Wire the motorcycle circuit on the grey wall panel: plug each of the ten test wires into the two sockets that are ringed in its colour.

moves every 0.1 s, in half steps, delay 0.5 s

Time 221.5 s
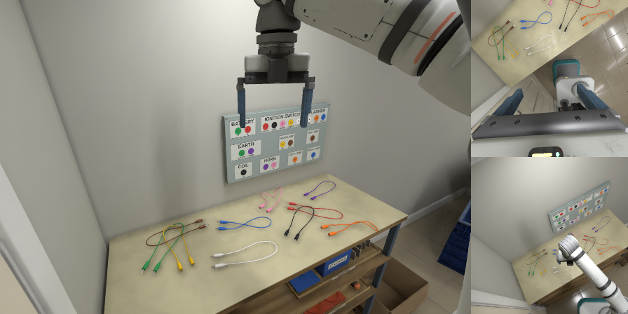C524 R518536355500600500600500495110e570523293

hold
B500500496
B500500484
B500500466
R502500502 B500500447
B499500430
R502500500 B499500416
R502500500 B499500407
B500499402
R502500500 B500499401
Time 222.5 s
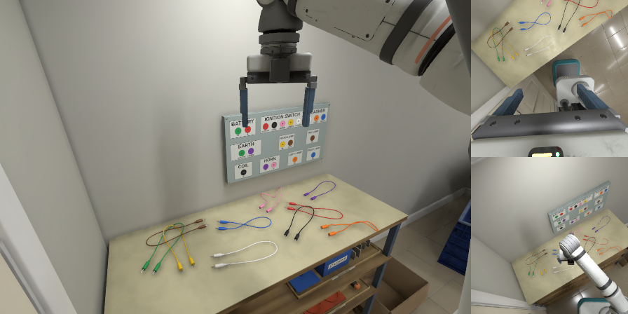C524 R520536356500600500600500492110e571523293

B499500408
B499499420
B501497436
R502500502 B500498455
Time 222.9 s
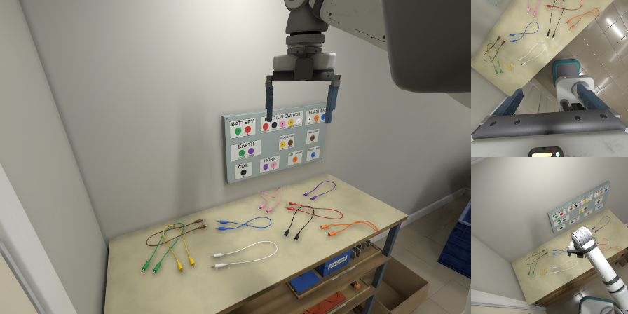C524 R535536364500600500597500477110e575523294

B503498472
B513497484
B525497492
R503502505 B534499501
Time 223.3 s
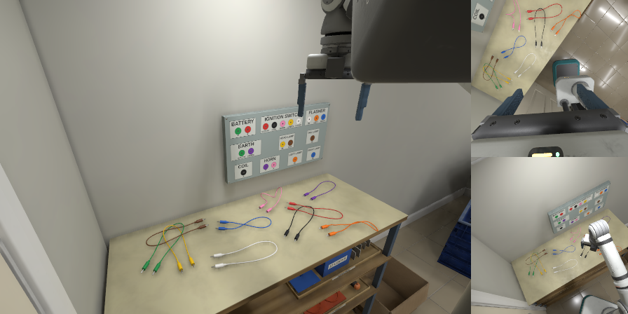C524 R553536371500600500591500459110e580523294

B539500505
B540500505
B535500505
B525500505
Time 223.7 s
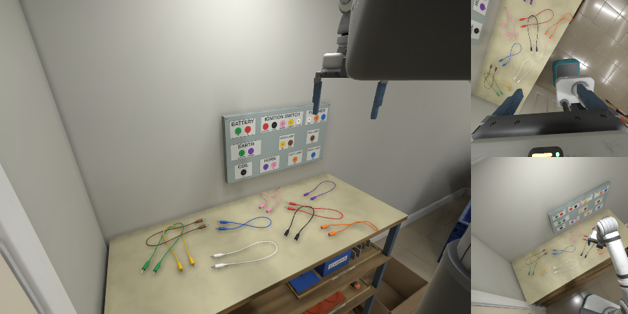C524 R563535374500600500588500452110e583523296

B513500505
B504500509
B500500516
B500500526
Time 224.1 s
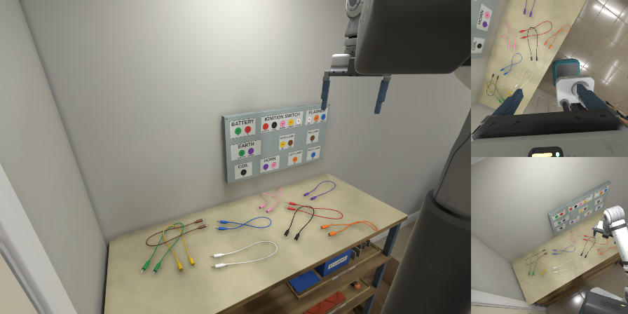C524 R572536388500600499587500451110e591523310

B500500538
R500500502 B500500551
R496500499 B500501563
B501501574
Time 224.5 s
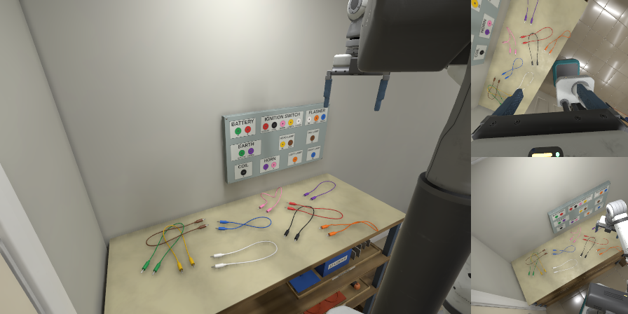C524 R575536394500600499587500451110e595523316

B501501585
B501501595
B502502604
R498500500 B503503611
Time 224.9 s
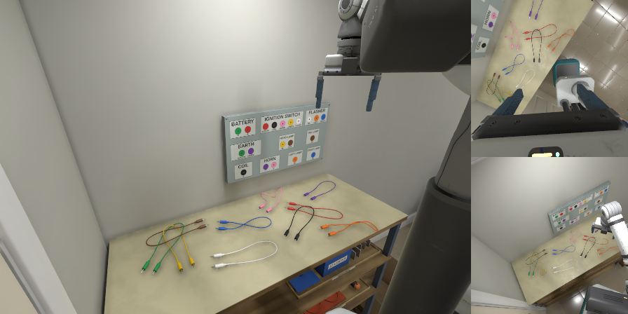C524 R568536392500600499590500457110e593523316

R498502502500498500500 B502502616
B502502620
R500498498 B503504619
B501503615
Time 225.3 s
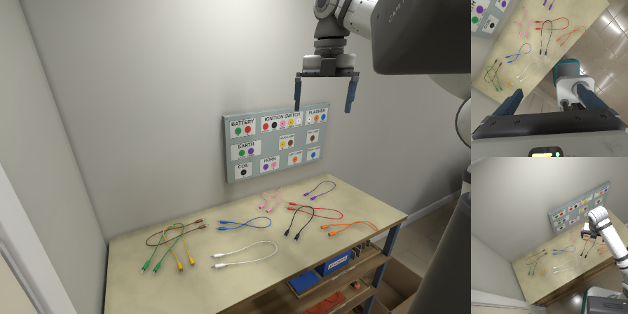C524 R552536387500600500596500472110e589523315

B498501611
B500506603
B500506595
B498502584
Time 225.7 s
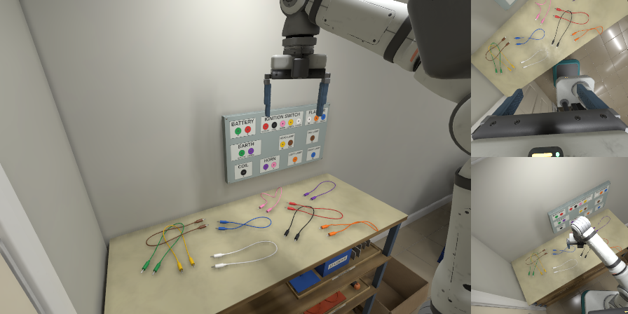C524 R531535375500600500600500496110e583523314

B498504577
R498500502 B500507567
B498505557
B499505548
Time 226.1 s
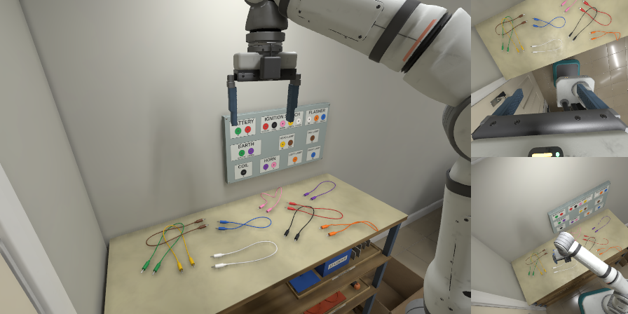C524 R510535357500600500598500522110e576523312

R504498499500502500500 B499506536
B499506523
R504500503 B503505514
B514506508
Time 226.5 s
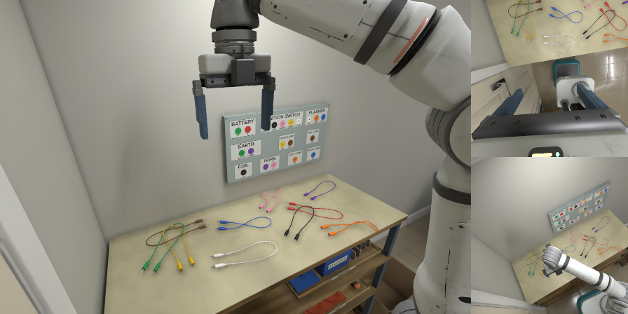C524 R498536343501600500592499538110e572523309

B526505501
B532504491
B531503488
R502498498 B523503488
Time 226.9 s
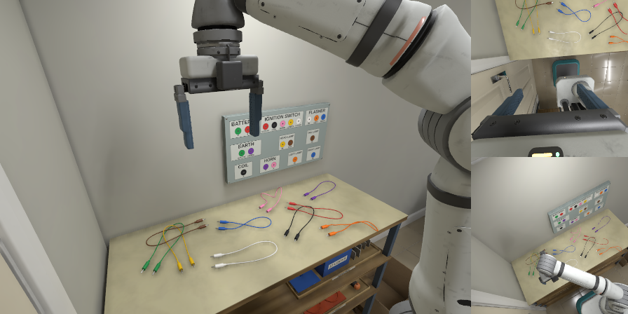C524 R494536335501600500589499545110e571523308

B512502488
hold
hold
hold
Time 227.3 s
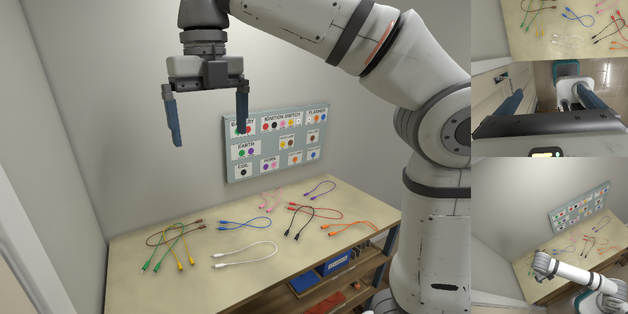C524 R488536340501600500588499548110e565523315

hold
R513530519509486506460 B500500500
R529560538518470512460
R549580552518456514460
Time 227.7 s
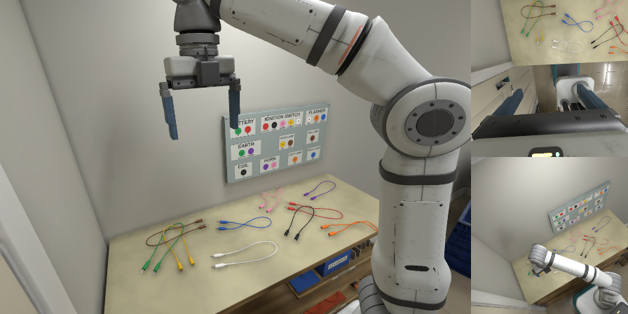C524 R486536347501600500588499547110e562523321

R555594562514446513500
R558600566512440511460
R563598563508438510460
R564598561507438507460
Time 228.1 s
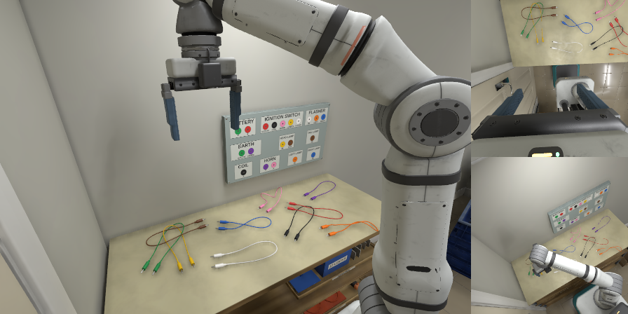C524 R486538348499600502586500551110e565523320

R563600563505438507460
R564598561505440507463
R564594557504444509500
R565594555502446511500
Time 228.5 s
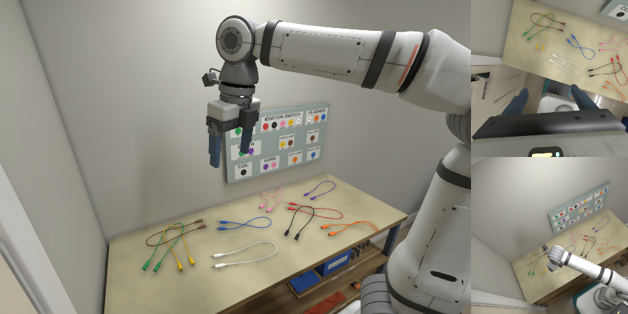C524 R497558361487599510561501579082e585522312

R565594553500446512500
R565596551500448512500
R566596549499448514500
R568598548495446515500
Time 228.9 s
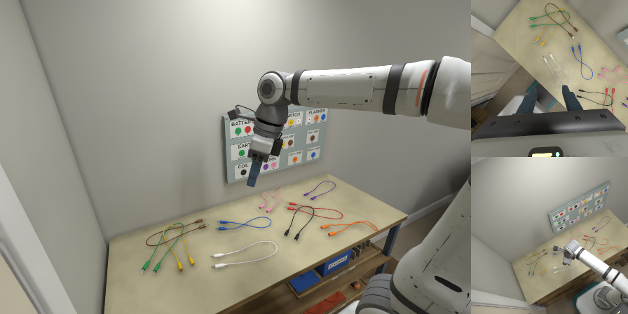C524 R511579374477597504520501598046e588524303

R570600550493444515500
R570598548493444515500
R567594543491446513500
R562586536492450511500
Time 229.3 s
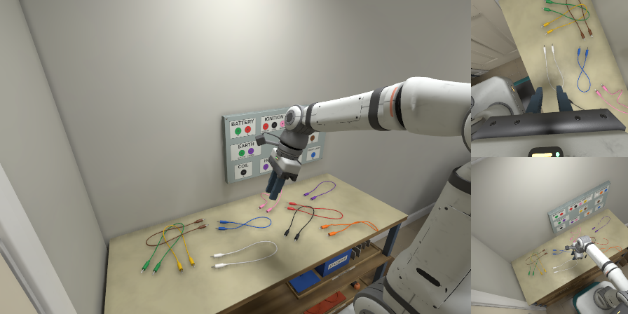C524 R525599385468594493480501598027e581523307

R555576533493458507500
R546560527495466505500
R535546521495472503500
R520526510498484502500
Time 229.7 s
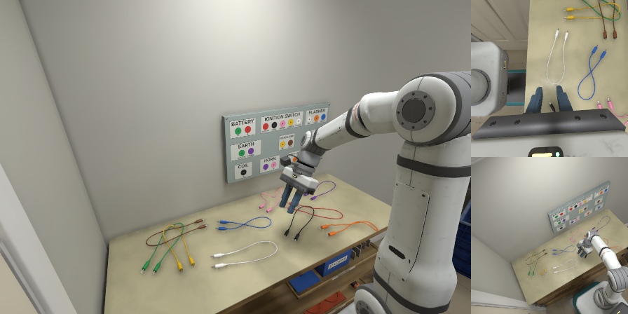C524 R540621396463589474443500582027e575523330

hold
hold
hold
R500500502
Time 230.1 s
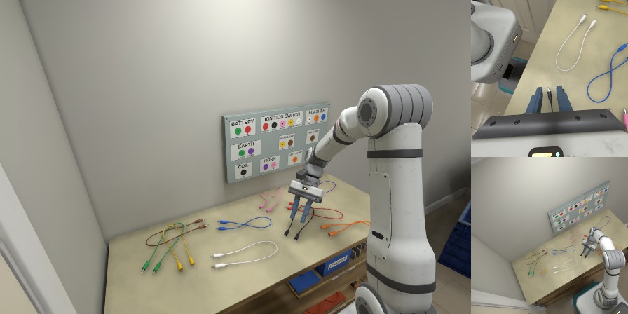C524 R552637403468584457420500560027e575530355

hold
R498518500
R494548497
R493568497500498500500
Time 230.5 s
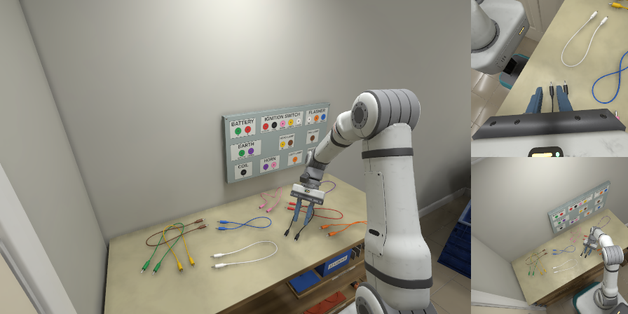C524 R555641404470584454416500554027e575532359

R496566499
R498552500
R500536500
R500522500
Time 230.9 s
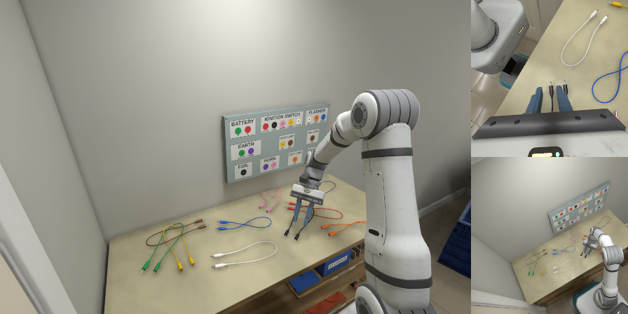C524 R554642404470584454416500554027e575532360

hold
R500512500500500498473
hold
hold
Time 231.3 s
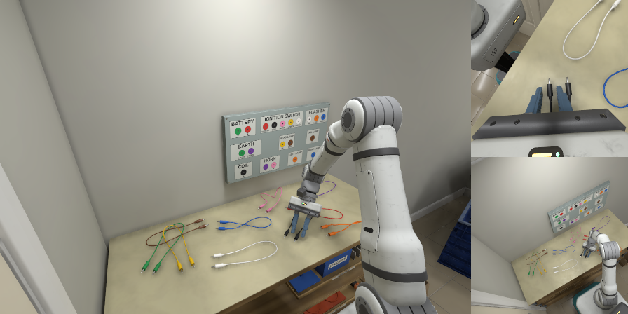C524 R553655404470584454416500554027e574537369

hold
hold
hold
hold
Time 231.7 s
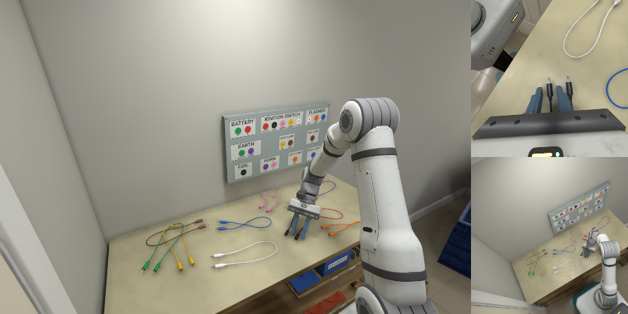C524 R553657404471584453416500554027e574538370

hold
R498486502
R492458509502502500500
R484420521500506500500
R476394532498512502500
R467382543495518503500
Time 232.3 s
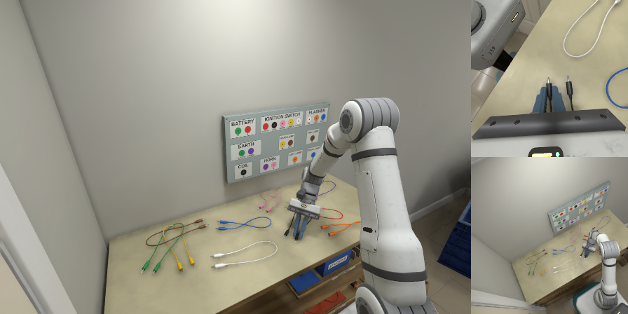C524 R553657404471584454416500554011e574538370

R463376546495524505500
R461372543495528505500
R462370538495530505500
R464366528495530505500
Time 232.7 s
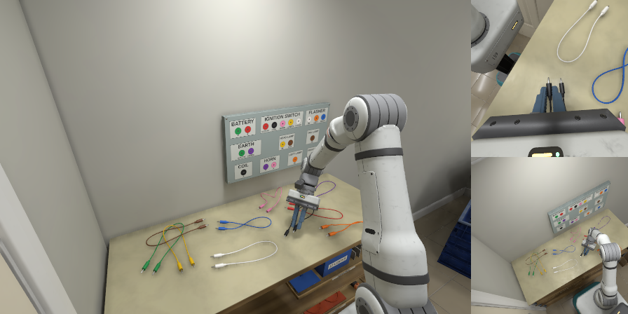C524 R551645407470584455417500556010e574535365

R466364520497530506500
R467364512497528504500
R471364505497526504500
R474364495500526502500
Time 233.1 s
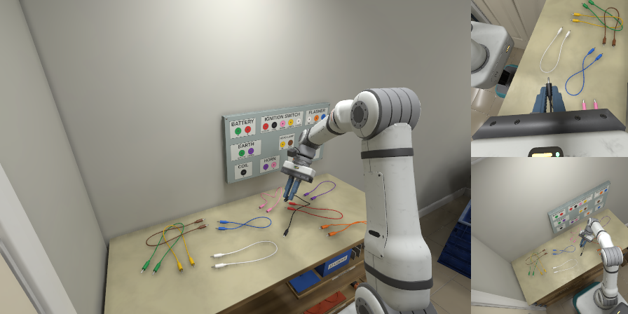C524 R543618417460582459429500570010e574531357

R478362490500526502500
R481362484500524500500
R481366484500524500500
R481374484500522502500
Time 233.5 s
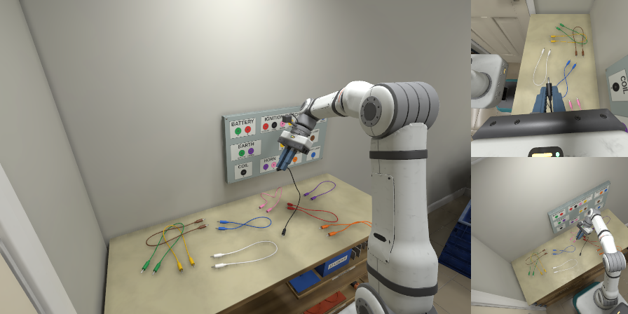C524 R536590421450580467445500584010e574528349

R481384484499522504500
R483400491497520506500
R485416493497518506500
R492452498499512504500
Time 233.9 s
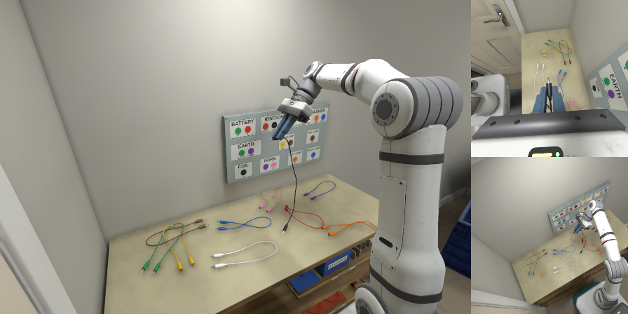C524 R531560418445580477462500592011e574525340

hold
R500500502500500502500
hold
R500500500
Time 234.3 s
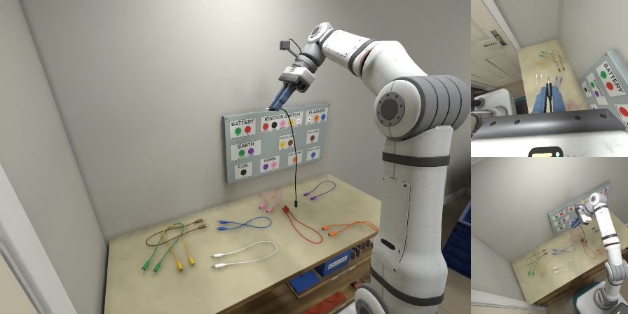C524 R528537415440579485477500597011e574524338

hold
hold
hold
hold
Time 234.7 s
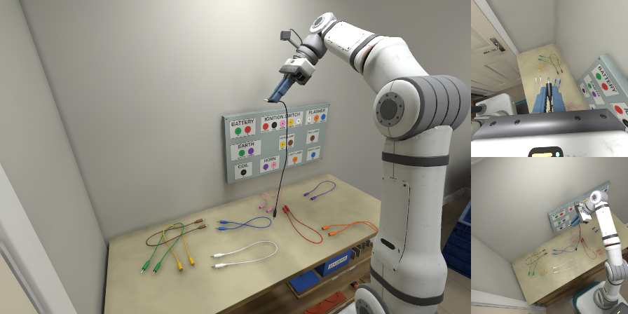C524 R527533415438578487480500598011e574524338

hold
hold
hold
hold
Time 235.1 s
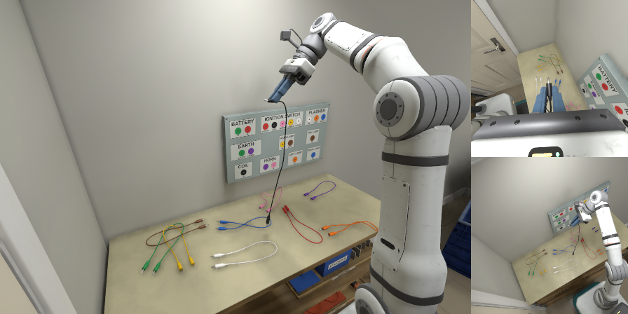C524 R527533415438578487480500598011e574525338

hold
hold
hold
hold
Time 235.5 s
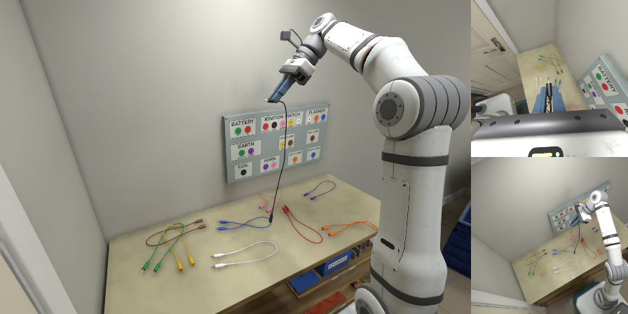C524 R527533415438578487480500598011e574525338

hold
hold
hold
hold
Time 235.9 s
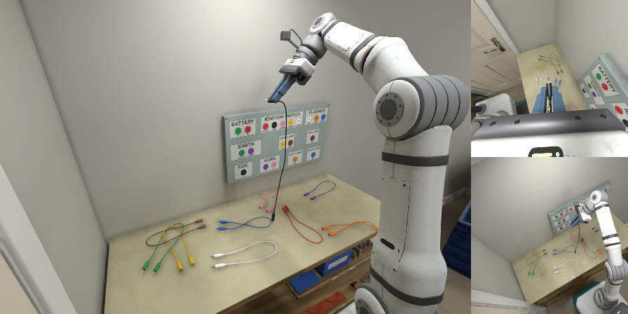C524 R527533415438578487480500598011e574525338

hold
hold
hold
R479496482501508496500
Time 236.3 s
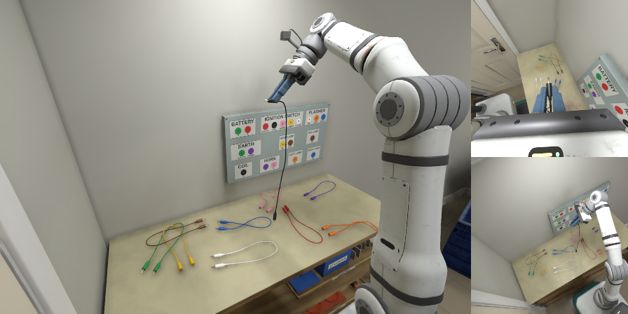C524 R527533415438578487480500598011e574525338

R454494463502516492500
R428492439502522490500
R412494430502526492500
R400496426500528500500
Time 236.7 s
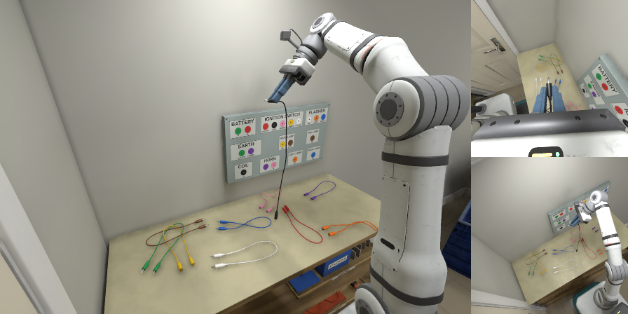C524 R527533415438578487480500598010e574525338

R392498424501528506500
R388504427500528512500
R385512433501530515500
R383518439502536513500
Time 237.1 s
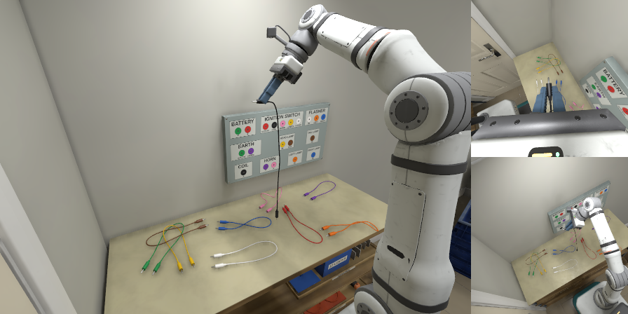C524 R515532406442581495493500600010e573523329

R384524445502540511500
R393532455501544506500
R405540465498548502500
R426552482497552495500
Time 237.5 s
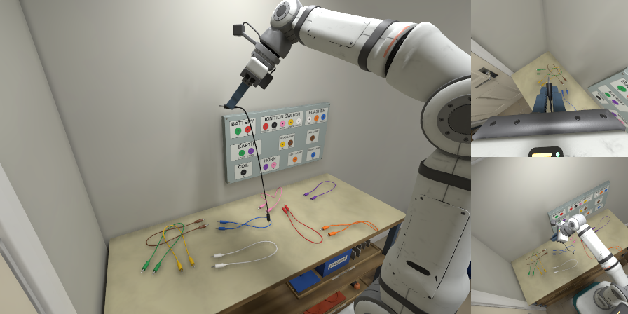C524 R492533390439579509514500599011e577522316

R454566497493554493500
R498582522490552490500
R536592544488546489500
R566594558489536492500
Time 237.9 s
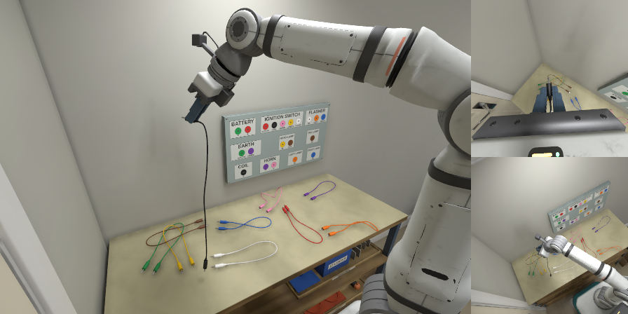C524 R469539379441575529544500590011e579522314

R580592562493526495500
R586586561494520497500
R588584562496518497500
R588584564500514498500
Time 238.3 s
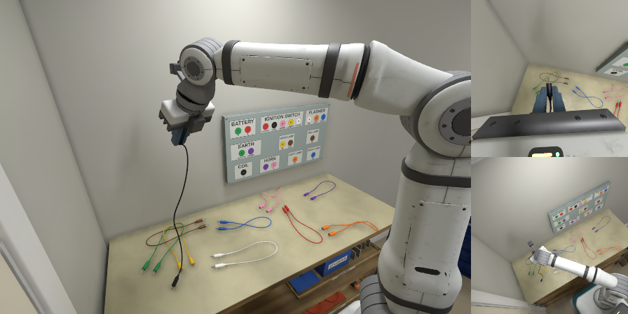C524 R462554381460580544574500567011e571522319

R588584564502510498500
R586582563502510500500
R583582567504508501500
R580582570504506501500
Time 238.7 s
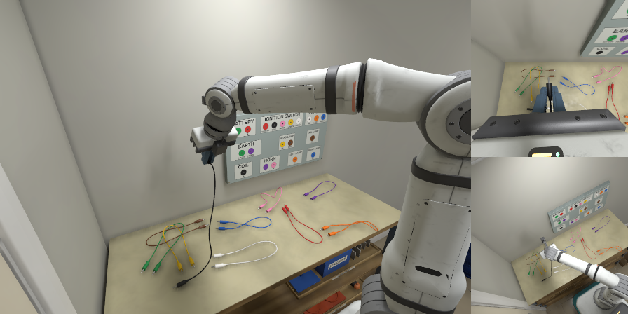C524 R479574394472584546586501551011e574522318

R577580576504504501500
R565576586
R550572597
R525560603498500498500
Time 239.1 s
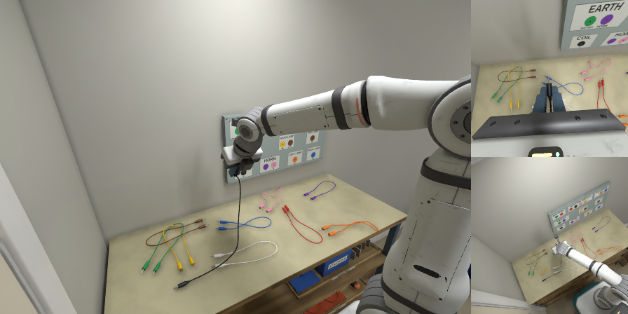C524 R498592408475584549590501544011e577522315

R501542602498498498500
R485526589498498498500
R477514575
R477506557500498500500
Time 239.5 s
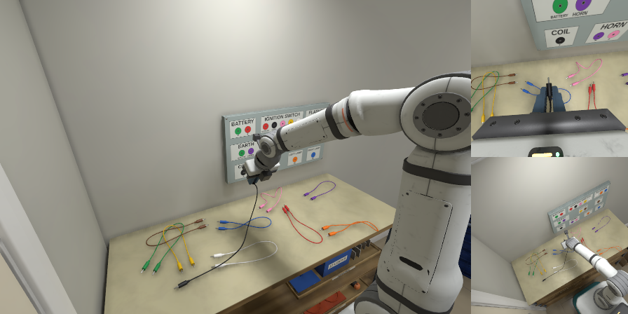C524 R513609425476583551591501542011e573522321

R480502541
R490500520
hold
hold
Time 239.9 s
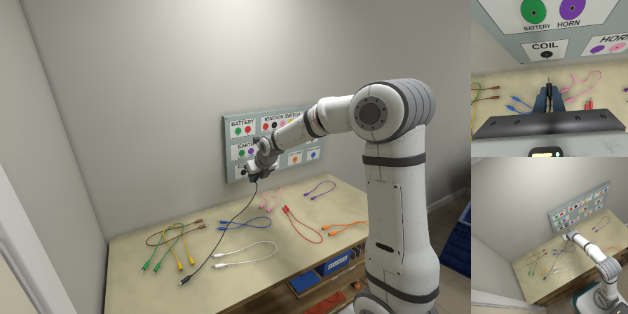C524 R514618445477584549590500543011e565526340

hold
hold
R492498511
R486498520
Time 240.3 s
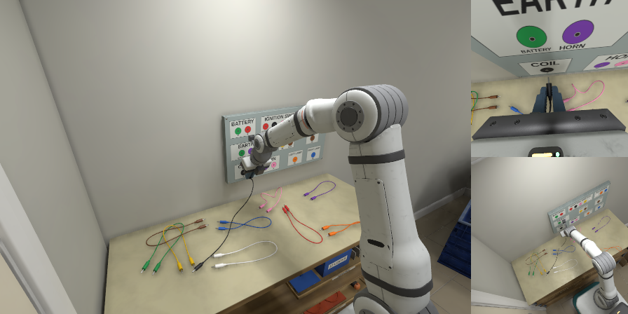C524 R510619453476584549590500544011e561529349

R483500525
R488500520
R494498511
hold
hold
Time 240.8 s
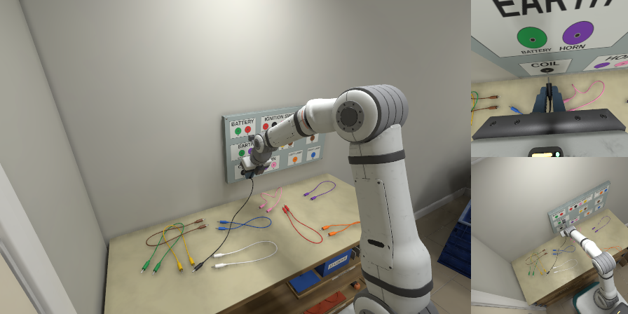C524 R510618453476584549590500544011e561529349

hold
R493500513
R488500522
R487502526
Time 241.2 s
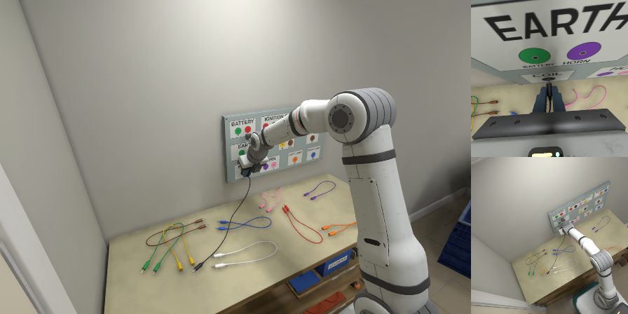C524 R507618457477584548590500543010e559531353

R486504530
R487504524
R490504522
R491502515
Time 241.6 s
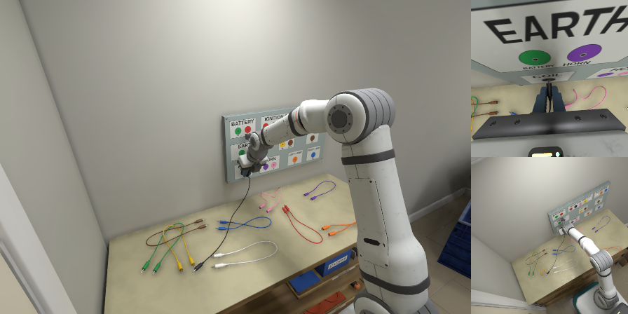C524 R507618458477584548590500543010e559531353

R494500509
R495500507
hold
hold
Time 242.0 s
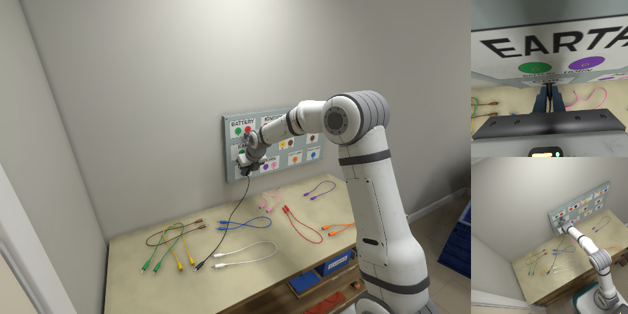C524 R506618459477585547590500544011e558532356

hold
R497500504
R500500500
R500500498
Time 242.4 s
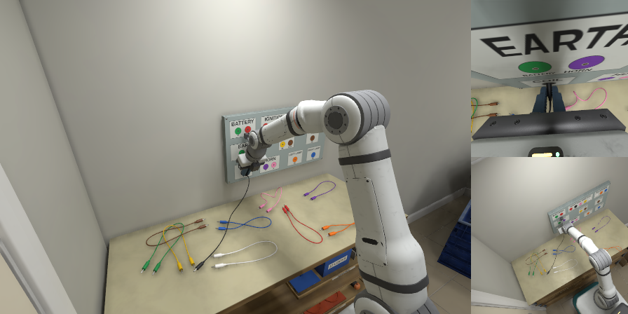C524 R506619459477585548590500544010e558532355

hold
hold
R500498498500500500516
hold
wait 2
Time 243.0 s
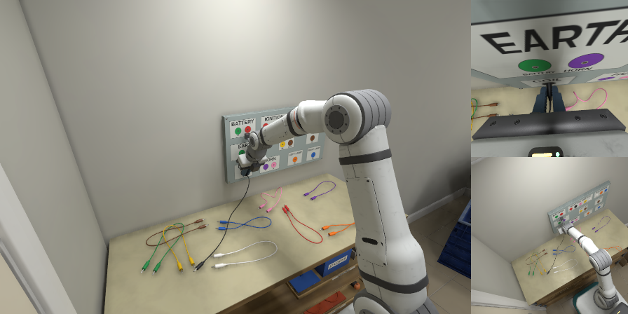C524 R506619459476584549590500544010e558531354

hold
hold
R506492489
R514476472500498500500
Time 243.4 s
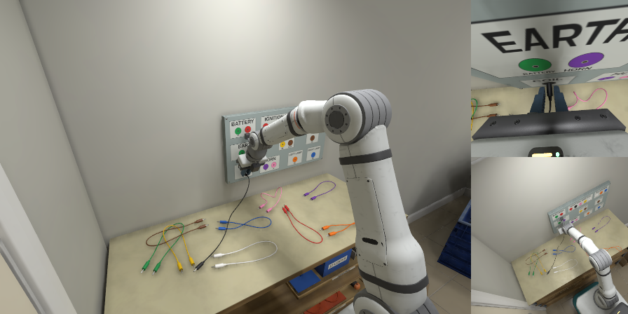C524 R506618459476584549590500544021e558531354

R528468452498488500500
R541474437496474497500
R544492439495462495500
R537506456495452495500
R531518475495442495500
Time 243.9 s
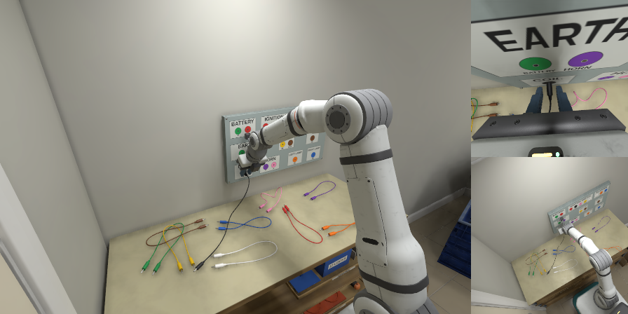C524 R507618458476584549590500544026e559531353

R531526486495432495500
R532530490497426495500
R532538494499424496500
R531544500500422502500
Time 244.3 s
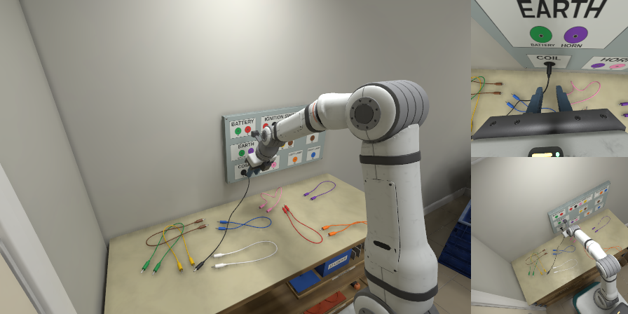C524 R514613446470585543581500559026e566526343

R530552504500422508500
R529558506501424515500
R529562506498426520500
R529560510494426519500
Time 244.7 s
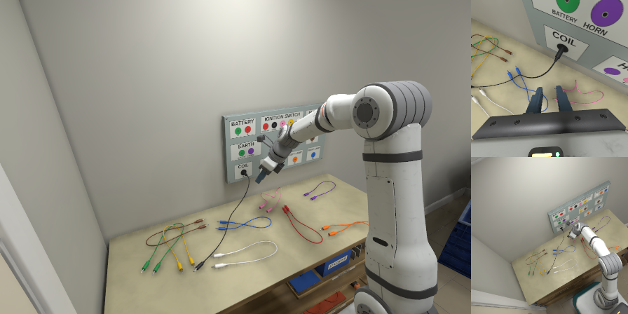C524 R521618442457587522545500589026e569528348

R526554513493428517500
R519538510496446511500
R509518504499474504500
hold
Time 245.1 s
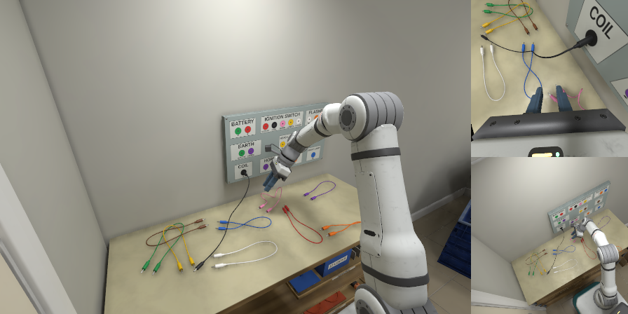C524 R528629443447585494489500599026e570535365

R500498498500500500500
R500500500
hold
R496518497503500494500
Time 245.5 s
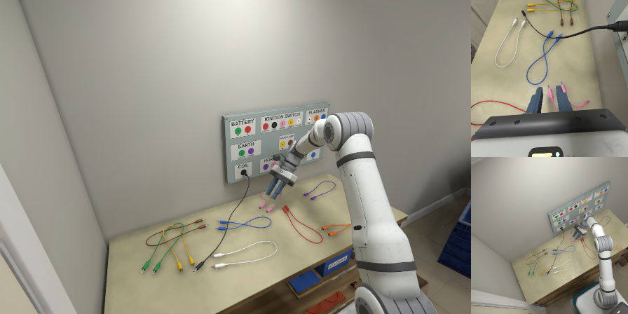C524 R533640445447577463443500582026e572550385

R493552497511498484500
R492572498514498482500
R494568499508500489500
R500552500
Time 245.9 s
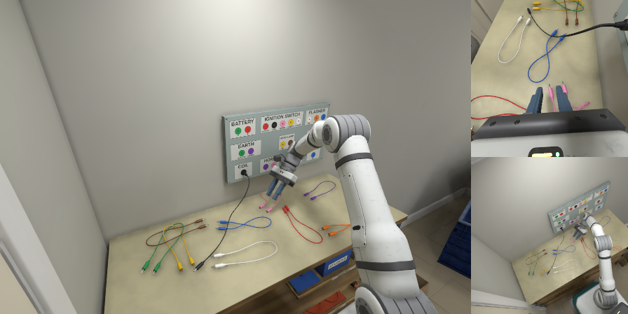C524 R534640445448577462441500580026e572551386

R500530500
R500512500
R500504500
hold
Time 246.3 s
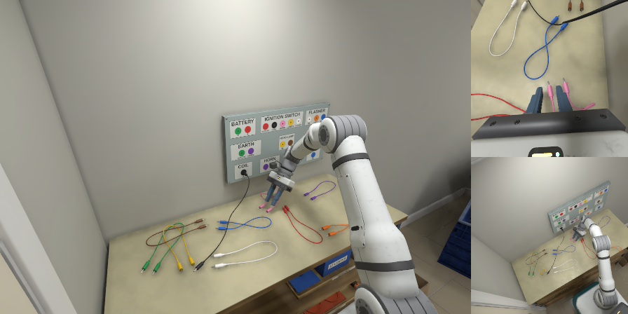C524 R532650445455583466440500580026e569551386

R500504500500500500473
hold
hold
hold
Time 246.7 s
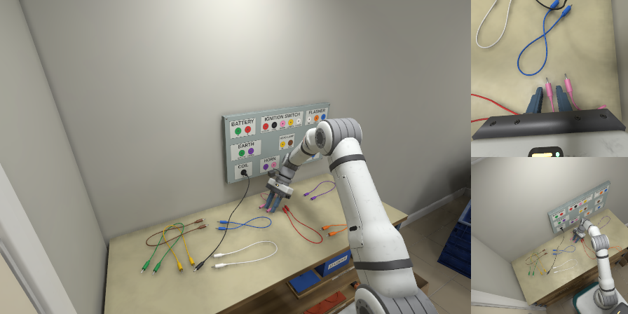C524 R532657445456584467440500580026e568554389

hold
hold
hold
hold
R501478496
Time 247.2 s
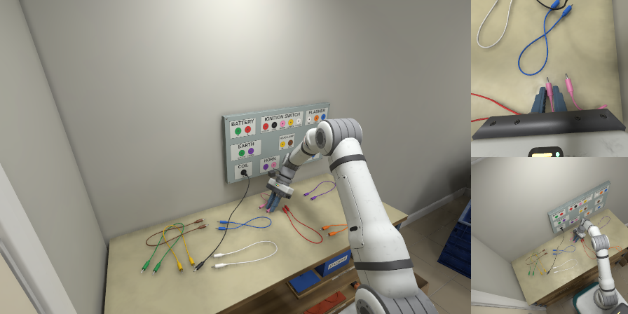C524 R533657444457584467440500580011e568554389

R502448488502502500500
R504410478500506500500
R503386476500510500500
R493372484500516500500
R485364495500520502500
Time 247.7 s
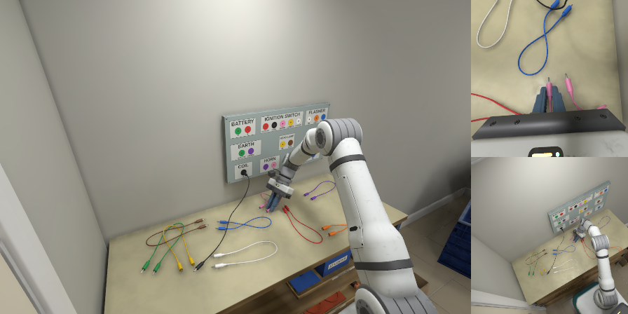C524 R532657444457584467440501580011e568554389

R479362504498524502500
R476364510498526502500
R473364513500526502500
R475364514500526502500
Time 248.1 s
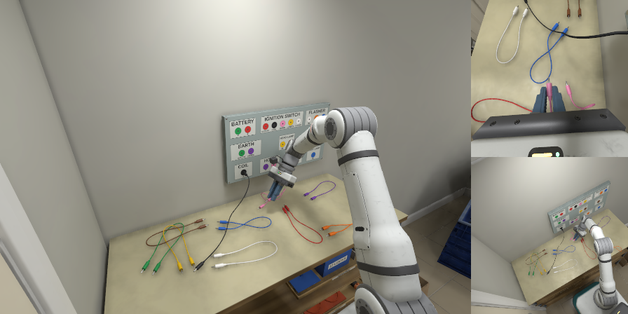C524 R533636441455584470445500583010e570544379

R475364514500526502500
R477364516500526502500
R481364515500528502500
R487364514499530504500
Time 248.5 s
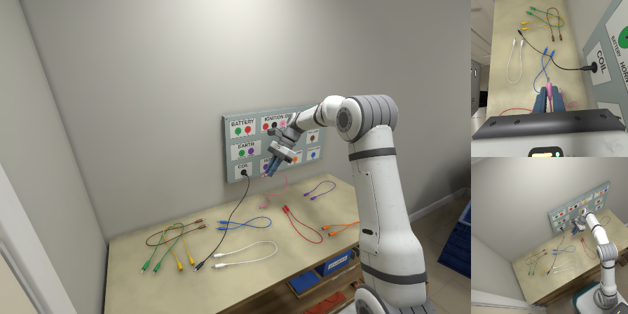C524 R528607442450584479461500592010e570535366

R500364512499532504500
R516366511499532504500
R545376511501534504500
R573390510501536504500
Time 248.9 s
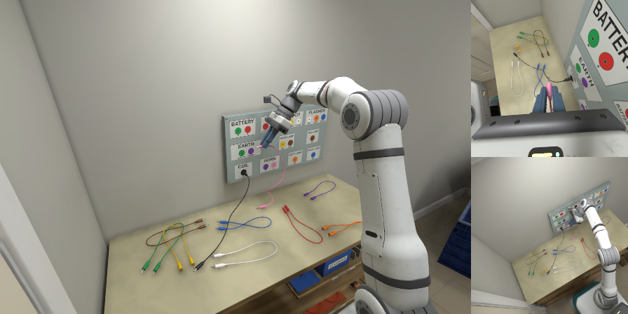C524 R523577445446583489480500598010e570532360

R603414506501534504500
R621440505500530502500
R634462503500526502500
R636478502500524500500
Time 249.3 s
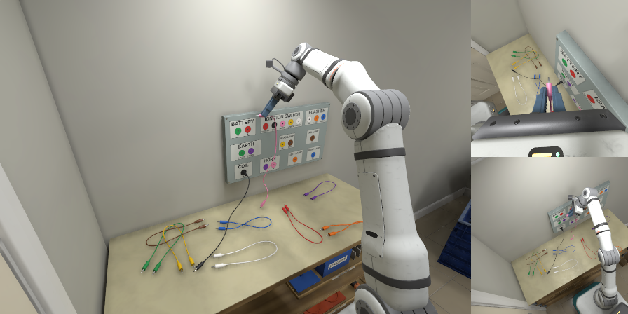C524 R525548447443582502503500600010e571532359

R639492498500522500500
R639500498500520500500
R639510498500520500500
R639516498500520498500
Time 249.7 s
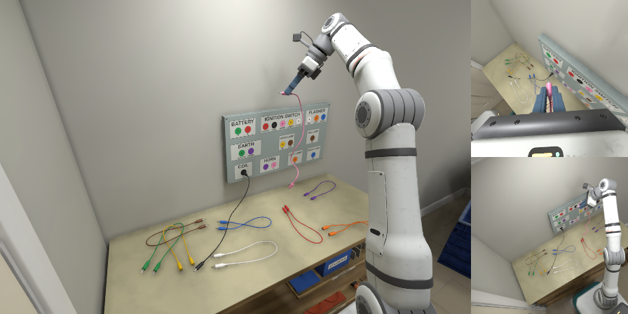C524 R547531448443581516528500596010e577532359

R637524496500522498500
R637534498500522498500
R631550497498524498500
R621564497497526495500
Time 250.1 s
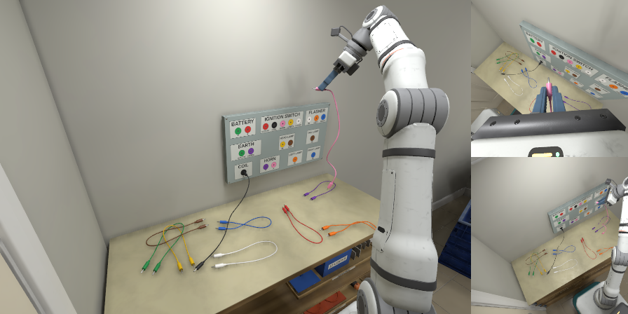C524 R577529448446580525543501590010e587531357

R588584497495528493500
R547602497495528493500
R497614495495526493500
R458618494495526493500
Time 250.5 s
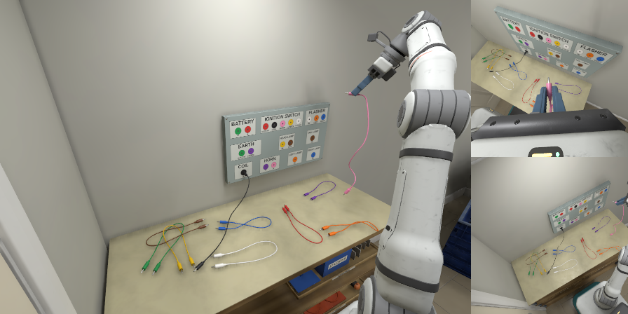C524 R607535447451580534557500582010e597532355

R427614496495522495500
R411604495495518495500
R403596498496516497500
R399590497498514500500
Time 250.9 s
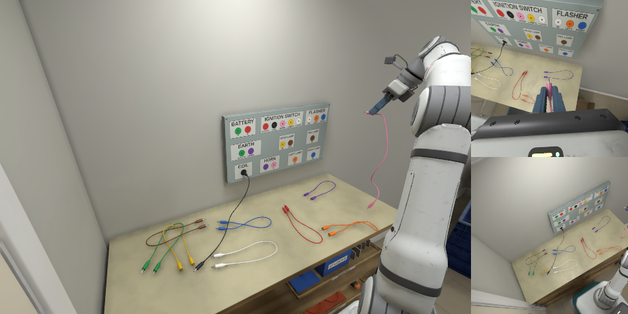C524 R622554447461583540572500569010e598530348

R394584500500512502500
R391580503502512502500
R388576509504510503500
R387572517504508503500
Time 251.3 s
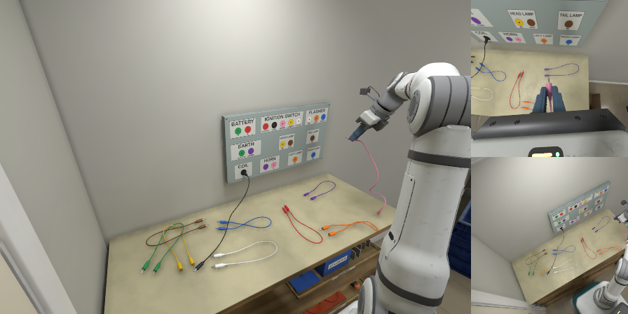C524 R607578446471586543582500557010e587525337

R388570529502506502500
R394568545502504500500
R407558559502502500500
R422546568502502502500
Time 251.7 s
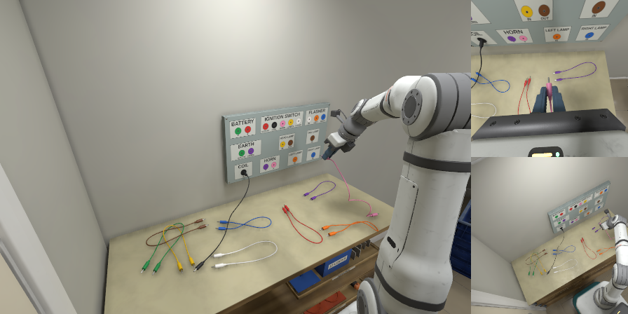C524 R583597446475585546587500549010e580523331

R440530568
R455518565
R469508553
R480504539
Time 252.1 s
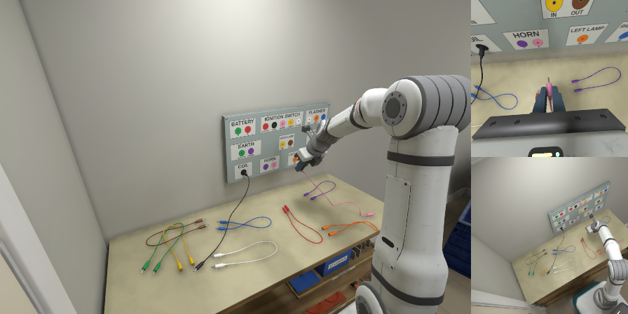C524 R560612453476585548589499545010e577524338

R492500521
hold
hold
hold
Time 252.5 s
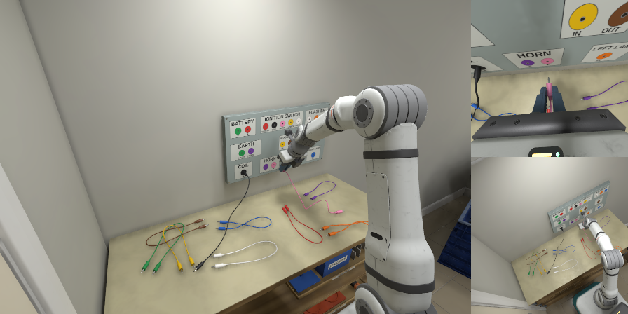C524 R548618467476584548590500544010e573529353

R500500500
hold
hold
hold
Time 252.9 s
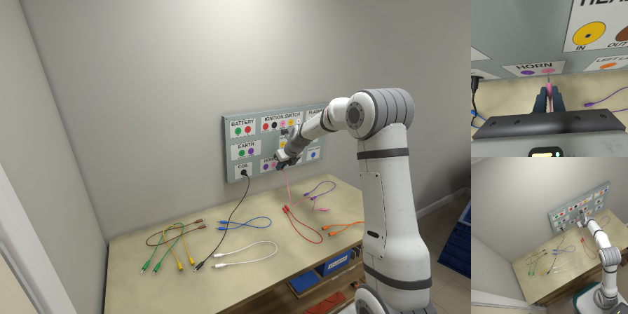C524 R546618471476584549590500544010e572531358

hold
hold
R497498507
R493498517
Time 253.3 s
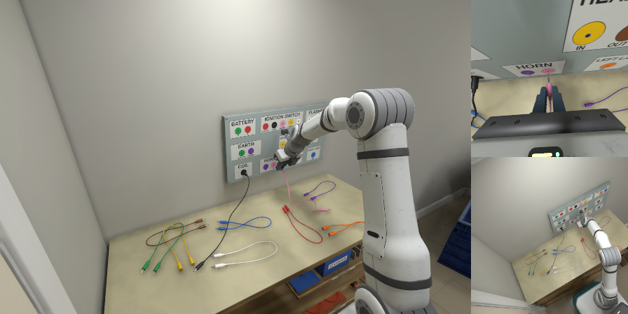C524 R546619471476584549590500544010e572531358

R490500522
R490500520
R494498511
R497498504
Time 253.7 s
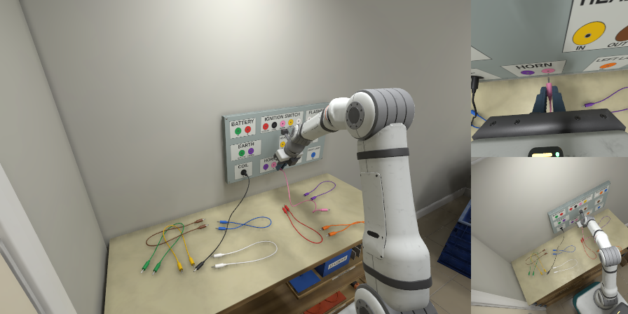C524 R546618471476584549590500544010e572531358

hold
hold
hold
hold
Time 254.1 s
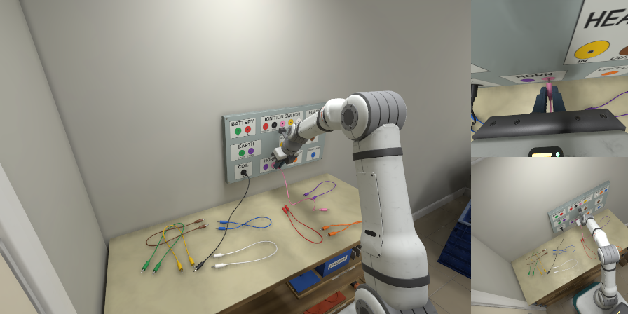C524 R544618475476584548590500544010e571533361

hold
R493500513
R487500524
R486502528
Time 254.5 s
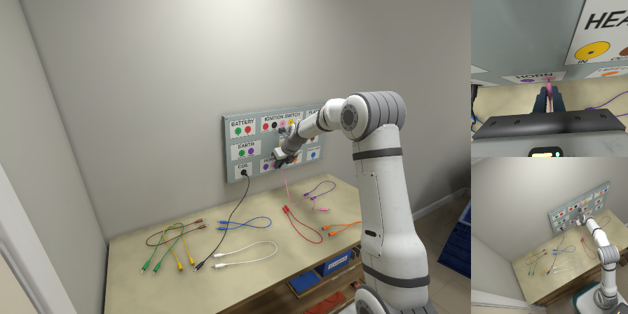C524 R544618475476584548590500544010e571533362

R486504528
hold
R490504520
R493502513
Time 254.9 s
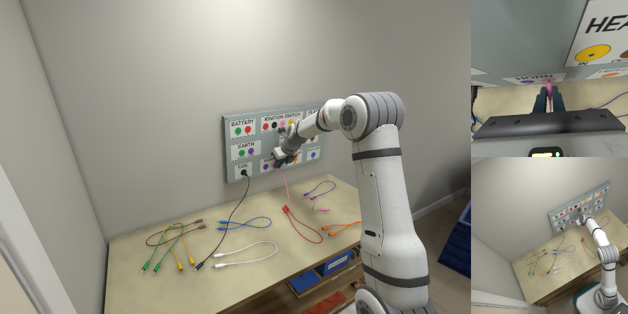C524 R543618476476584548590500544010e570534362

R497500507
hold
R497498506
hold
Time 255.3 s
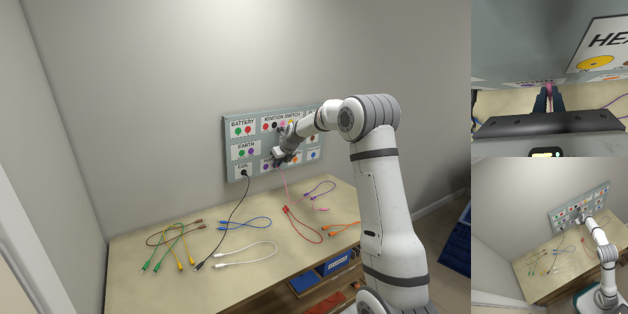C524 R543618477477585547590500544010e570535365

hold
R498498502
R500498500
R500498498
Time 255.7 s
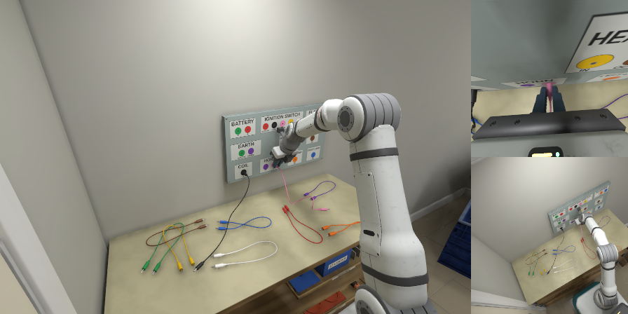C524 R543618477476585547590500544010e570535364

hold
hold
R500498498500500500516
hold
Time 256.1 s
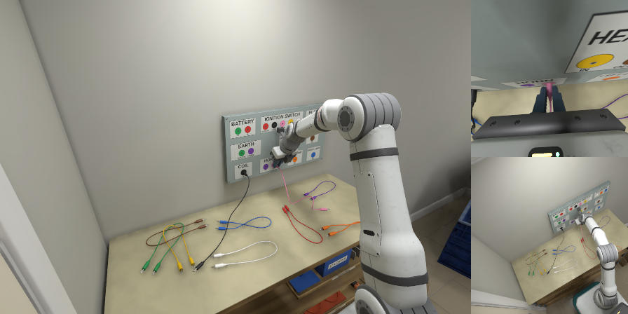C524 R543619477476585548590500544010e570534364

hold
hold
hold
hold
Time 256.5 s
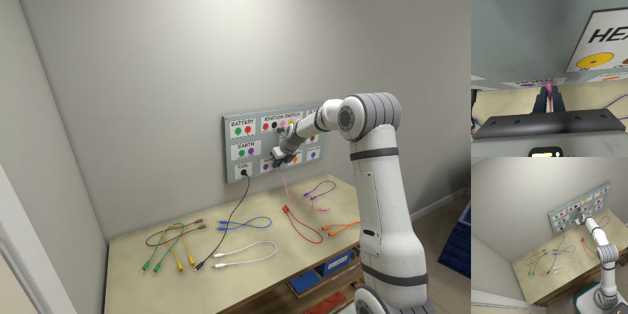C524 R543619477476584548590500544010e570534363

R506492491
R516476472500498500500
R529466453500490500500
R549470436500476500500
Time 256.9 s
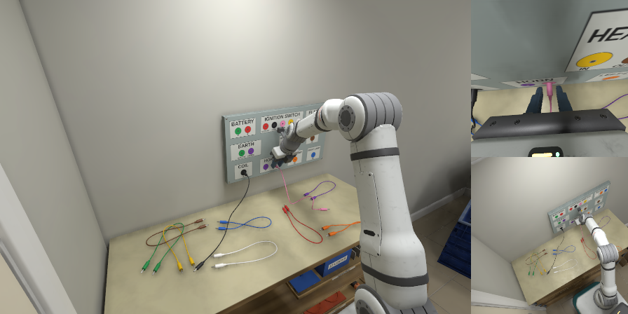C524 R543618477476584548590500544026e570534363

R562486443500458500500
R562500463500442500500
R558514485498432500500
R557522499500426500500
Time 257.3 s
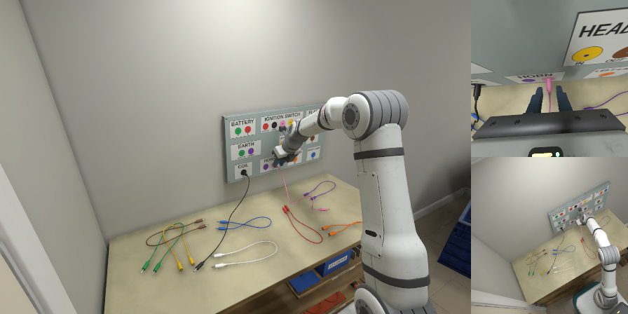C524 R545615473475584548589500545026e571532360

R560530505502422502500
R562540508501422504500
R561552510501422506500
R559562509500424508500
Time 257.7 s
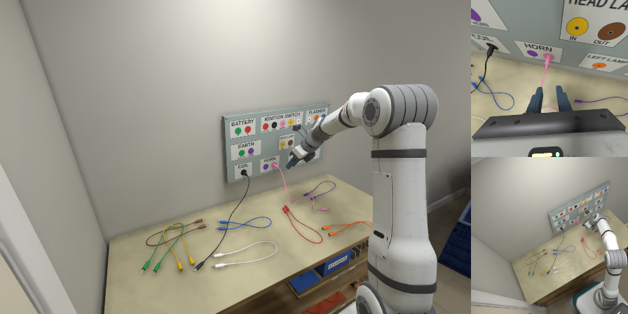C524 R557613463460584537569500573026e577529353

R561568510500426510500
R561568510498426512500
R555562509498432510500
R546552507499444506500
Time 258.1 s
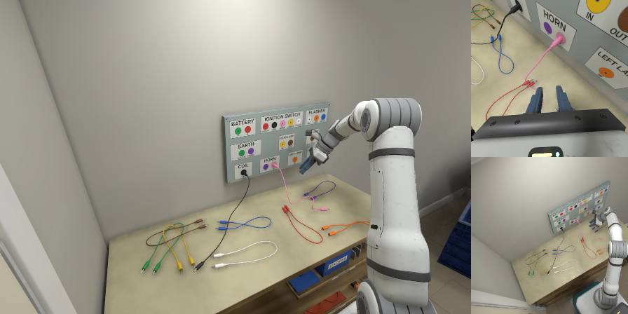C524 R570620464444583510518500598026e586538369

R532534502500462502500
R516516501500482500500
hold
R498498500
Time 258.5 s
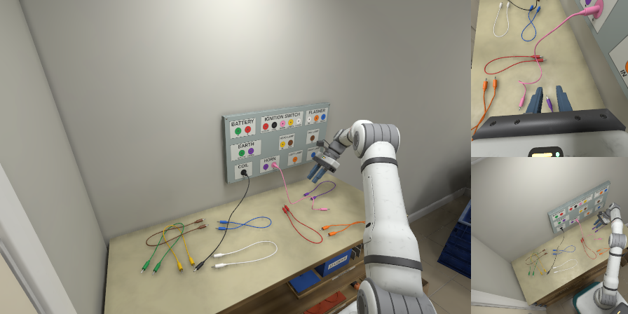C524 R584634466442578477463500593026e596558391

hold
hold
R497534495
R493566493
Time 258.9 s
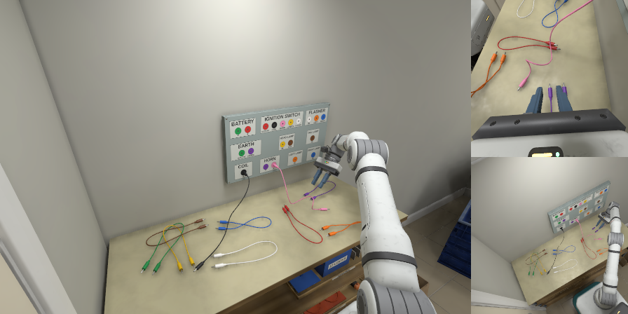C524 R590640467447577463442500582026e599573401

R495574495
R498562500
R500542498
R500520500
R500506500
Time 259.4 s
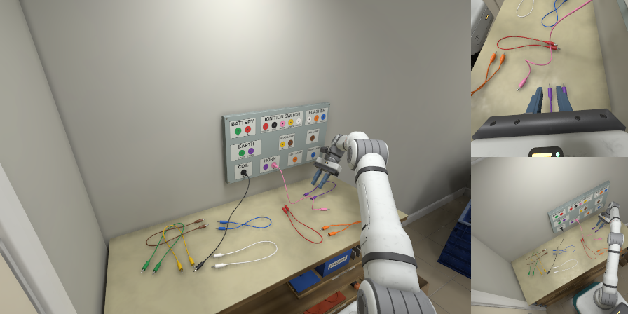C524 R589643467447577464443499582026e599573401

hold
R500504500500502500474
hold
hold
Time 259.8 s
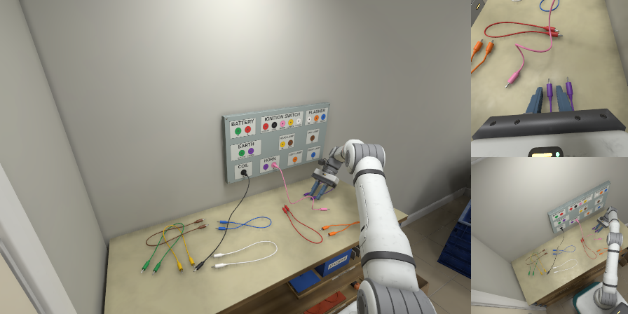C524 R588656466447576463443500582026e599578403

hold
hold
R498504502500500500500
R498504502
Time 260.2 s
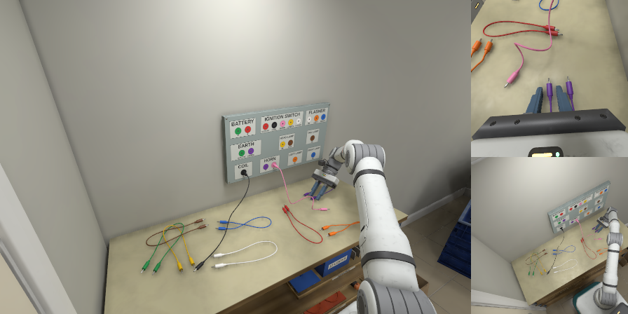C524 R588657466447576464443500582025e599578403

hold
hold
R497476504
R497446506502504498500
R494406509502514498500
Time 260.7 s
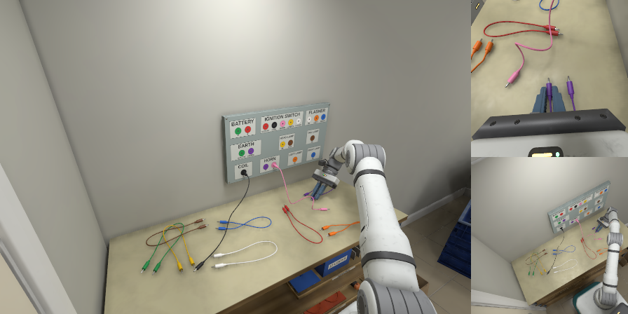C524 R589657466447576463443500582010e599578403

R491382515500528500500
R484370521500542502500
R473366523500550502500
R470362521500554502500
R470362521500556502500
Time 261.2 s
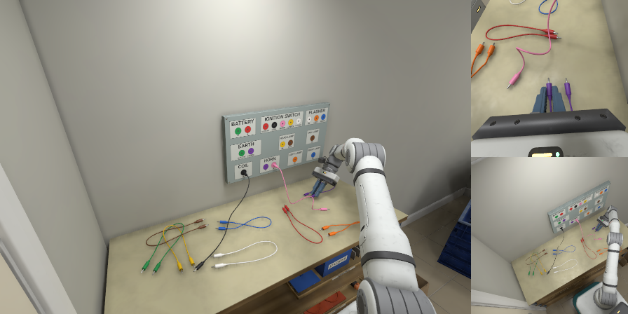C524 R588651467447577464444500583010e599575402

R475362514500554502500
R477362506500548502500
R482362497500542502500
R492364488500536500500
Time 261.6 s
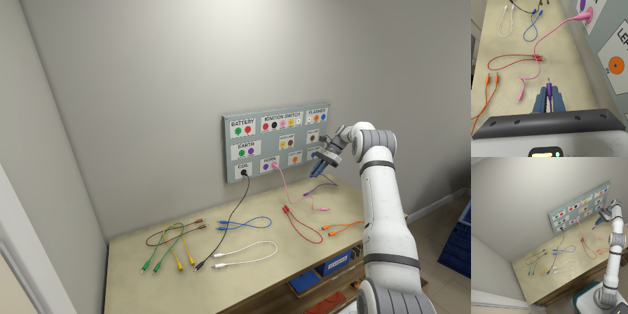C524 R585625471439577481470500595010e598562393

R506364481500530500500
R517366477500528500500
R540374473500530500500
R563384471500530500500
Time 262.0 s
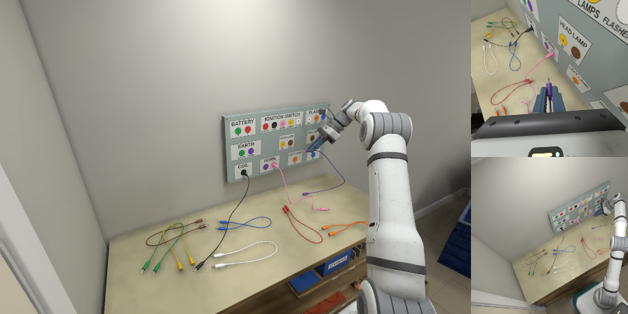C524 R579595474436576506509500600010e594547380

R591404473500532500500
R612426477500534500500
R626448480500538500500
R630468480500540500500
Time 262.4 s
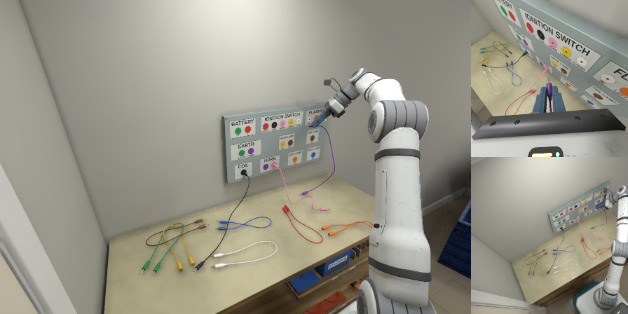C524 R579565470439577521533500594010e592539370

R608496480500538500500
R574524478500536500500
R513550476502528500500
R460572476504520501500
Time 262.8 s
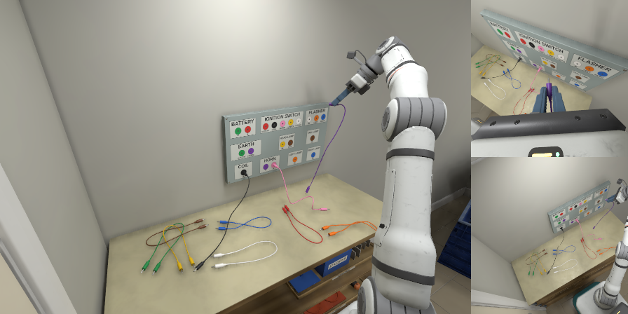C524 R598544465446577535555500584010e597537365

R423586477502512500500
R406590478500508500500
R399590476500508500500
R397592476500508500500
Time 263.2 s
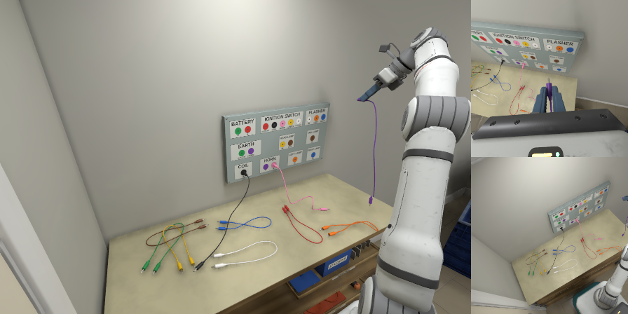C524 R621542460458576549576501565010e602535358

R399592474500506500500
R401594475498506500500
R401594477498508500500
R401592477498508500500
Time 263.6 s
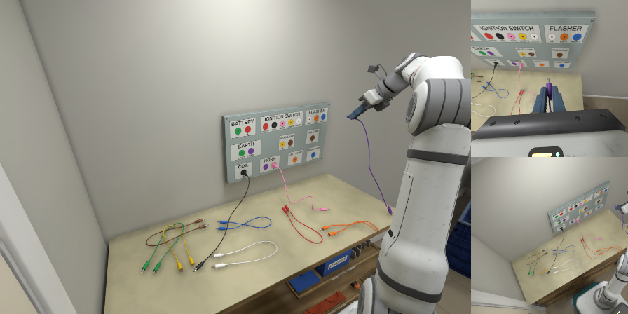C524 R607559455463575555583500556010e588526340

R402594481498508500500
R401594485498508500500
R399592497496506499500
R400586509496504499500
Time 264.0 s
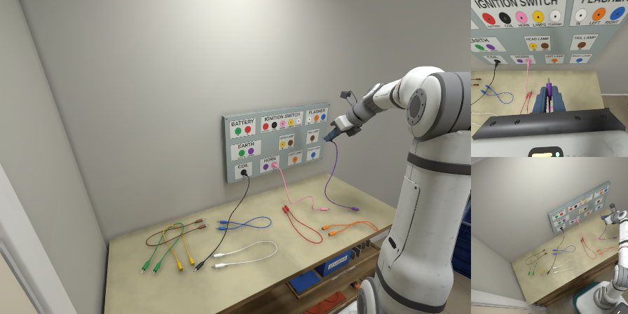C524 R585580450466575557586500551010e580523328

R408572535
R419552560
R439530572
R456514569
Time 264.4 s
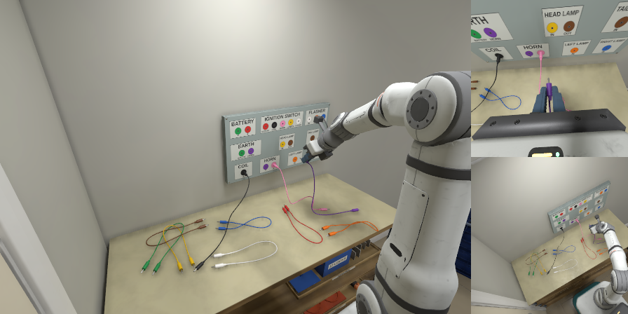C524 R563600446471576558589500545010e577522325

R471504557
R479500545
R489500526
hold
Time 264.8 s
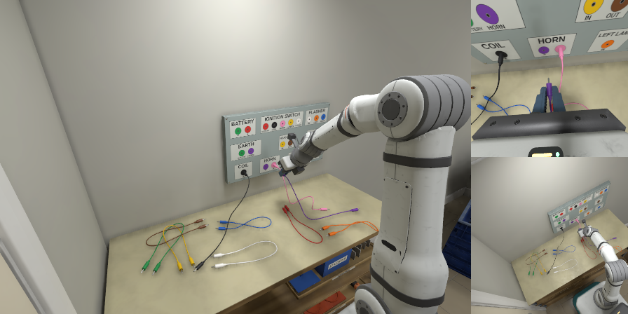C524 R543616453473577557590500544010e573525339

hold
hold
hold
R497498507
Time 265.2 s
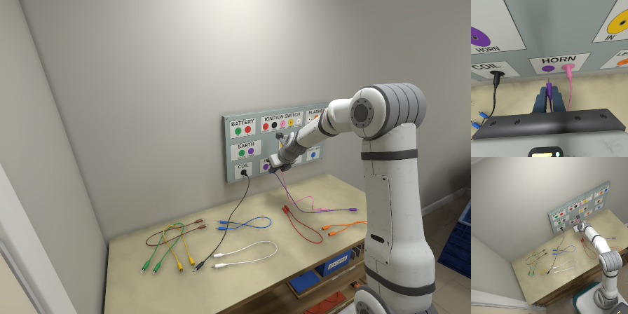C524 R536618465472577557590500544010e570529351

R493498517
R490500522
R490500520
R494498511
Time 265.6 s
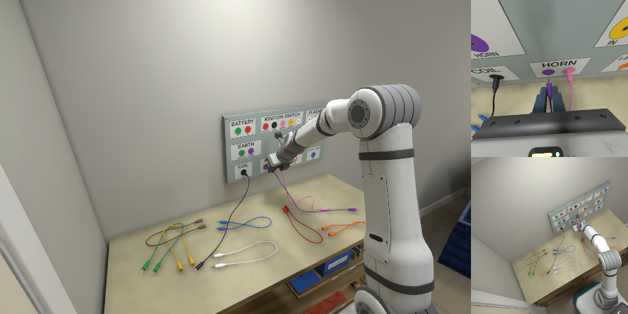C524 R535618466472577557590500544010e569529352

hold
hold
hold
R493498513
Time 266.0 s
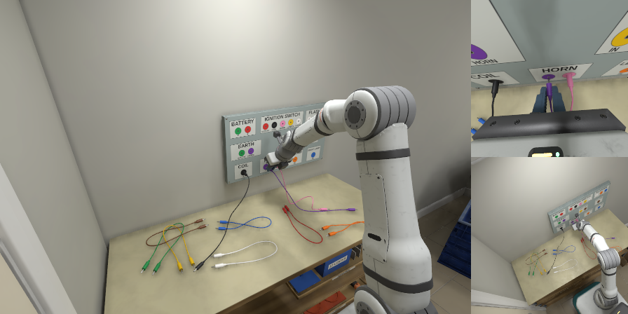C524 R534618469472577557590500544010e569530355

R488500522
R487502526
R487504526
R487504524
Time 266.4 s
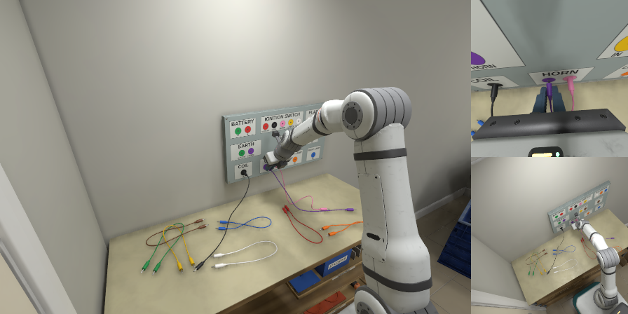C524 R534618471472577557590500544010e568531356

hold
R491502515506500503500
R494500509
R495500507
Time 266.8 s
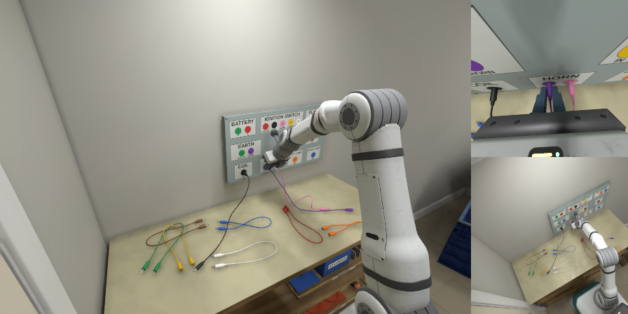C524 R533618472473578556590500544011e567532358

hold
hold
R498498502
R500498498
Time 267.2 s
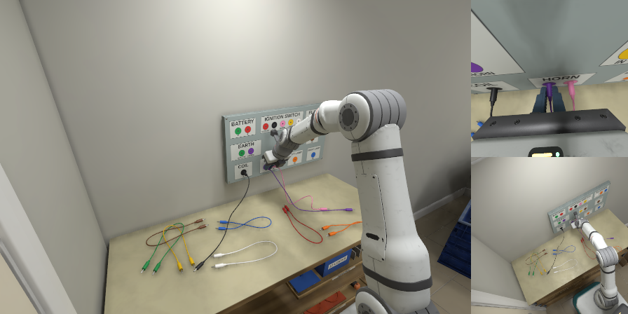C524 R533618473473578556590500544010e567532358

hold
hold
hold
R500500500500500500510
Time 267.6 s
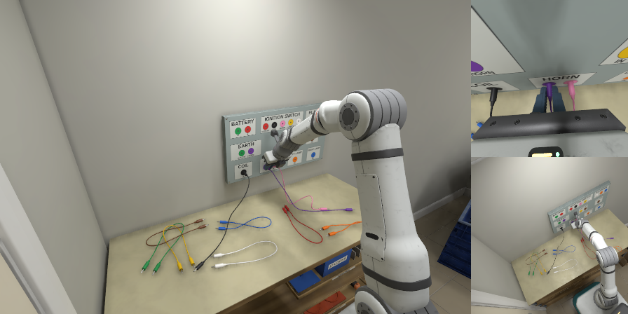C524 R533618473472578557590500544010e568532358

hold
hold
hold
hold
R501498496
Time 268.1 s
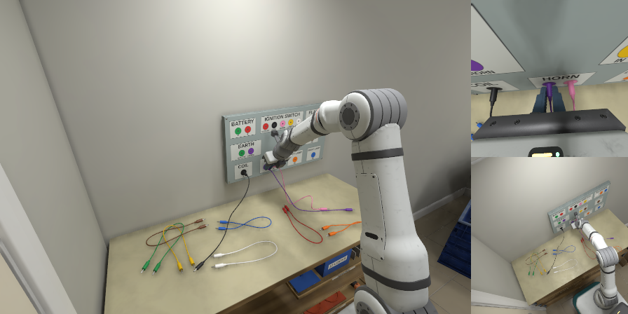C524 R533618473472577557590500544010e568531357

R503498494500500500479
R503498494
hold
hold
hold
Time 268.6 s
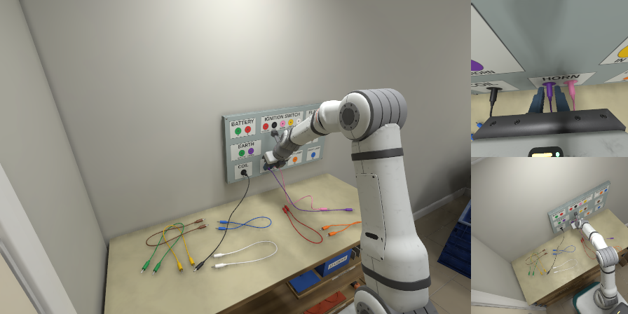C524 R533618473472577557590500544020e568531357

hold
R497500506
R493500513
R490502520
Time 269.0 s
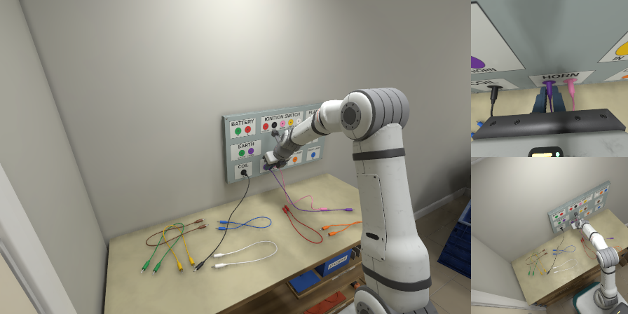C524 R533618472472577557590500544011e568531357

R487506526
R486506528
R487504524
R493502515
R497500507
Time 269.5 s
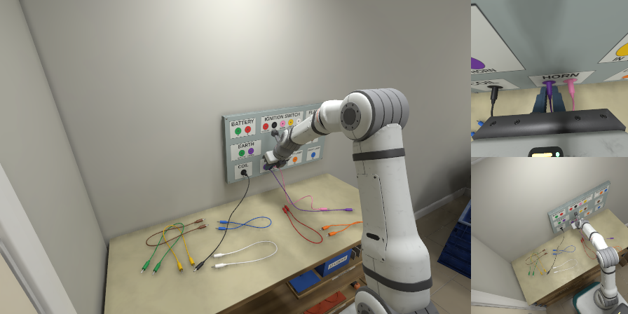C524 R533618472472578556590500544010e568531357

R497500506
hold
hold
R498498502
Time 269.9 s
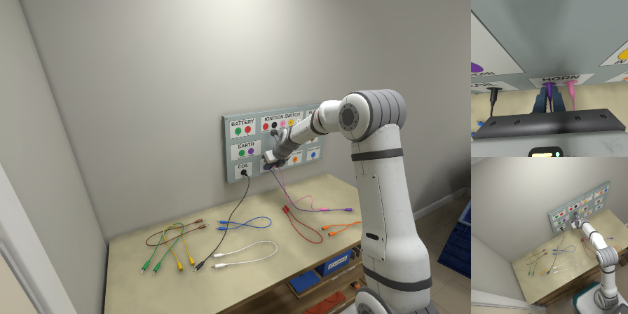C524 R533618473473578556590500544011e567532359

R500498498
hold
hold
R500498498502500500516
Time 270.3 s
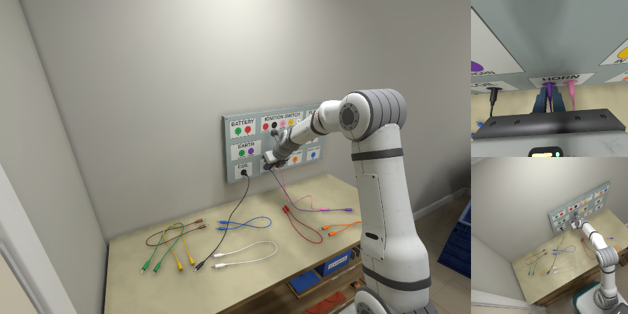C524 R533618473472578557590500544011e568532358

hold
hold
hold
hold
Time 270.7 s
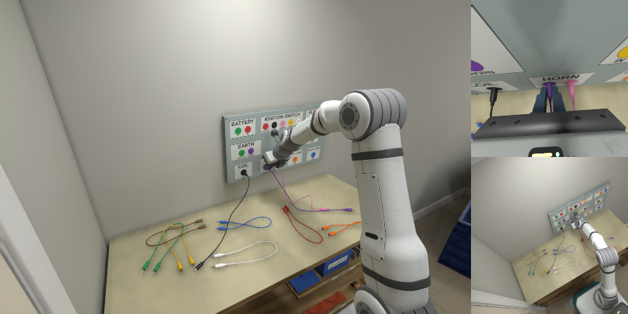C524 R533618473472577557590500544011e568531357

hold
R501498496
R508486479498498500500
R513472456498494500500
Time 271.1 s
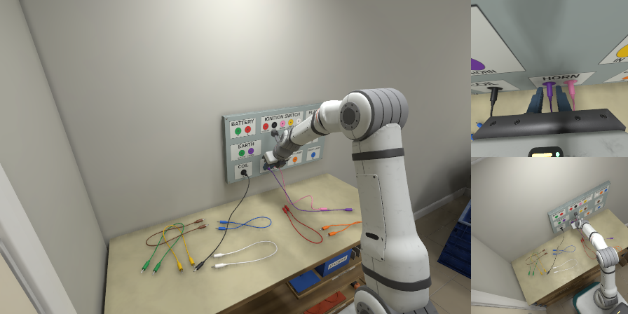C524 R533618472472577558590500544027e568531357

R505472422500484500500
R488484394498468498500
R460498382496450497500
R433508381494436497500
R414516386495426495500
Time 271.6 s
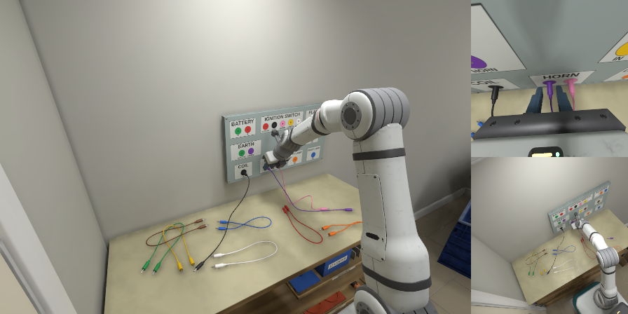C524 R533617471472577557590500544027e568530355

R405522390495422495500
R402524394497422495500
R404528396498422498500
R404532396498422498500
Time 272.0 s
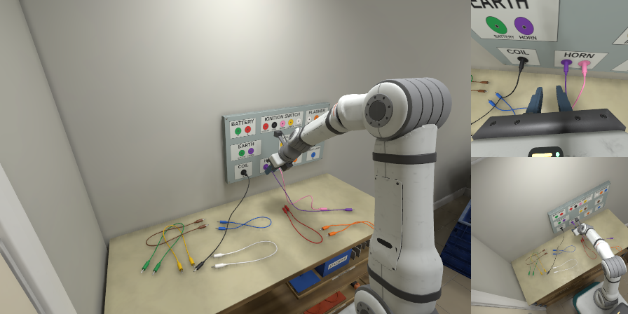C524 R531613450461578549577500563027e572525340

R406536396498424500500
R410542397497428504500
R413546400497430507500
R417548402497430507500
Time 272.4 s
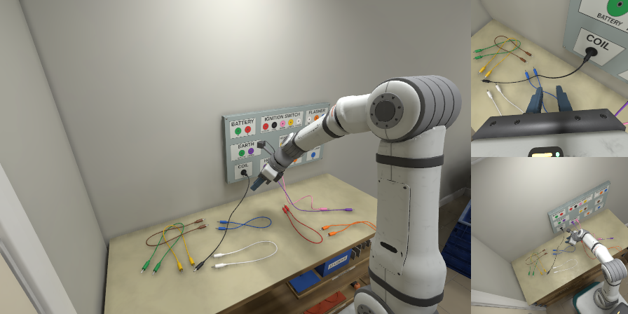C524 R511617426444581520533499594027e570525337

R420548407497434506500
R430544417497442506500
R441540427497448504500
R454534442498458502500
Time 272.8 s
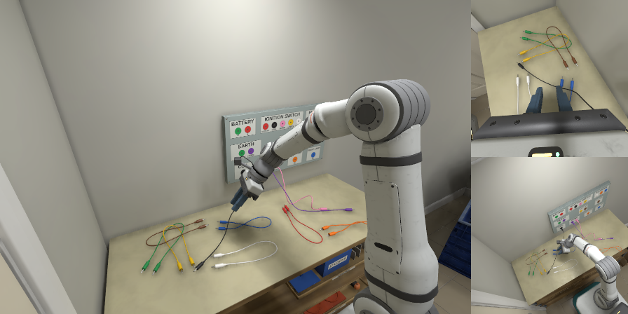C524 R492625404442581488479500598027e563527342

R464526456498468500500
R480514476498482500500
hold
R500498500500500502500
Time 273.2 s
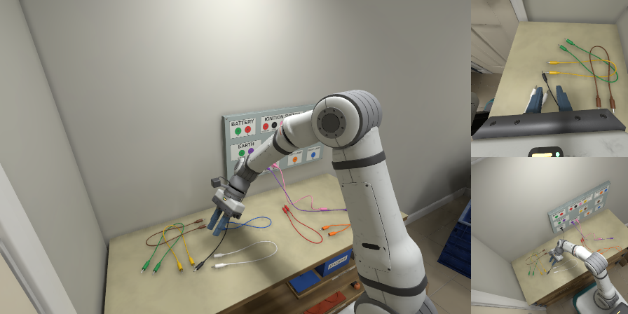C524 R475635385451578460436499577027e550532350

hold
hold
R497534495500500500491
R496568489
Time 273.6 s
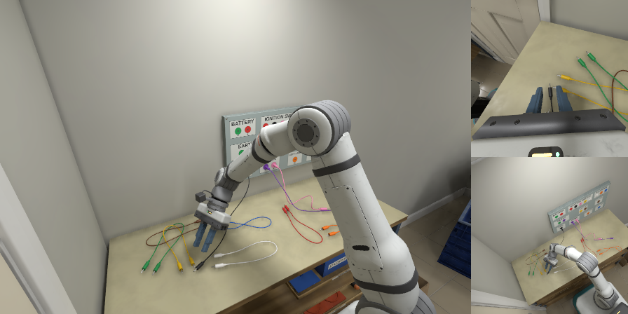C524 R467640375462577448420501559027e541536353

R496576491
R499564496
R500540500
R500520500
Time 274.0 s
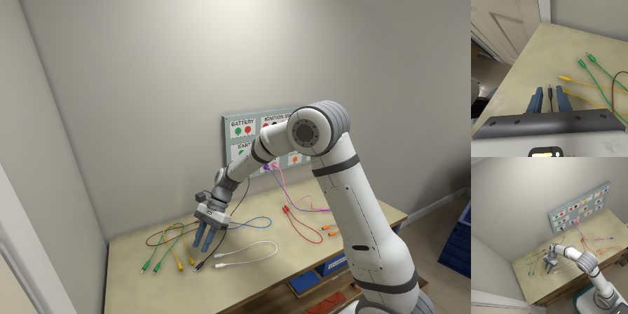C524 R467640375462577448420500559027e541536354

hold
hold
R502504500500500498483
hold
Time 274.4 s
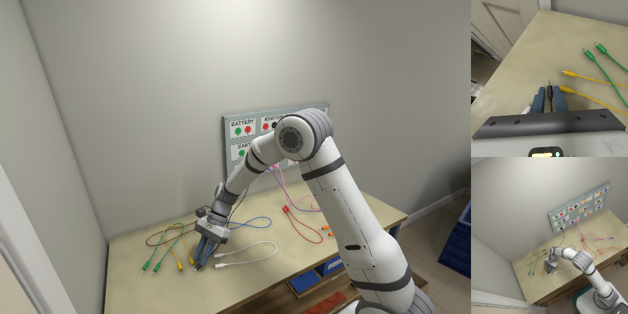C524 R467654373462576448419500559018e535542359

hold
hold
R498504502502500500500
hold
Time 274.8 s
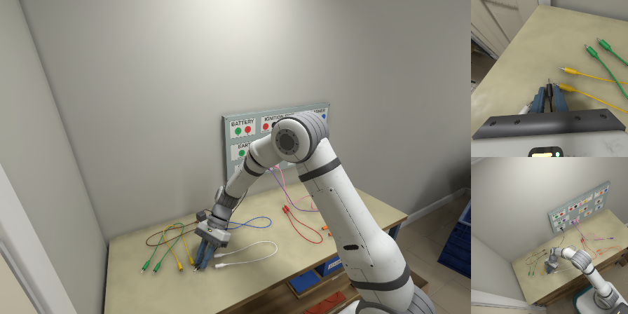C524 R467656373462576448420500559017e534543360

hold
R508488520
R523472541
R540456565502502498500
R555450586502506498500
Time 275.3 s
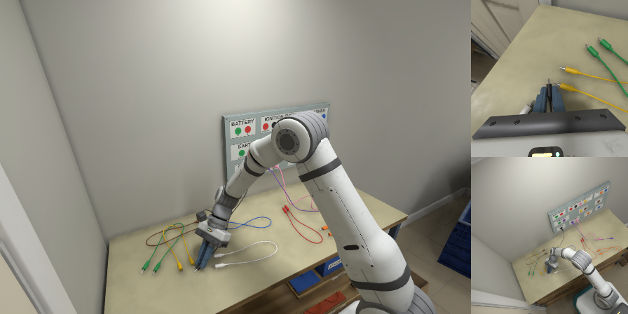C524 R467656373462576448419500559010e534543360

R564446600502510498500
R570446603502512498500
R570444599503518496500
R571440597503524496500
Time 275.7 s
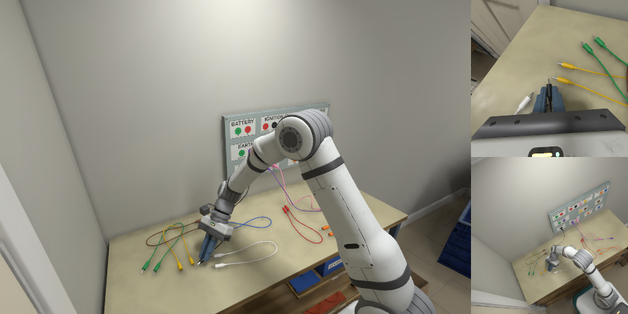C524 R470653379462577449420500559010e536542360

R576432592503530494500
R577426584505538495500
R579420574505550493500
R581414565503560493500
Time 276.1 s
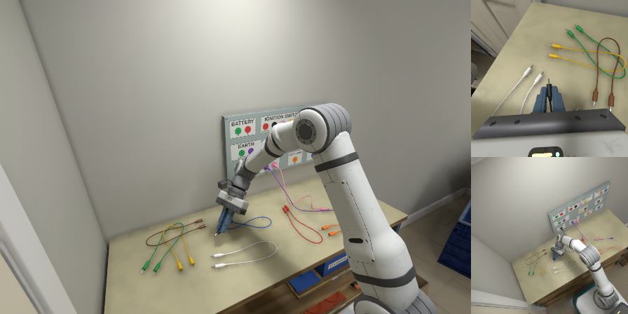C524 R484641401459578453425500566010e546540364

R583408555503568493500
R582406548503574493500
R581404542501576496500
R580406540500578500500
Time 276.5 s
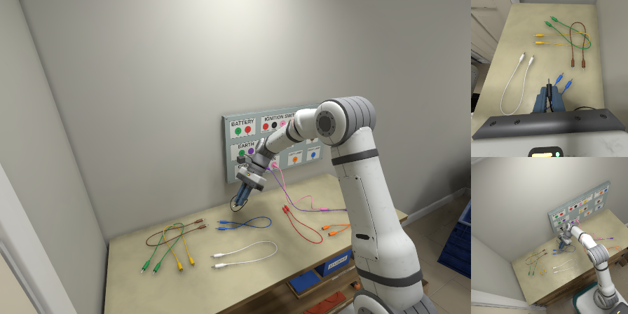C524 R501626420451581467444500583010e558536363

R576410547502578509500
R573414555505576515500
R569418564507576516500
R566420570508576512500
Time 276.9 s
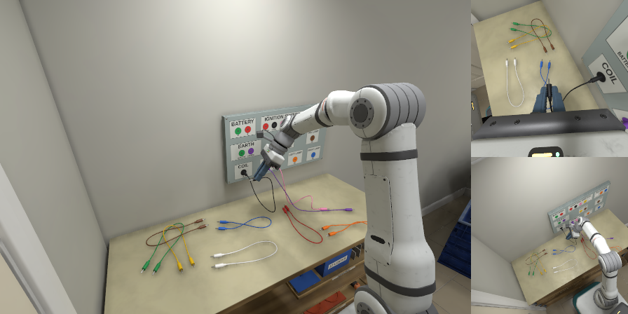C524 R519606432446584496493500600010e569528350

R555424576505572505500
R541432583502564500500
R519454583502548500500
R500474575502530500500
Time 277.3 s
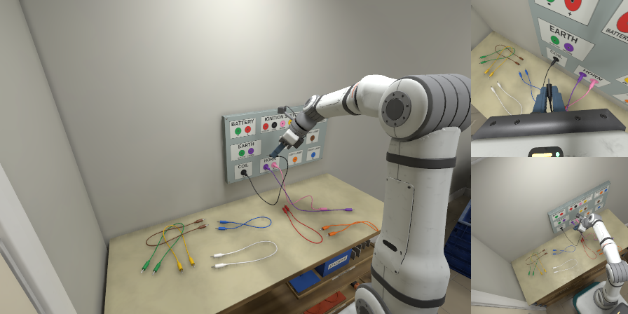C524 R535587443447580529548500587010e575524335

R489488559500516500500
R486498542500506500500
R490500520
R497498506
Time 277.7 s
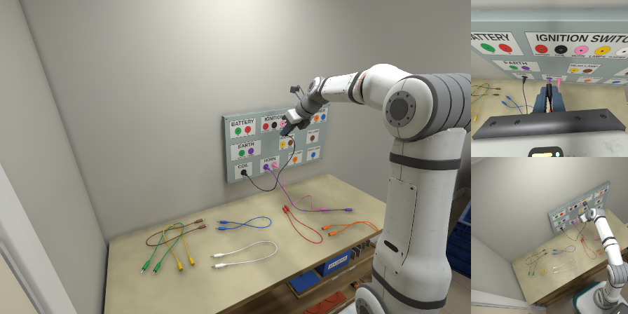C524 R546571459466577554585500553010e575524334

hold
hold
R496502509
R493502517
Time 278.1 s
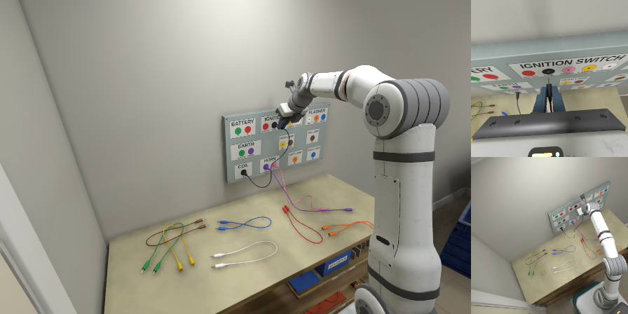C524 R544570471472577557590500544010e573526344

R490502522
R490500520
R494498511
hold
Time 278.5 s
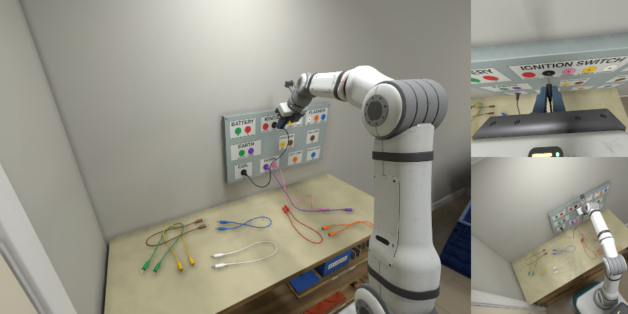C524 R544569471472577557590500544010e573526345

R497500506
hold
R497500507
R491500515
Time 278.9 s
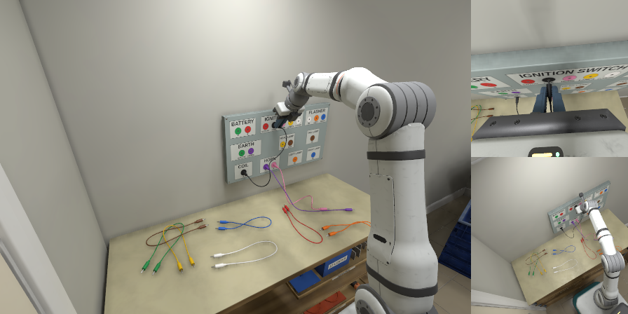C524 R542569475472577557590500544010e572528349

R487500524
R486502528
R484506531
R487506526
hold
R493502517
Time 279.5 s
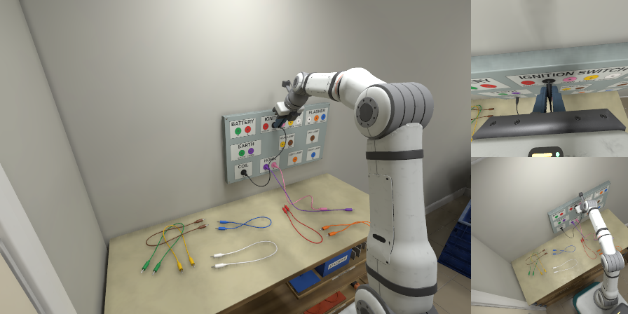C524 R542569476472577557590500544010e572528350

R494500511
R496500509
hold
hold
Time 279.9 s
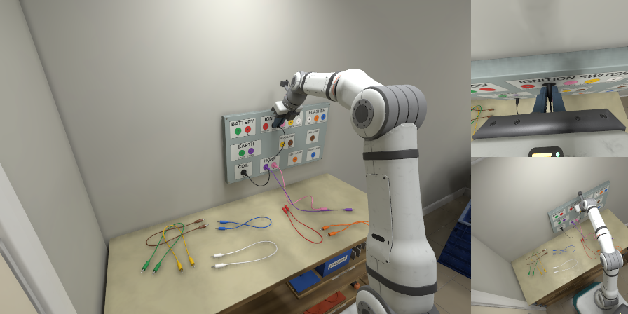C524 R541569477472578556590500544010e571529354

R497500504
R500500498
hold
hold
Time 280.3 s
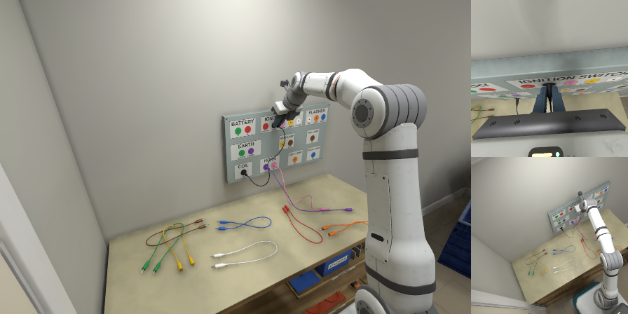C524 R541569477472578556590500544010e571529352

R500500498500500500517
hold
hold
hold
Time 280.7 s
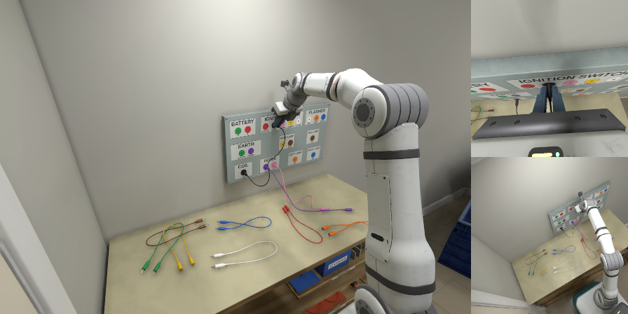C524 R541570477472577557590500544010e572529351

R503496496
R510484478
R517472452502498500500
R516472419502490500500
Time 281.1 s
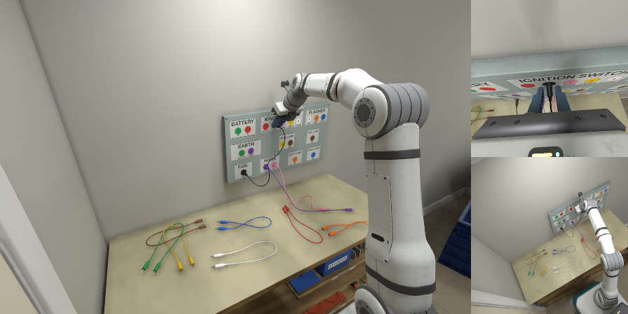C524 R541570477472577557590500544027e572528351

R506488395502480500500
R477516388502466502500
R446542392504456503500
R424566406502452502500
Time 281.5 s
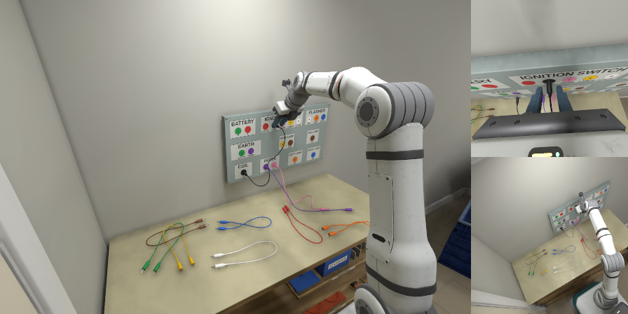C524 R542568474472577557590500544027e572528349

R416582419500454502500
R413594432498460500500
R416602441498464498500
R416608447498466498500
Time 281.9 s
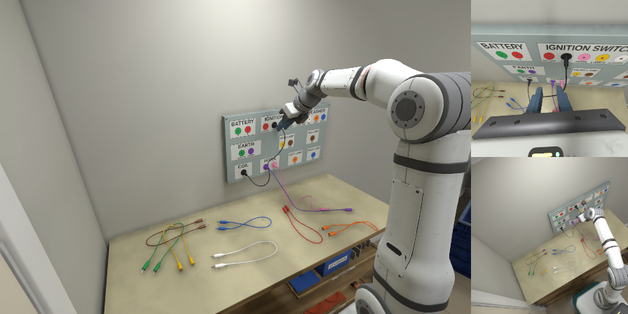C524 R540568452460575553580500560027e575523330

R418608452498470498500
R419608458498470498500
R420608460498468498500
R421610464498468498500
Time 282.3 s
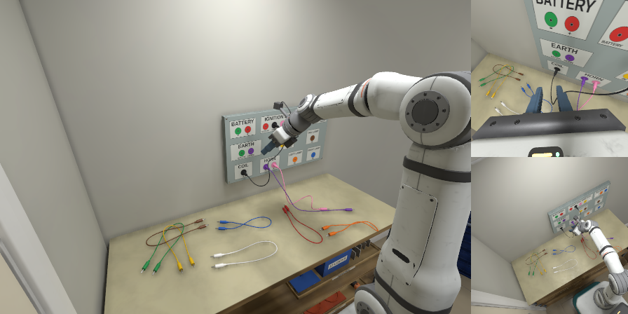C524 R523586435446575538557500582027e575522323

R425608467498472500500
R434596471498476500500
R445584477500478500500
R454568483500482500500
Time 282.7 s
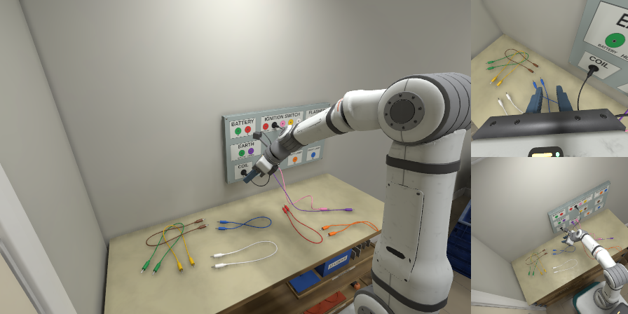C524 R505609425440576524537499593027e572523330

R464552487500486500500
R481528492
R494510497500498500500
hold
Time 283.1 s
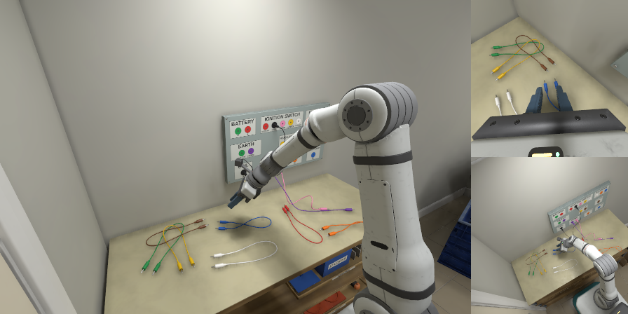C524 R490631418437577511517500599027e562527345

hold
R493532503500496500500
R487564504500494500500
R489576506500494500500
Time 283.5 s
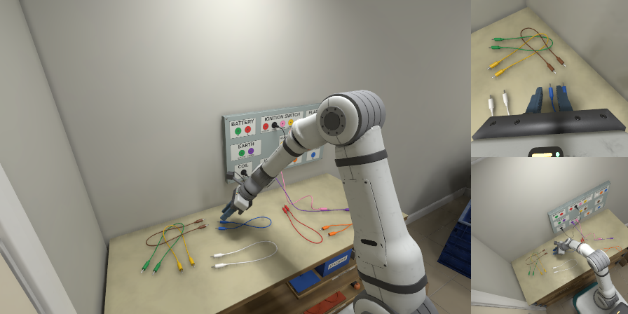C524 R483640416436577506509500600027e556532353

R496562501
R500540498500500500500
R500520500
R500506500
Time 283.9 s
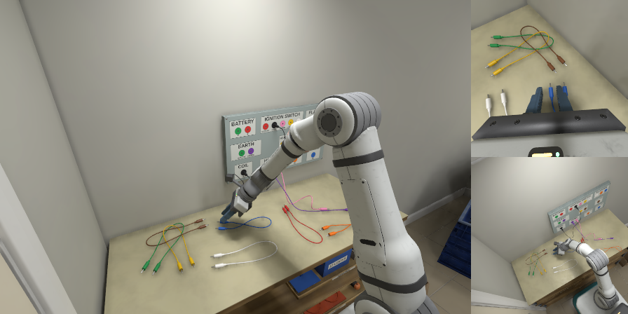C524 R483645416436577505507500600027e554533355

hold
hold
R500504500500500498473
hold
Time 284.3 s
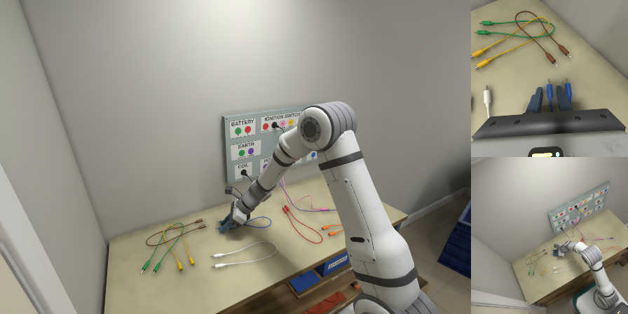C524 R481656416436577503505500600027e549539364

hold
R501504506
hold
hold
hold
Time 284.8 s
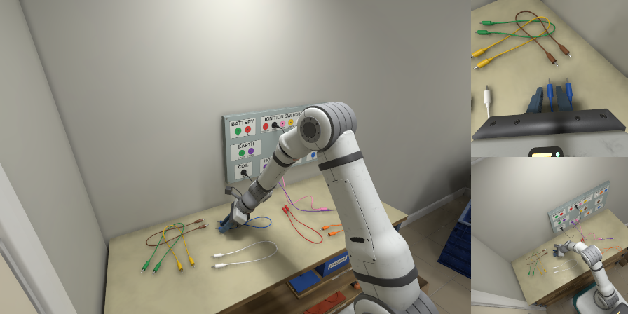C524 R481656416436577503505500600021e549539364

hold
R499478504
R501448504
R506412501500502500500
R512388500500506502500
R522374504500510502500
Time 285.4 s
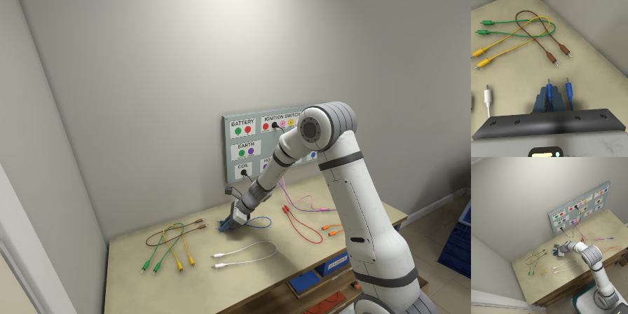C524 R481656416436577503505500600010e549539364

R529370508500510502500
R535368509500512502500
R537370511501512504500
R537370511501512504500
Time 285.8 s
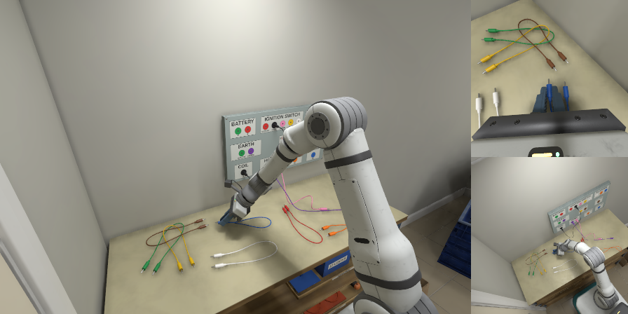C524 R482646417436577504506500600010e553535358

R537370511500512502500
R539372510500510502500
R541372510502510502500
R545374509502512502500
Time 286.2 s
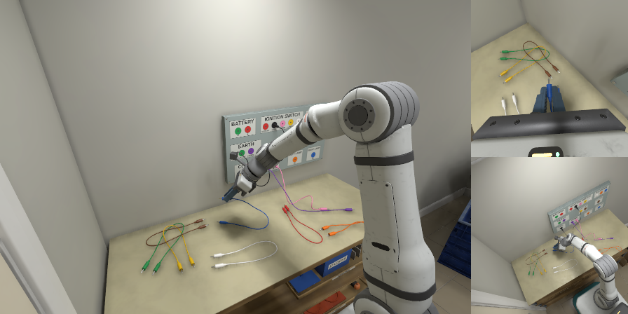C524 R488619418436576509514500599010e563526342

R549376508500514502500
R560380504500514502500
R571388500500516500500
R584396496500520500500
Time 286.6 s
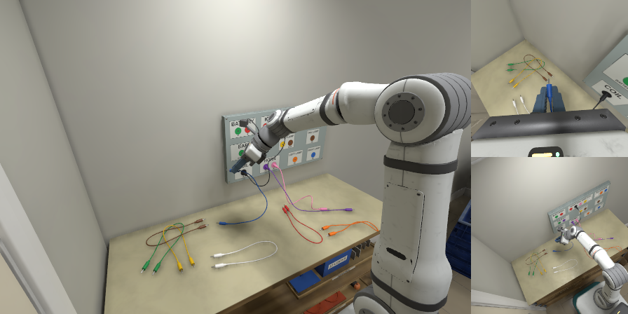C524 R496590420435575515522500598010e571523329

R595408494500524500500
R609428495500528500500
R620452499500532498500
R624488510498532498500
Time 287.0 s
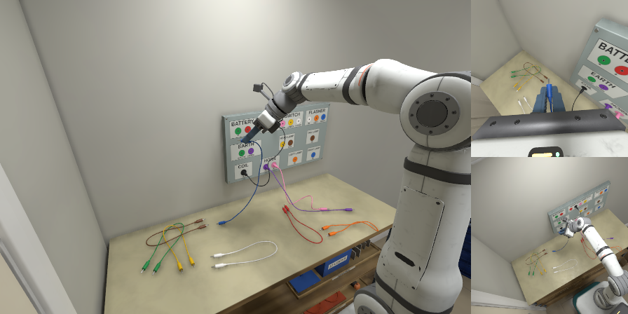C524 R507564422436574521532500595010e575522321

R620526523498532498500
R609562535498530498500
R600584544499528496500
R590598552497526495500
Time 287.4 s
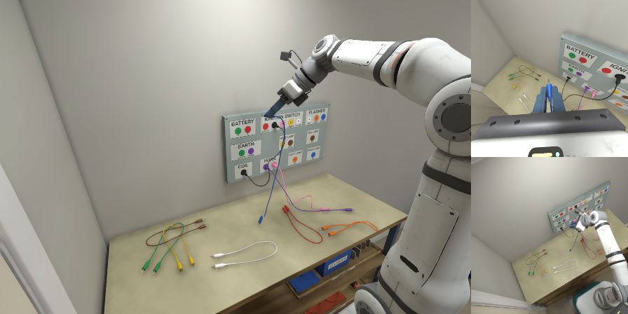C524 R528544421440574532548500588010e577522312

R582602559496522497500
R578602562498518498500
R577600566500518498500
R577596568500516498500
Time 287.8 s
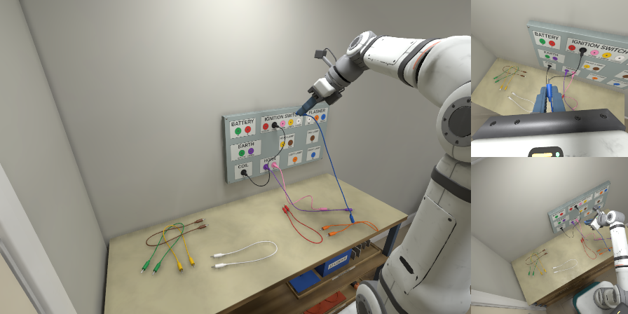C524 R553547424450574544567500575010e576522307

R578594572498514498500
R577590578498514498500
R576586582500512500500
R571584585500510500500
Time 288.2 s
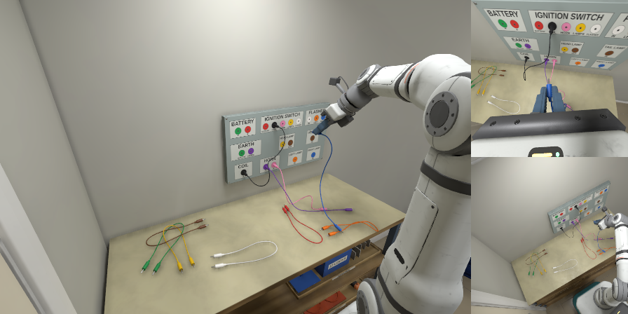C524 R572567436459576550578501563010e576522315

R566582588500510498500
R555582594500510498500
R542580600502508500500
R523572600502506500500
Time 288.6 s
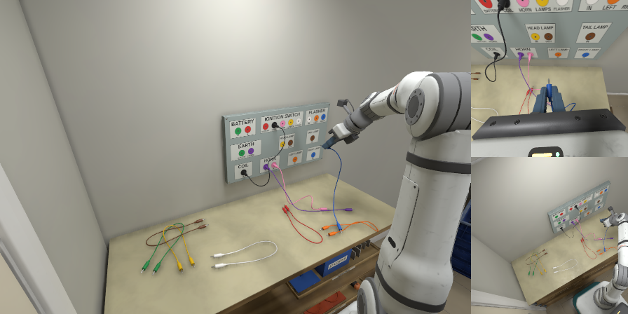C524 R588587452465577554584500554010e582524332

R504558596500506498500
R486540583
R476526571
R477514555
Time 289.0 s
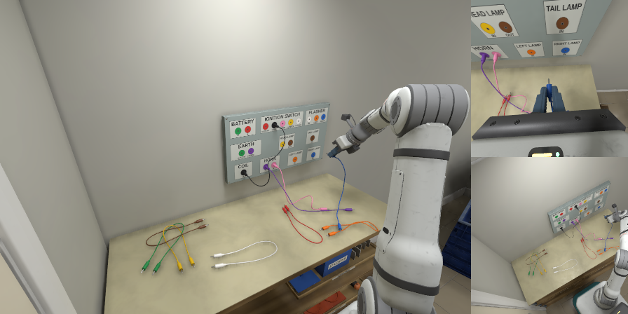C524 R602604470469577556588500548010e591530354

R482506539
R490502520
hold
hold
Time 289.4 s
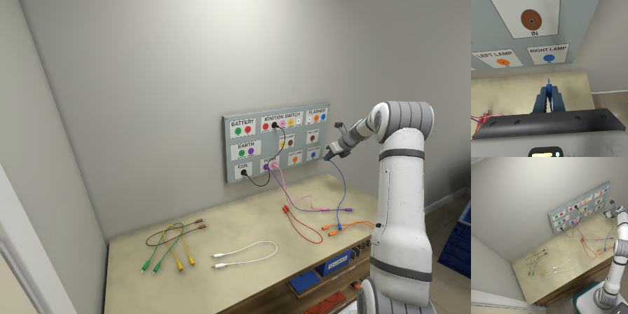C524 R605616490472577557590500544010e595541372

hold
R497500507
R491500517
R488500520
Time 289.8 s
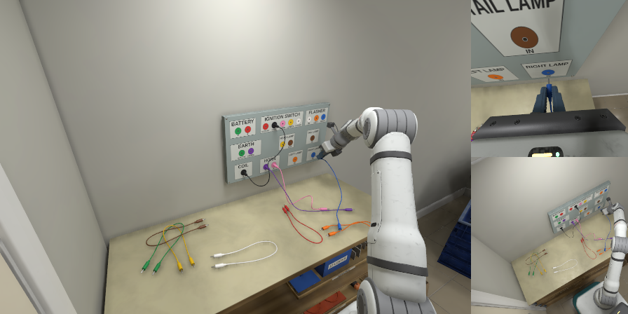C524 R601618499472577557590500544010e595546379

R490498520
R496498511
hold
hold
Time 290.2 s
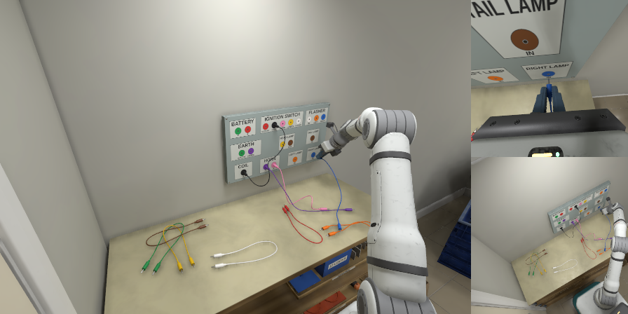C524 R600618500472577557590500544010e594547379

R493500513
R488500522
R487502526
R486504528
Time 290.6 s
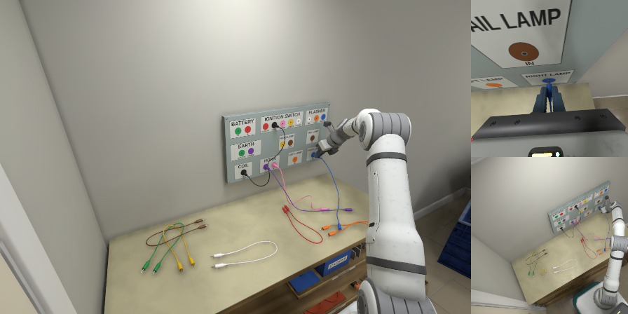C524 R599618503472577557590500544010e594549382

R487506524
R488504520
R491502515
R494500509
R497500507
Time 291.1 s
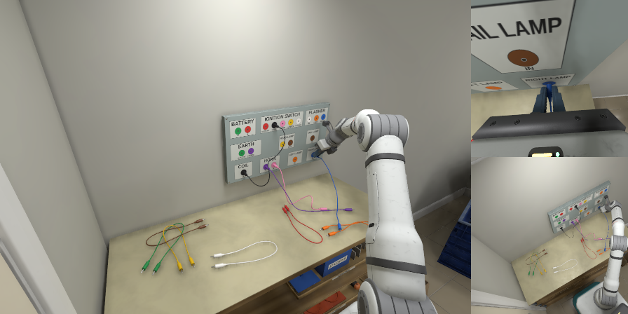C524 R598618505472578556590500544010e594551384

hold
hold
R498498502
R500498498
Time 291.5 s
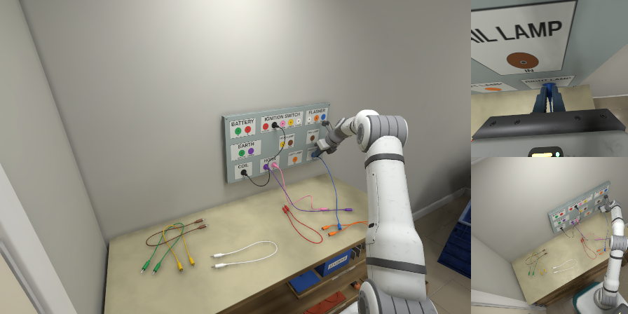C524 R598618505472578556590500544010e594551384

hold
hold
R500498498500500502517
hold
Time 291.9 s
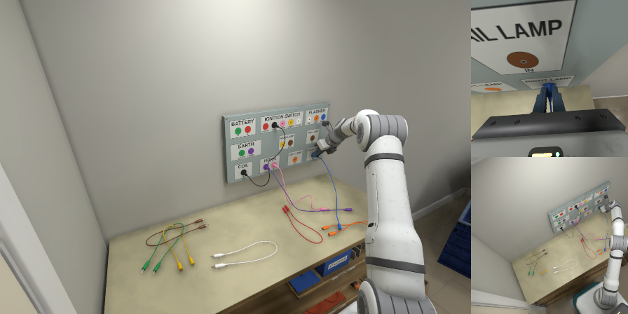C524 R598618505472578556590500544010e594551384

R500498498502500500500
hold
hold
hold
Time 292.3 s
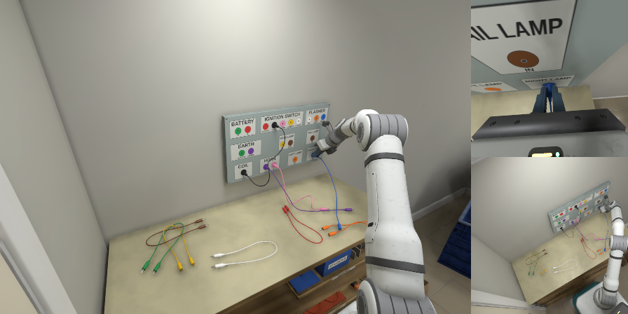C524 R598618505472577557590500544010e594550384

R501498496
R510486480
R519472457500496500500
R525468423498484500500
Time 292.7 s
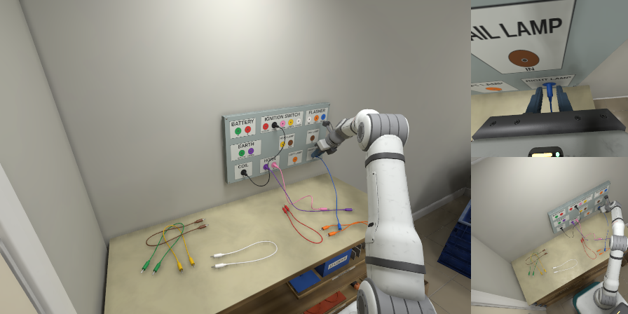C524 R598618505472577558590500544027e594550383

R524478397498470500500
R514492387498450498500
R500504386498432498500
R490516394496424499500
R484524401496422499500
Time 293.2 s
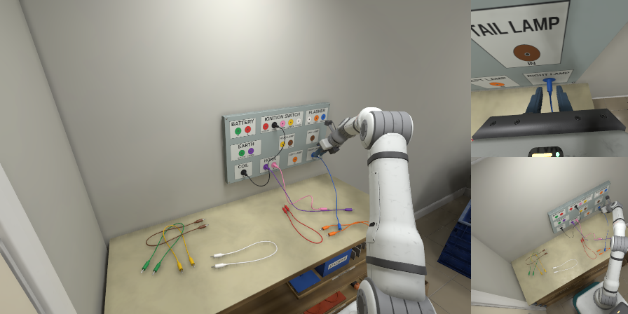C524 R600615501471577557589500545027e594547379

R482532403498422500500
R484540401500422502500
R487548400500422502500
R489554398497422504500
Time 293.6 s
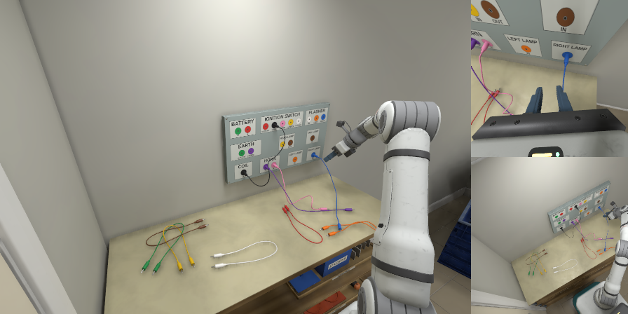C524 R603613478455578544569499573027e598540369

R489556398497422504500
R493554401497422506500
R494552405495422507500
R496550414495424507500
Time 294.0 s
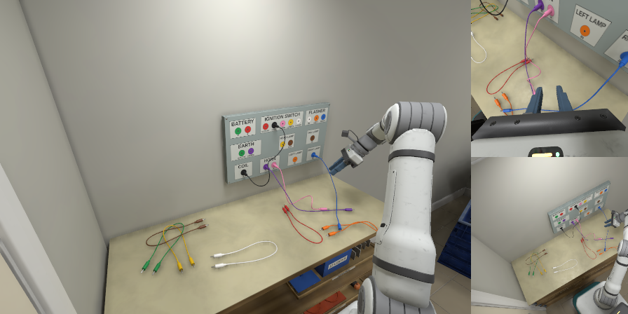C524 R600619456438578513519499598027e601541369

R500542427495432507500
R504532440493446505500
R504518466495468503500
R502506488
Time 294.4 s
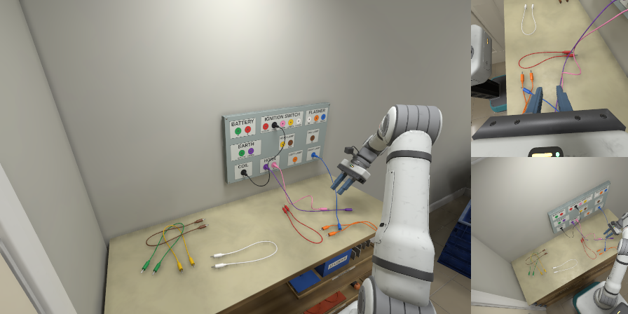C524 R598630435439576477463499593027e601543372

hold
hold
R493534493498498500500
R489566486498496500500
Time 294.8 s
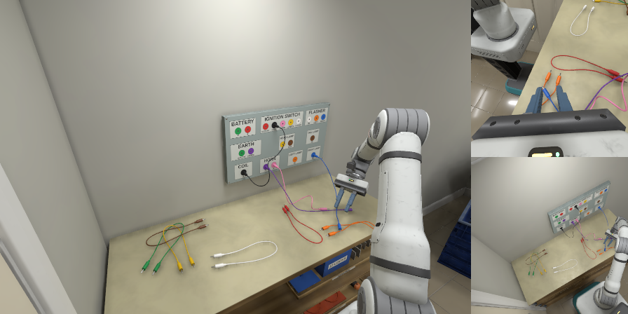C524 R598639419454571447424500565027e599545376

R490576488500496500500
R497562495
R500540498
R500520500
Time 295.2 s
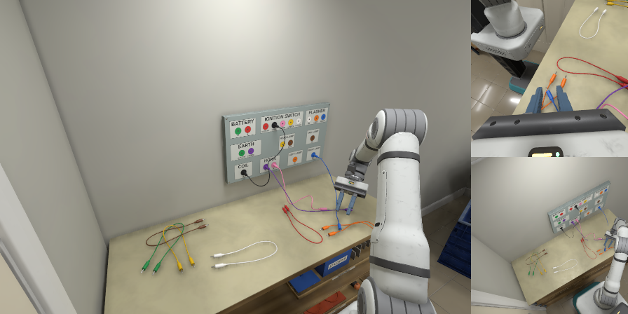C524 R598640417457571444421499561027e599546377

R500508500
R500508500500500498490
R500508500500500498490
R500508500502500498490
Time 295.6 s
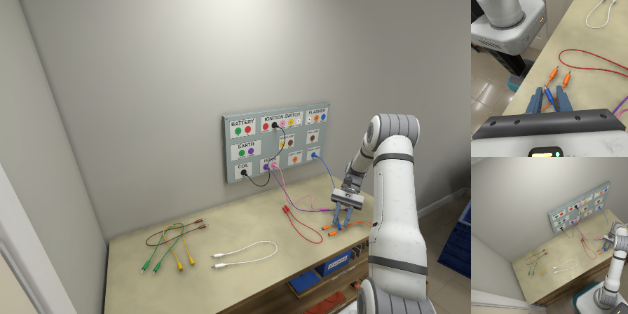C524 R596654415458570443419500559027e600551382

hold
hold
R500508500500500500500
R500508500500500500490
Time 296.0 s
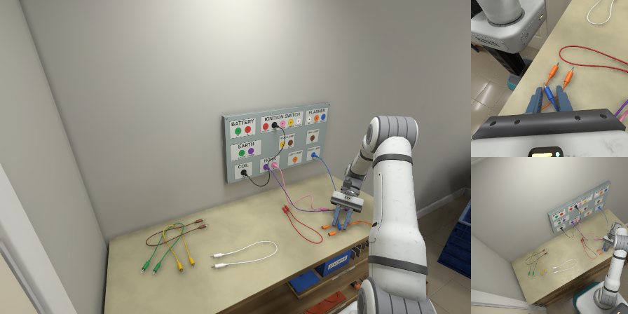C524 R596656415458570443419500559027e600552383

R498508500500500498491
R498508500502500498493
R498508500502500500494
R500508500500500500495
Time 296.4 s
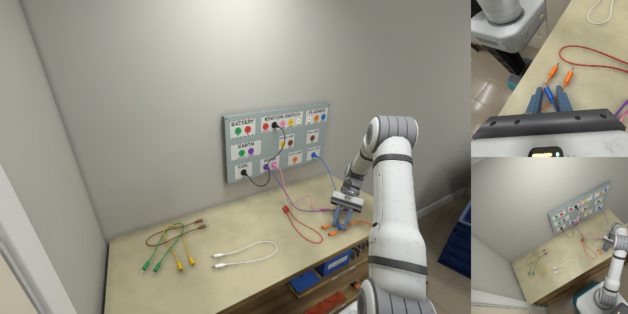C524 R596656415458571443419500559024e600551383

R500508500500500498495
hold
hold
hold
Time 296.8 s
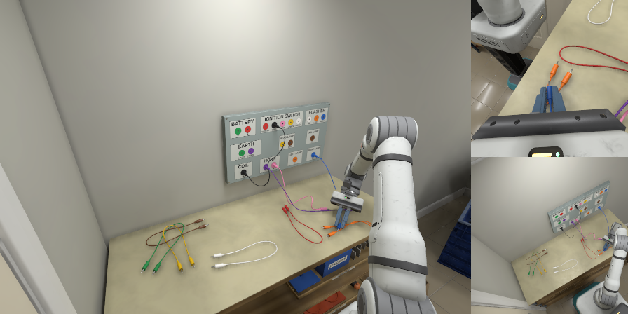C524 R596656415458570443419500559011e600552383

hold
R499484506502502498500
R497456514505506497500
R495420526507516495500
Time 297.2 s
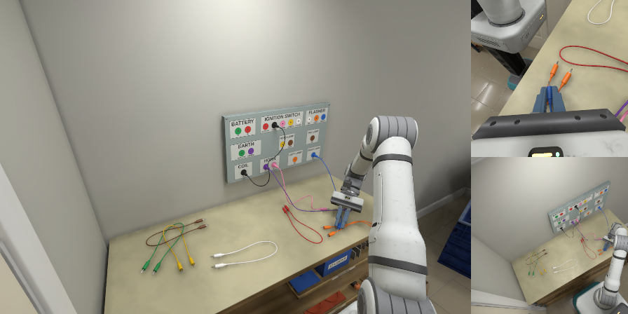C524 R596656415458570443419500559010e600552383

R495398538507530495500
R500388555505546495500
R505386568503560494500
R513390578503570496500
R520398585502574498500
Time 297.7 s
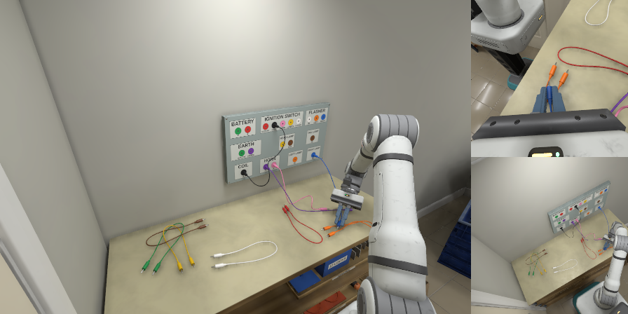C524 R596652417458572445420500561010e599549381

R525406592502578500500
R527410595500578500500
R528410595502578502500
R532410596501578504500
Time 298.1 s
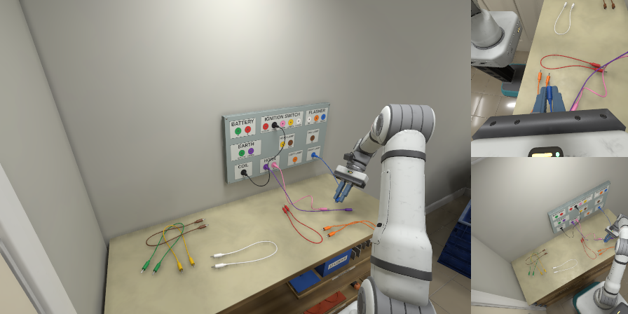C524 R596629428447576463444500583010e598542371

R534410596503578507500
R534412598505578507500
R534412600505578507500
R531412602507576505500
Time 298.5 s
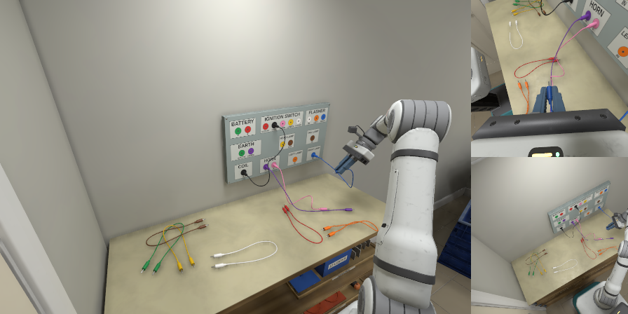C524 R601608447436577497497500600010e601539366

R521424602507564503500
R510440598506550503500
R497464589504534501500
R486482575502520500500
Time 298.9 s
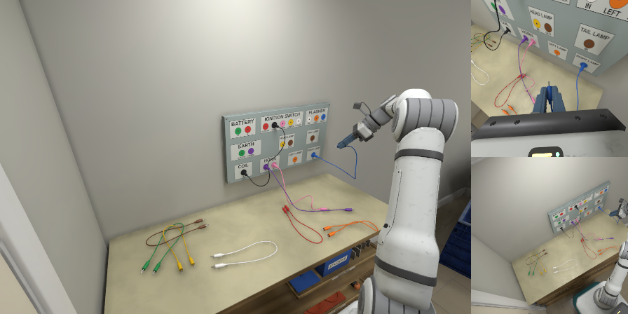C524 R608588468443574534552500586010e601538364

R481492555502510500500
R484500540
R492502521
hold
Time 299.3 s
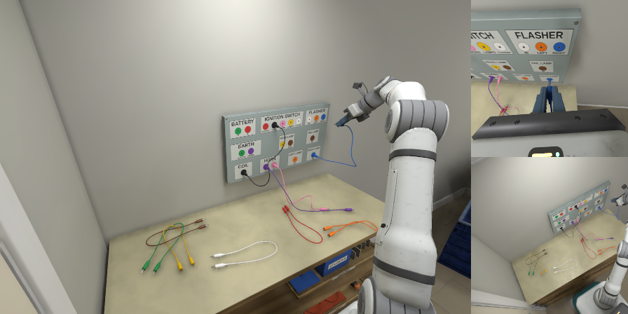C524 R613572489463571560585501553010e599540368

R500498500
hold
hold
R497500507
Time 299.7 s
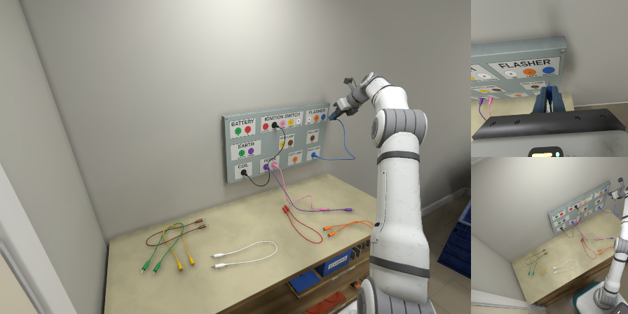C524 R609569502469571564590500544010e599546378

R491500517
R490502522
R490502520
R494498511
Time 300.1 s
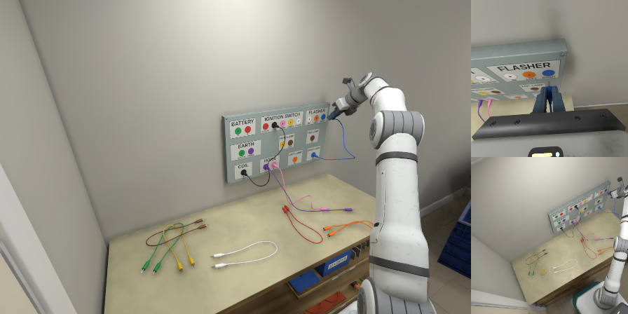C524 R609569503469570564590500544010e599547379

hold
hold
hold
R499500504
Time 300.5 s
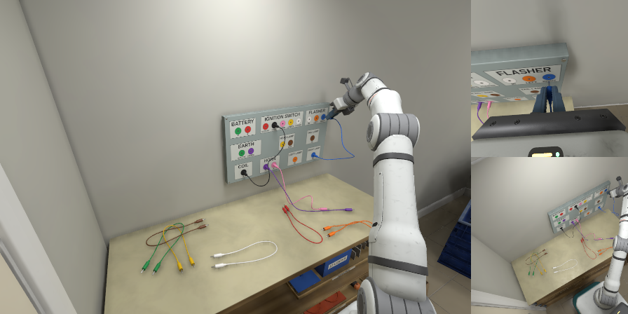C524 R607570506469571563590500544010e599550382

R498500508
hold
hold
hold
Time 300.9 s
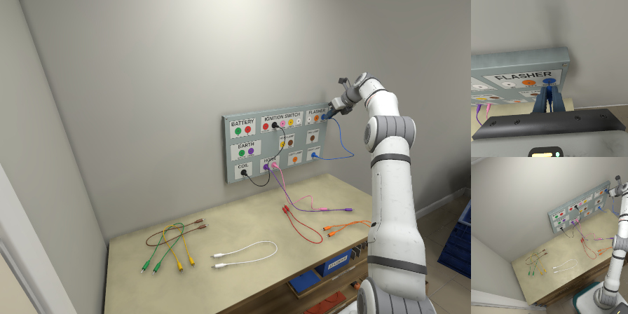C524 R607569507469570564590500544010e599551383

R494500511
R490500522
R487502526
R486504528
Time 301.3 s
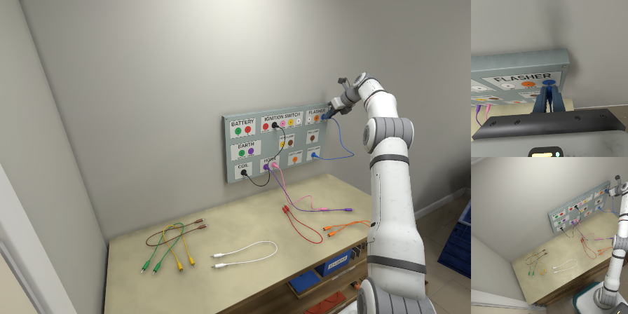C524 R606569508469571563590500544010e599553385

R484504530
R486504528
R493502517
R497500504
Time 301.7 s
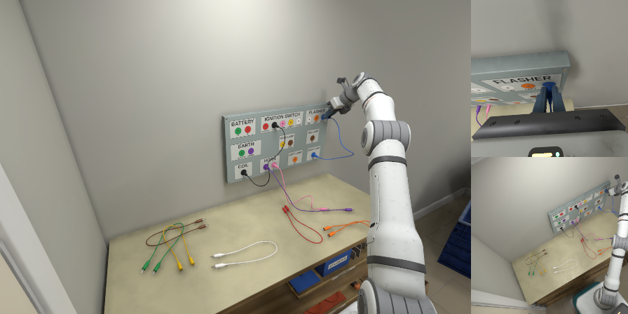C524 R606569509469572562590500545010e599555387

R498498502
hold
hold
R500498500
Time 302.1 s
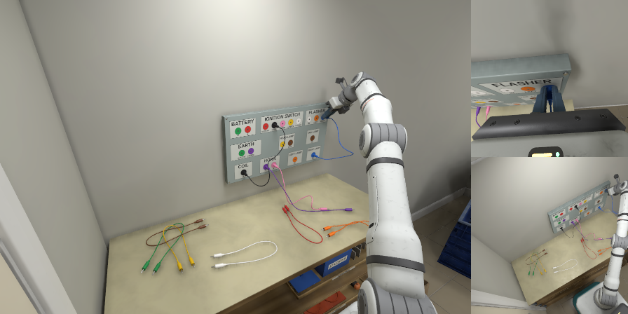C524 R605570510469571563590500544010e599558389

R500498498
hold
hold
R500498498500500500517
hold
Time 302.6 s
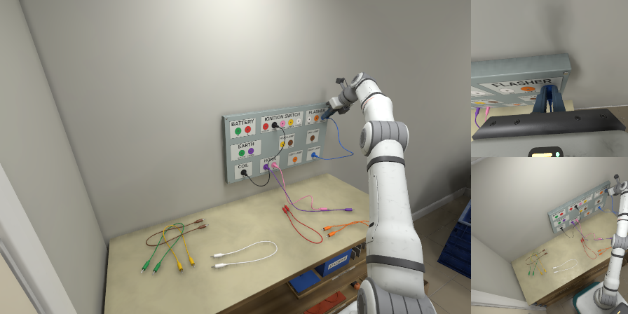C524 R605570510469571563590500544010e599556388

hold
hold
R503498496
R513486476500502500500
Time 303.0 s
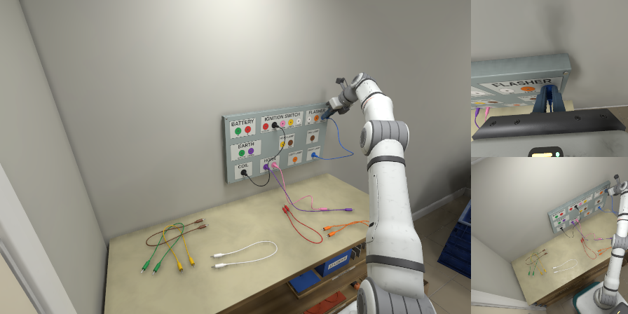C524 R605570510469570564590500544010e599555387

R524474452498506500500
R536472419494520497500
R544486399489536496500
R538506397482556497500
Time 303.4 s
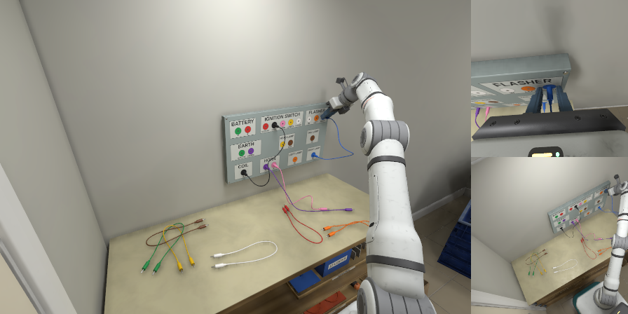C524 R605569510469570564590500544027e599555387

R527528414480570496500
R515552432482576499500
R510566437484576501500
R508580438489574502500
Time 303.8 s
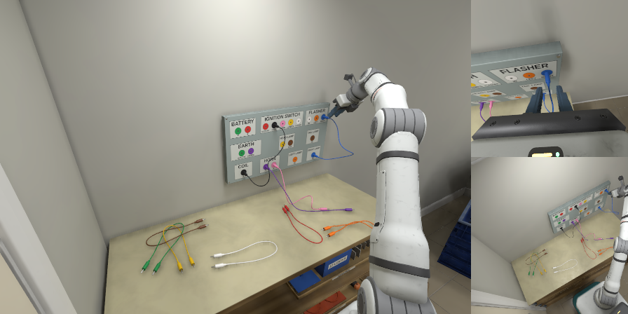C524 R611565498476573564594500534027e598545377

R505592442493572503500
R501602443496568501500
R501608443498566502500
R501614443500568500500
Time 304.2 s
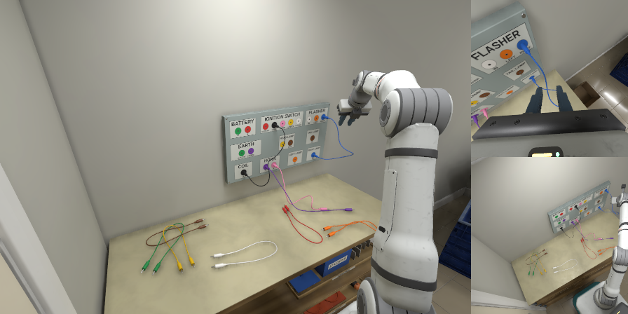C524 R617573480509581558599501484027e589531357

R501618441502568498500
R499622441503568496500
R497620440503566496500
R498608445501560494500
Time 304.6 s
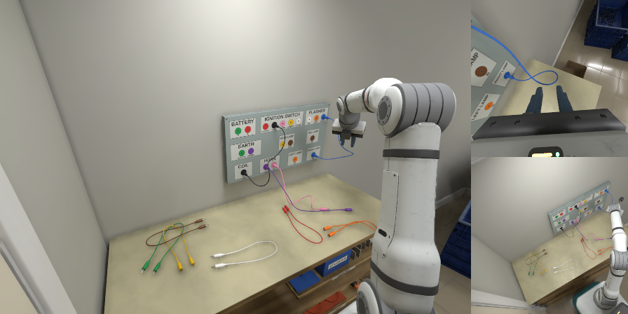C524 R618593467535583543578500437027e583529351

R497594453502552492500
R497576461502544490500
R498558469500534490500
R499532482499518494500
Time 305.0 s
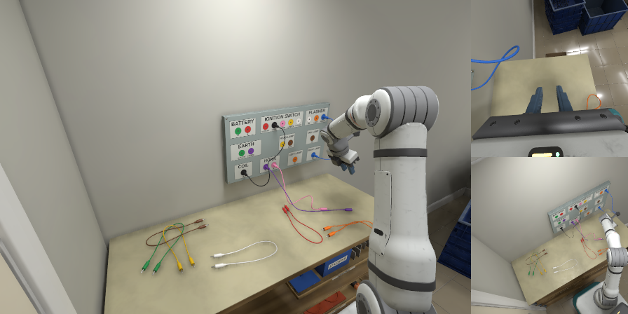C524 R618619454553582522538500407027e581530356

R501510494500506498500
hold
hold
R506534501
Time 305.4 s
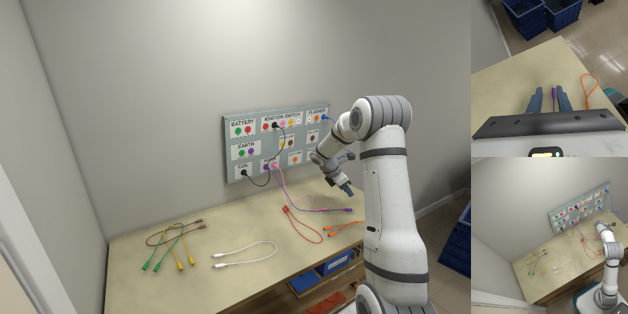C524 R617638445563578502503500400027e579536367

R512566502500502502500
R512576502
R506562501
R500538498
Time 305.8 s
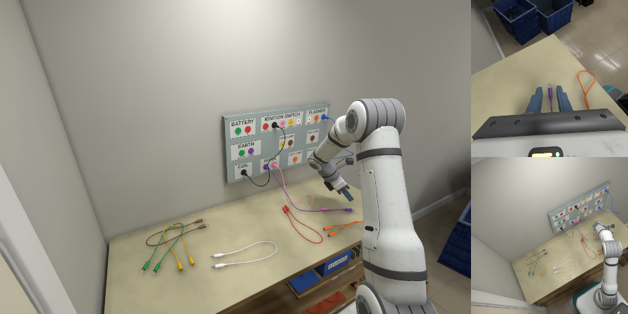C524 R617640443565576498497500400027e578538370

R498518500
R498506500
hold
hold
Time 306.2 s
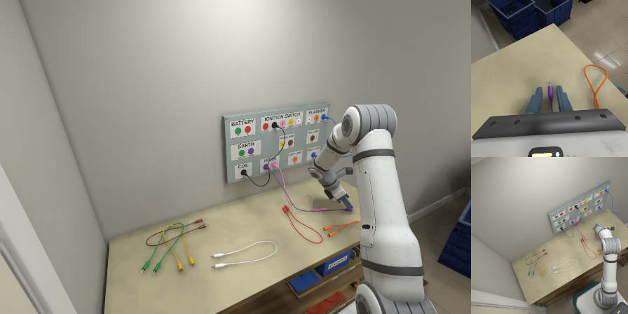C524 R619653444564577497496500400027e580542377

R500504500500500500473
hold
hold
hold
hold
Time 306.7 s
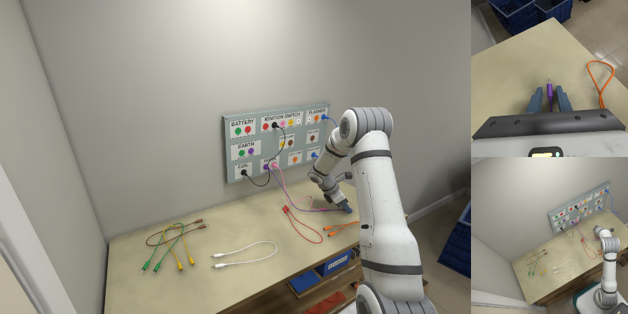C524 R619656443564577498496500400027e580545380

hold
hold
hold
R492480500500500502500
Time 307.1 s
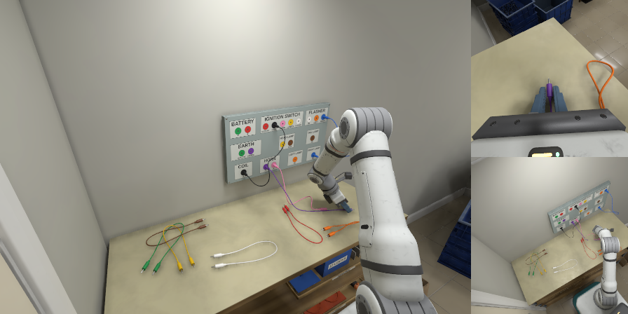C524 R619656443565576498496500400011e580545380

R479452502499500504500
R457422500501500506500
R438406496500496510500
R422398493500484512500
R412398489500470512500
R403404485498452508500
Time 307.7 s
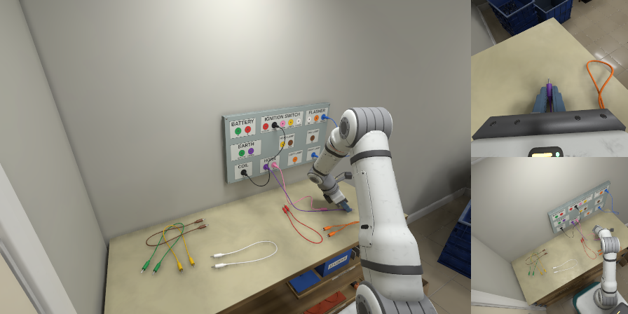C524 R619655443564577497496500400010e579544379

R395412486499440506500
R390418489497430506500
R386422488497426506500
R384424490500422502500
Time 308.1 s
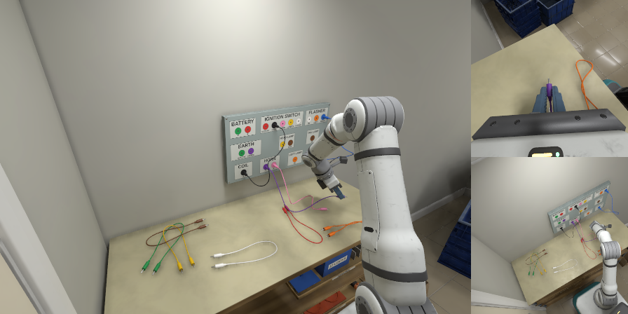C524 R606636443559581501502500400010e575535366

R381426491502420498500
R379430493505420495500
R381434495509422496500
R382438498509422498500
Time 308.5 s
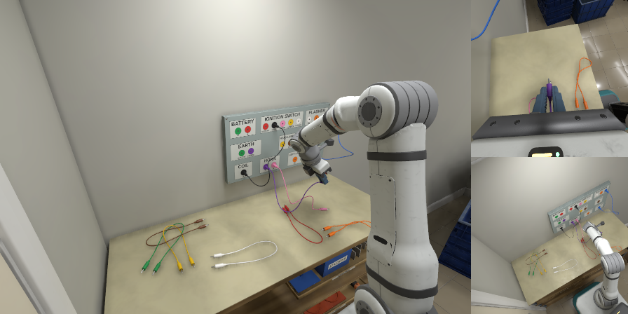C524 R584617440549584523543500410010e571526344

R387446503508420500500
R396462512510422500500
R410480521510428502500
R429504539506438501500
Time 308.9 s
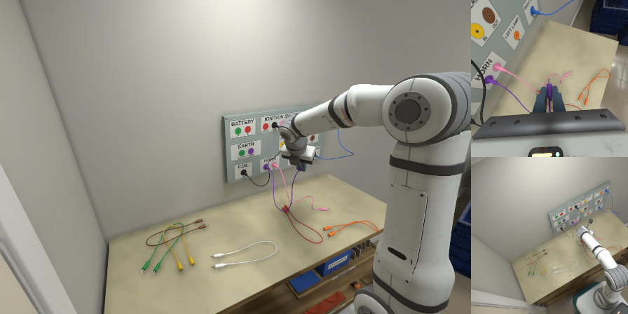C524 R558601438529583548586499448010e573523327

R446522559504448501500
R460526570504466501500
R471522568504482503500
R477514555502492500500
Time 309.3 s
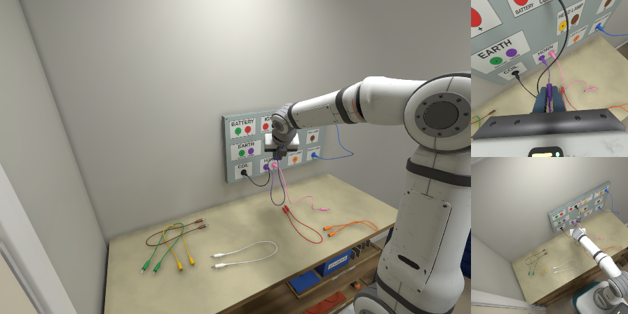C524 R534590438498579561600500503011e575522320

R484508542500496500500
R490502520
hold
hold
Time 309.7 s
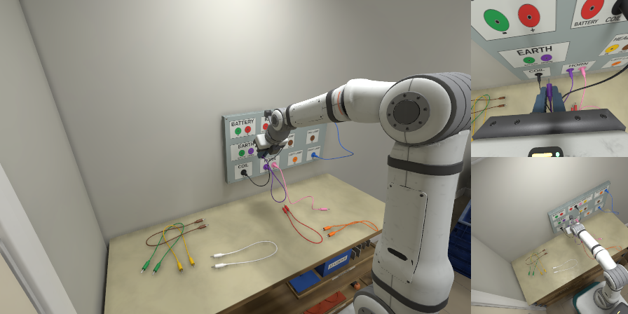C524 R521592449475577558592500540011e571523331

hold
R498500510
R493500517
R490500520
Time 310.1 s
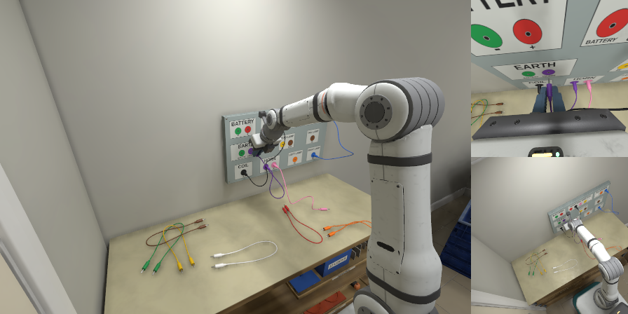C524 R518595458472577557590500544011e568525340

R490500520
hold
R499500506
hold
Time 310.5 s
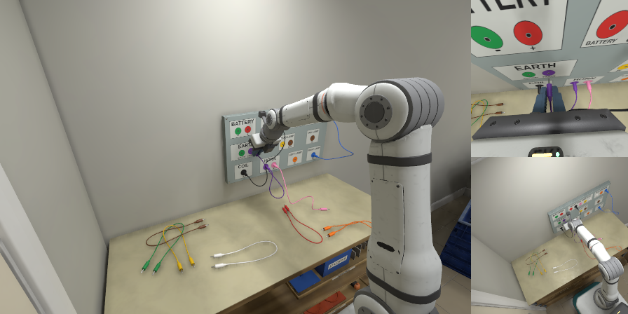C524 R517594458472577558590500544011e567526340

R500500502
hold
R500500502
R494500511
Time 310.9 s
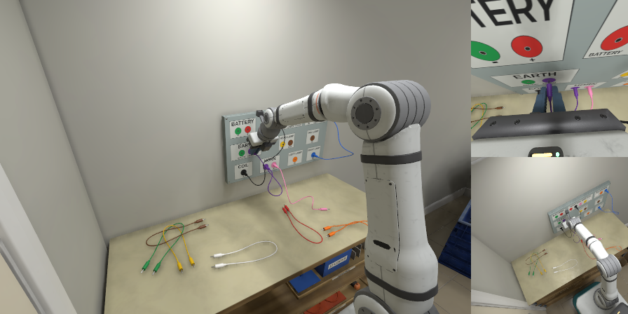C524 R516594462472577557590500544011e566527344

R490500520
R487502524
R487504526
R490504522
hold
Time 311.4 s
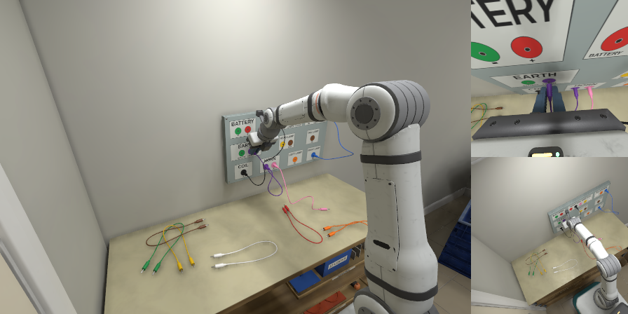C524 R516594462472577557590500544010e566527344

R493502515
R494500509
R497500507
hold
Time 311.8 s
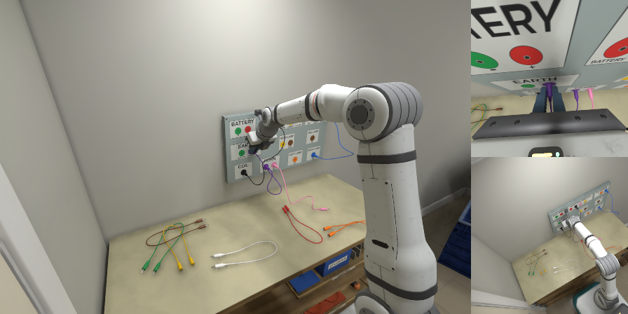C524 R515594464472578556590500544011e564528347

hold
R497498504
R500498498
hold
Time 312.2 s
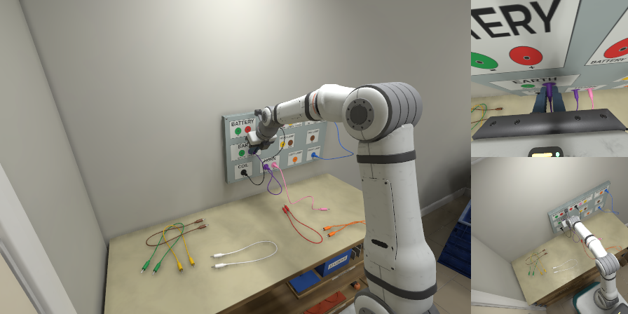C524 R515594464472578556590500544010e565528347

hold
R500498498
R500498498502500500516
hold
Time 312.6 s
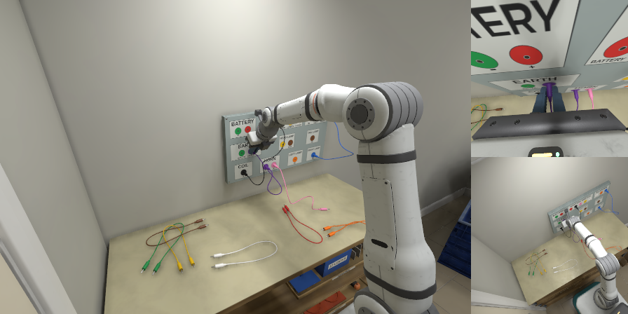C524 R515594464472577557590500544010e565527346

R500498498500500500500
hold
hold
hold
R503498496
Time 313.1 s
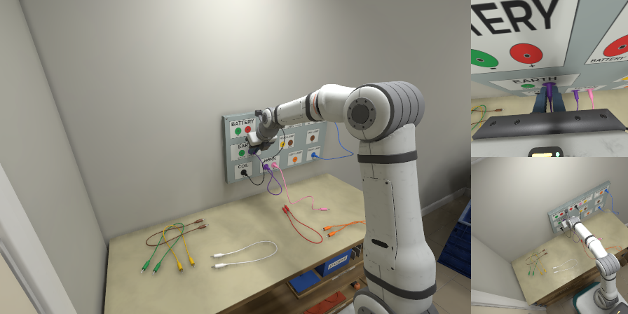C524 R515595464472577558590500544013e565527346

R508484477500498500500
R511472451500494500500
R500474416498476500500
R479488396494458497500
R447506392493440493500
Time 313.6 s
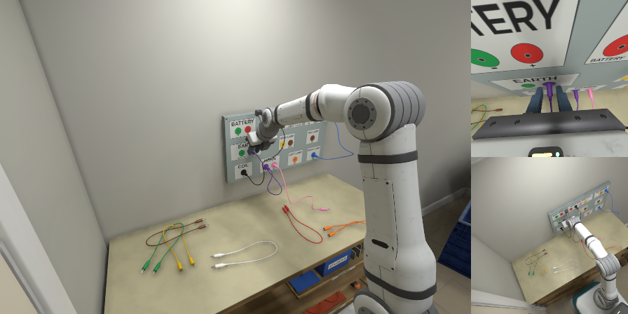C524 R515594463472577558590500544026e565527345

R422518397492426490500
R406528405492418490500
R403532412493418493500
R400538416495418493500
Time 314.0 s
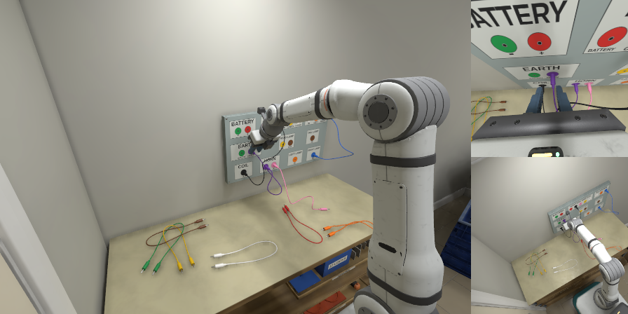C524 R516590453467577555586500551026e569524337

R400544418497416493500
R397552419499416496500
R397558419498418498500
R397568419498422502500
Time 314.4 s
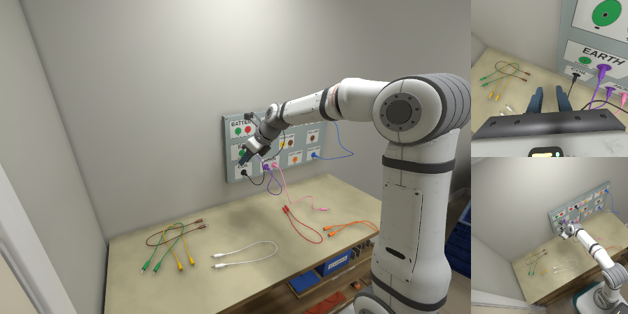C524 R501593431451582530551499586026e569524332

R401576422497424504500
R403578424497426506500
R405578425495428507500
R408576425492430509500
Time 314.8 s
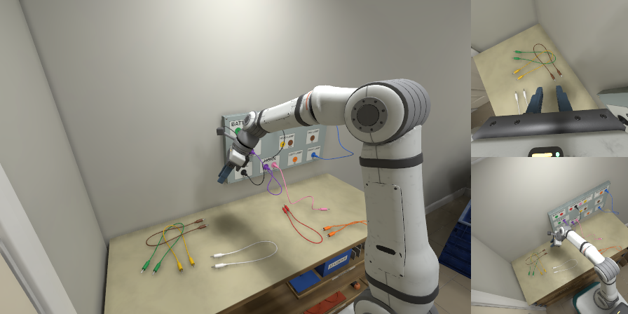C524 R480602414447584496492499600026e561526341

R414572428491432506500
R423566436491440504500
R433558444493448505500
R448546453493460503500
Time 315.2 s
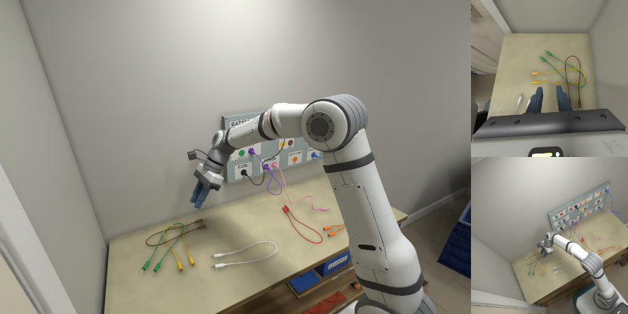C524 R459617397456583467440500580026e544535352

R460534464496470501500
R479520480498484502500
R493506495500494502500
hold
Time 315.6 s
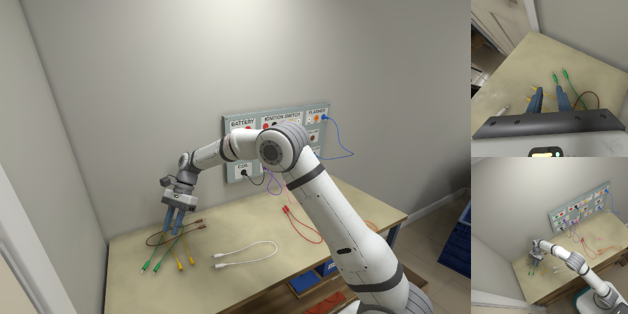C524 R441633382475579444409501541026e523550361

hold
R501534494500500500500
R502566488500498500500
R500576490
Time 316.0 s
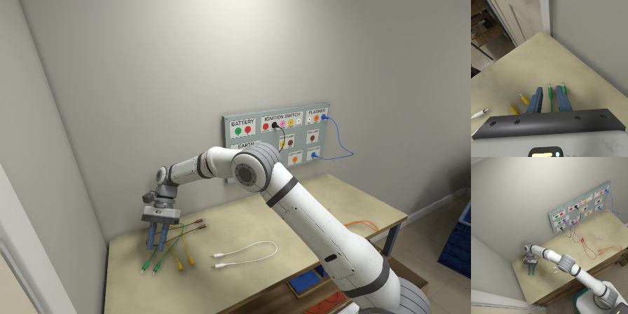C524 R432641374488577437402500519026e511562362

R499562496
R500538500
R500518500
R502506500
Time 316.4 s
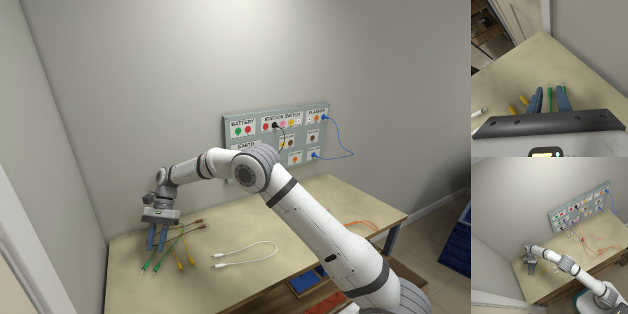C524 R432643374488577437402500518026e511562362

hold
hold
R502504500500500500474
hold
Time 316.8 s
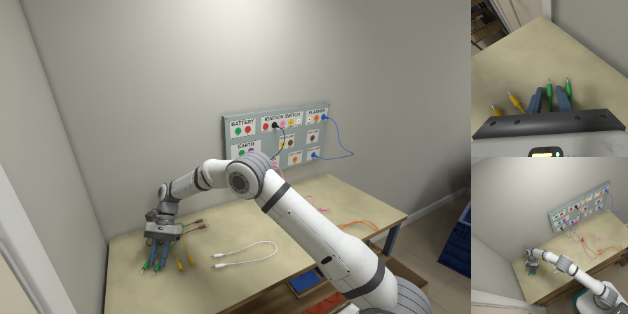C524 R432656372489577437402500517026e507567364

hold
hold
hold
hold
hold
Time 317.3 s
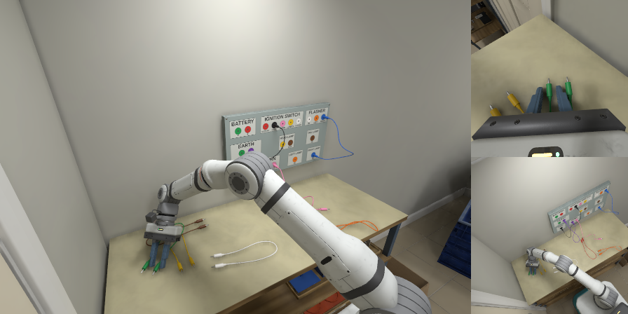C524 R432657372488577437402500518026e507568364

hold
R496480499
R496452499
R494416499500504500500
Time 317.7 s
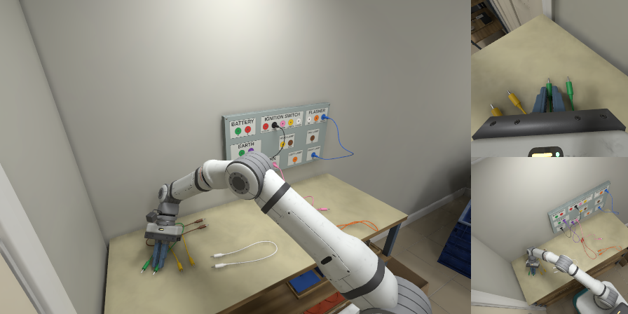C524 R432657372489576437402500517010e507568364

R490392498498508500500
R484380497498512500500
R481374494498518500500
R479370492500522500500
R478368490500524502500
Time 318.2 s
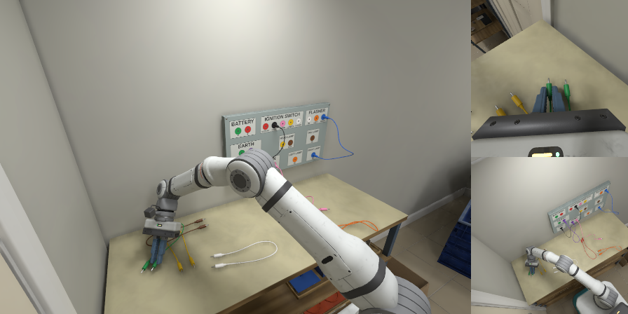C524 R432650372488577437402500518010e508566363

R478370490498526502500
R478370490498528502500
R478370486498528502500
R481370484496528501500
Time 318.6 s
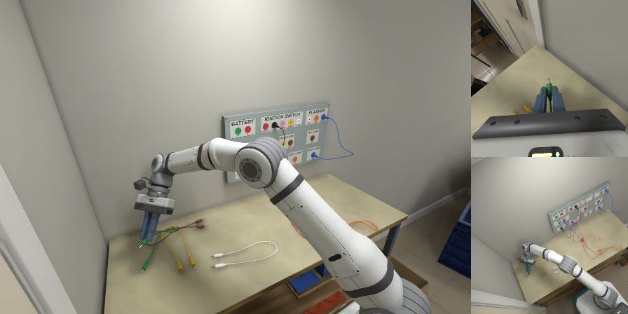C524 R428624372482576438404500529010e514557359

R483370484493528503500
R483370484493526507500
R485370481490526510500
R488370479485526513500
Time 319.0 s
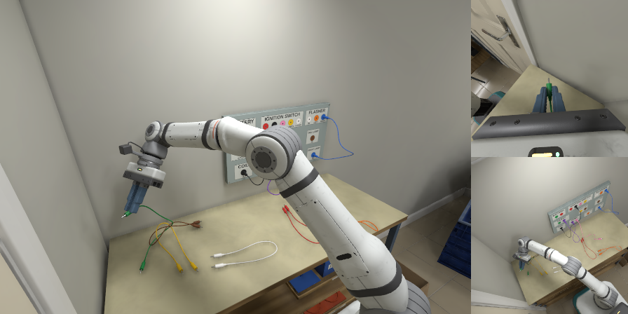C524 R423596369469576443412500547010e520549354

R489376482482522517500
R493384484482518519500
R494400487482516519500
R498418487484512519500
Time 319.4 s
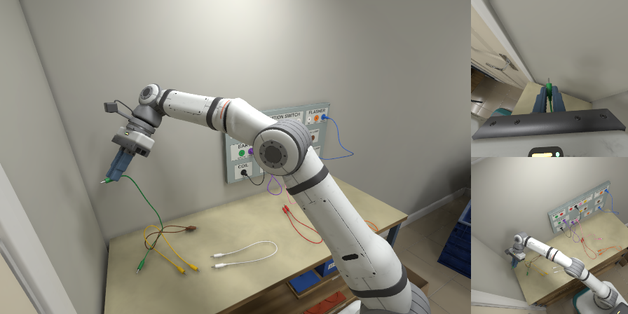C524 R419567366456572447423500564010e523545350

R499452494489506512500
hold
hold
hold
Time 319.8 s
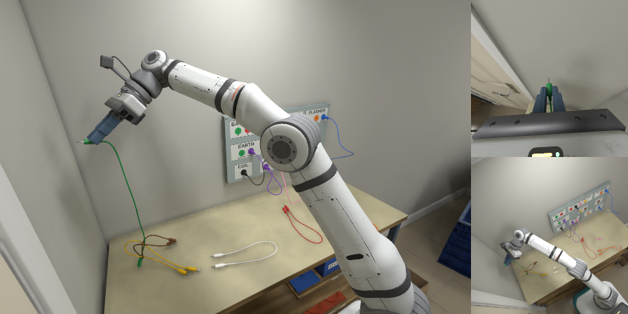C524 R417542362439559447434500575010e527541348

hold
hold
hold
hold
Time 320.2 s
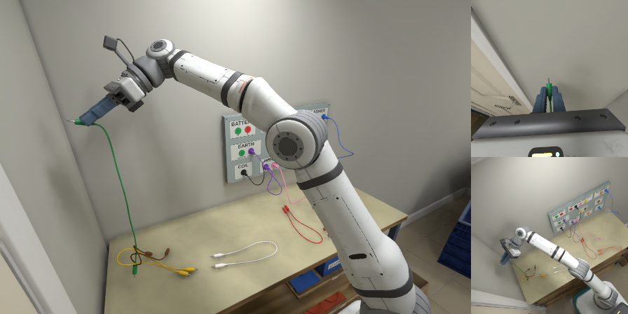C524 R417533361433552446438501578010e529540347

hold
hold
R507482516502528498500
R514464531503554496500
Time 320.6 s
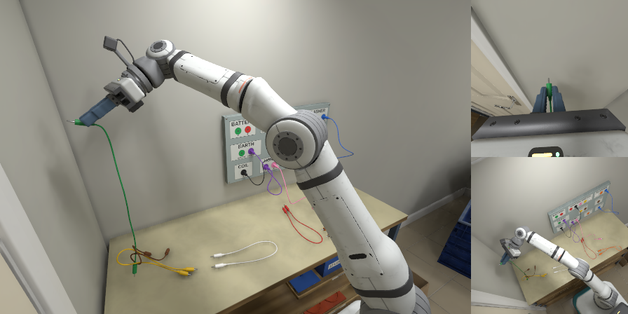C524 R417533361433552446438500578010e529540347

R529452538503568494500
R526456546503574494500
R525462550503574493500
R531462549502574492500
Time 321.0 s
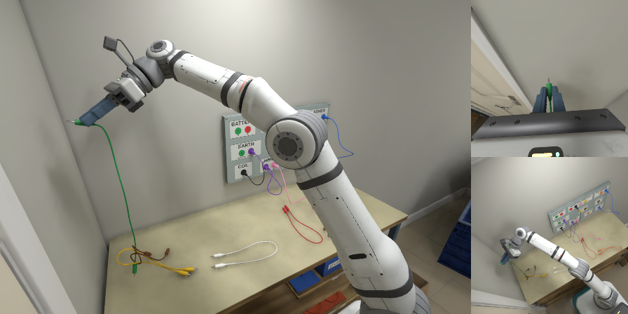C524 R417533361432552448439501579010e529540347

R535466550499574494500
R535470550499574494500
R538474548499574494500
R536480544499570496500
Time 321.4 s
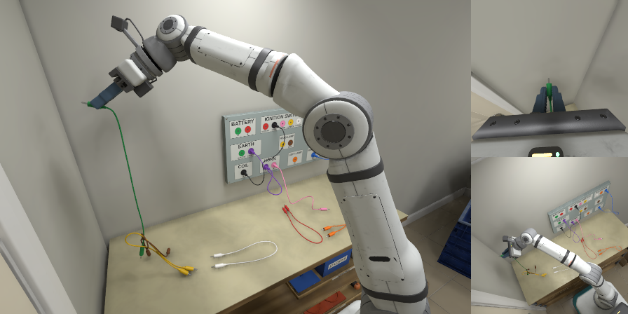C524 R422524370418556488485501599010e543530337

R523488529498546498500
hold
R502498502
hold
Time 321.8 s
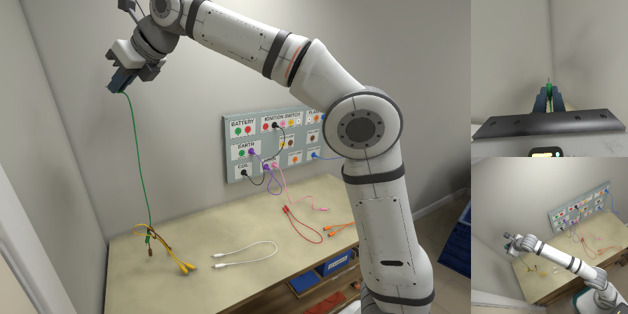C524 R429518381426560531538500592010e547527330

hold
hold
hold
hold
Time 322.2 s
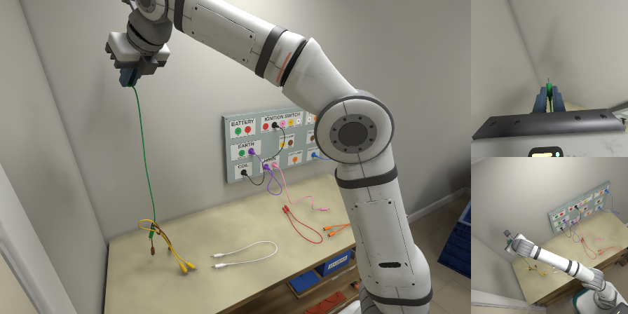C524 R433516386438561549562500579010e544528329

hold
hold
hold
hold
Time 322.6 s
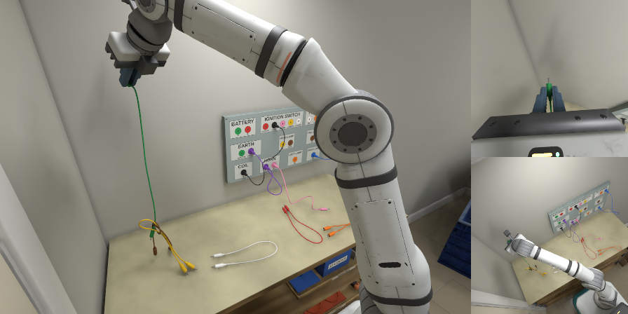C524 R433515386438562549562500579010e544529329

hold
hold
hold
R503456507515500517500
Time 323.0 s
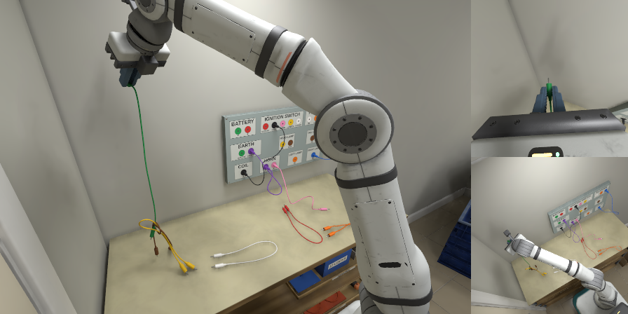C524 R433515386438562549562500579010e544529329

R503414515528500534500
R510392514529500538500
R508402514524500533500
R502440509515500519500
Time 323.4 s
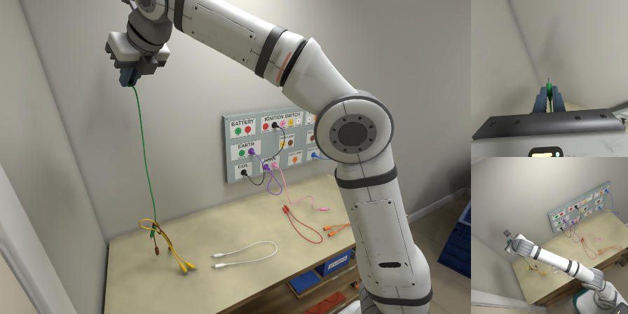C524 R433515386438562549562500579010e544529329

hold
hold
hold
hold
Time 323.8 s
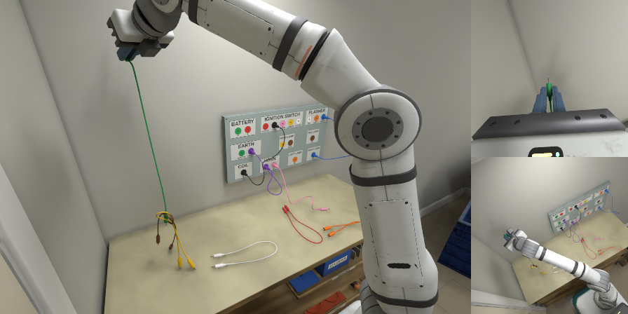C524 R434498388427538557562500579010e550526327

hold
hold
hold
hold
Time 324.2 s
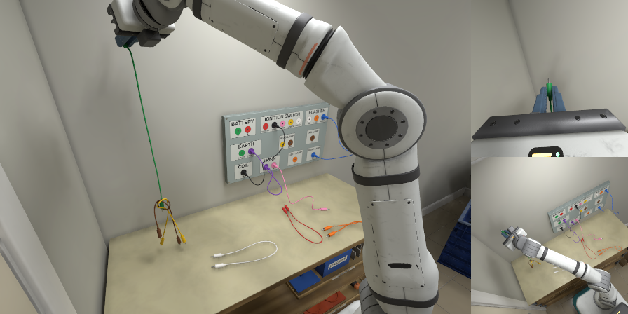C524 R434493389425531559562500579010e551526326

hold
hold
hold
hold
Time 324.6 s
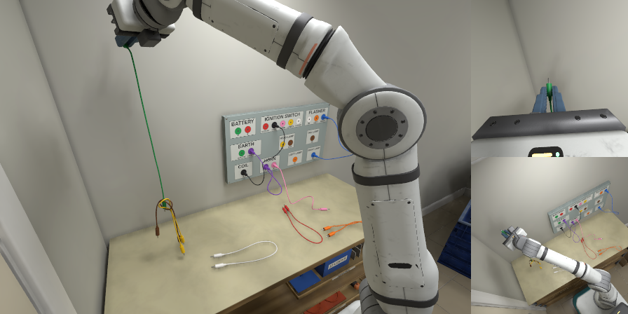C524 R434493389425531559562500579010e551526326

hold
hold
hold
hold
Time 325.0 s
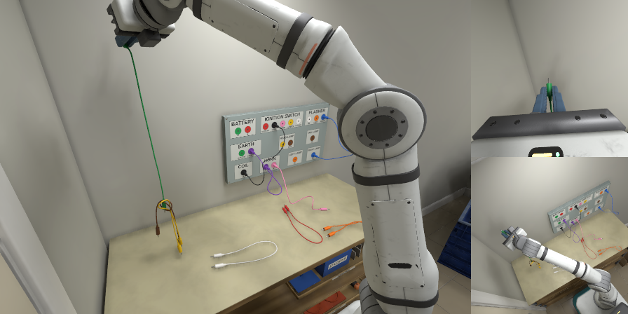C524 R434493389425531559562500579010e551526326

hold
hold
hold
hold
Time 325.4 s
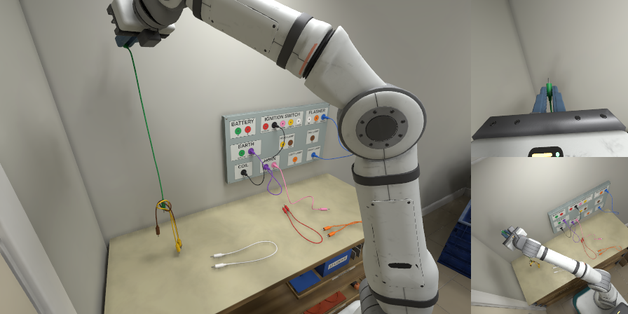C524 R434493389425531559562500579010e551526326

hold
hold
hold
hold
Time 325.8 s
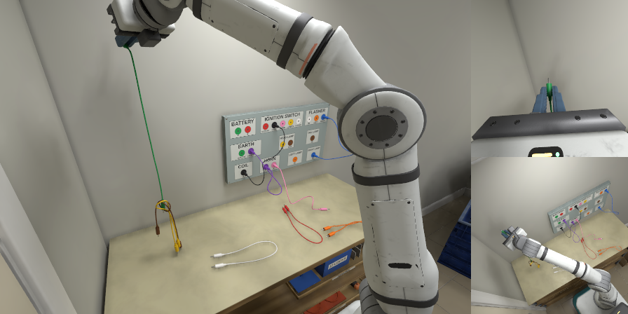C524 R434493389425531559562500579010e551526326

hold
hold
hold
hold
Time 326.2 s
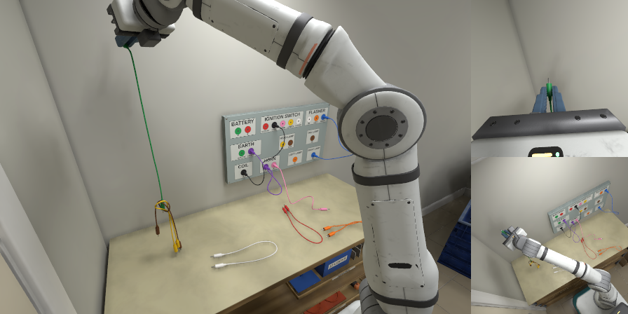C524 R434493389425531559562500579010e551526326

hold
hold
hold
R500538500
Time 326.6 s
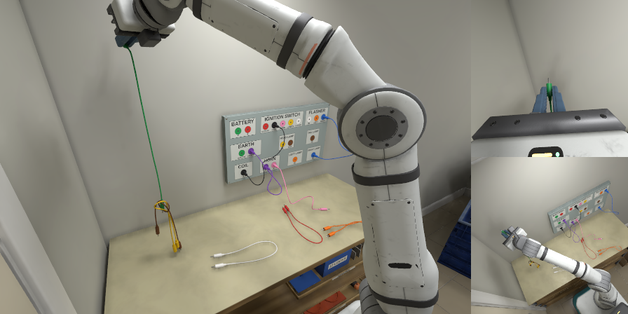C524 R434493389425531559562500579010e551526326

R500580500
R502612500
R500610498
R500526500
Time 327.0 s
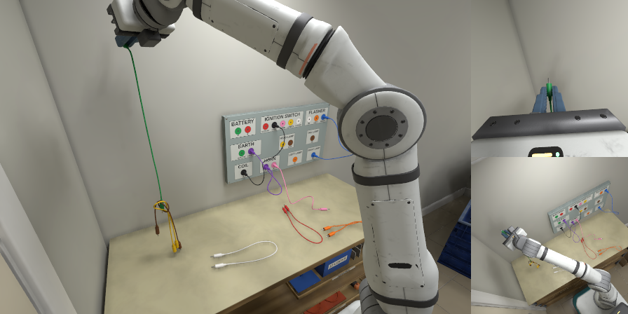C524 R434493389425531559562500579010e551526326

R500426500
R500374500
R498394500
R498490500
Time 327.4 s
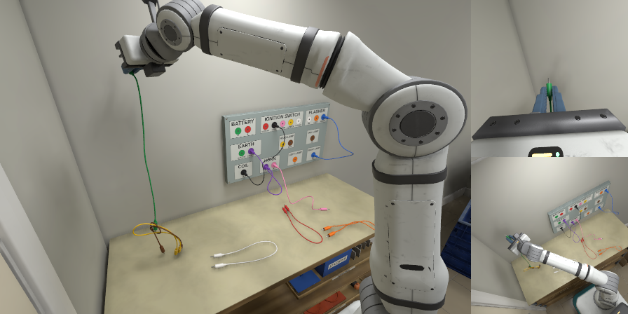C524 R434511389425531559562500579010e559524323

R500582500
R504624499
R502600498
R500504500
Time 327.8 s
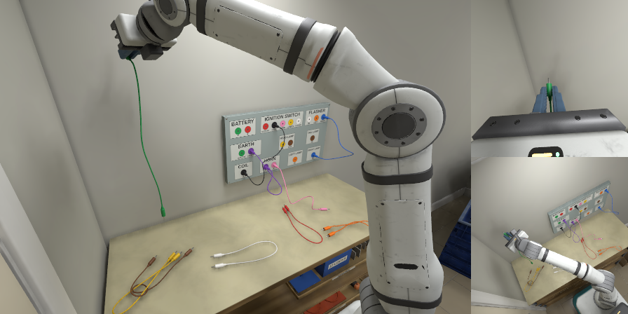C524 R434497389425532558562500579010e555525325

R500410500
R500370500
R498410502
R500512502
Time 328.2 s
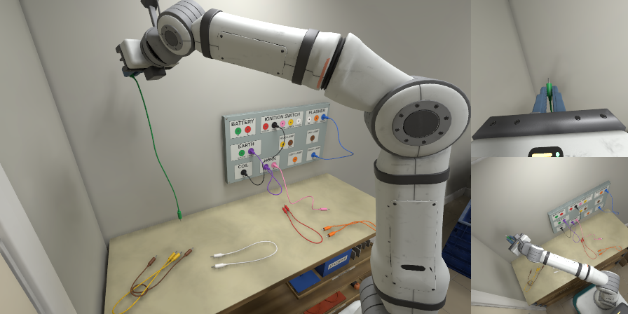C524 R434513389425531559562500579010e560524323

R502588500
R505598497
R500574498
R498538500
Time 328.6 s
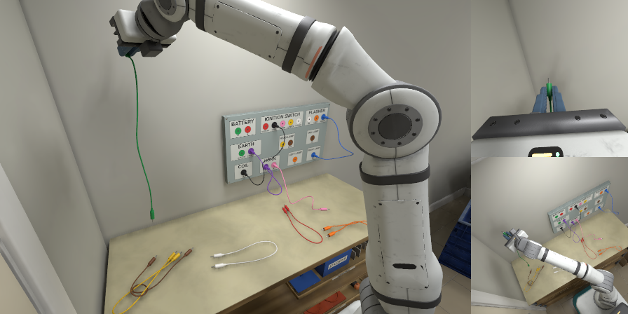C524 R434496389425532558562500579010e554525325

hold
hold
hold
hold
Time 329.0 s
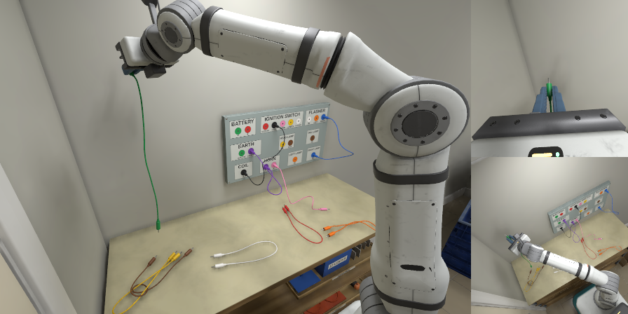C524 R434510389425531559562500579010e559524323

hold
R500500500
hold
hold
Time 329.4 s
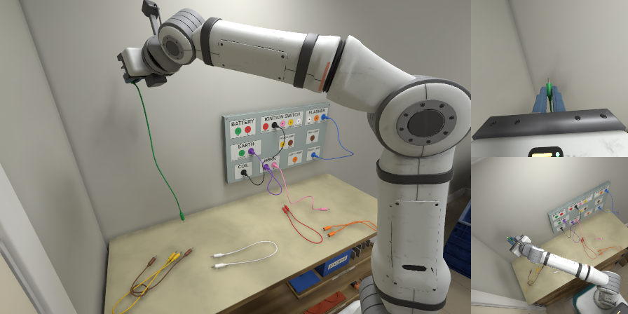C524 R434513389425531559562500579010e561523322

hold
hold
hold
hold
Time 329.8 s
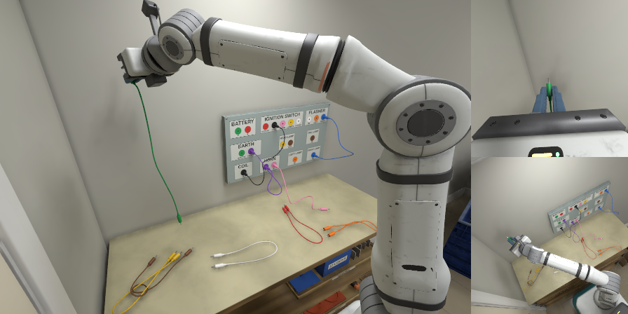C524 R434513389425531559562500579010e561524322

hold
hold
hold
hold
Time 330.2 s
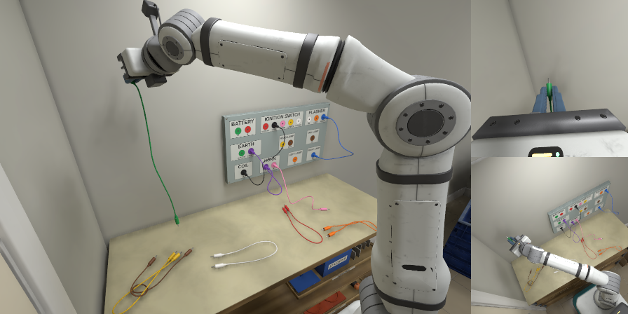C524 R434513389425531559562500579010e561524322

hold
hold
hold
hold
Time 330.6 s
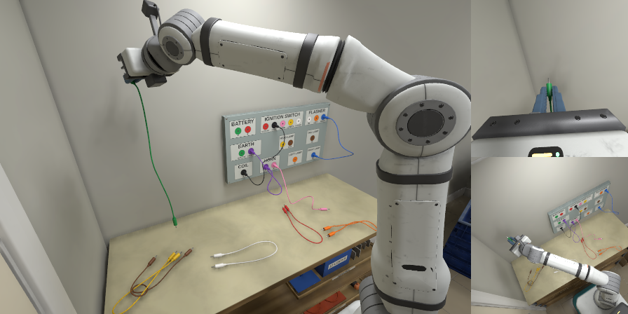C524 R434513389425531559562500579010e561524322

hold
hold
hold
hold
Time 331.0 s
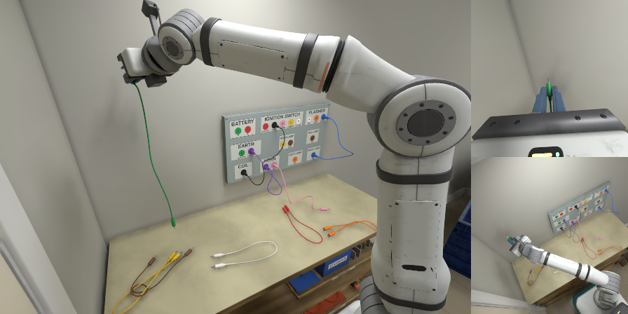C524 R434513389425531559562500579010e561524322

hold
hold
hold
hold
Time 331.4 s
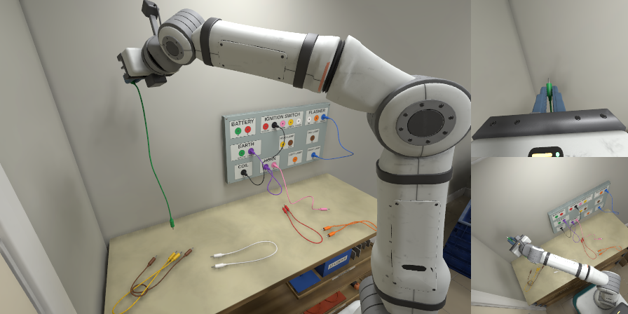C524 R434513389425531559562500579010e561524322

hold
hold
hold
hold
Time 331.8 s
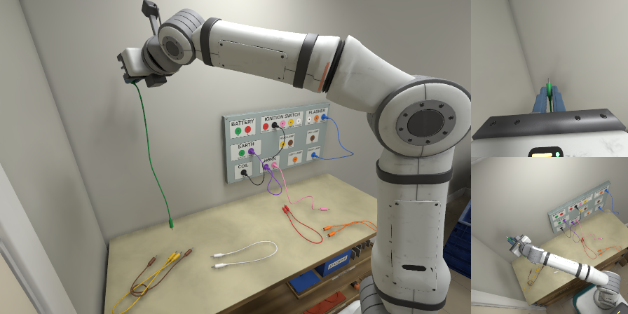C524 R434513389425531559562500579010e561524322

hold
hold
hold
hold
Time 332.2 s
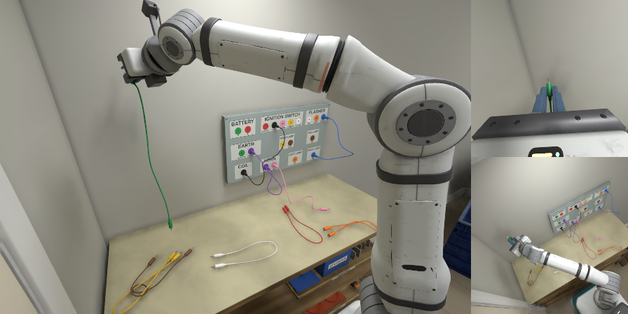C524 R434513389425531559562500579010e561524322

hold
hold
hold
hold
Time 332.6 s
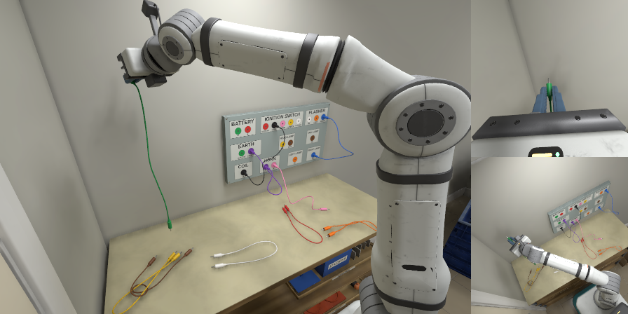C524 R434513389425531559562500579010e561524322

R515518515502504502500
R530540532502508502500
R547560550500514500500
R558574560498522498500
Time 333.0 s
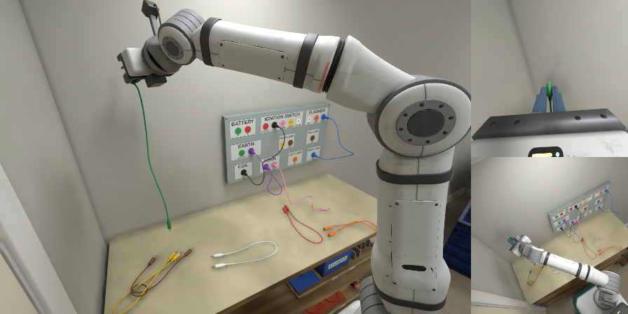C524 R434513389425531559562500579010e561524322

R568584570495526495500
R578586572490528490500
R588586562488526489500
R597584547488524489500
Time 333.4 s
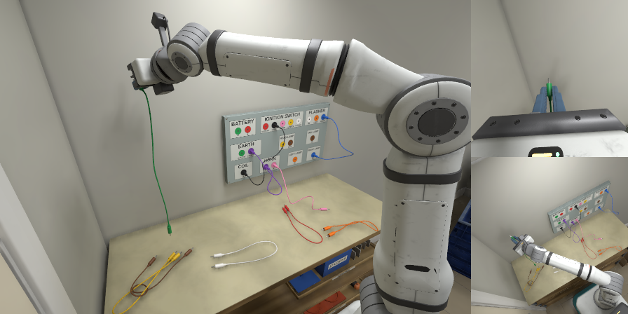C524 R438519394427530562565500576010e564523322

R608580533487522491500
R611578526485520491500
R612578520484516489500
R612578520482514488500
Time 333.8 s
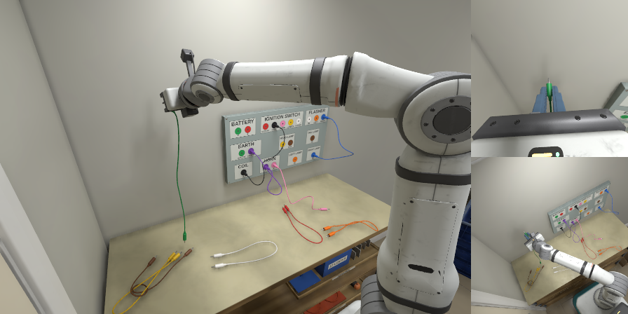C524 R454537409442536573578500563010e569522320

R612578522478512488500
R610578523476508487500
R606578529474504487500
R599580537472502484500
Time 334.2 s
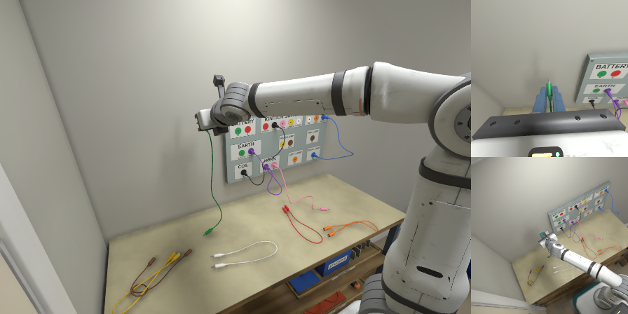C524 R477555416455547576586500550010e577522316

R575580553476500487500
R546576566480500490500
R513560580487500493500
R486546585495500495500
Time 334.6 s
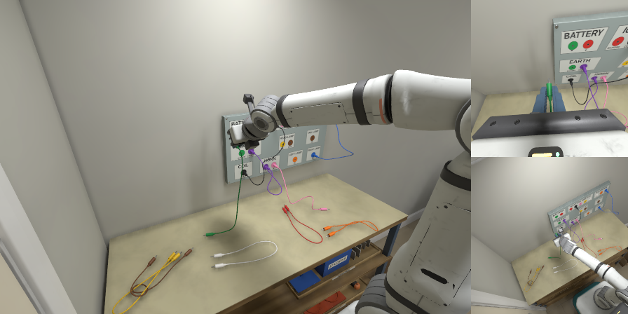C524 R501572421465562570590500544010e582522310

R472530580
R471516568
R476506550
R481502537
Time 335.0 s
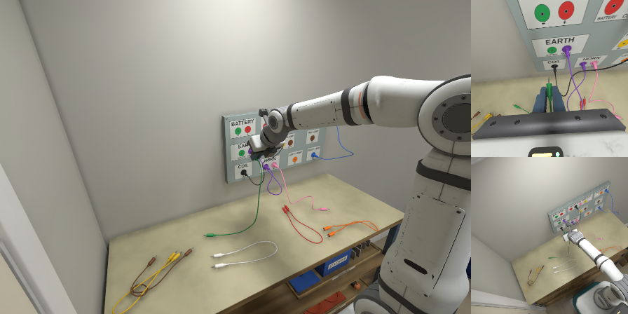C524 R515588433471576558590501544010e576522316

R490500520
hold
hold
R500498498
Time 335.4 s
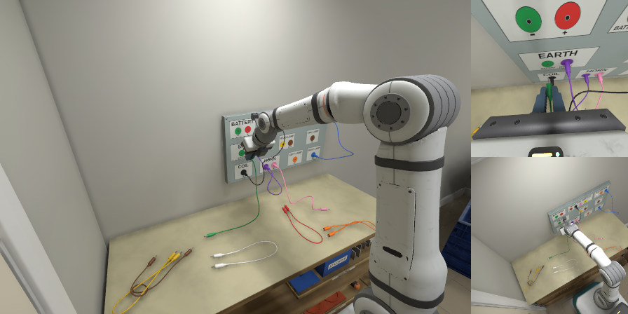C524 R510594449472577557590500544010e568524334

hold
hold
R497498507
R493500517
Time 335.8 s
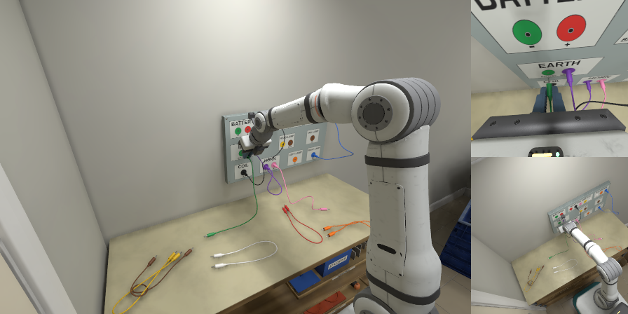C524 R508595453472577557590500544010e565525339

R490502520
R490500520
R494498511
hold
hold
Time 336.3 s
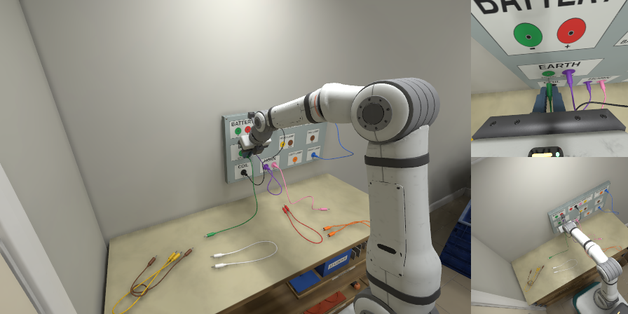C524 R507594454472577557590500544010e565525339

hold
R493500513
R490500522
R487502526
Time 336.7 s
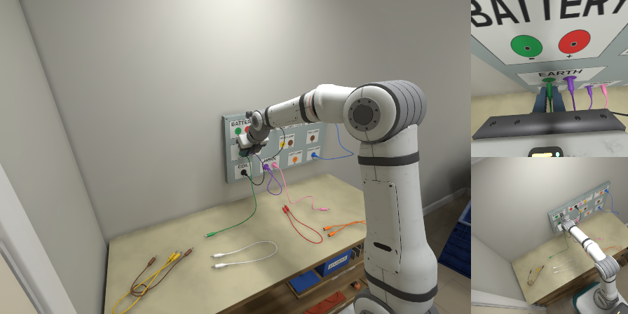C524 R506595457472577557590500544010e563527343

R487504526
R490506522
R490504522
R493502515
R496500509
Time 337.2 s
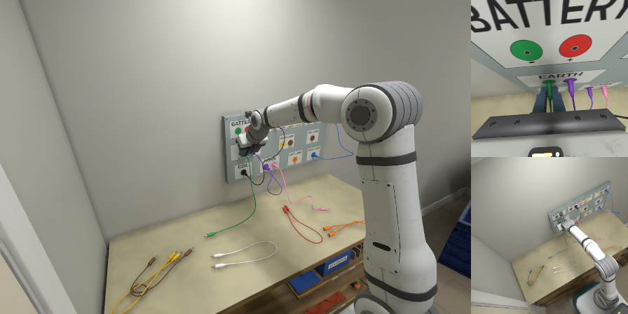C524 R505594458472578557590500544010e563527344

R497500507
hold
hold
R497500504
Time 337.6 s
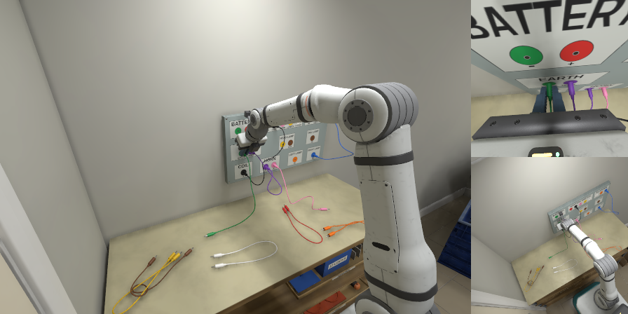C524 R505594459473578556590500544010e562528346

R500500498
hold
hold
hold
R500500498500500500516
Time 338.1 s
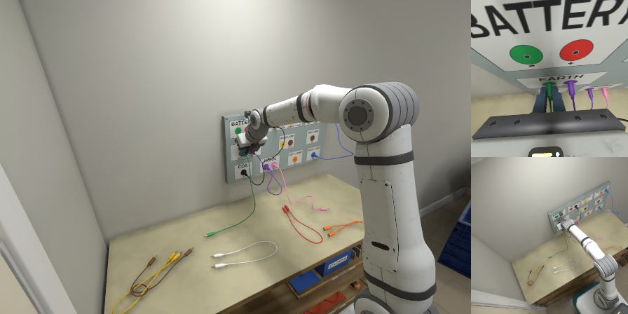C524 R505594459472578556590500544010e562527345

hold
hold
R500498498
hold
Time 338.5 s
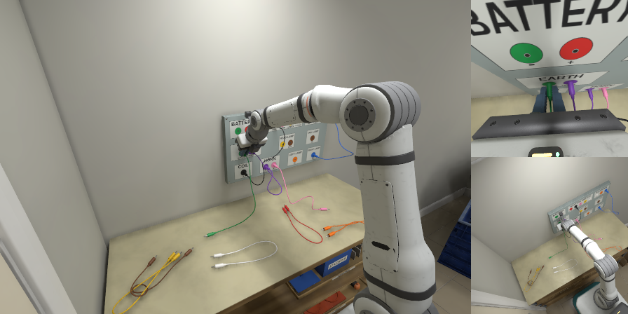C524 R505595459472577557590500544010e563527344

hold
R506492489
R514478468500498500500
R518472438498490500500
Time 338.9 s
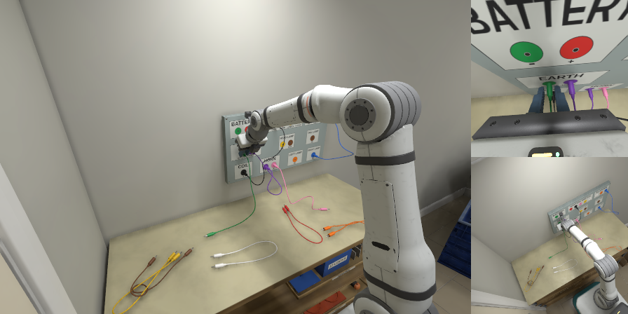C524 R505595458472577558590500544025e563527344

R513482411496476497500
R497506402495458495500
R473528407491440494500
R452546421491428492500
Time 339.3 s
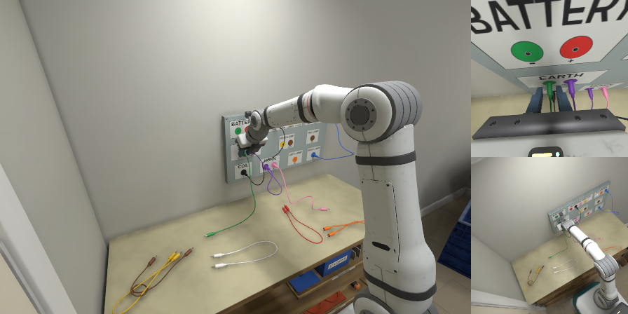C524 R505594458472577557590500544026e563527343

R438562431493422493500
R431576436495422495500
R426592439496422497500
R425604445500426502500
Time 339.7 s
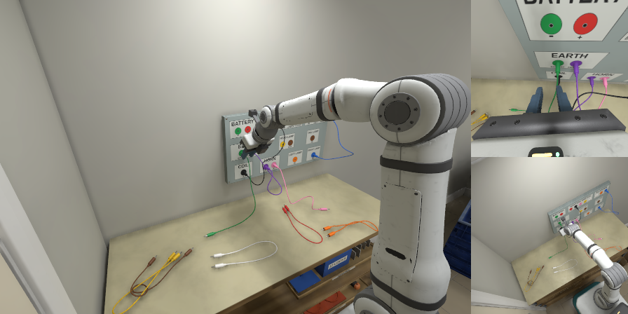C524 R507591440464579550581499559026e570523330

R428608451501432506500
R437604459498438508500
R447594467498444508500
R458580474498452510500
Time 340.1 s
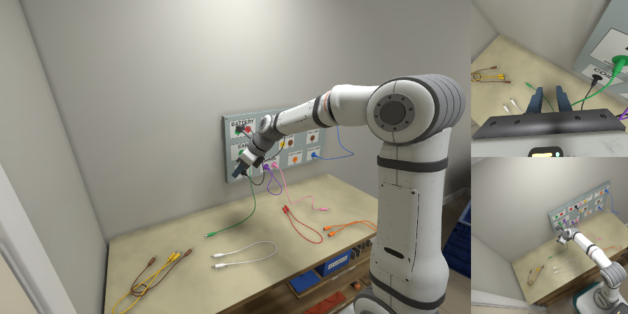C524 R495603425448583522538500593026e567524334

R468566477498458510500
R478544486498470508500
R491520494
hold
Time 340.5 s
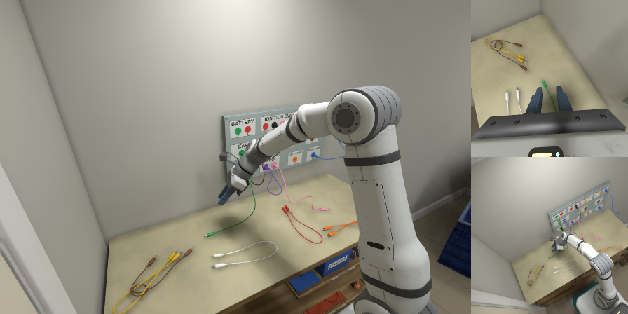C524 R480625414442581492487500599026e556530350

hold
hold
hold
hold
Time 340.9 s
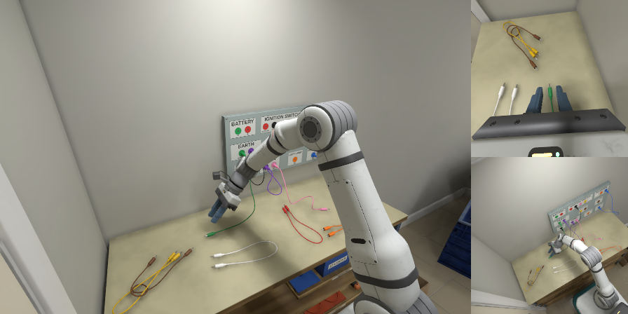C524 R473640409442577473458500591026e548538362

hold
R496532499506472489500
R492566498512450480500
R489578502509460483500
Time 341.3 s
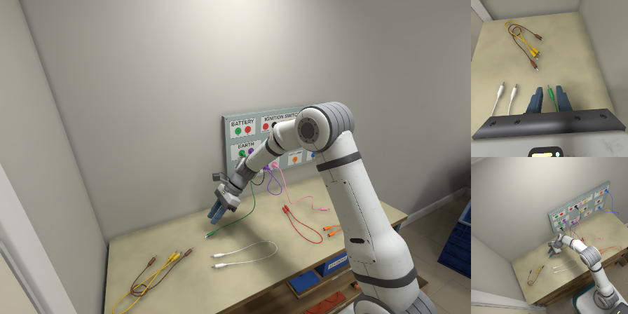C524 R473640409442577473457499590026e547539363

R496566499505482493500
R502540498502494498500
R500520500500498500473
R500506500500500500500
hold
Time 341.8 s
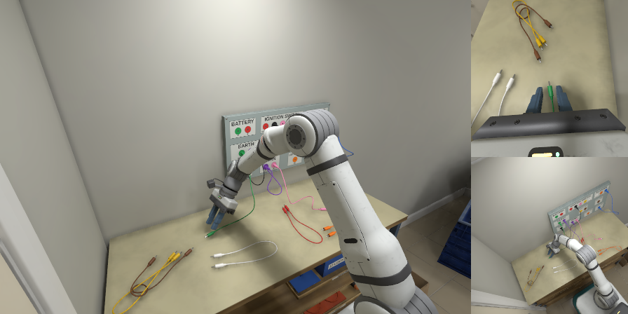C524 R471650409456583465438500579026e542543367

hold
hold
hold
hold
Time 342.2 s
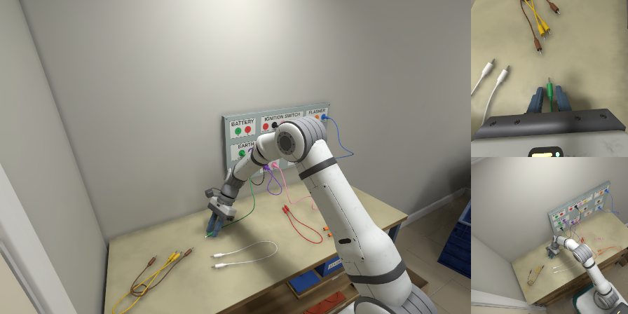C524 R472657409459584464434500575020e538548372

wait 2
R498478498
R503450496
R512414490502500498500
R521392486503500496500
R530378483505502495500
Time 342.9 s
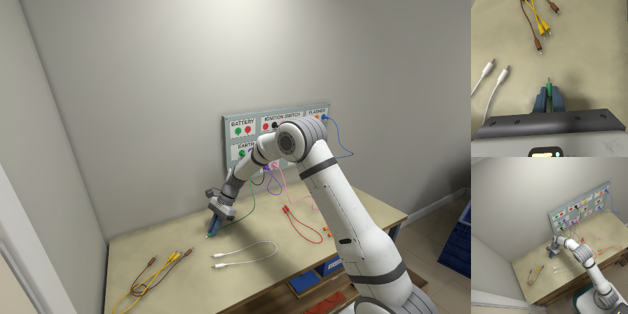C524 R472657409459584464434500575011e538548372

R537374487505508493500
R542374494503516493500
R545376500503528494500
R548384513500546498500
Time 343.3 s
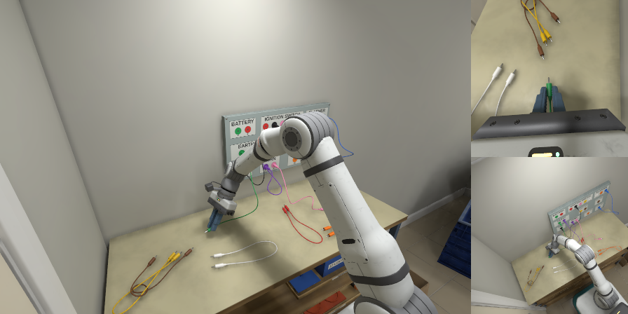C524 R473647408459584465434500576011e541543367

R552394524500564500500
R550414534500574502500
R548430538499576504500
R547438542499576504500
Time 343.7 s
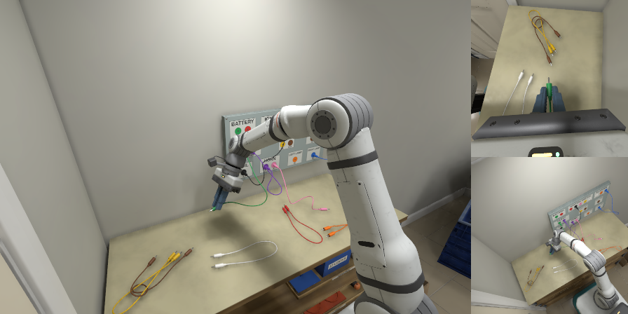C524 R480620405461587471439500580011e552532352

R547440544499578504500
R547442544501578504500
R546442548501578504500
R543442553502578502500
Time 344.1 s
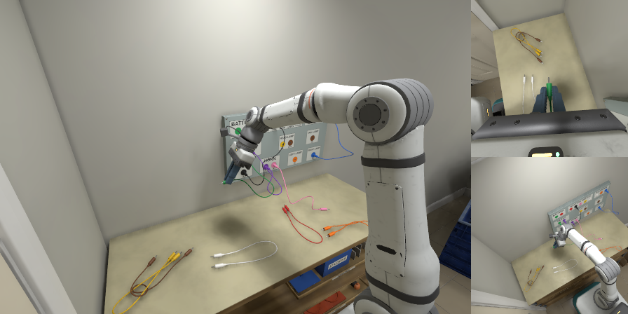C524 R491597410453588490479500598011e565525337

R537444560502576502500
R522450574504568503500
R506460587504558503500
R488478585502540502500
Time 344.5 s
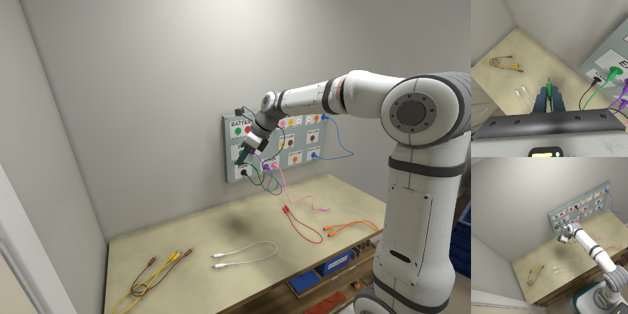C524 R501584419453586518536500593011e571523326

R478492573502520500500
R478498553502508500500
R483500537
R490500520
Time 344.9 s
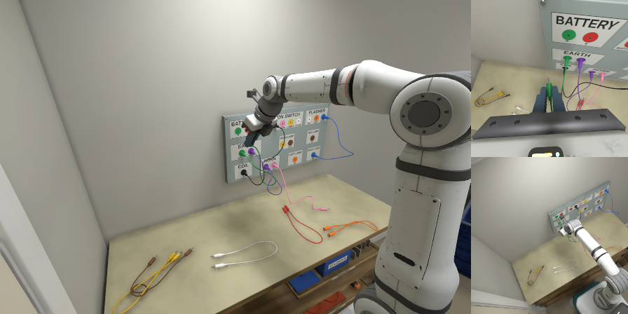C524 R509572432468585542579500561011e572523326

hold
hold
hold
hold
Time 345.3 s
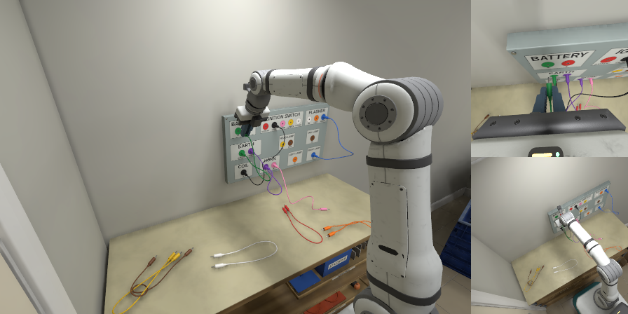C524 R505570448477584548590500544011e565525338

hold
R497500507
R493500517
R490502522
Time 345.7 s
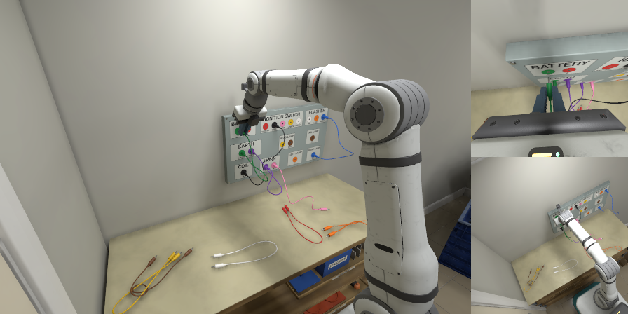C524 R504570451476584549590500544011e563526341

R490500520
R494498511
hold
hold
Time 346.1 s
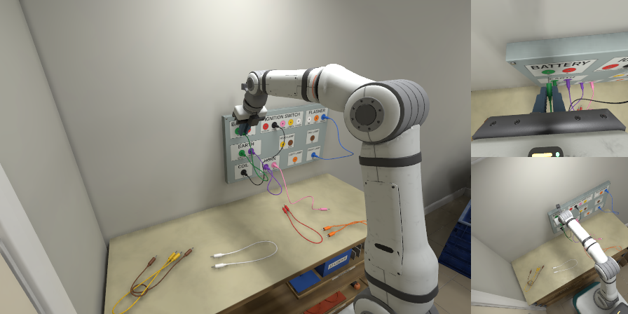C524 R504569451476584549590500544011e563526341

hold
hold
hold
R493500513
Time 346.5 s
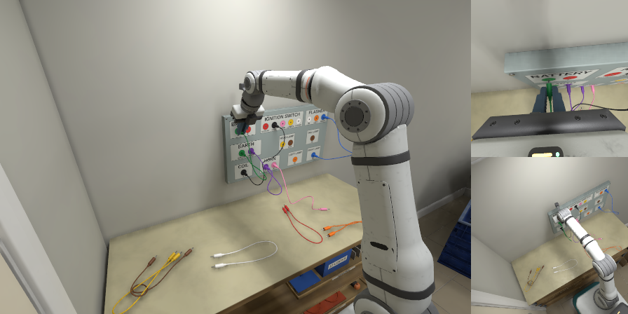C524 R502570455477584548590500544011e561528345

R490500522
R487502526
R486504528
R487506524
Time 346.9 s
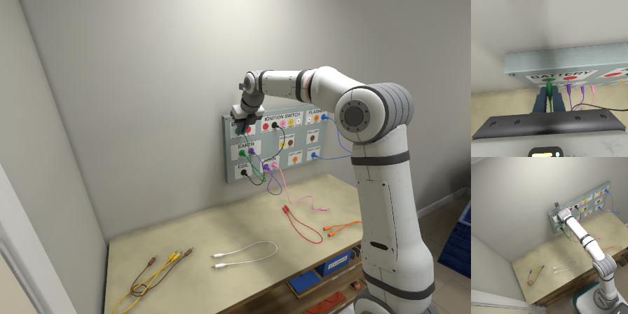C524 R502570455477584548590500544011e561528345

hold
R491504517
R494500511
R494500509
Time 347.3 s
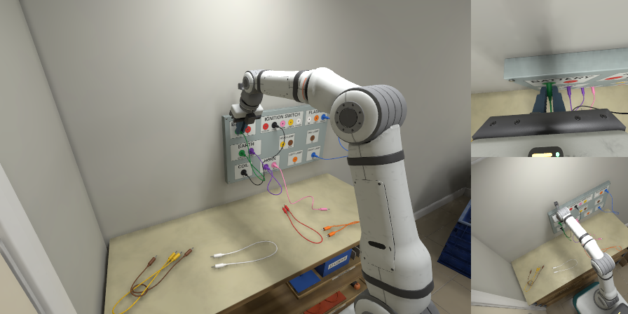C524 R501570457477585547590500544011e559529348

hold
hold
R497500504
R500500498
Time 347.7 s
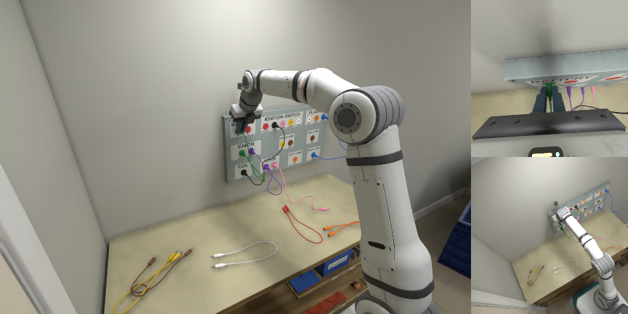C524 R501570457477585547590500544011e559529349

hold
hold
R500500498500500500516
hold
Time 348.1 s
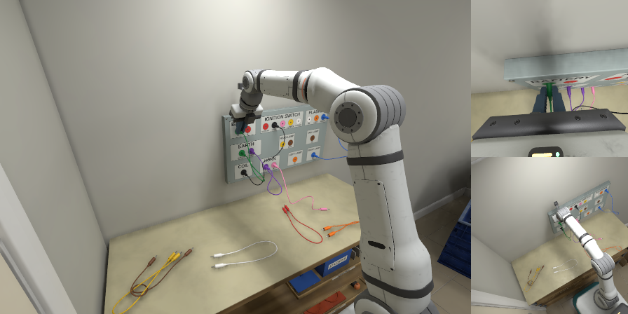C524 R501570457477585547590500544011e559529348

hold
hold
R503496496
R510482481
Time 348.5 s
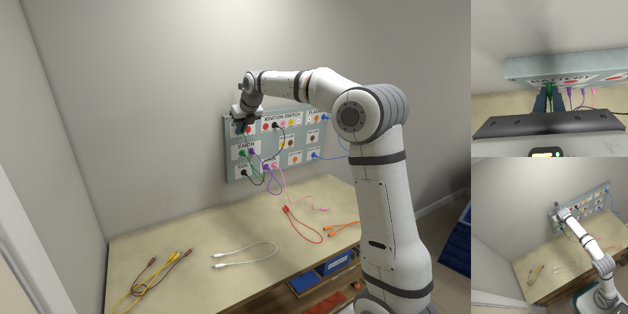C524 R501570457476584549590500544011e560528347

R524468462500498500500
R545466435500488500500
R567478419498478500500
R584500425498462500500
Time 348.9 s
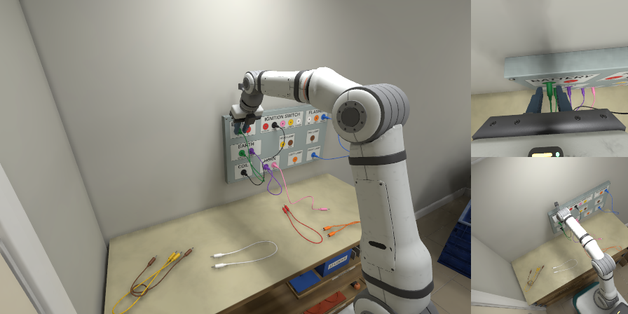C524 R501570457476584549590500544027e560528347

R591522442498450498500
R593548459498446498500
R592566465498446498500
R590580468498448498500
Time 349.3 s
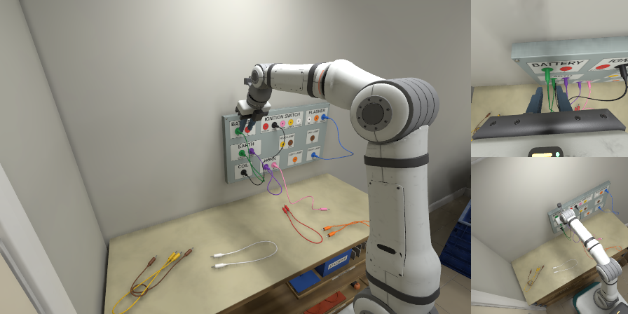C524 R508564446473584547587500549027e565525339

R587592472500450498500
R585600474500454500500
R583600473500458500500
R581600473502458502500
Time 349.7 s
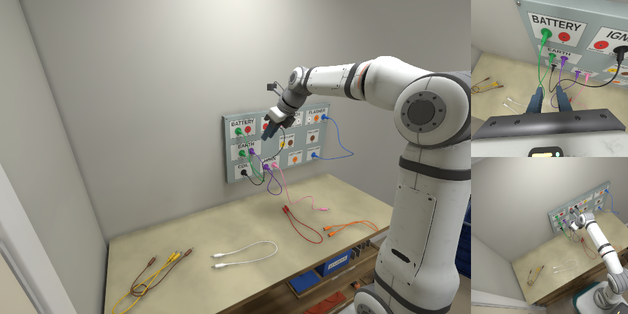C524 R528571434459585534564500577027e574522325

R580602475501458504500
R582602477501458506500
R580602477501456506500
R578598474500456508500
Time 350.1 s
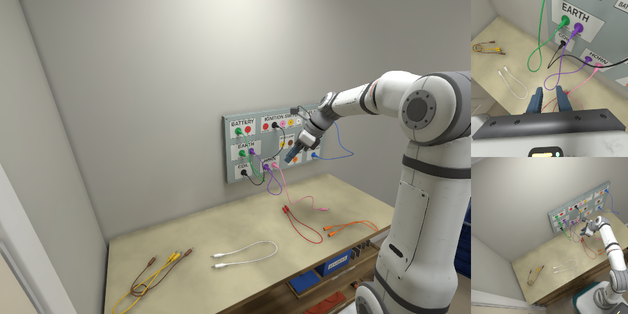C524 R547591428449584518533500594027e576523326

R576594474498460508500
R570584477499464506500
R559574481499468504500
R548560485500474502500
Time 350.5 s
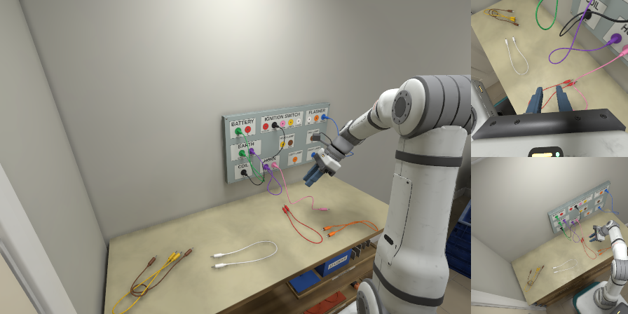C524 R564613423442581501503500600027e581524337

R537546487498480502500
R520526492
hold
hold
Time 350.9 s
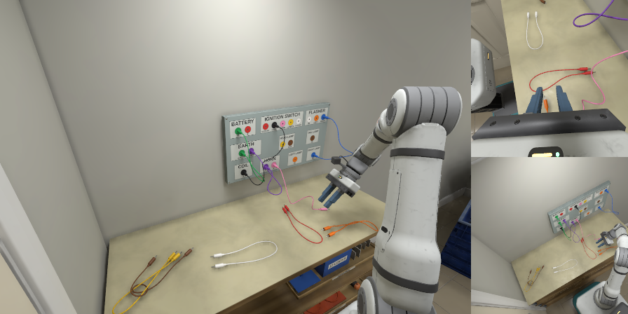C524 R580632418439578484474500597027e590530354

R500498500
R500504500500500500492
R496534499
R492564498
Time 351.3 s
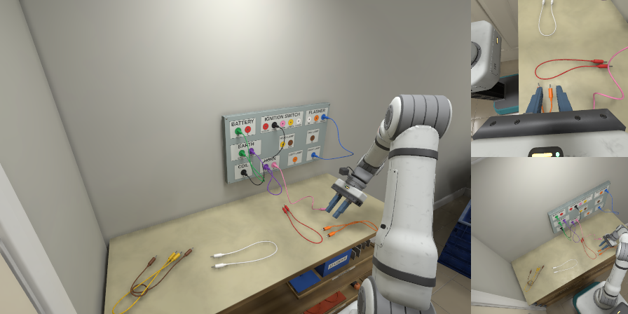C524 R586640415440576476463500593027e596536363

R492572498
R496562497
R500540498
R500520500
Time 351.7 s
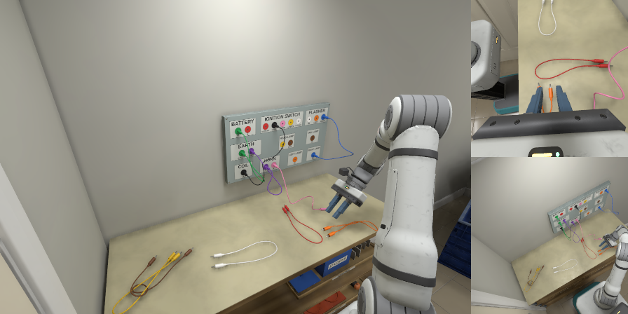C524 R586641415440577476463500593021e596536363

hold
hold
R500504500500500500481
hold
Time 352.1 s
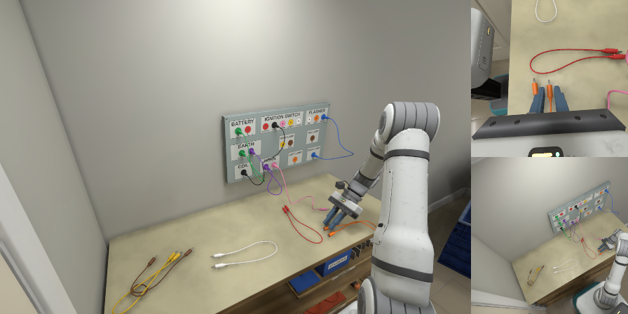C524 R585655415440576476463500593019e598541370

hold
hold
hold
hold
R498478502
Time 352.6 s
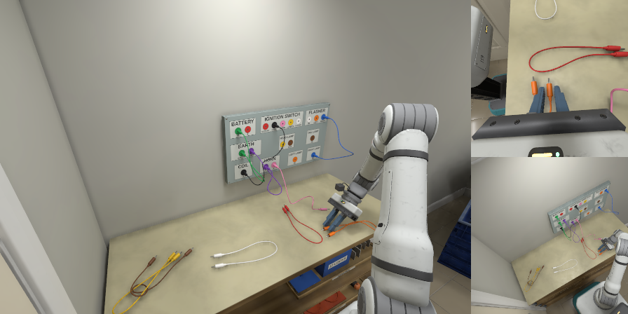C524 R585656415440576476463500593018e599542371

R497446504502502500500
R496410501502506500500
R494386501500508500500
R492372498498512502500
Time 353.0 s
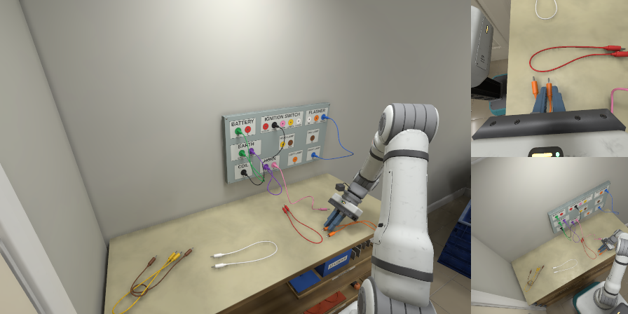C524 R585656415440576476463500593010e599542371

R489366496498514502500
R489364492500516502500
R487364491500516502500
R485366493500516502500
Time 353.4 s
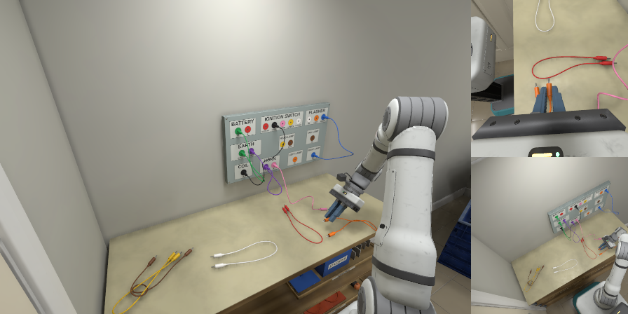C524 R585643415440577478466500594010e596537365

R483364495500516502500
R480364496500516500500
R480366498500516500500
R475366501500516500500
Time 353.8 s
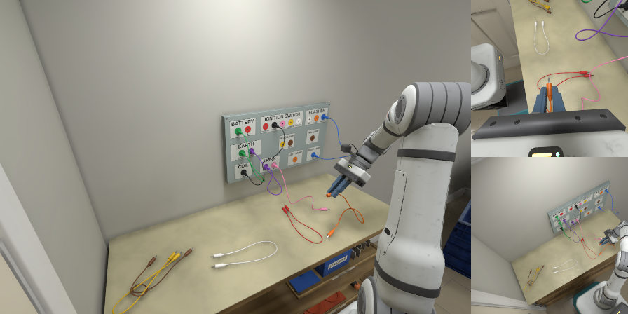C524 R582614414437577485476500597010e589528348

R471368503500516500500
R461370501500516500500
R453372501500518500500
R439380498500524500500
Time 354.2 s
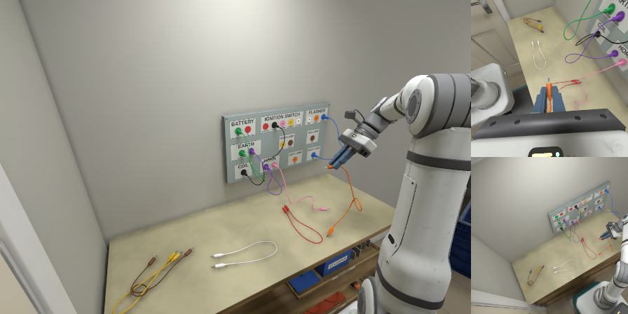C524 R579585413437577493488500599010e584524333

R424392491500530500500
R404418479500538502500
R387446472501546504500
R384482467501552506500
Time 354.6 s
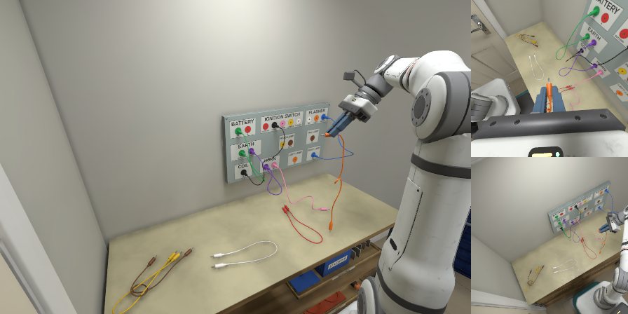C524 R572557413437578500500500600010e580523325

R394514471503556507500
R421548487503554505500
R454572505503550505500
R498594530502544502500
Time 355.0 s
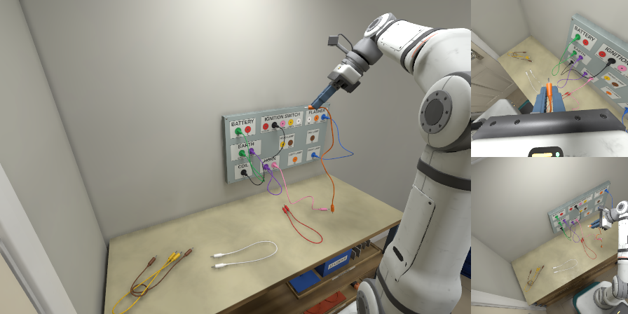C524 R554536410439578516525500597010e577522317

R533608549502538500500
R558610560500532500500
R569602564500526500500
R577598566498520498500
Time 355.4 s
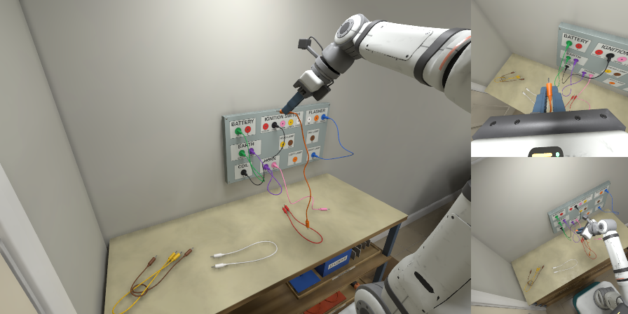C524 R534541406448575540561500580010e579524296

R582594569498514498500
R584592569498512498500
R586588572498512498500
R584584573498510498500
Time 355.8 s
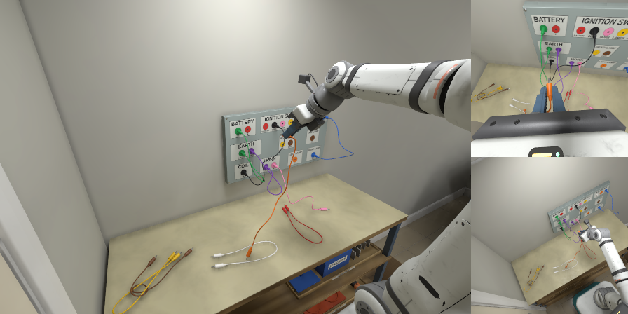C524 R541563416459574553579501561010e581525292

R581584577498506498500
R576584582499506496500
R568582589498506498500
R552578598498504498500
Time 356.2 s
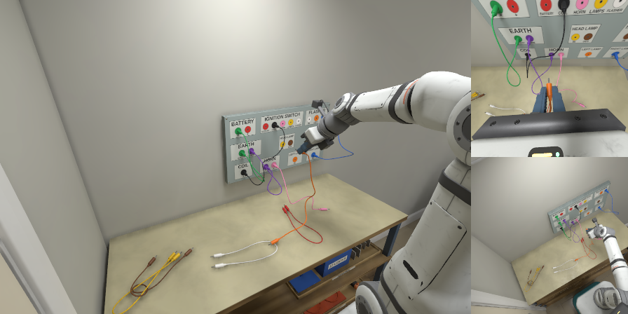C524 R558583431465575556585501552010e576523304

R532572606500504498500
R508558607500504498500
R489544602500504500500
R477528587
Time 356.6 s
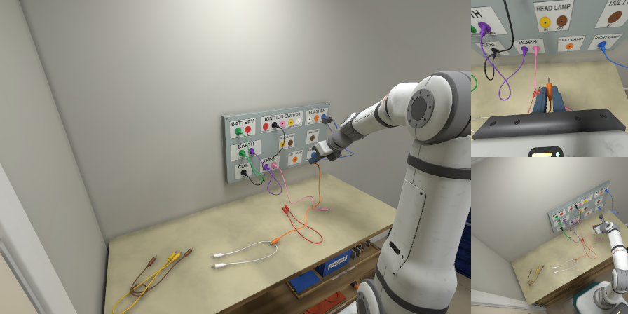C524 R575600448469576557588500548010e578522325

R474518572
R475508554
R480504539
R490500520
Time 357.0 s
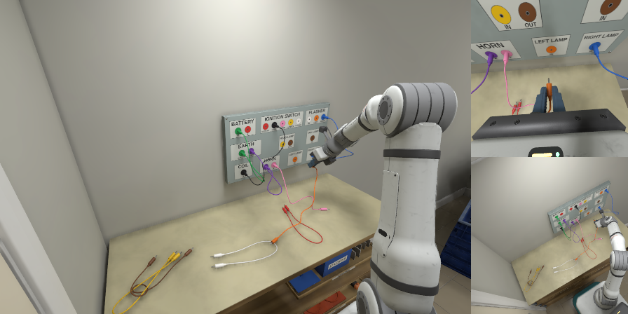C524 R580614470471577557589500545010e583528350

hold
hold
hold
hold
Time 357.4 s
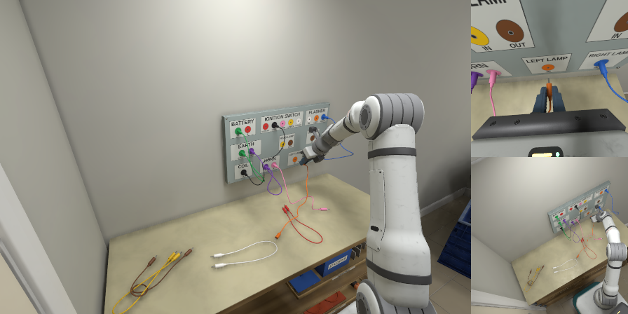C524 R575618484472577557590500544010e583535365

R496500509
R490500519
R488500522
R490500520
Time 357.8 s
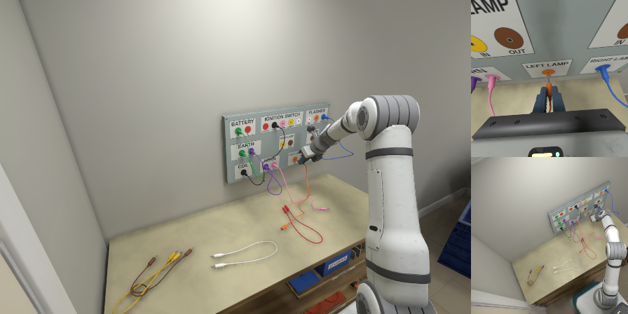C524 R574618485472577557590500544010e582536367

R495498513
R497498507502500500500
hold
hold
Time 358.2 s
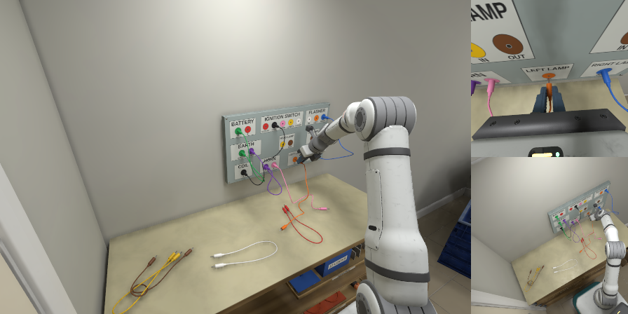C524 R573618488472577557590500544010e582537368

R494500511
R490500522
R487502526
R486504530
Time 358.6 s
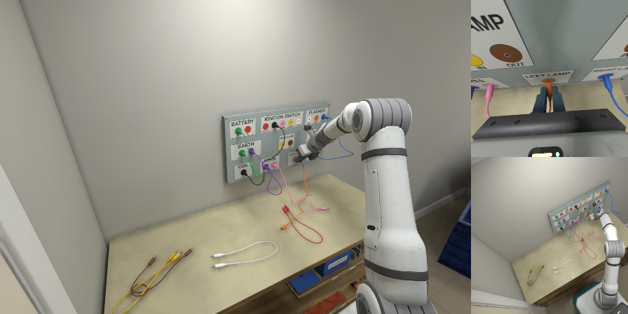C524 R572618490472577557590500544010e582538370

R487506524
hold
R491502517
R494500511
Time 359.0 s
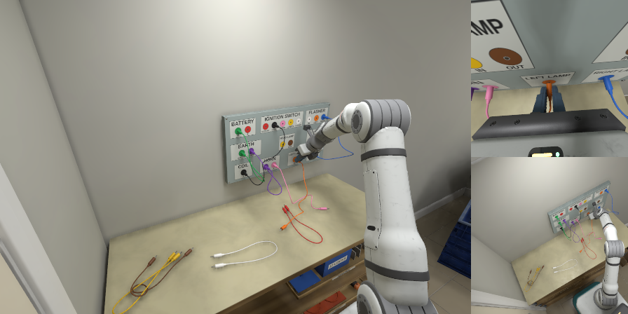C524 R571618491472578556590500544010e582539371

R496500509
hold
hold
R497500504
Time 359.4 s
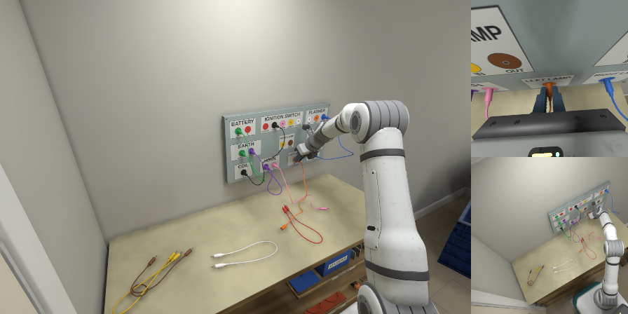C524 R571618492472578556590500544010e581540373

R500500498
hold
hold
R500500498500500500517
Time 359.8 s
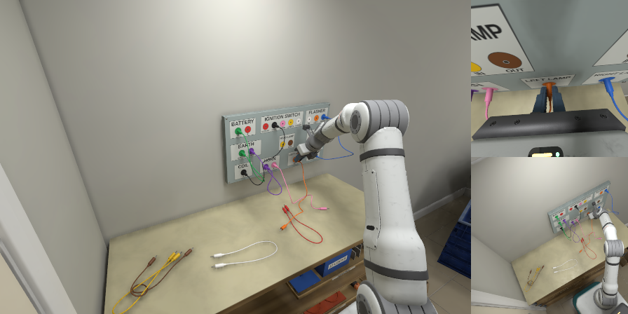C524 R571618492472578556590500544010e581539372

hold
hold
hold
hold
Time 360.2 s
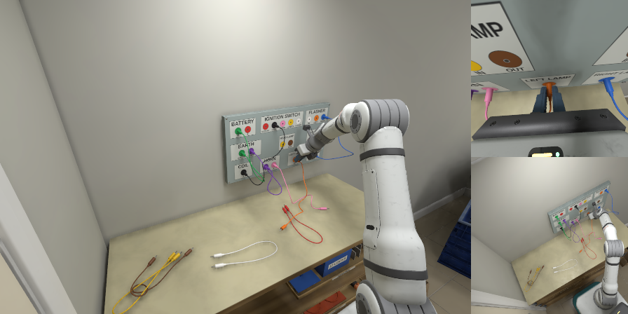C524 R571618492472577558590500544010e582539371

hold
R503496496
R508484477
R515470454498502500500
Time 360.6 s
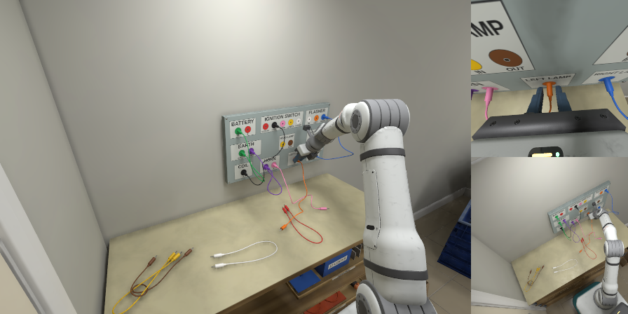C524 R571618491472577558590500544027e582539371

R512462419494502497500
R503466391491504496500
R481472376489506496500
R461476372485506493500
R445480375481508492500
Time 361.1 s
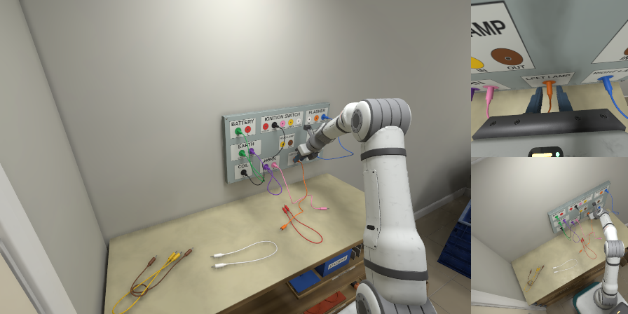C524 R572617490472577557590500544027e582537369

R436484378481508492500
R429490382481508492500
R422494387481508494500
R415500392483508495500
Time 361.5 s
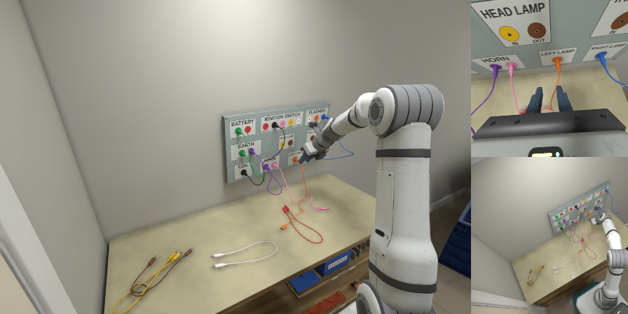C524 R572610469475580554591500541027e580528350

R408508397485508495500
R402520406486506497500
R396530415488506498500
R390536428492506498500
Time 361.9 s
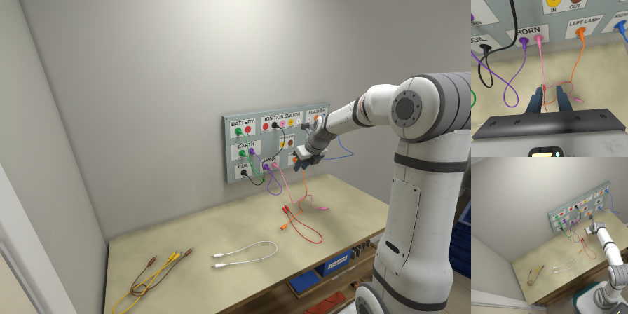C524 R559606442483588545593500536027e576523329

R384538435494504501500
R378542444496504501500
R377542450496504501500
R373540453498506502500
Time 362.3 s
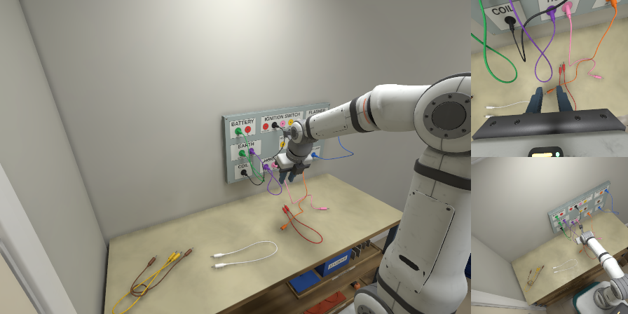C524 R540608420489593536595499530027e576522317

R372538457498506502500
R371536459500506502500
R371534461502508502500
R369534460502508502500
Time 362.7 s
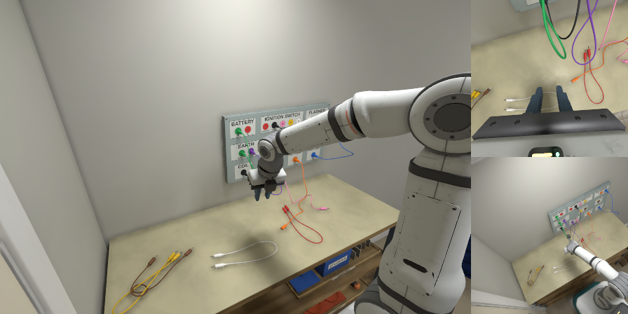C524 R516616406492594533597499526027e574522320

R369534460504508503500
R371534461506508503500
R373532459506508501500
R373532459508508502500
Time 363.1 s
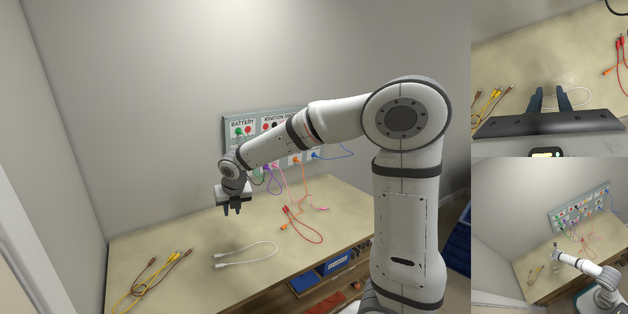C524 R490624397494594532598499521027e560524329

R379532462510510502500
R395528465509508504500
R408524470507506503500
R425518475506506501500
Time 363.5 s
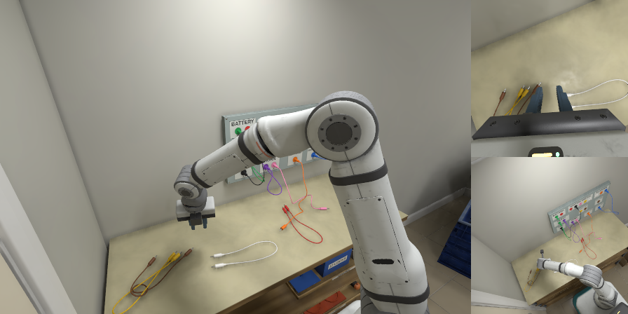C524 R463631389495593536599499515027e540531334

R441516480506504501500
R467508490
R491502496
R500498500
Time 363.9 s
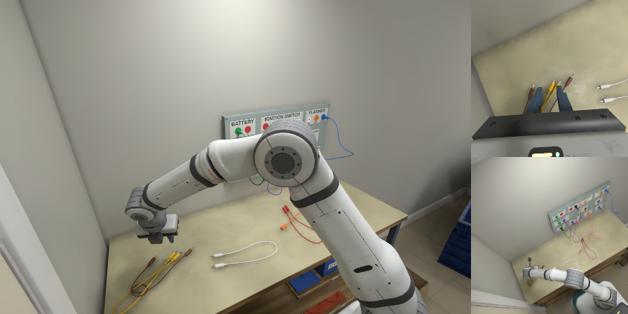C524 R438638380497591542600499508027e519542333

hold
R500504502
R501532506500504500500
R500564512500506500500
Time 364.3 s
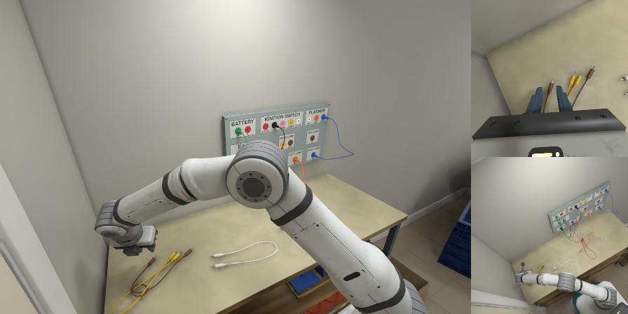C524 R425641376498589545600499505027e509550332

R498576510500504500500
R499564504500502500500
R502538500
R500520498
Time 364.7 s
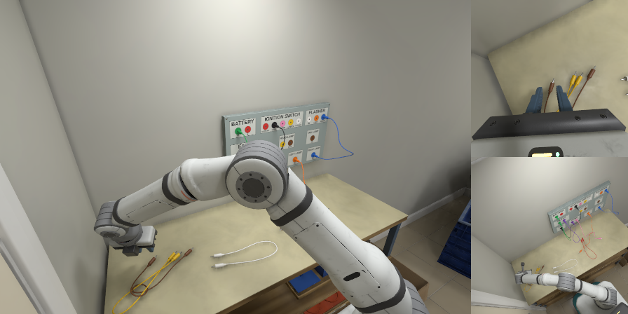C524 R425641376498589545600500505027e509550332

hold
R500504498
R500504498498500500473
hold
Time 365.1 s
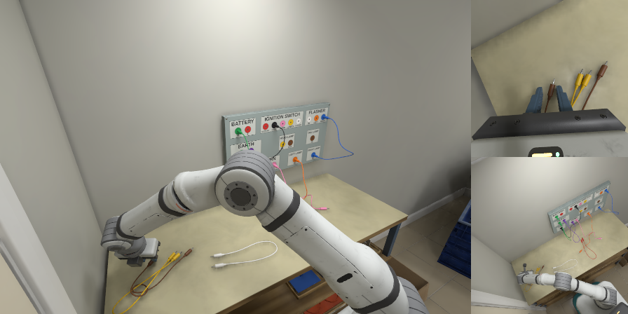C524 R425655378499589546600500502027e504556334

hold
hold
hold
hold
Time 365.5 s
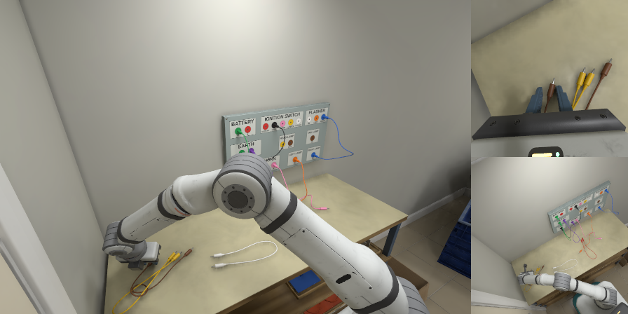C524 R425657378499589546600500502027e503557334

hold
hold
R500478500
R500450502
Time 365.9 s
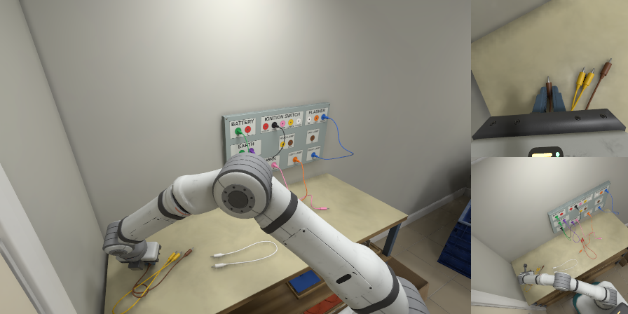C524 R425657378500589545600500502011e503557334

R503412505504496501500
R507390507506492501500
R512374511510490500500
R517368516512486500500
R517366518516482501500
R517364518518482501500
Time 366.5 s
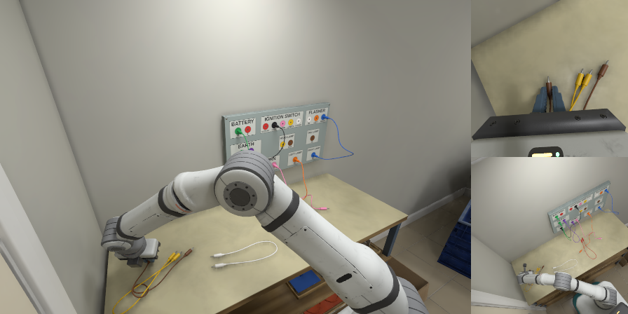C524 R425652378499589545600500502011e505555334

R517364518518484503500
R515364517518484503500
R515364517518484503500
R513364517520484504500
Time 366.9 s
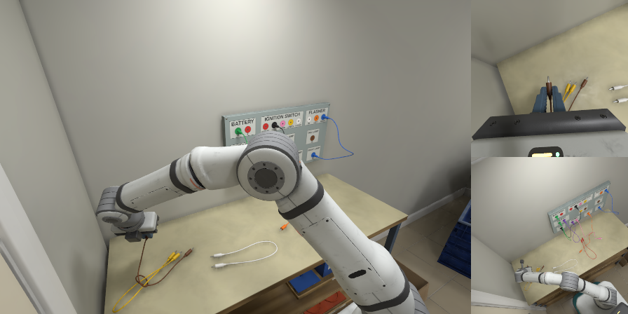C524 R427627380495586551600500510011e516544331

R511364514519484506500
R512364512519484506500
R510364512519484508500
R510362514517484507500
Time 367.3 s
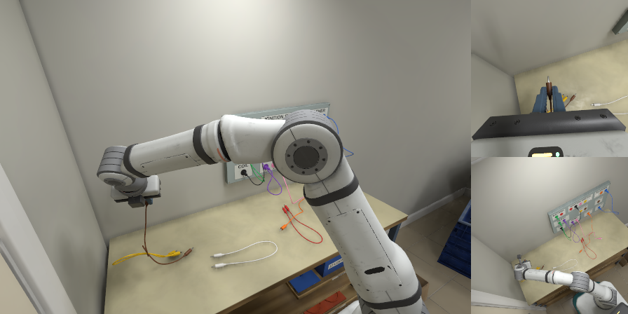C524 R431597384486579560597500523011e529535328

R508362512517486507500
R506364509517486507500
R505372507517486507500
R505382507515488509500
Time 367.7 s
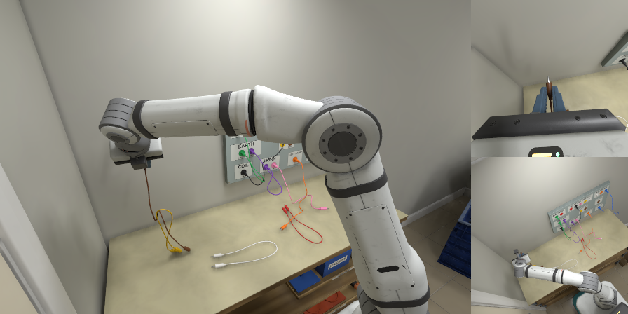C524 R433568387475569568594500535011e538530326

R505400507511490506500
R501420504509492506500
R500454502506494503500
hold
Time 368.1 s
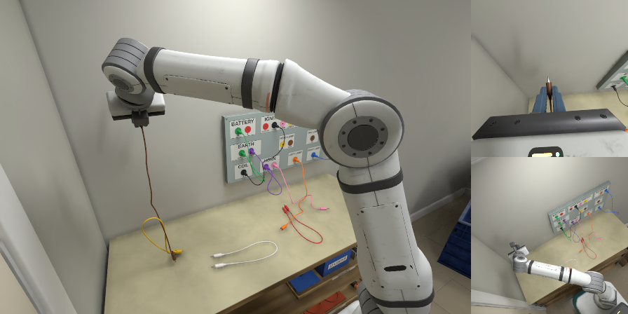C524 R435538390464559572589500545011e543528325

hold
hold
hold
hold
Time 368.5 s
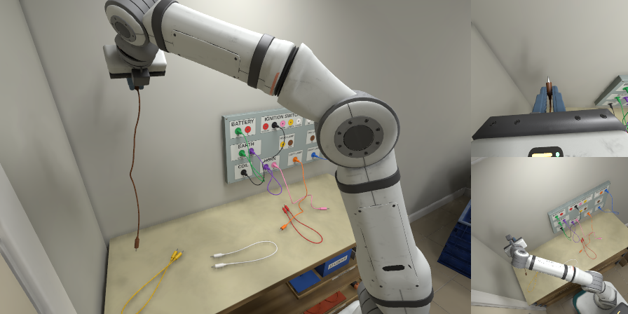C524 R436516391455551574585500552011e542529326

hold
hold
hold
hold
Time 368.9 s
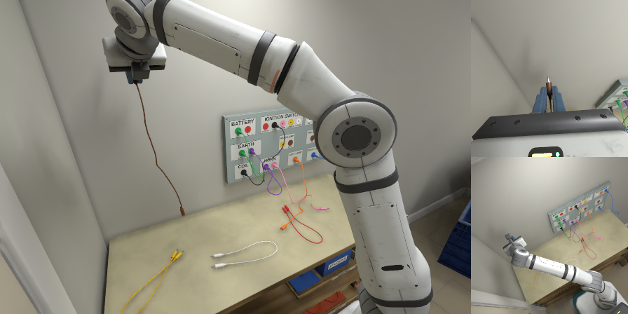C524 R436514391454550573585500553011e542529326

hold
hold
hold
hold
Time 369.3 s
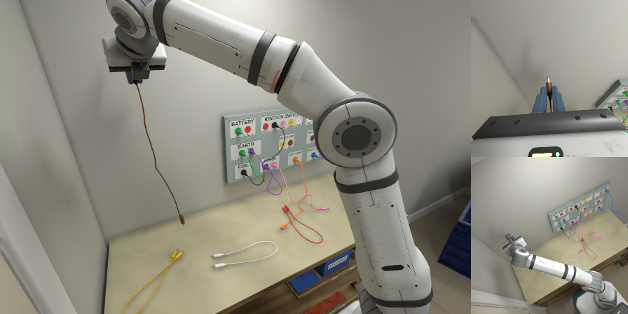C524 R436514391454550573585500553011e542529326

hold
hold
hold
hold
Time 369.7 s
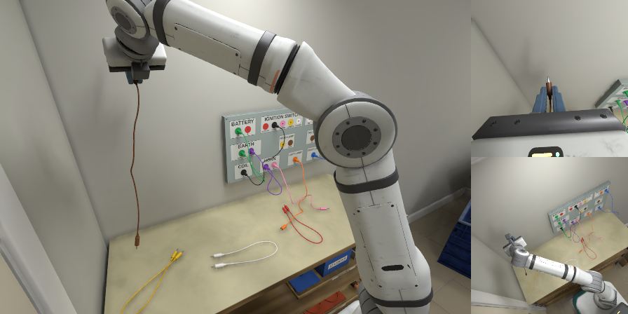C524 R436514391454550573585500553011e542529326

hold
hold
hold
hold
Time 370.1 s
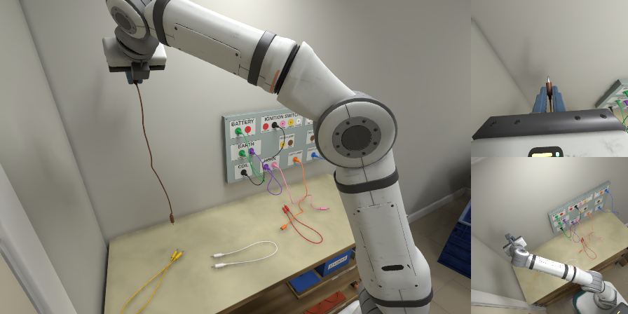C524 R436514391454550573585500553011e542529326

hold
hold
hold
hold
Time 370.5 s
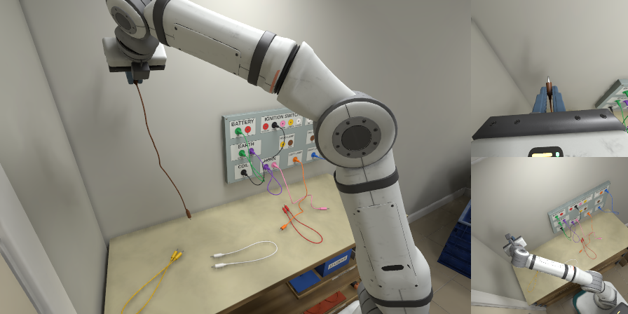C524 R436514391454550573585500553011e542529326

hold
hold
hold
hold
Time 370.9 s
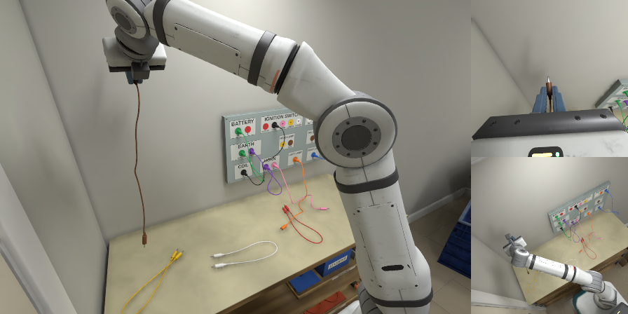C524 R436514391454550573585500553011e542529326

hold
hold
hold
hold
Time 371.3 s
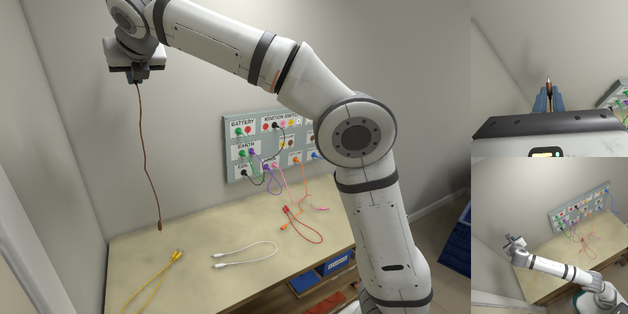C524 R436514391454550573585500553011e542529326

hold
hold
hold
hold
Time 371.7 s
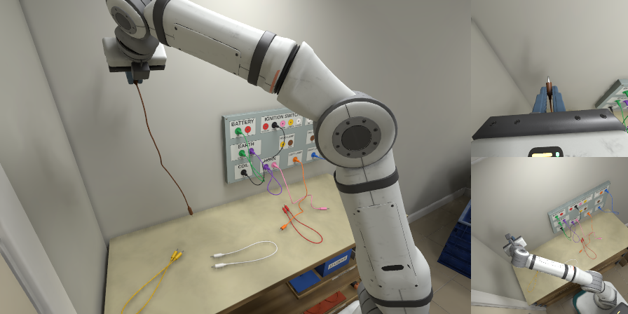C524 R436514391454550573585500553011e542529326

hold
hold
hold
hold
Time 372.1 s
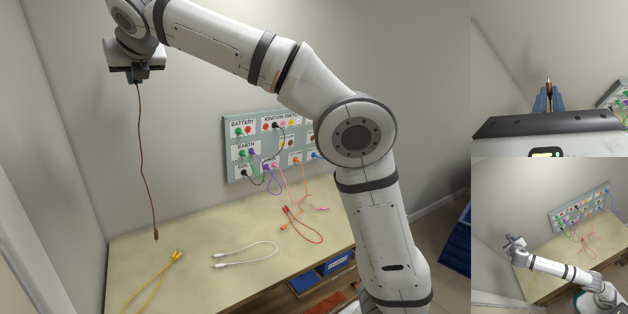C524 R436514391454550573585500553011e542529326

hold
hold
hold
hold
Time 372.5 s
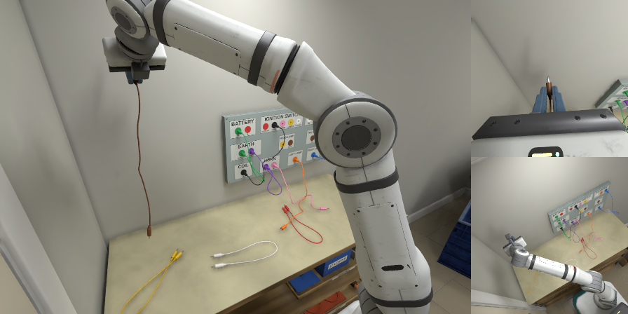C524 R436514391454550573585500553011e542529326

hold
hold
hold
hold
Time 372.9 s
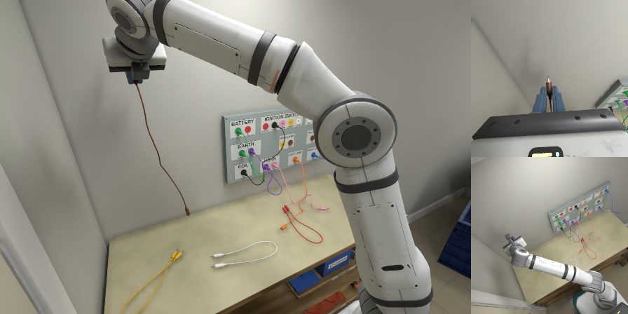C524 R436514391454550573585500553011e542529326

hold
hold
hold
hold
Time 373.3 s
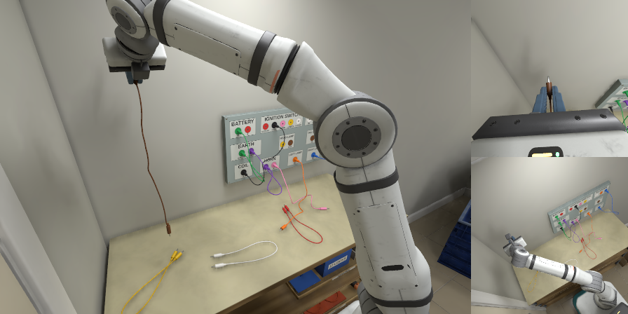C524 R436514391454550573585500553011e542529326

hold
hold
hold
hold
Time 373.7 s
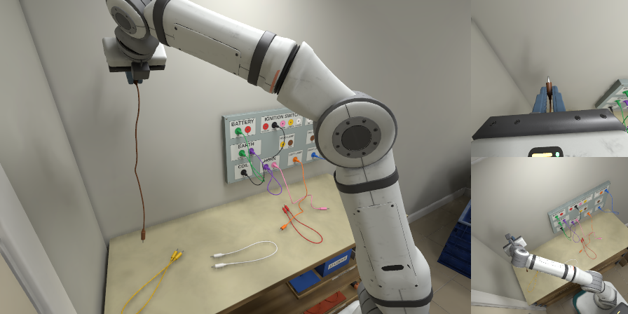C524 R436514391454550573585500553011e542529326

hold
hold
hold
hold
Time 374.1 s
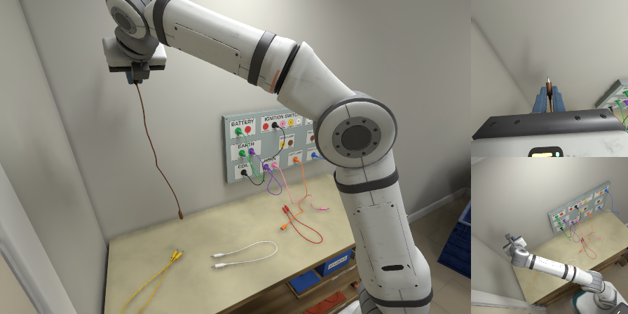C524 R436514391454550573585500553011e542529326

hold
hold
hold
hold
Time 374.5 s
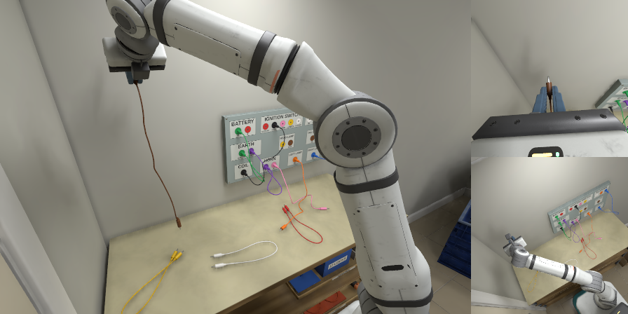C524 R436514391454550573585500553011e542529326

hold
hold
hold
hold
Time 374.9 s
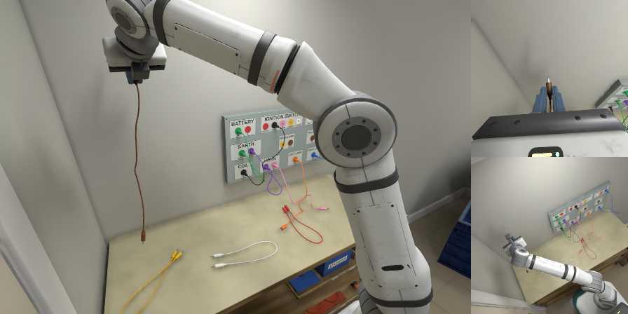C524 R436514391454550573585500553011e542529326

R534498515498500500500
R572496528496498499500
R607494539496496497500
R620496544494494497500
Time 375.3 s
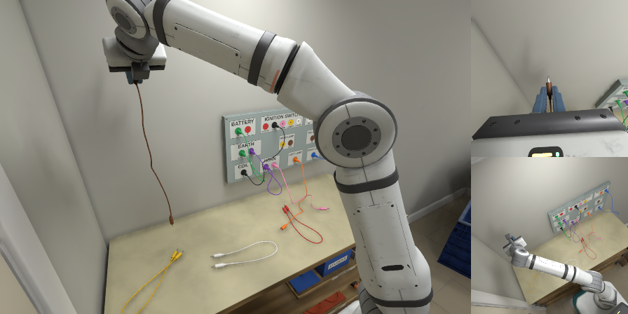C524 R436514391454550573585500553011e542529326

R625498547494496497500
R631496548495498495500
R632496546495500495500
R632498546495500495500
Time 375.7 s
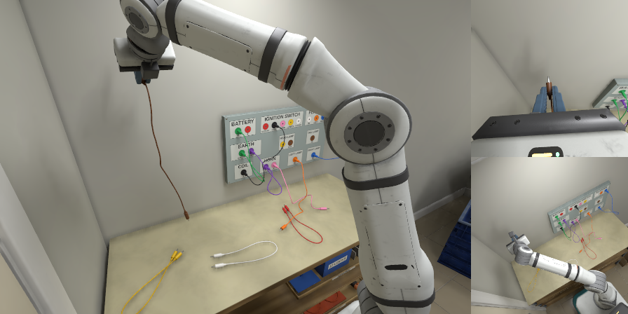C524 R443514394454551573584500553011e549526325

R632500546495500495500
R632500544
R632502542496502497500
R634502542494504497500
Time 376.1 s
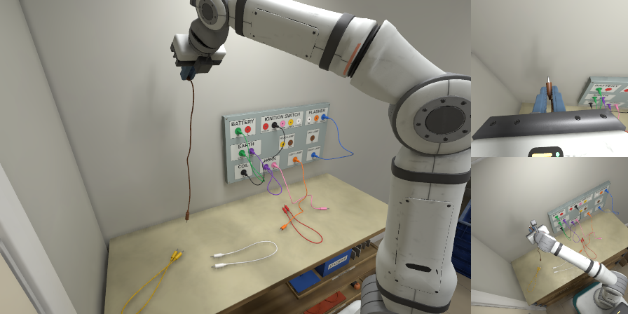C524 R470513404453555569582500557011e569522321

R634504542495504495500
R632508542497504495500
R633510540
R635512538498504498500
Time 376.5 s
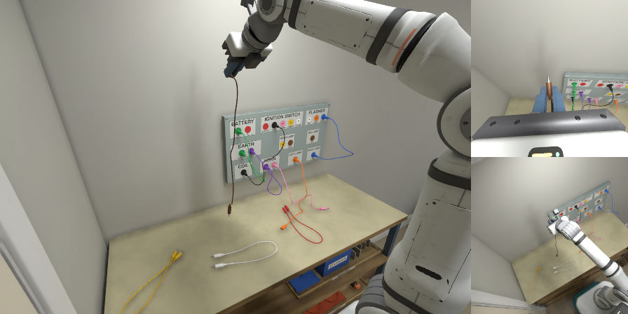C524 R498513414453558567582500557011e580522312

R635514538
R633518538498502498500
R633522538498500498500
R633528538
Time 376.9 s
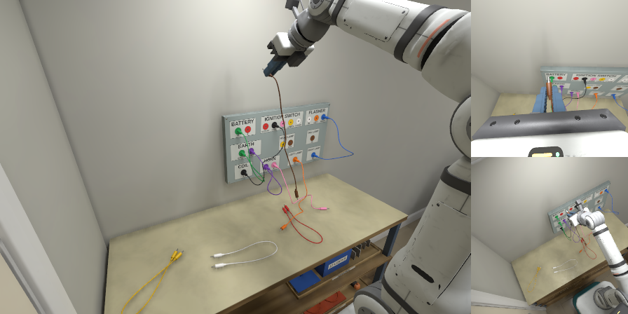C524 R527514423455561565583500556011e580523307

R631532540498498498500
R629536537
R629542539500496500500
R627548539500496500500
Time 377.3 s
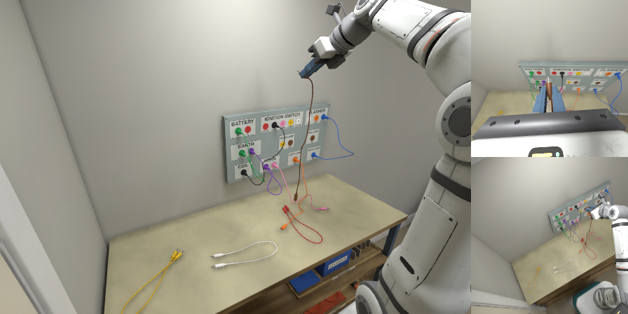C524 R556517431456562566583500555011e576522309

R623558540496496497500
R612566542493498495500
R595582547489500492500
R574598549484504489500
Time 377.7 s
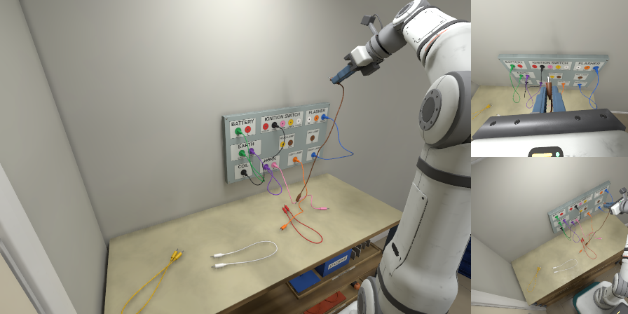C524 R584523438456562565583500556011e578522320

R532610547477510483500
R490614543471512480500
R448610537473514481500
R423602532478512486500
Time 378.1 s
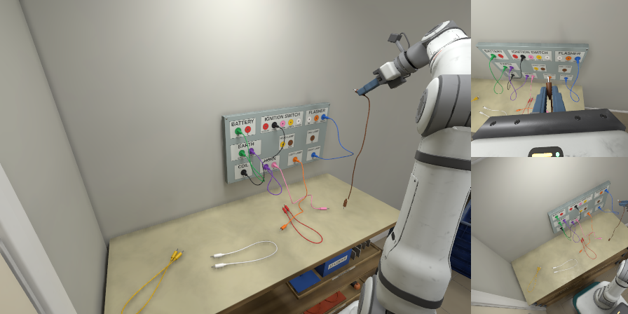C524 R611535447455564562581500559011e589525335

R401590526483510491500
R392580522487508493500
R386574521491508494500
R386568523493506497500
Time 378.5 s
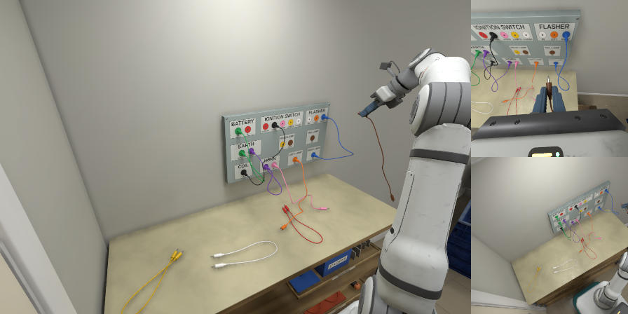C524 R619558457465578553584501555011e594528346

R392558530496504499500
R405550541496502499500
R423534548
R443520554
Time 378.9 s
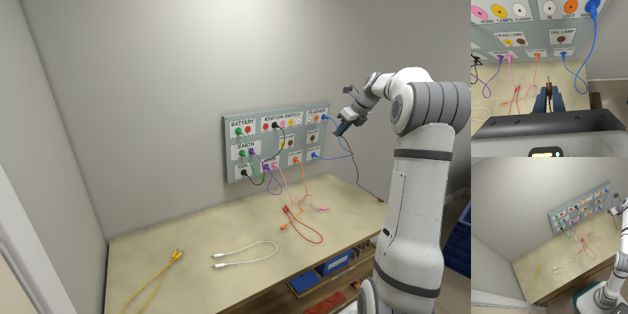C524 R599578463476587544588500548011e587528348

R464510548
R477504536500502500500
R488500520
hold
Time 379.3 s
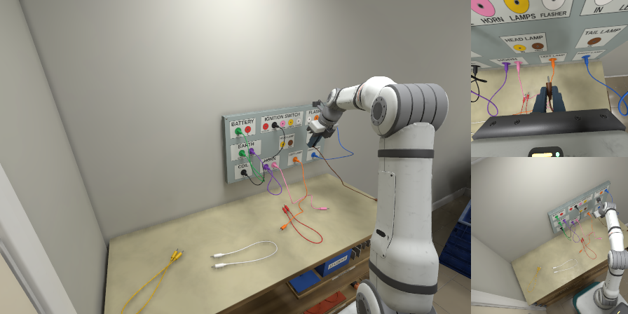C524 R576592470480589541590500544011e580529353

hold
hold
hold
R496500509
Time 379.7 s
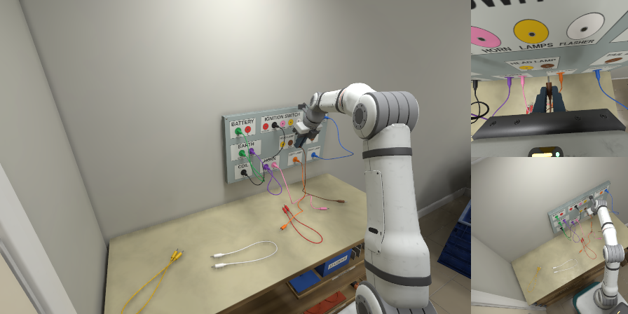C524 R567595480480589540590500544011e578534363

R493500517
R490500522
R490500520
hold
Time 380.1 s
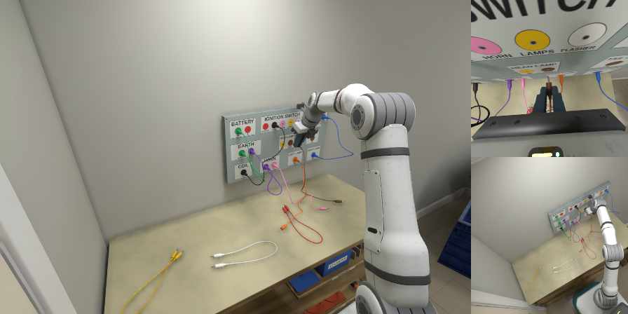C524 R566595481480589540590500544011e577534364

R497500506
R497500504
hold
R497500506
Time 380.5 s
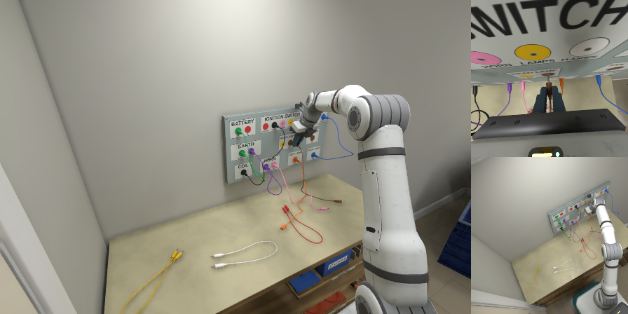C524 R565595484480590540590500544011e577536367

R493500513
R488500522
R487502524
R486506528
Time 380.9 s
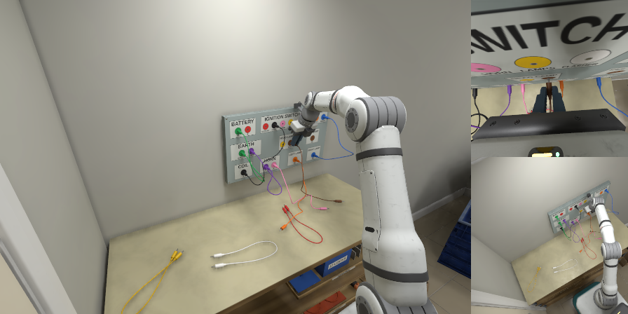C524 R564595485481590540590500544011e577537368

R490506522
R490504520
R493502515
R497500507
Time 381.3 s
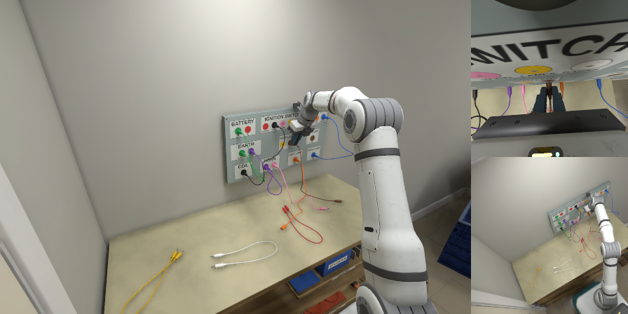C524 R563595486481590539590500544011e576538370

hold
hold
R498500502
R500500498
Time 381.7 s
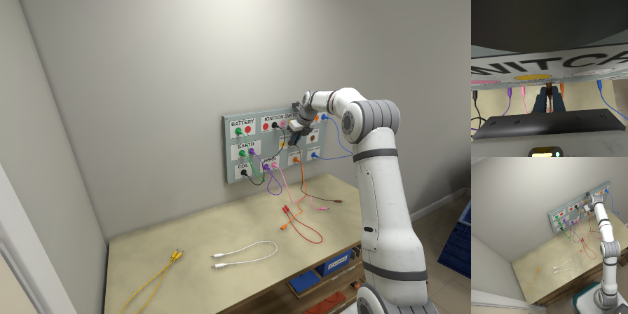C524 R563595487481591538590500544011e576539372

hold
hold
R500498498500500500516
hold
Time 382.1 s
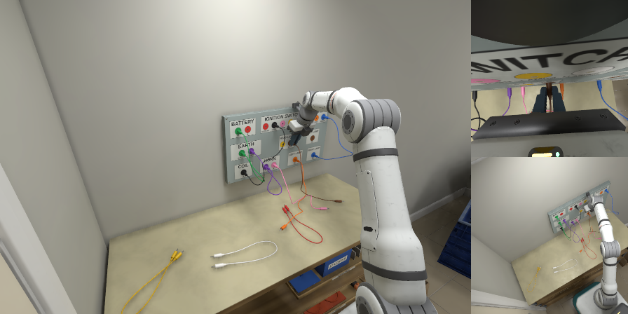C524 R563595487481590539590500544011e576539371

hold
hold
hold
hold
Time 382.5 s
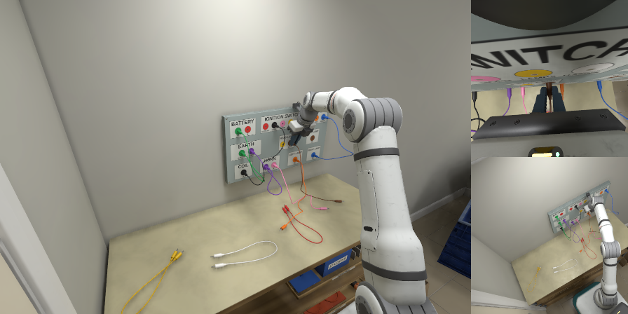C524 R563595487481589540590500544011e576538370

R503496496
R509482483
R519468465500504500500
R540470441500520500500
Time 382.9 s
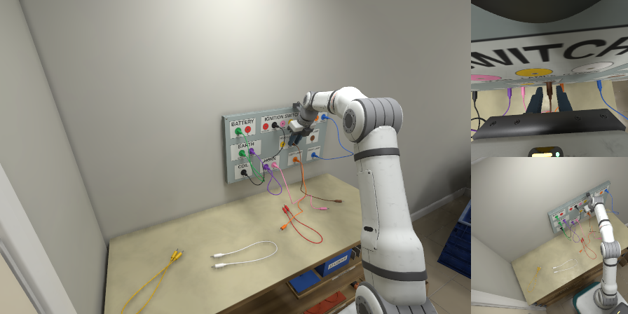C524 R563595487481589540590500544027e576538370

R559482428498536500500
R567502436494554499500
R566520454494568499500
R561536471494574499500
R559544477496574501500
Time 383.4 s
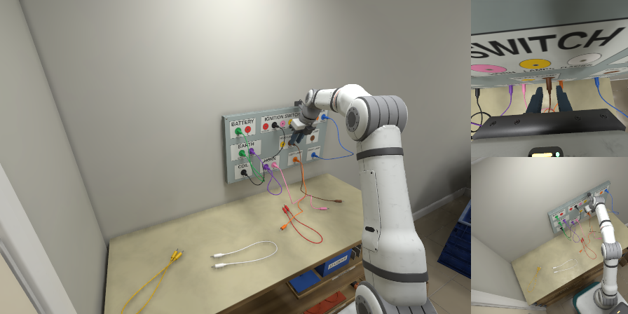C524 R565591483481589541590500543027e577535366

R558556483498574500500
R560570485500576500500
R560582487504576499500
R564592486505574495500
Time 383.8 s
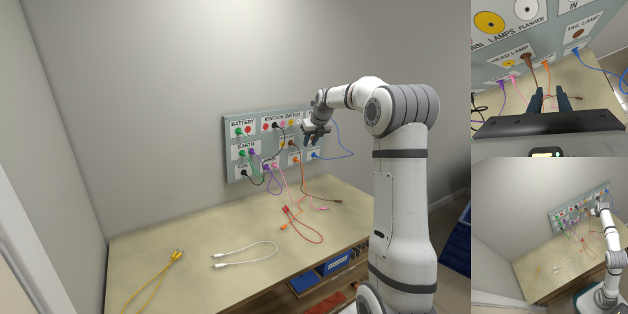C524 R579591470497590542600500506027e578529352

R562600485505572493500
R558602485508570489500
R552594484508564489500
R544582484506556489500
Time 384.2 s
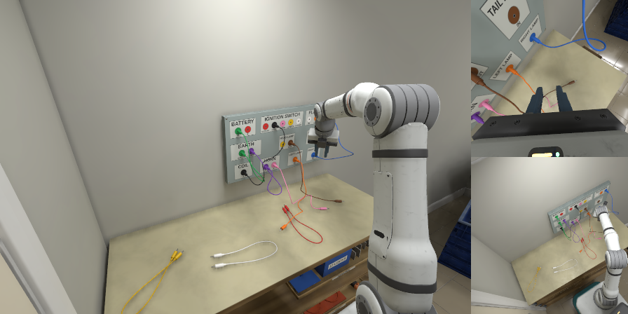C524 R591603466519591536588500453027e578529354

R533568486504548491500
R525552488501540494500
R514528492501524496500
hold
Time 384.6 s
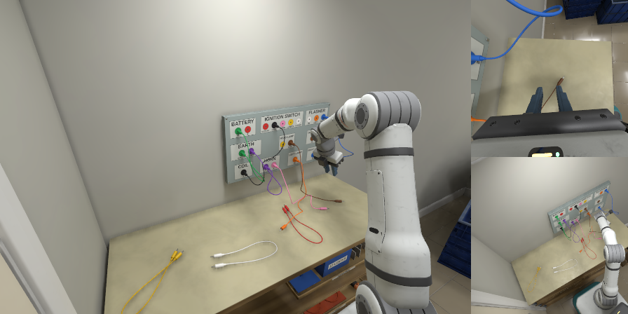C524 R605624463541588524551499414027e579534364

hold
hold
R506534501500502500500
R512568502500506500500
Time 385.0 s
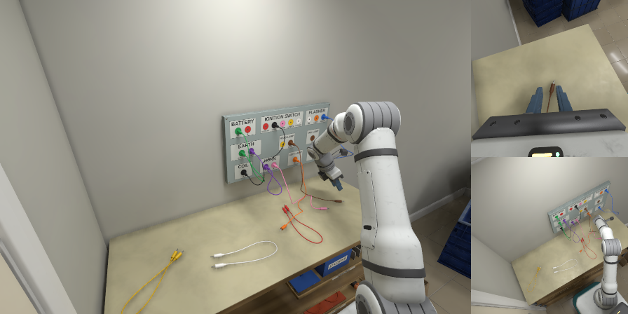C524 R612639460553584509517500401027e579541375

R511576504
R504562503
R500540498
R500520500
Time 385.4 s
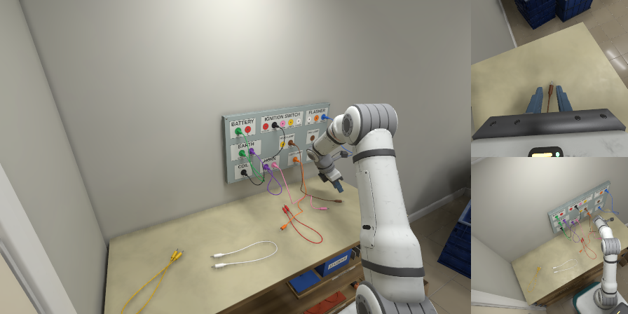C524 R613641460554584507513500401027e579542376

R500506500
hold
R500504500500500502473
hold
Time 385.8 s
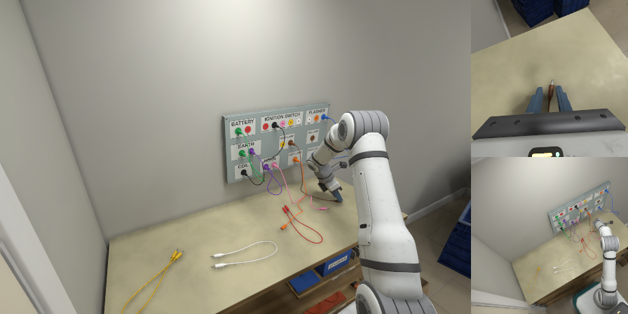C524 R615655460554584506511500401027e580548383

hold
hold
hold
hold
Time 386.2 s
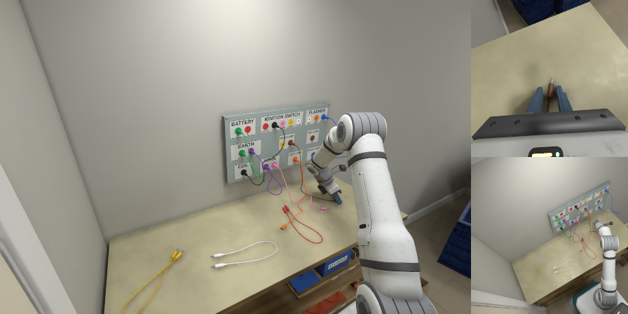C524 R615657460555584506511500401027e580549384

hold
hold
R500480500
R498450498
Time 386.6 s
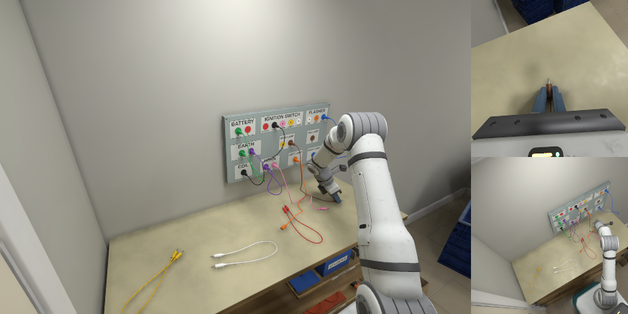C524 R615657460554584506511500401011e581549384

R496414497500500502500
R492392498499500506500
R487380506498500510500
R484374511499498516500
R480372519496486520500
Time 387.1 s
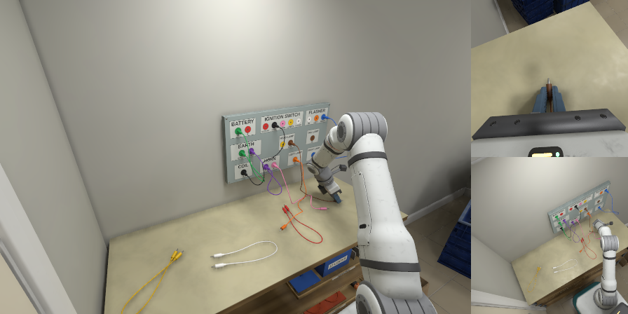C524 R615656460554584506511500401011e580548383

R479378522496472520500
R481398527497450516500
R484418530496432509500
R486438530498424502500
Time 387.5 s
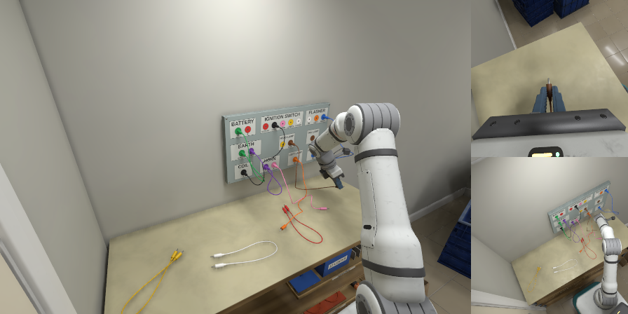C524 R613634460550586505511500401011e580541374

R484452530500424498500
R482460531505424497500
R479466533507424495500
R479476535509424494500
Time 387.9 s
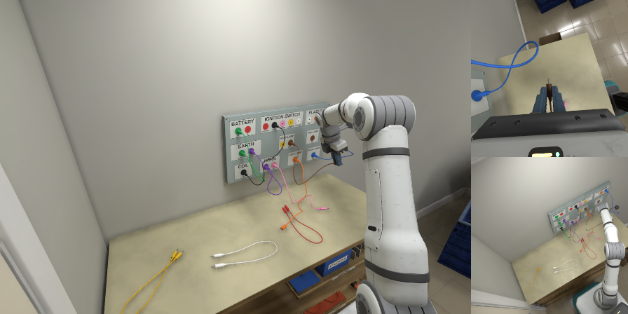C524 R609609465536593512532500405011e581536366

R479482533513424494500
R488488530513426496500
R494494529513428498500
R497502536512428500500
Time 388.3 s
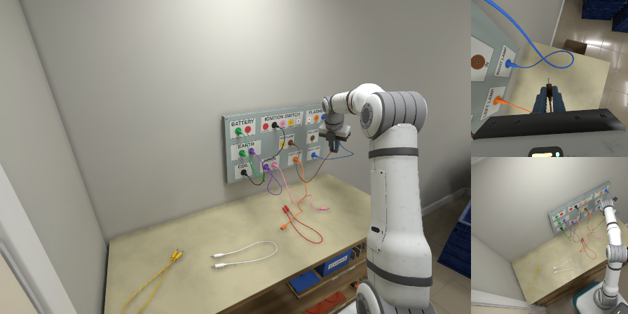C524 R605597471524593529578500437011e582533362

R498506544512430500500
R493506556510446502500
R486508562506464501500
R480506553502480500500
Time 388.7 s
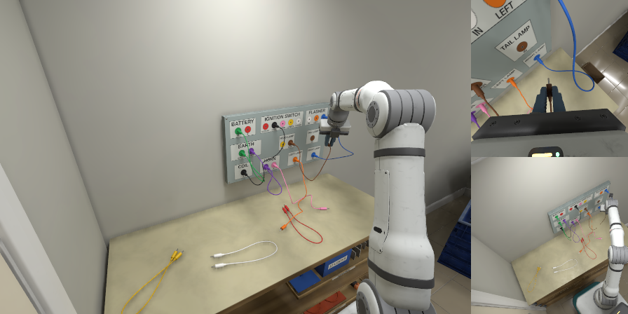C524 R601593478505589546599500488011e584532360

R483504537502492500500
R490500519
hold
hold
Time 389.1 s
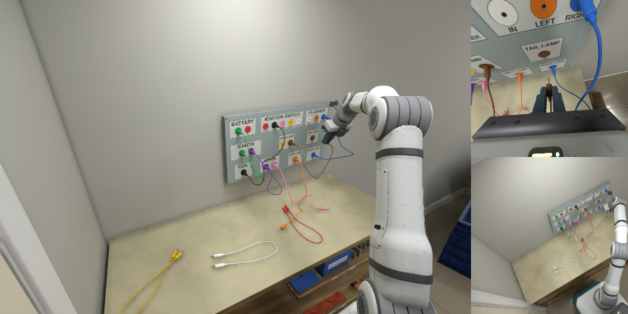C524 R600594488481585549594500535011e590538368

hold
hold
R496500509
R493498517
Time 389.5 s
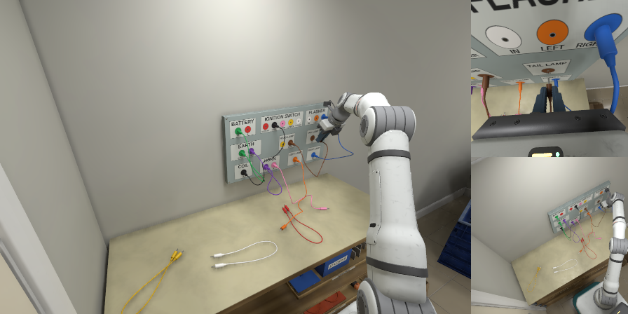C524 R597595496476584549590500544011e591544377

R490500522
R490500520
R493500513
hold
hold
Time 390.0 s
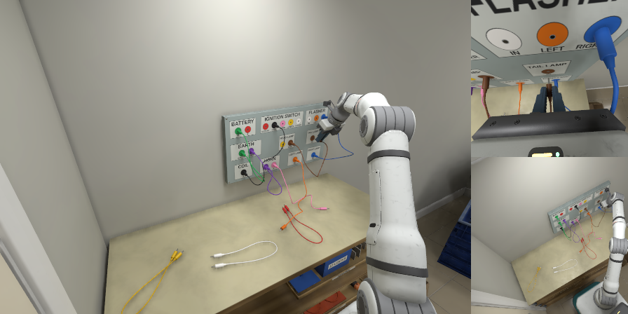C524 R596595497476584549590500544011e591544377

R493500513
R488500522
R486502528
R486504528
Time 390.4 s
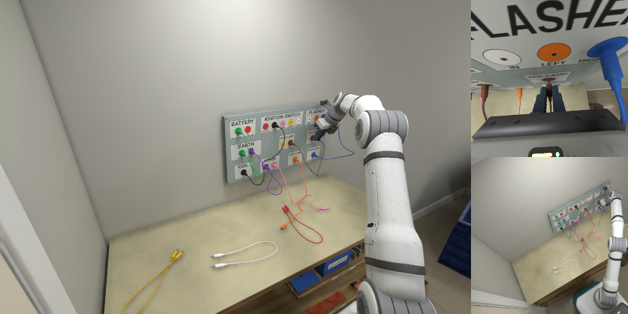C524 R595595501476584548590500544011e591547381

R487506526
R490504520
R493502515
R497500507
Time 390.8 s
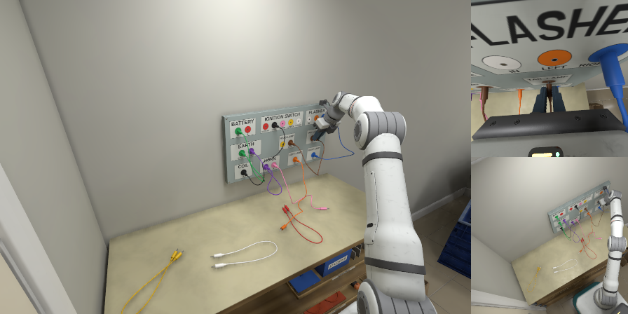C524 R594595502477585548590500544011e590549383

hold
hold
hold
hold
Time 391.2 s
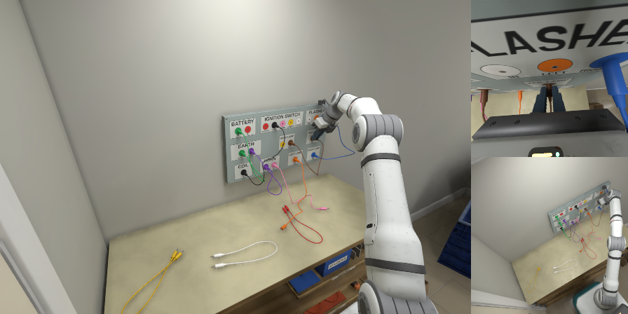C524 R594595503477585547590500544011e590550385

R498500502
R500500498
hold
R501498496
hold
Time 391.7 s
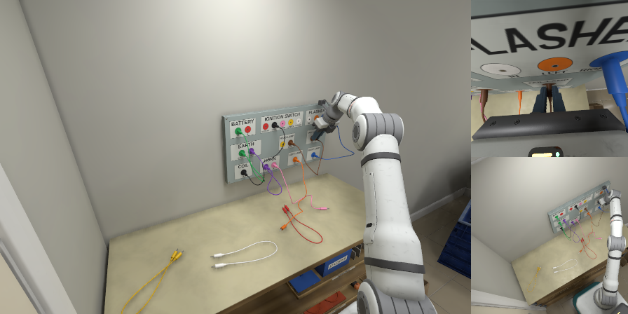C524 R594595503477585548590500544011e590549384

hold
R501498496500500500516
hold
hold
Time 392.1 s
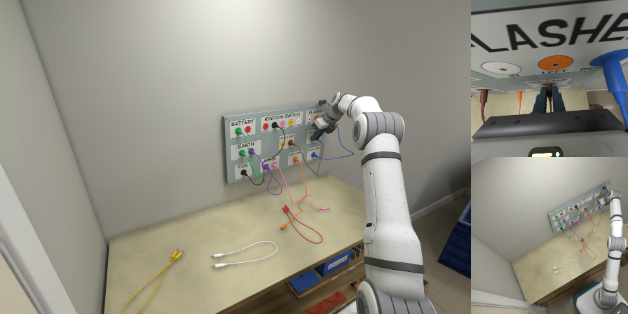C524 R594595503477584549590500544011e590549383

hold
R506492489500498500500
R512474468
R513466433500488500500
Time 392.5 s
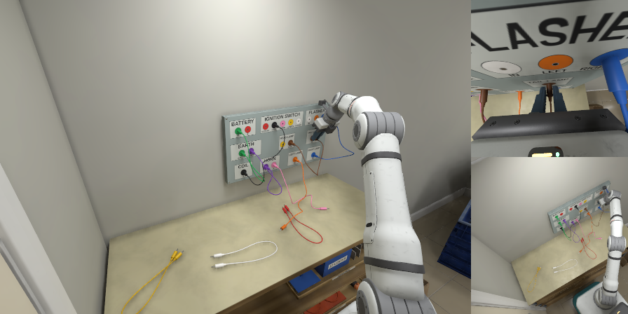C524 R594595503477584549590500544017e590548382

R503476399498474500500
R483496379498456500500
R451518372498436500500
R428538376498424500500
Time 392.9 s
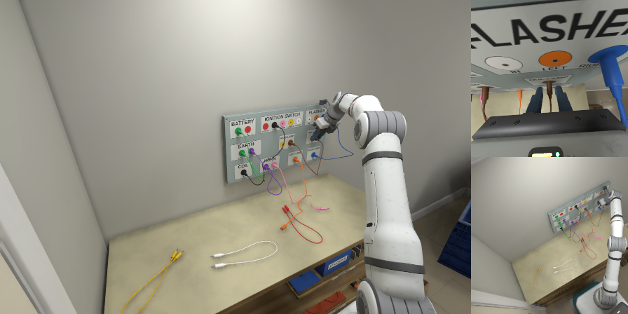C524 R595594501476584549590500544027e590548381

R417554382498418500500
R415566390500420500500
R418576399500424502500
R421584403499428504500
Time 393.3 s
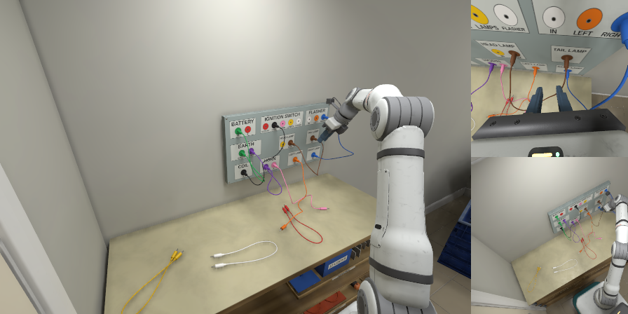C524 R593590479465584541576500565027e590537367

R424592408497430504500
R425594412497432506500
R428594417497434507500
R434588422497438507500
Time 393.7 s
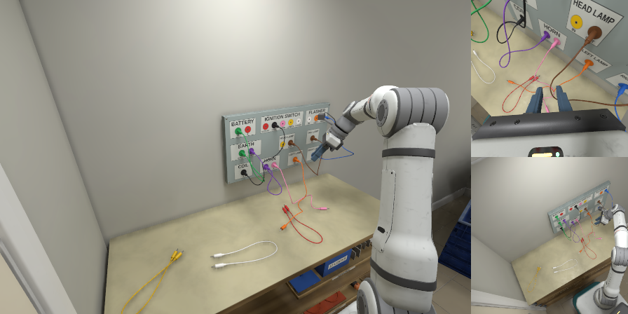C524 R576602454448584516528499596027e587531357

R440576431497442507500
R448562443497446507500
R455550457495450507500
R471532472495464505500
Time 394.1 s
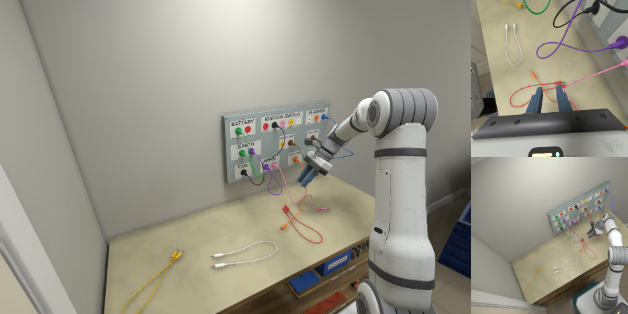C524 R560622435444582487478500597027e583532358

R486514487
hold
R502498500500500500500
hold
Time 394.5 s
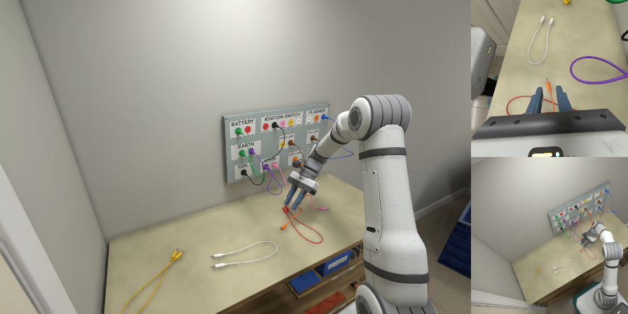C524 R547637421451578462439500579027e578536366

hold
hold
R495534495
R494566491500498500500
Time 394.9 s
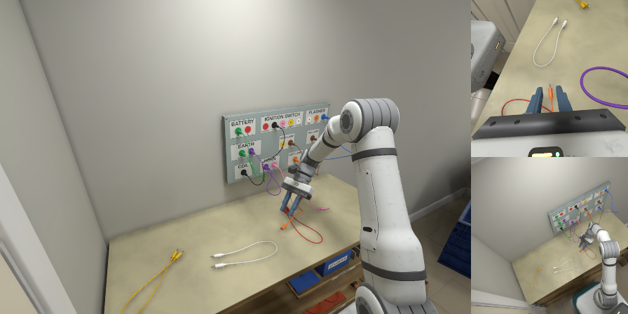C524 R544640418454577456431500572027e575538370

R495576493
R498564498
R498540500
R500518500
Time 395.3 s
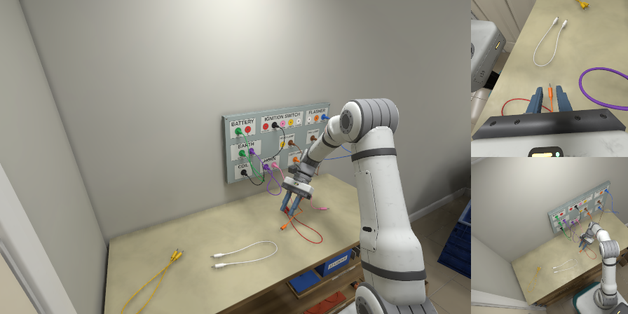C524 R544641418454577456431500572027e575538371

hold
R500504498500500500474
hold
hold
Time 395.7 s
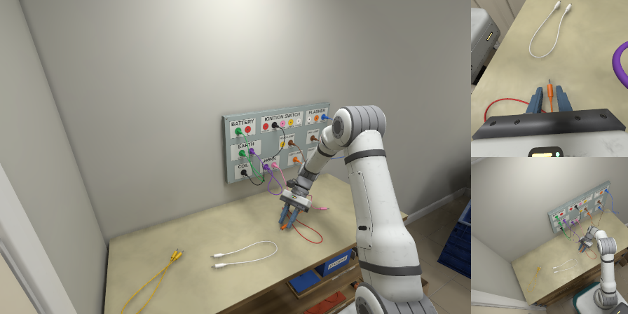C524 R543656417454577455430500571027e574543378

hold
hold
hold
hold
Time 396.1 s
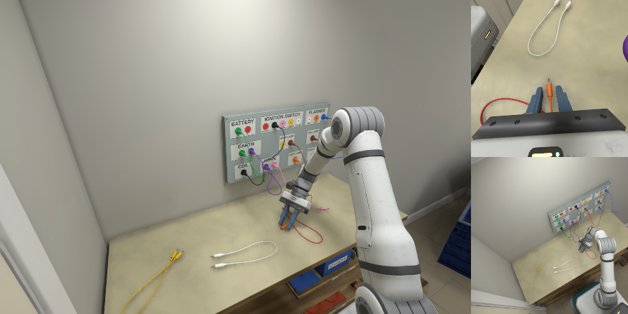C524 R543656417454577455430500571024e574544379

hold
R502478500504500499500
R512450502507502495500
R531416506508508491500
R548398515508514489500
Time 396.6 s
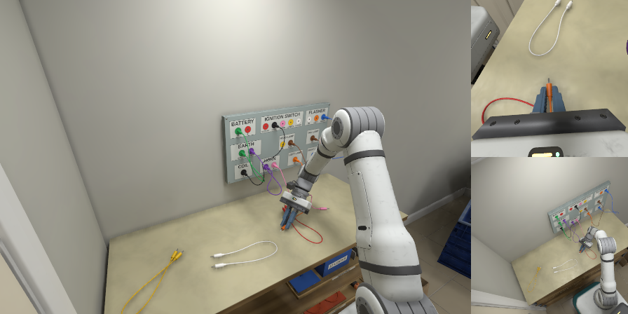C524 R544656417454577455430500571010e574544379

R559390532505528495500
R564390547500542500500
R567394564498554502500
R565398574498562500500
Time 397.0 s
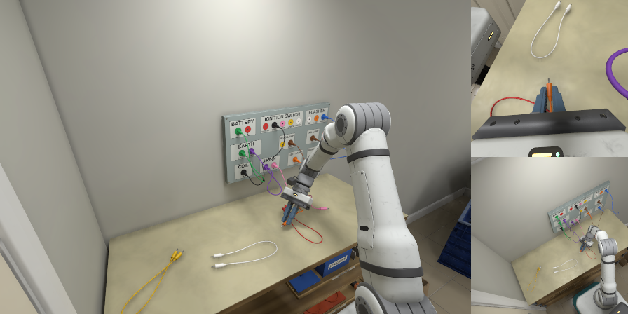C524 R545649417456579458431500572010e575541375

R566402580500568502500
R567404584501570504500
R566406590501570506500
R563408594500570508500
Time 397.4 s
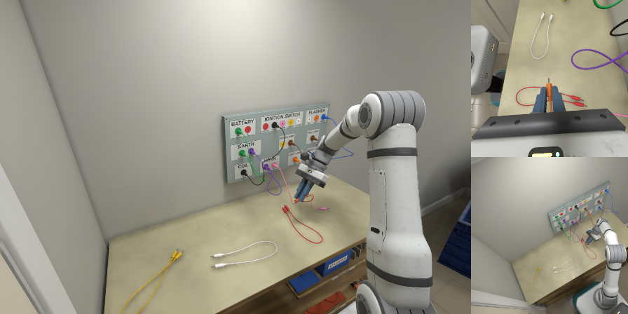C524 R558626425450582472450500587010e580533362

R565412596502572509500
R570416599503574507500
R572418603504576503500
R571424605502574502500
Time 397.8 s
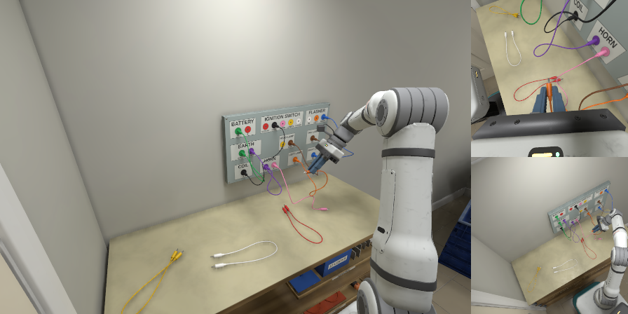C524 R573605443441581499499500600010e586531356

R560434603502568500500
R548444601502558500500
R527460593504544501500
R511476582502530500500
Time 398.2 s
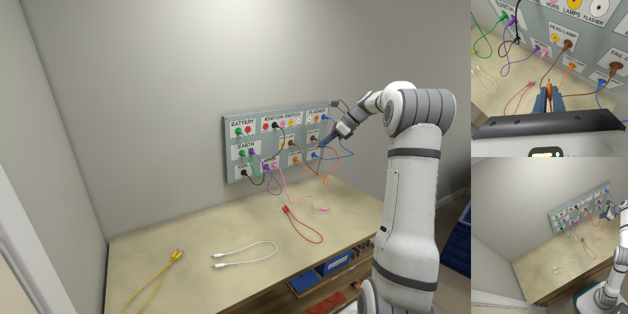C524 R588586464445578531550501586010e590532357

R496488562502518498500
R490496543
R492498521500502500500
hold
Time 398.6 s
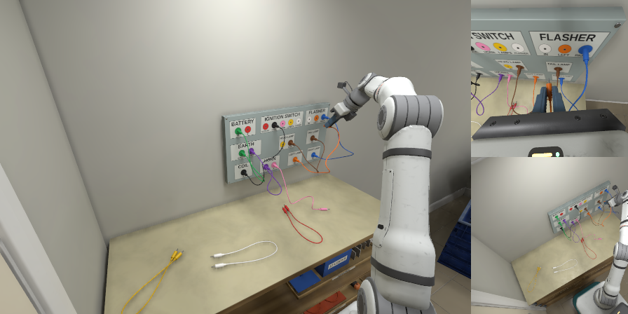C524 R600572485465577553584501554010e593536364

hold
hold
hold
hold
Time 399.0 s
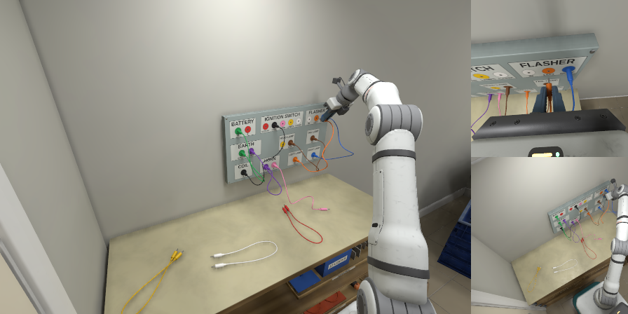C524 R599569497472577558590500544010e593542374

hold
hold
hold
hold
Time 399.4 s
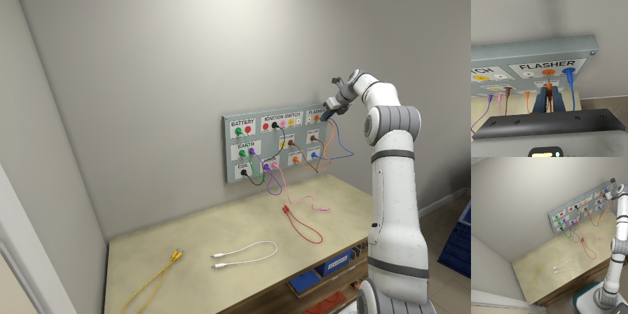C524 R599570498472577557590500544010e593543376

hold
hold
R496498509
R492498519
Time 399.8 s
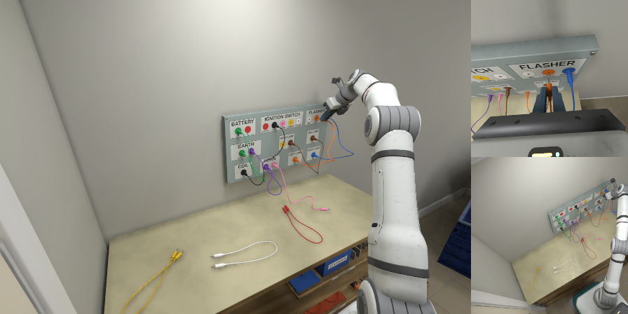C524 R599570498472577557590500544010e593543376

R490502522
R490500520
R494498511
R495500507502500500500
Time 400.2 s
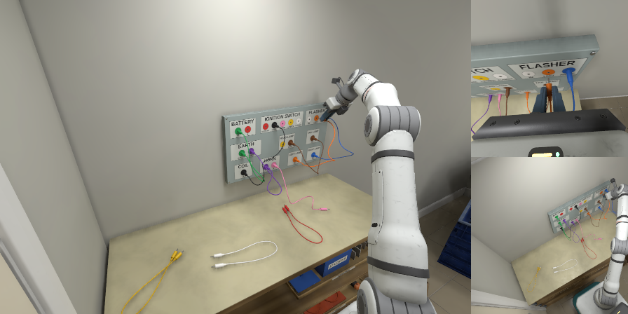C524 R599570498472577557590500544010e593543376

hold
hold
R493498513
R490500522
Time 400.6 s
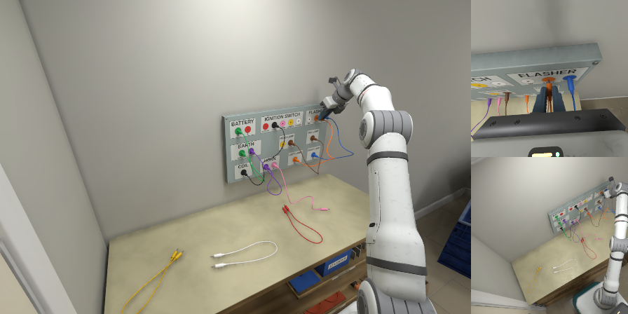C524 R597570502472577557590500544010e593547380

R486502528
R484504530
R487506524
hold
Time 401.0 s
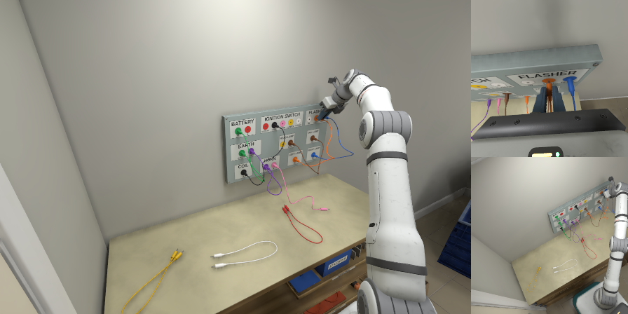C524 R597570502472577557590500544010e593547381

R491502517
R494500511
R494500509
hold
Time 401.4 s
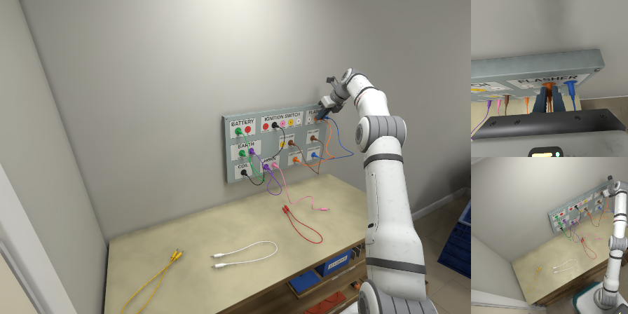C524 R596569504472578556590500544011e593551385

hold
R497500504
R500500498
R501500496
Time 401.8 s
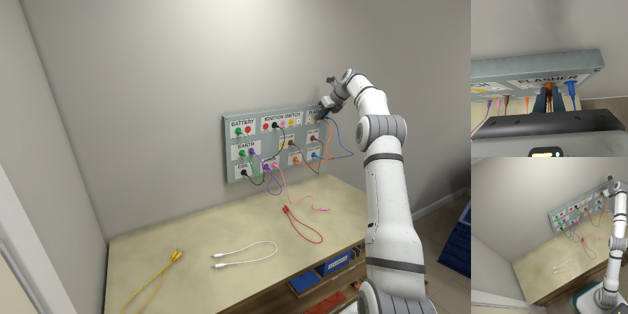C524 R596570504472578556590500544010e593551384

hold
hold
R501500496500500500516
hold
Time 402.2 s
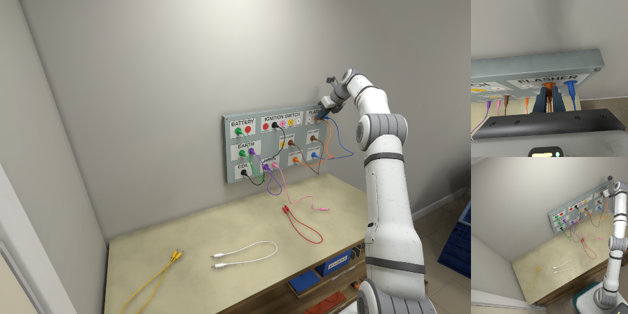C524 R596570504472577557590500544010e593550383

hold
hold
R503496496
R508484477
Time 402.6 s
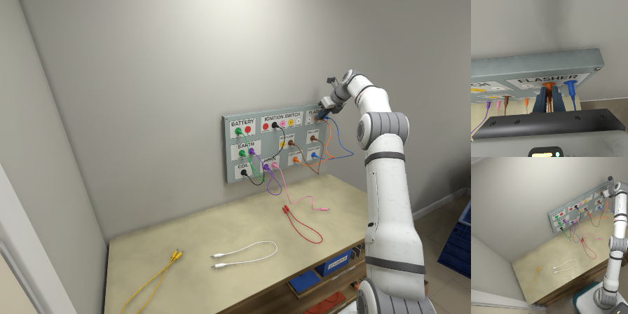C524 R596570504472577558590500544010e593548382

R513472452500498500500
R506474416500492500500
R489488388500484500500
R459506376500478500500
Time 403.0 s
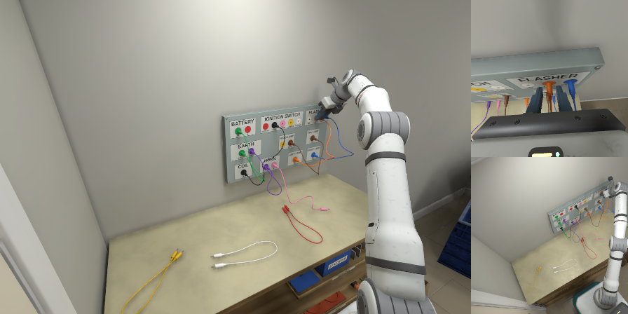C524 R596570503472577558590500544026e593548381

R434522377500472500500
R418534386498468500500
R411540393498468500500
R406546398498468500500
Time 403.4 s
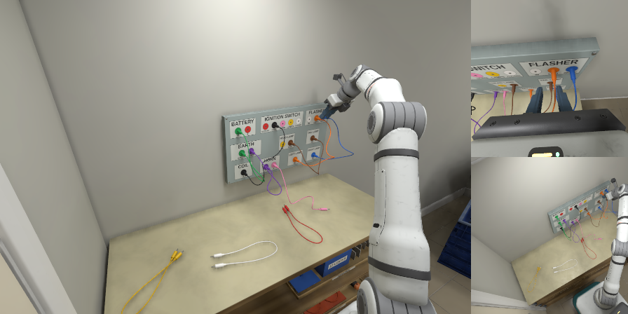C524 R598565491469576557588500548026e592540372

R405552400498468500500
R406558405498468500500
R408562407498470500500
R408566409498470500500
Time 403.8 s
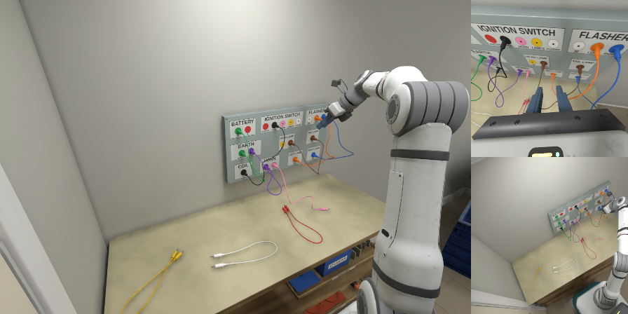C524 R583570465458576550576499565026e585528348

R409568411498472500500
R409570413498472500500
R407570413498472500500
R406568415500470500500
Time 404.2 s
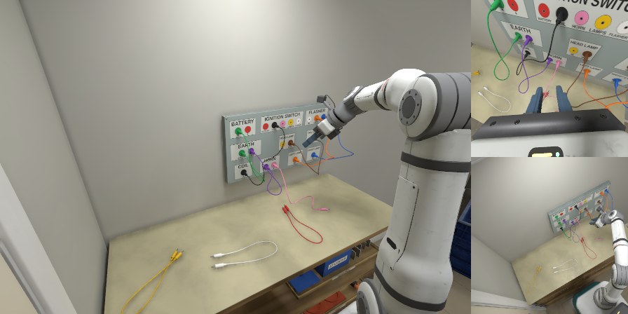C524 R563582444448576539560499580026e579523331

R406568417500470502500
R403568422500470502500
R398570425498470502500
R397572431498470500500
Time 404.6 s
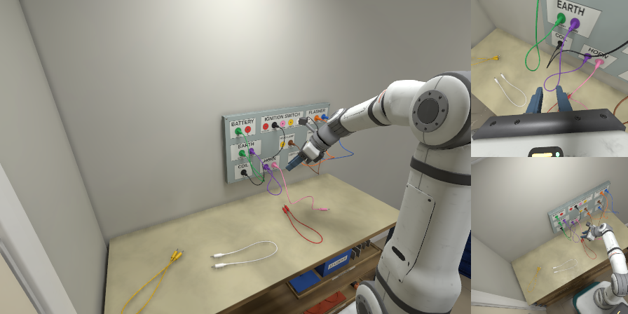C524 R543597424442577527542499591026e577522321

R396572437500470500500
R395572441500470500500
R398572446498472500500
R407564454500474500500
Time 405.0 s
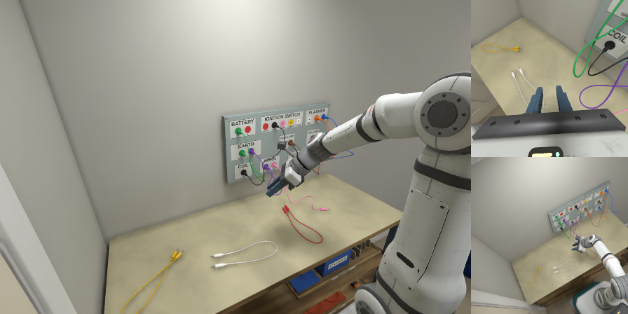C524 R523611407437576514521499598026e576522318

R418556460500476502500
R433546469500480502500
R447536478500486500500
R470520488500492500500
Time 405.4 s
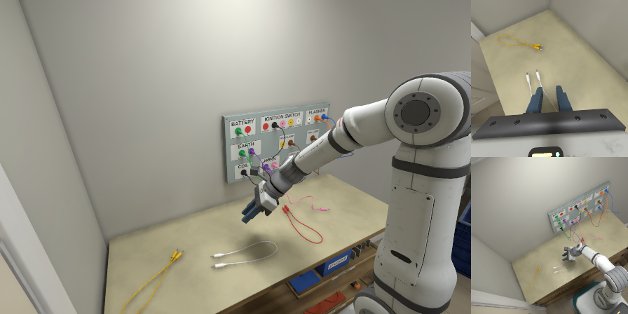C524 R500627393436577500499500600026e572523327

hold
hold
hold
hold
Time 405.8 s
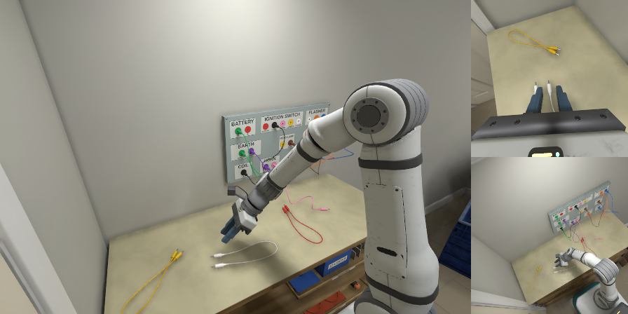C524 R484639384437577489483500599026e561526338

hold
R492532500
R486566499
R488576500
R496564499
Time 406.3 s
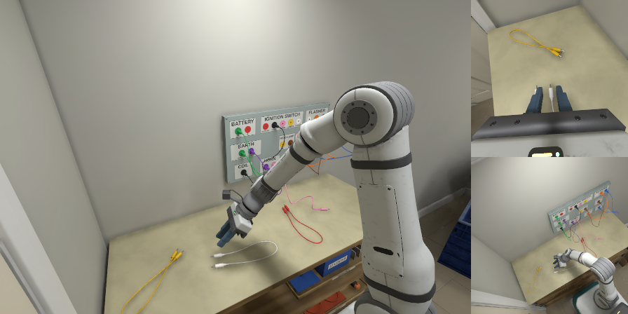C524 R482640383437577488481500598026e558527340

R500540498
R500520500
hold
hold
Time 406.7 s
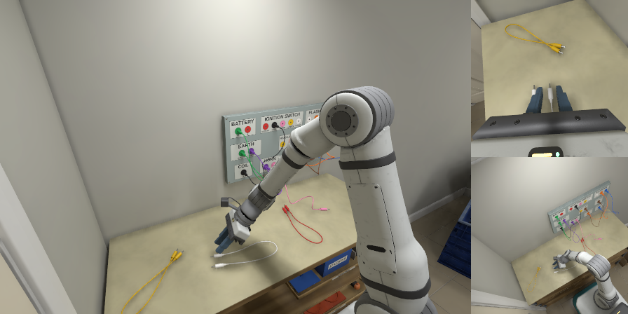C524 R480649383437577488481500598026e554529345

hold
R500504500500500498473
hold
hold
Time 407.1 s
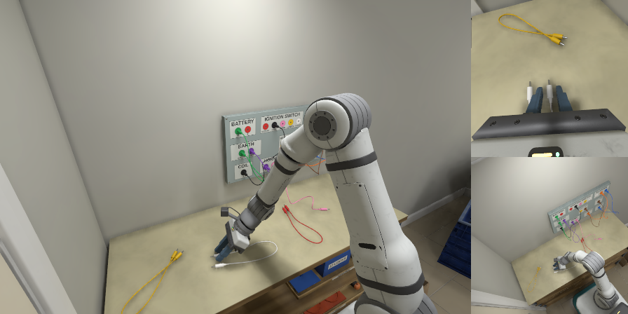C524 R480656383436576488481500598026e549533352

R499504506
hold
hold
hold
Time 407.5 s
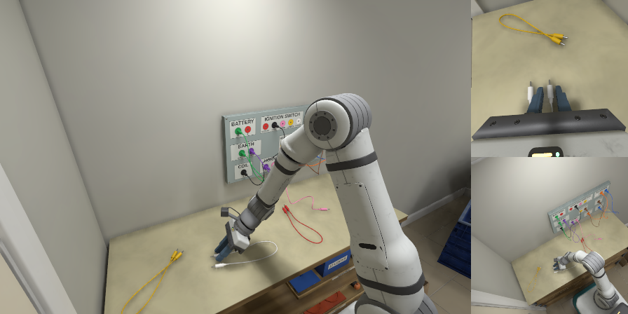C524 R480656383437576487481500598019e549533352

hold
R499478504
R503446507
R511410508500502502500
R520386512499502506500
R530374516498504508500
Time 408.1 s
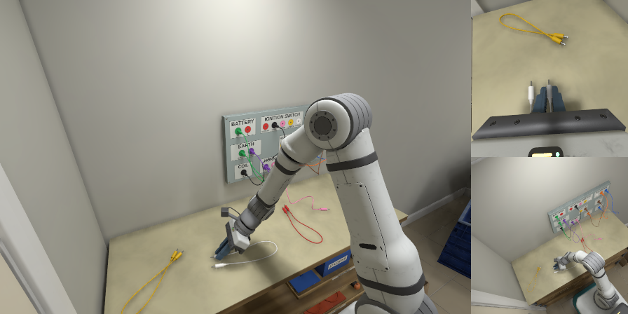C524 R480656383437576487481500598011e549533352

R537370519498506508500
R541370520498508508500
R543372522498508508500
R544374523498508508500
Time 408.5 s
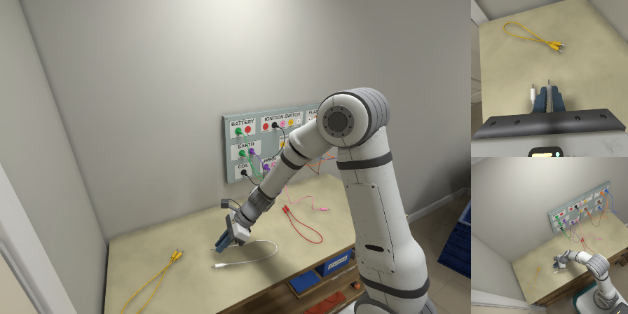C524 R481646384436576488482500598011e555529345

R546374525498508508500
R548374526499508506500
R550376526499508504500
R554378529500508502500
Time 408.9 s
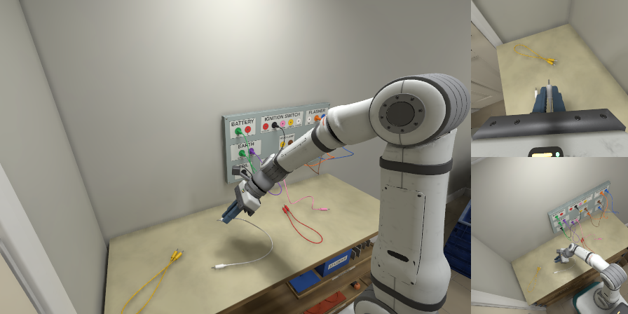C524 R488618388432573491486500599011e569523328

R555380531500508502500
R559382534500510502500
R565384535502510502500
R570390538502510502500
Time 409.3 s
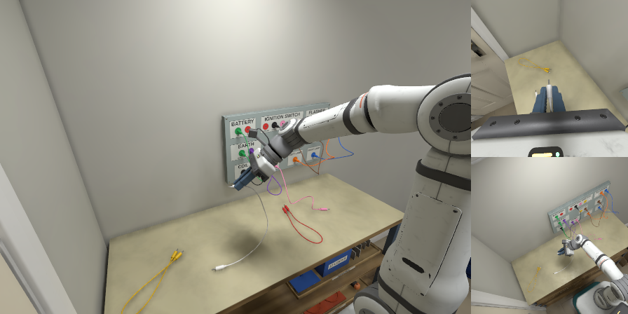C524 R499591393428569494492500600011e577522315

R575396543500510500500
R584406551498512500500
R591416556500514500500
R600432560500514500500
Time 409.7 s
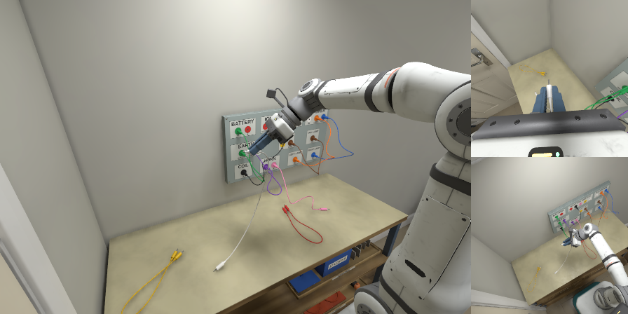C524 R511564400427568499499500600011e578522310

R608446566500514500500
R612466573500514500500
R616484575500516498500
R617498578500516498500
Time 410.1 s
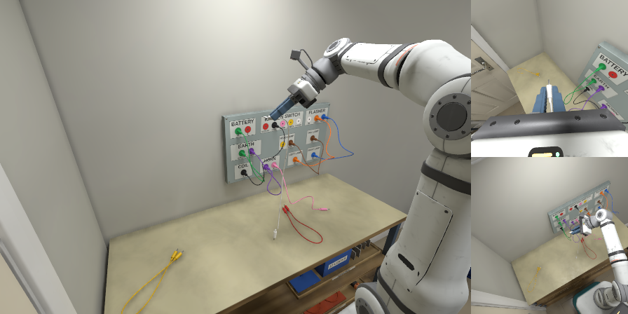C524 R528541409427568505507500600011e577522315

R617508578500516498500
R617520580498518498500
R615528579499520496500
R613538581499524496500
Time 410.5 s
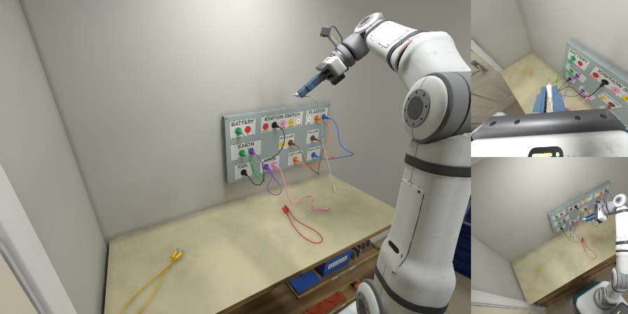C524 R551529422428568513518500598011e579523329

R608546582499528496500
R597558580497536493500
R577568578496544491500
R531578571496554491500
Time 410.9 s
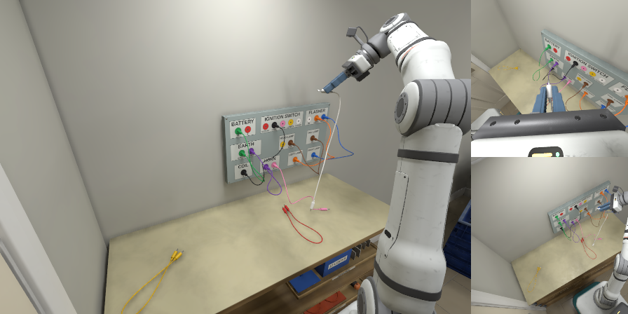C524 R576530438432570521530500595011e588527346

R484584564494558491500
R437580551496554491500
R410576546497546495500
R400566542500534500500
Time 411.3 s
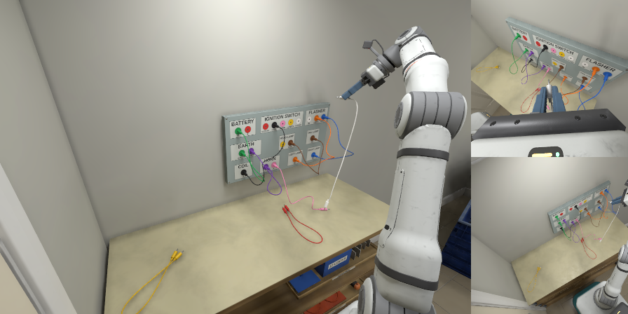C524 R600540455440573533549501587011e598534358

R407552541504522501500
R424534546504512501500
R441520550502506500500
R461512545
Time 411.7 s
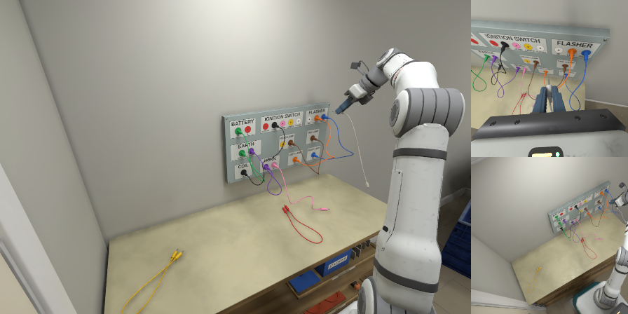C524 R599556469461578550579500561011e591531354

R475508536502502502500
R488502518
R495498505500500500500
hold
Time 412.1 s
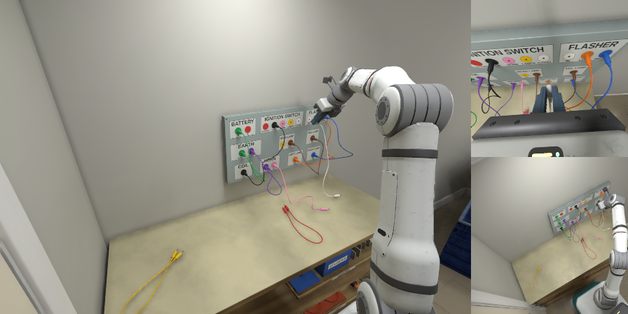C524 R580568478471577557589500545011e583529353

hold
hold
hold
R500500500
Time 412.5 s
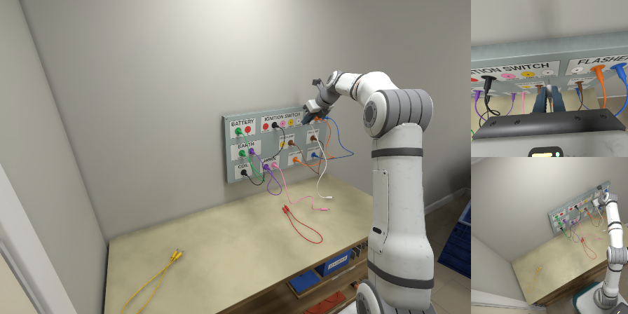C524 R574570486472577558590500544011e582532359

hold
hold
hold
hold
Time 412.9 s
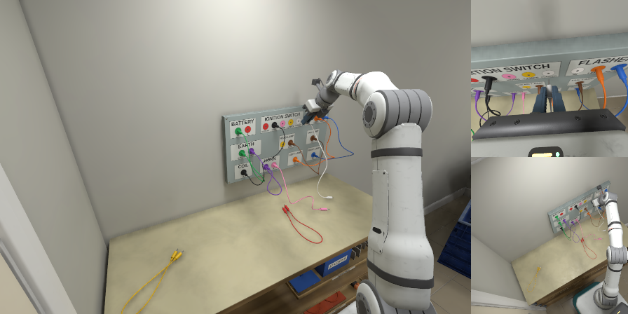C524 R574569486472577557590500544011e581532360

hold
hold
hold
hold
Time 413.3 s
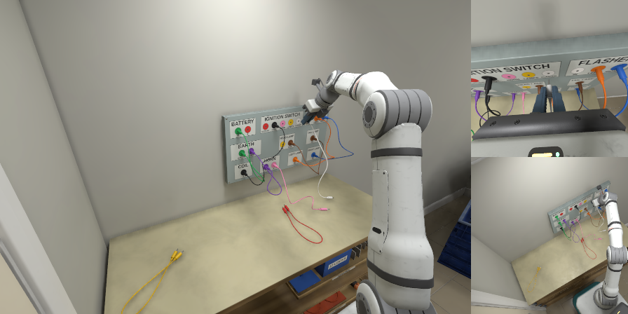C524 R574569486472577557590500544011e582532360

hold
hold
hold
hold
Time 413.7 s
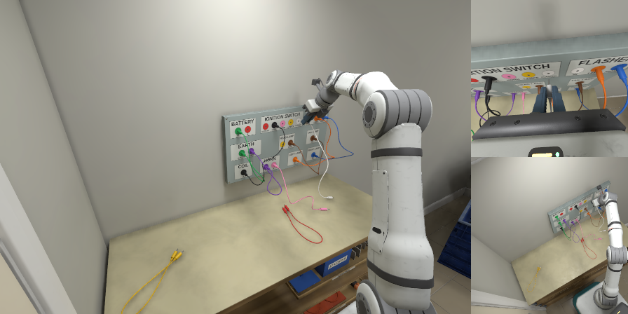C524 R574569486472577557590500544011e582532360

hold
hold
hold
hold
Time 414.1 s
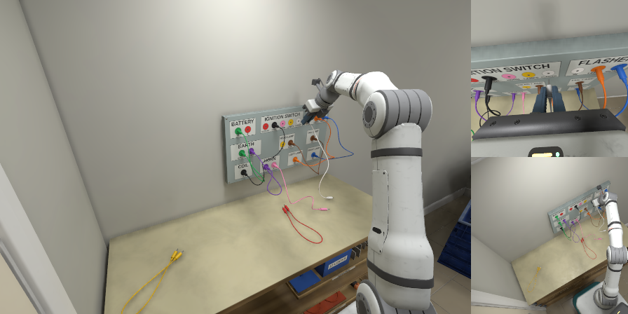C524 R574569486472577557590500544011e582532360

R497500507
R493500517
R490500522
R490498520
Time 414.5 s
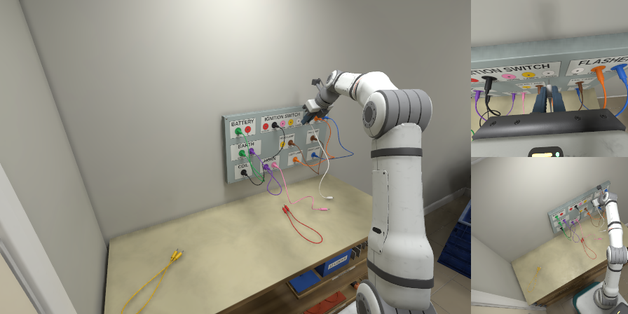C524 R574569486472577557590500544011e582532360

R494498511
hold
hold
hold
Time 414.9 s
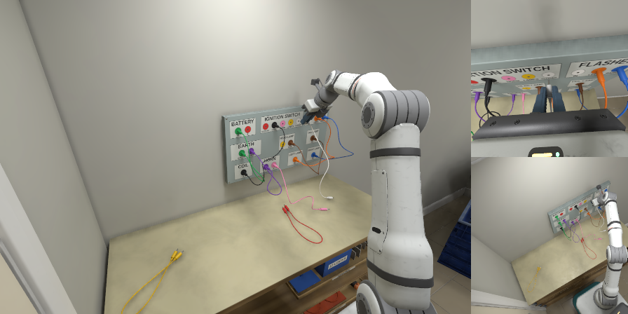C524 R573569488472577557590500544011e581533361

hold
hold
R497500504
R493500513
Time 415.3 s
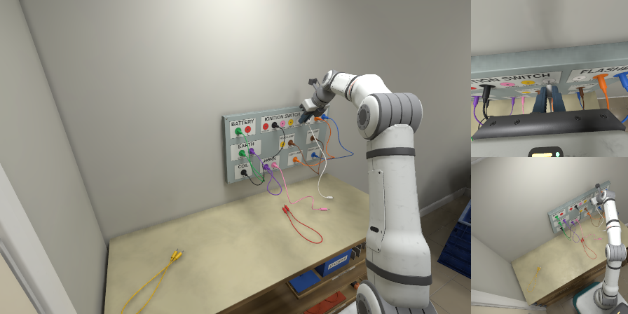C524 R572569490472577557590500544011e581534364

R488500522
R487502526
R486504528
hold
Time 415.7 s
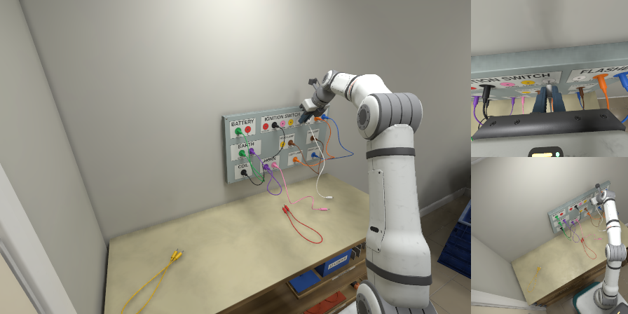C524 R572569490472577557590500544011e581534364

R490504519
R493502513
R497500506
hold
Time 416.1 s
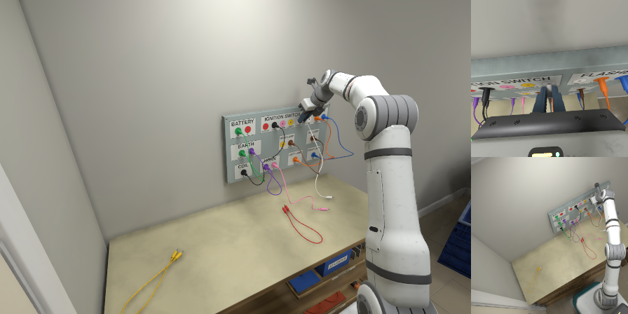C524 R571569491473578556590500544011e581536367

hold
R497498506
R497498504
R500498502
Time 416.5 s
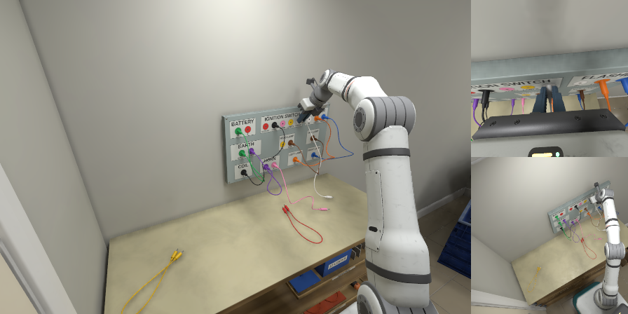C524 R571569492473578556590500544011e581537368

R500498498
hold
R501498496
hold
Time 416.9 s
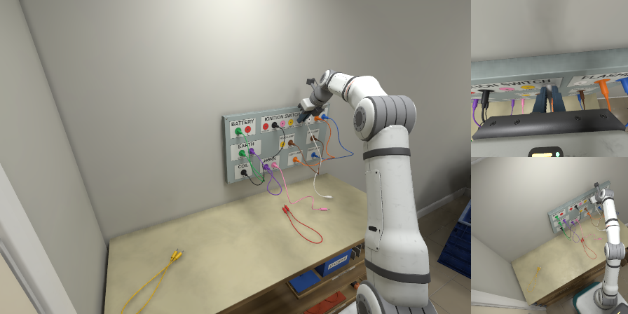C524 R571570492472578556590500544011e581536367

hold
R501498496500500500516
hold
hold
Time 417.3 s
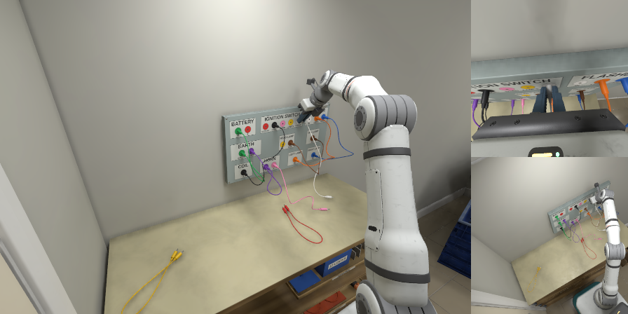C524 R571570492472577557590500544011e581536366

hold
hold
hold
R506492489
R516478470
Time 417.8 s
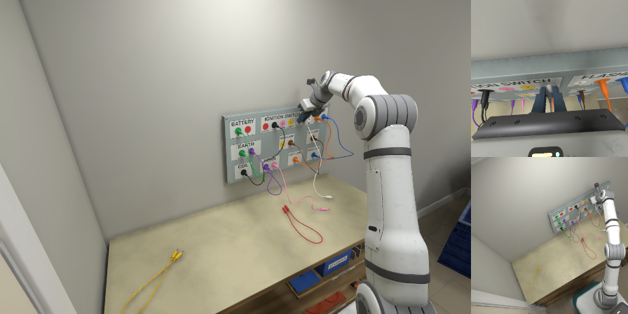C524 R571569492472577558590500544017e581535366

R533476443500508500500
R552486420500520500500
R566514413500538500500
R574548423500558500500
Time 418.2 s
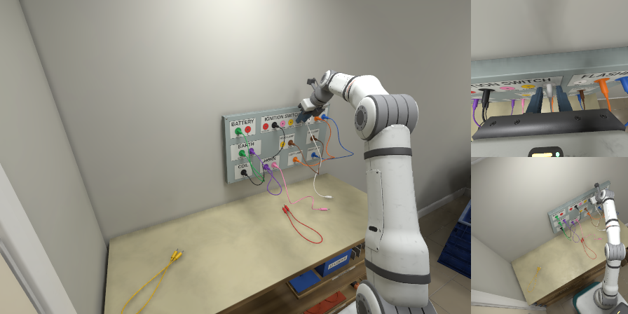C524 R571569492472577557590500544027e581535366

R575580439498566500500
R570602452498566500500
R566616464500558500500
R559622471500548500500
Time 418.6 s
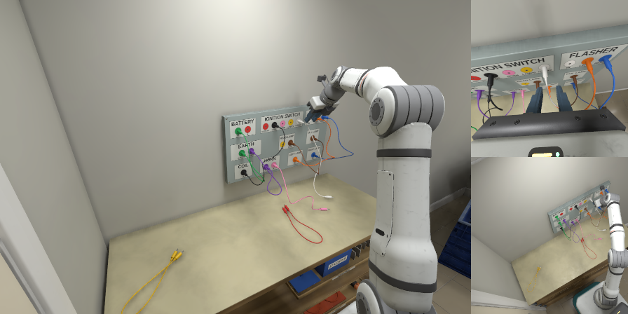C524 R580566479478577560594500534027e581530354

R554624476500542500500
R549626479500536500500
R542624482498532500500
R538620485498532500500
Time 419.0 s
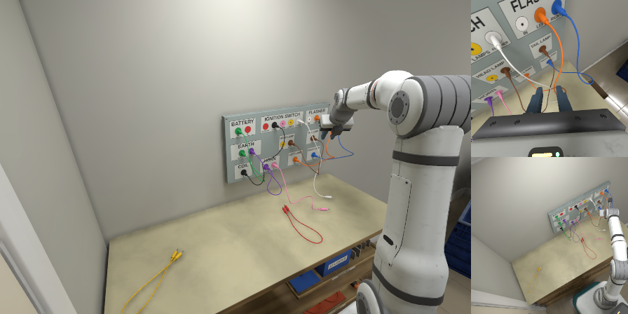C524 R595584466508577563599500488027e580524338

R528612491498532502500
R515602497500530502500
R506586501500528500500
R495570505502526498500
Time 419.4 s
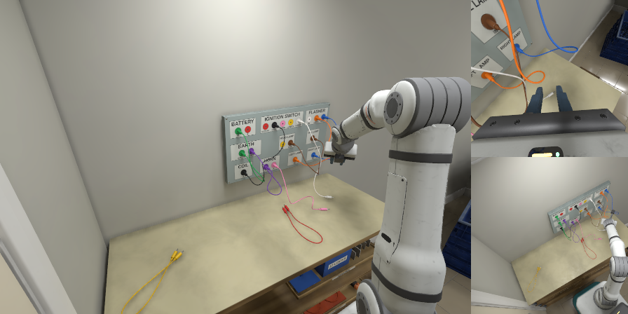C524 R607611461526577559591500459027e580525342

R493546505502520498500
R495520503
hold
hold
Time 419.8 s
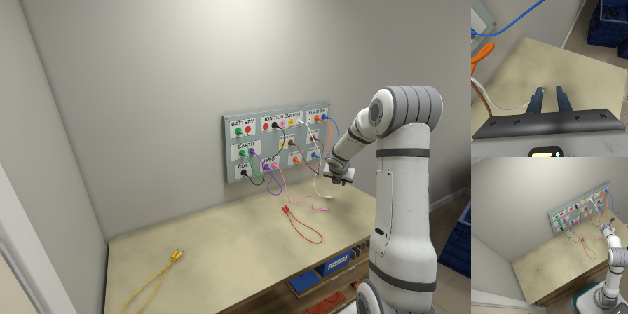C524 R612635459538578551580500440027e582530355

hold
R490522522490508510511
R479544545480514521500
R477562546482510519500
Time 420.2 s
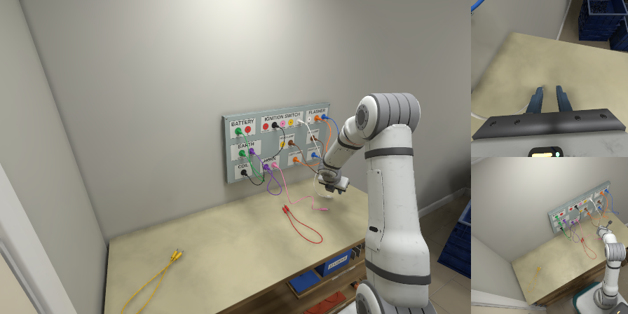C524 R611643460544577547573500432027e581535364

R485560526490506510500
R495540507
R497518504500500502462
R500502500500500502500
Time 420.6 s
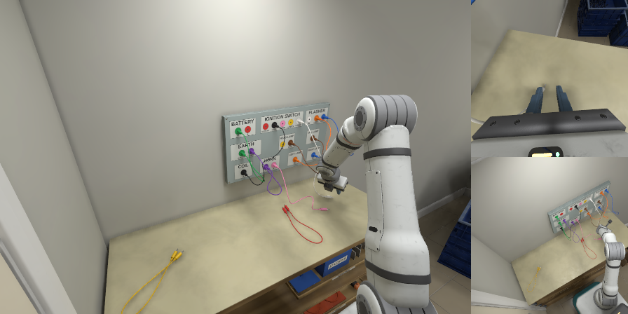C524 R609646463542581541570500429027e581536367

hold
hold
hold
hold
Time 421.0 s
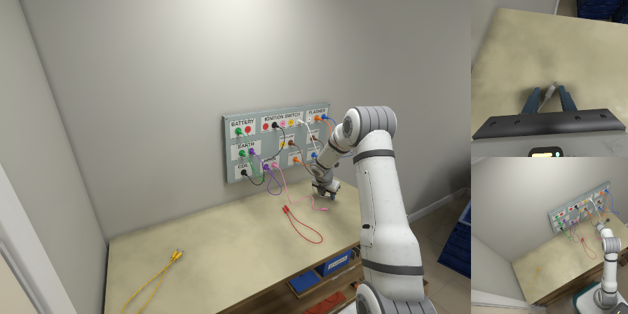C524 R607657468538586533567500426038e581544378

hold
hold
hold
hold
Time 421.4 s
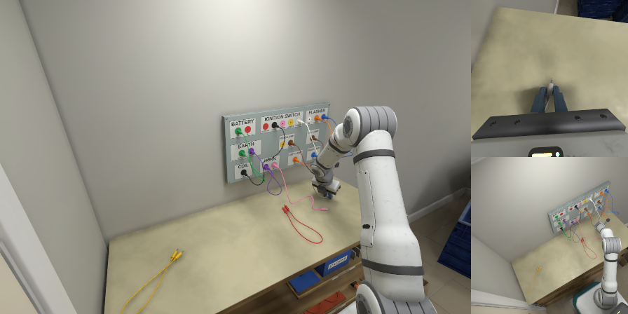C524 R607656468537587533567500426011e581544378

R508480491
R518454483500500498500
R532424470502500498500
R544408460502500498500
R546390462503500496500
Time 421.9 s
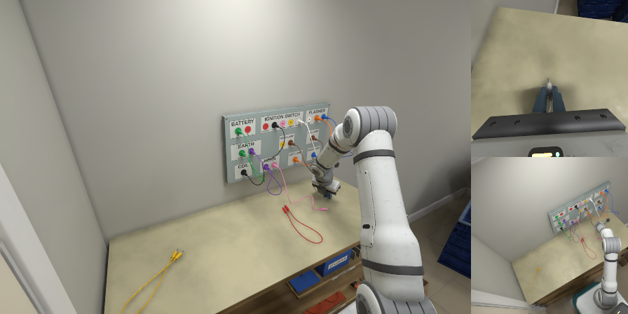C524 R607656468537587533567500426011e581544378

R539378469
R528372481
R520370492500500498500
R509368506500498500500
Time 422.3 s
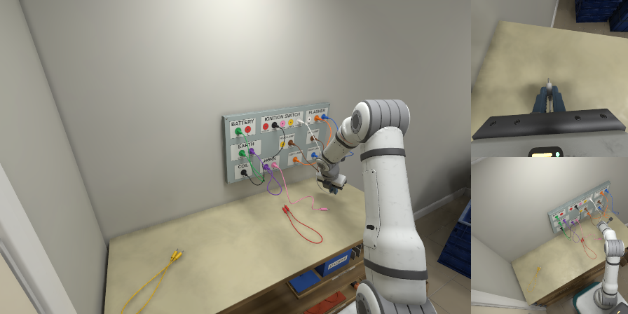C524 R612645464538586534567500426011e582539372

R497368516498494502500
R487372524500476500500
R482380529502456498500
R474402532507440495500
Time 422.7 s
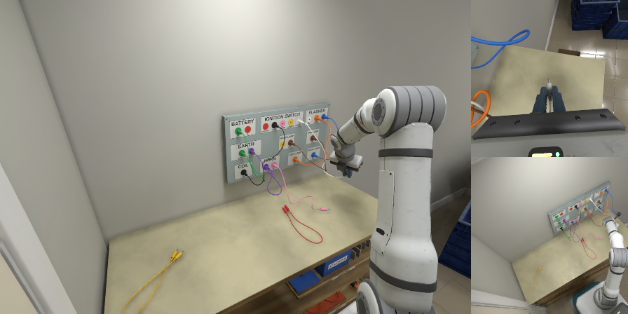C524 R619618458539585535567500426011e583530355

R465430534509430494500
R459448533511426494500
R455456530513426496500
R453462534513426498500
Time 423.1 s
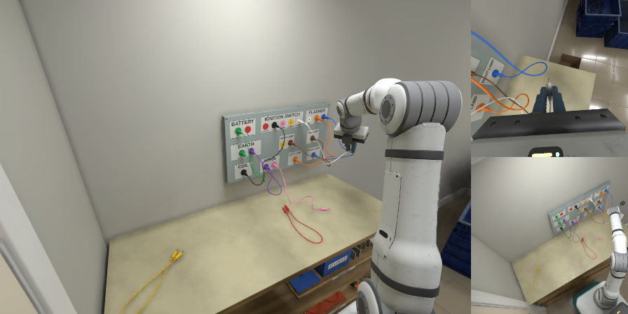C524 R618590462534585540576500435011e582527348

R445468540512426500500
R440480556512432502500
R438488567510444502500
R446496571506464501500
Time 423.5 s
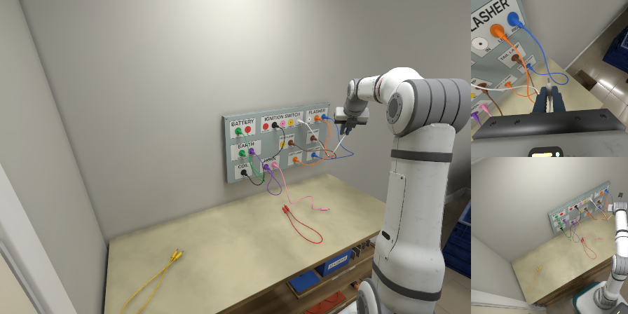C524 R610576468511581557598500481011e583526344

R457500565504482501500
R470502551502492502500
R481502537
R492502521
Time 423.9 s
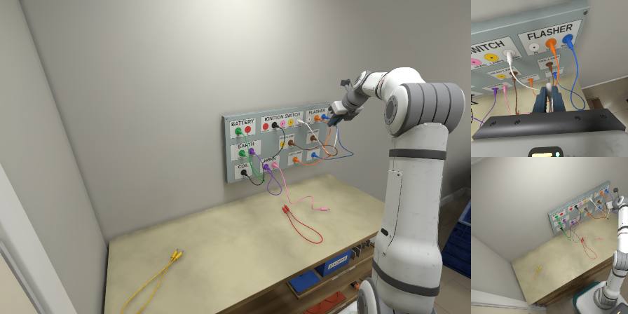C524 R598570478479576562595500532011e586528350

R497500506
hold
hold
R497500507
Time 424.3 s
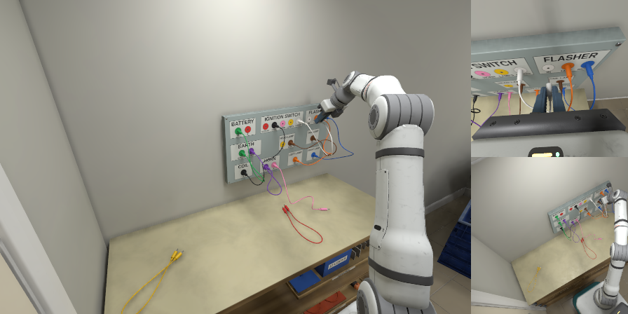C524 R590570491470575560590500544011e588535364

R491498517
R490500522
R490500520
R494500511
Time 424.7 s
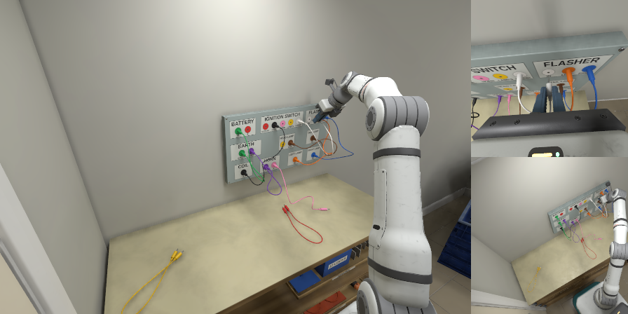C524 R589570493470575560590500544011e588537367

hold
R498500502
hold
R497500504
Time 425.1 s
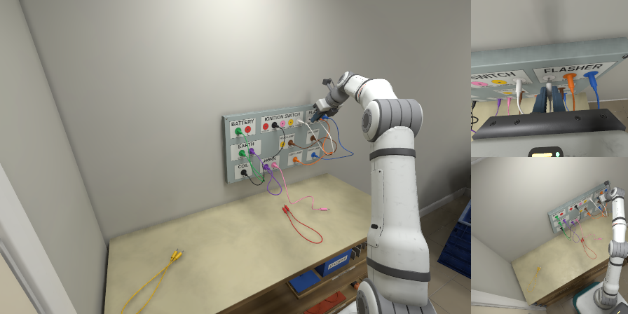C524 R587570496471575560590500544011e588538370

R494500511
R490500520
R487502524
R487504524
R488506522
R490504522
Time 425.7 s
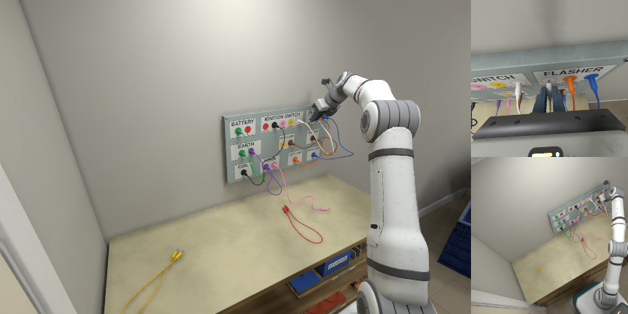C524 R587570497471575560590500544011e588539371

R491502515
R494500509
R495500507
hold
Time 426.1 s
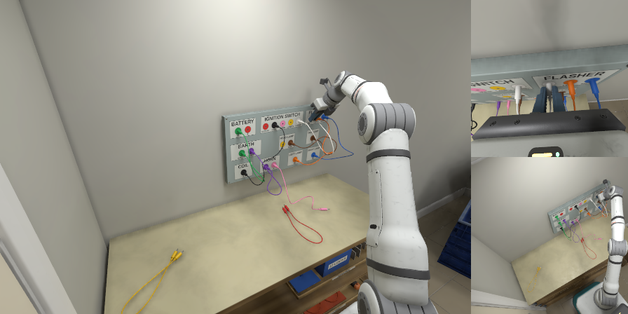C524 R586570499471576559590501544011e587542375

hold
R498500502
R500500498
hold
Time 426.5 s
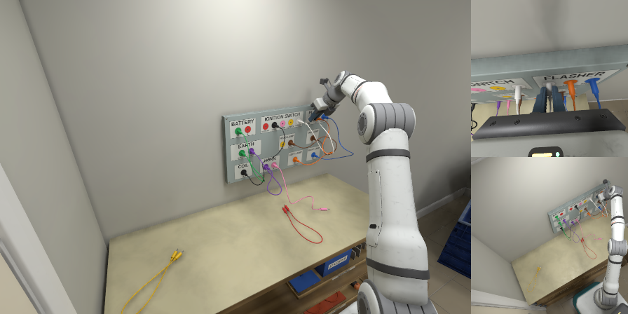C524 R586570499471576559590500544011e587541374

hold
R500500498500500500516
hold
hold
hold
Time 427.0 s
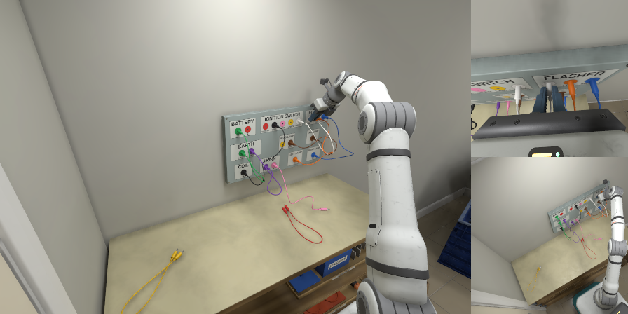C524 R586570499471575560590500544011e587540373

R500498498
hold
R503496496
R508486477
R513472452500502500500
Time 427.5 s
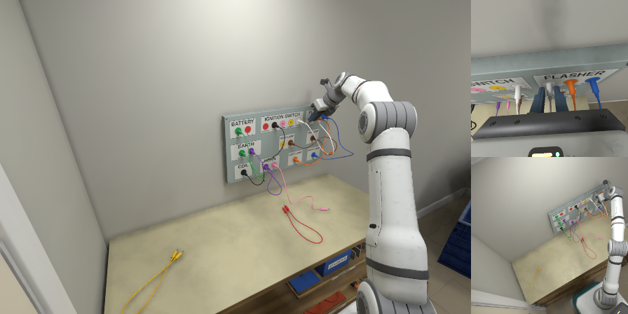C524 R586570499471575560590500544022e587540373

R505468413496506497500
R487478388493510497500
R456492379491516496500
R435504382489520496500
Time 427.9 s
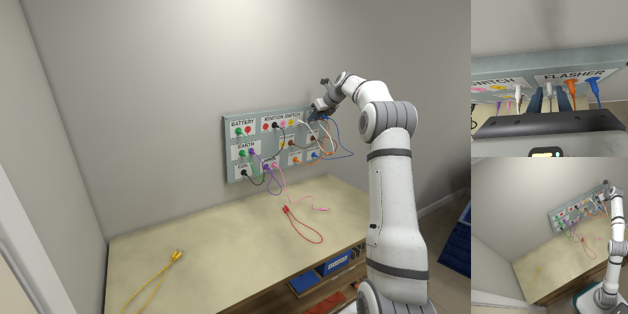C524 R586570498471575560590500544027e587540372

R417512390487520495500
R410514395487518495500
R405520400488518498500
R402524404490518498500
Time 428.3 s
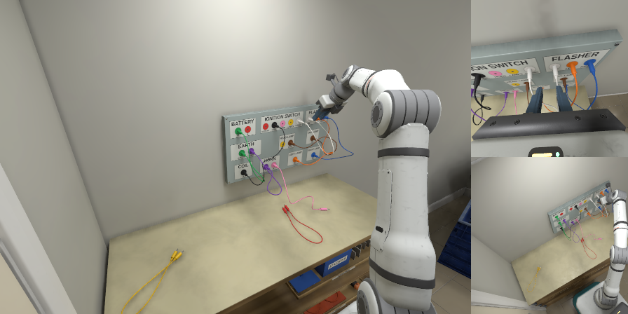C524 R586565482474576559592500540027e585531356

R401530410490516500500
R401536414490514500500
R398544417492512500500
R397550419494510501500
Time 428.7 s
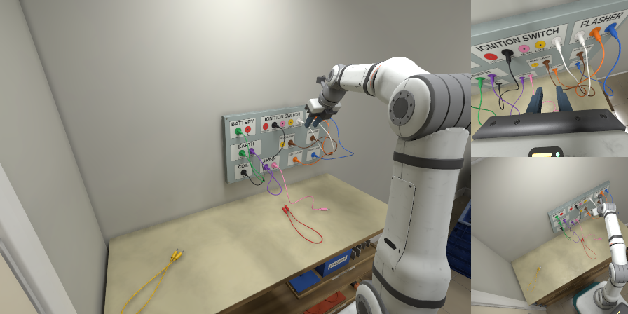C524 R570566458485582556597500526027e577523332

R397556423496510501500
R396560429496508501500
R392562434498508502500
R391564440498508502500
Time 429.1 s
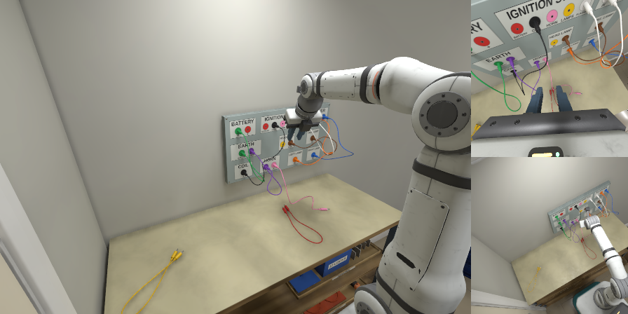C524 R549573438493585552599500514027e576522317

R390568446500508502500
R387570450502510500500
R387570452504510501500
R389572454504510501500
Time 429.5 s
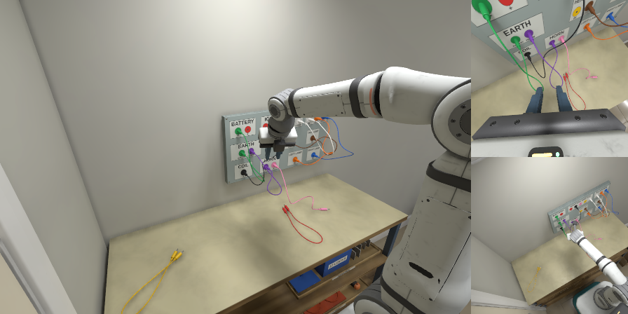C524 R527584421497586550600499506027e578522313

R390572456506508501500
R390572456508508502500
R391574454508508502500
R393574455508508500500
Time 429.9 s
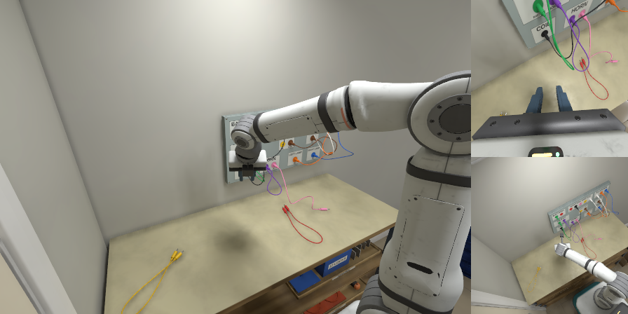C524 R504598408501586551600499499027e571522320

R395572455508508500500
R398570458508508500500
R411562463508508500500
R423556469506508501500
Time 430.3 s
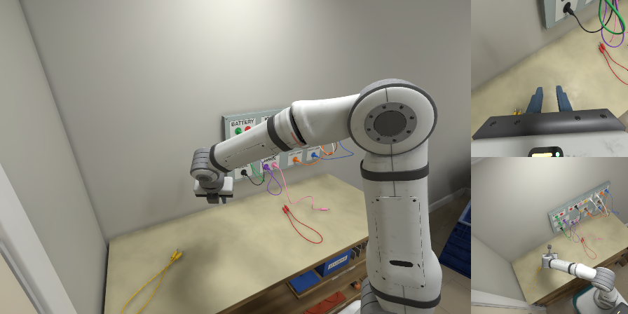C524 R480614399505583556600499492027e553526328

R438544474504506501500
R453534481502504500500
R474520489
hold
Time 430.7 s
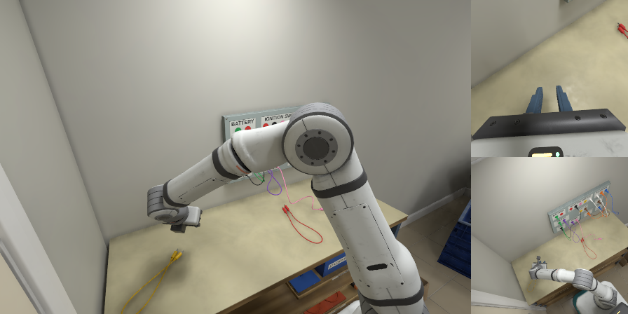C524 R457629389509579561599499486027e529535331

R500500498500500500500
hold
R500500500
R501502506500500500524
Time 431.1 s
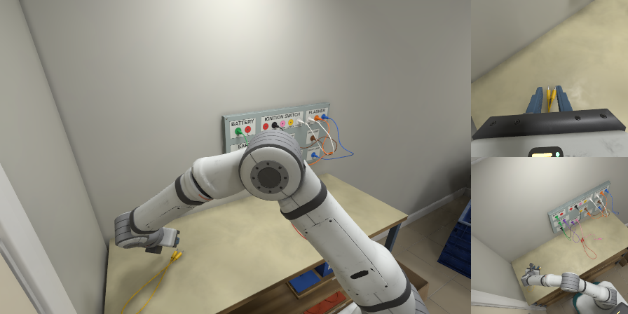C524 R443639383513577563598500481027e514545330

R495514527500502500500
R489532549500506500500
R488550553
R492560541500504500500
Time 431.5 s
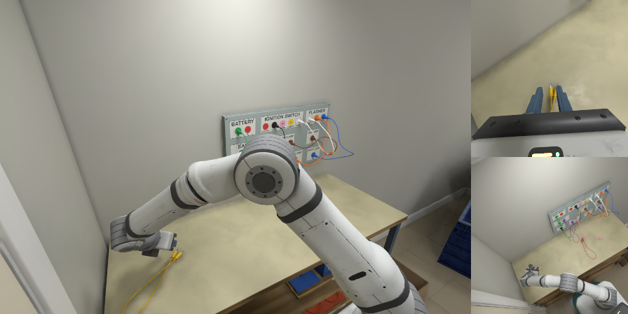C524 R442640382513577563598500480027e513546330

R498554522
R498544508
R500524500
R502508498
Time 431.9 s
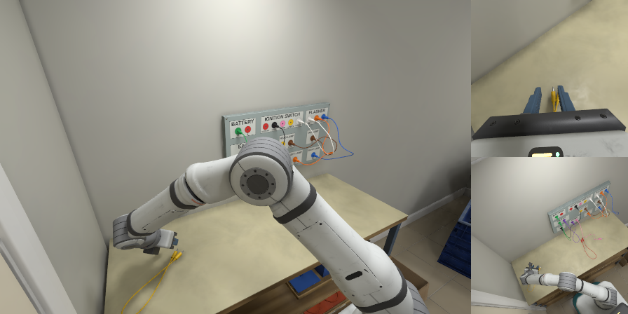C524 R441644388514577563598500478037e510549333

R511500496
R520498494
R523498494
R525498495
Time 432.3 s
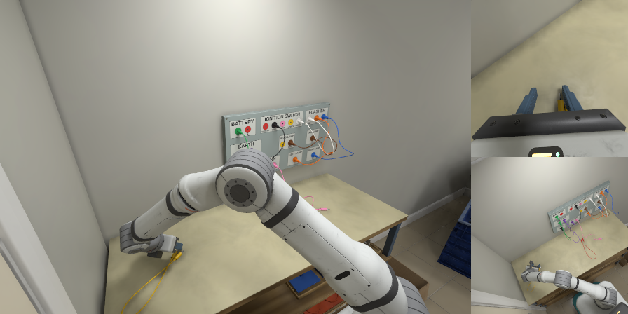C524 R440655394516577562597499476051e504556337

R525500495
R523500494
R515500497
R504494499
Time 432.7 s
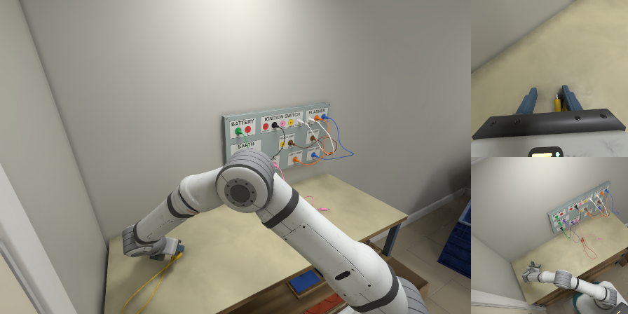C524 R442656393515577562597500477051e505555337

R497472495
R492448488500500500476
R486438477
R480444468
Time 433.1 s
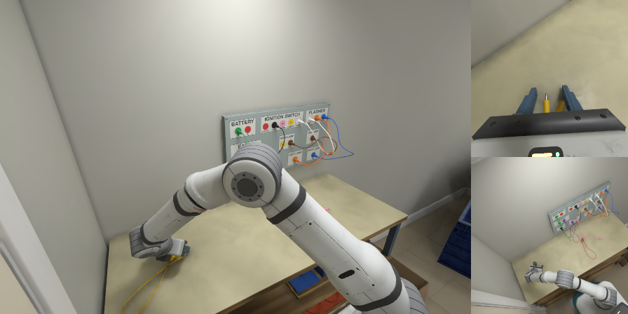C524 R447656392515577563597500477051e508552336

R478456465
R481470472
R489484484
hold
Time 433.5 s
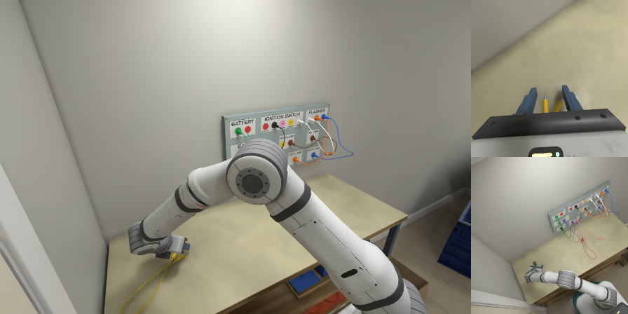C524 R447651390515577562597500477051e510550335

hold
hold
R503536515500500500489
R506568530500502500500
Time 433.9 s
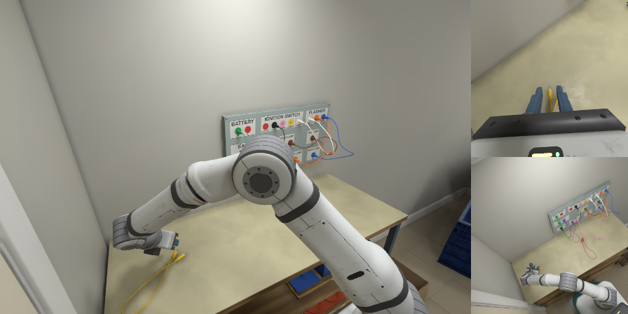C524 R443641384515577562597500477027e512547331

R505576525
R502562509
R500534498
R499514496
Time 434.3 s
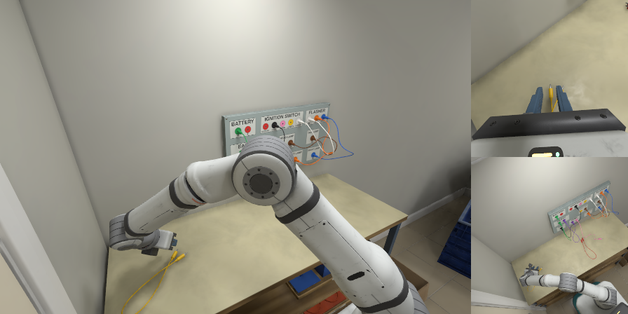C524 R442641383515577562597500477027e512547330

R498502489
R497500485
R498502489
R499504496
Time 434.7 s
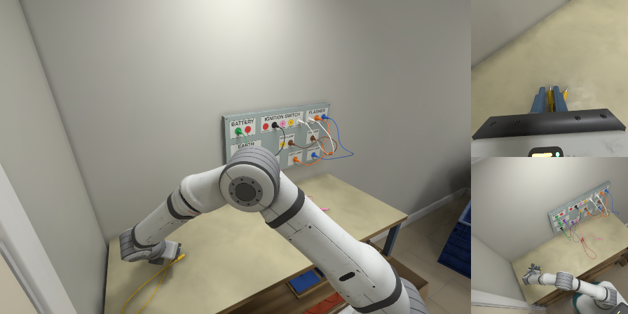C524 R443656387516577562597499476016e506553334

hold
hold
R500504500500500500485
hold
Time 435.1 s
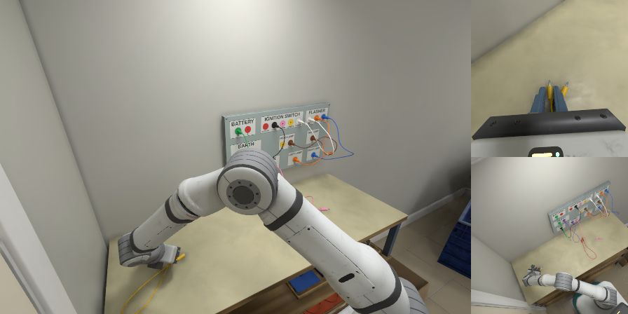C524 R443656385516577562597500476016e505554333

hold
hold
hold
hold
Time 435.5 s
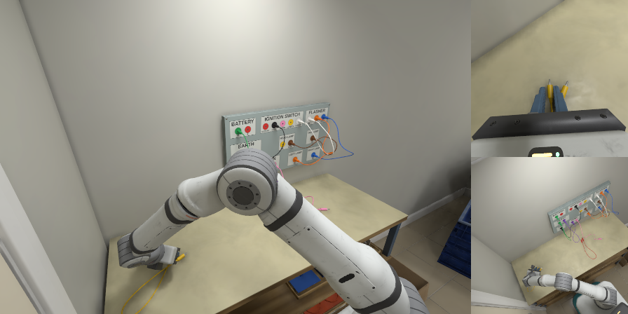C524 R443657385516576563597500476015e505554333

R502476502
R506444503
R515408507500498502500
R524388513500496500500
R531374518498492500500
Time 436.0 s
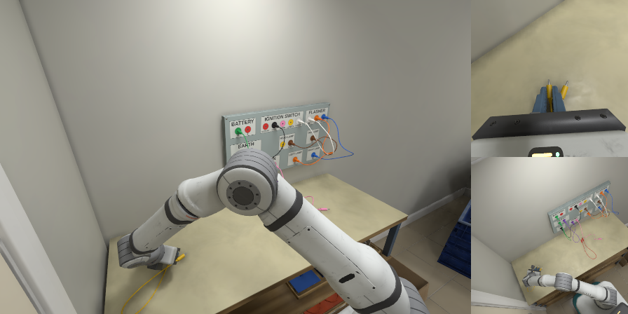C524 R443657385516576563597500476011e505554333

R539372522498492500500
R546372523500492500500
R550374524500492500500
R554374527498492500500
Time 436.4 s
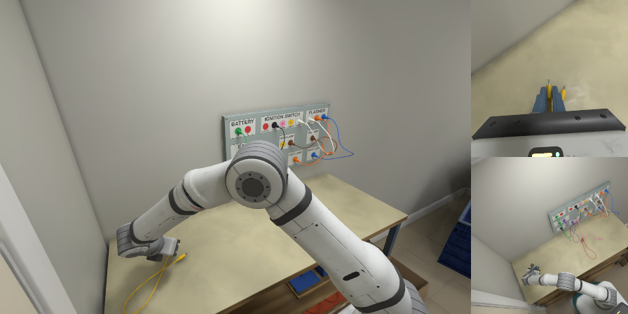C524 R444646386515577563597500477011e511548332

R556376529498492500500
R556378529498494500500
R557380529498496500500
R561380530500496500500
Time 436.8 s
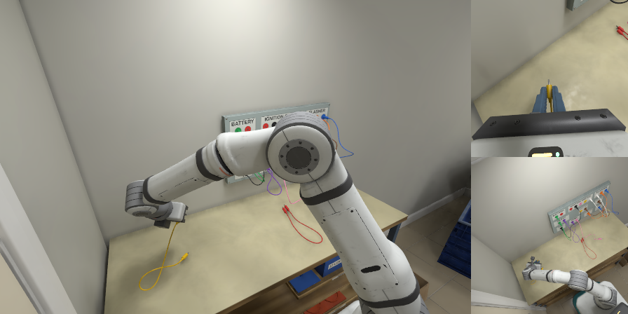C524 R452619390511577562598500483011e528536330

R567382531500494500500
R571386532498494500500
R577390533498496500500
R583398536498496498500
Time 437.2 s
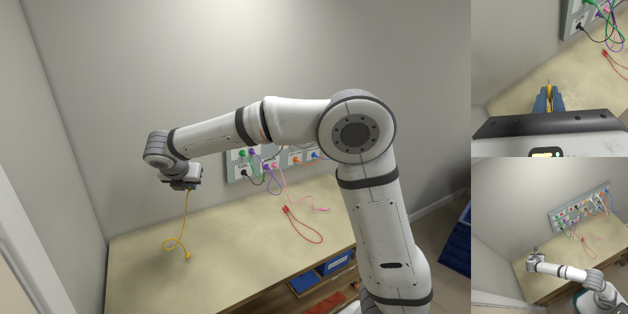C524 R464592396507579562599500488011e546528328

R589402535500496498500
R597410537500494500500
R605418539498494500500
R610428540498492500500
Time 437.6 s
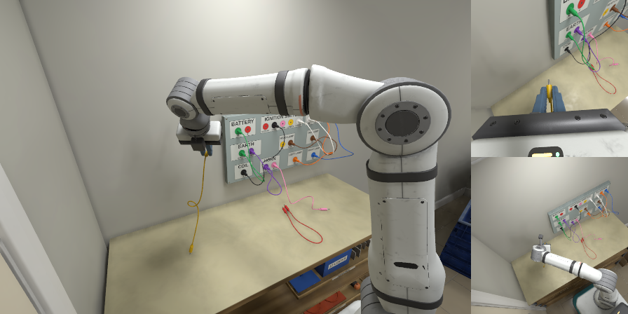C524 R478566403504579561600500493011e559524325

R614440540500492500500
R621452540500492498500
R625460538500492498500
R627470539500492498500
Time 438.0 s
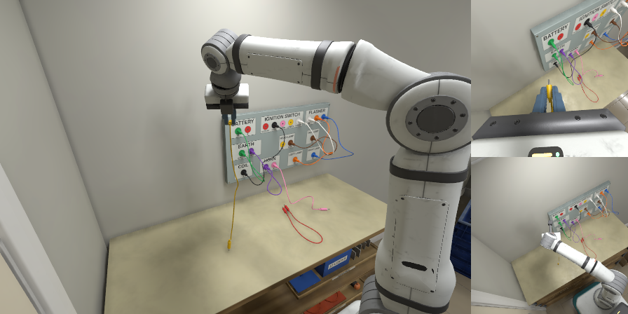C524 R497545411502580560600500497011e569523322

R629478539500490500500
R631486540500490500500
R631492540500490498500
R631498540500490498500
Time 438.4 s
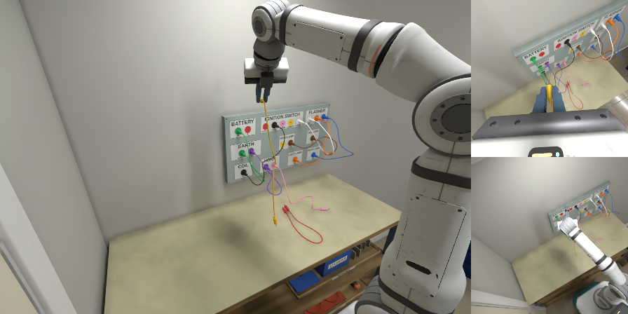C524 R522532419498581559600500503011e576522317

R633504540500490498500
R632510542500490498500
R631516540500488498500
R631522540500488498500
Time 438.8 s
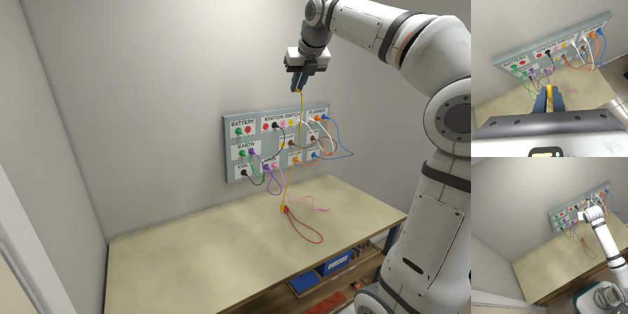C524 R550526428493581558599501511011e577522314

R629526539500488500500
R627534541500486500500
R621546540500484498500
R607562537500482498500
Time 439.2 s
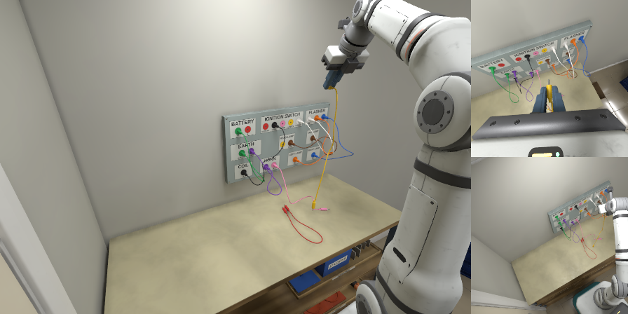C524 R578527436488581558598500519011e577522320

R585578535500482500500
R541594528502482500500
R496604522502482500500
R448604514502486498500
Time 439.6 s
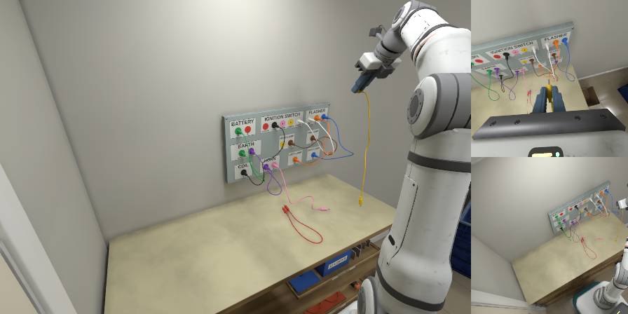C524 R606532444482581556596501530011e584524333

R418600513502490500500
R398590513
R389578517504500503500
R382570522504502503500
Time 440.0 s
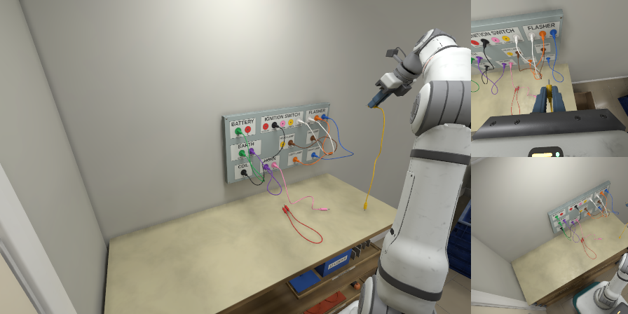C524 R624549452474580554590501543011e593527343

R379562524504504503500
R379556526504506503500
R379550527504506501500
R387544535502506500500
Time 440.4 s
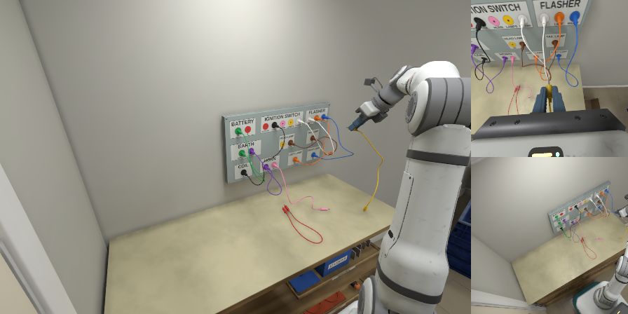C524 R609570455470579553587500550011e588525339

R402538542
R423528550
R443516552
R463508546
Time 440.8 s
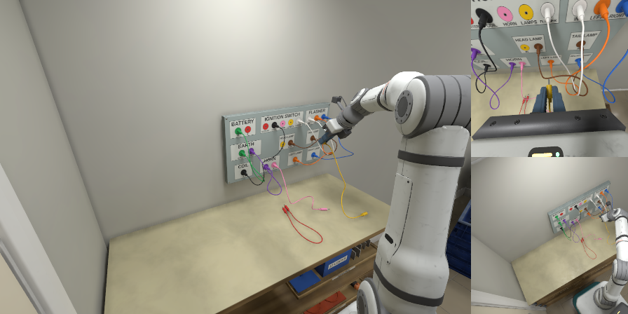C524 R583585460470577556588500547011e581524337

R477504536
R490500520
hold
hold
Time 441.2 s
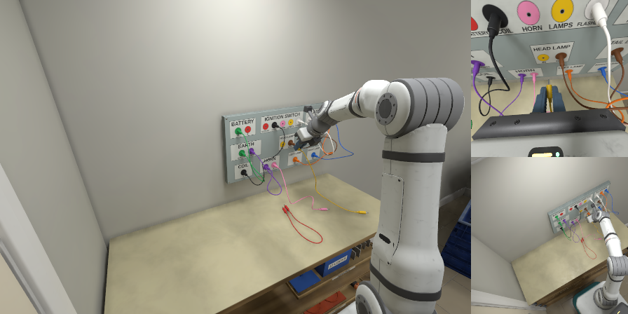C524 R561593469472577557590500544011e577526344

hold
hold
hold
hold
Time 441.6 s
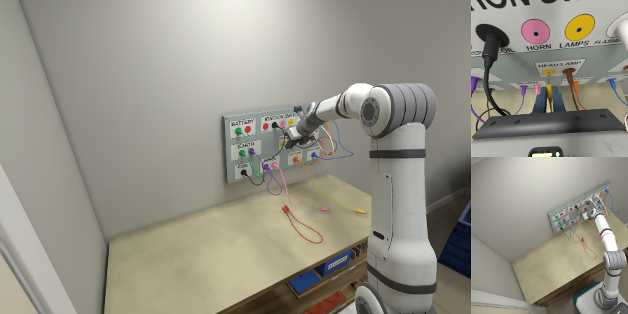C524 R555595477472577557590500544011e576529352

hold
R495500507
R491500517
R488500522
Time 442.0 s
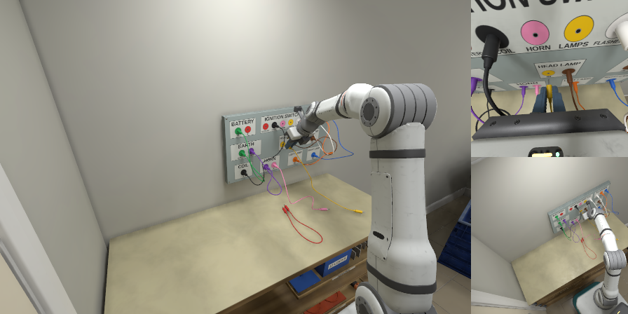C524 R556594477472577557590500544011e576529352

R490500520
R494500511
hold
R498496502
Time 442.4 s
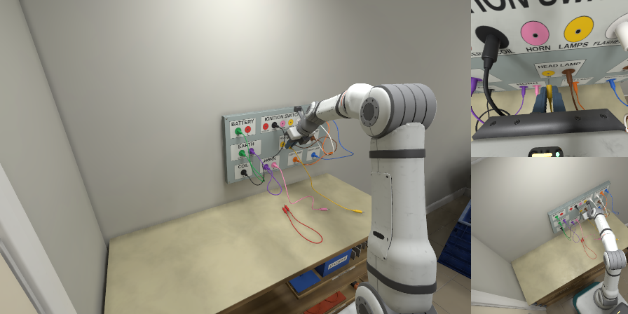C524 R555594477472577557590500544011e576529353

hold
hold
hold
hold
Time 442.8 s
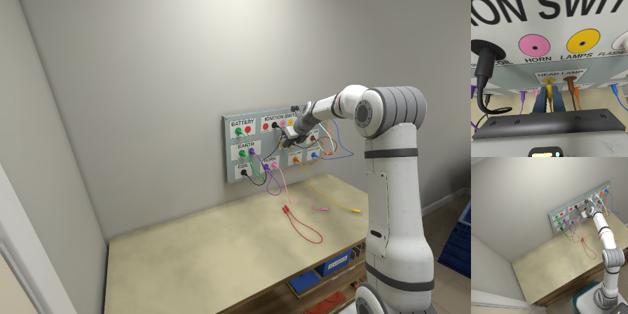C524 R554595481472577557590500544011e575530356

R493498513
R490500522
R487502526
R487504526504502503500
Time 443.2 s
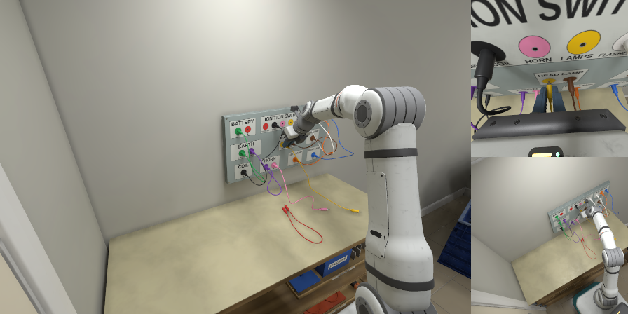C524 R554595481472577557590500544011e575531356

R490504522
R490504520
R493502513
R497500507
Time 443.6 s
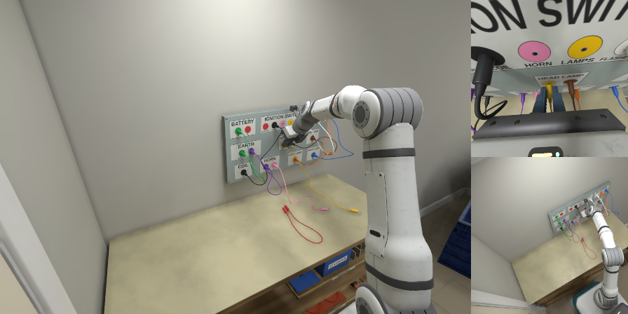C524 R553595482472578556590500545011e575531358

R497500506
R497500506504500501500
hold
hold
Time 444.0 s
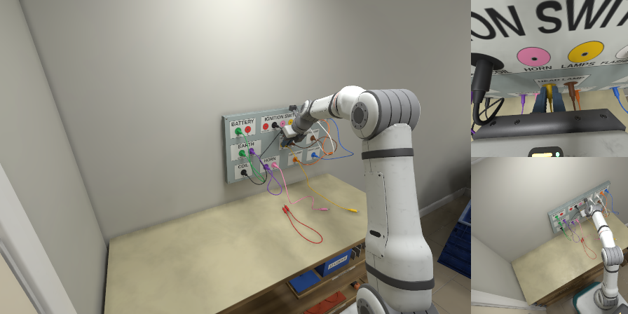C524 R552595483472578556590500544011e574532360

R500498502
R500498498
hold
hold
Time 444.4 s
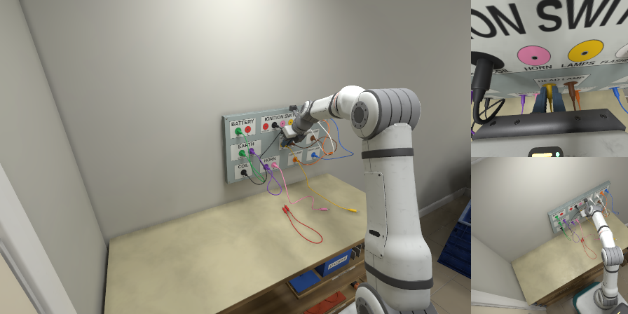C524 R552595483472577557590500544011e575532359

R500500498500500500516
hold
R500498498
hold
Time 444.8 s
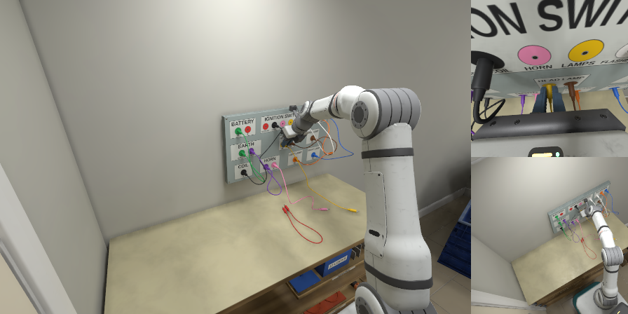C524 R552595483472577557590500544011e575531358

R503498496
R512486480
R524472458500504500500
R546474431494518499500
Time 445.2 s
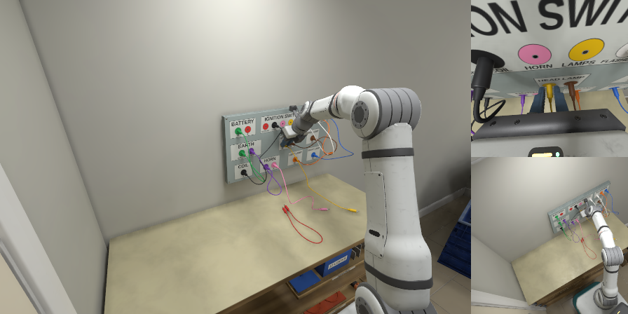C524 R552595483472577557590500544022e575531358

R565486417488534498500
R576506423484550497500
R575520439482562497500
R572534455480570498500
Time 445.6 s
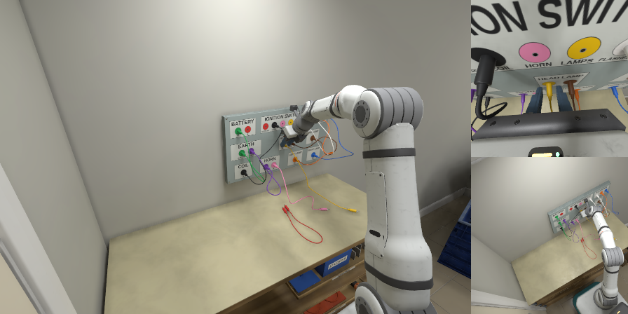C524 R553594482472577557590500544027e575530356

R573542461480574500500
R574548465484576501500
R572556467489578502500
R571566471493578503500
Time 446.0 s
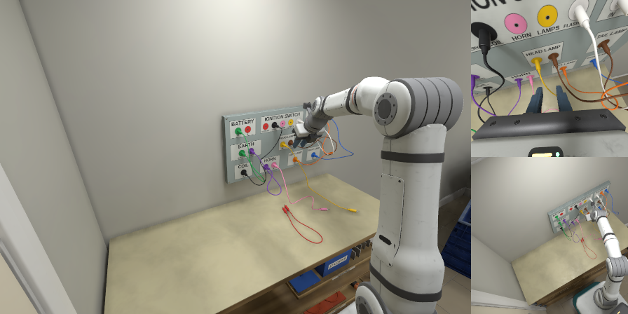C524 R566591466486581557597501522027e576525341

R573570471496578501500
R572576473498578500500
R570578473500578498500
R570582473503576496500
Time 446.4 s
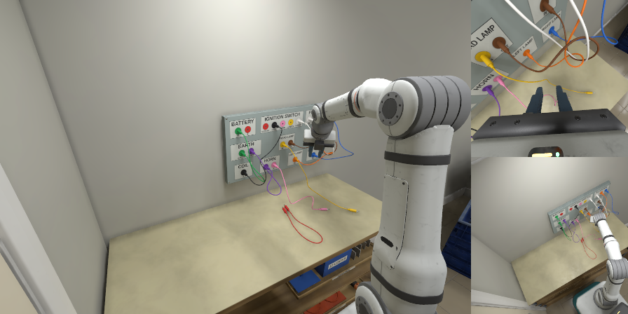C524 R582599457514588545595501469027e576525340

R570580475503576494500
R566574476502578492500
R559568479500576490500
R552556484500572490500
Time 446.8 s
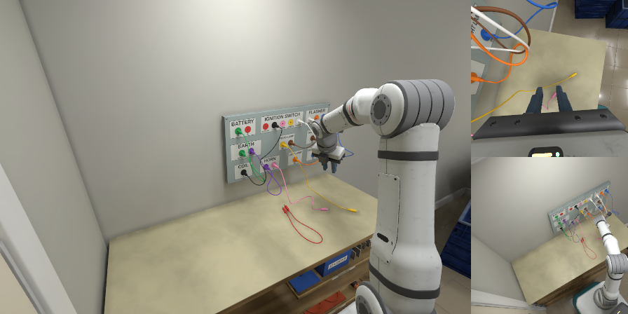C524 R597614450535590528563500422027e577527347

R541544490500564490500
R523524494500540492500
R507508497
hold
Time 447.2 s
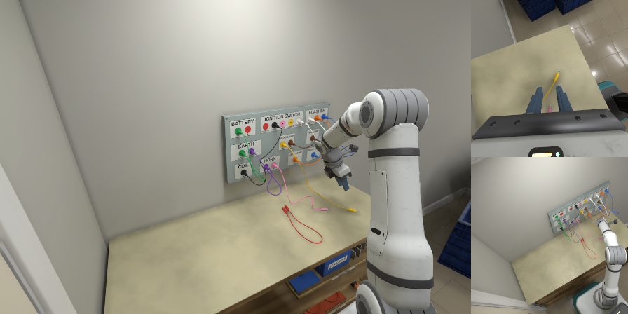C524 R612631445548588505510500401027e580533361

hold
R508534500500498502500
R515566495500496502500
R513576496
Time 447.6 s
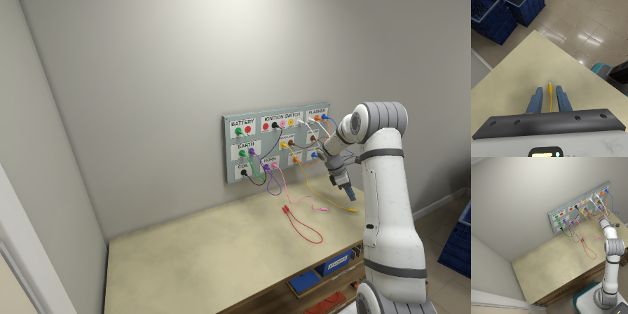C524 R621641443551584482467500406027e583541374

R504564499
R500540500
R500518500
hold
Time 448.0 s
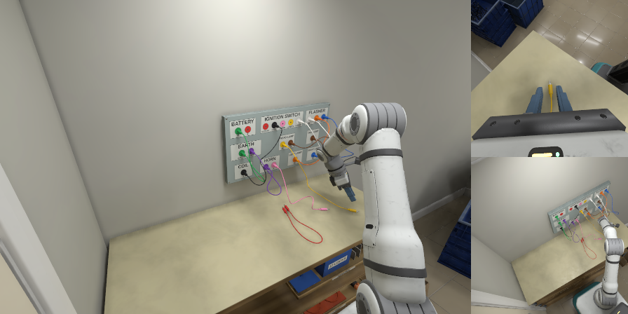C524 R621643442551584482466500406027e584542376

hold
R500502498500500500474
hold
hold
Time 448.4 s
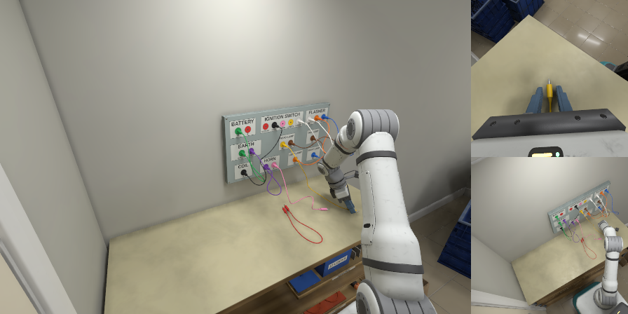C524 R623657442551584482468500405027e585547381

hold
hold
hold
hold
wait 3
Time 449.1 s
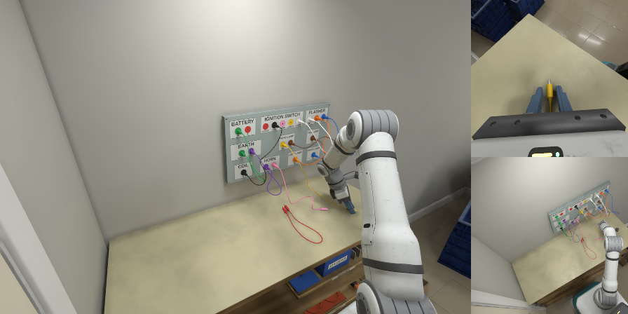C524 R623657442551584483468500405026e585547381

hold
hold
R483488503
R458474506
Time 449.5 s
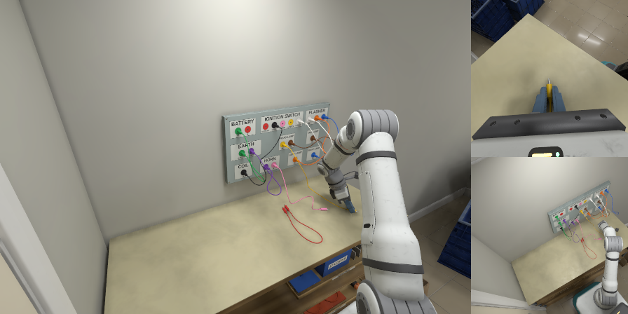C524 R623657441551584482468500405011e585547381

R425460508502500502500
R402452510501500504500
R392438510502500509500
R395426508502500511500
R415406506503498515500
R440388505505498517500
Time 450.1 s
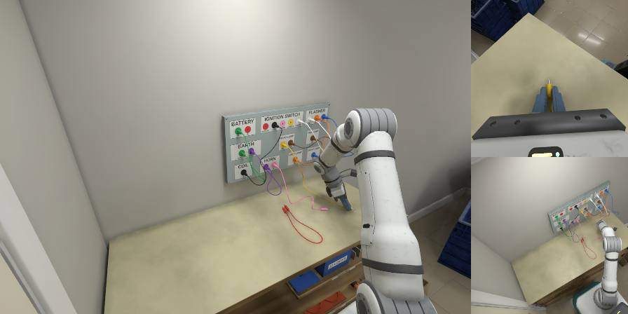C524 R617653442551584483468500405011e583546380

R467376500505492517500
R488370500505482517500
R501370504503468515500
R504374509500452508500
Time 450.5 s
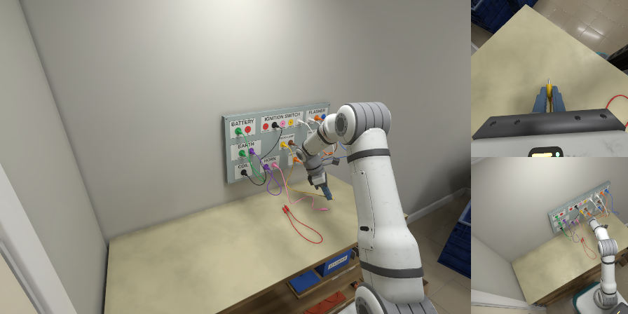C524 R594639444546587485468500405011e574541374

R501394515500438502500
R492416519500428498500
R488436522501424494500
R484448521503424493500
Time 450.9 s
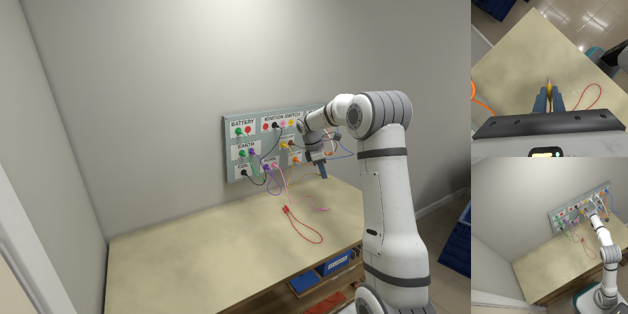C524 R588612445535593492478500402011e574533361

R479458522506424491500
R477464524506424491500
R475468526508424491500
R475470526509424494500
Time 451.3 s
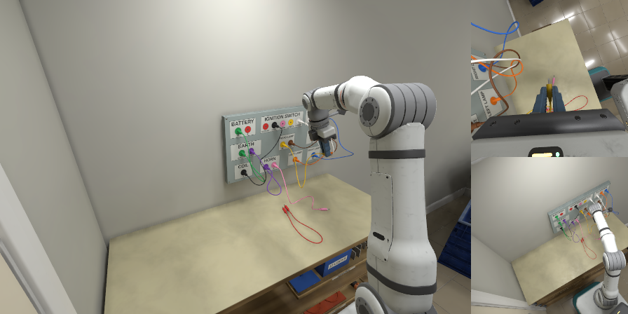C524 R588591448533594509526500403011e575528351

R473472525509424494500
R472472527511424496500
R471472533511424498500
R472470537511426498500
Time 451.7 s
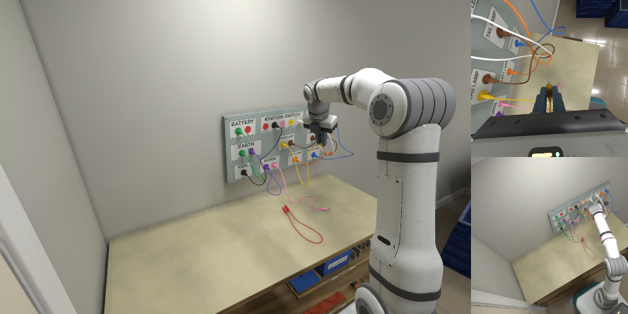C524 R583582453528591530574500432011e575526343

R468472551510426500500
R464476562510430502500
R463484566508448502500
R466492563506468501500
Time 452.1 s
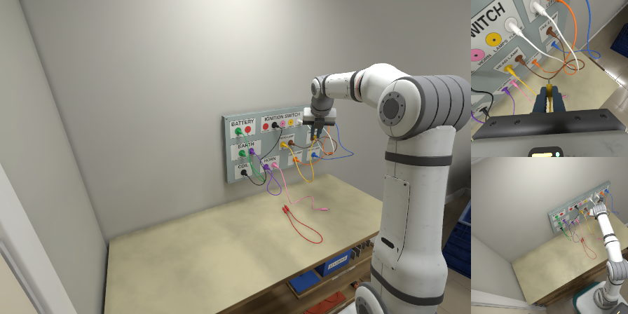C524 R577576459508587548598500483011e576524338

R472496550504484501500
R481500537502494500500
R490500519
hold
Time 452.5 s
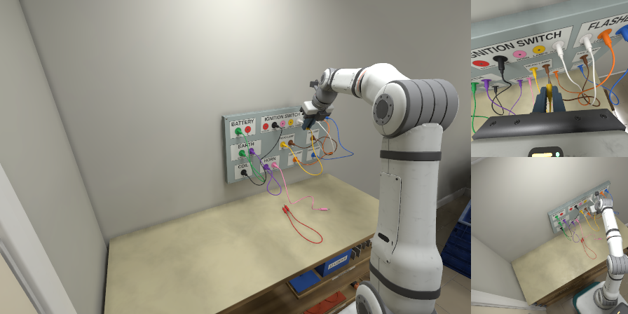C524 R570570471481584551594500534011e578526345

hold
hold
hold
hold
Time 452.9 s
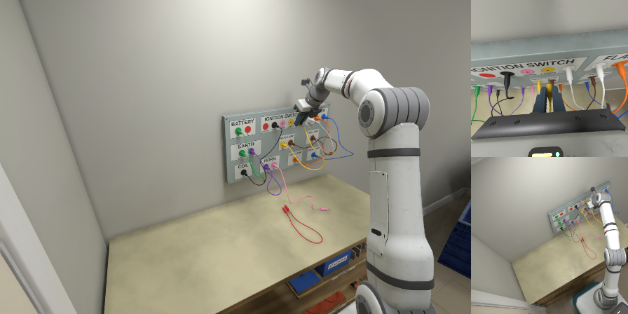C524 R564570480475583551590500544011e578531357

R496500509
R490500519
R488500522
R490500519
R494498511
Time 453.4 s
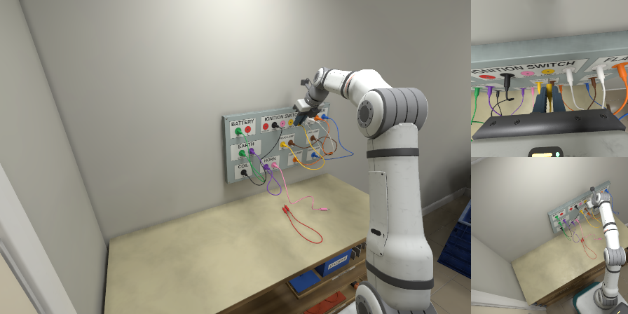C524 R564570481476583551590500544011e578531358

hold
hold
hold
R493500513
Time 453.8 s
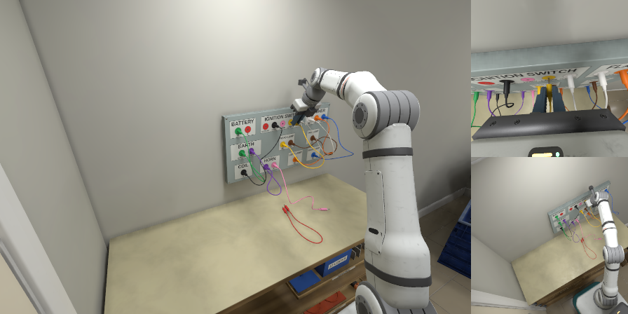C524 R562570484476583551590500544011e577533361

R489500524
R486502528
R486504530
R486506532
R486506528
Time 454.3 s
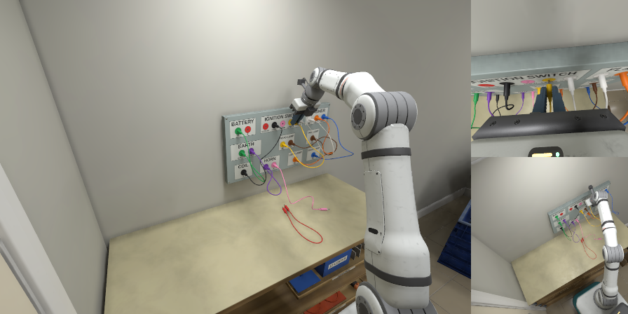C524 R562570485476583550590500544011e577534363

R490502519
R497500507
R497498506
hold
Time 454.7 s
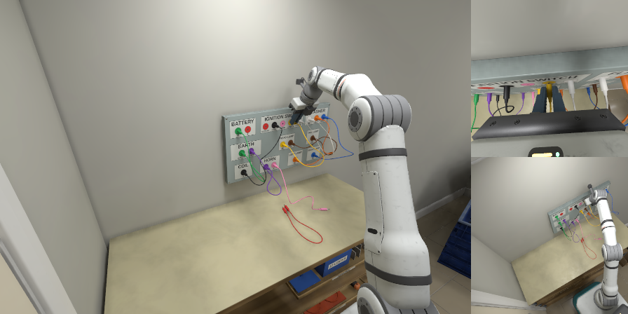C524 R561570486476584549590500544011e577536367

hold
R498498502
R500498498
hold
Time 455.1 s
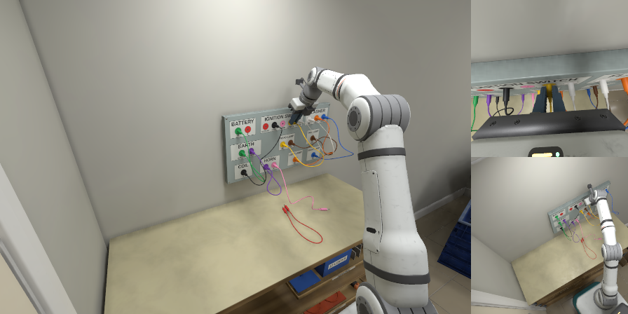C524 R561570487476583550590500544011e577536366

hold
hold
R500498498500500500516
hold
hold
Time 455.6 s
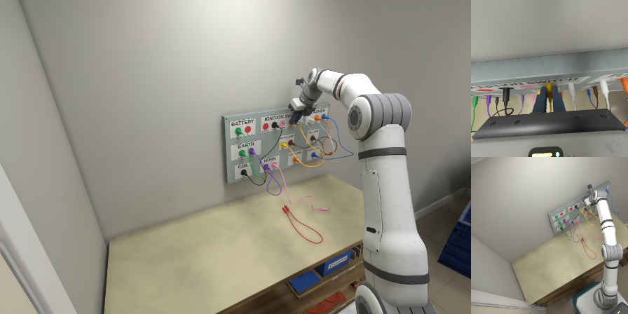C524 R561570487476583551590500544011e577535365

hold
R503498496
R510484478
R521470453500502500500
R536474419498514500500
R543496392494528499500
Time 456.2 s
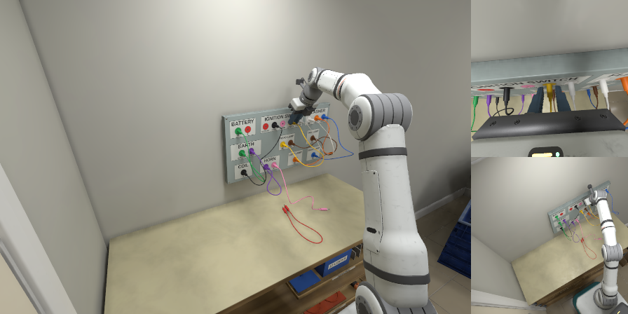C524 R561570487476583551590500544026e577535365

R539532383490546498500
R533568390488562498500
R525602411488564498500
R522620427490560498500
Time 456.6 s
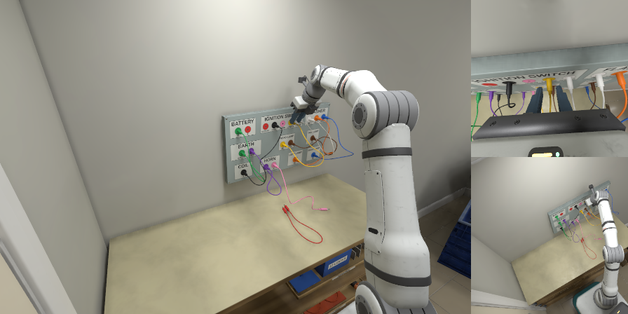C524 R563567482476583551590500543027e577532360

R519630443494554501500
R519634455496548501500
R523636468498546500500
R525636478502546500500
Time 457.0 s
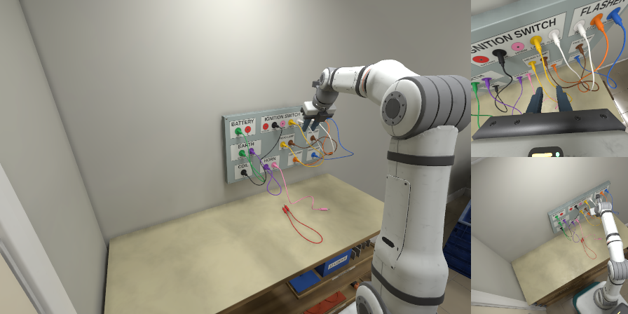C524 R572573459493586551599500512027e577524336

R527632489504548499500
R529626495505550497500
R529612506505558497500
R528594512505566497500
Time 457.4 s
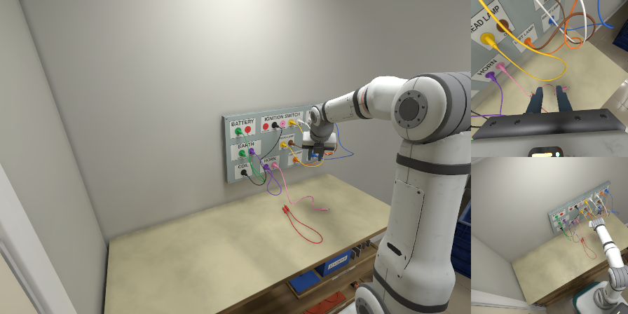C524 R576600446514588546596500472027e576523329

R528560514505574495500
R524528513506578491500
R521498506507578483500
R518482499506572479500
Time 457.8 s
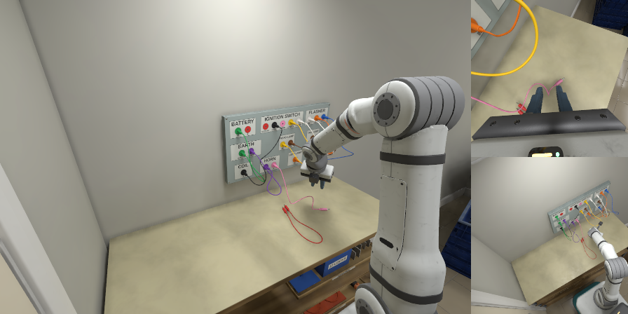C524 R582629443531586540580499440027e574526342

R511484498503546484500
hold
R502498498
hold
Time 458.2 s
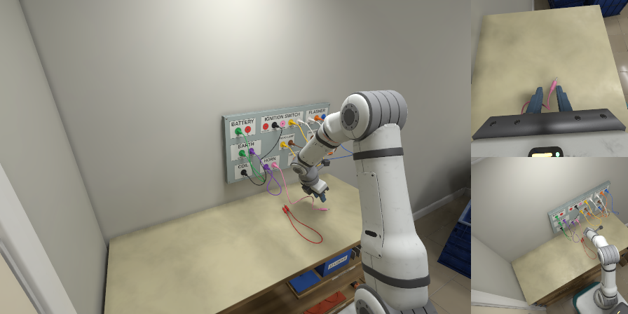C524 R588643445551583521539500408027e570534362

R500500500500500500500
hold
R504518499500498500500
R515550499500494500500
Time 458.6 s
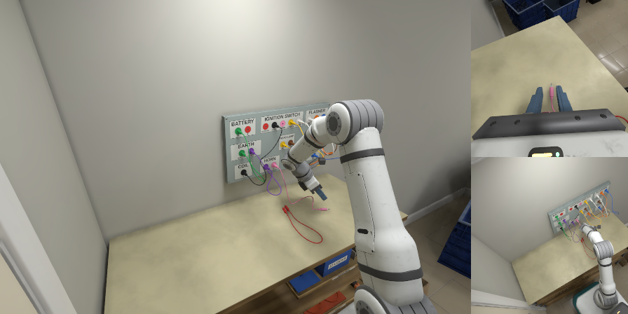C524 R590640445564577503505500400027e567539370

R516570499500492500500
R510570500500494500500
R502552500
R500530500
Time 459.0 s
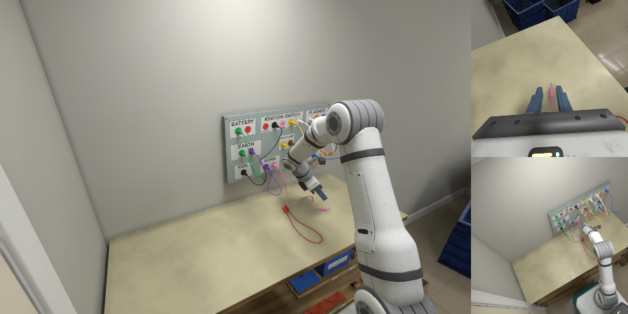C524 R591640445564577503505500400027e567539370

R500512500
hold
hold
R500504498500500502474
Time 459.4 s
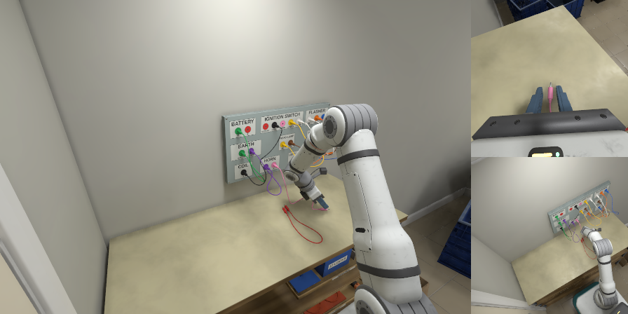C524 R593653445564577506509500400027e567543376

hold
hold
R502504500500500500500
hold
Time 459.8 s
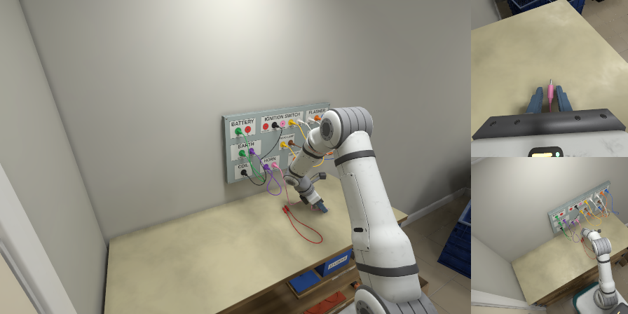C524 R593656445564576506509500400026e567544378

hold
hold
hold
R504482491499500504500
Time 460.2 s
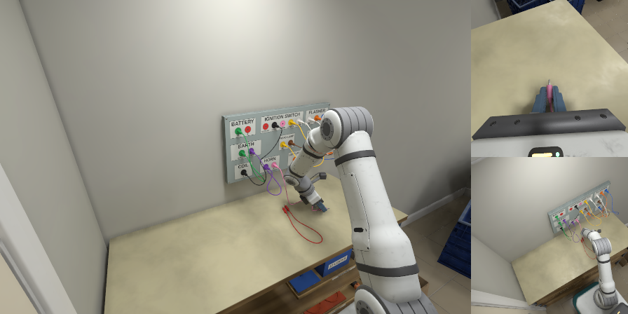C524 R593656445564577506509500400011e567544378

R507456477498498508500
R510428457500494512500
R509412443499488518500
R498398445496472520500
R488386459495456517500
R472382484496440511500
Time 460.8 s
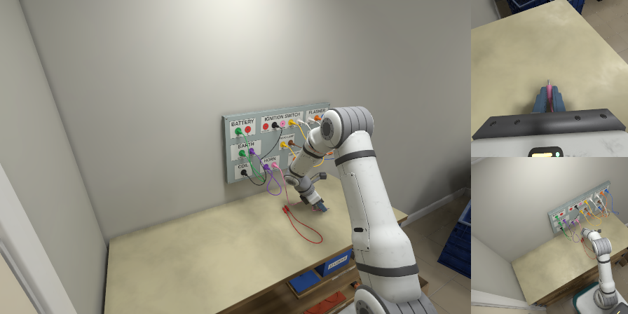C524 R593656444563577506509500400011e567543377

R460382509495430507500
R452384529498424502500
R447388541500422500500
R445396551503424496500
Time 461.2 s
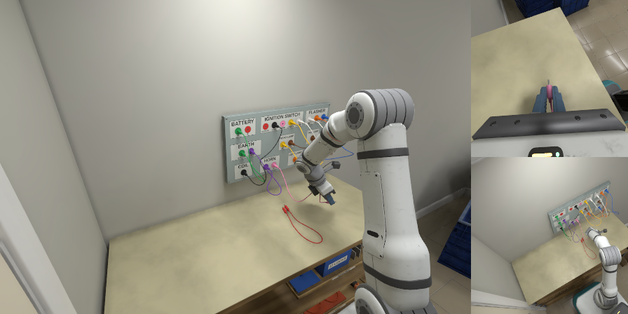C524 R595637434552584511521500402011e573530355

R446404557507424495500
R447414561511424496500
R452418560513426496500
R451424564513430496500
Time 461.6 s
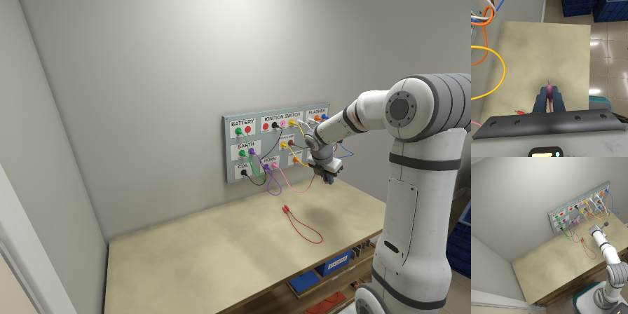C524 R587612435536588531565500424011e575523331

R451432566513432498500
R448440571512436500500
R449444574512444502500
R454460569510456502500
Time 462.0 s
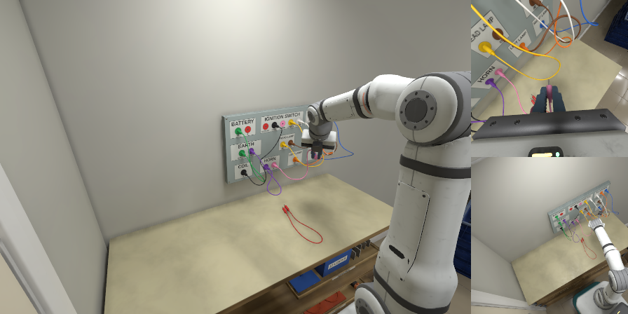C524 R575591446515585550596500471011e576523326

R462476560508470502500
R471488547504484503500
R479494535502494502500
R490498519
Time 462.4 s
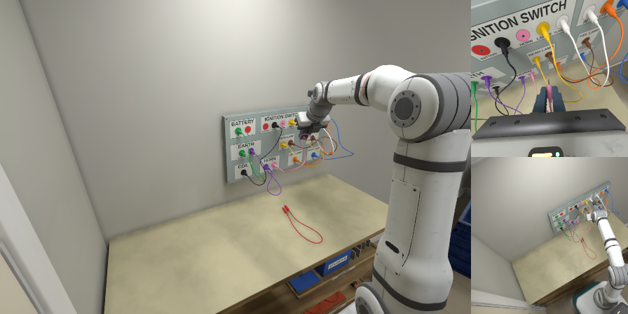C524 R564576460488580558598500520011e576524333

hold
R500500500
hold
hold
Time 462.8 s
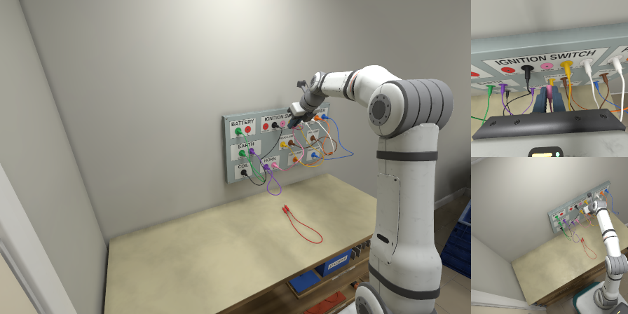C524 R555569473473577557590500543011e576527346

hold
hold
R497500507
R491500517
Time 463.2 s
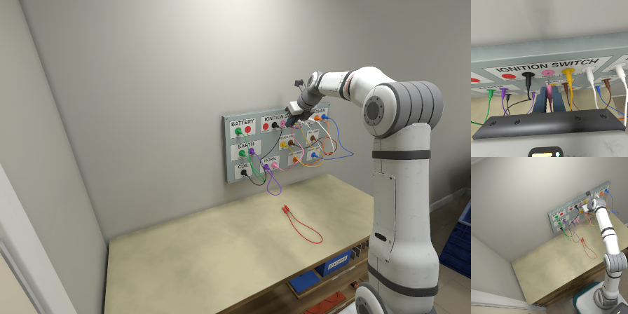C524 R554569476472577558590500544011e575528349

R488500522
R490498520
R494500511
R497498506502498500500
hold
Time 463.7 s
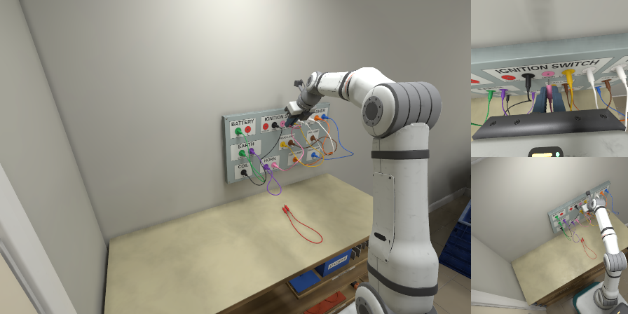C524 R554569477472577557590500543011e575528350

hold
hold
R494498511
R490498520
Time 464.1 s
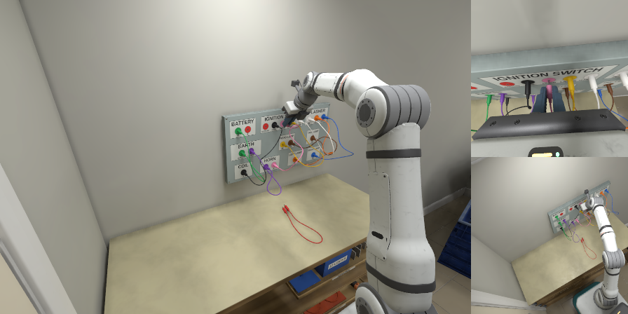C524 R552570480472578557590500543011e575529354

R487502524
R487504526
R487504524
R490504519
R493502513
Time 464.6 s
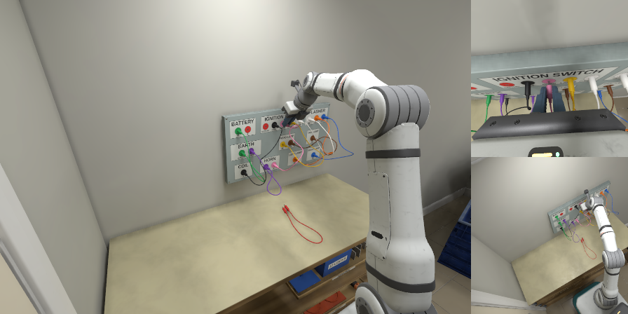C524 R552570481472577557590500544011e574530355

R497500506
hold
hold
R500500502
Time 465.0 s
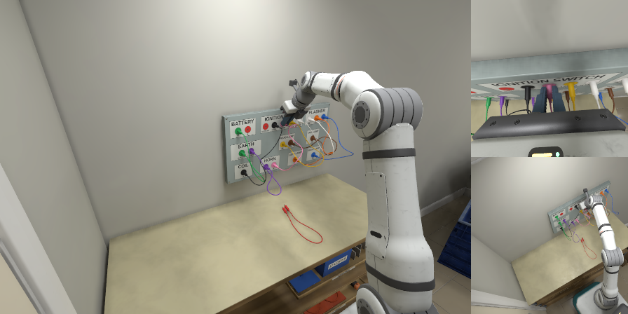C524 R551570482473578556590500544011e574531358

R500500498
hold
hold
R500500498500500500516
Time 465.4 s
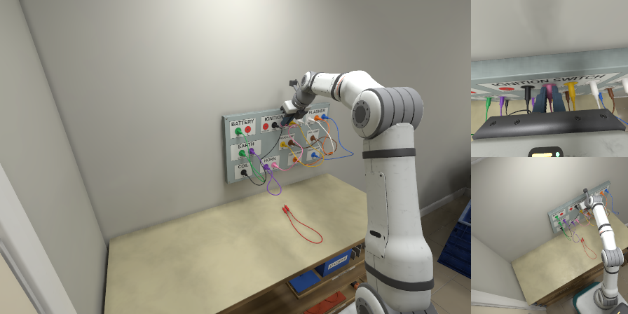C524 R551570482472578556590500544011e574531357

hold
hold
hold
R503496496
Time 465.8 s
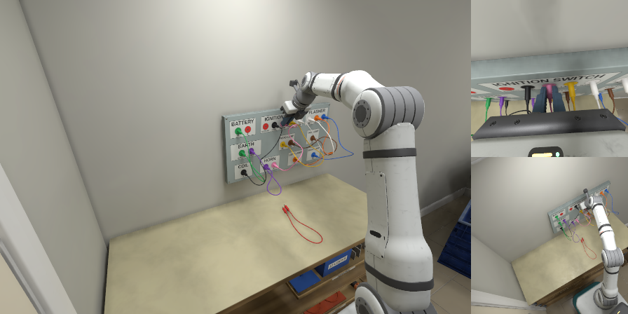C524 R551570482472577557590500544011e574530356

R510484480
R521470457
R530470426504498503500
R535486403507496503500
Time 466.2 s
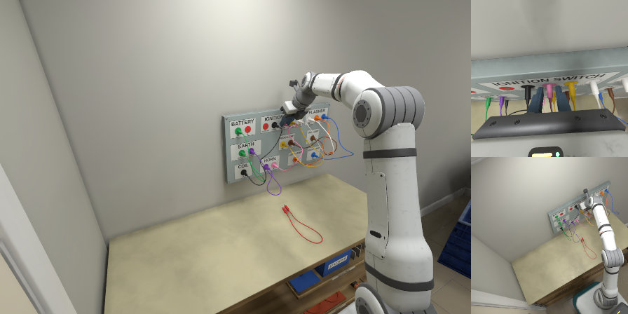C524 R551570482472577557590500544027e574530356

R526514395513492507500
R513544403517490509500
R505580420513490507500
R501604433509492506500
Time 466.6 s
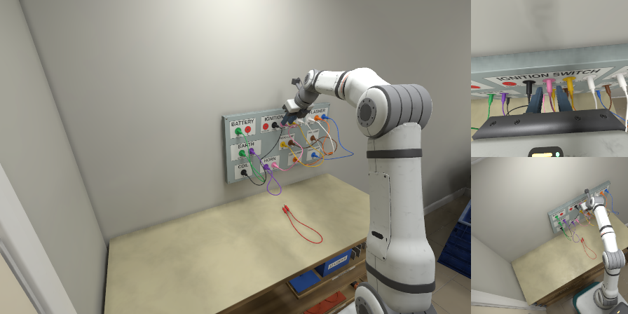C524 R553567478472577557590500544027e575528351

R500620449
R497628461500500500500
R493632472498502498500
R492632480494504497500
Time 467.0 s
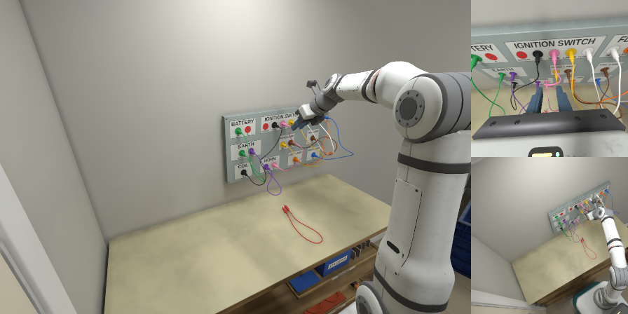C524 R558569457465570563587500549027e577523327

R490630490493506497500
R490624500491508494500
R488612508489510494500
R488596512489512494500
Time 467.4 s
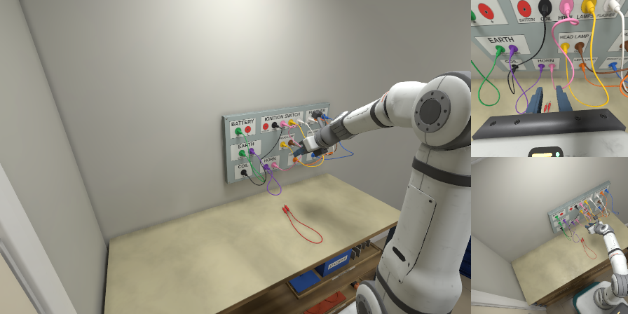C524 R558593445461566565586500552027e577522320

R485578515489514494500
R487558514489514496500
R492532509
R498510502498504500500
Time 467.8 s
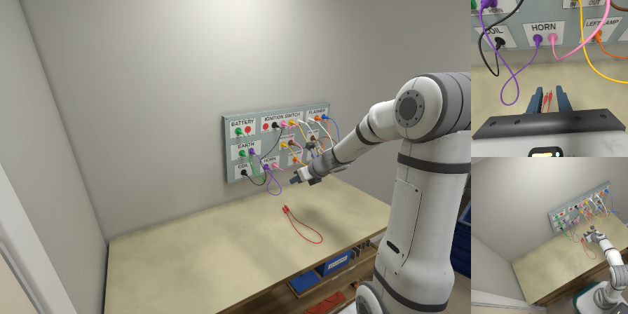C524 R556621443466569563588500548027e577523332

hold
R500498500
hold
R499502504500500500508
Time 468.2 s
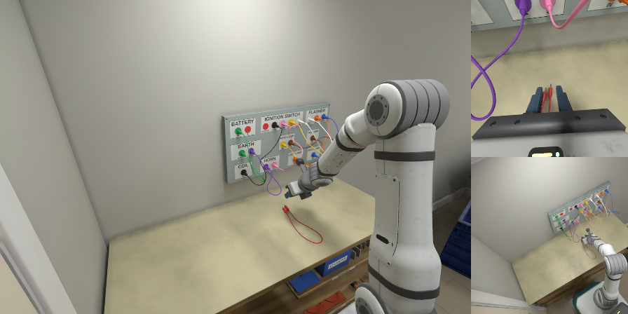C524 R553639446475576560592500539027e574527346

R499516526500498500500
R499532549
R498550551
R499558536
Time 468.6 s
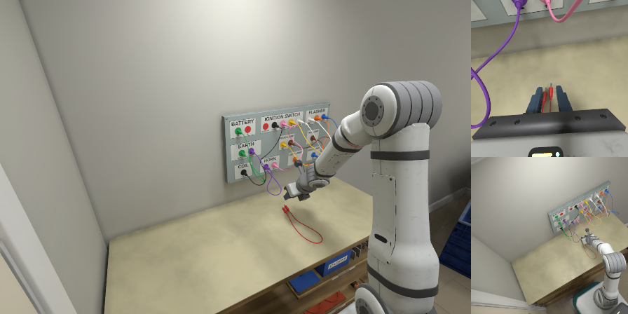C524 R553640446476577560593500537027e574527348

R501552518
R500542508
R500524500
hold
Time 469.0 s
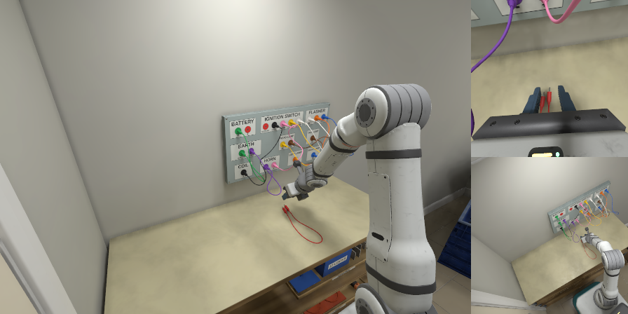C524 R553644452476577559592500538035e573530354

R508500502
R515498505
R519498508
R519500508
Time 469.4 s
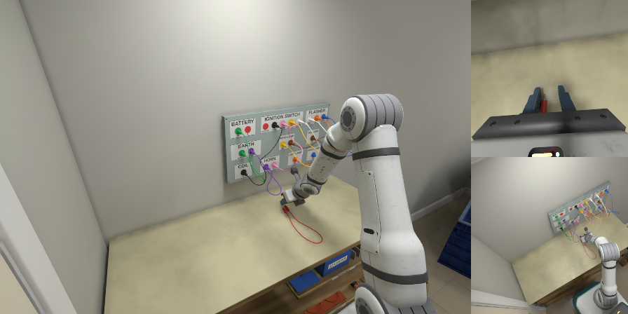C524 R552655457476576560592500538035e573535366

R519500508
R517500507
R509498504
R502494500
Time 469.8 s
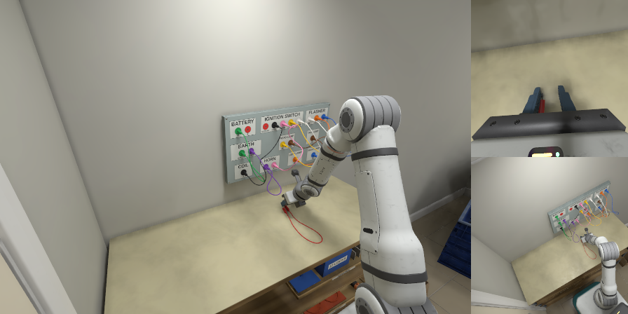C524 R554656457476576560592500538035e573536367

R497470493
R491444482500500500492
R485436462
R479444449
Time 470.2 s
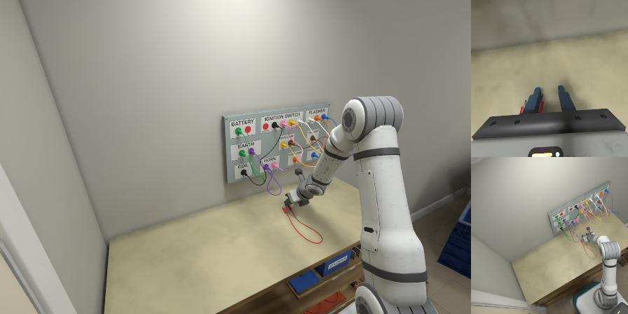C524 R558656459475576560592500538035e575537368

R477460451
R481472460
R490486478
R497496493
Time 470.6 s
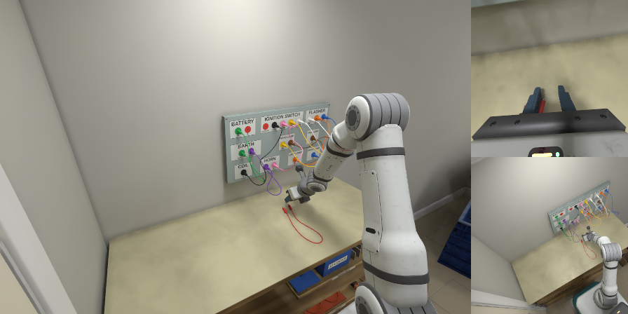C524 R557650457475576560592500538034e575533363

hold
hold
R508530510500504500500
R517560518500508500500
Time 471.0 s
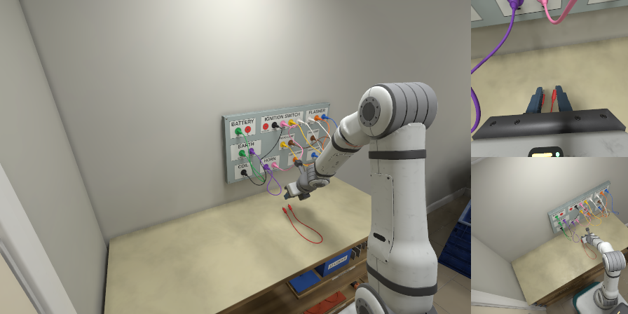C524 R553641447476577560592500538027e574528349

R517576518
R511568506500502500500
R504544501
R500520500
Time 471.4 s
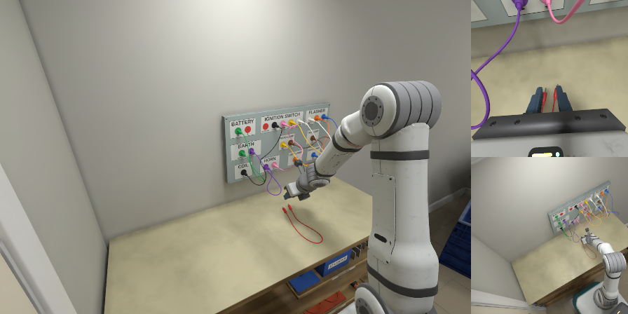C524 R553640447475577559592500538027e574527348

hold
hold
hold
R500504498498500500474
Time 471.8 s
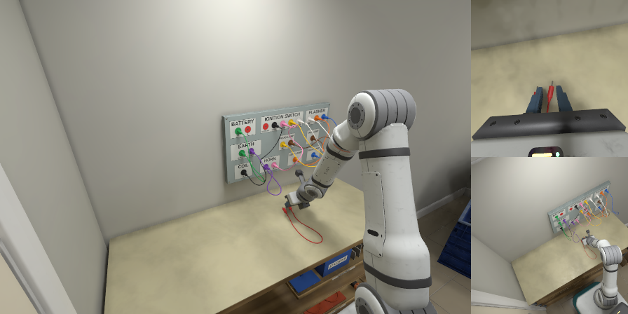C524 R556654449478577560594500535027e574533361

hold
hold
hold
hold
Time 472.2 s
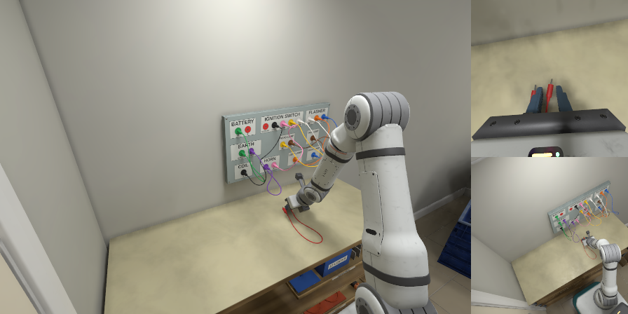C524 R556656450478576561594500534026e573534363

hold
hold
hold
R505478497502500498500
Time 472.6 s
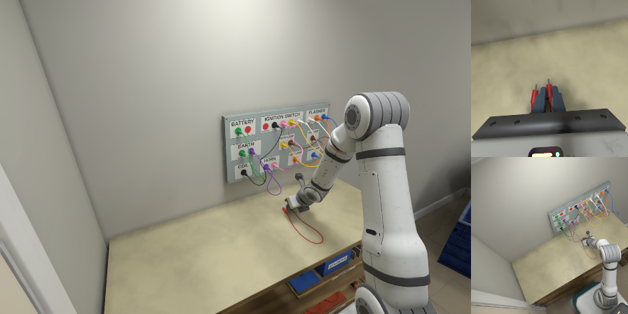C524 R556656449477576560594501535011e573534363

R508446491504500501500
R510408480509496504500
R514386472515492505500
R510374469519488508500
R504366470519484508500
R497362473517482507500
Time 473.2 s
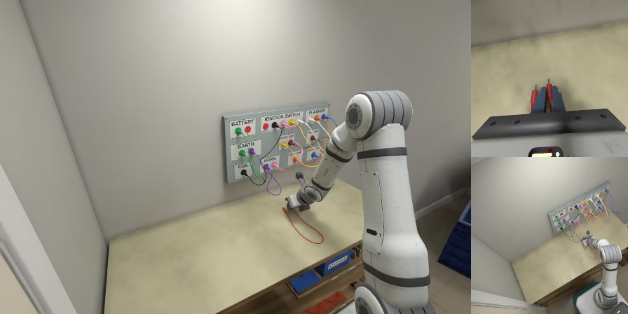C524 R556653449478576561594500535010e574533361

R493362474515480509500
R485364475511478508500
R478364475509478506500
R470366476507480503500
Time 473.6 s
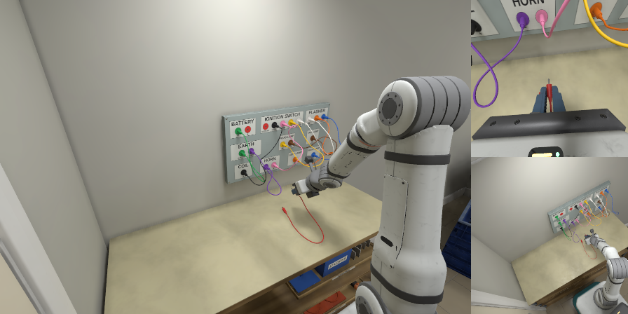C524 R558628443470567568591500541010e576525340

R462370476506480503500
R452374476502480502500
R443376477498482500500
R432382475496484497500
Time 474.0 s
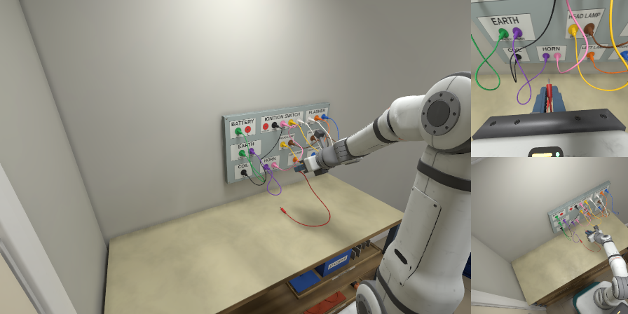C524 R556599437456559568584500554010e577522316

R423388475494484497500
R415398475493486495500
R407408474491488492500
R396420470490492490500
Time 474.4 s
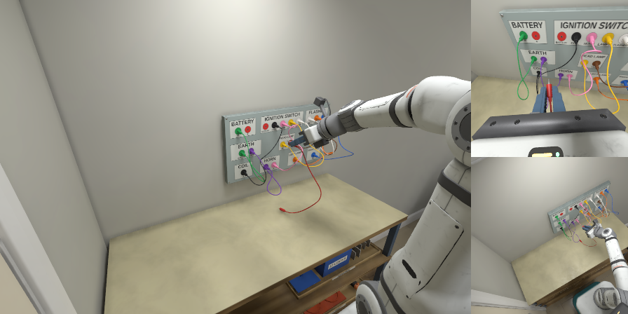C524 R547571432446556562575500566011e576523304

R386436468490496490500
R378462468489504492500
R376488468489512492500
R385516472491524492500
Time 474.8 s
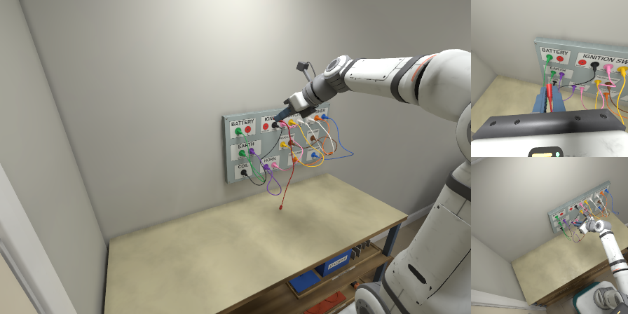C524 R530547426443562554568499573011e578523302

R406540480493536495500
R449560498494546497500
R496572522494552499500
R543578549494546499500
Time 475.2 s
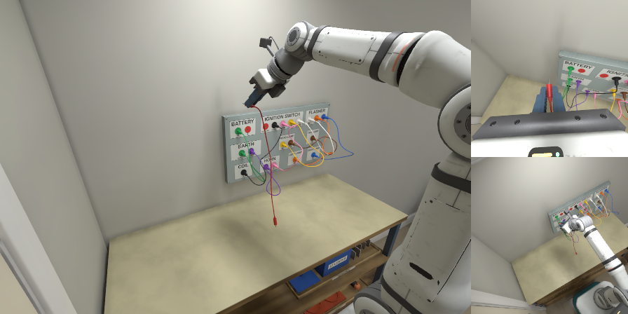C524 R506536419448570549568500573011e579522311

R577578568494534499500
R593568577
R593556579498500500500
R580544583500488498500
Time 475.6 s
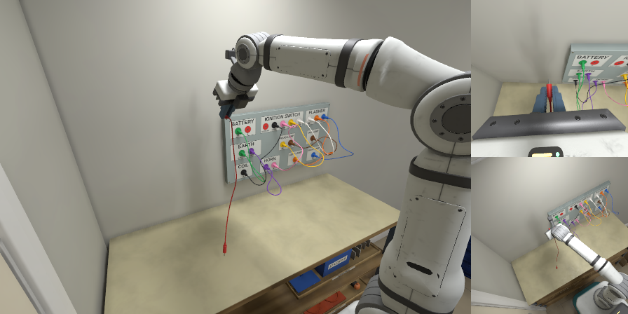C524 R490546417467575557586499551010e574522318

R561536585502484498500
R533526580502486500500
R508514573502490500500
R493508558
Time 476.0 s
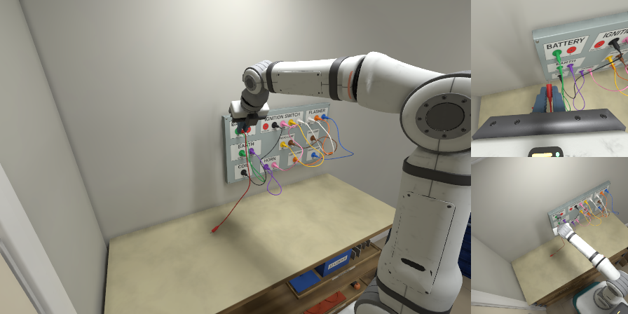C524 R505561431479577560594500533010e573522321

R488504540500498500500
R492500519
hold
hold
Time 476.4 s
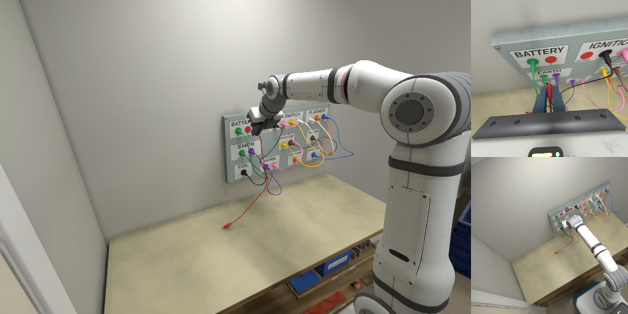C524 R516569449473577558591500542010e571523328

hold
hold
hold
hold
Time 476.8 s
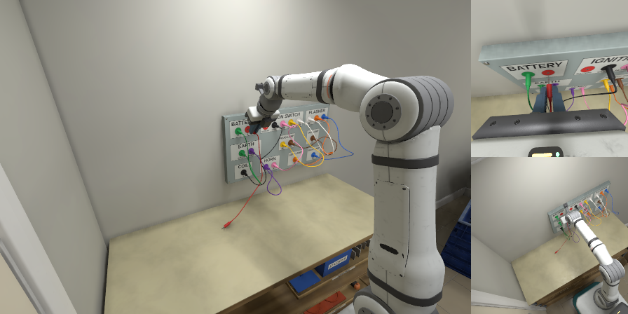C524 R514570456472577557590500544010e568525337

hold
hold
hold
hold
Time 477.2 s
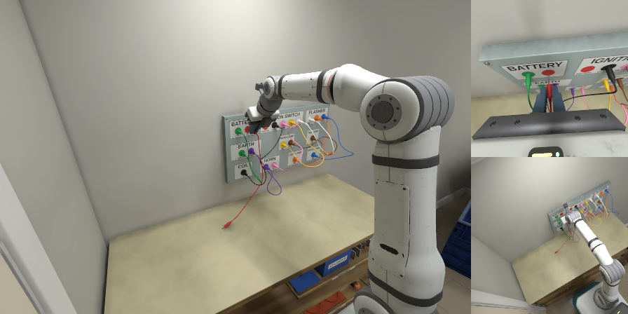C524 R514569456472577557590500544011e568525337

hold
R500500502
R496500509
R493500517
R490500522
R490500520
R494498511
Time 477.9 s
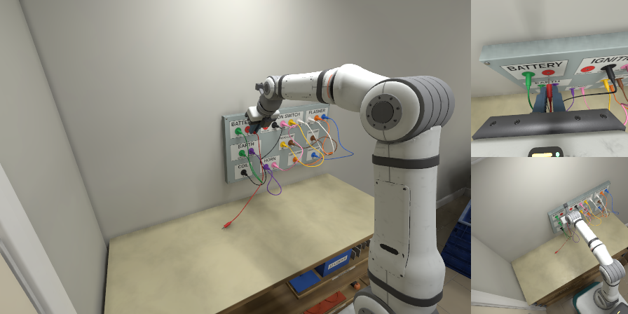C524 R514569456472577557590500544011e568525337

hold
hold
hold
R493500513
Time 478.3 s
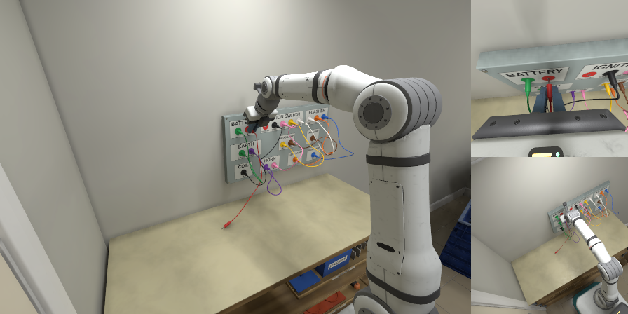C524 R513569460472577557590500544011e567525340

R489500524
R486502528502500500500
R487504526
R489504524
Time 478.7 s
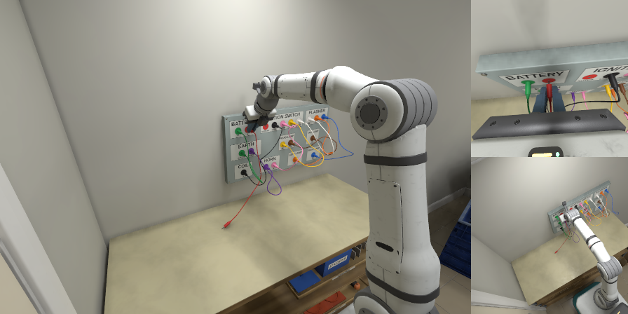C524 R512569460472577557590500544010e566526341

R490504522
R493502515
R496500509
R497500507
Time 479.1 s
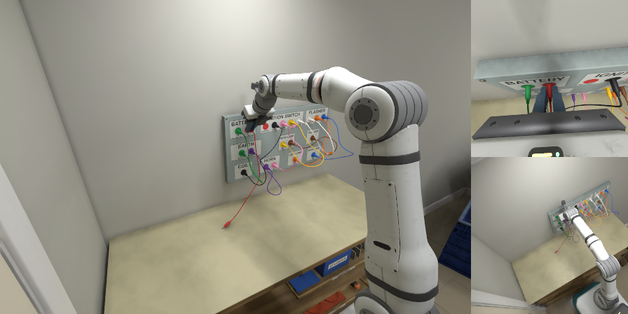C524 R511569462473578556590500544011e565527344

hold
hold
R499500504
R500500498
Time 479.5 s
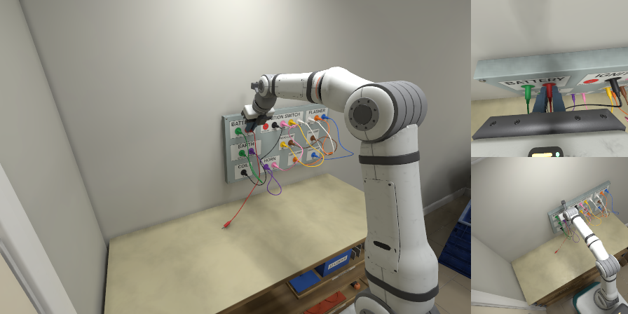C524 R511569462473578556590500544011e564527345

hold
hold
R500498498500500500516
hold
hold
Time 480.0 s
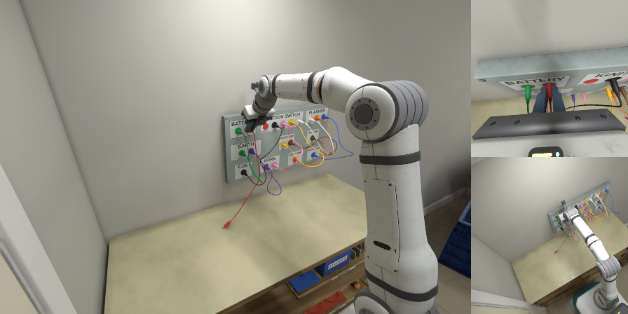C524 R511569462472578557590500544011e565527344

hold
R503498496
R510484478
R520472451498496500500
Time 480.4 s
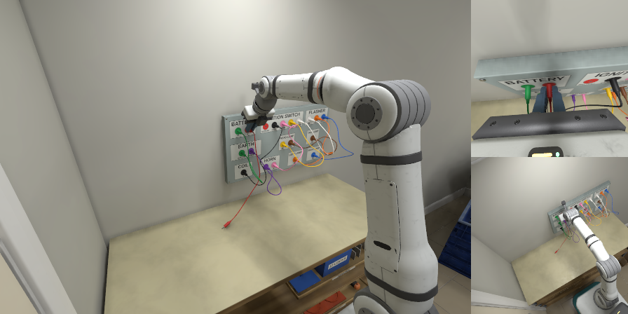C524 R511570462472577558590500544013e565526343

R523474413493486497500
R520490388485474491500
R495518379479456484500
R470546382472440476500
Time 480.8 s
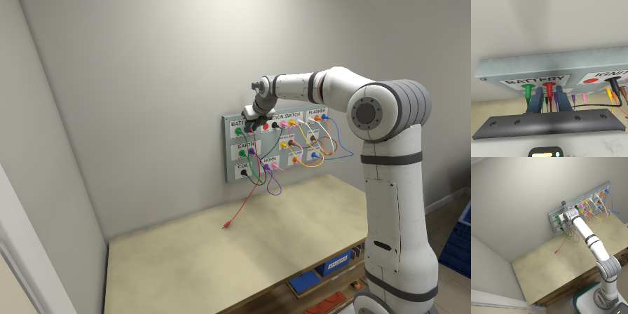C524 R511569462472577558590500544027e565526342

R450576399471434470500
R443598414474434468500
R440614431478438467500
R441620448484442468500
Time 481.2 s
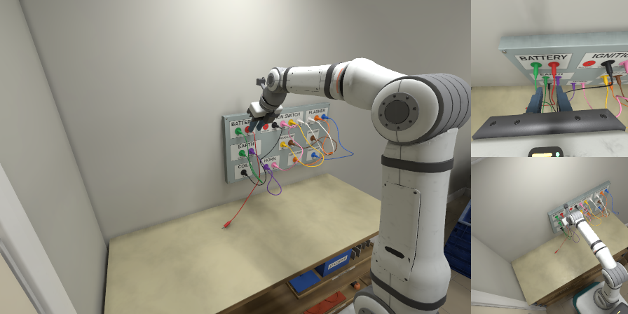C524 R516565445469580551585500553027e571523330

R444626463490442469500
R448628474494442470500
R454628487495440473500
R461626503499436475500
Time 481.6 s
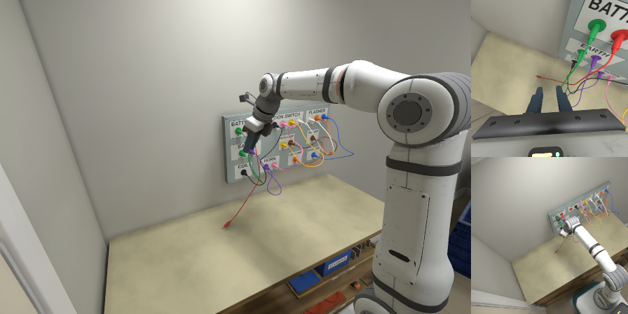C524 R507579423471593520553499585027e569523330

R474612519501436482500
R484596530504438489500
R495576536503446496500
R500556533500458500500
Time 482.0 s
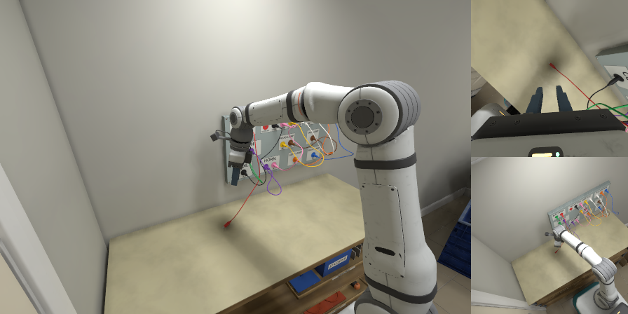C524 R495606414489599502512499599027e558527341

R502530521500476502500
hold
hold
hold
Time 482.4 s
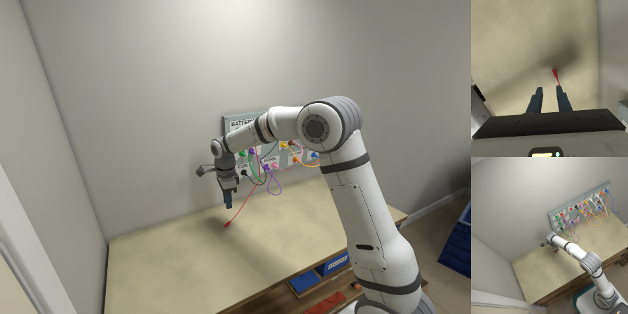C524 R489631417503600501465500594027e544535353

R494534497502498500500
R489566492502496498500
R491576494500496498500
R496562499
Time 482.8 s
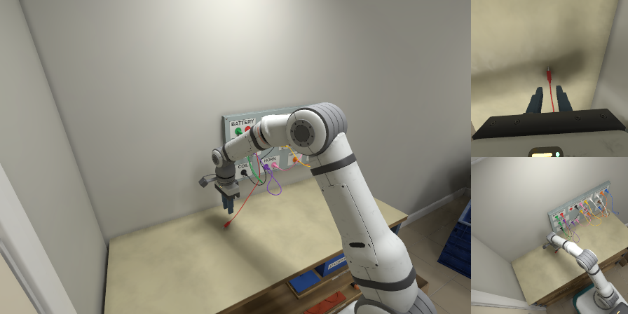C524 R489639422503600501446500584027e542538358

R502538498
R500516498
hold
hold
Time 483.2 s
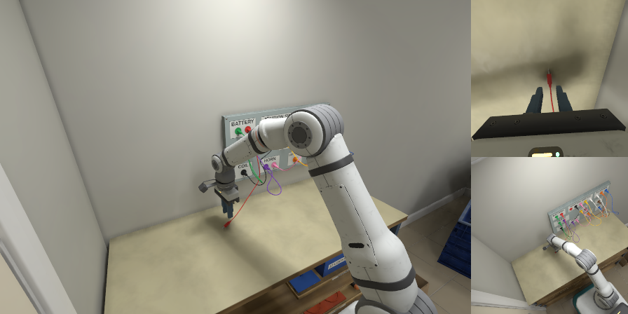C524 R488646421503600502445500584027e539540359

R500498502500500500473
hold
hold
hold
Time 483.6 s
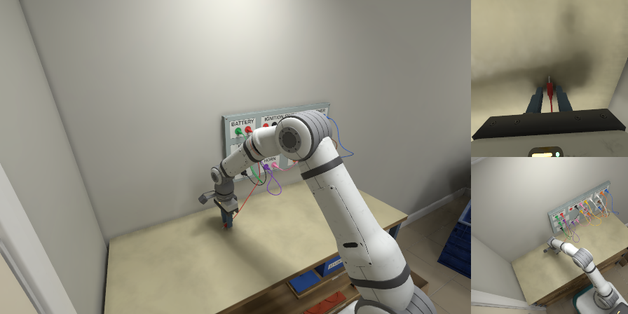C524 R487655421503600502445500583027e537543362

hold
hold
hold
hold
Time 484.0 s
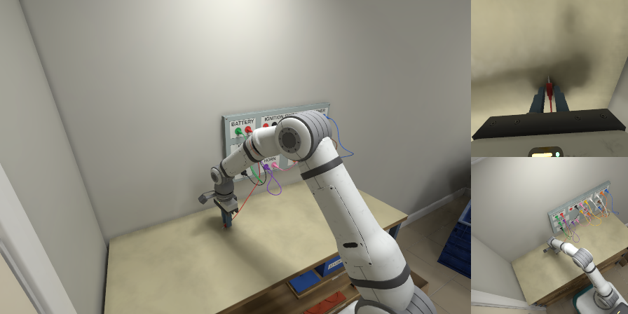C524 R487655421503600502445500583014e536543362

R502476500
R504446499
R507416487502500498500
R507396475503500494500
R507382463
R510376457501500496500
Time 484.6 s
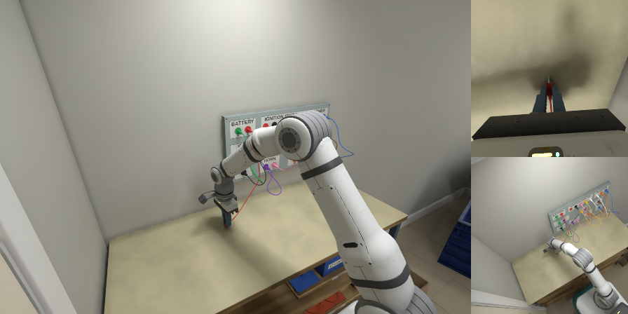C524 R487655421503600502445500583010e536543362

R519378455500500498500
R528380452
R542386451497500504500
R556392452494502509500
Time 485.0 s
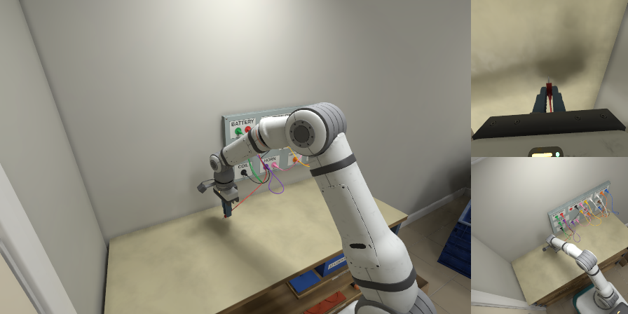C524 R488639418505600504445499583010e542537355

R571398457491506513500
R582404467489514512500
R592414485489528516500
R597424504490542519500
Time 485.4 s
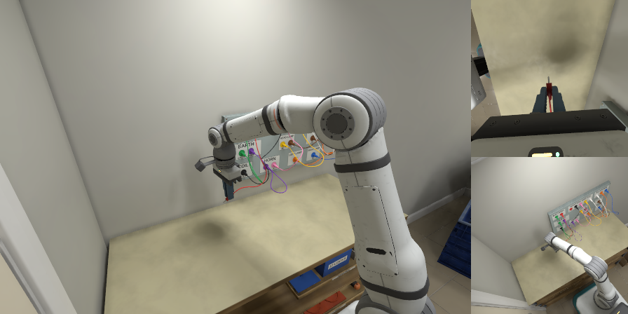C524 R492612409506600505445499583010e552529342

R594440528492558519500
R582454548495570517500
R567466564497574516500
R558474568501574515500
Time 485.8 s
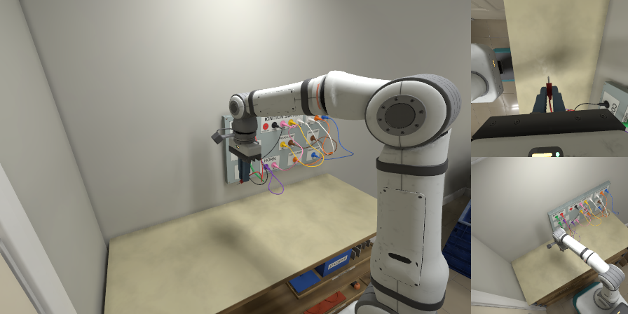C524 R506590399498600499449499586010e567523328

R551478571504576513500
R547478574506576513500
R541482581508576514500
R534484588508574512500
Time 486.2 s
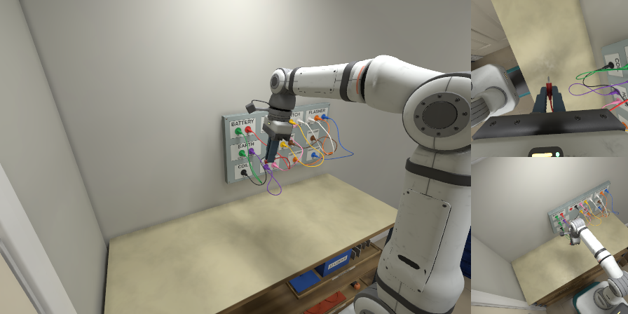C524 R526576404482598498487500599010e575522321

R523488600509572508500
R509492614511566506500
R488500614509548506500
R472506605506528503500
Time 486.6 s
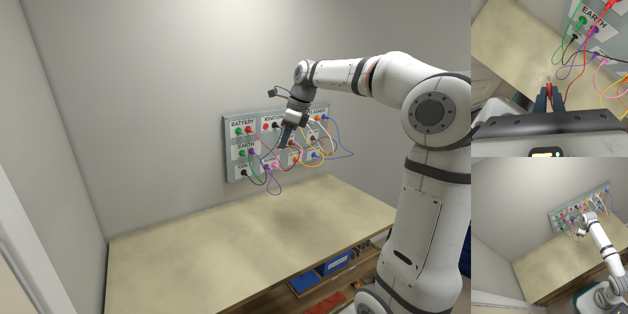C524 R538570420474596512543500590010e575522322

R465508587502514500500
R466508569
R474504550
R481502537
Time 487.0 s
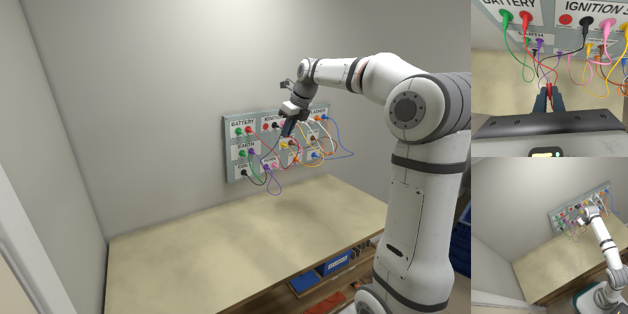C524 R543568441479593531583500556010e574523332

R490500520
hold
hold
hold
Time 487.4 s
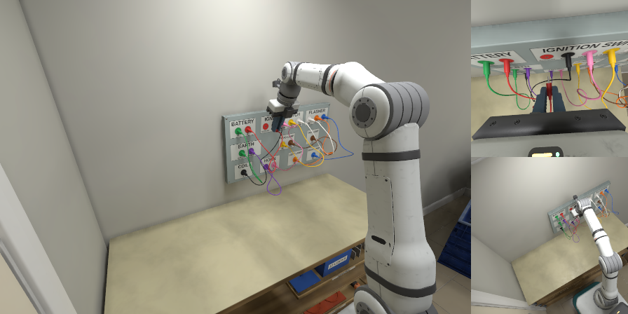C524 R537569460483592535590500544010e569528350

hold
hold
hold
hold
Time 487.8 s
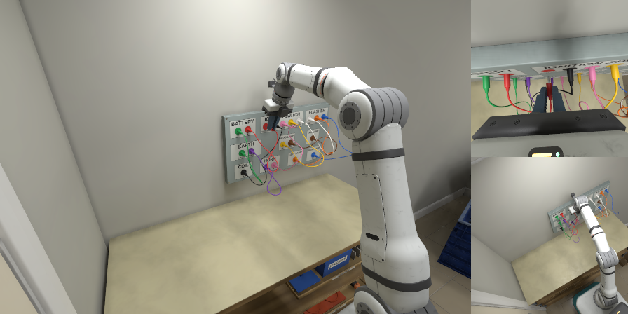C524 R534570466483592535590500544010e567531356

hold
hold
hold
hold
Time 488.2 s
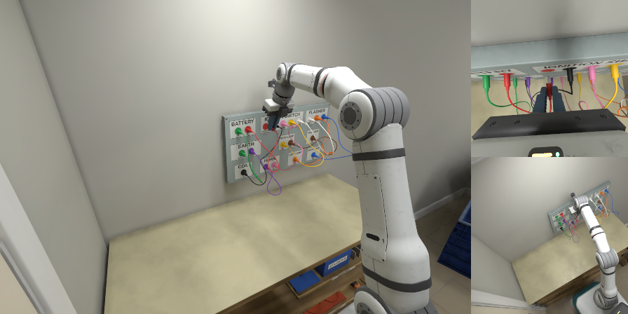C524 R534570465483592535590500544010e567531355

hold
hold
hold
hold
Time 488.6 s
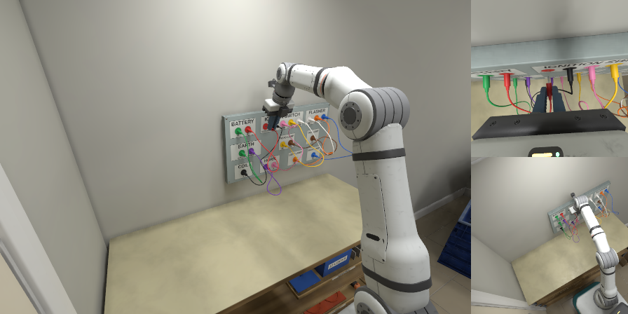C524 R534570465483592535590500544010e567531355

hold
R497500507
R491500517
R488500522
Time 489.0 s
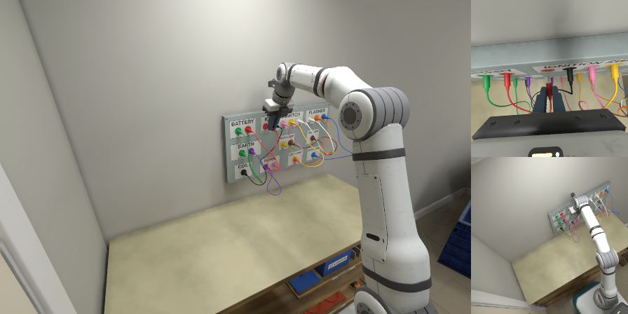C524 R534570465483592535590500544010e567531355

R490500520
R496500511
R497500506
hold
hold
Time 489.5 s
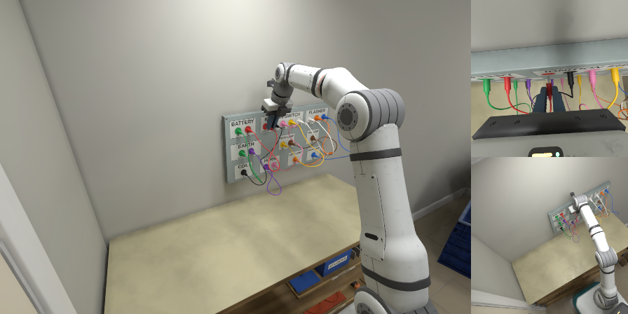C524 R533570468483592535590500544010e567532357

R493500515
R489500524
R486502528
R486504530
R487506526
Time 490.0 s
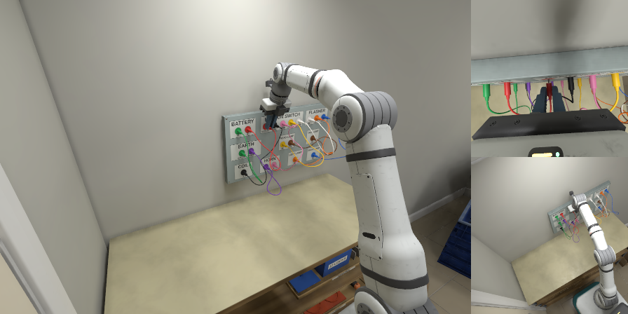C524 R532570469483592535590500544010e566533360

R490506522
R493504513
R497502507
R497500506
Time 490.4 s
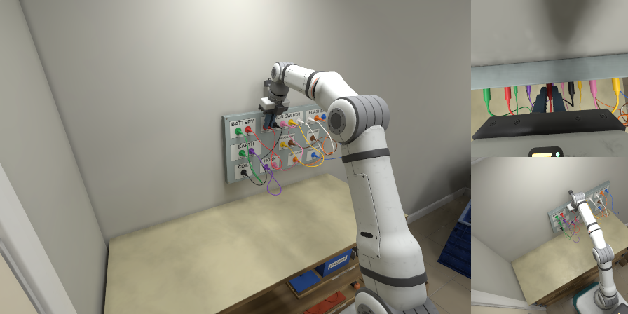C524 R531569471484593533590500544011e564535364

hold
hold
R500500502
R500500498
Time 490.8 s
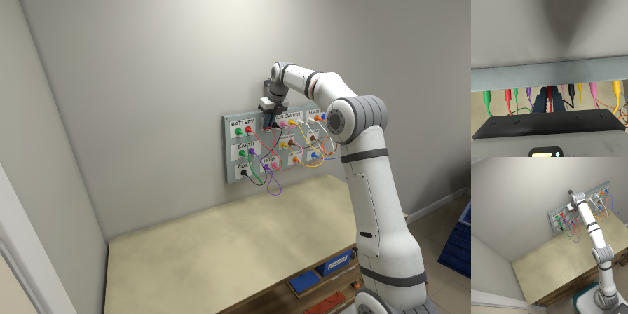C524 R531569472484593534590500544011e564536365

hold
hold
R500500498500500500516
hold
hold
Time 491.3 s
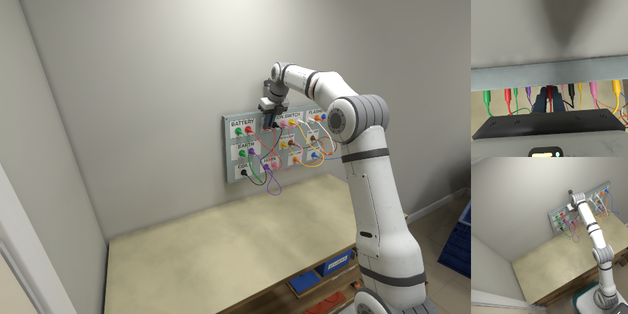C524 R531569472483592535590500544010e565535364

hold
hold
hold
R503496496
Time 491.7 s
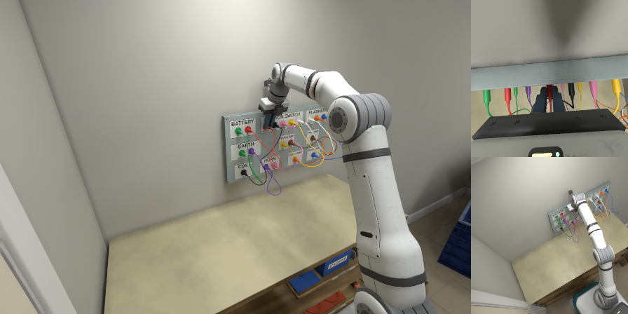C524 R531570472483592536590500544010e565534363

R510478481
R520460459
R537452426504500503500
R550456402507500503500
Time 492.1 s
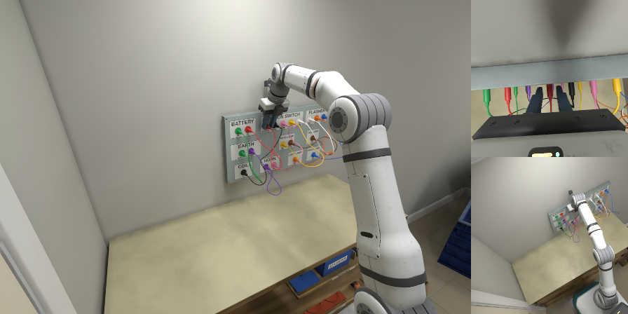C524 R531570472483592535590500544026e565534363

R557462385513498507500
R558470381517498509500
R558476381519500510500
R557482385517500507533
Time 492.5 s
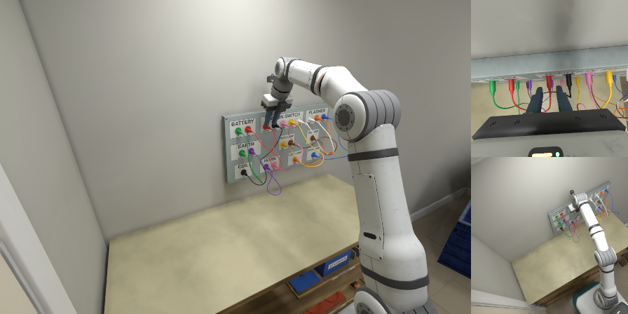C524 R534564466483592536590500544026e566532359

R551488396515500507500
R544492409513502507500
R537494426511502504500
R527496442507500503500
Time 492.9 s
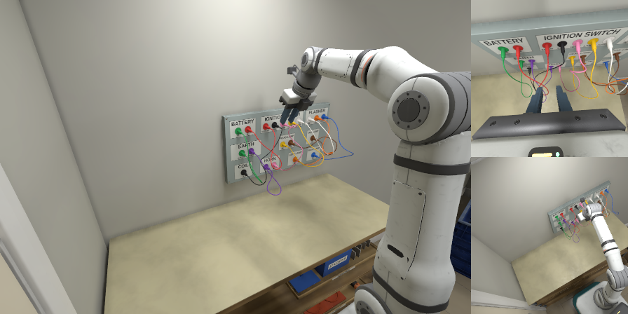C524 R546557441477586545589500545026e574523329

R514498468
R504500491500500500500
hold
hold
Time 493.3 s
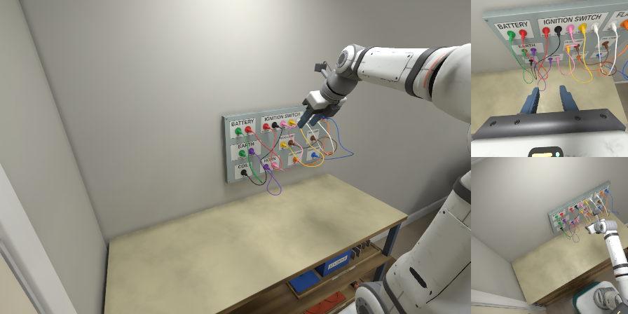C524 R557554420473578556590500544045e578524298

hold
hold
hold
hold
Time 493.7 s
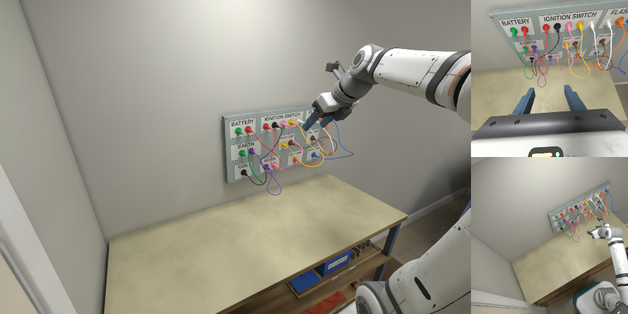C524 R559554414472577558590500544059e577526288

hold
hold
hold
hold
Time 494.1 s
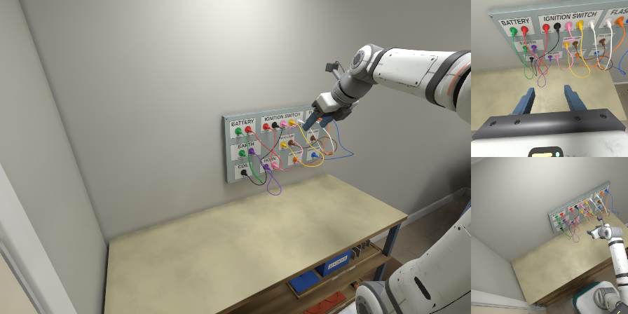C524 R559554414472577558590500544059e577526288

hold
hold
hold
hold
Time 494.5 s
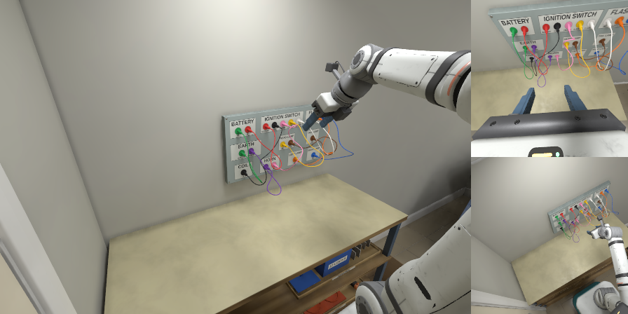C524 R559554414472577558590500544059e577526288

done
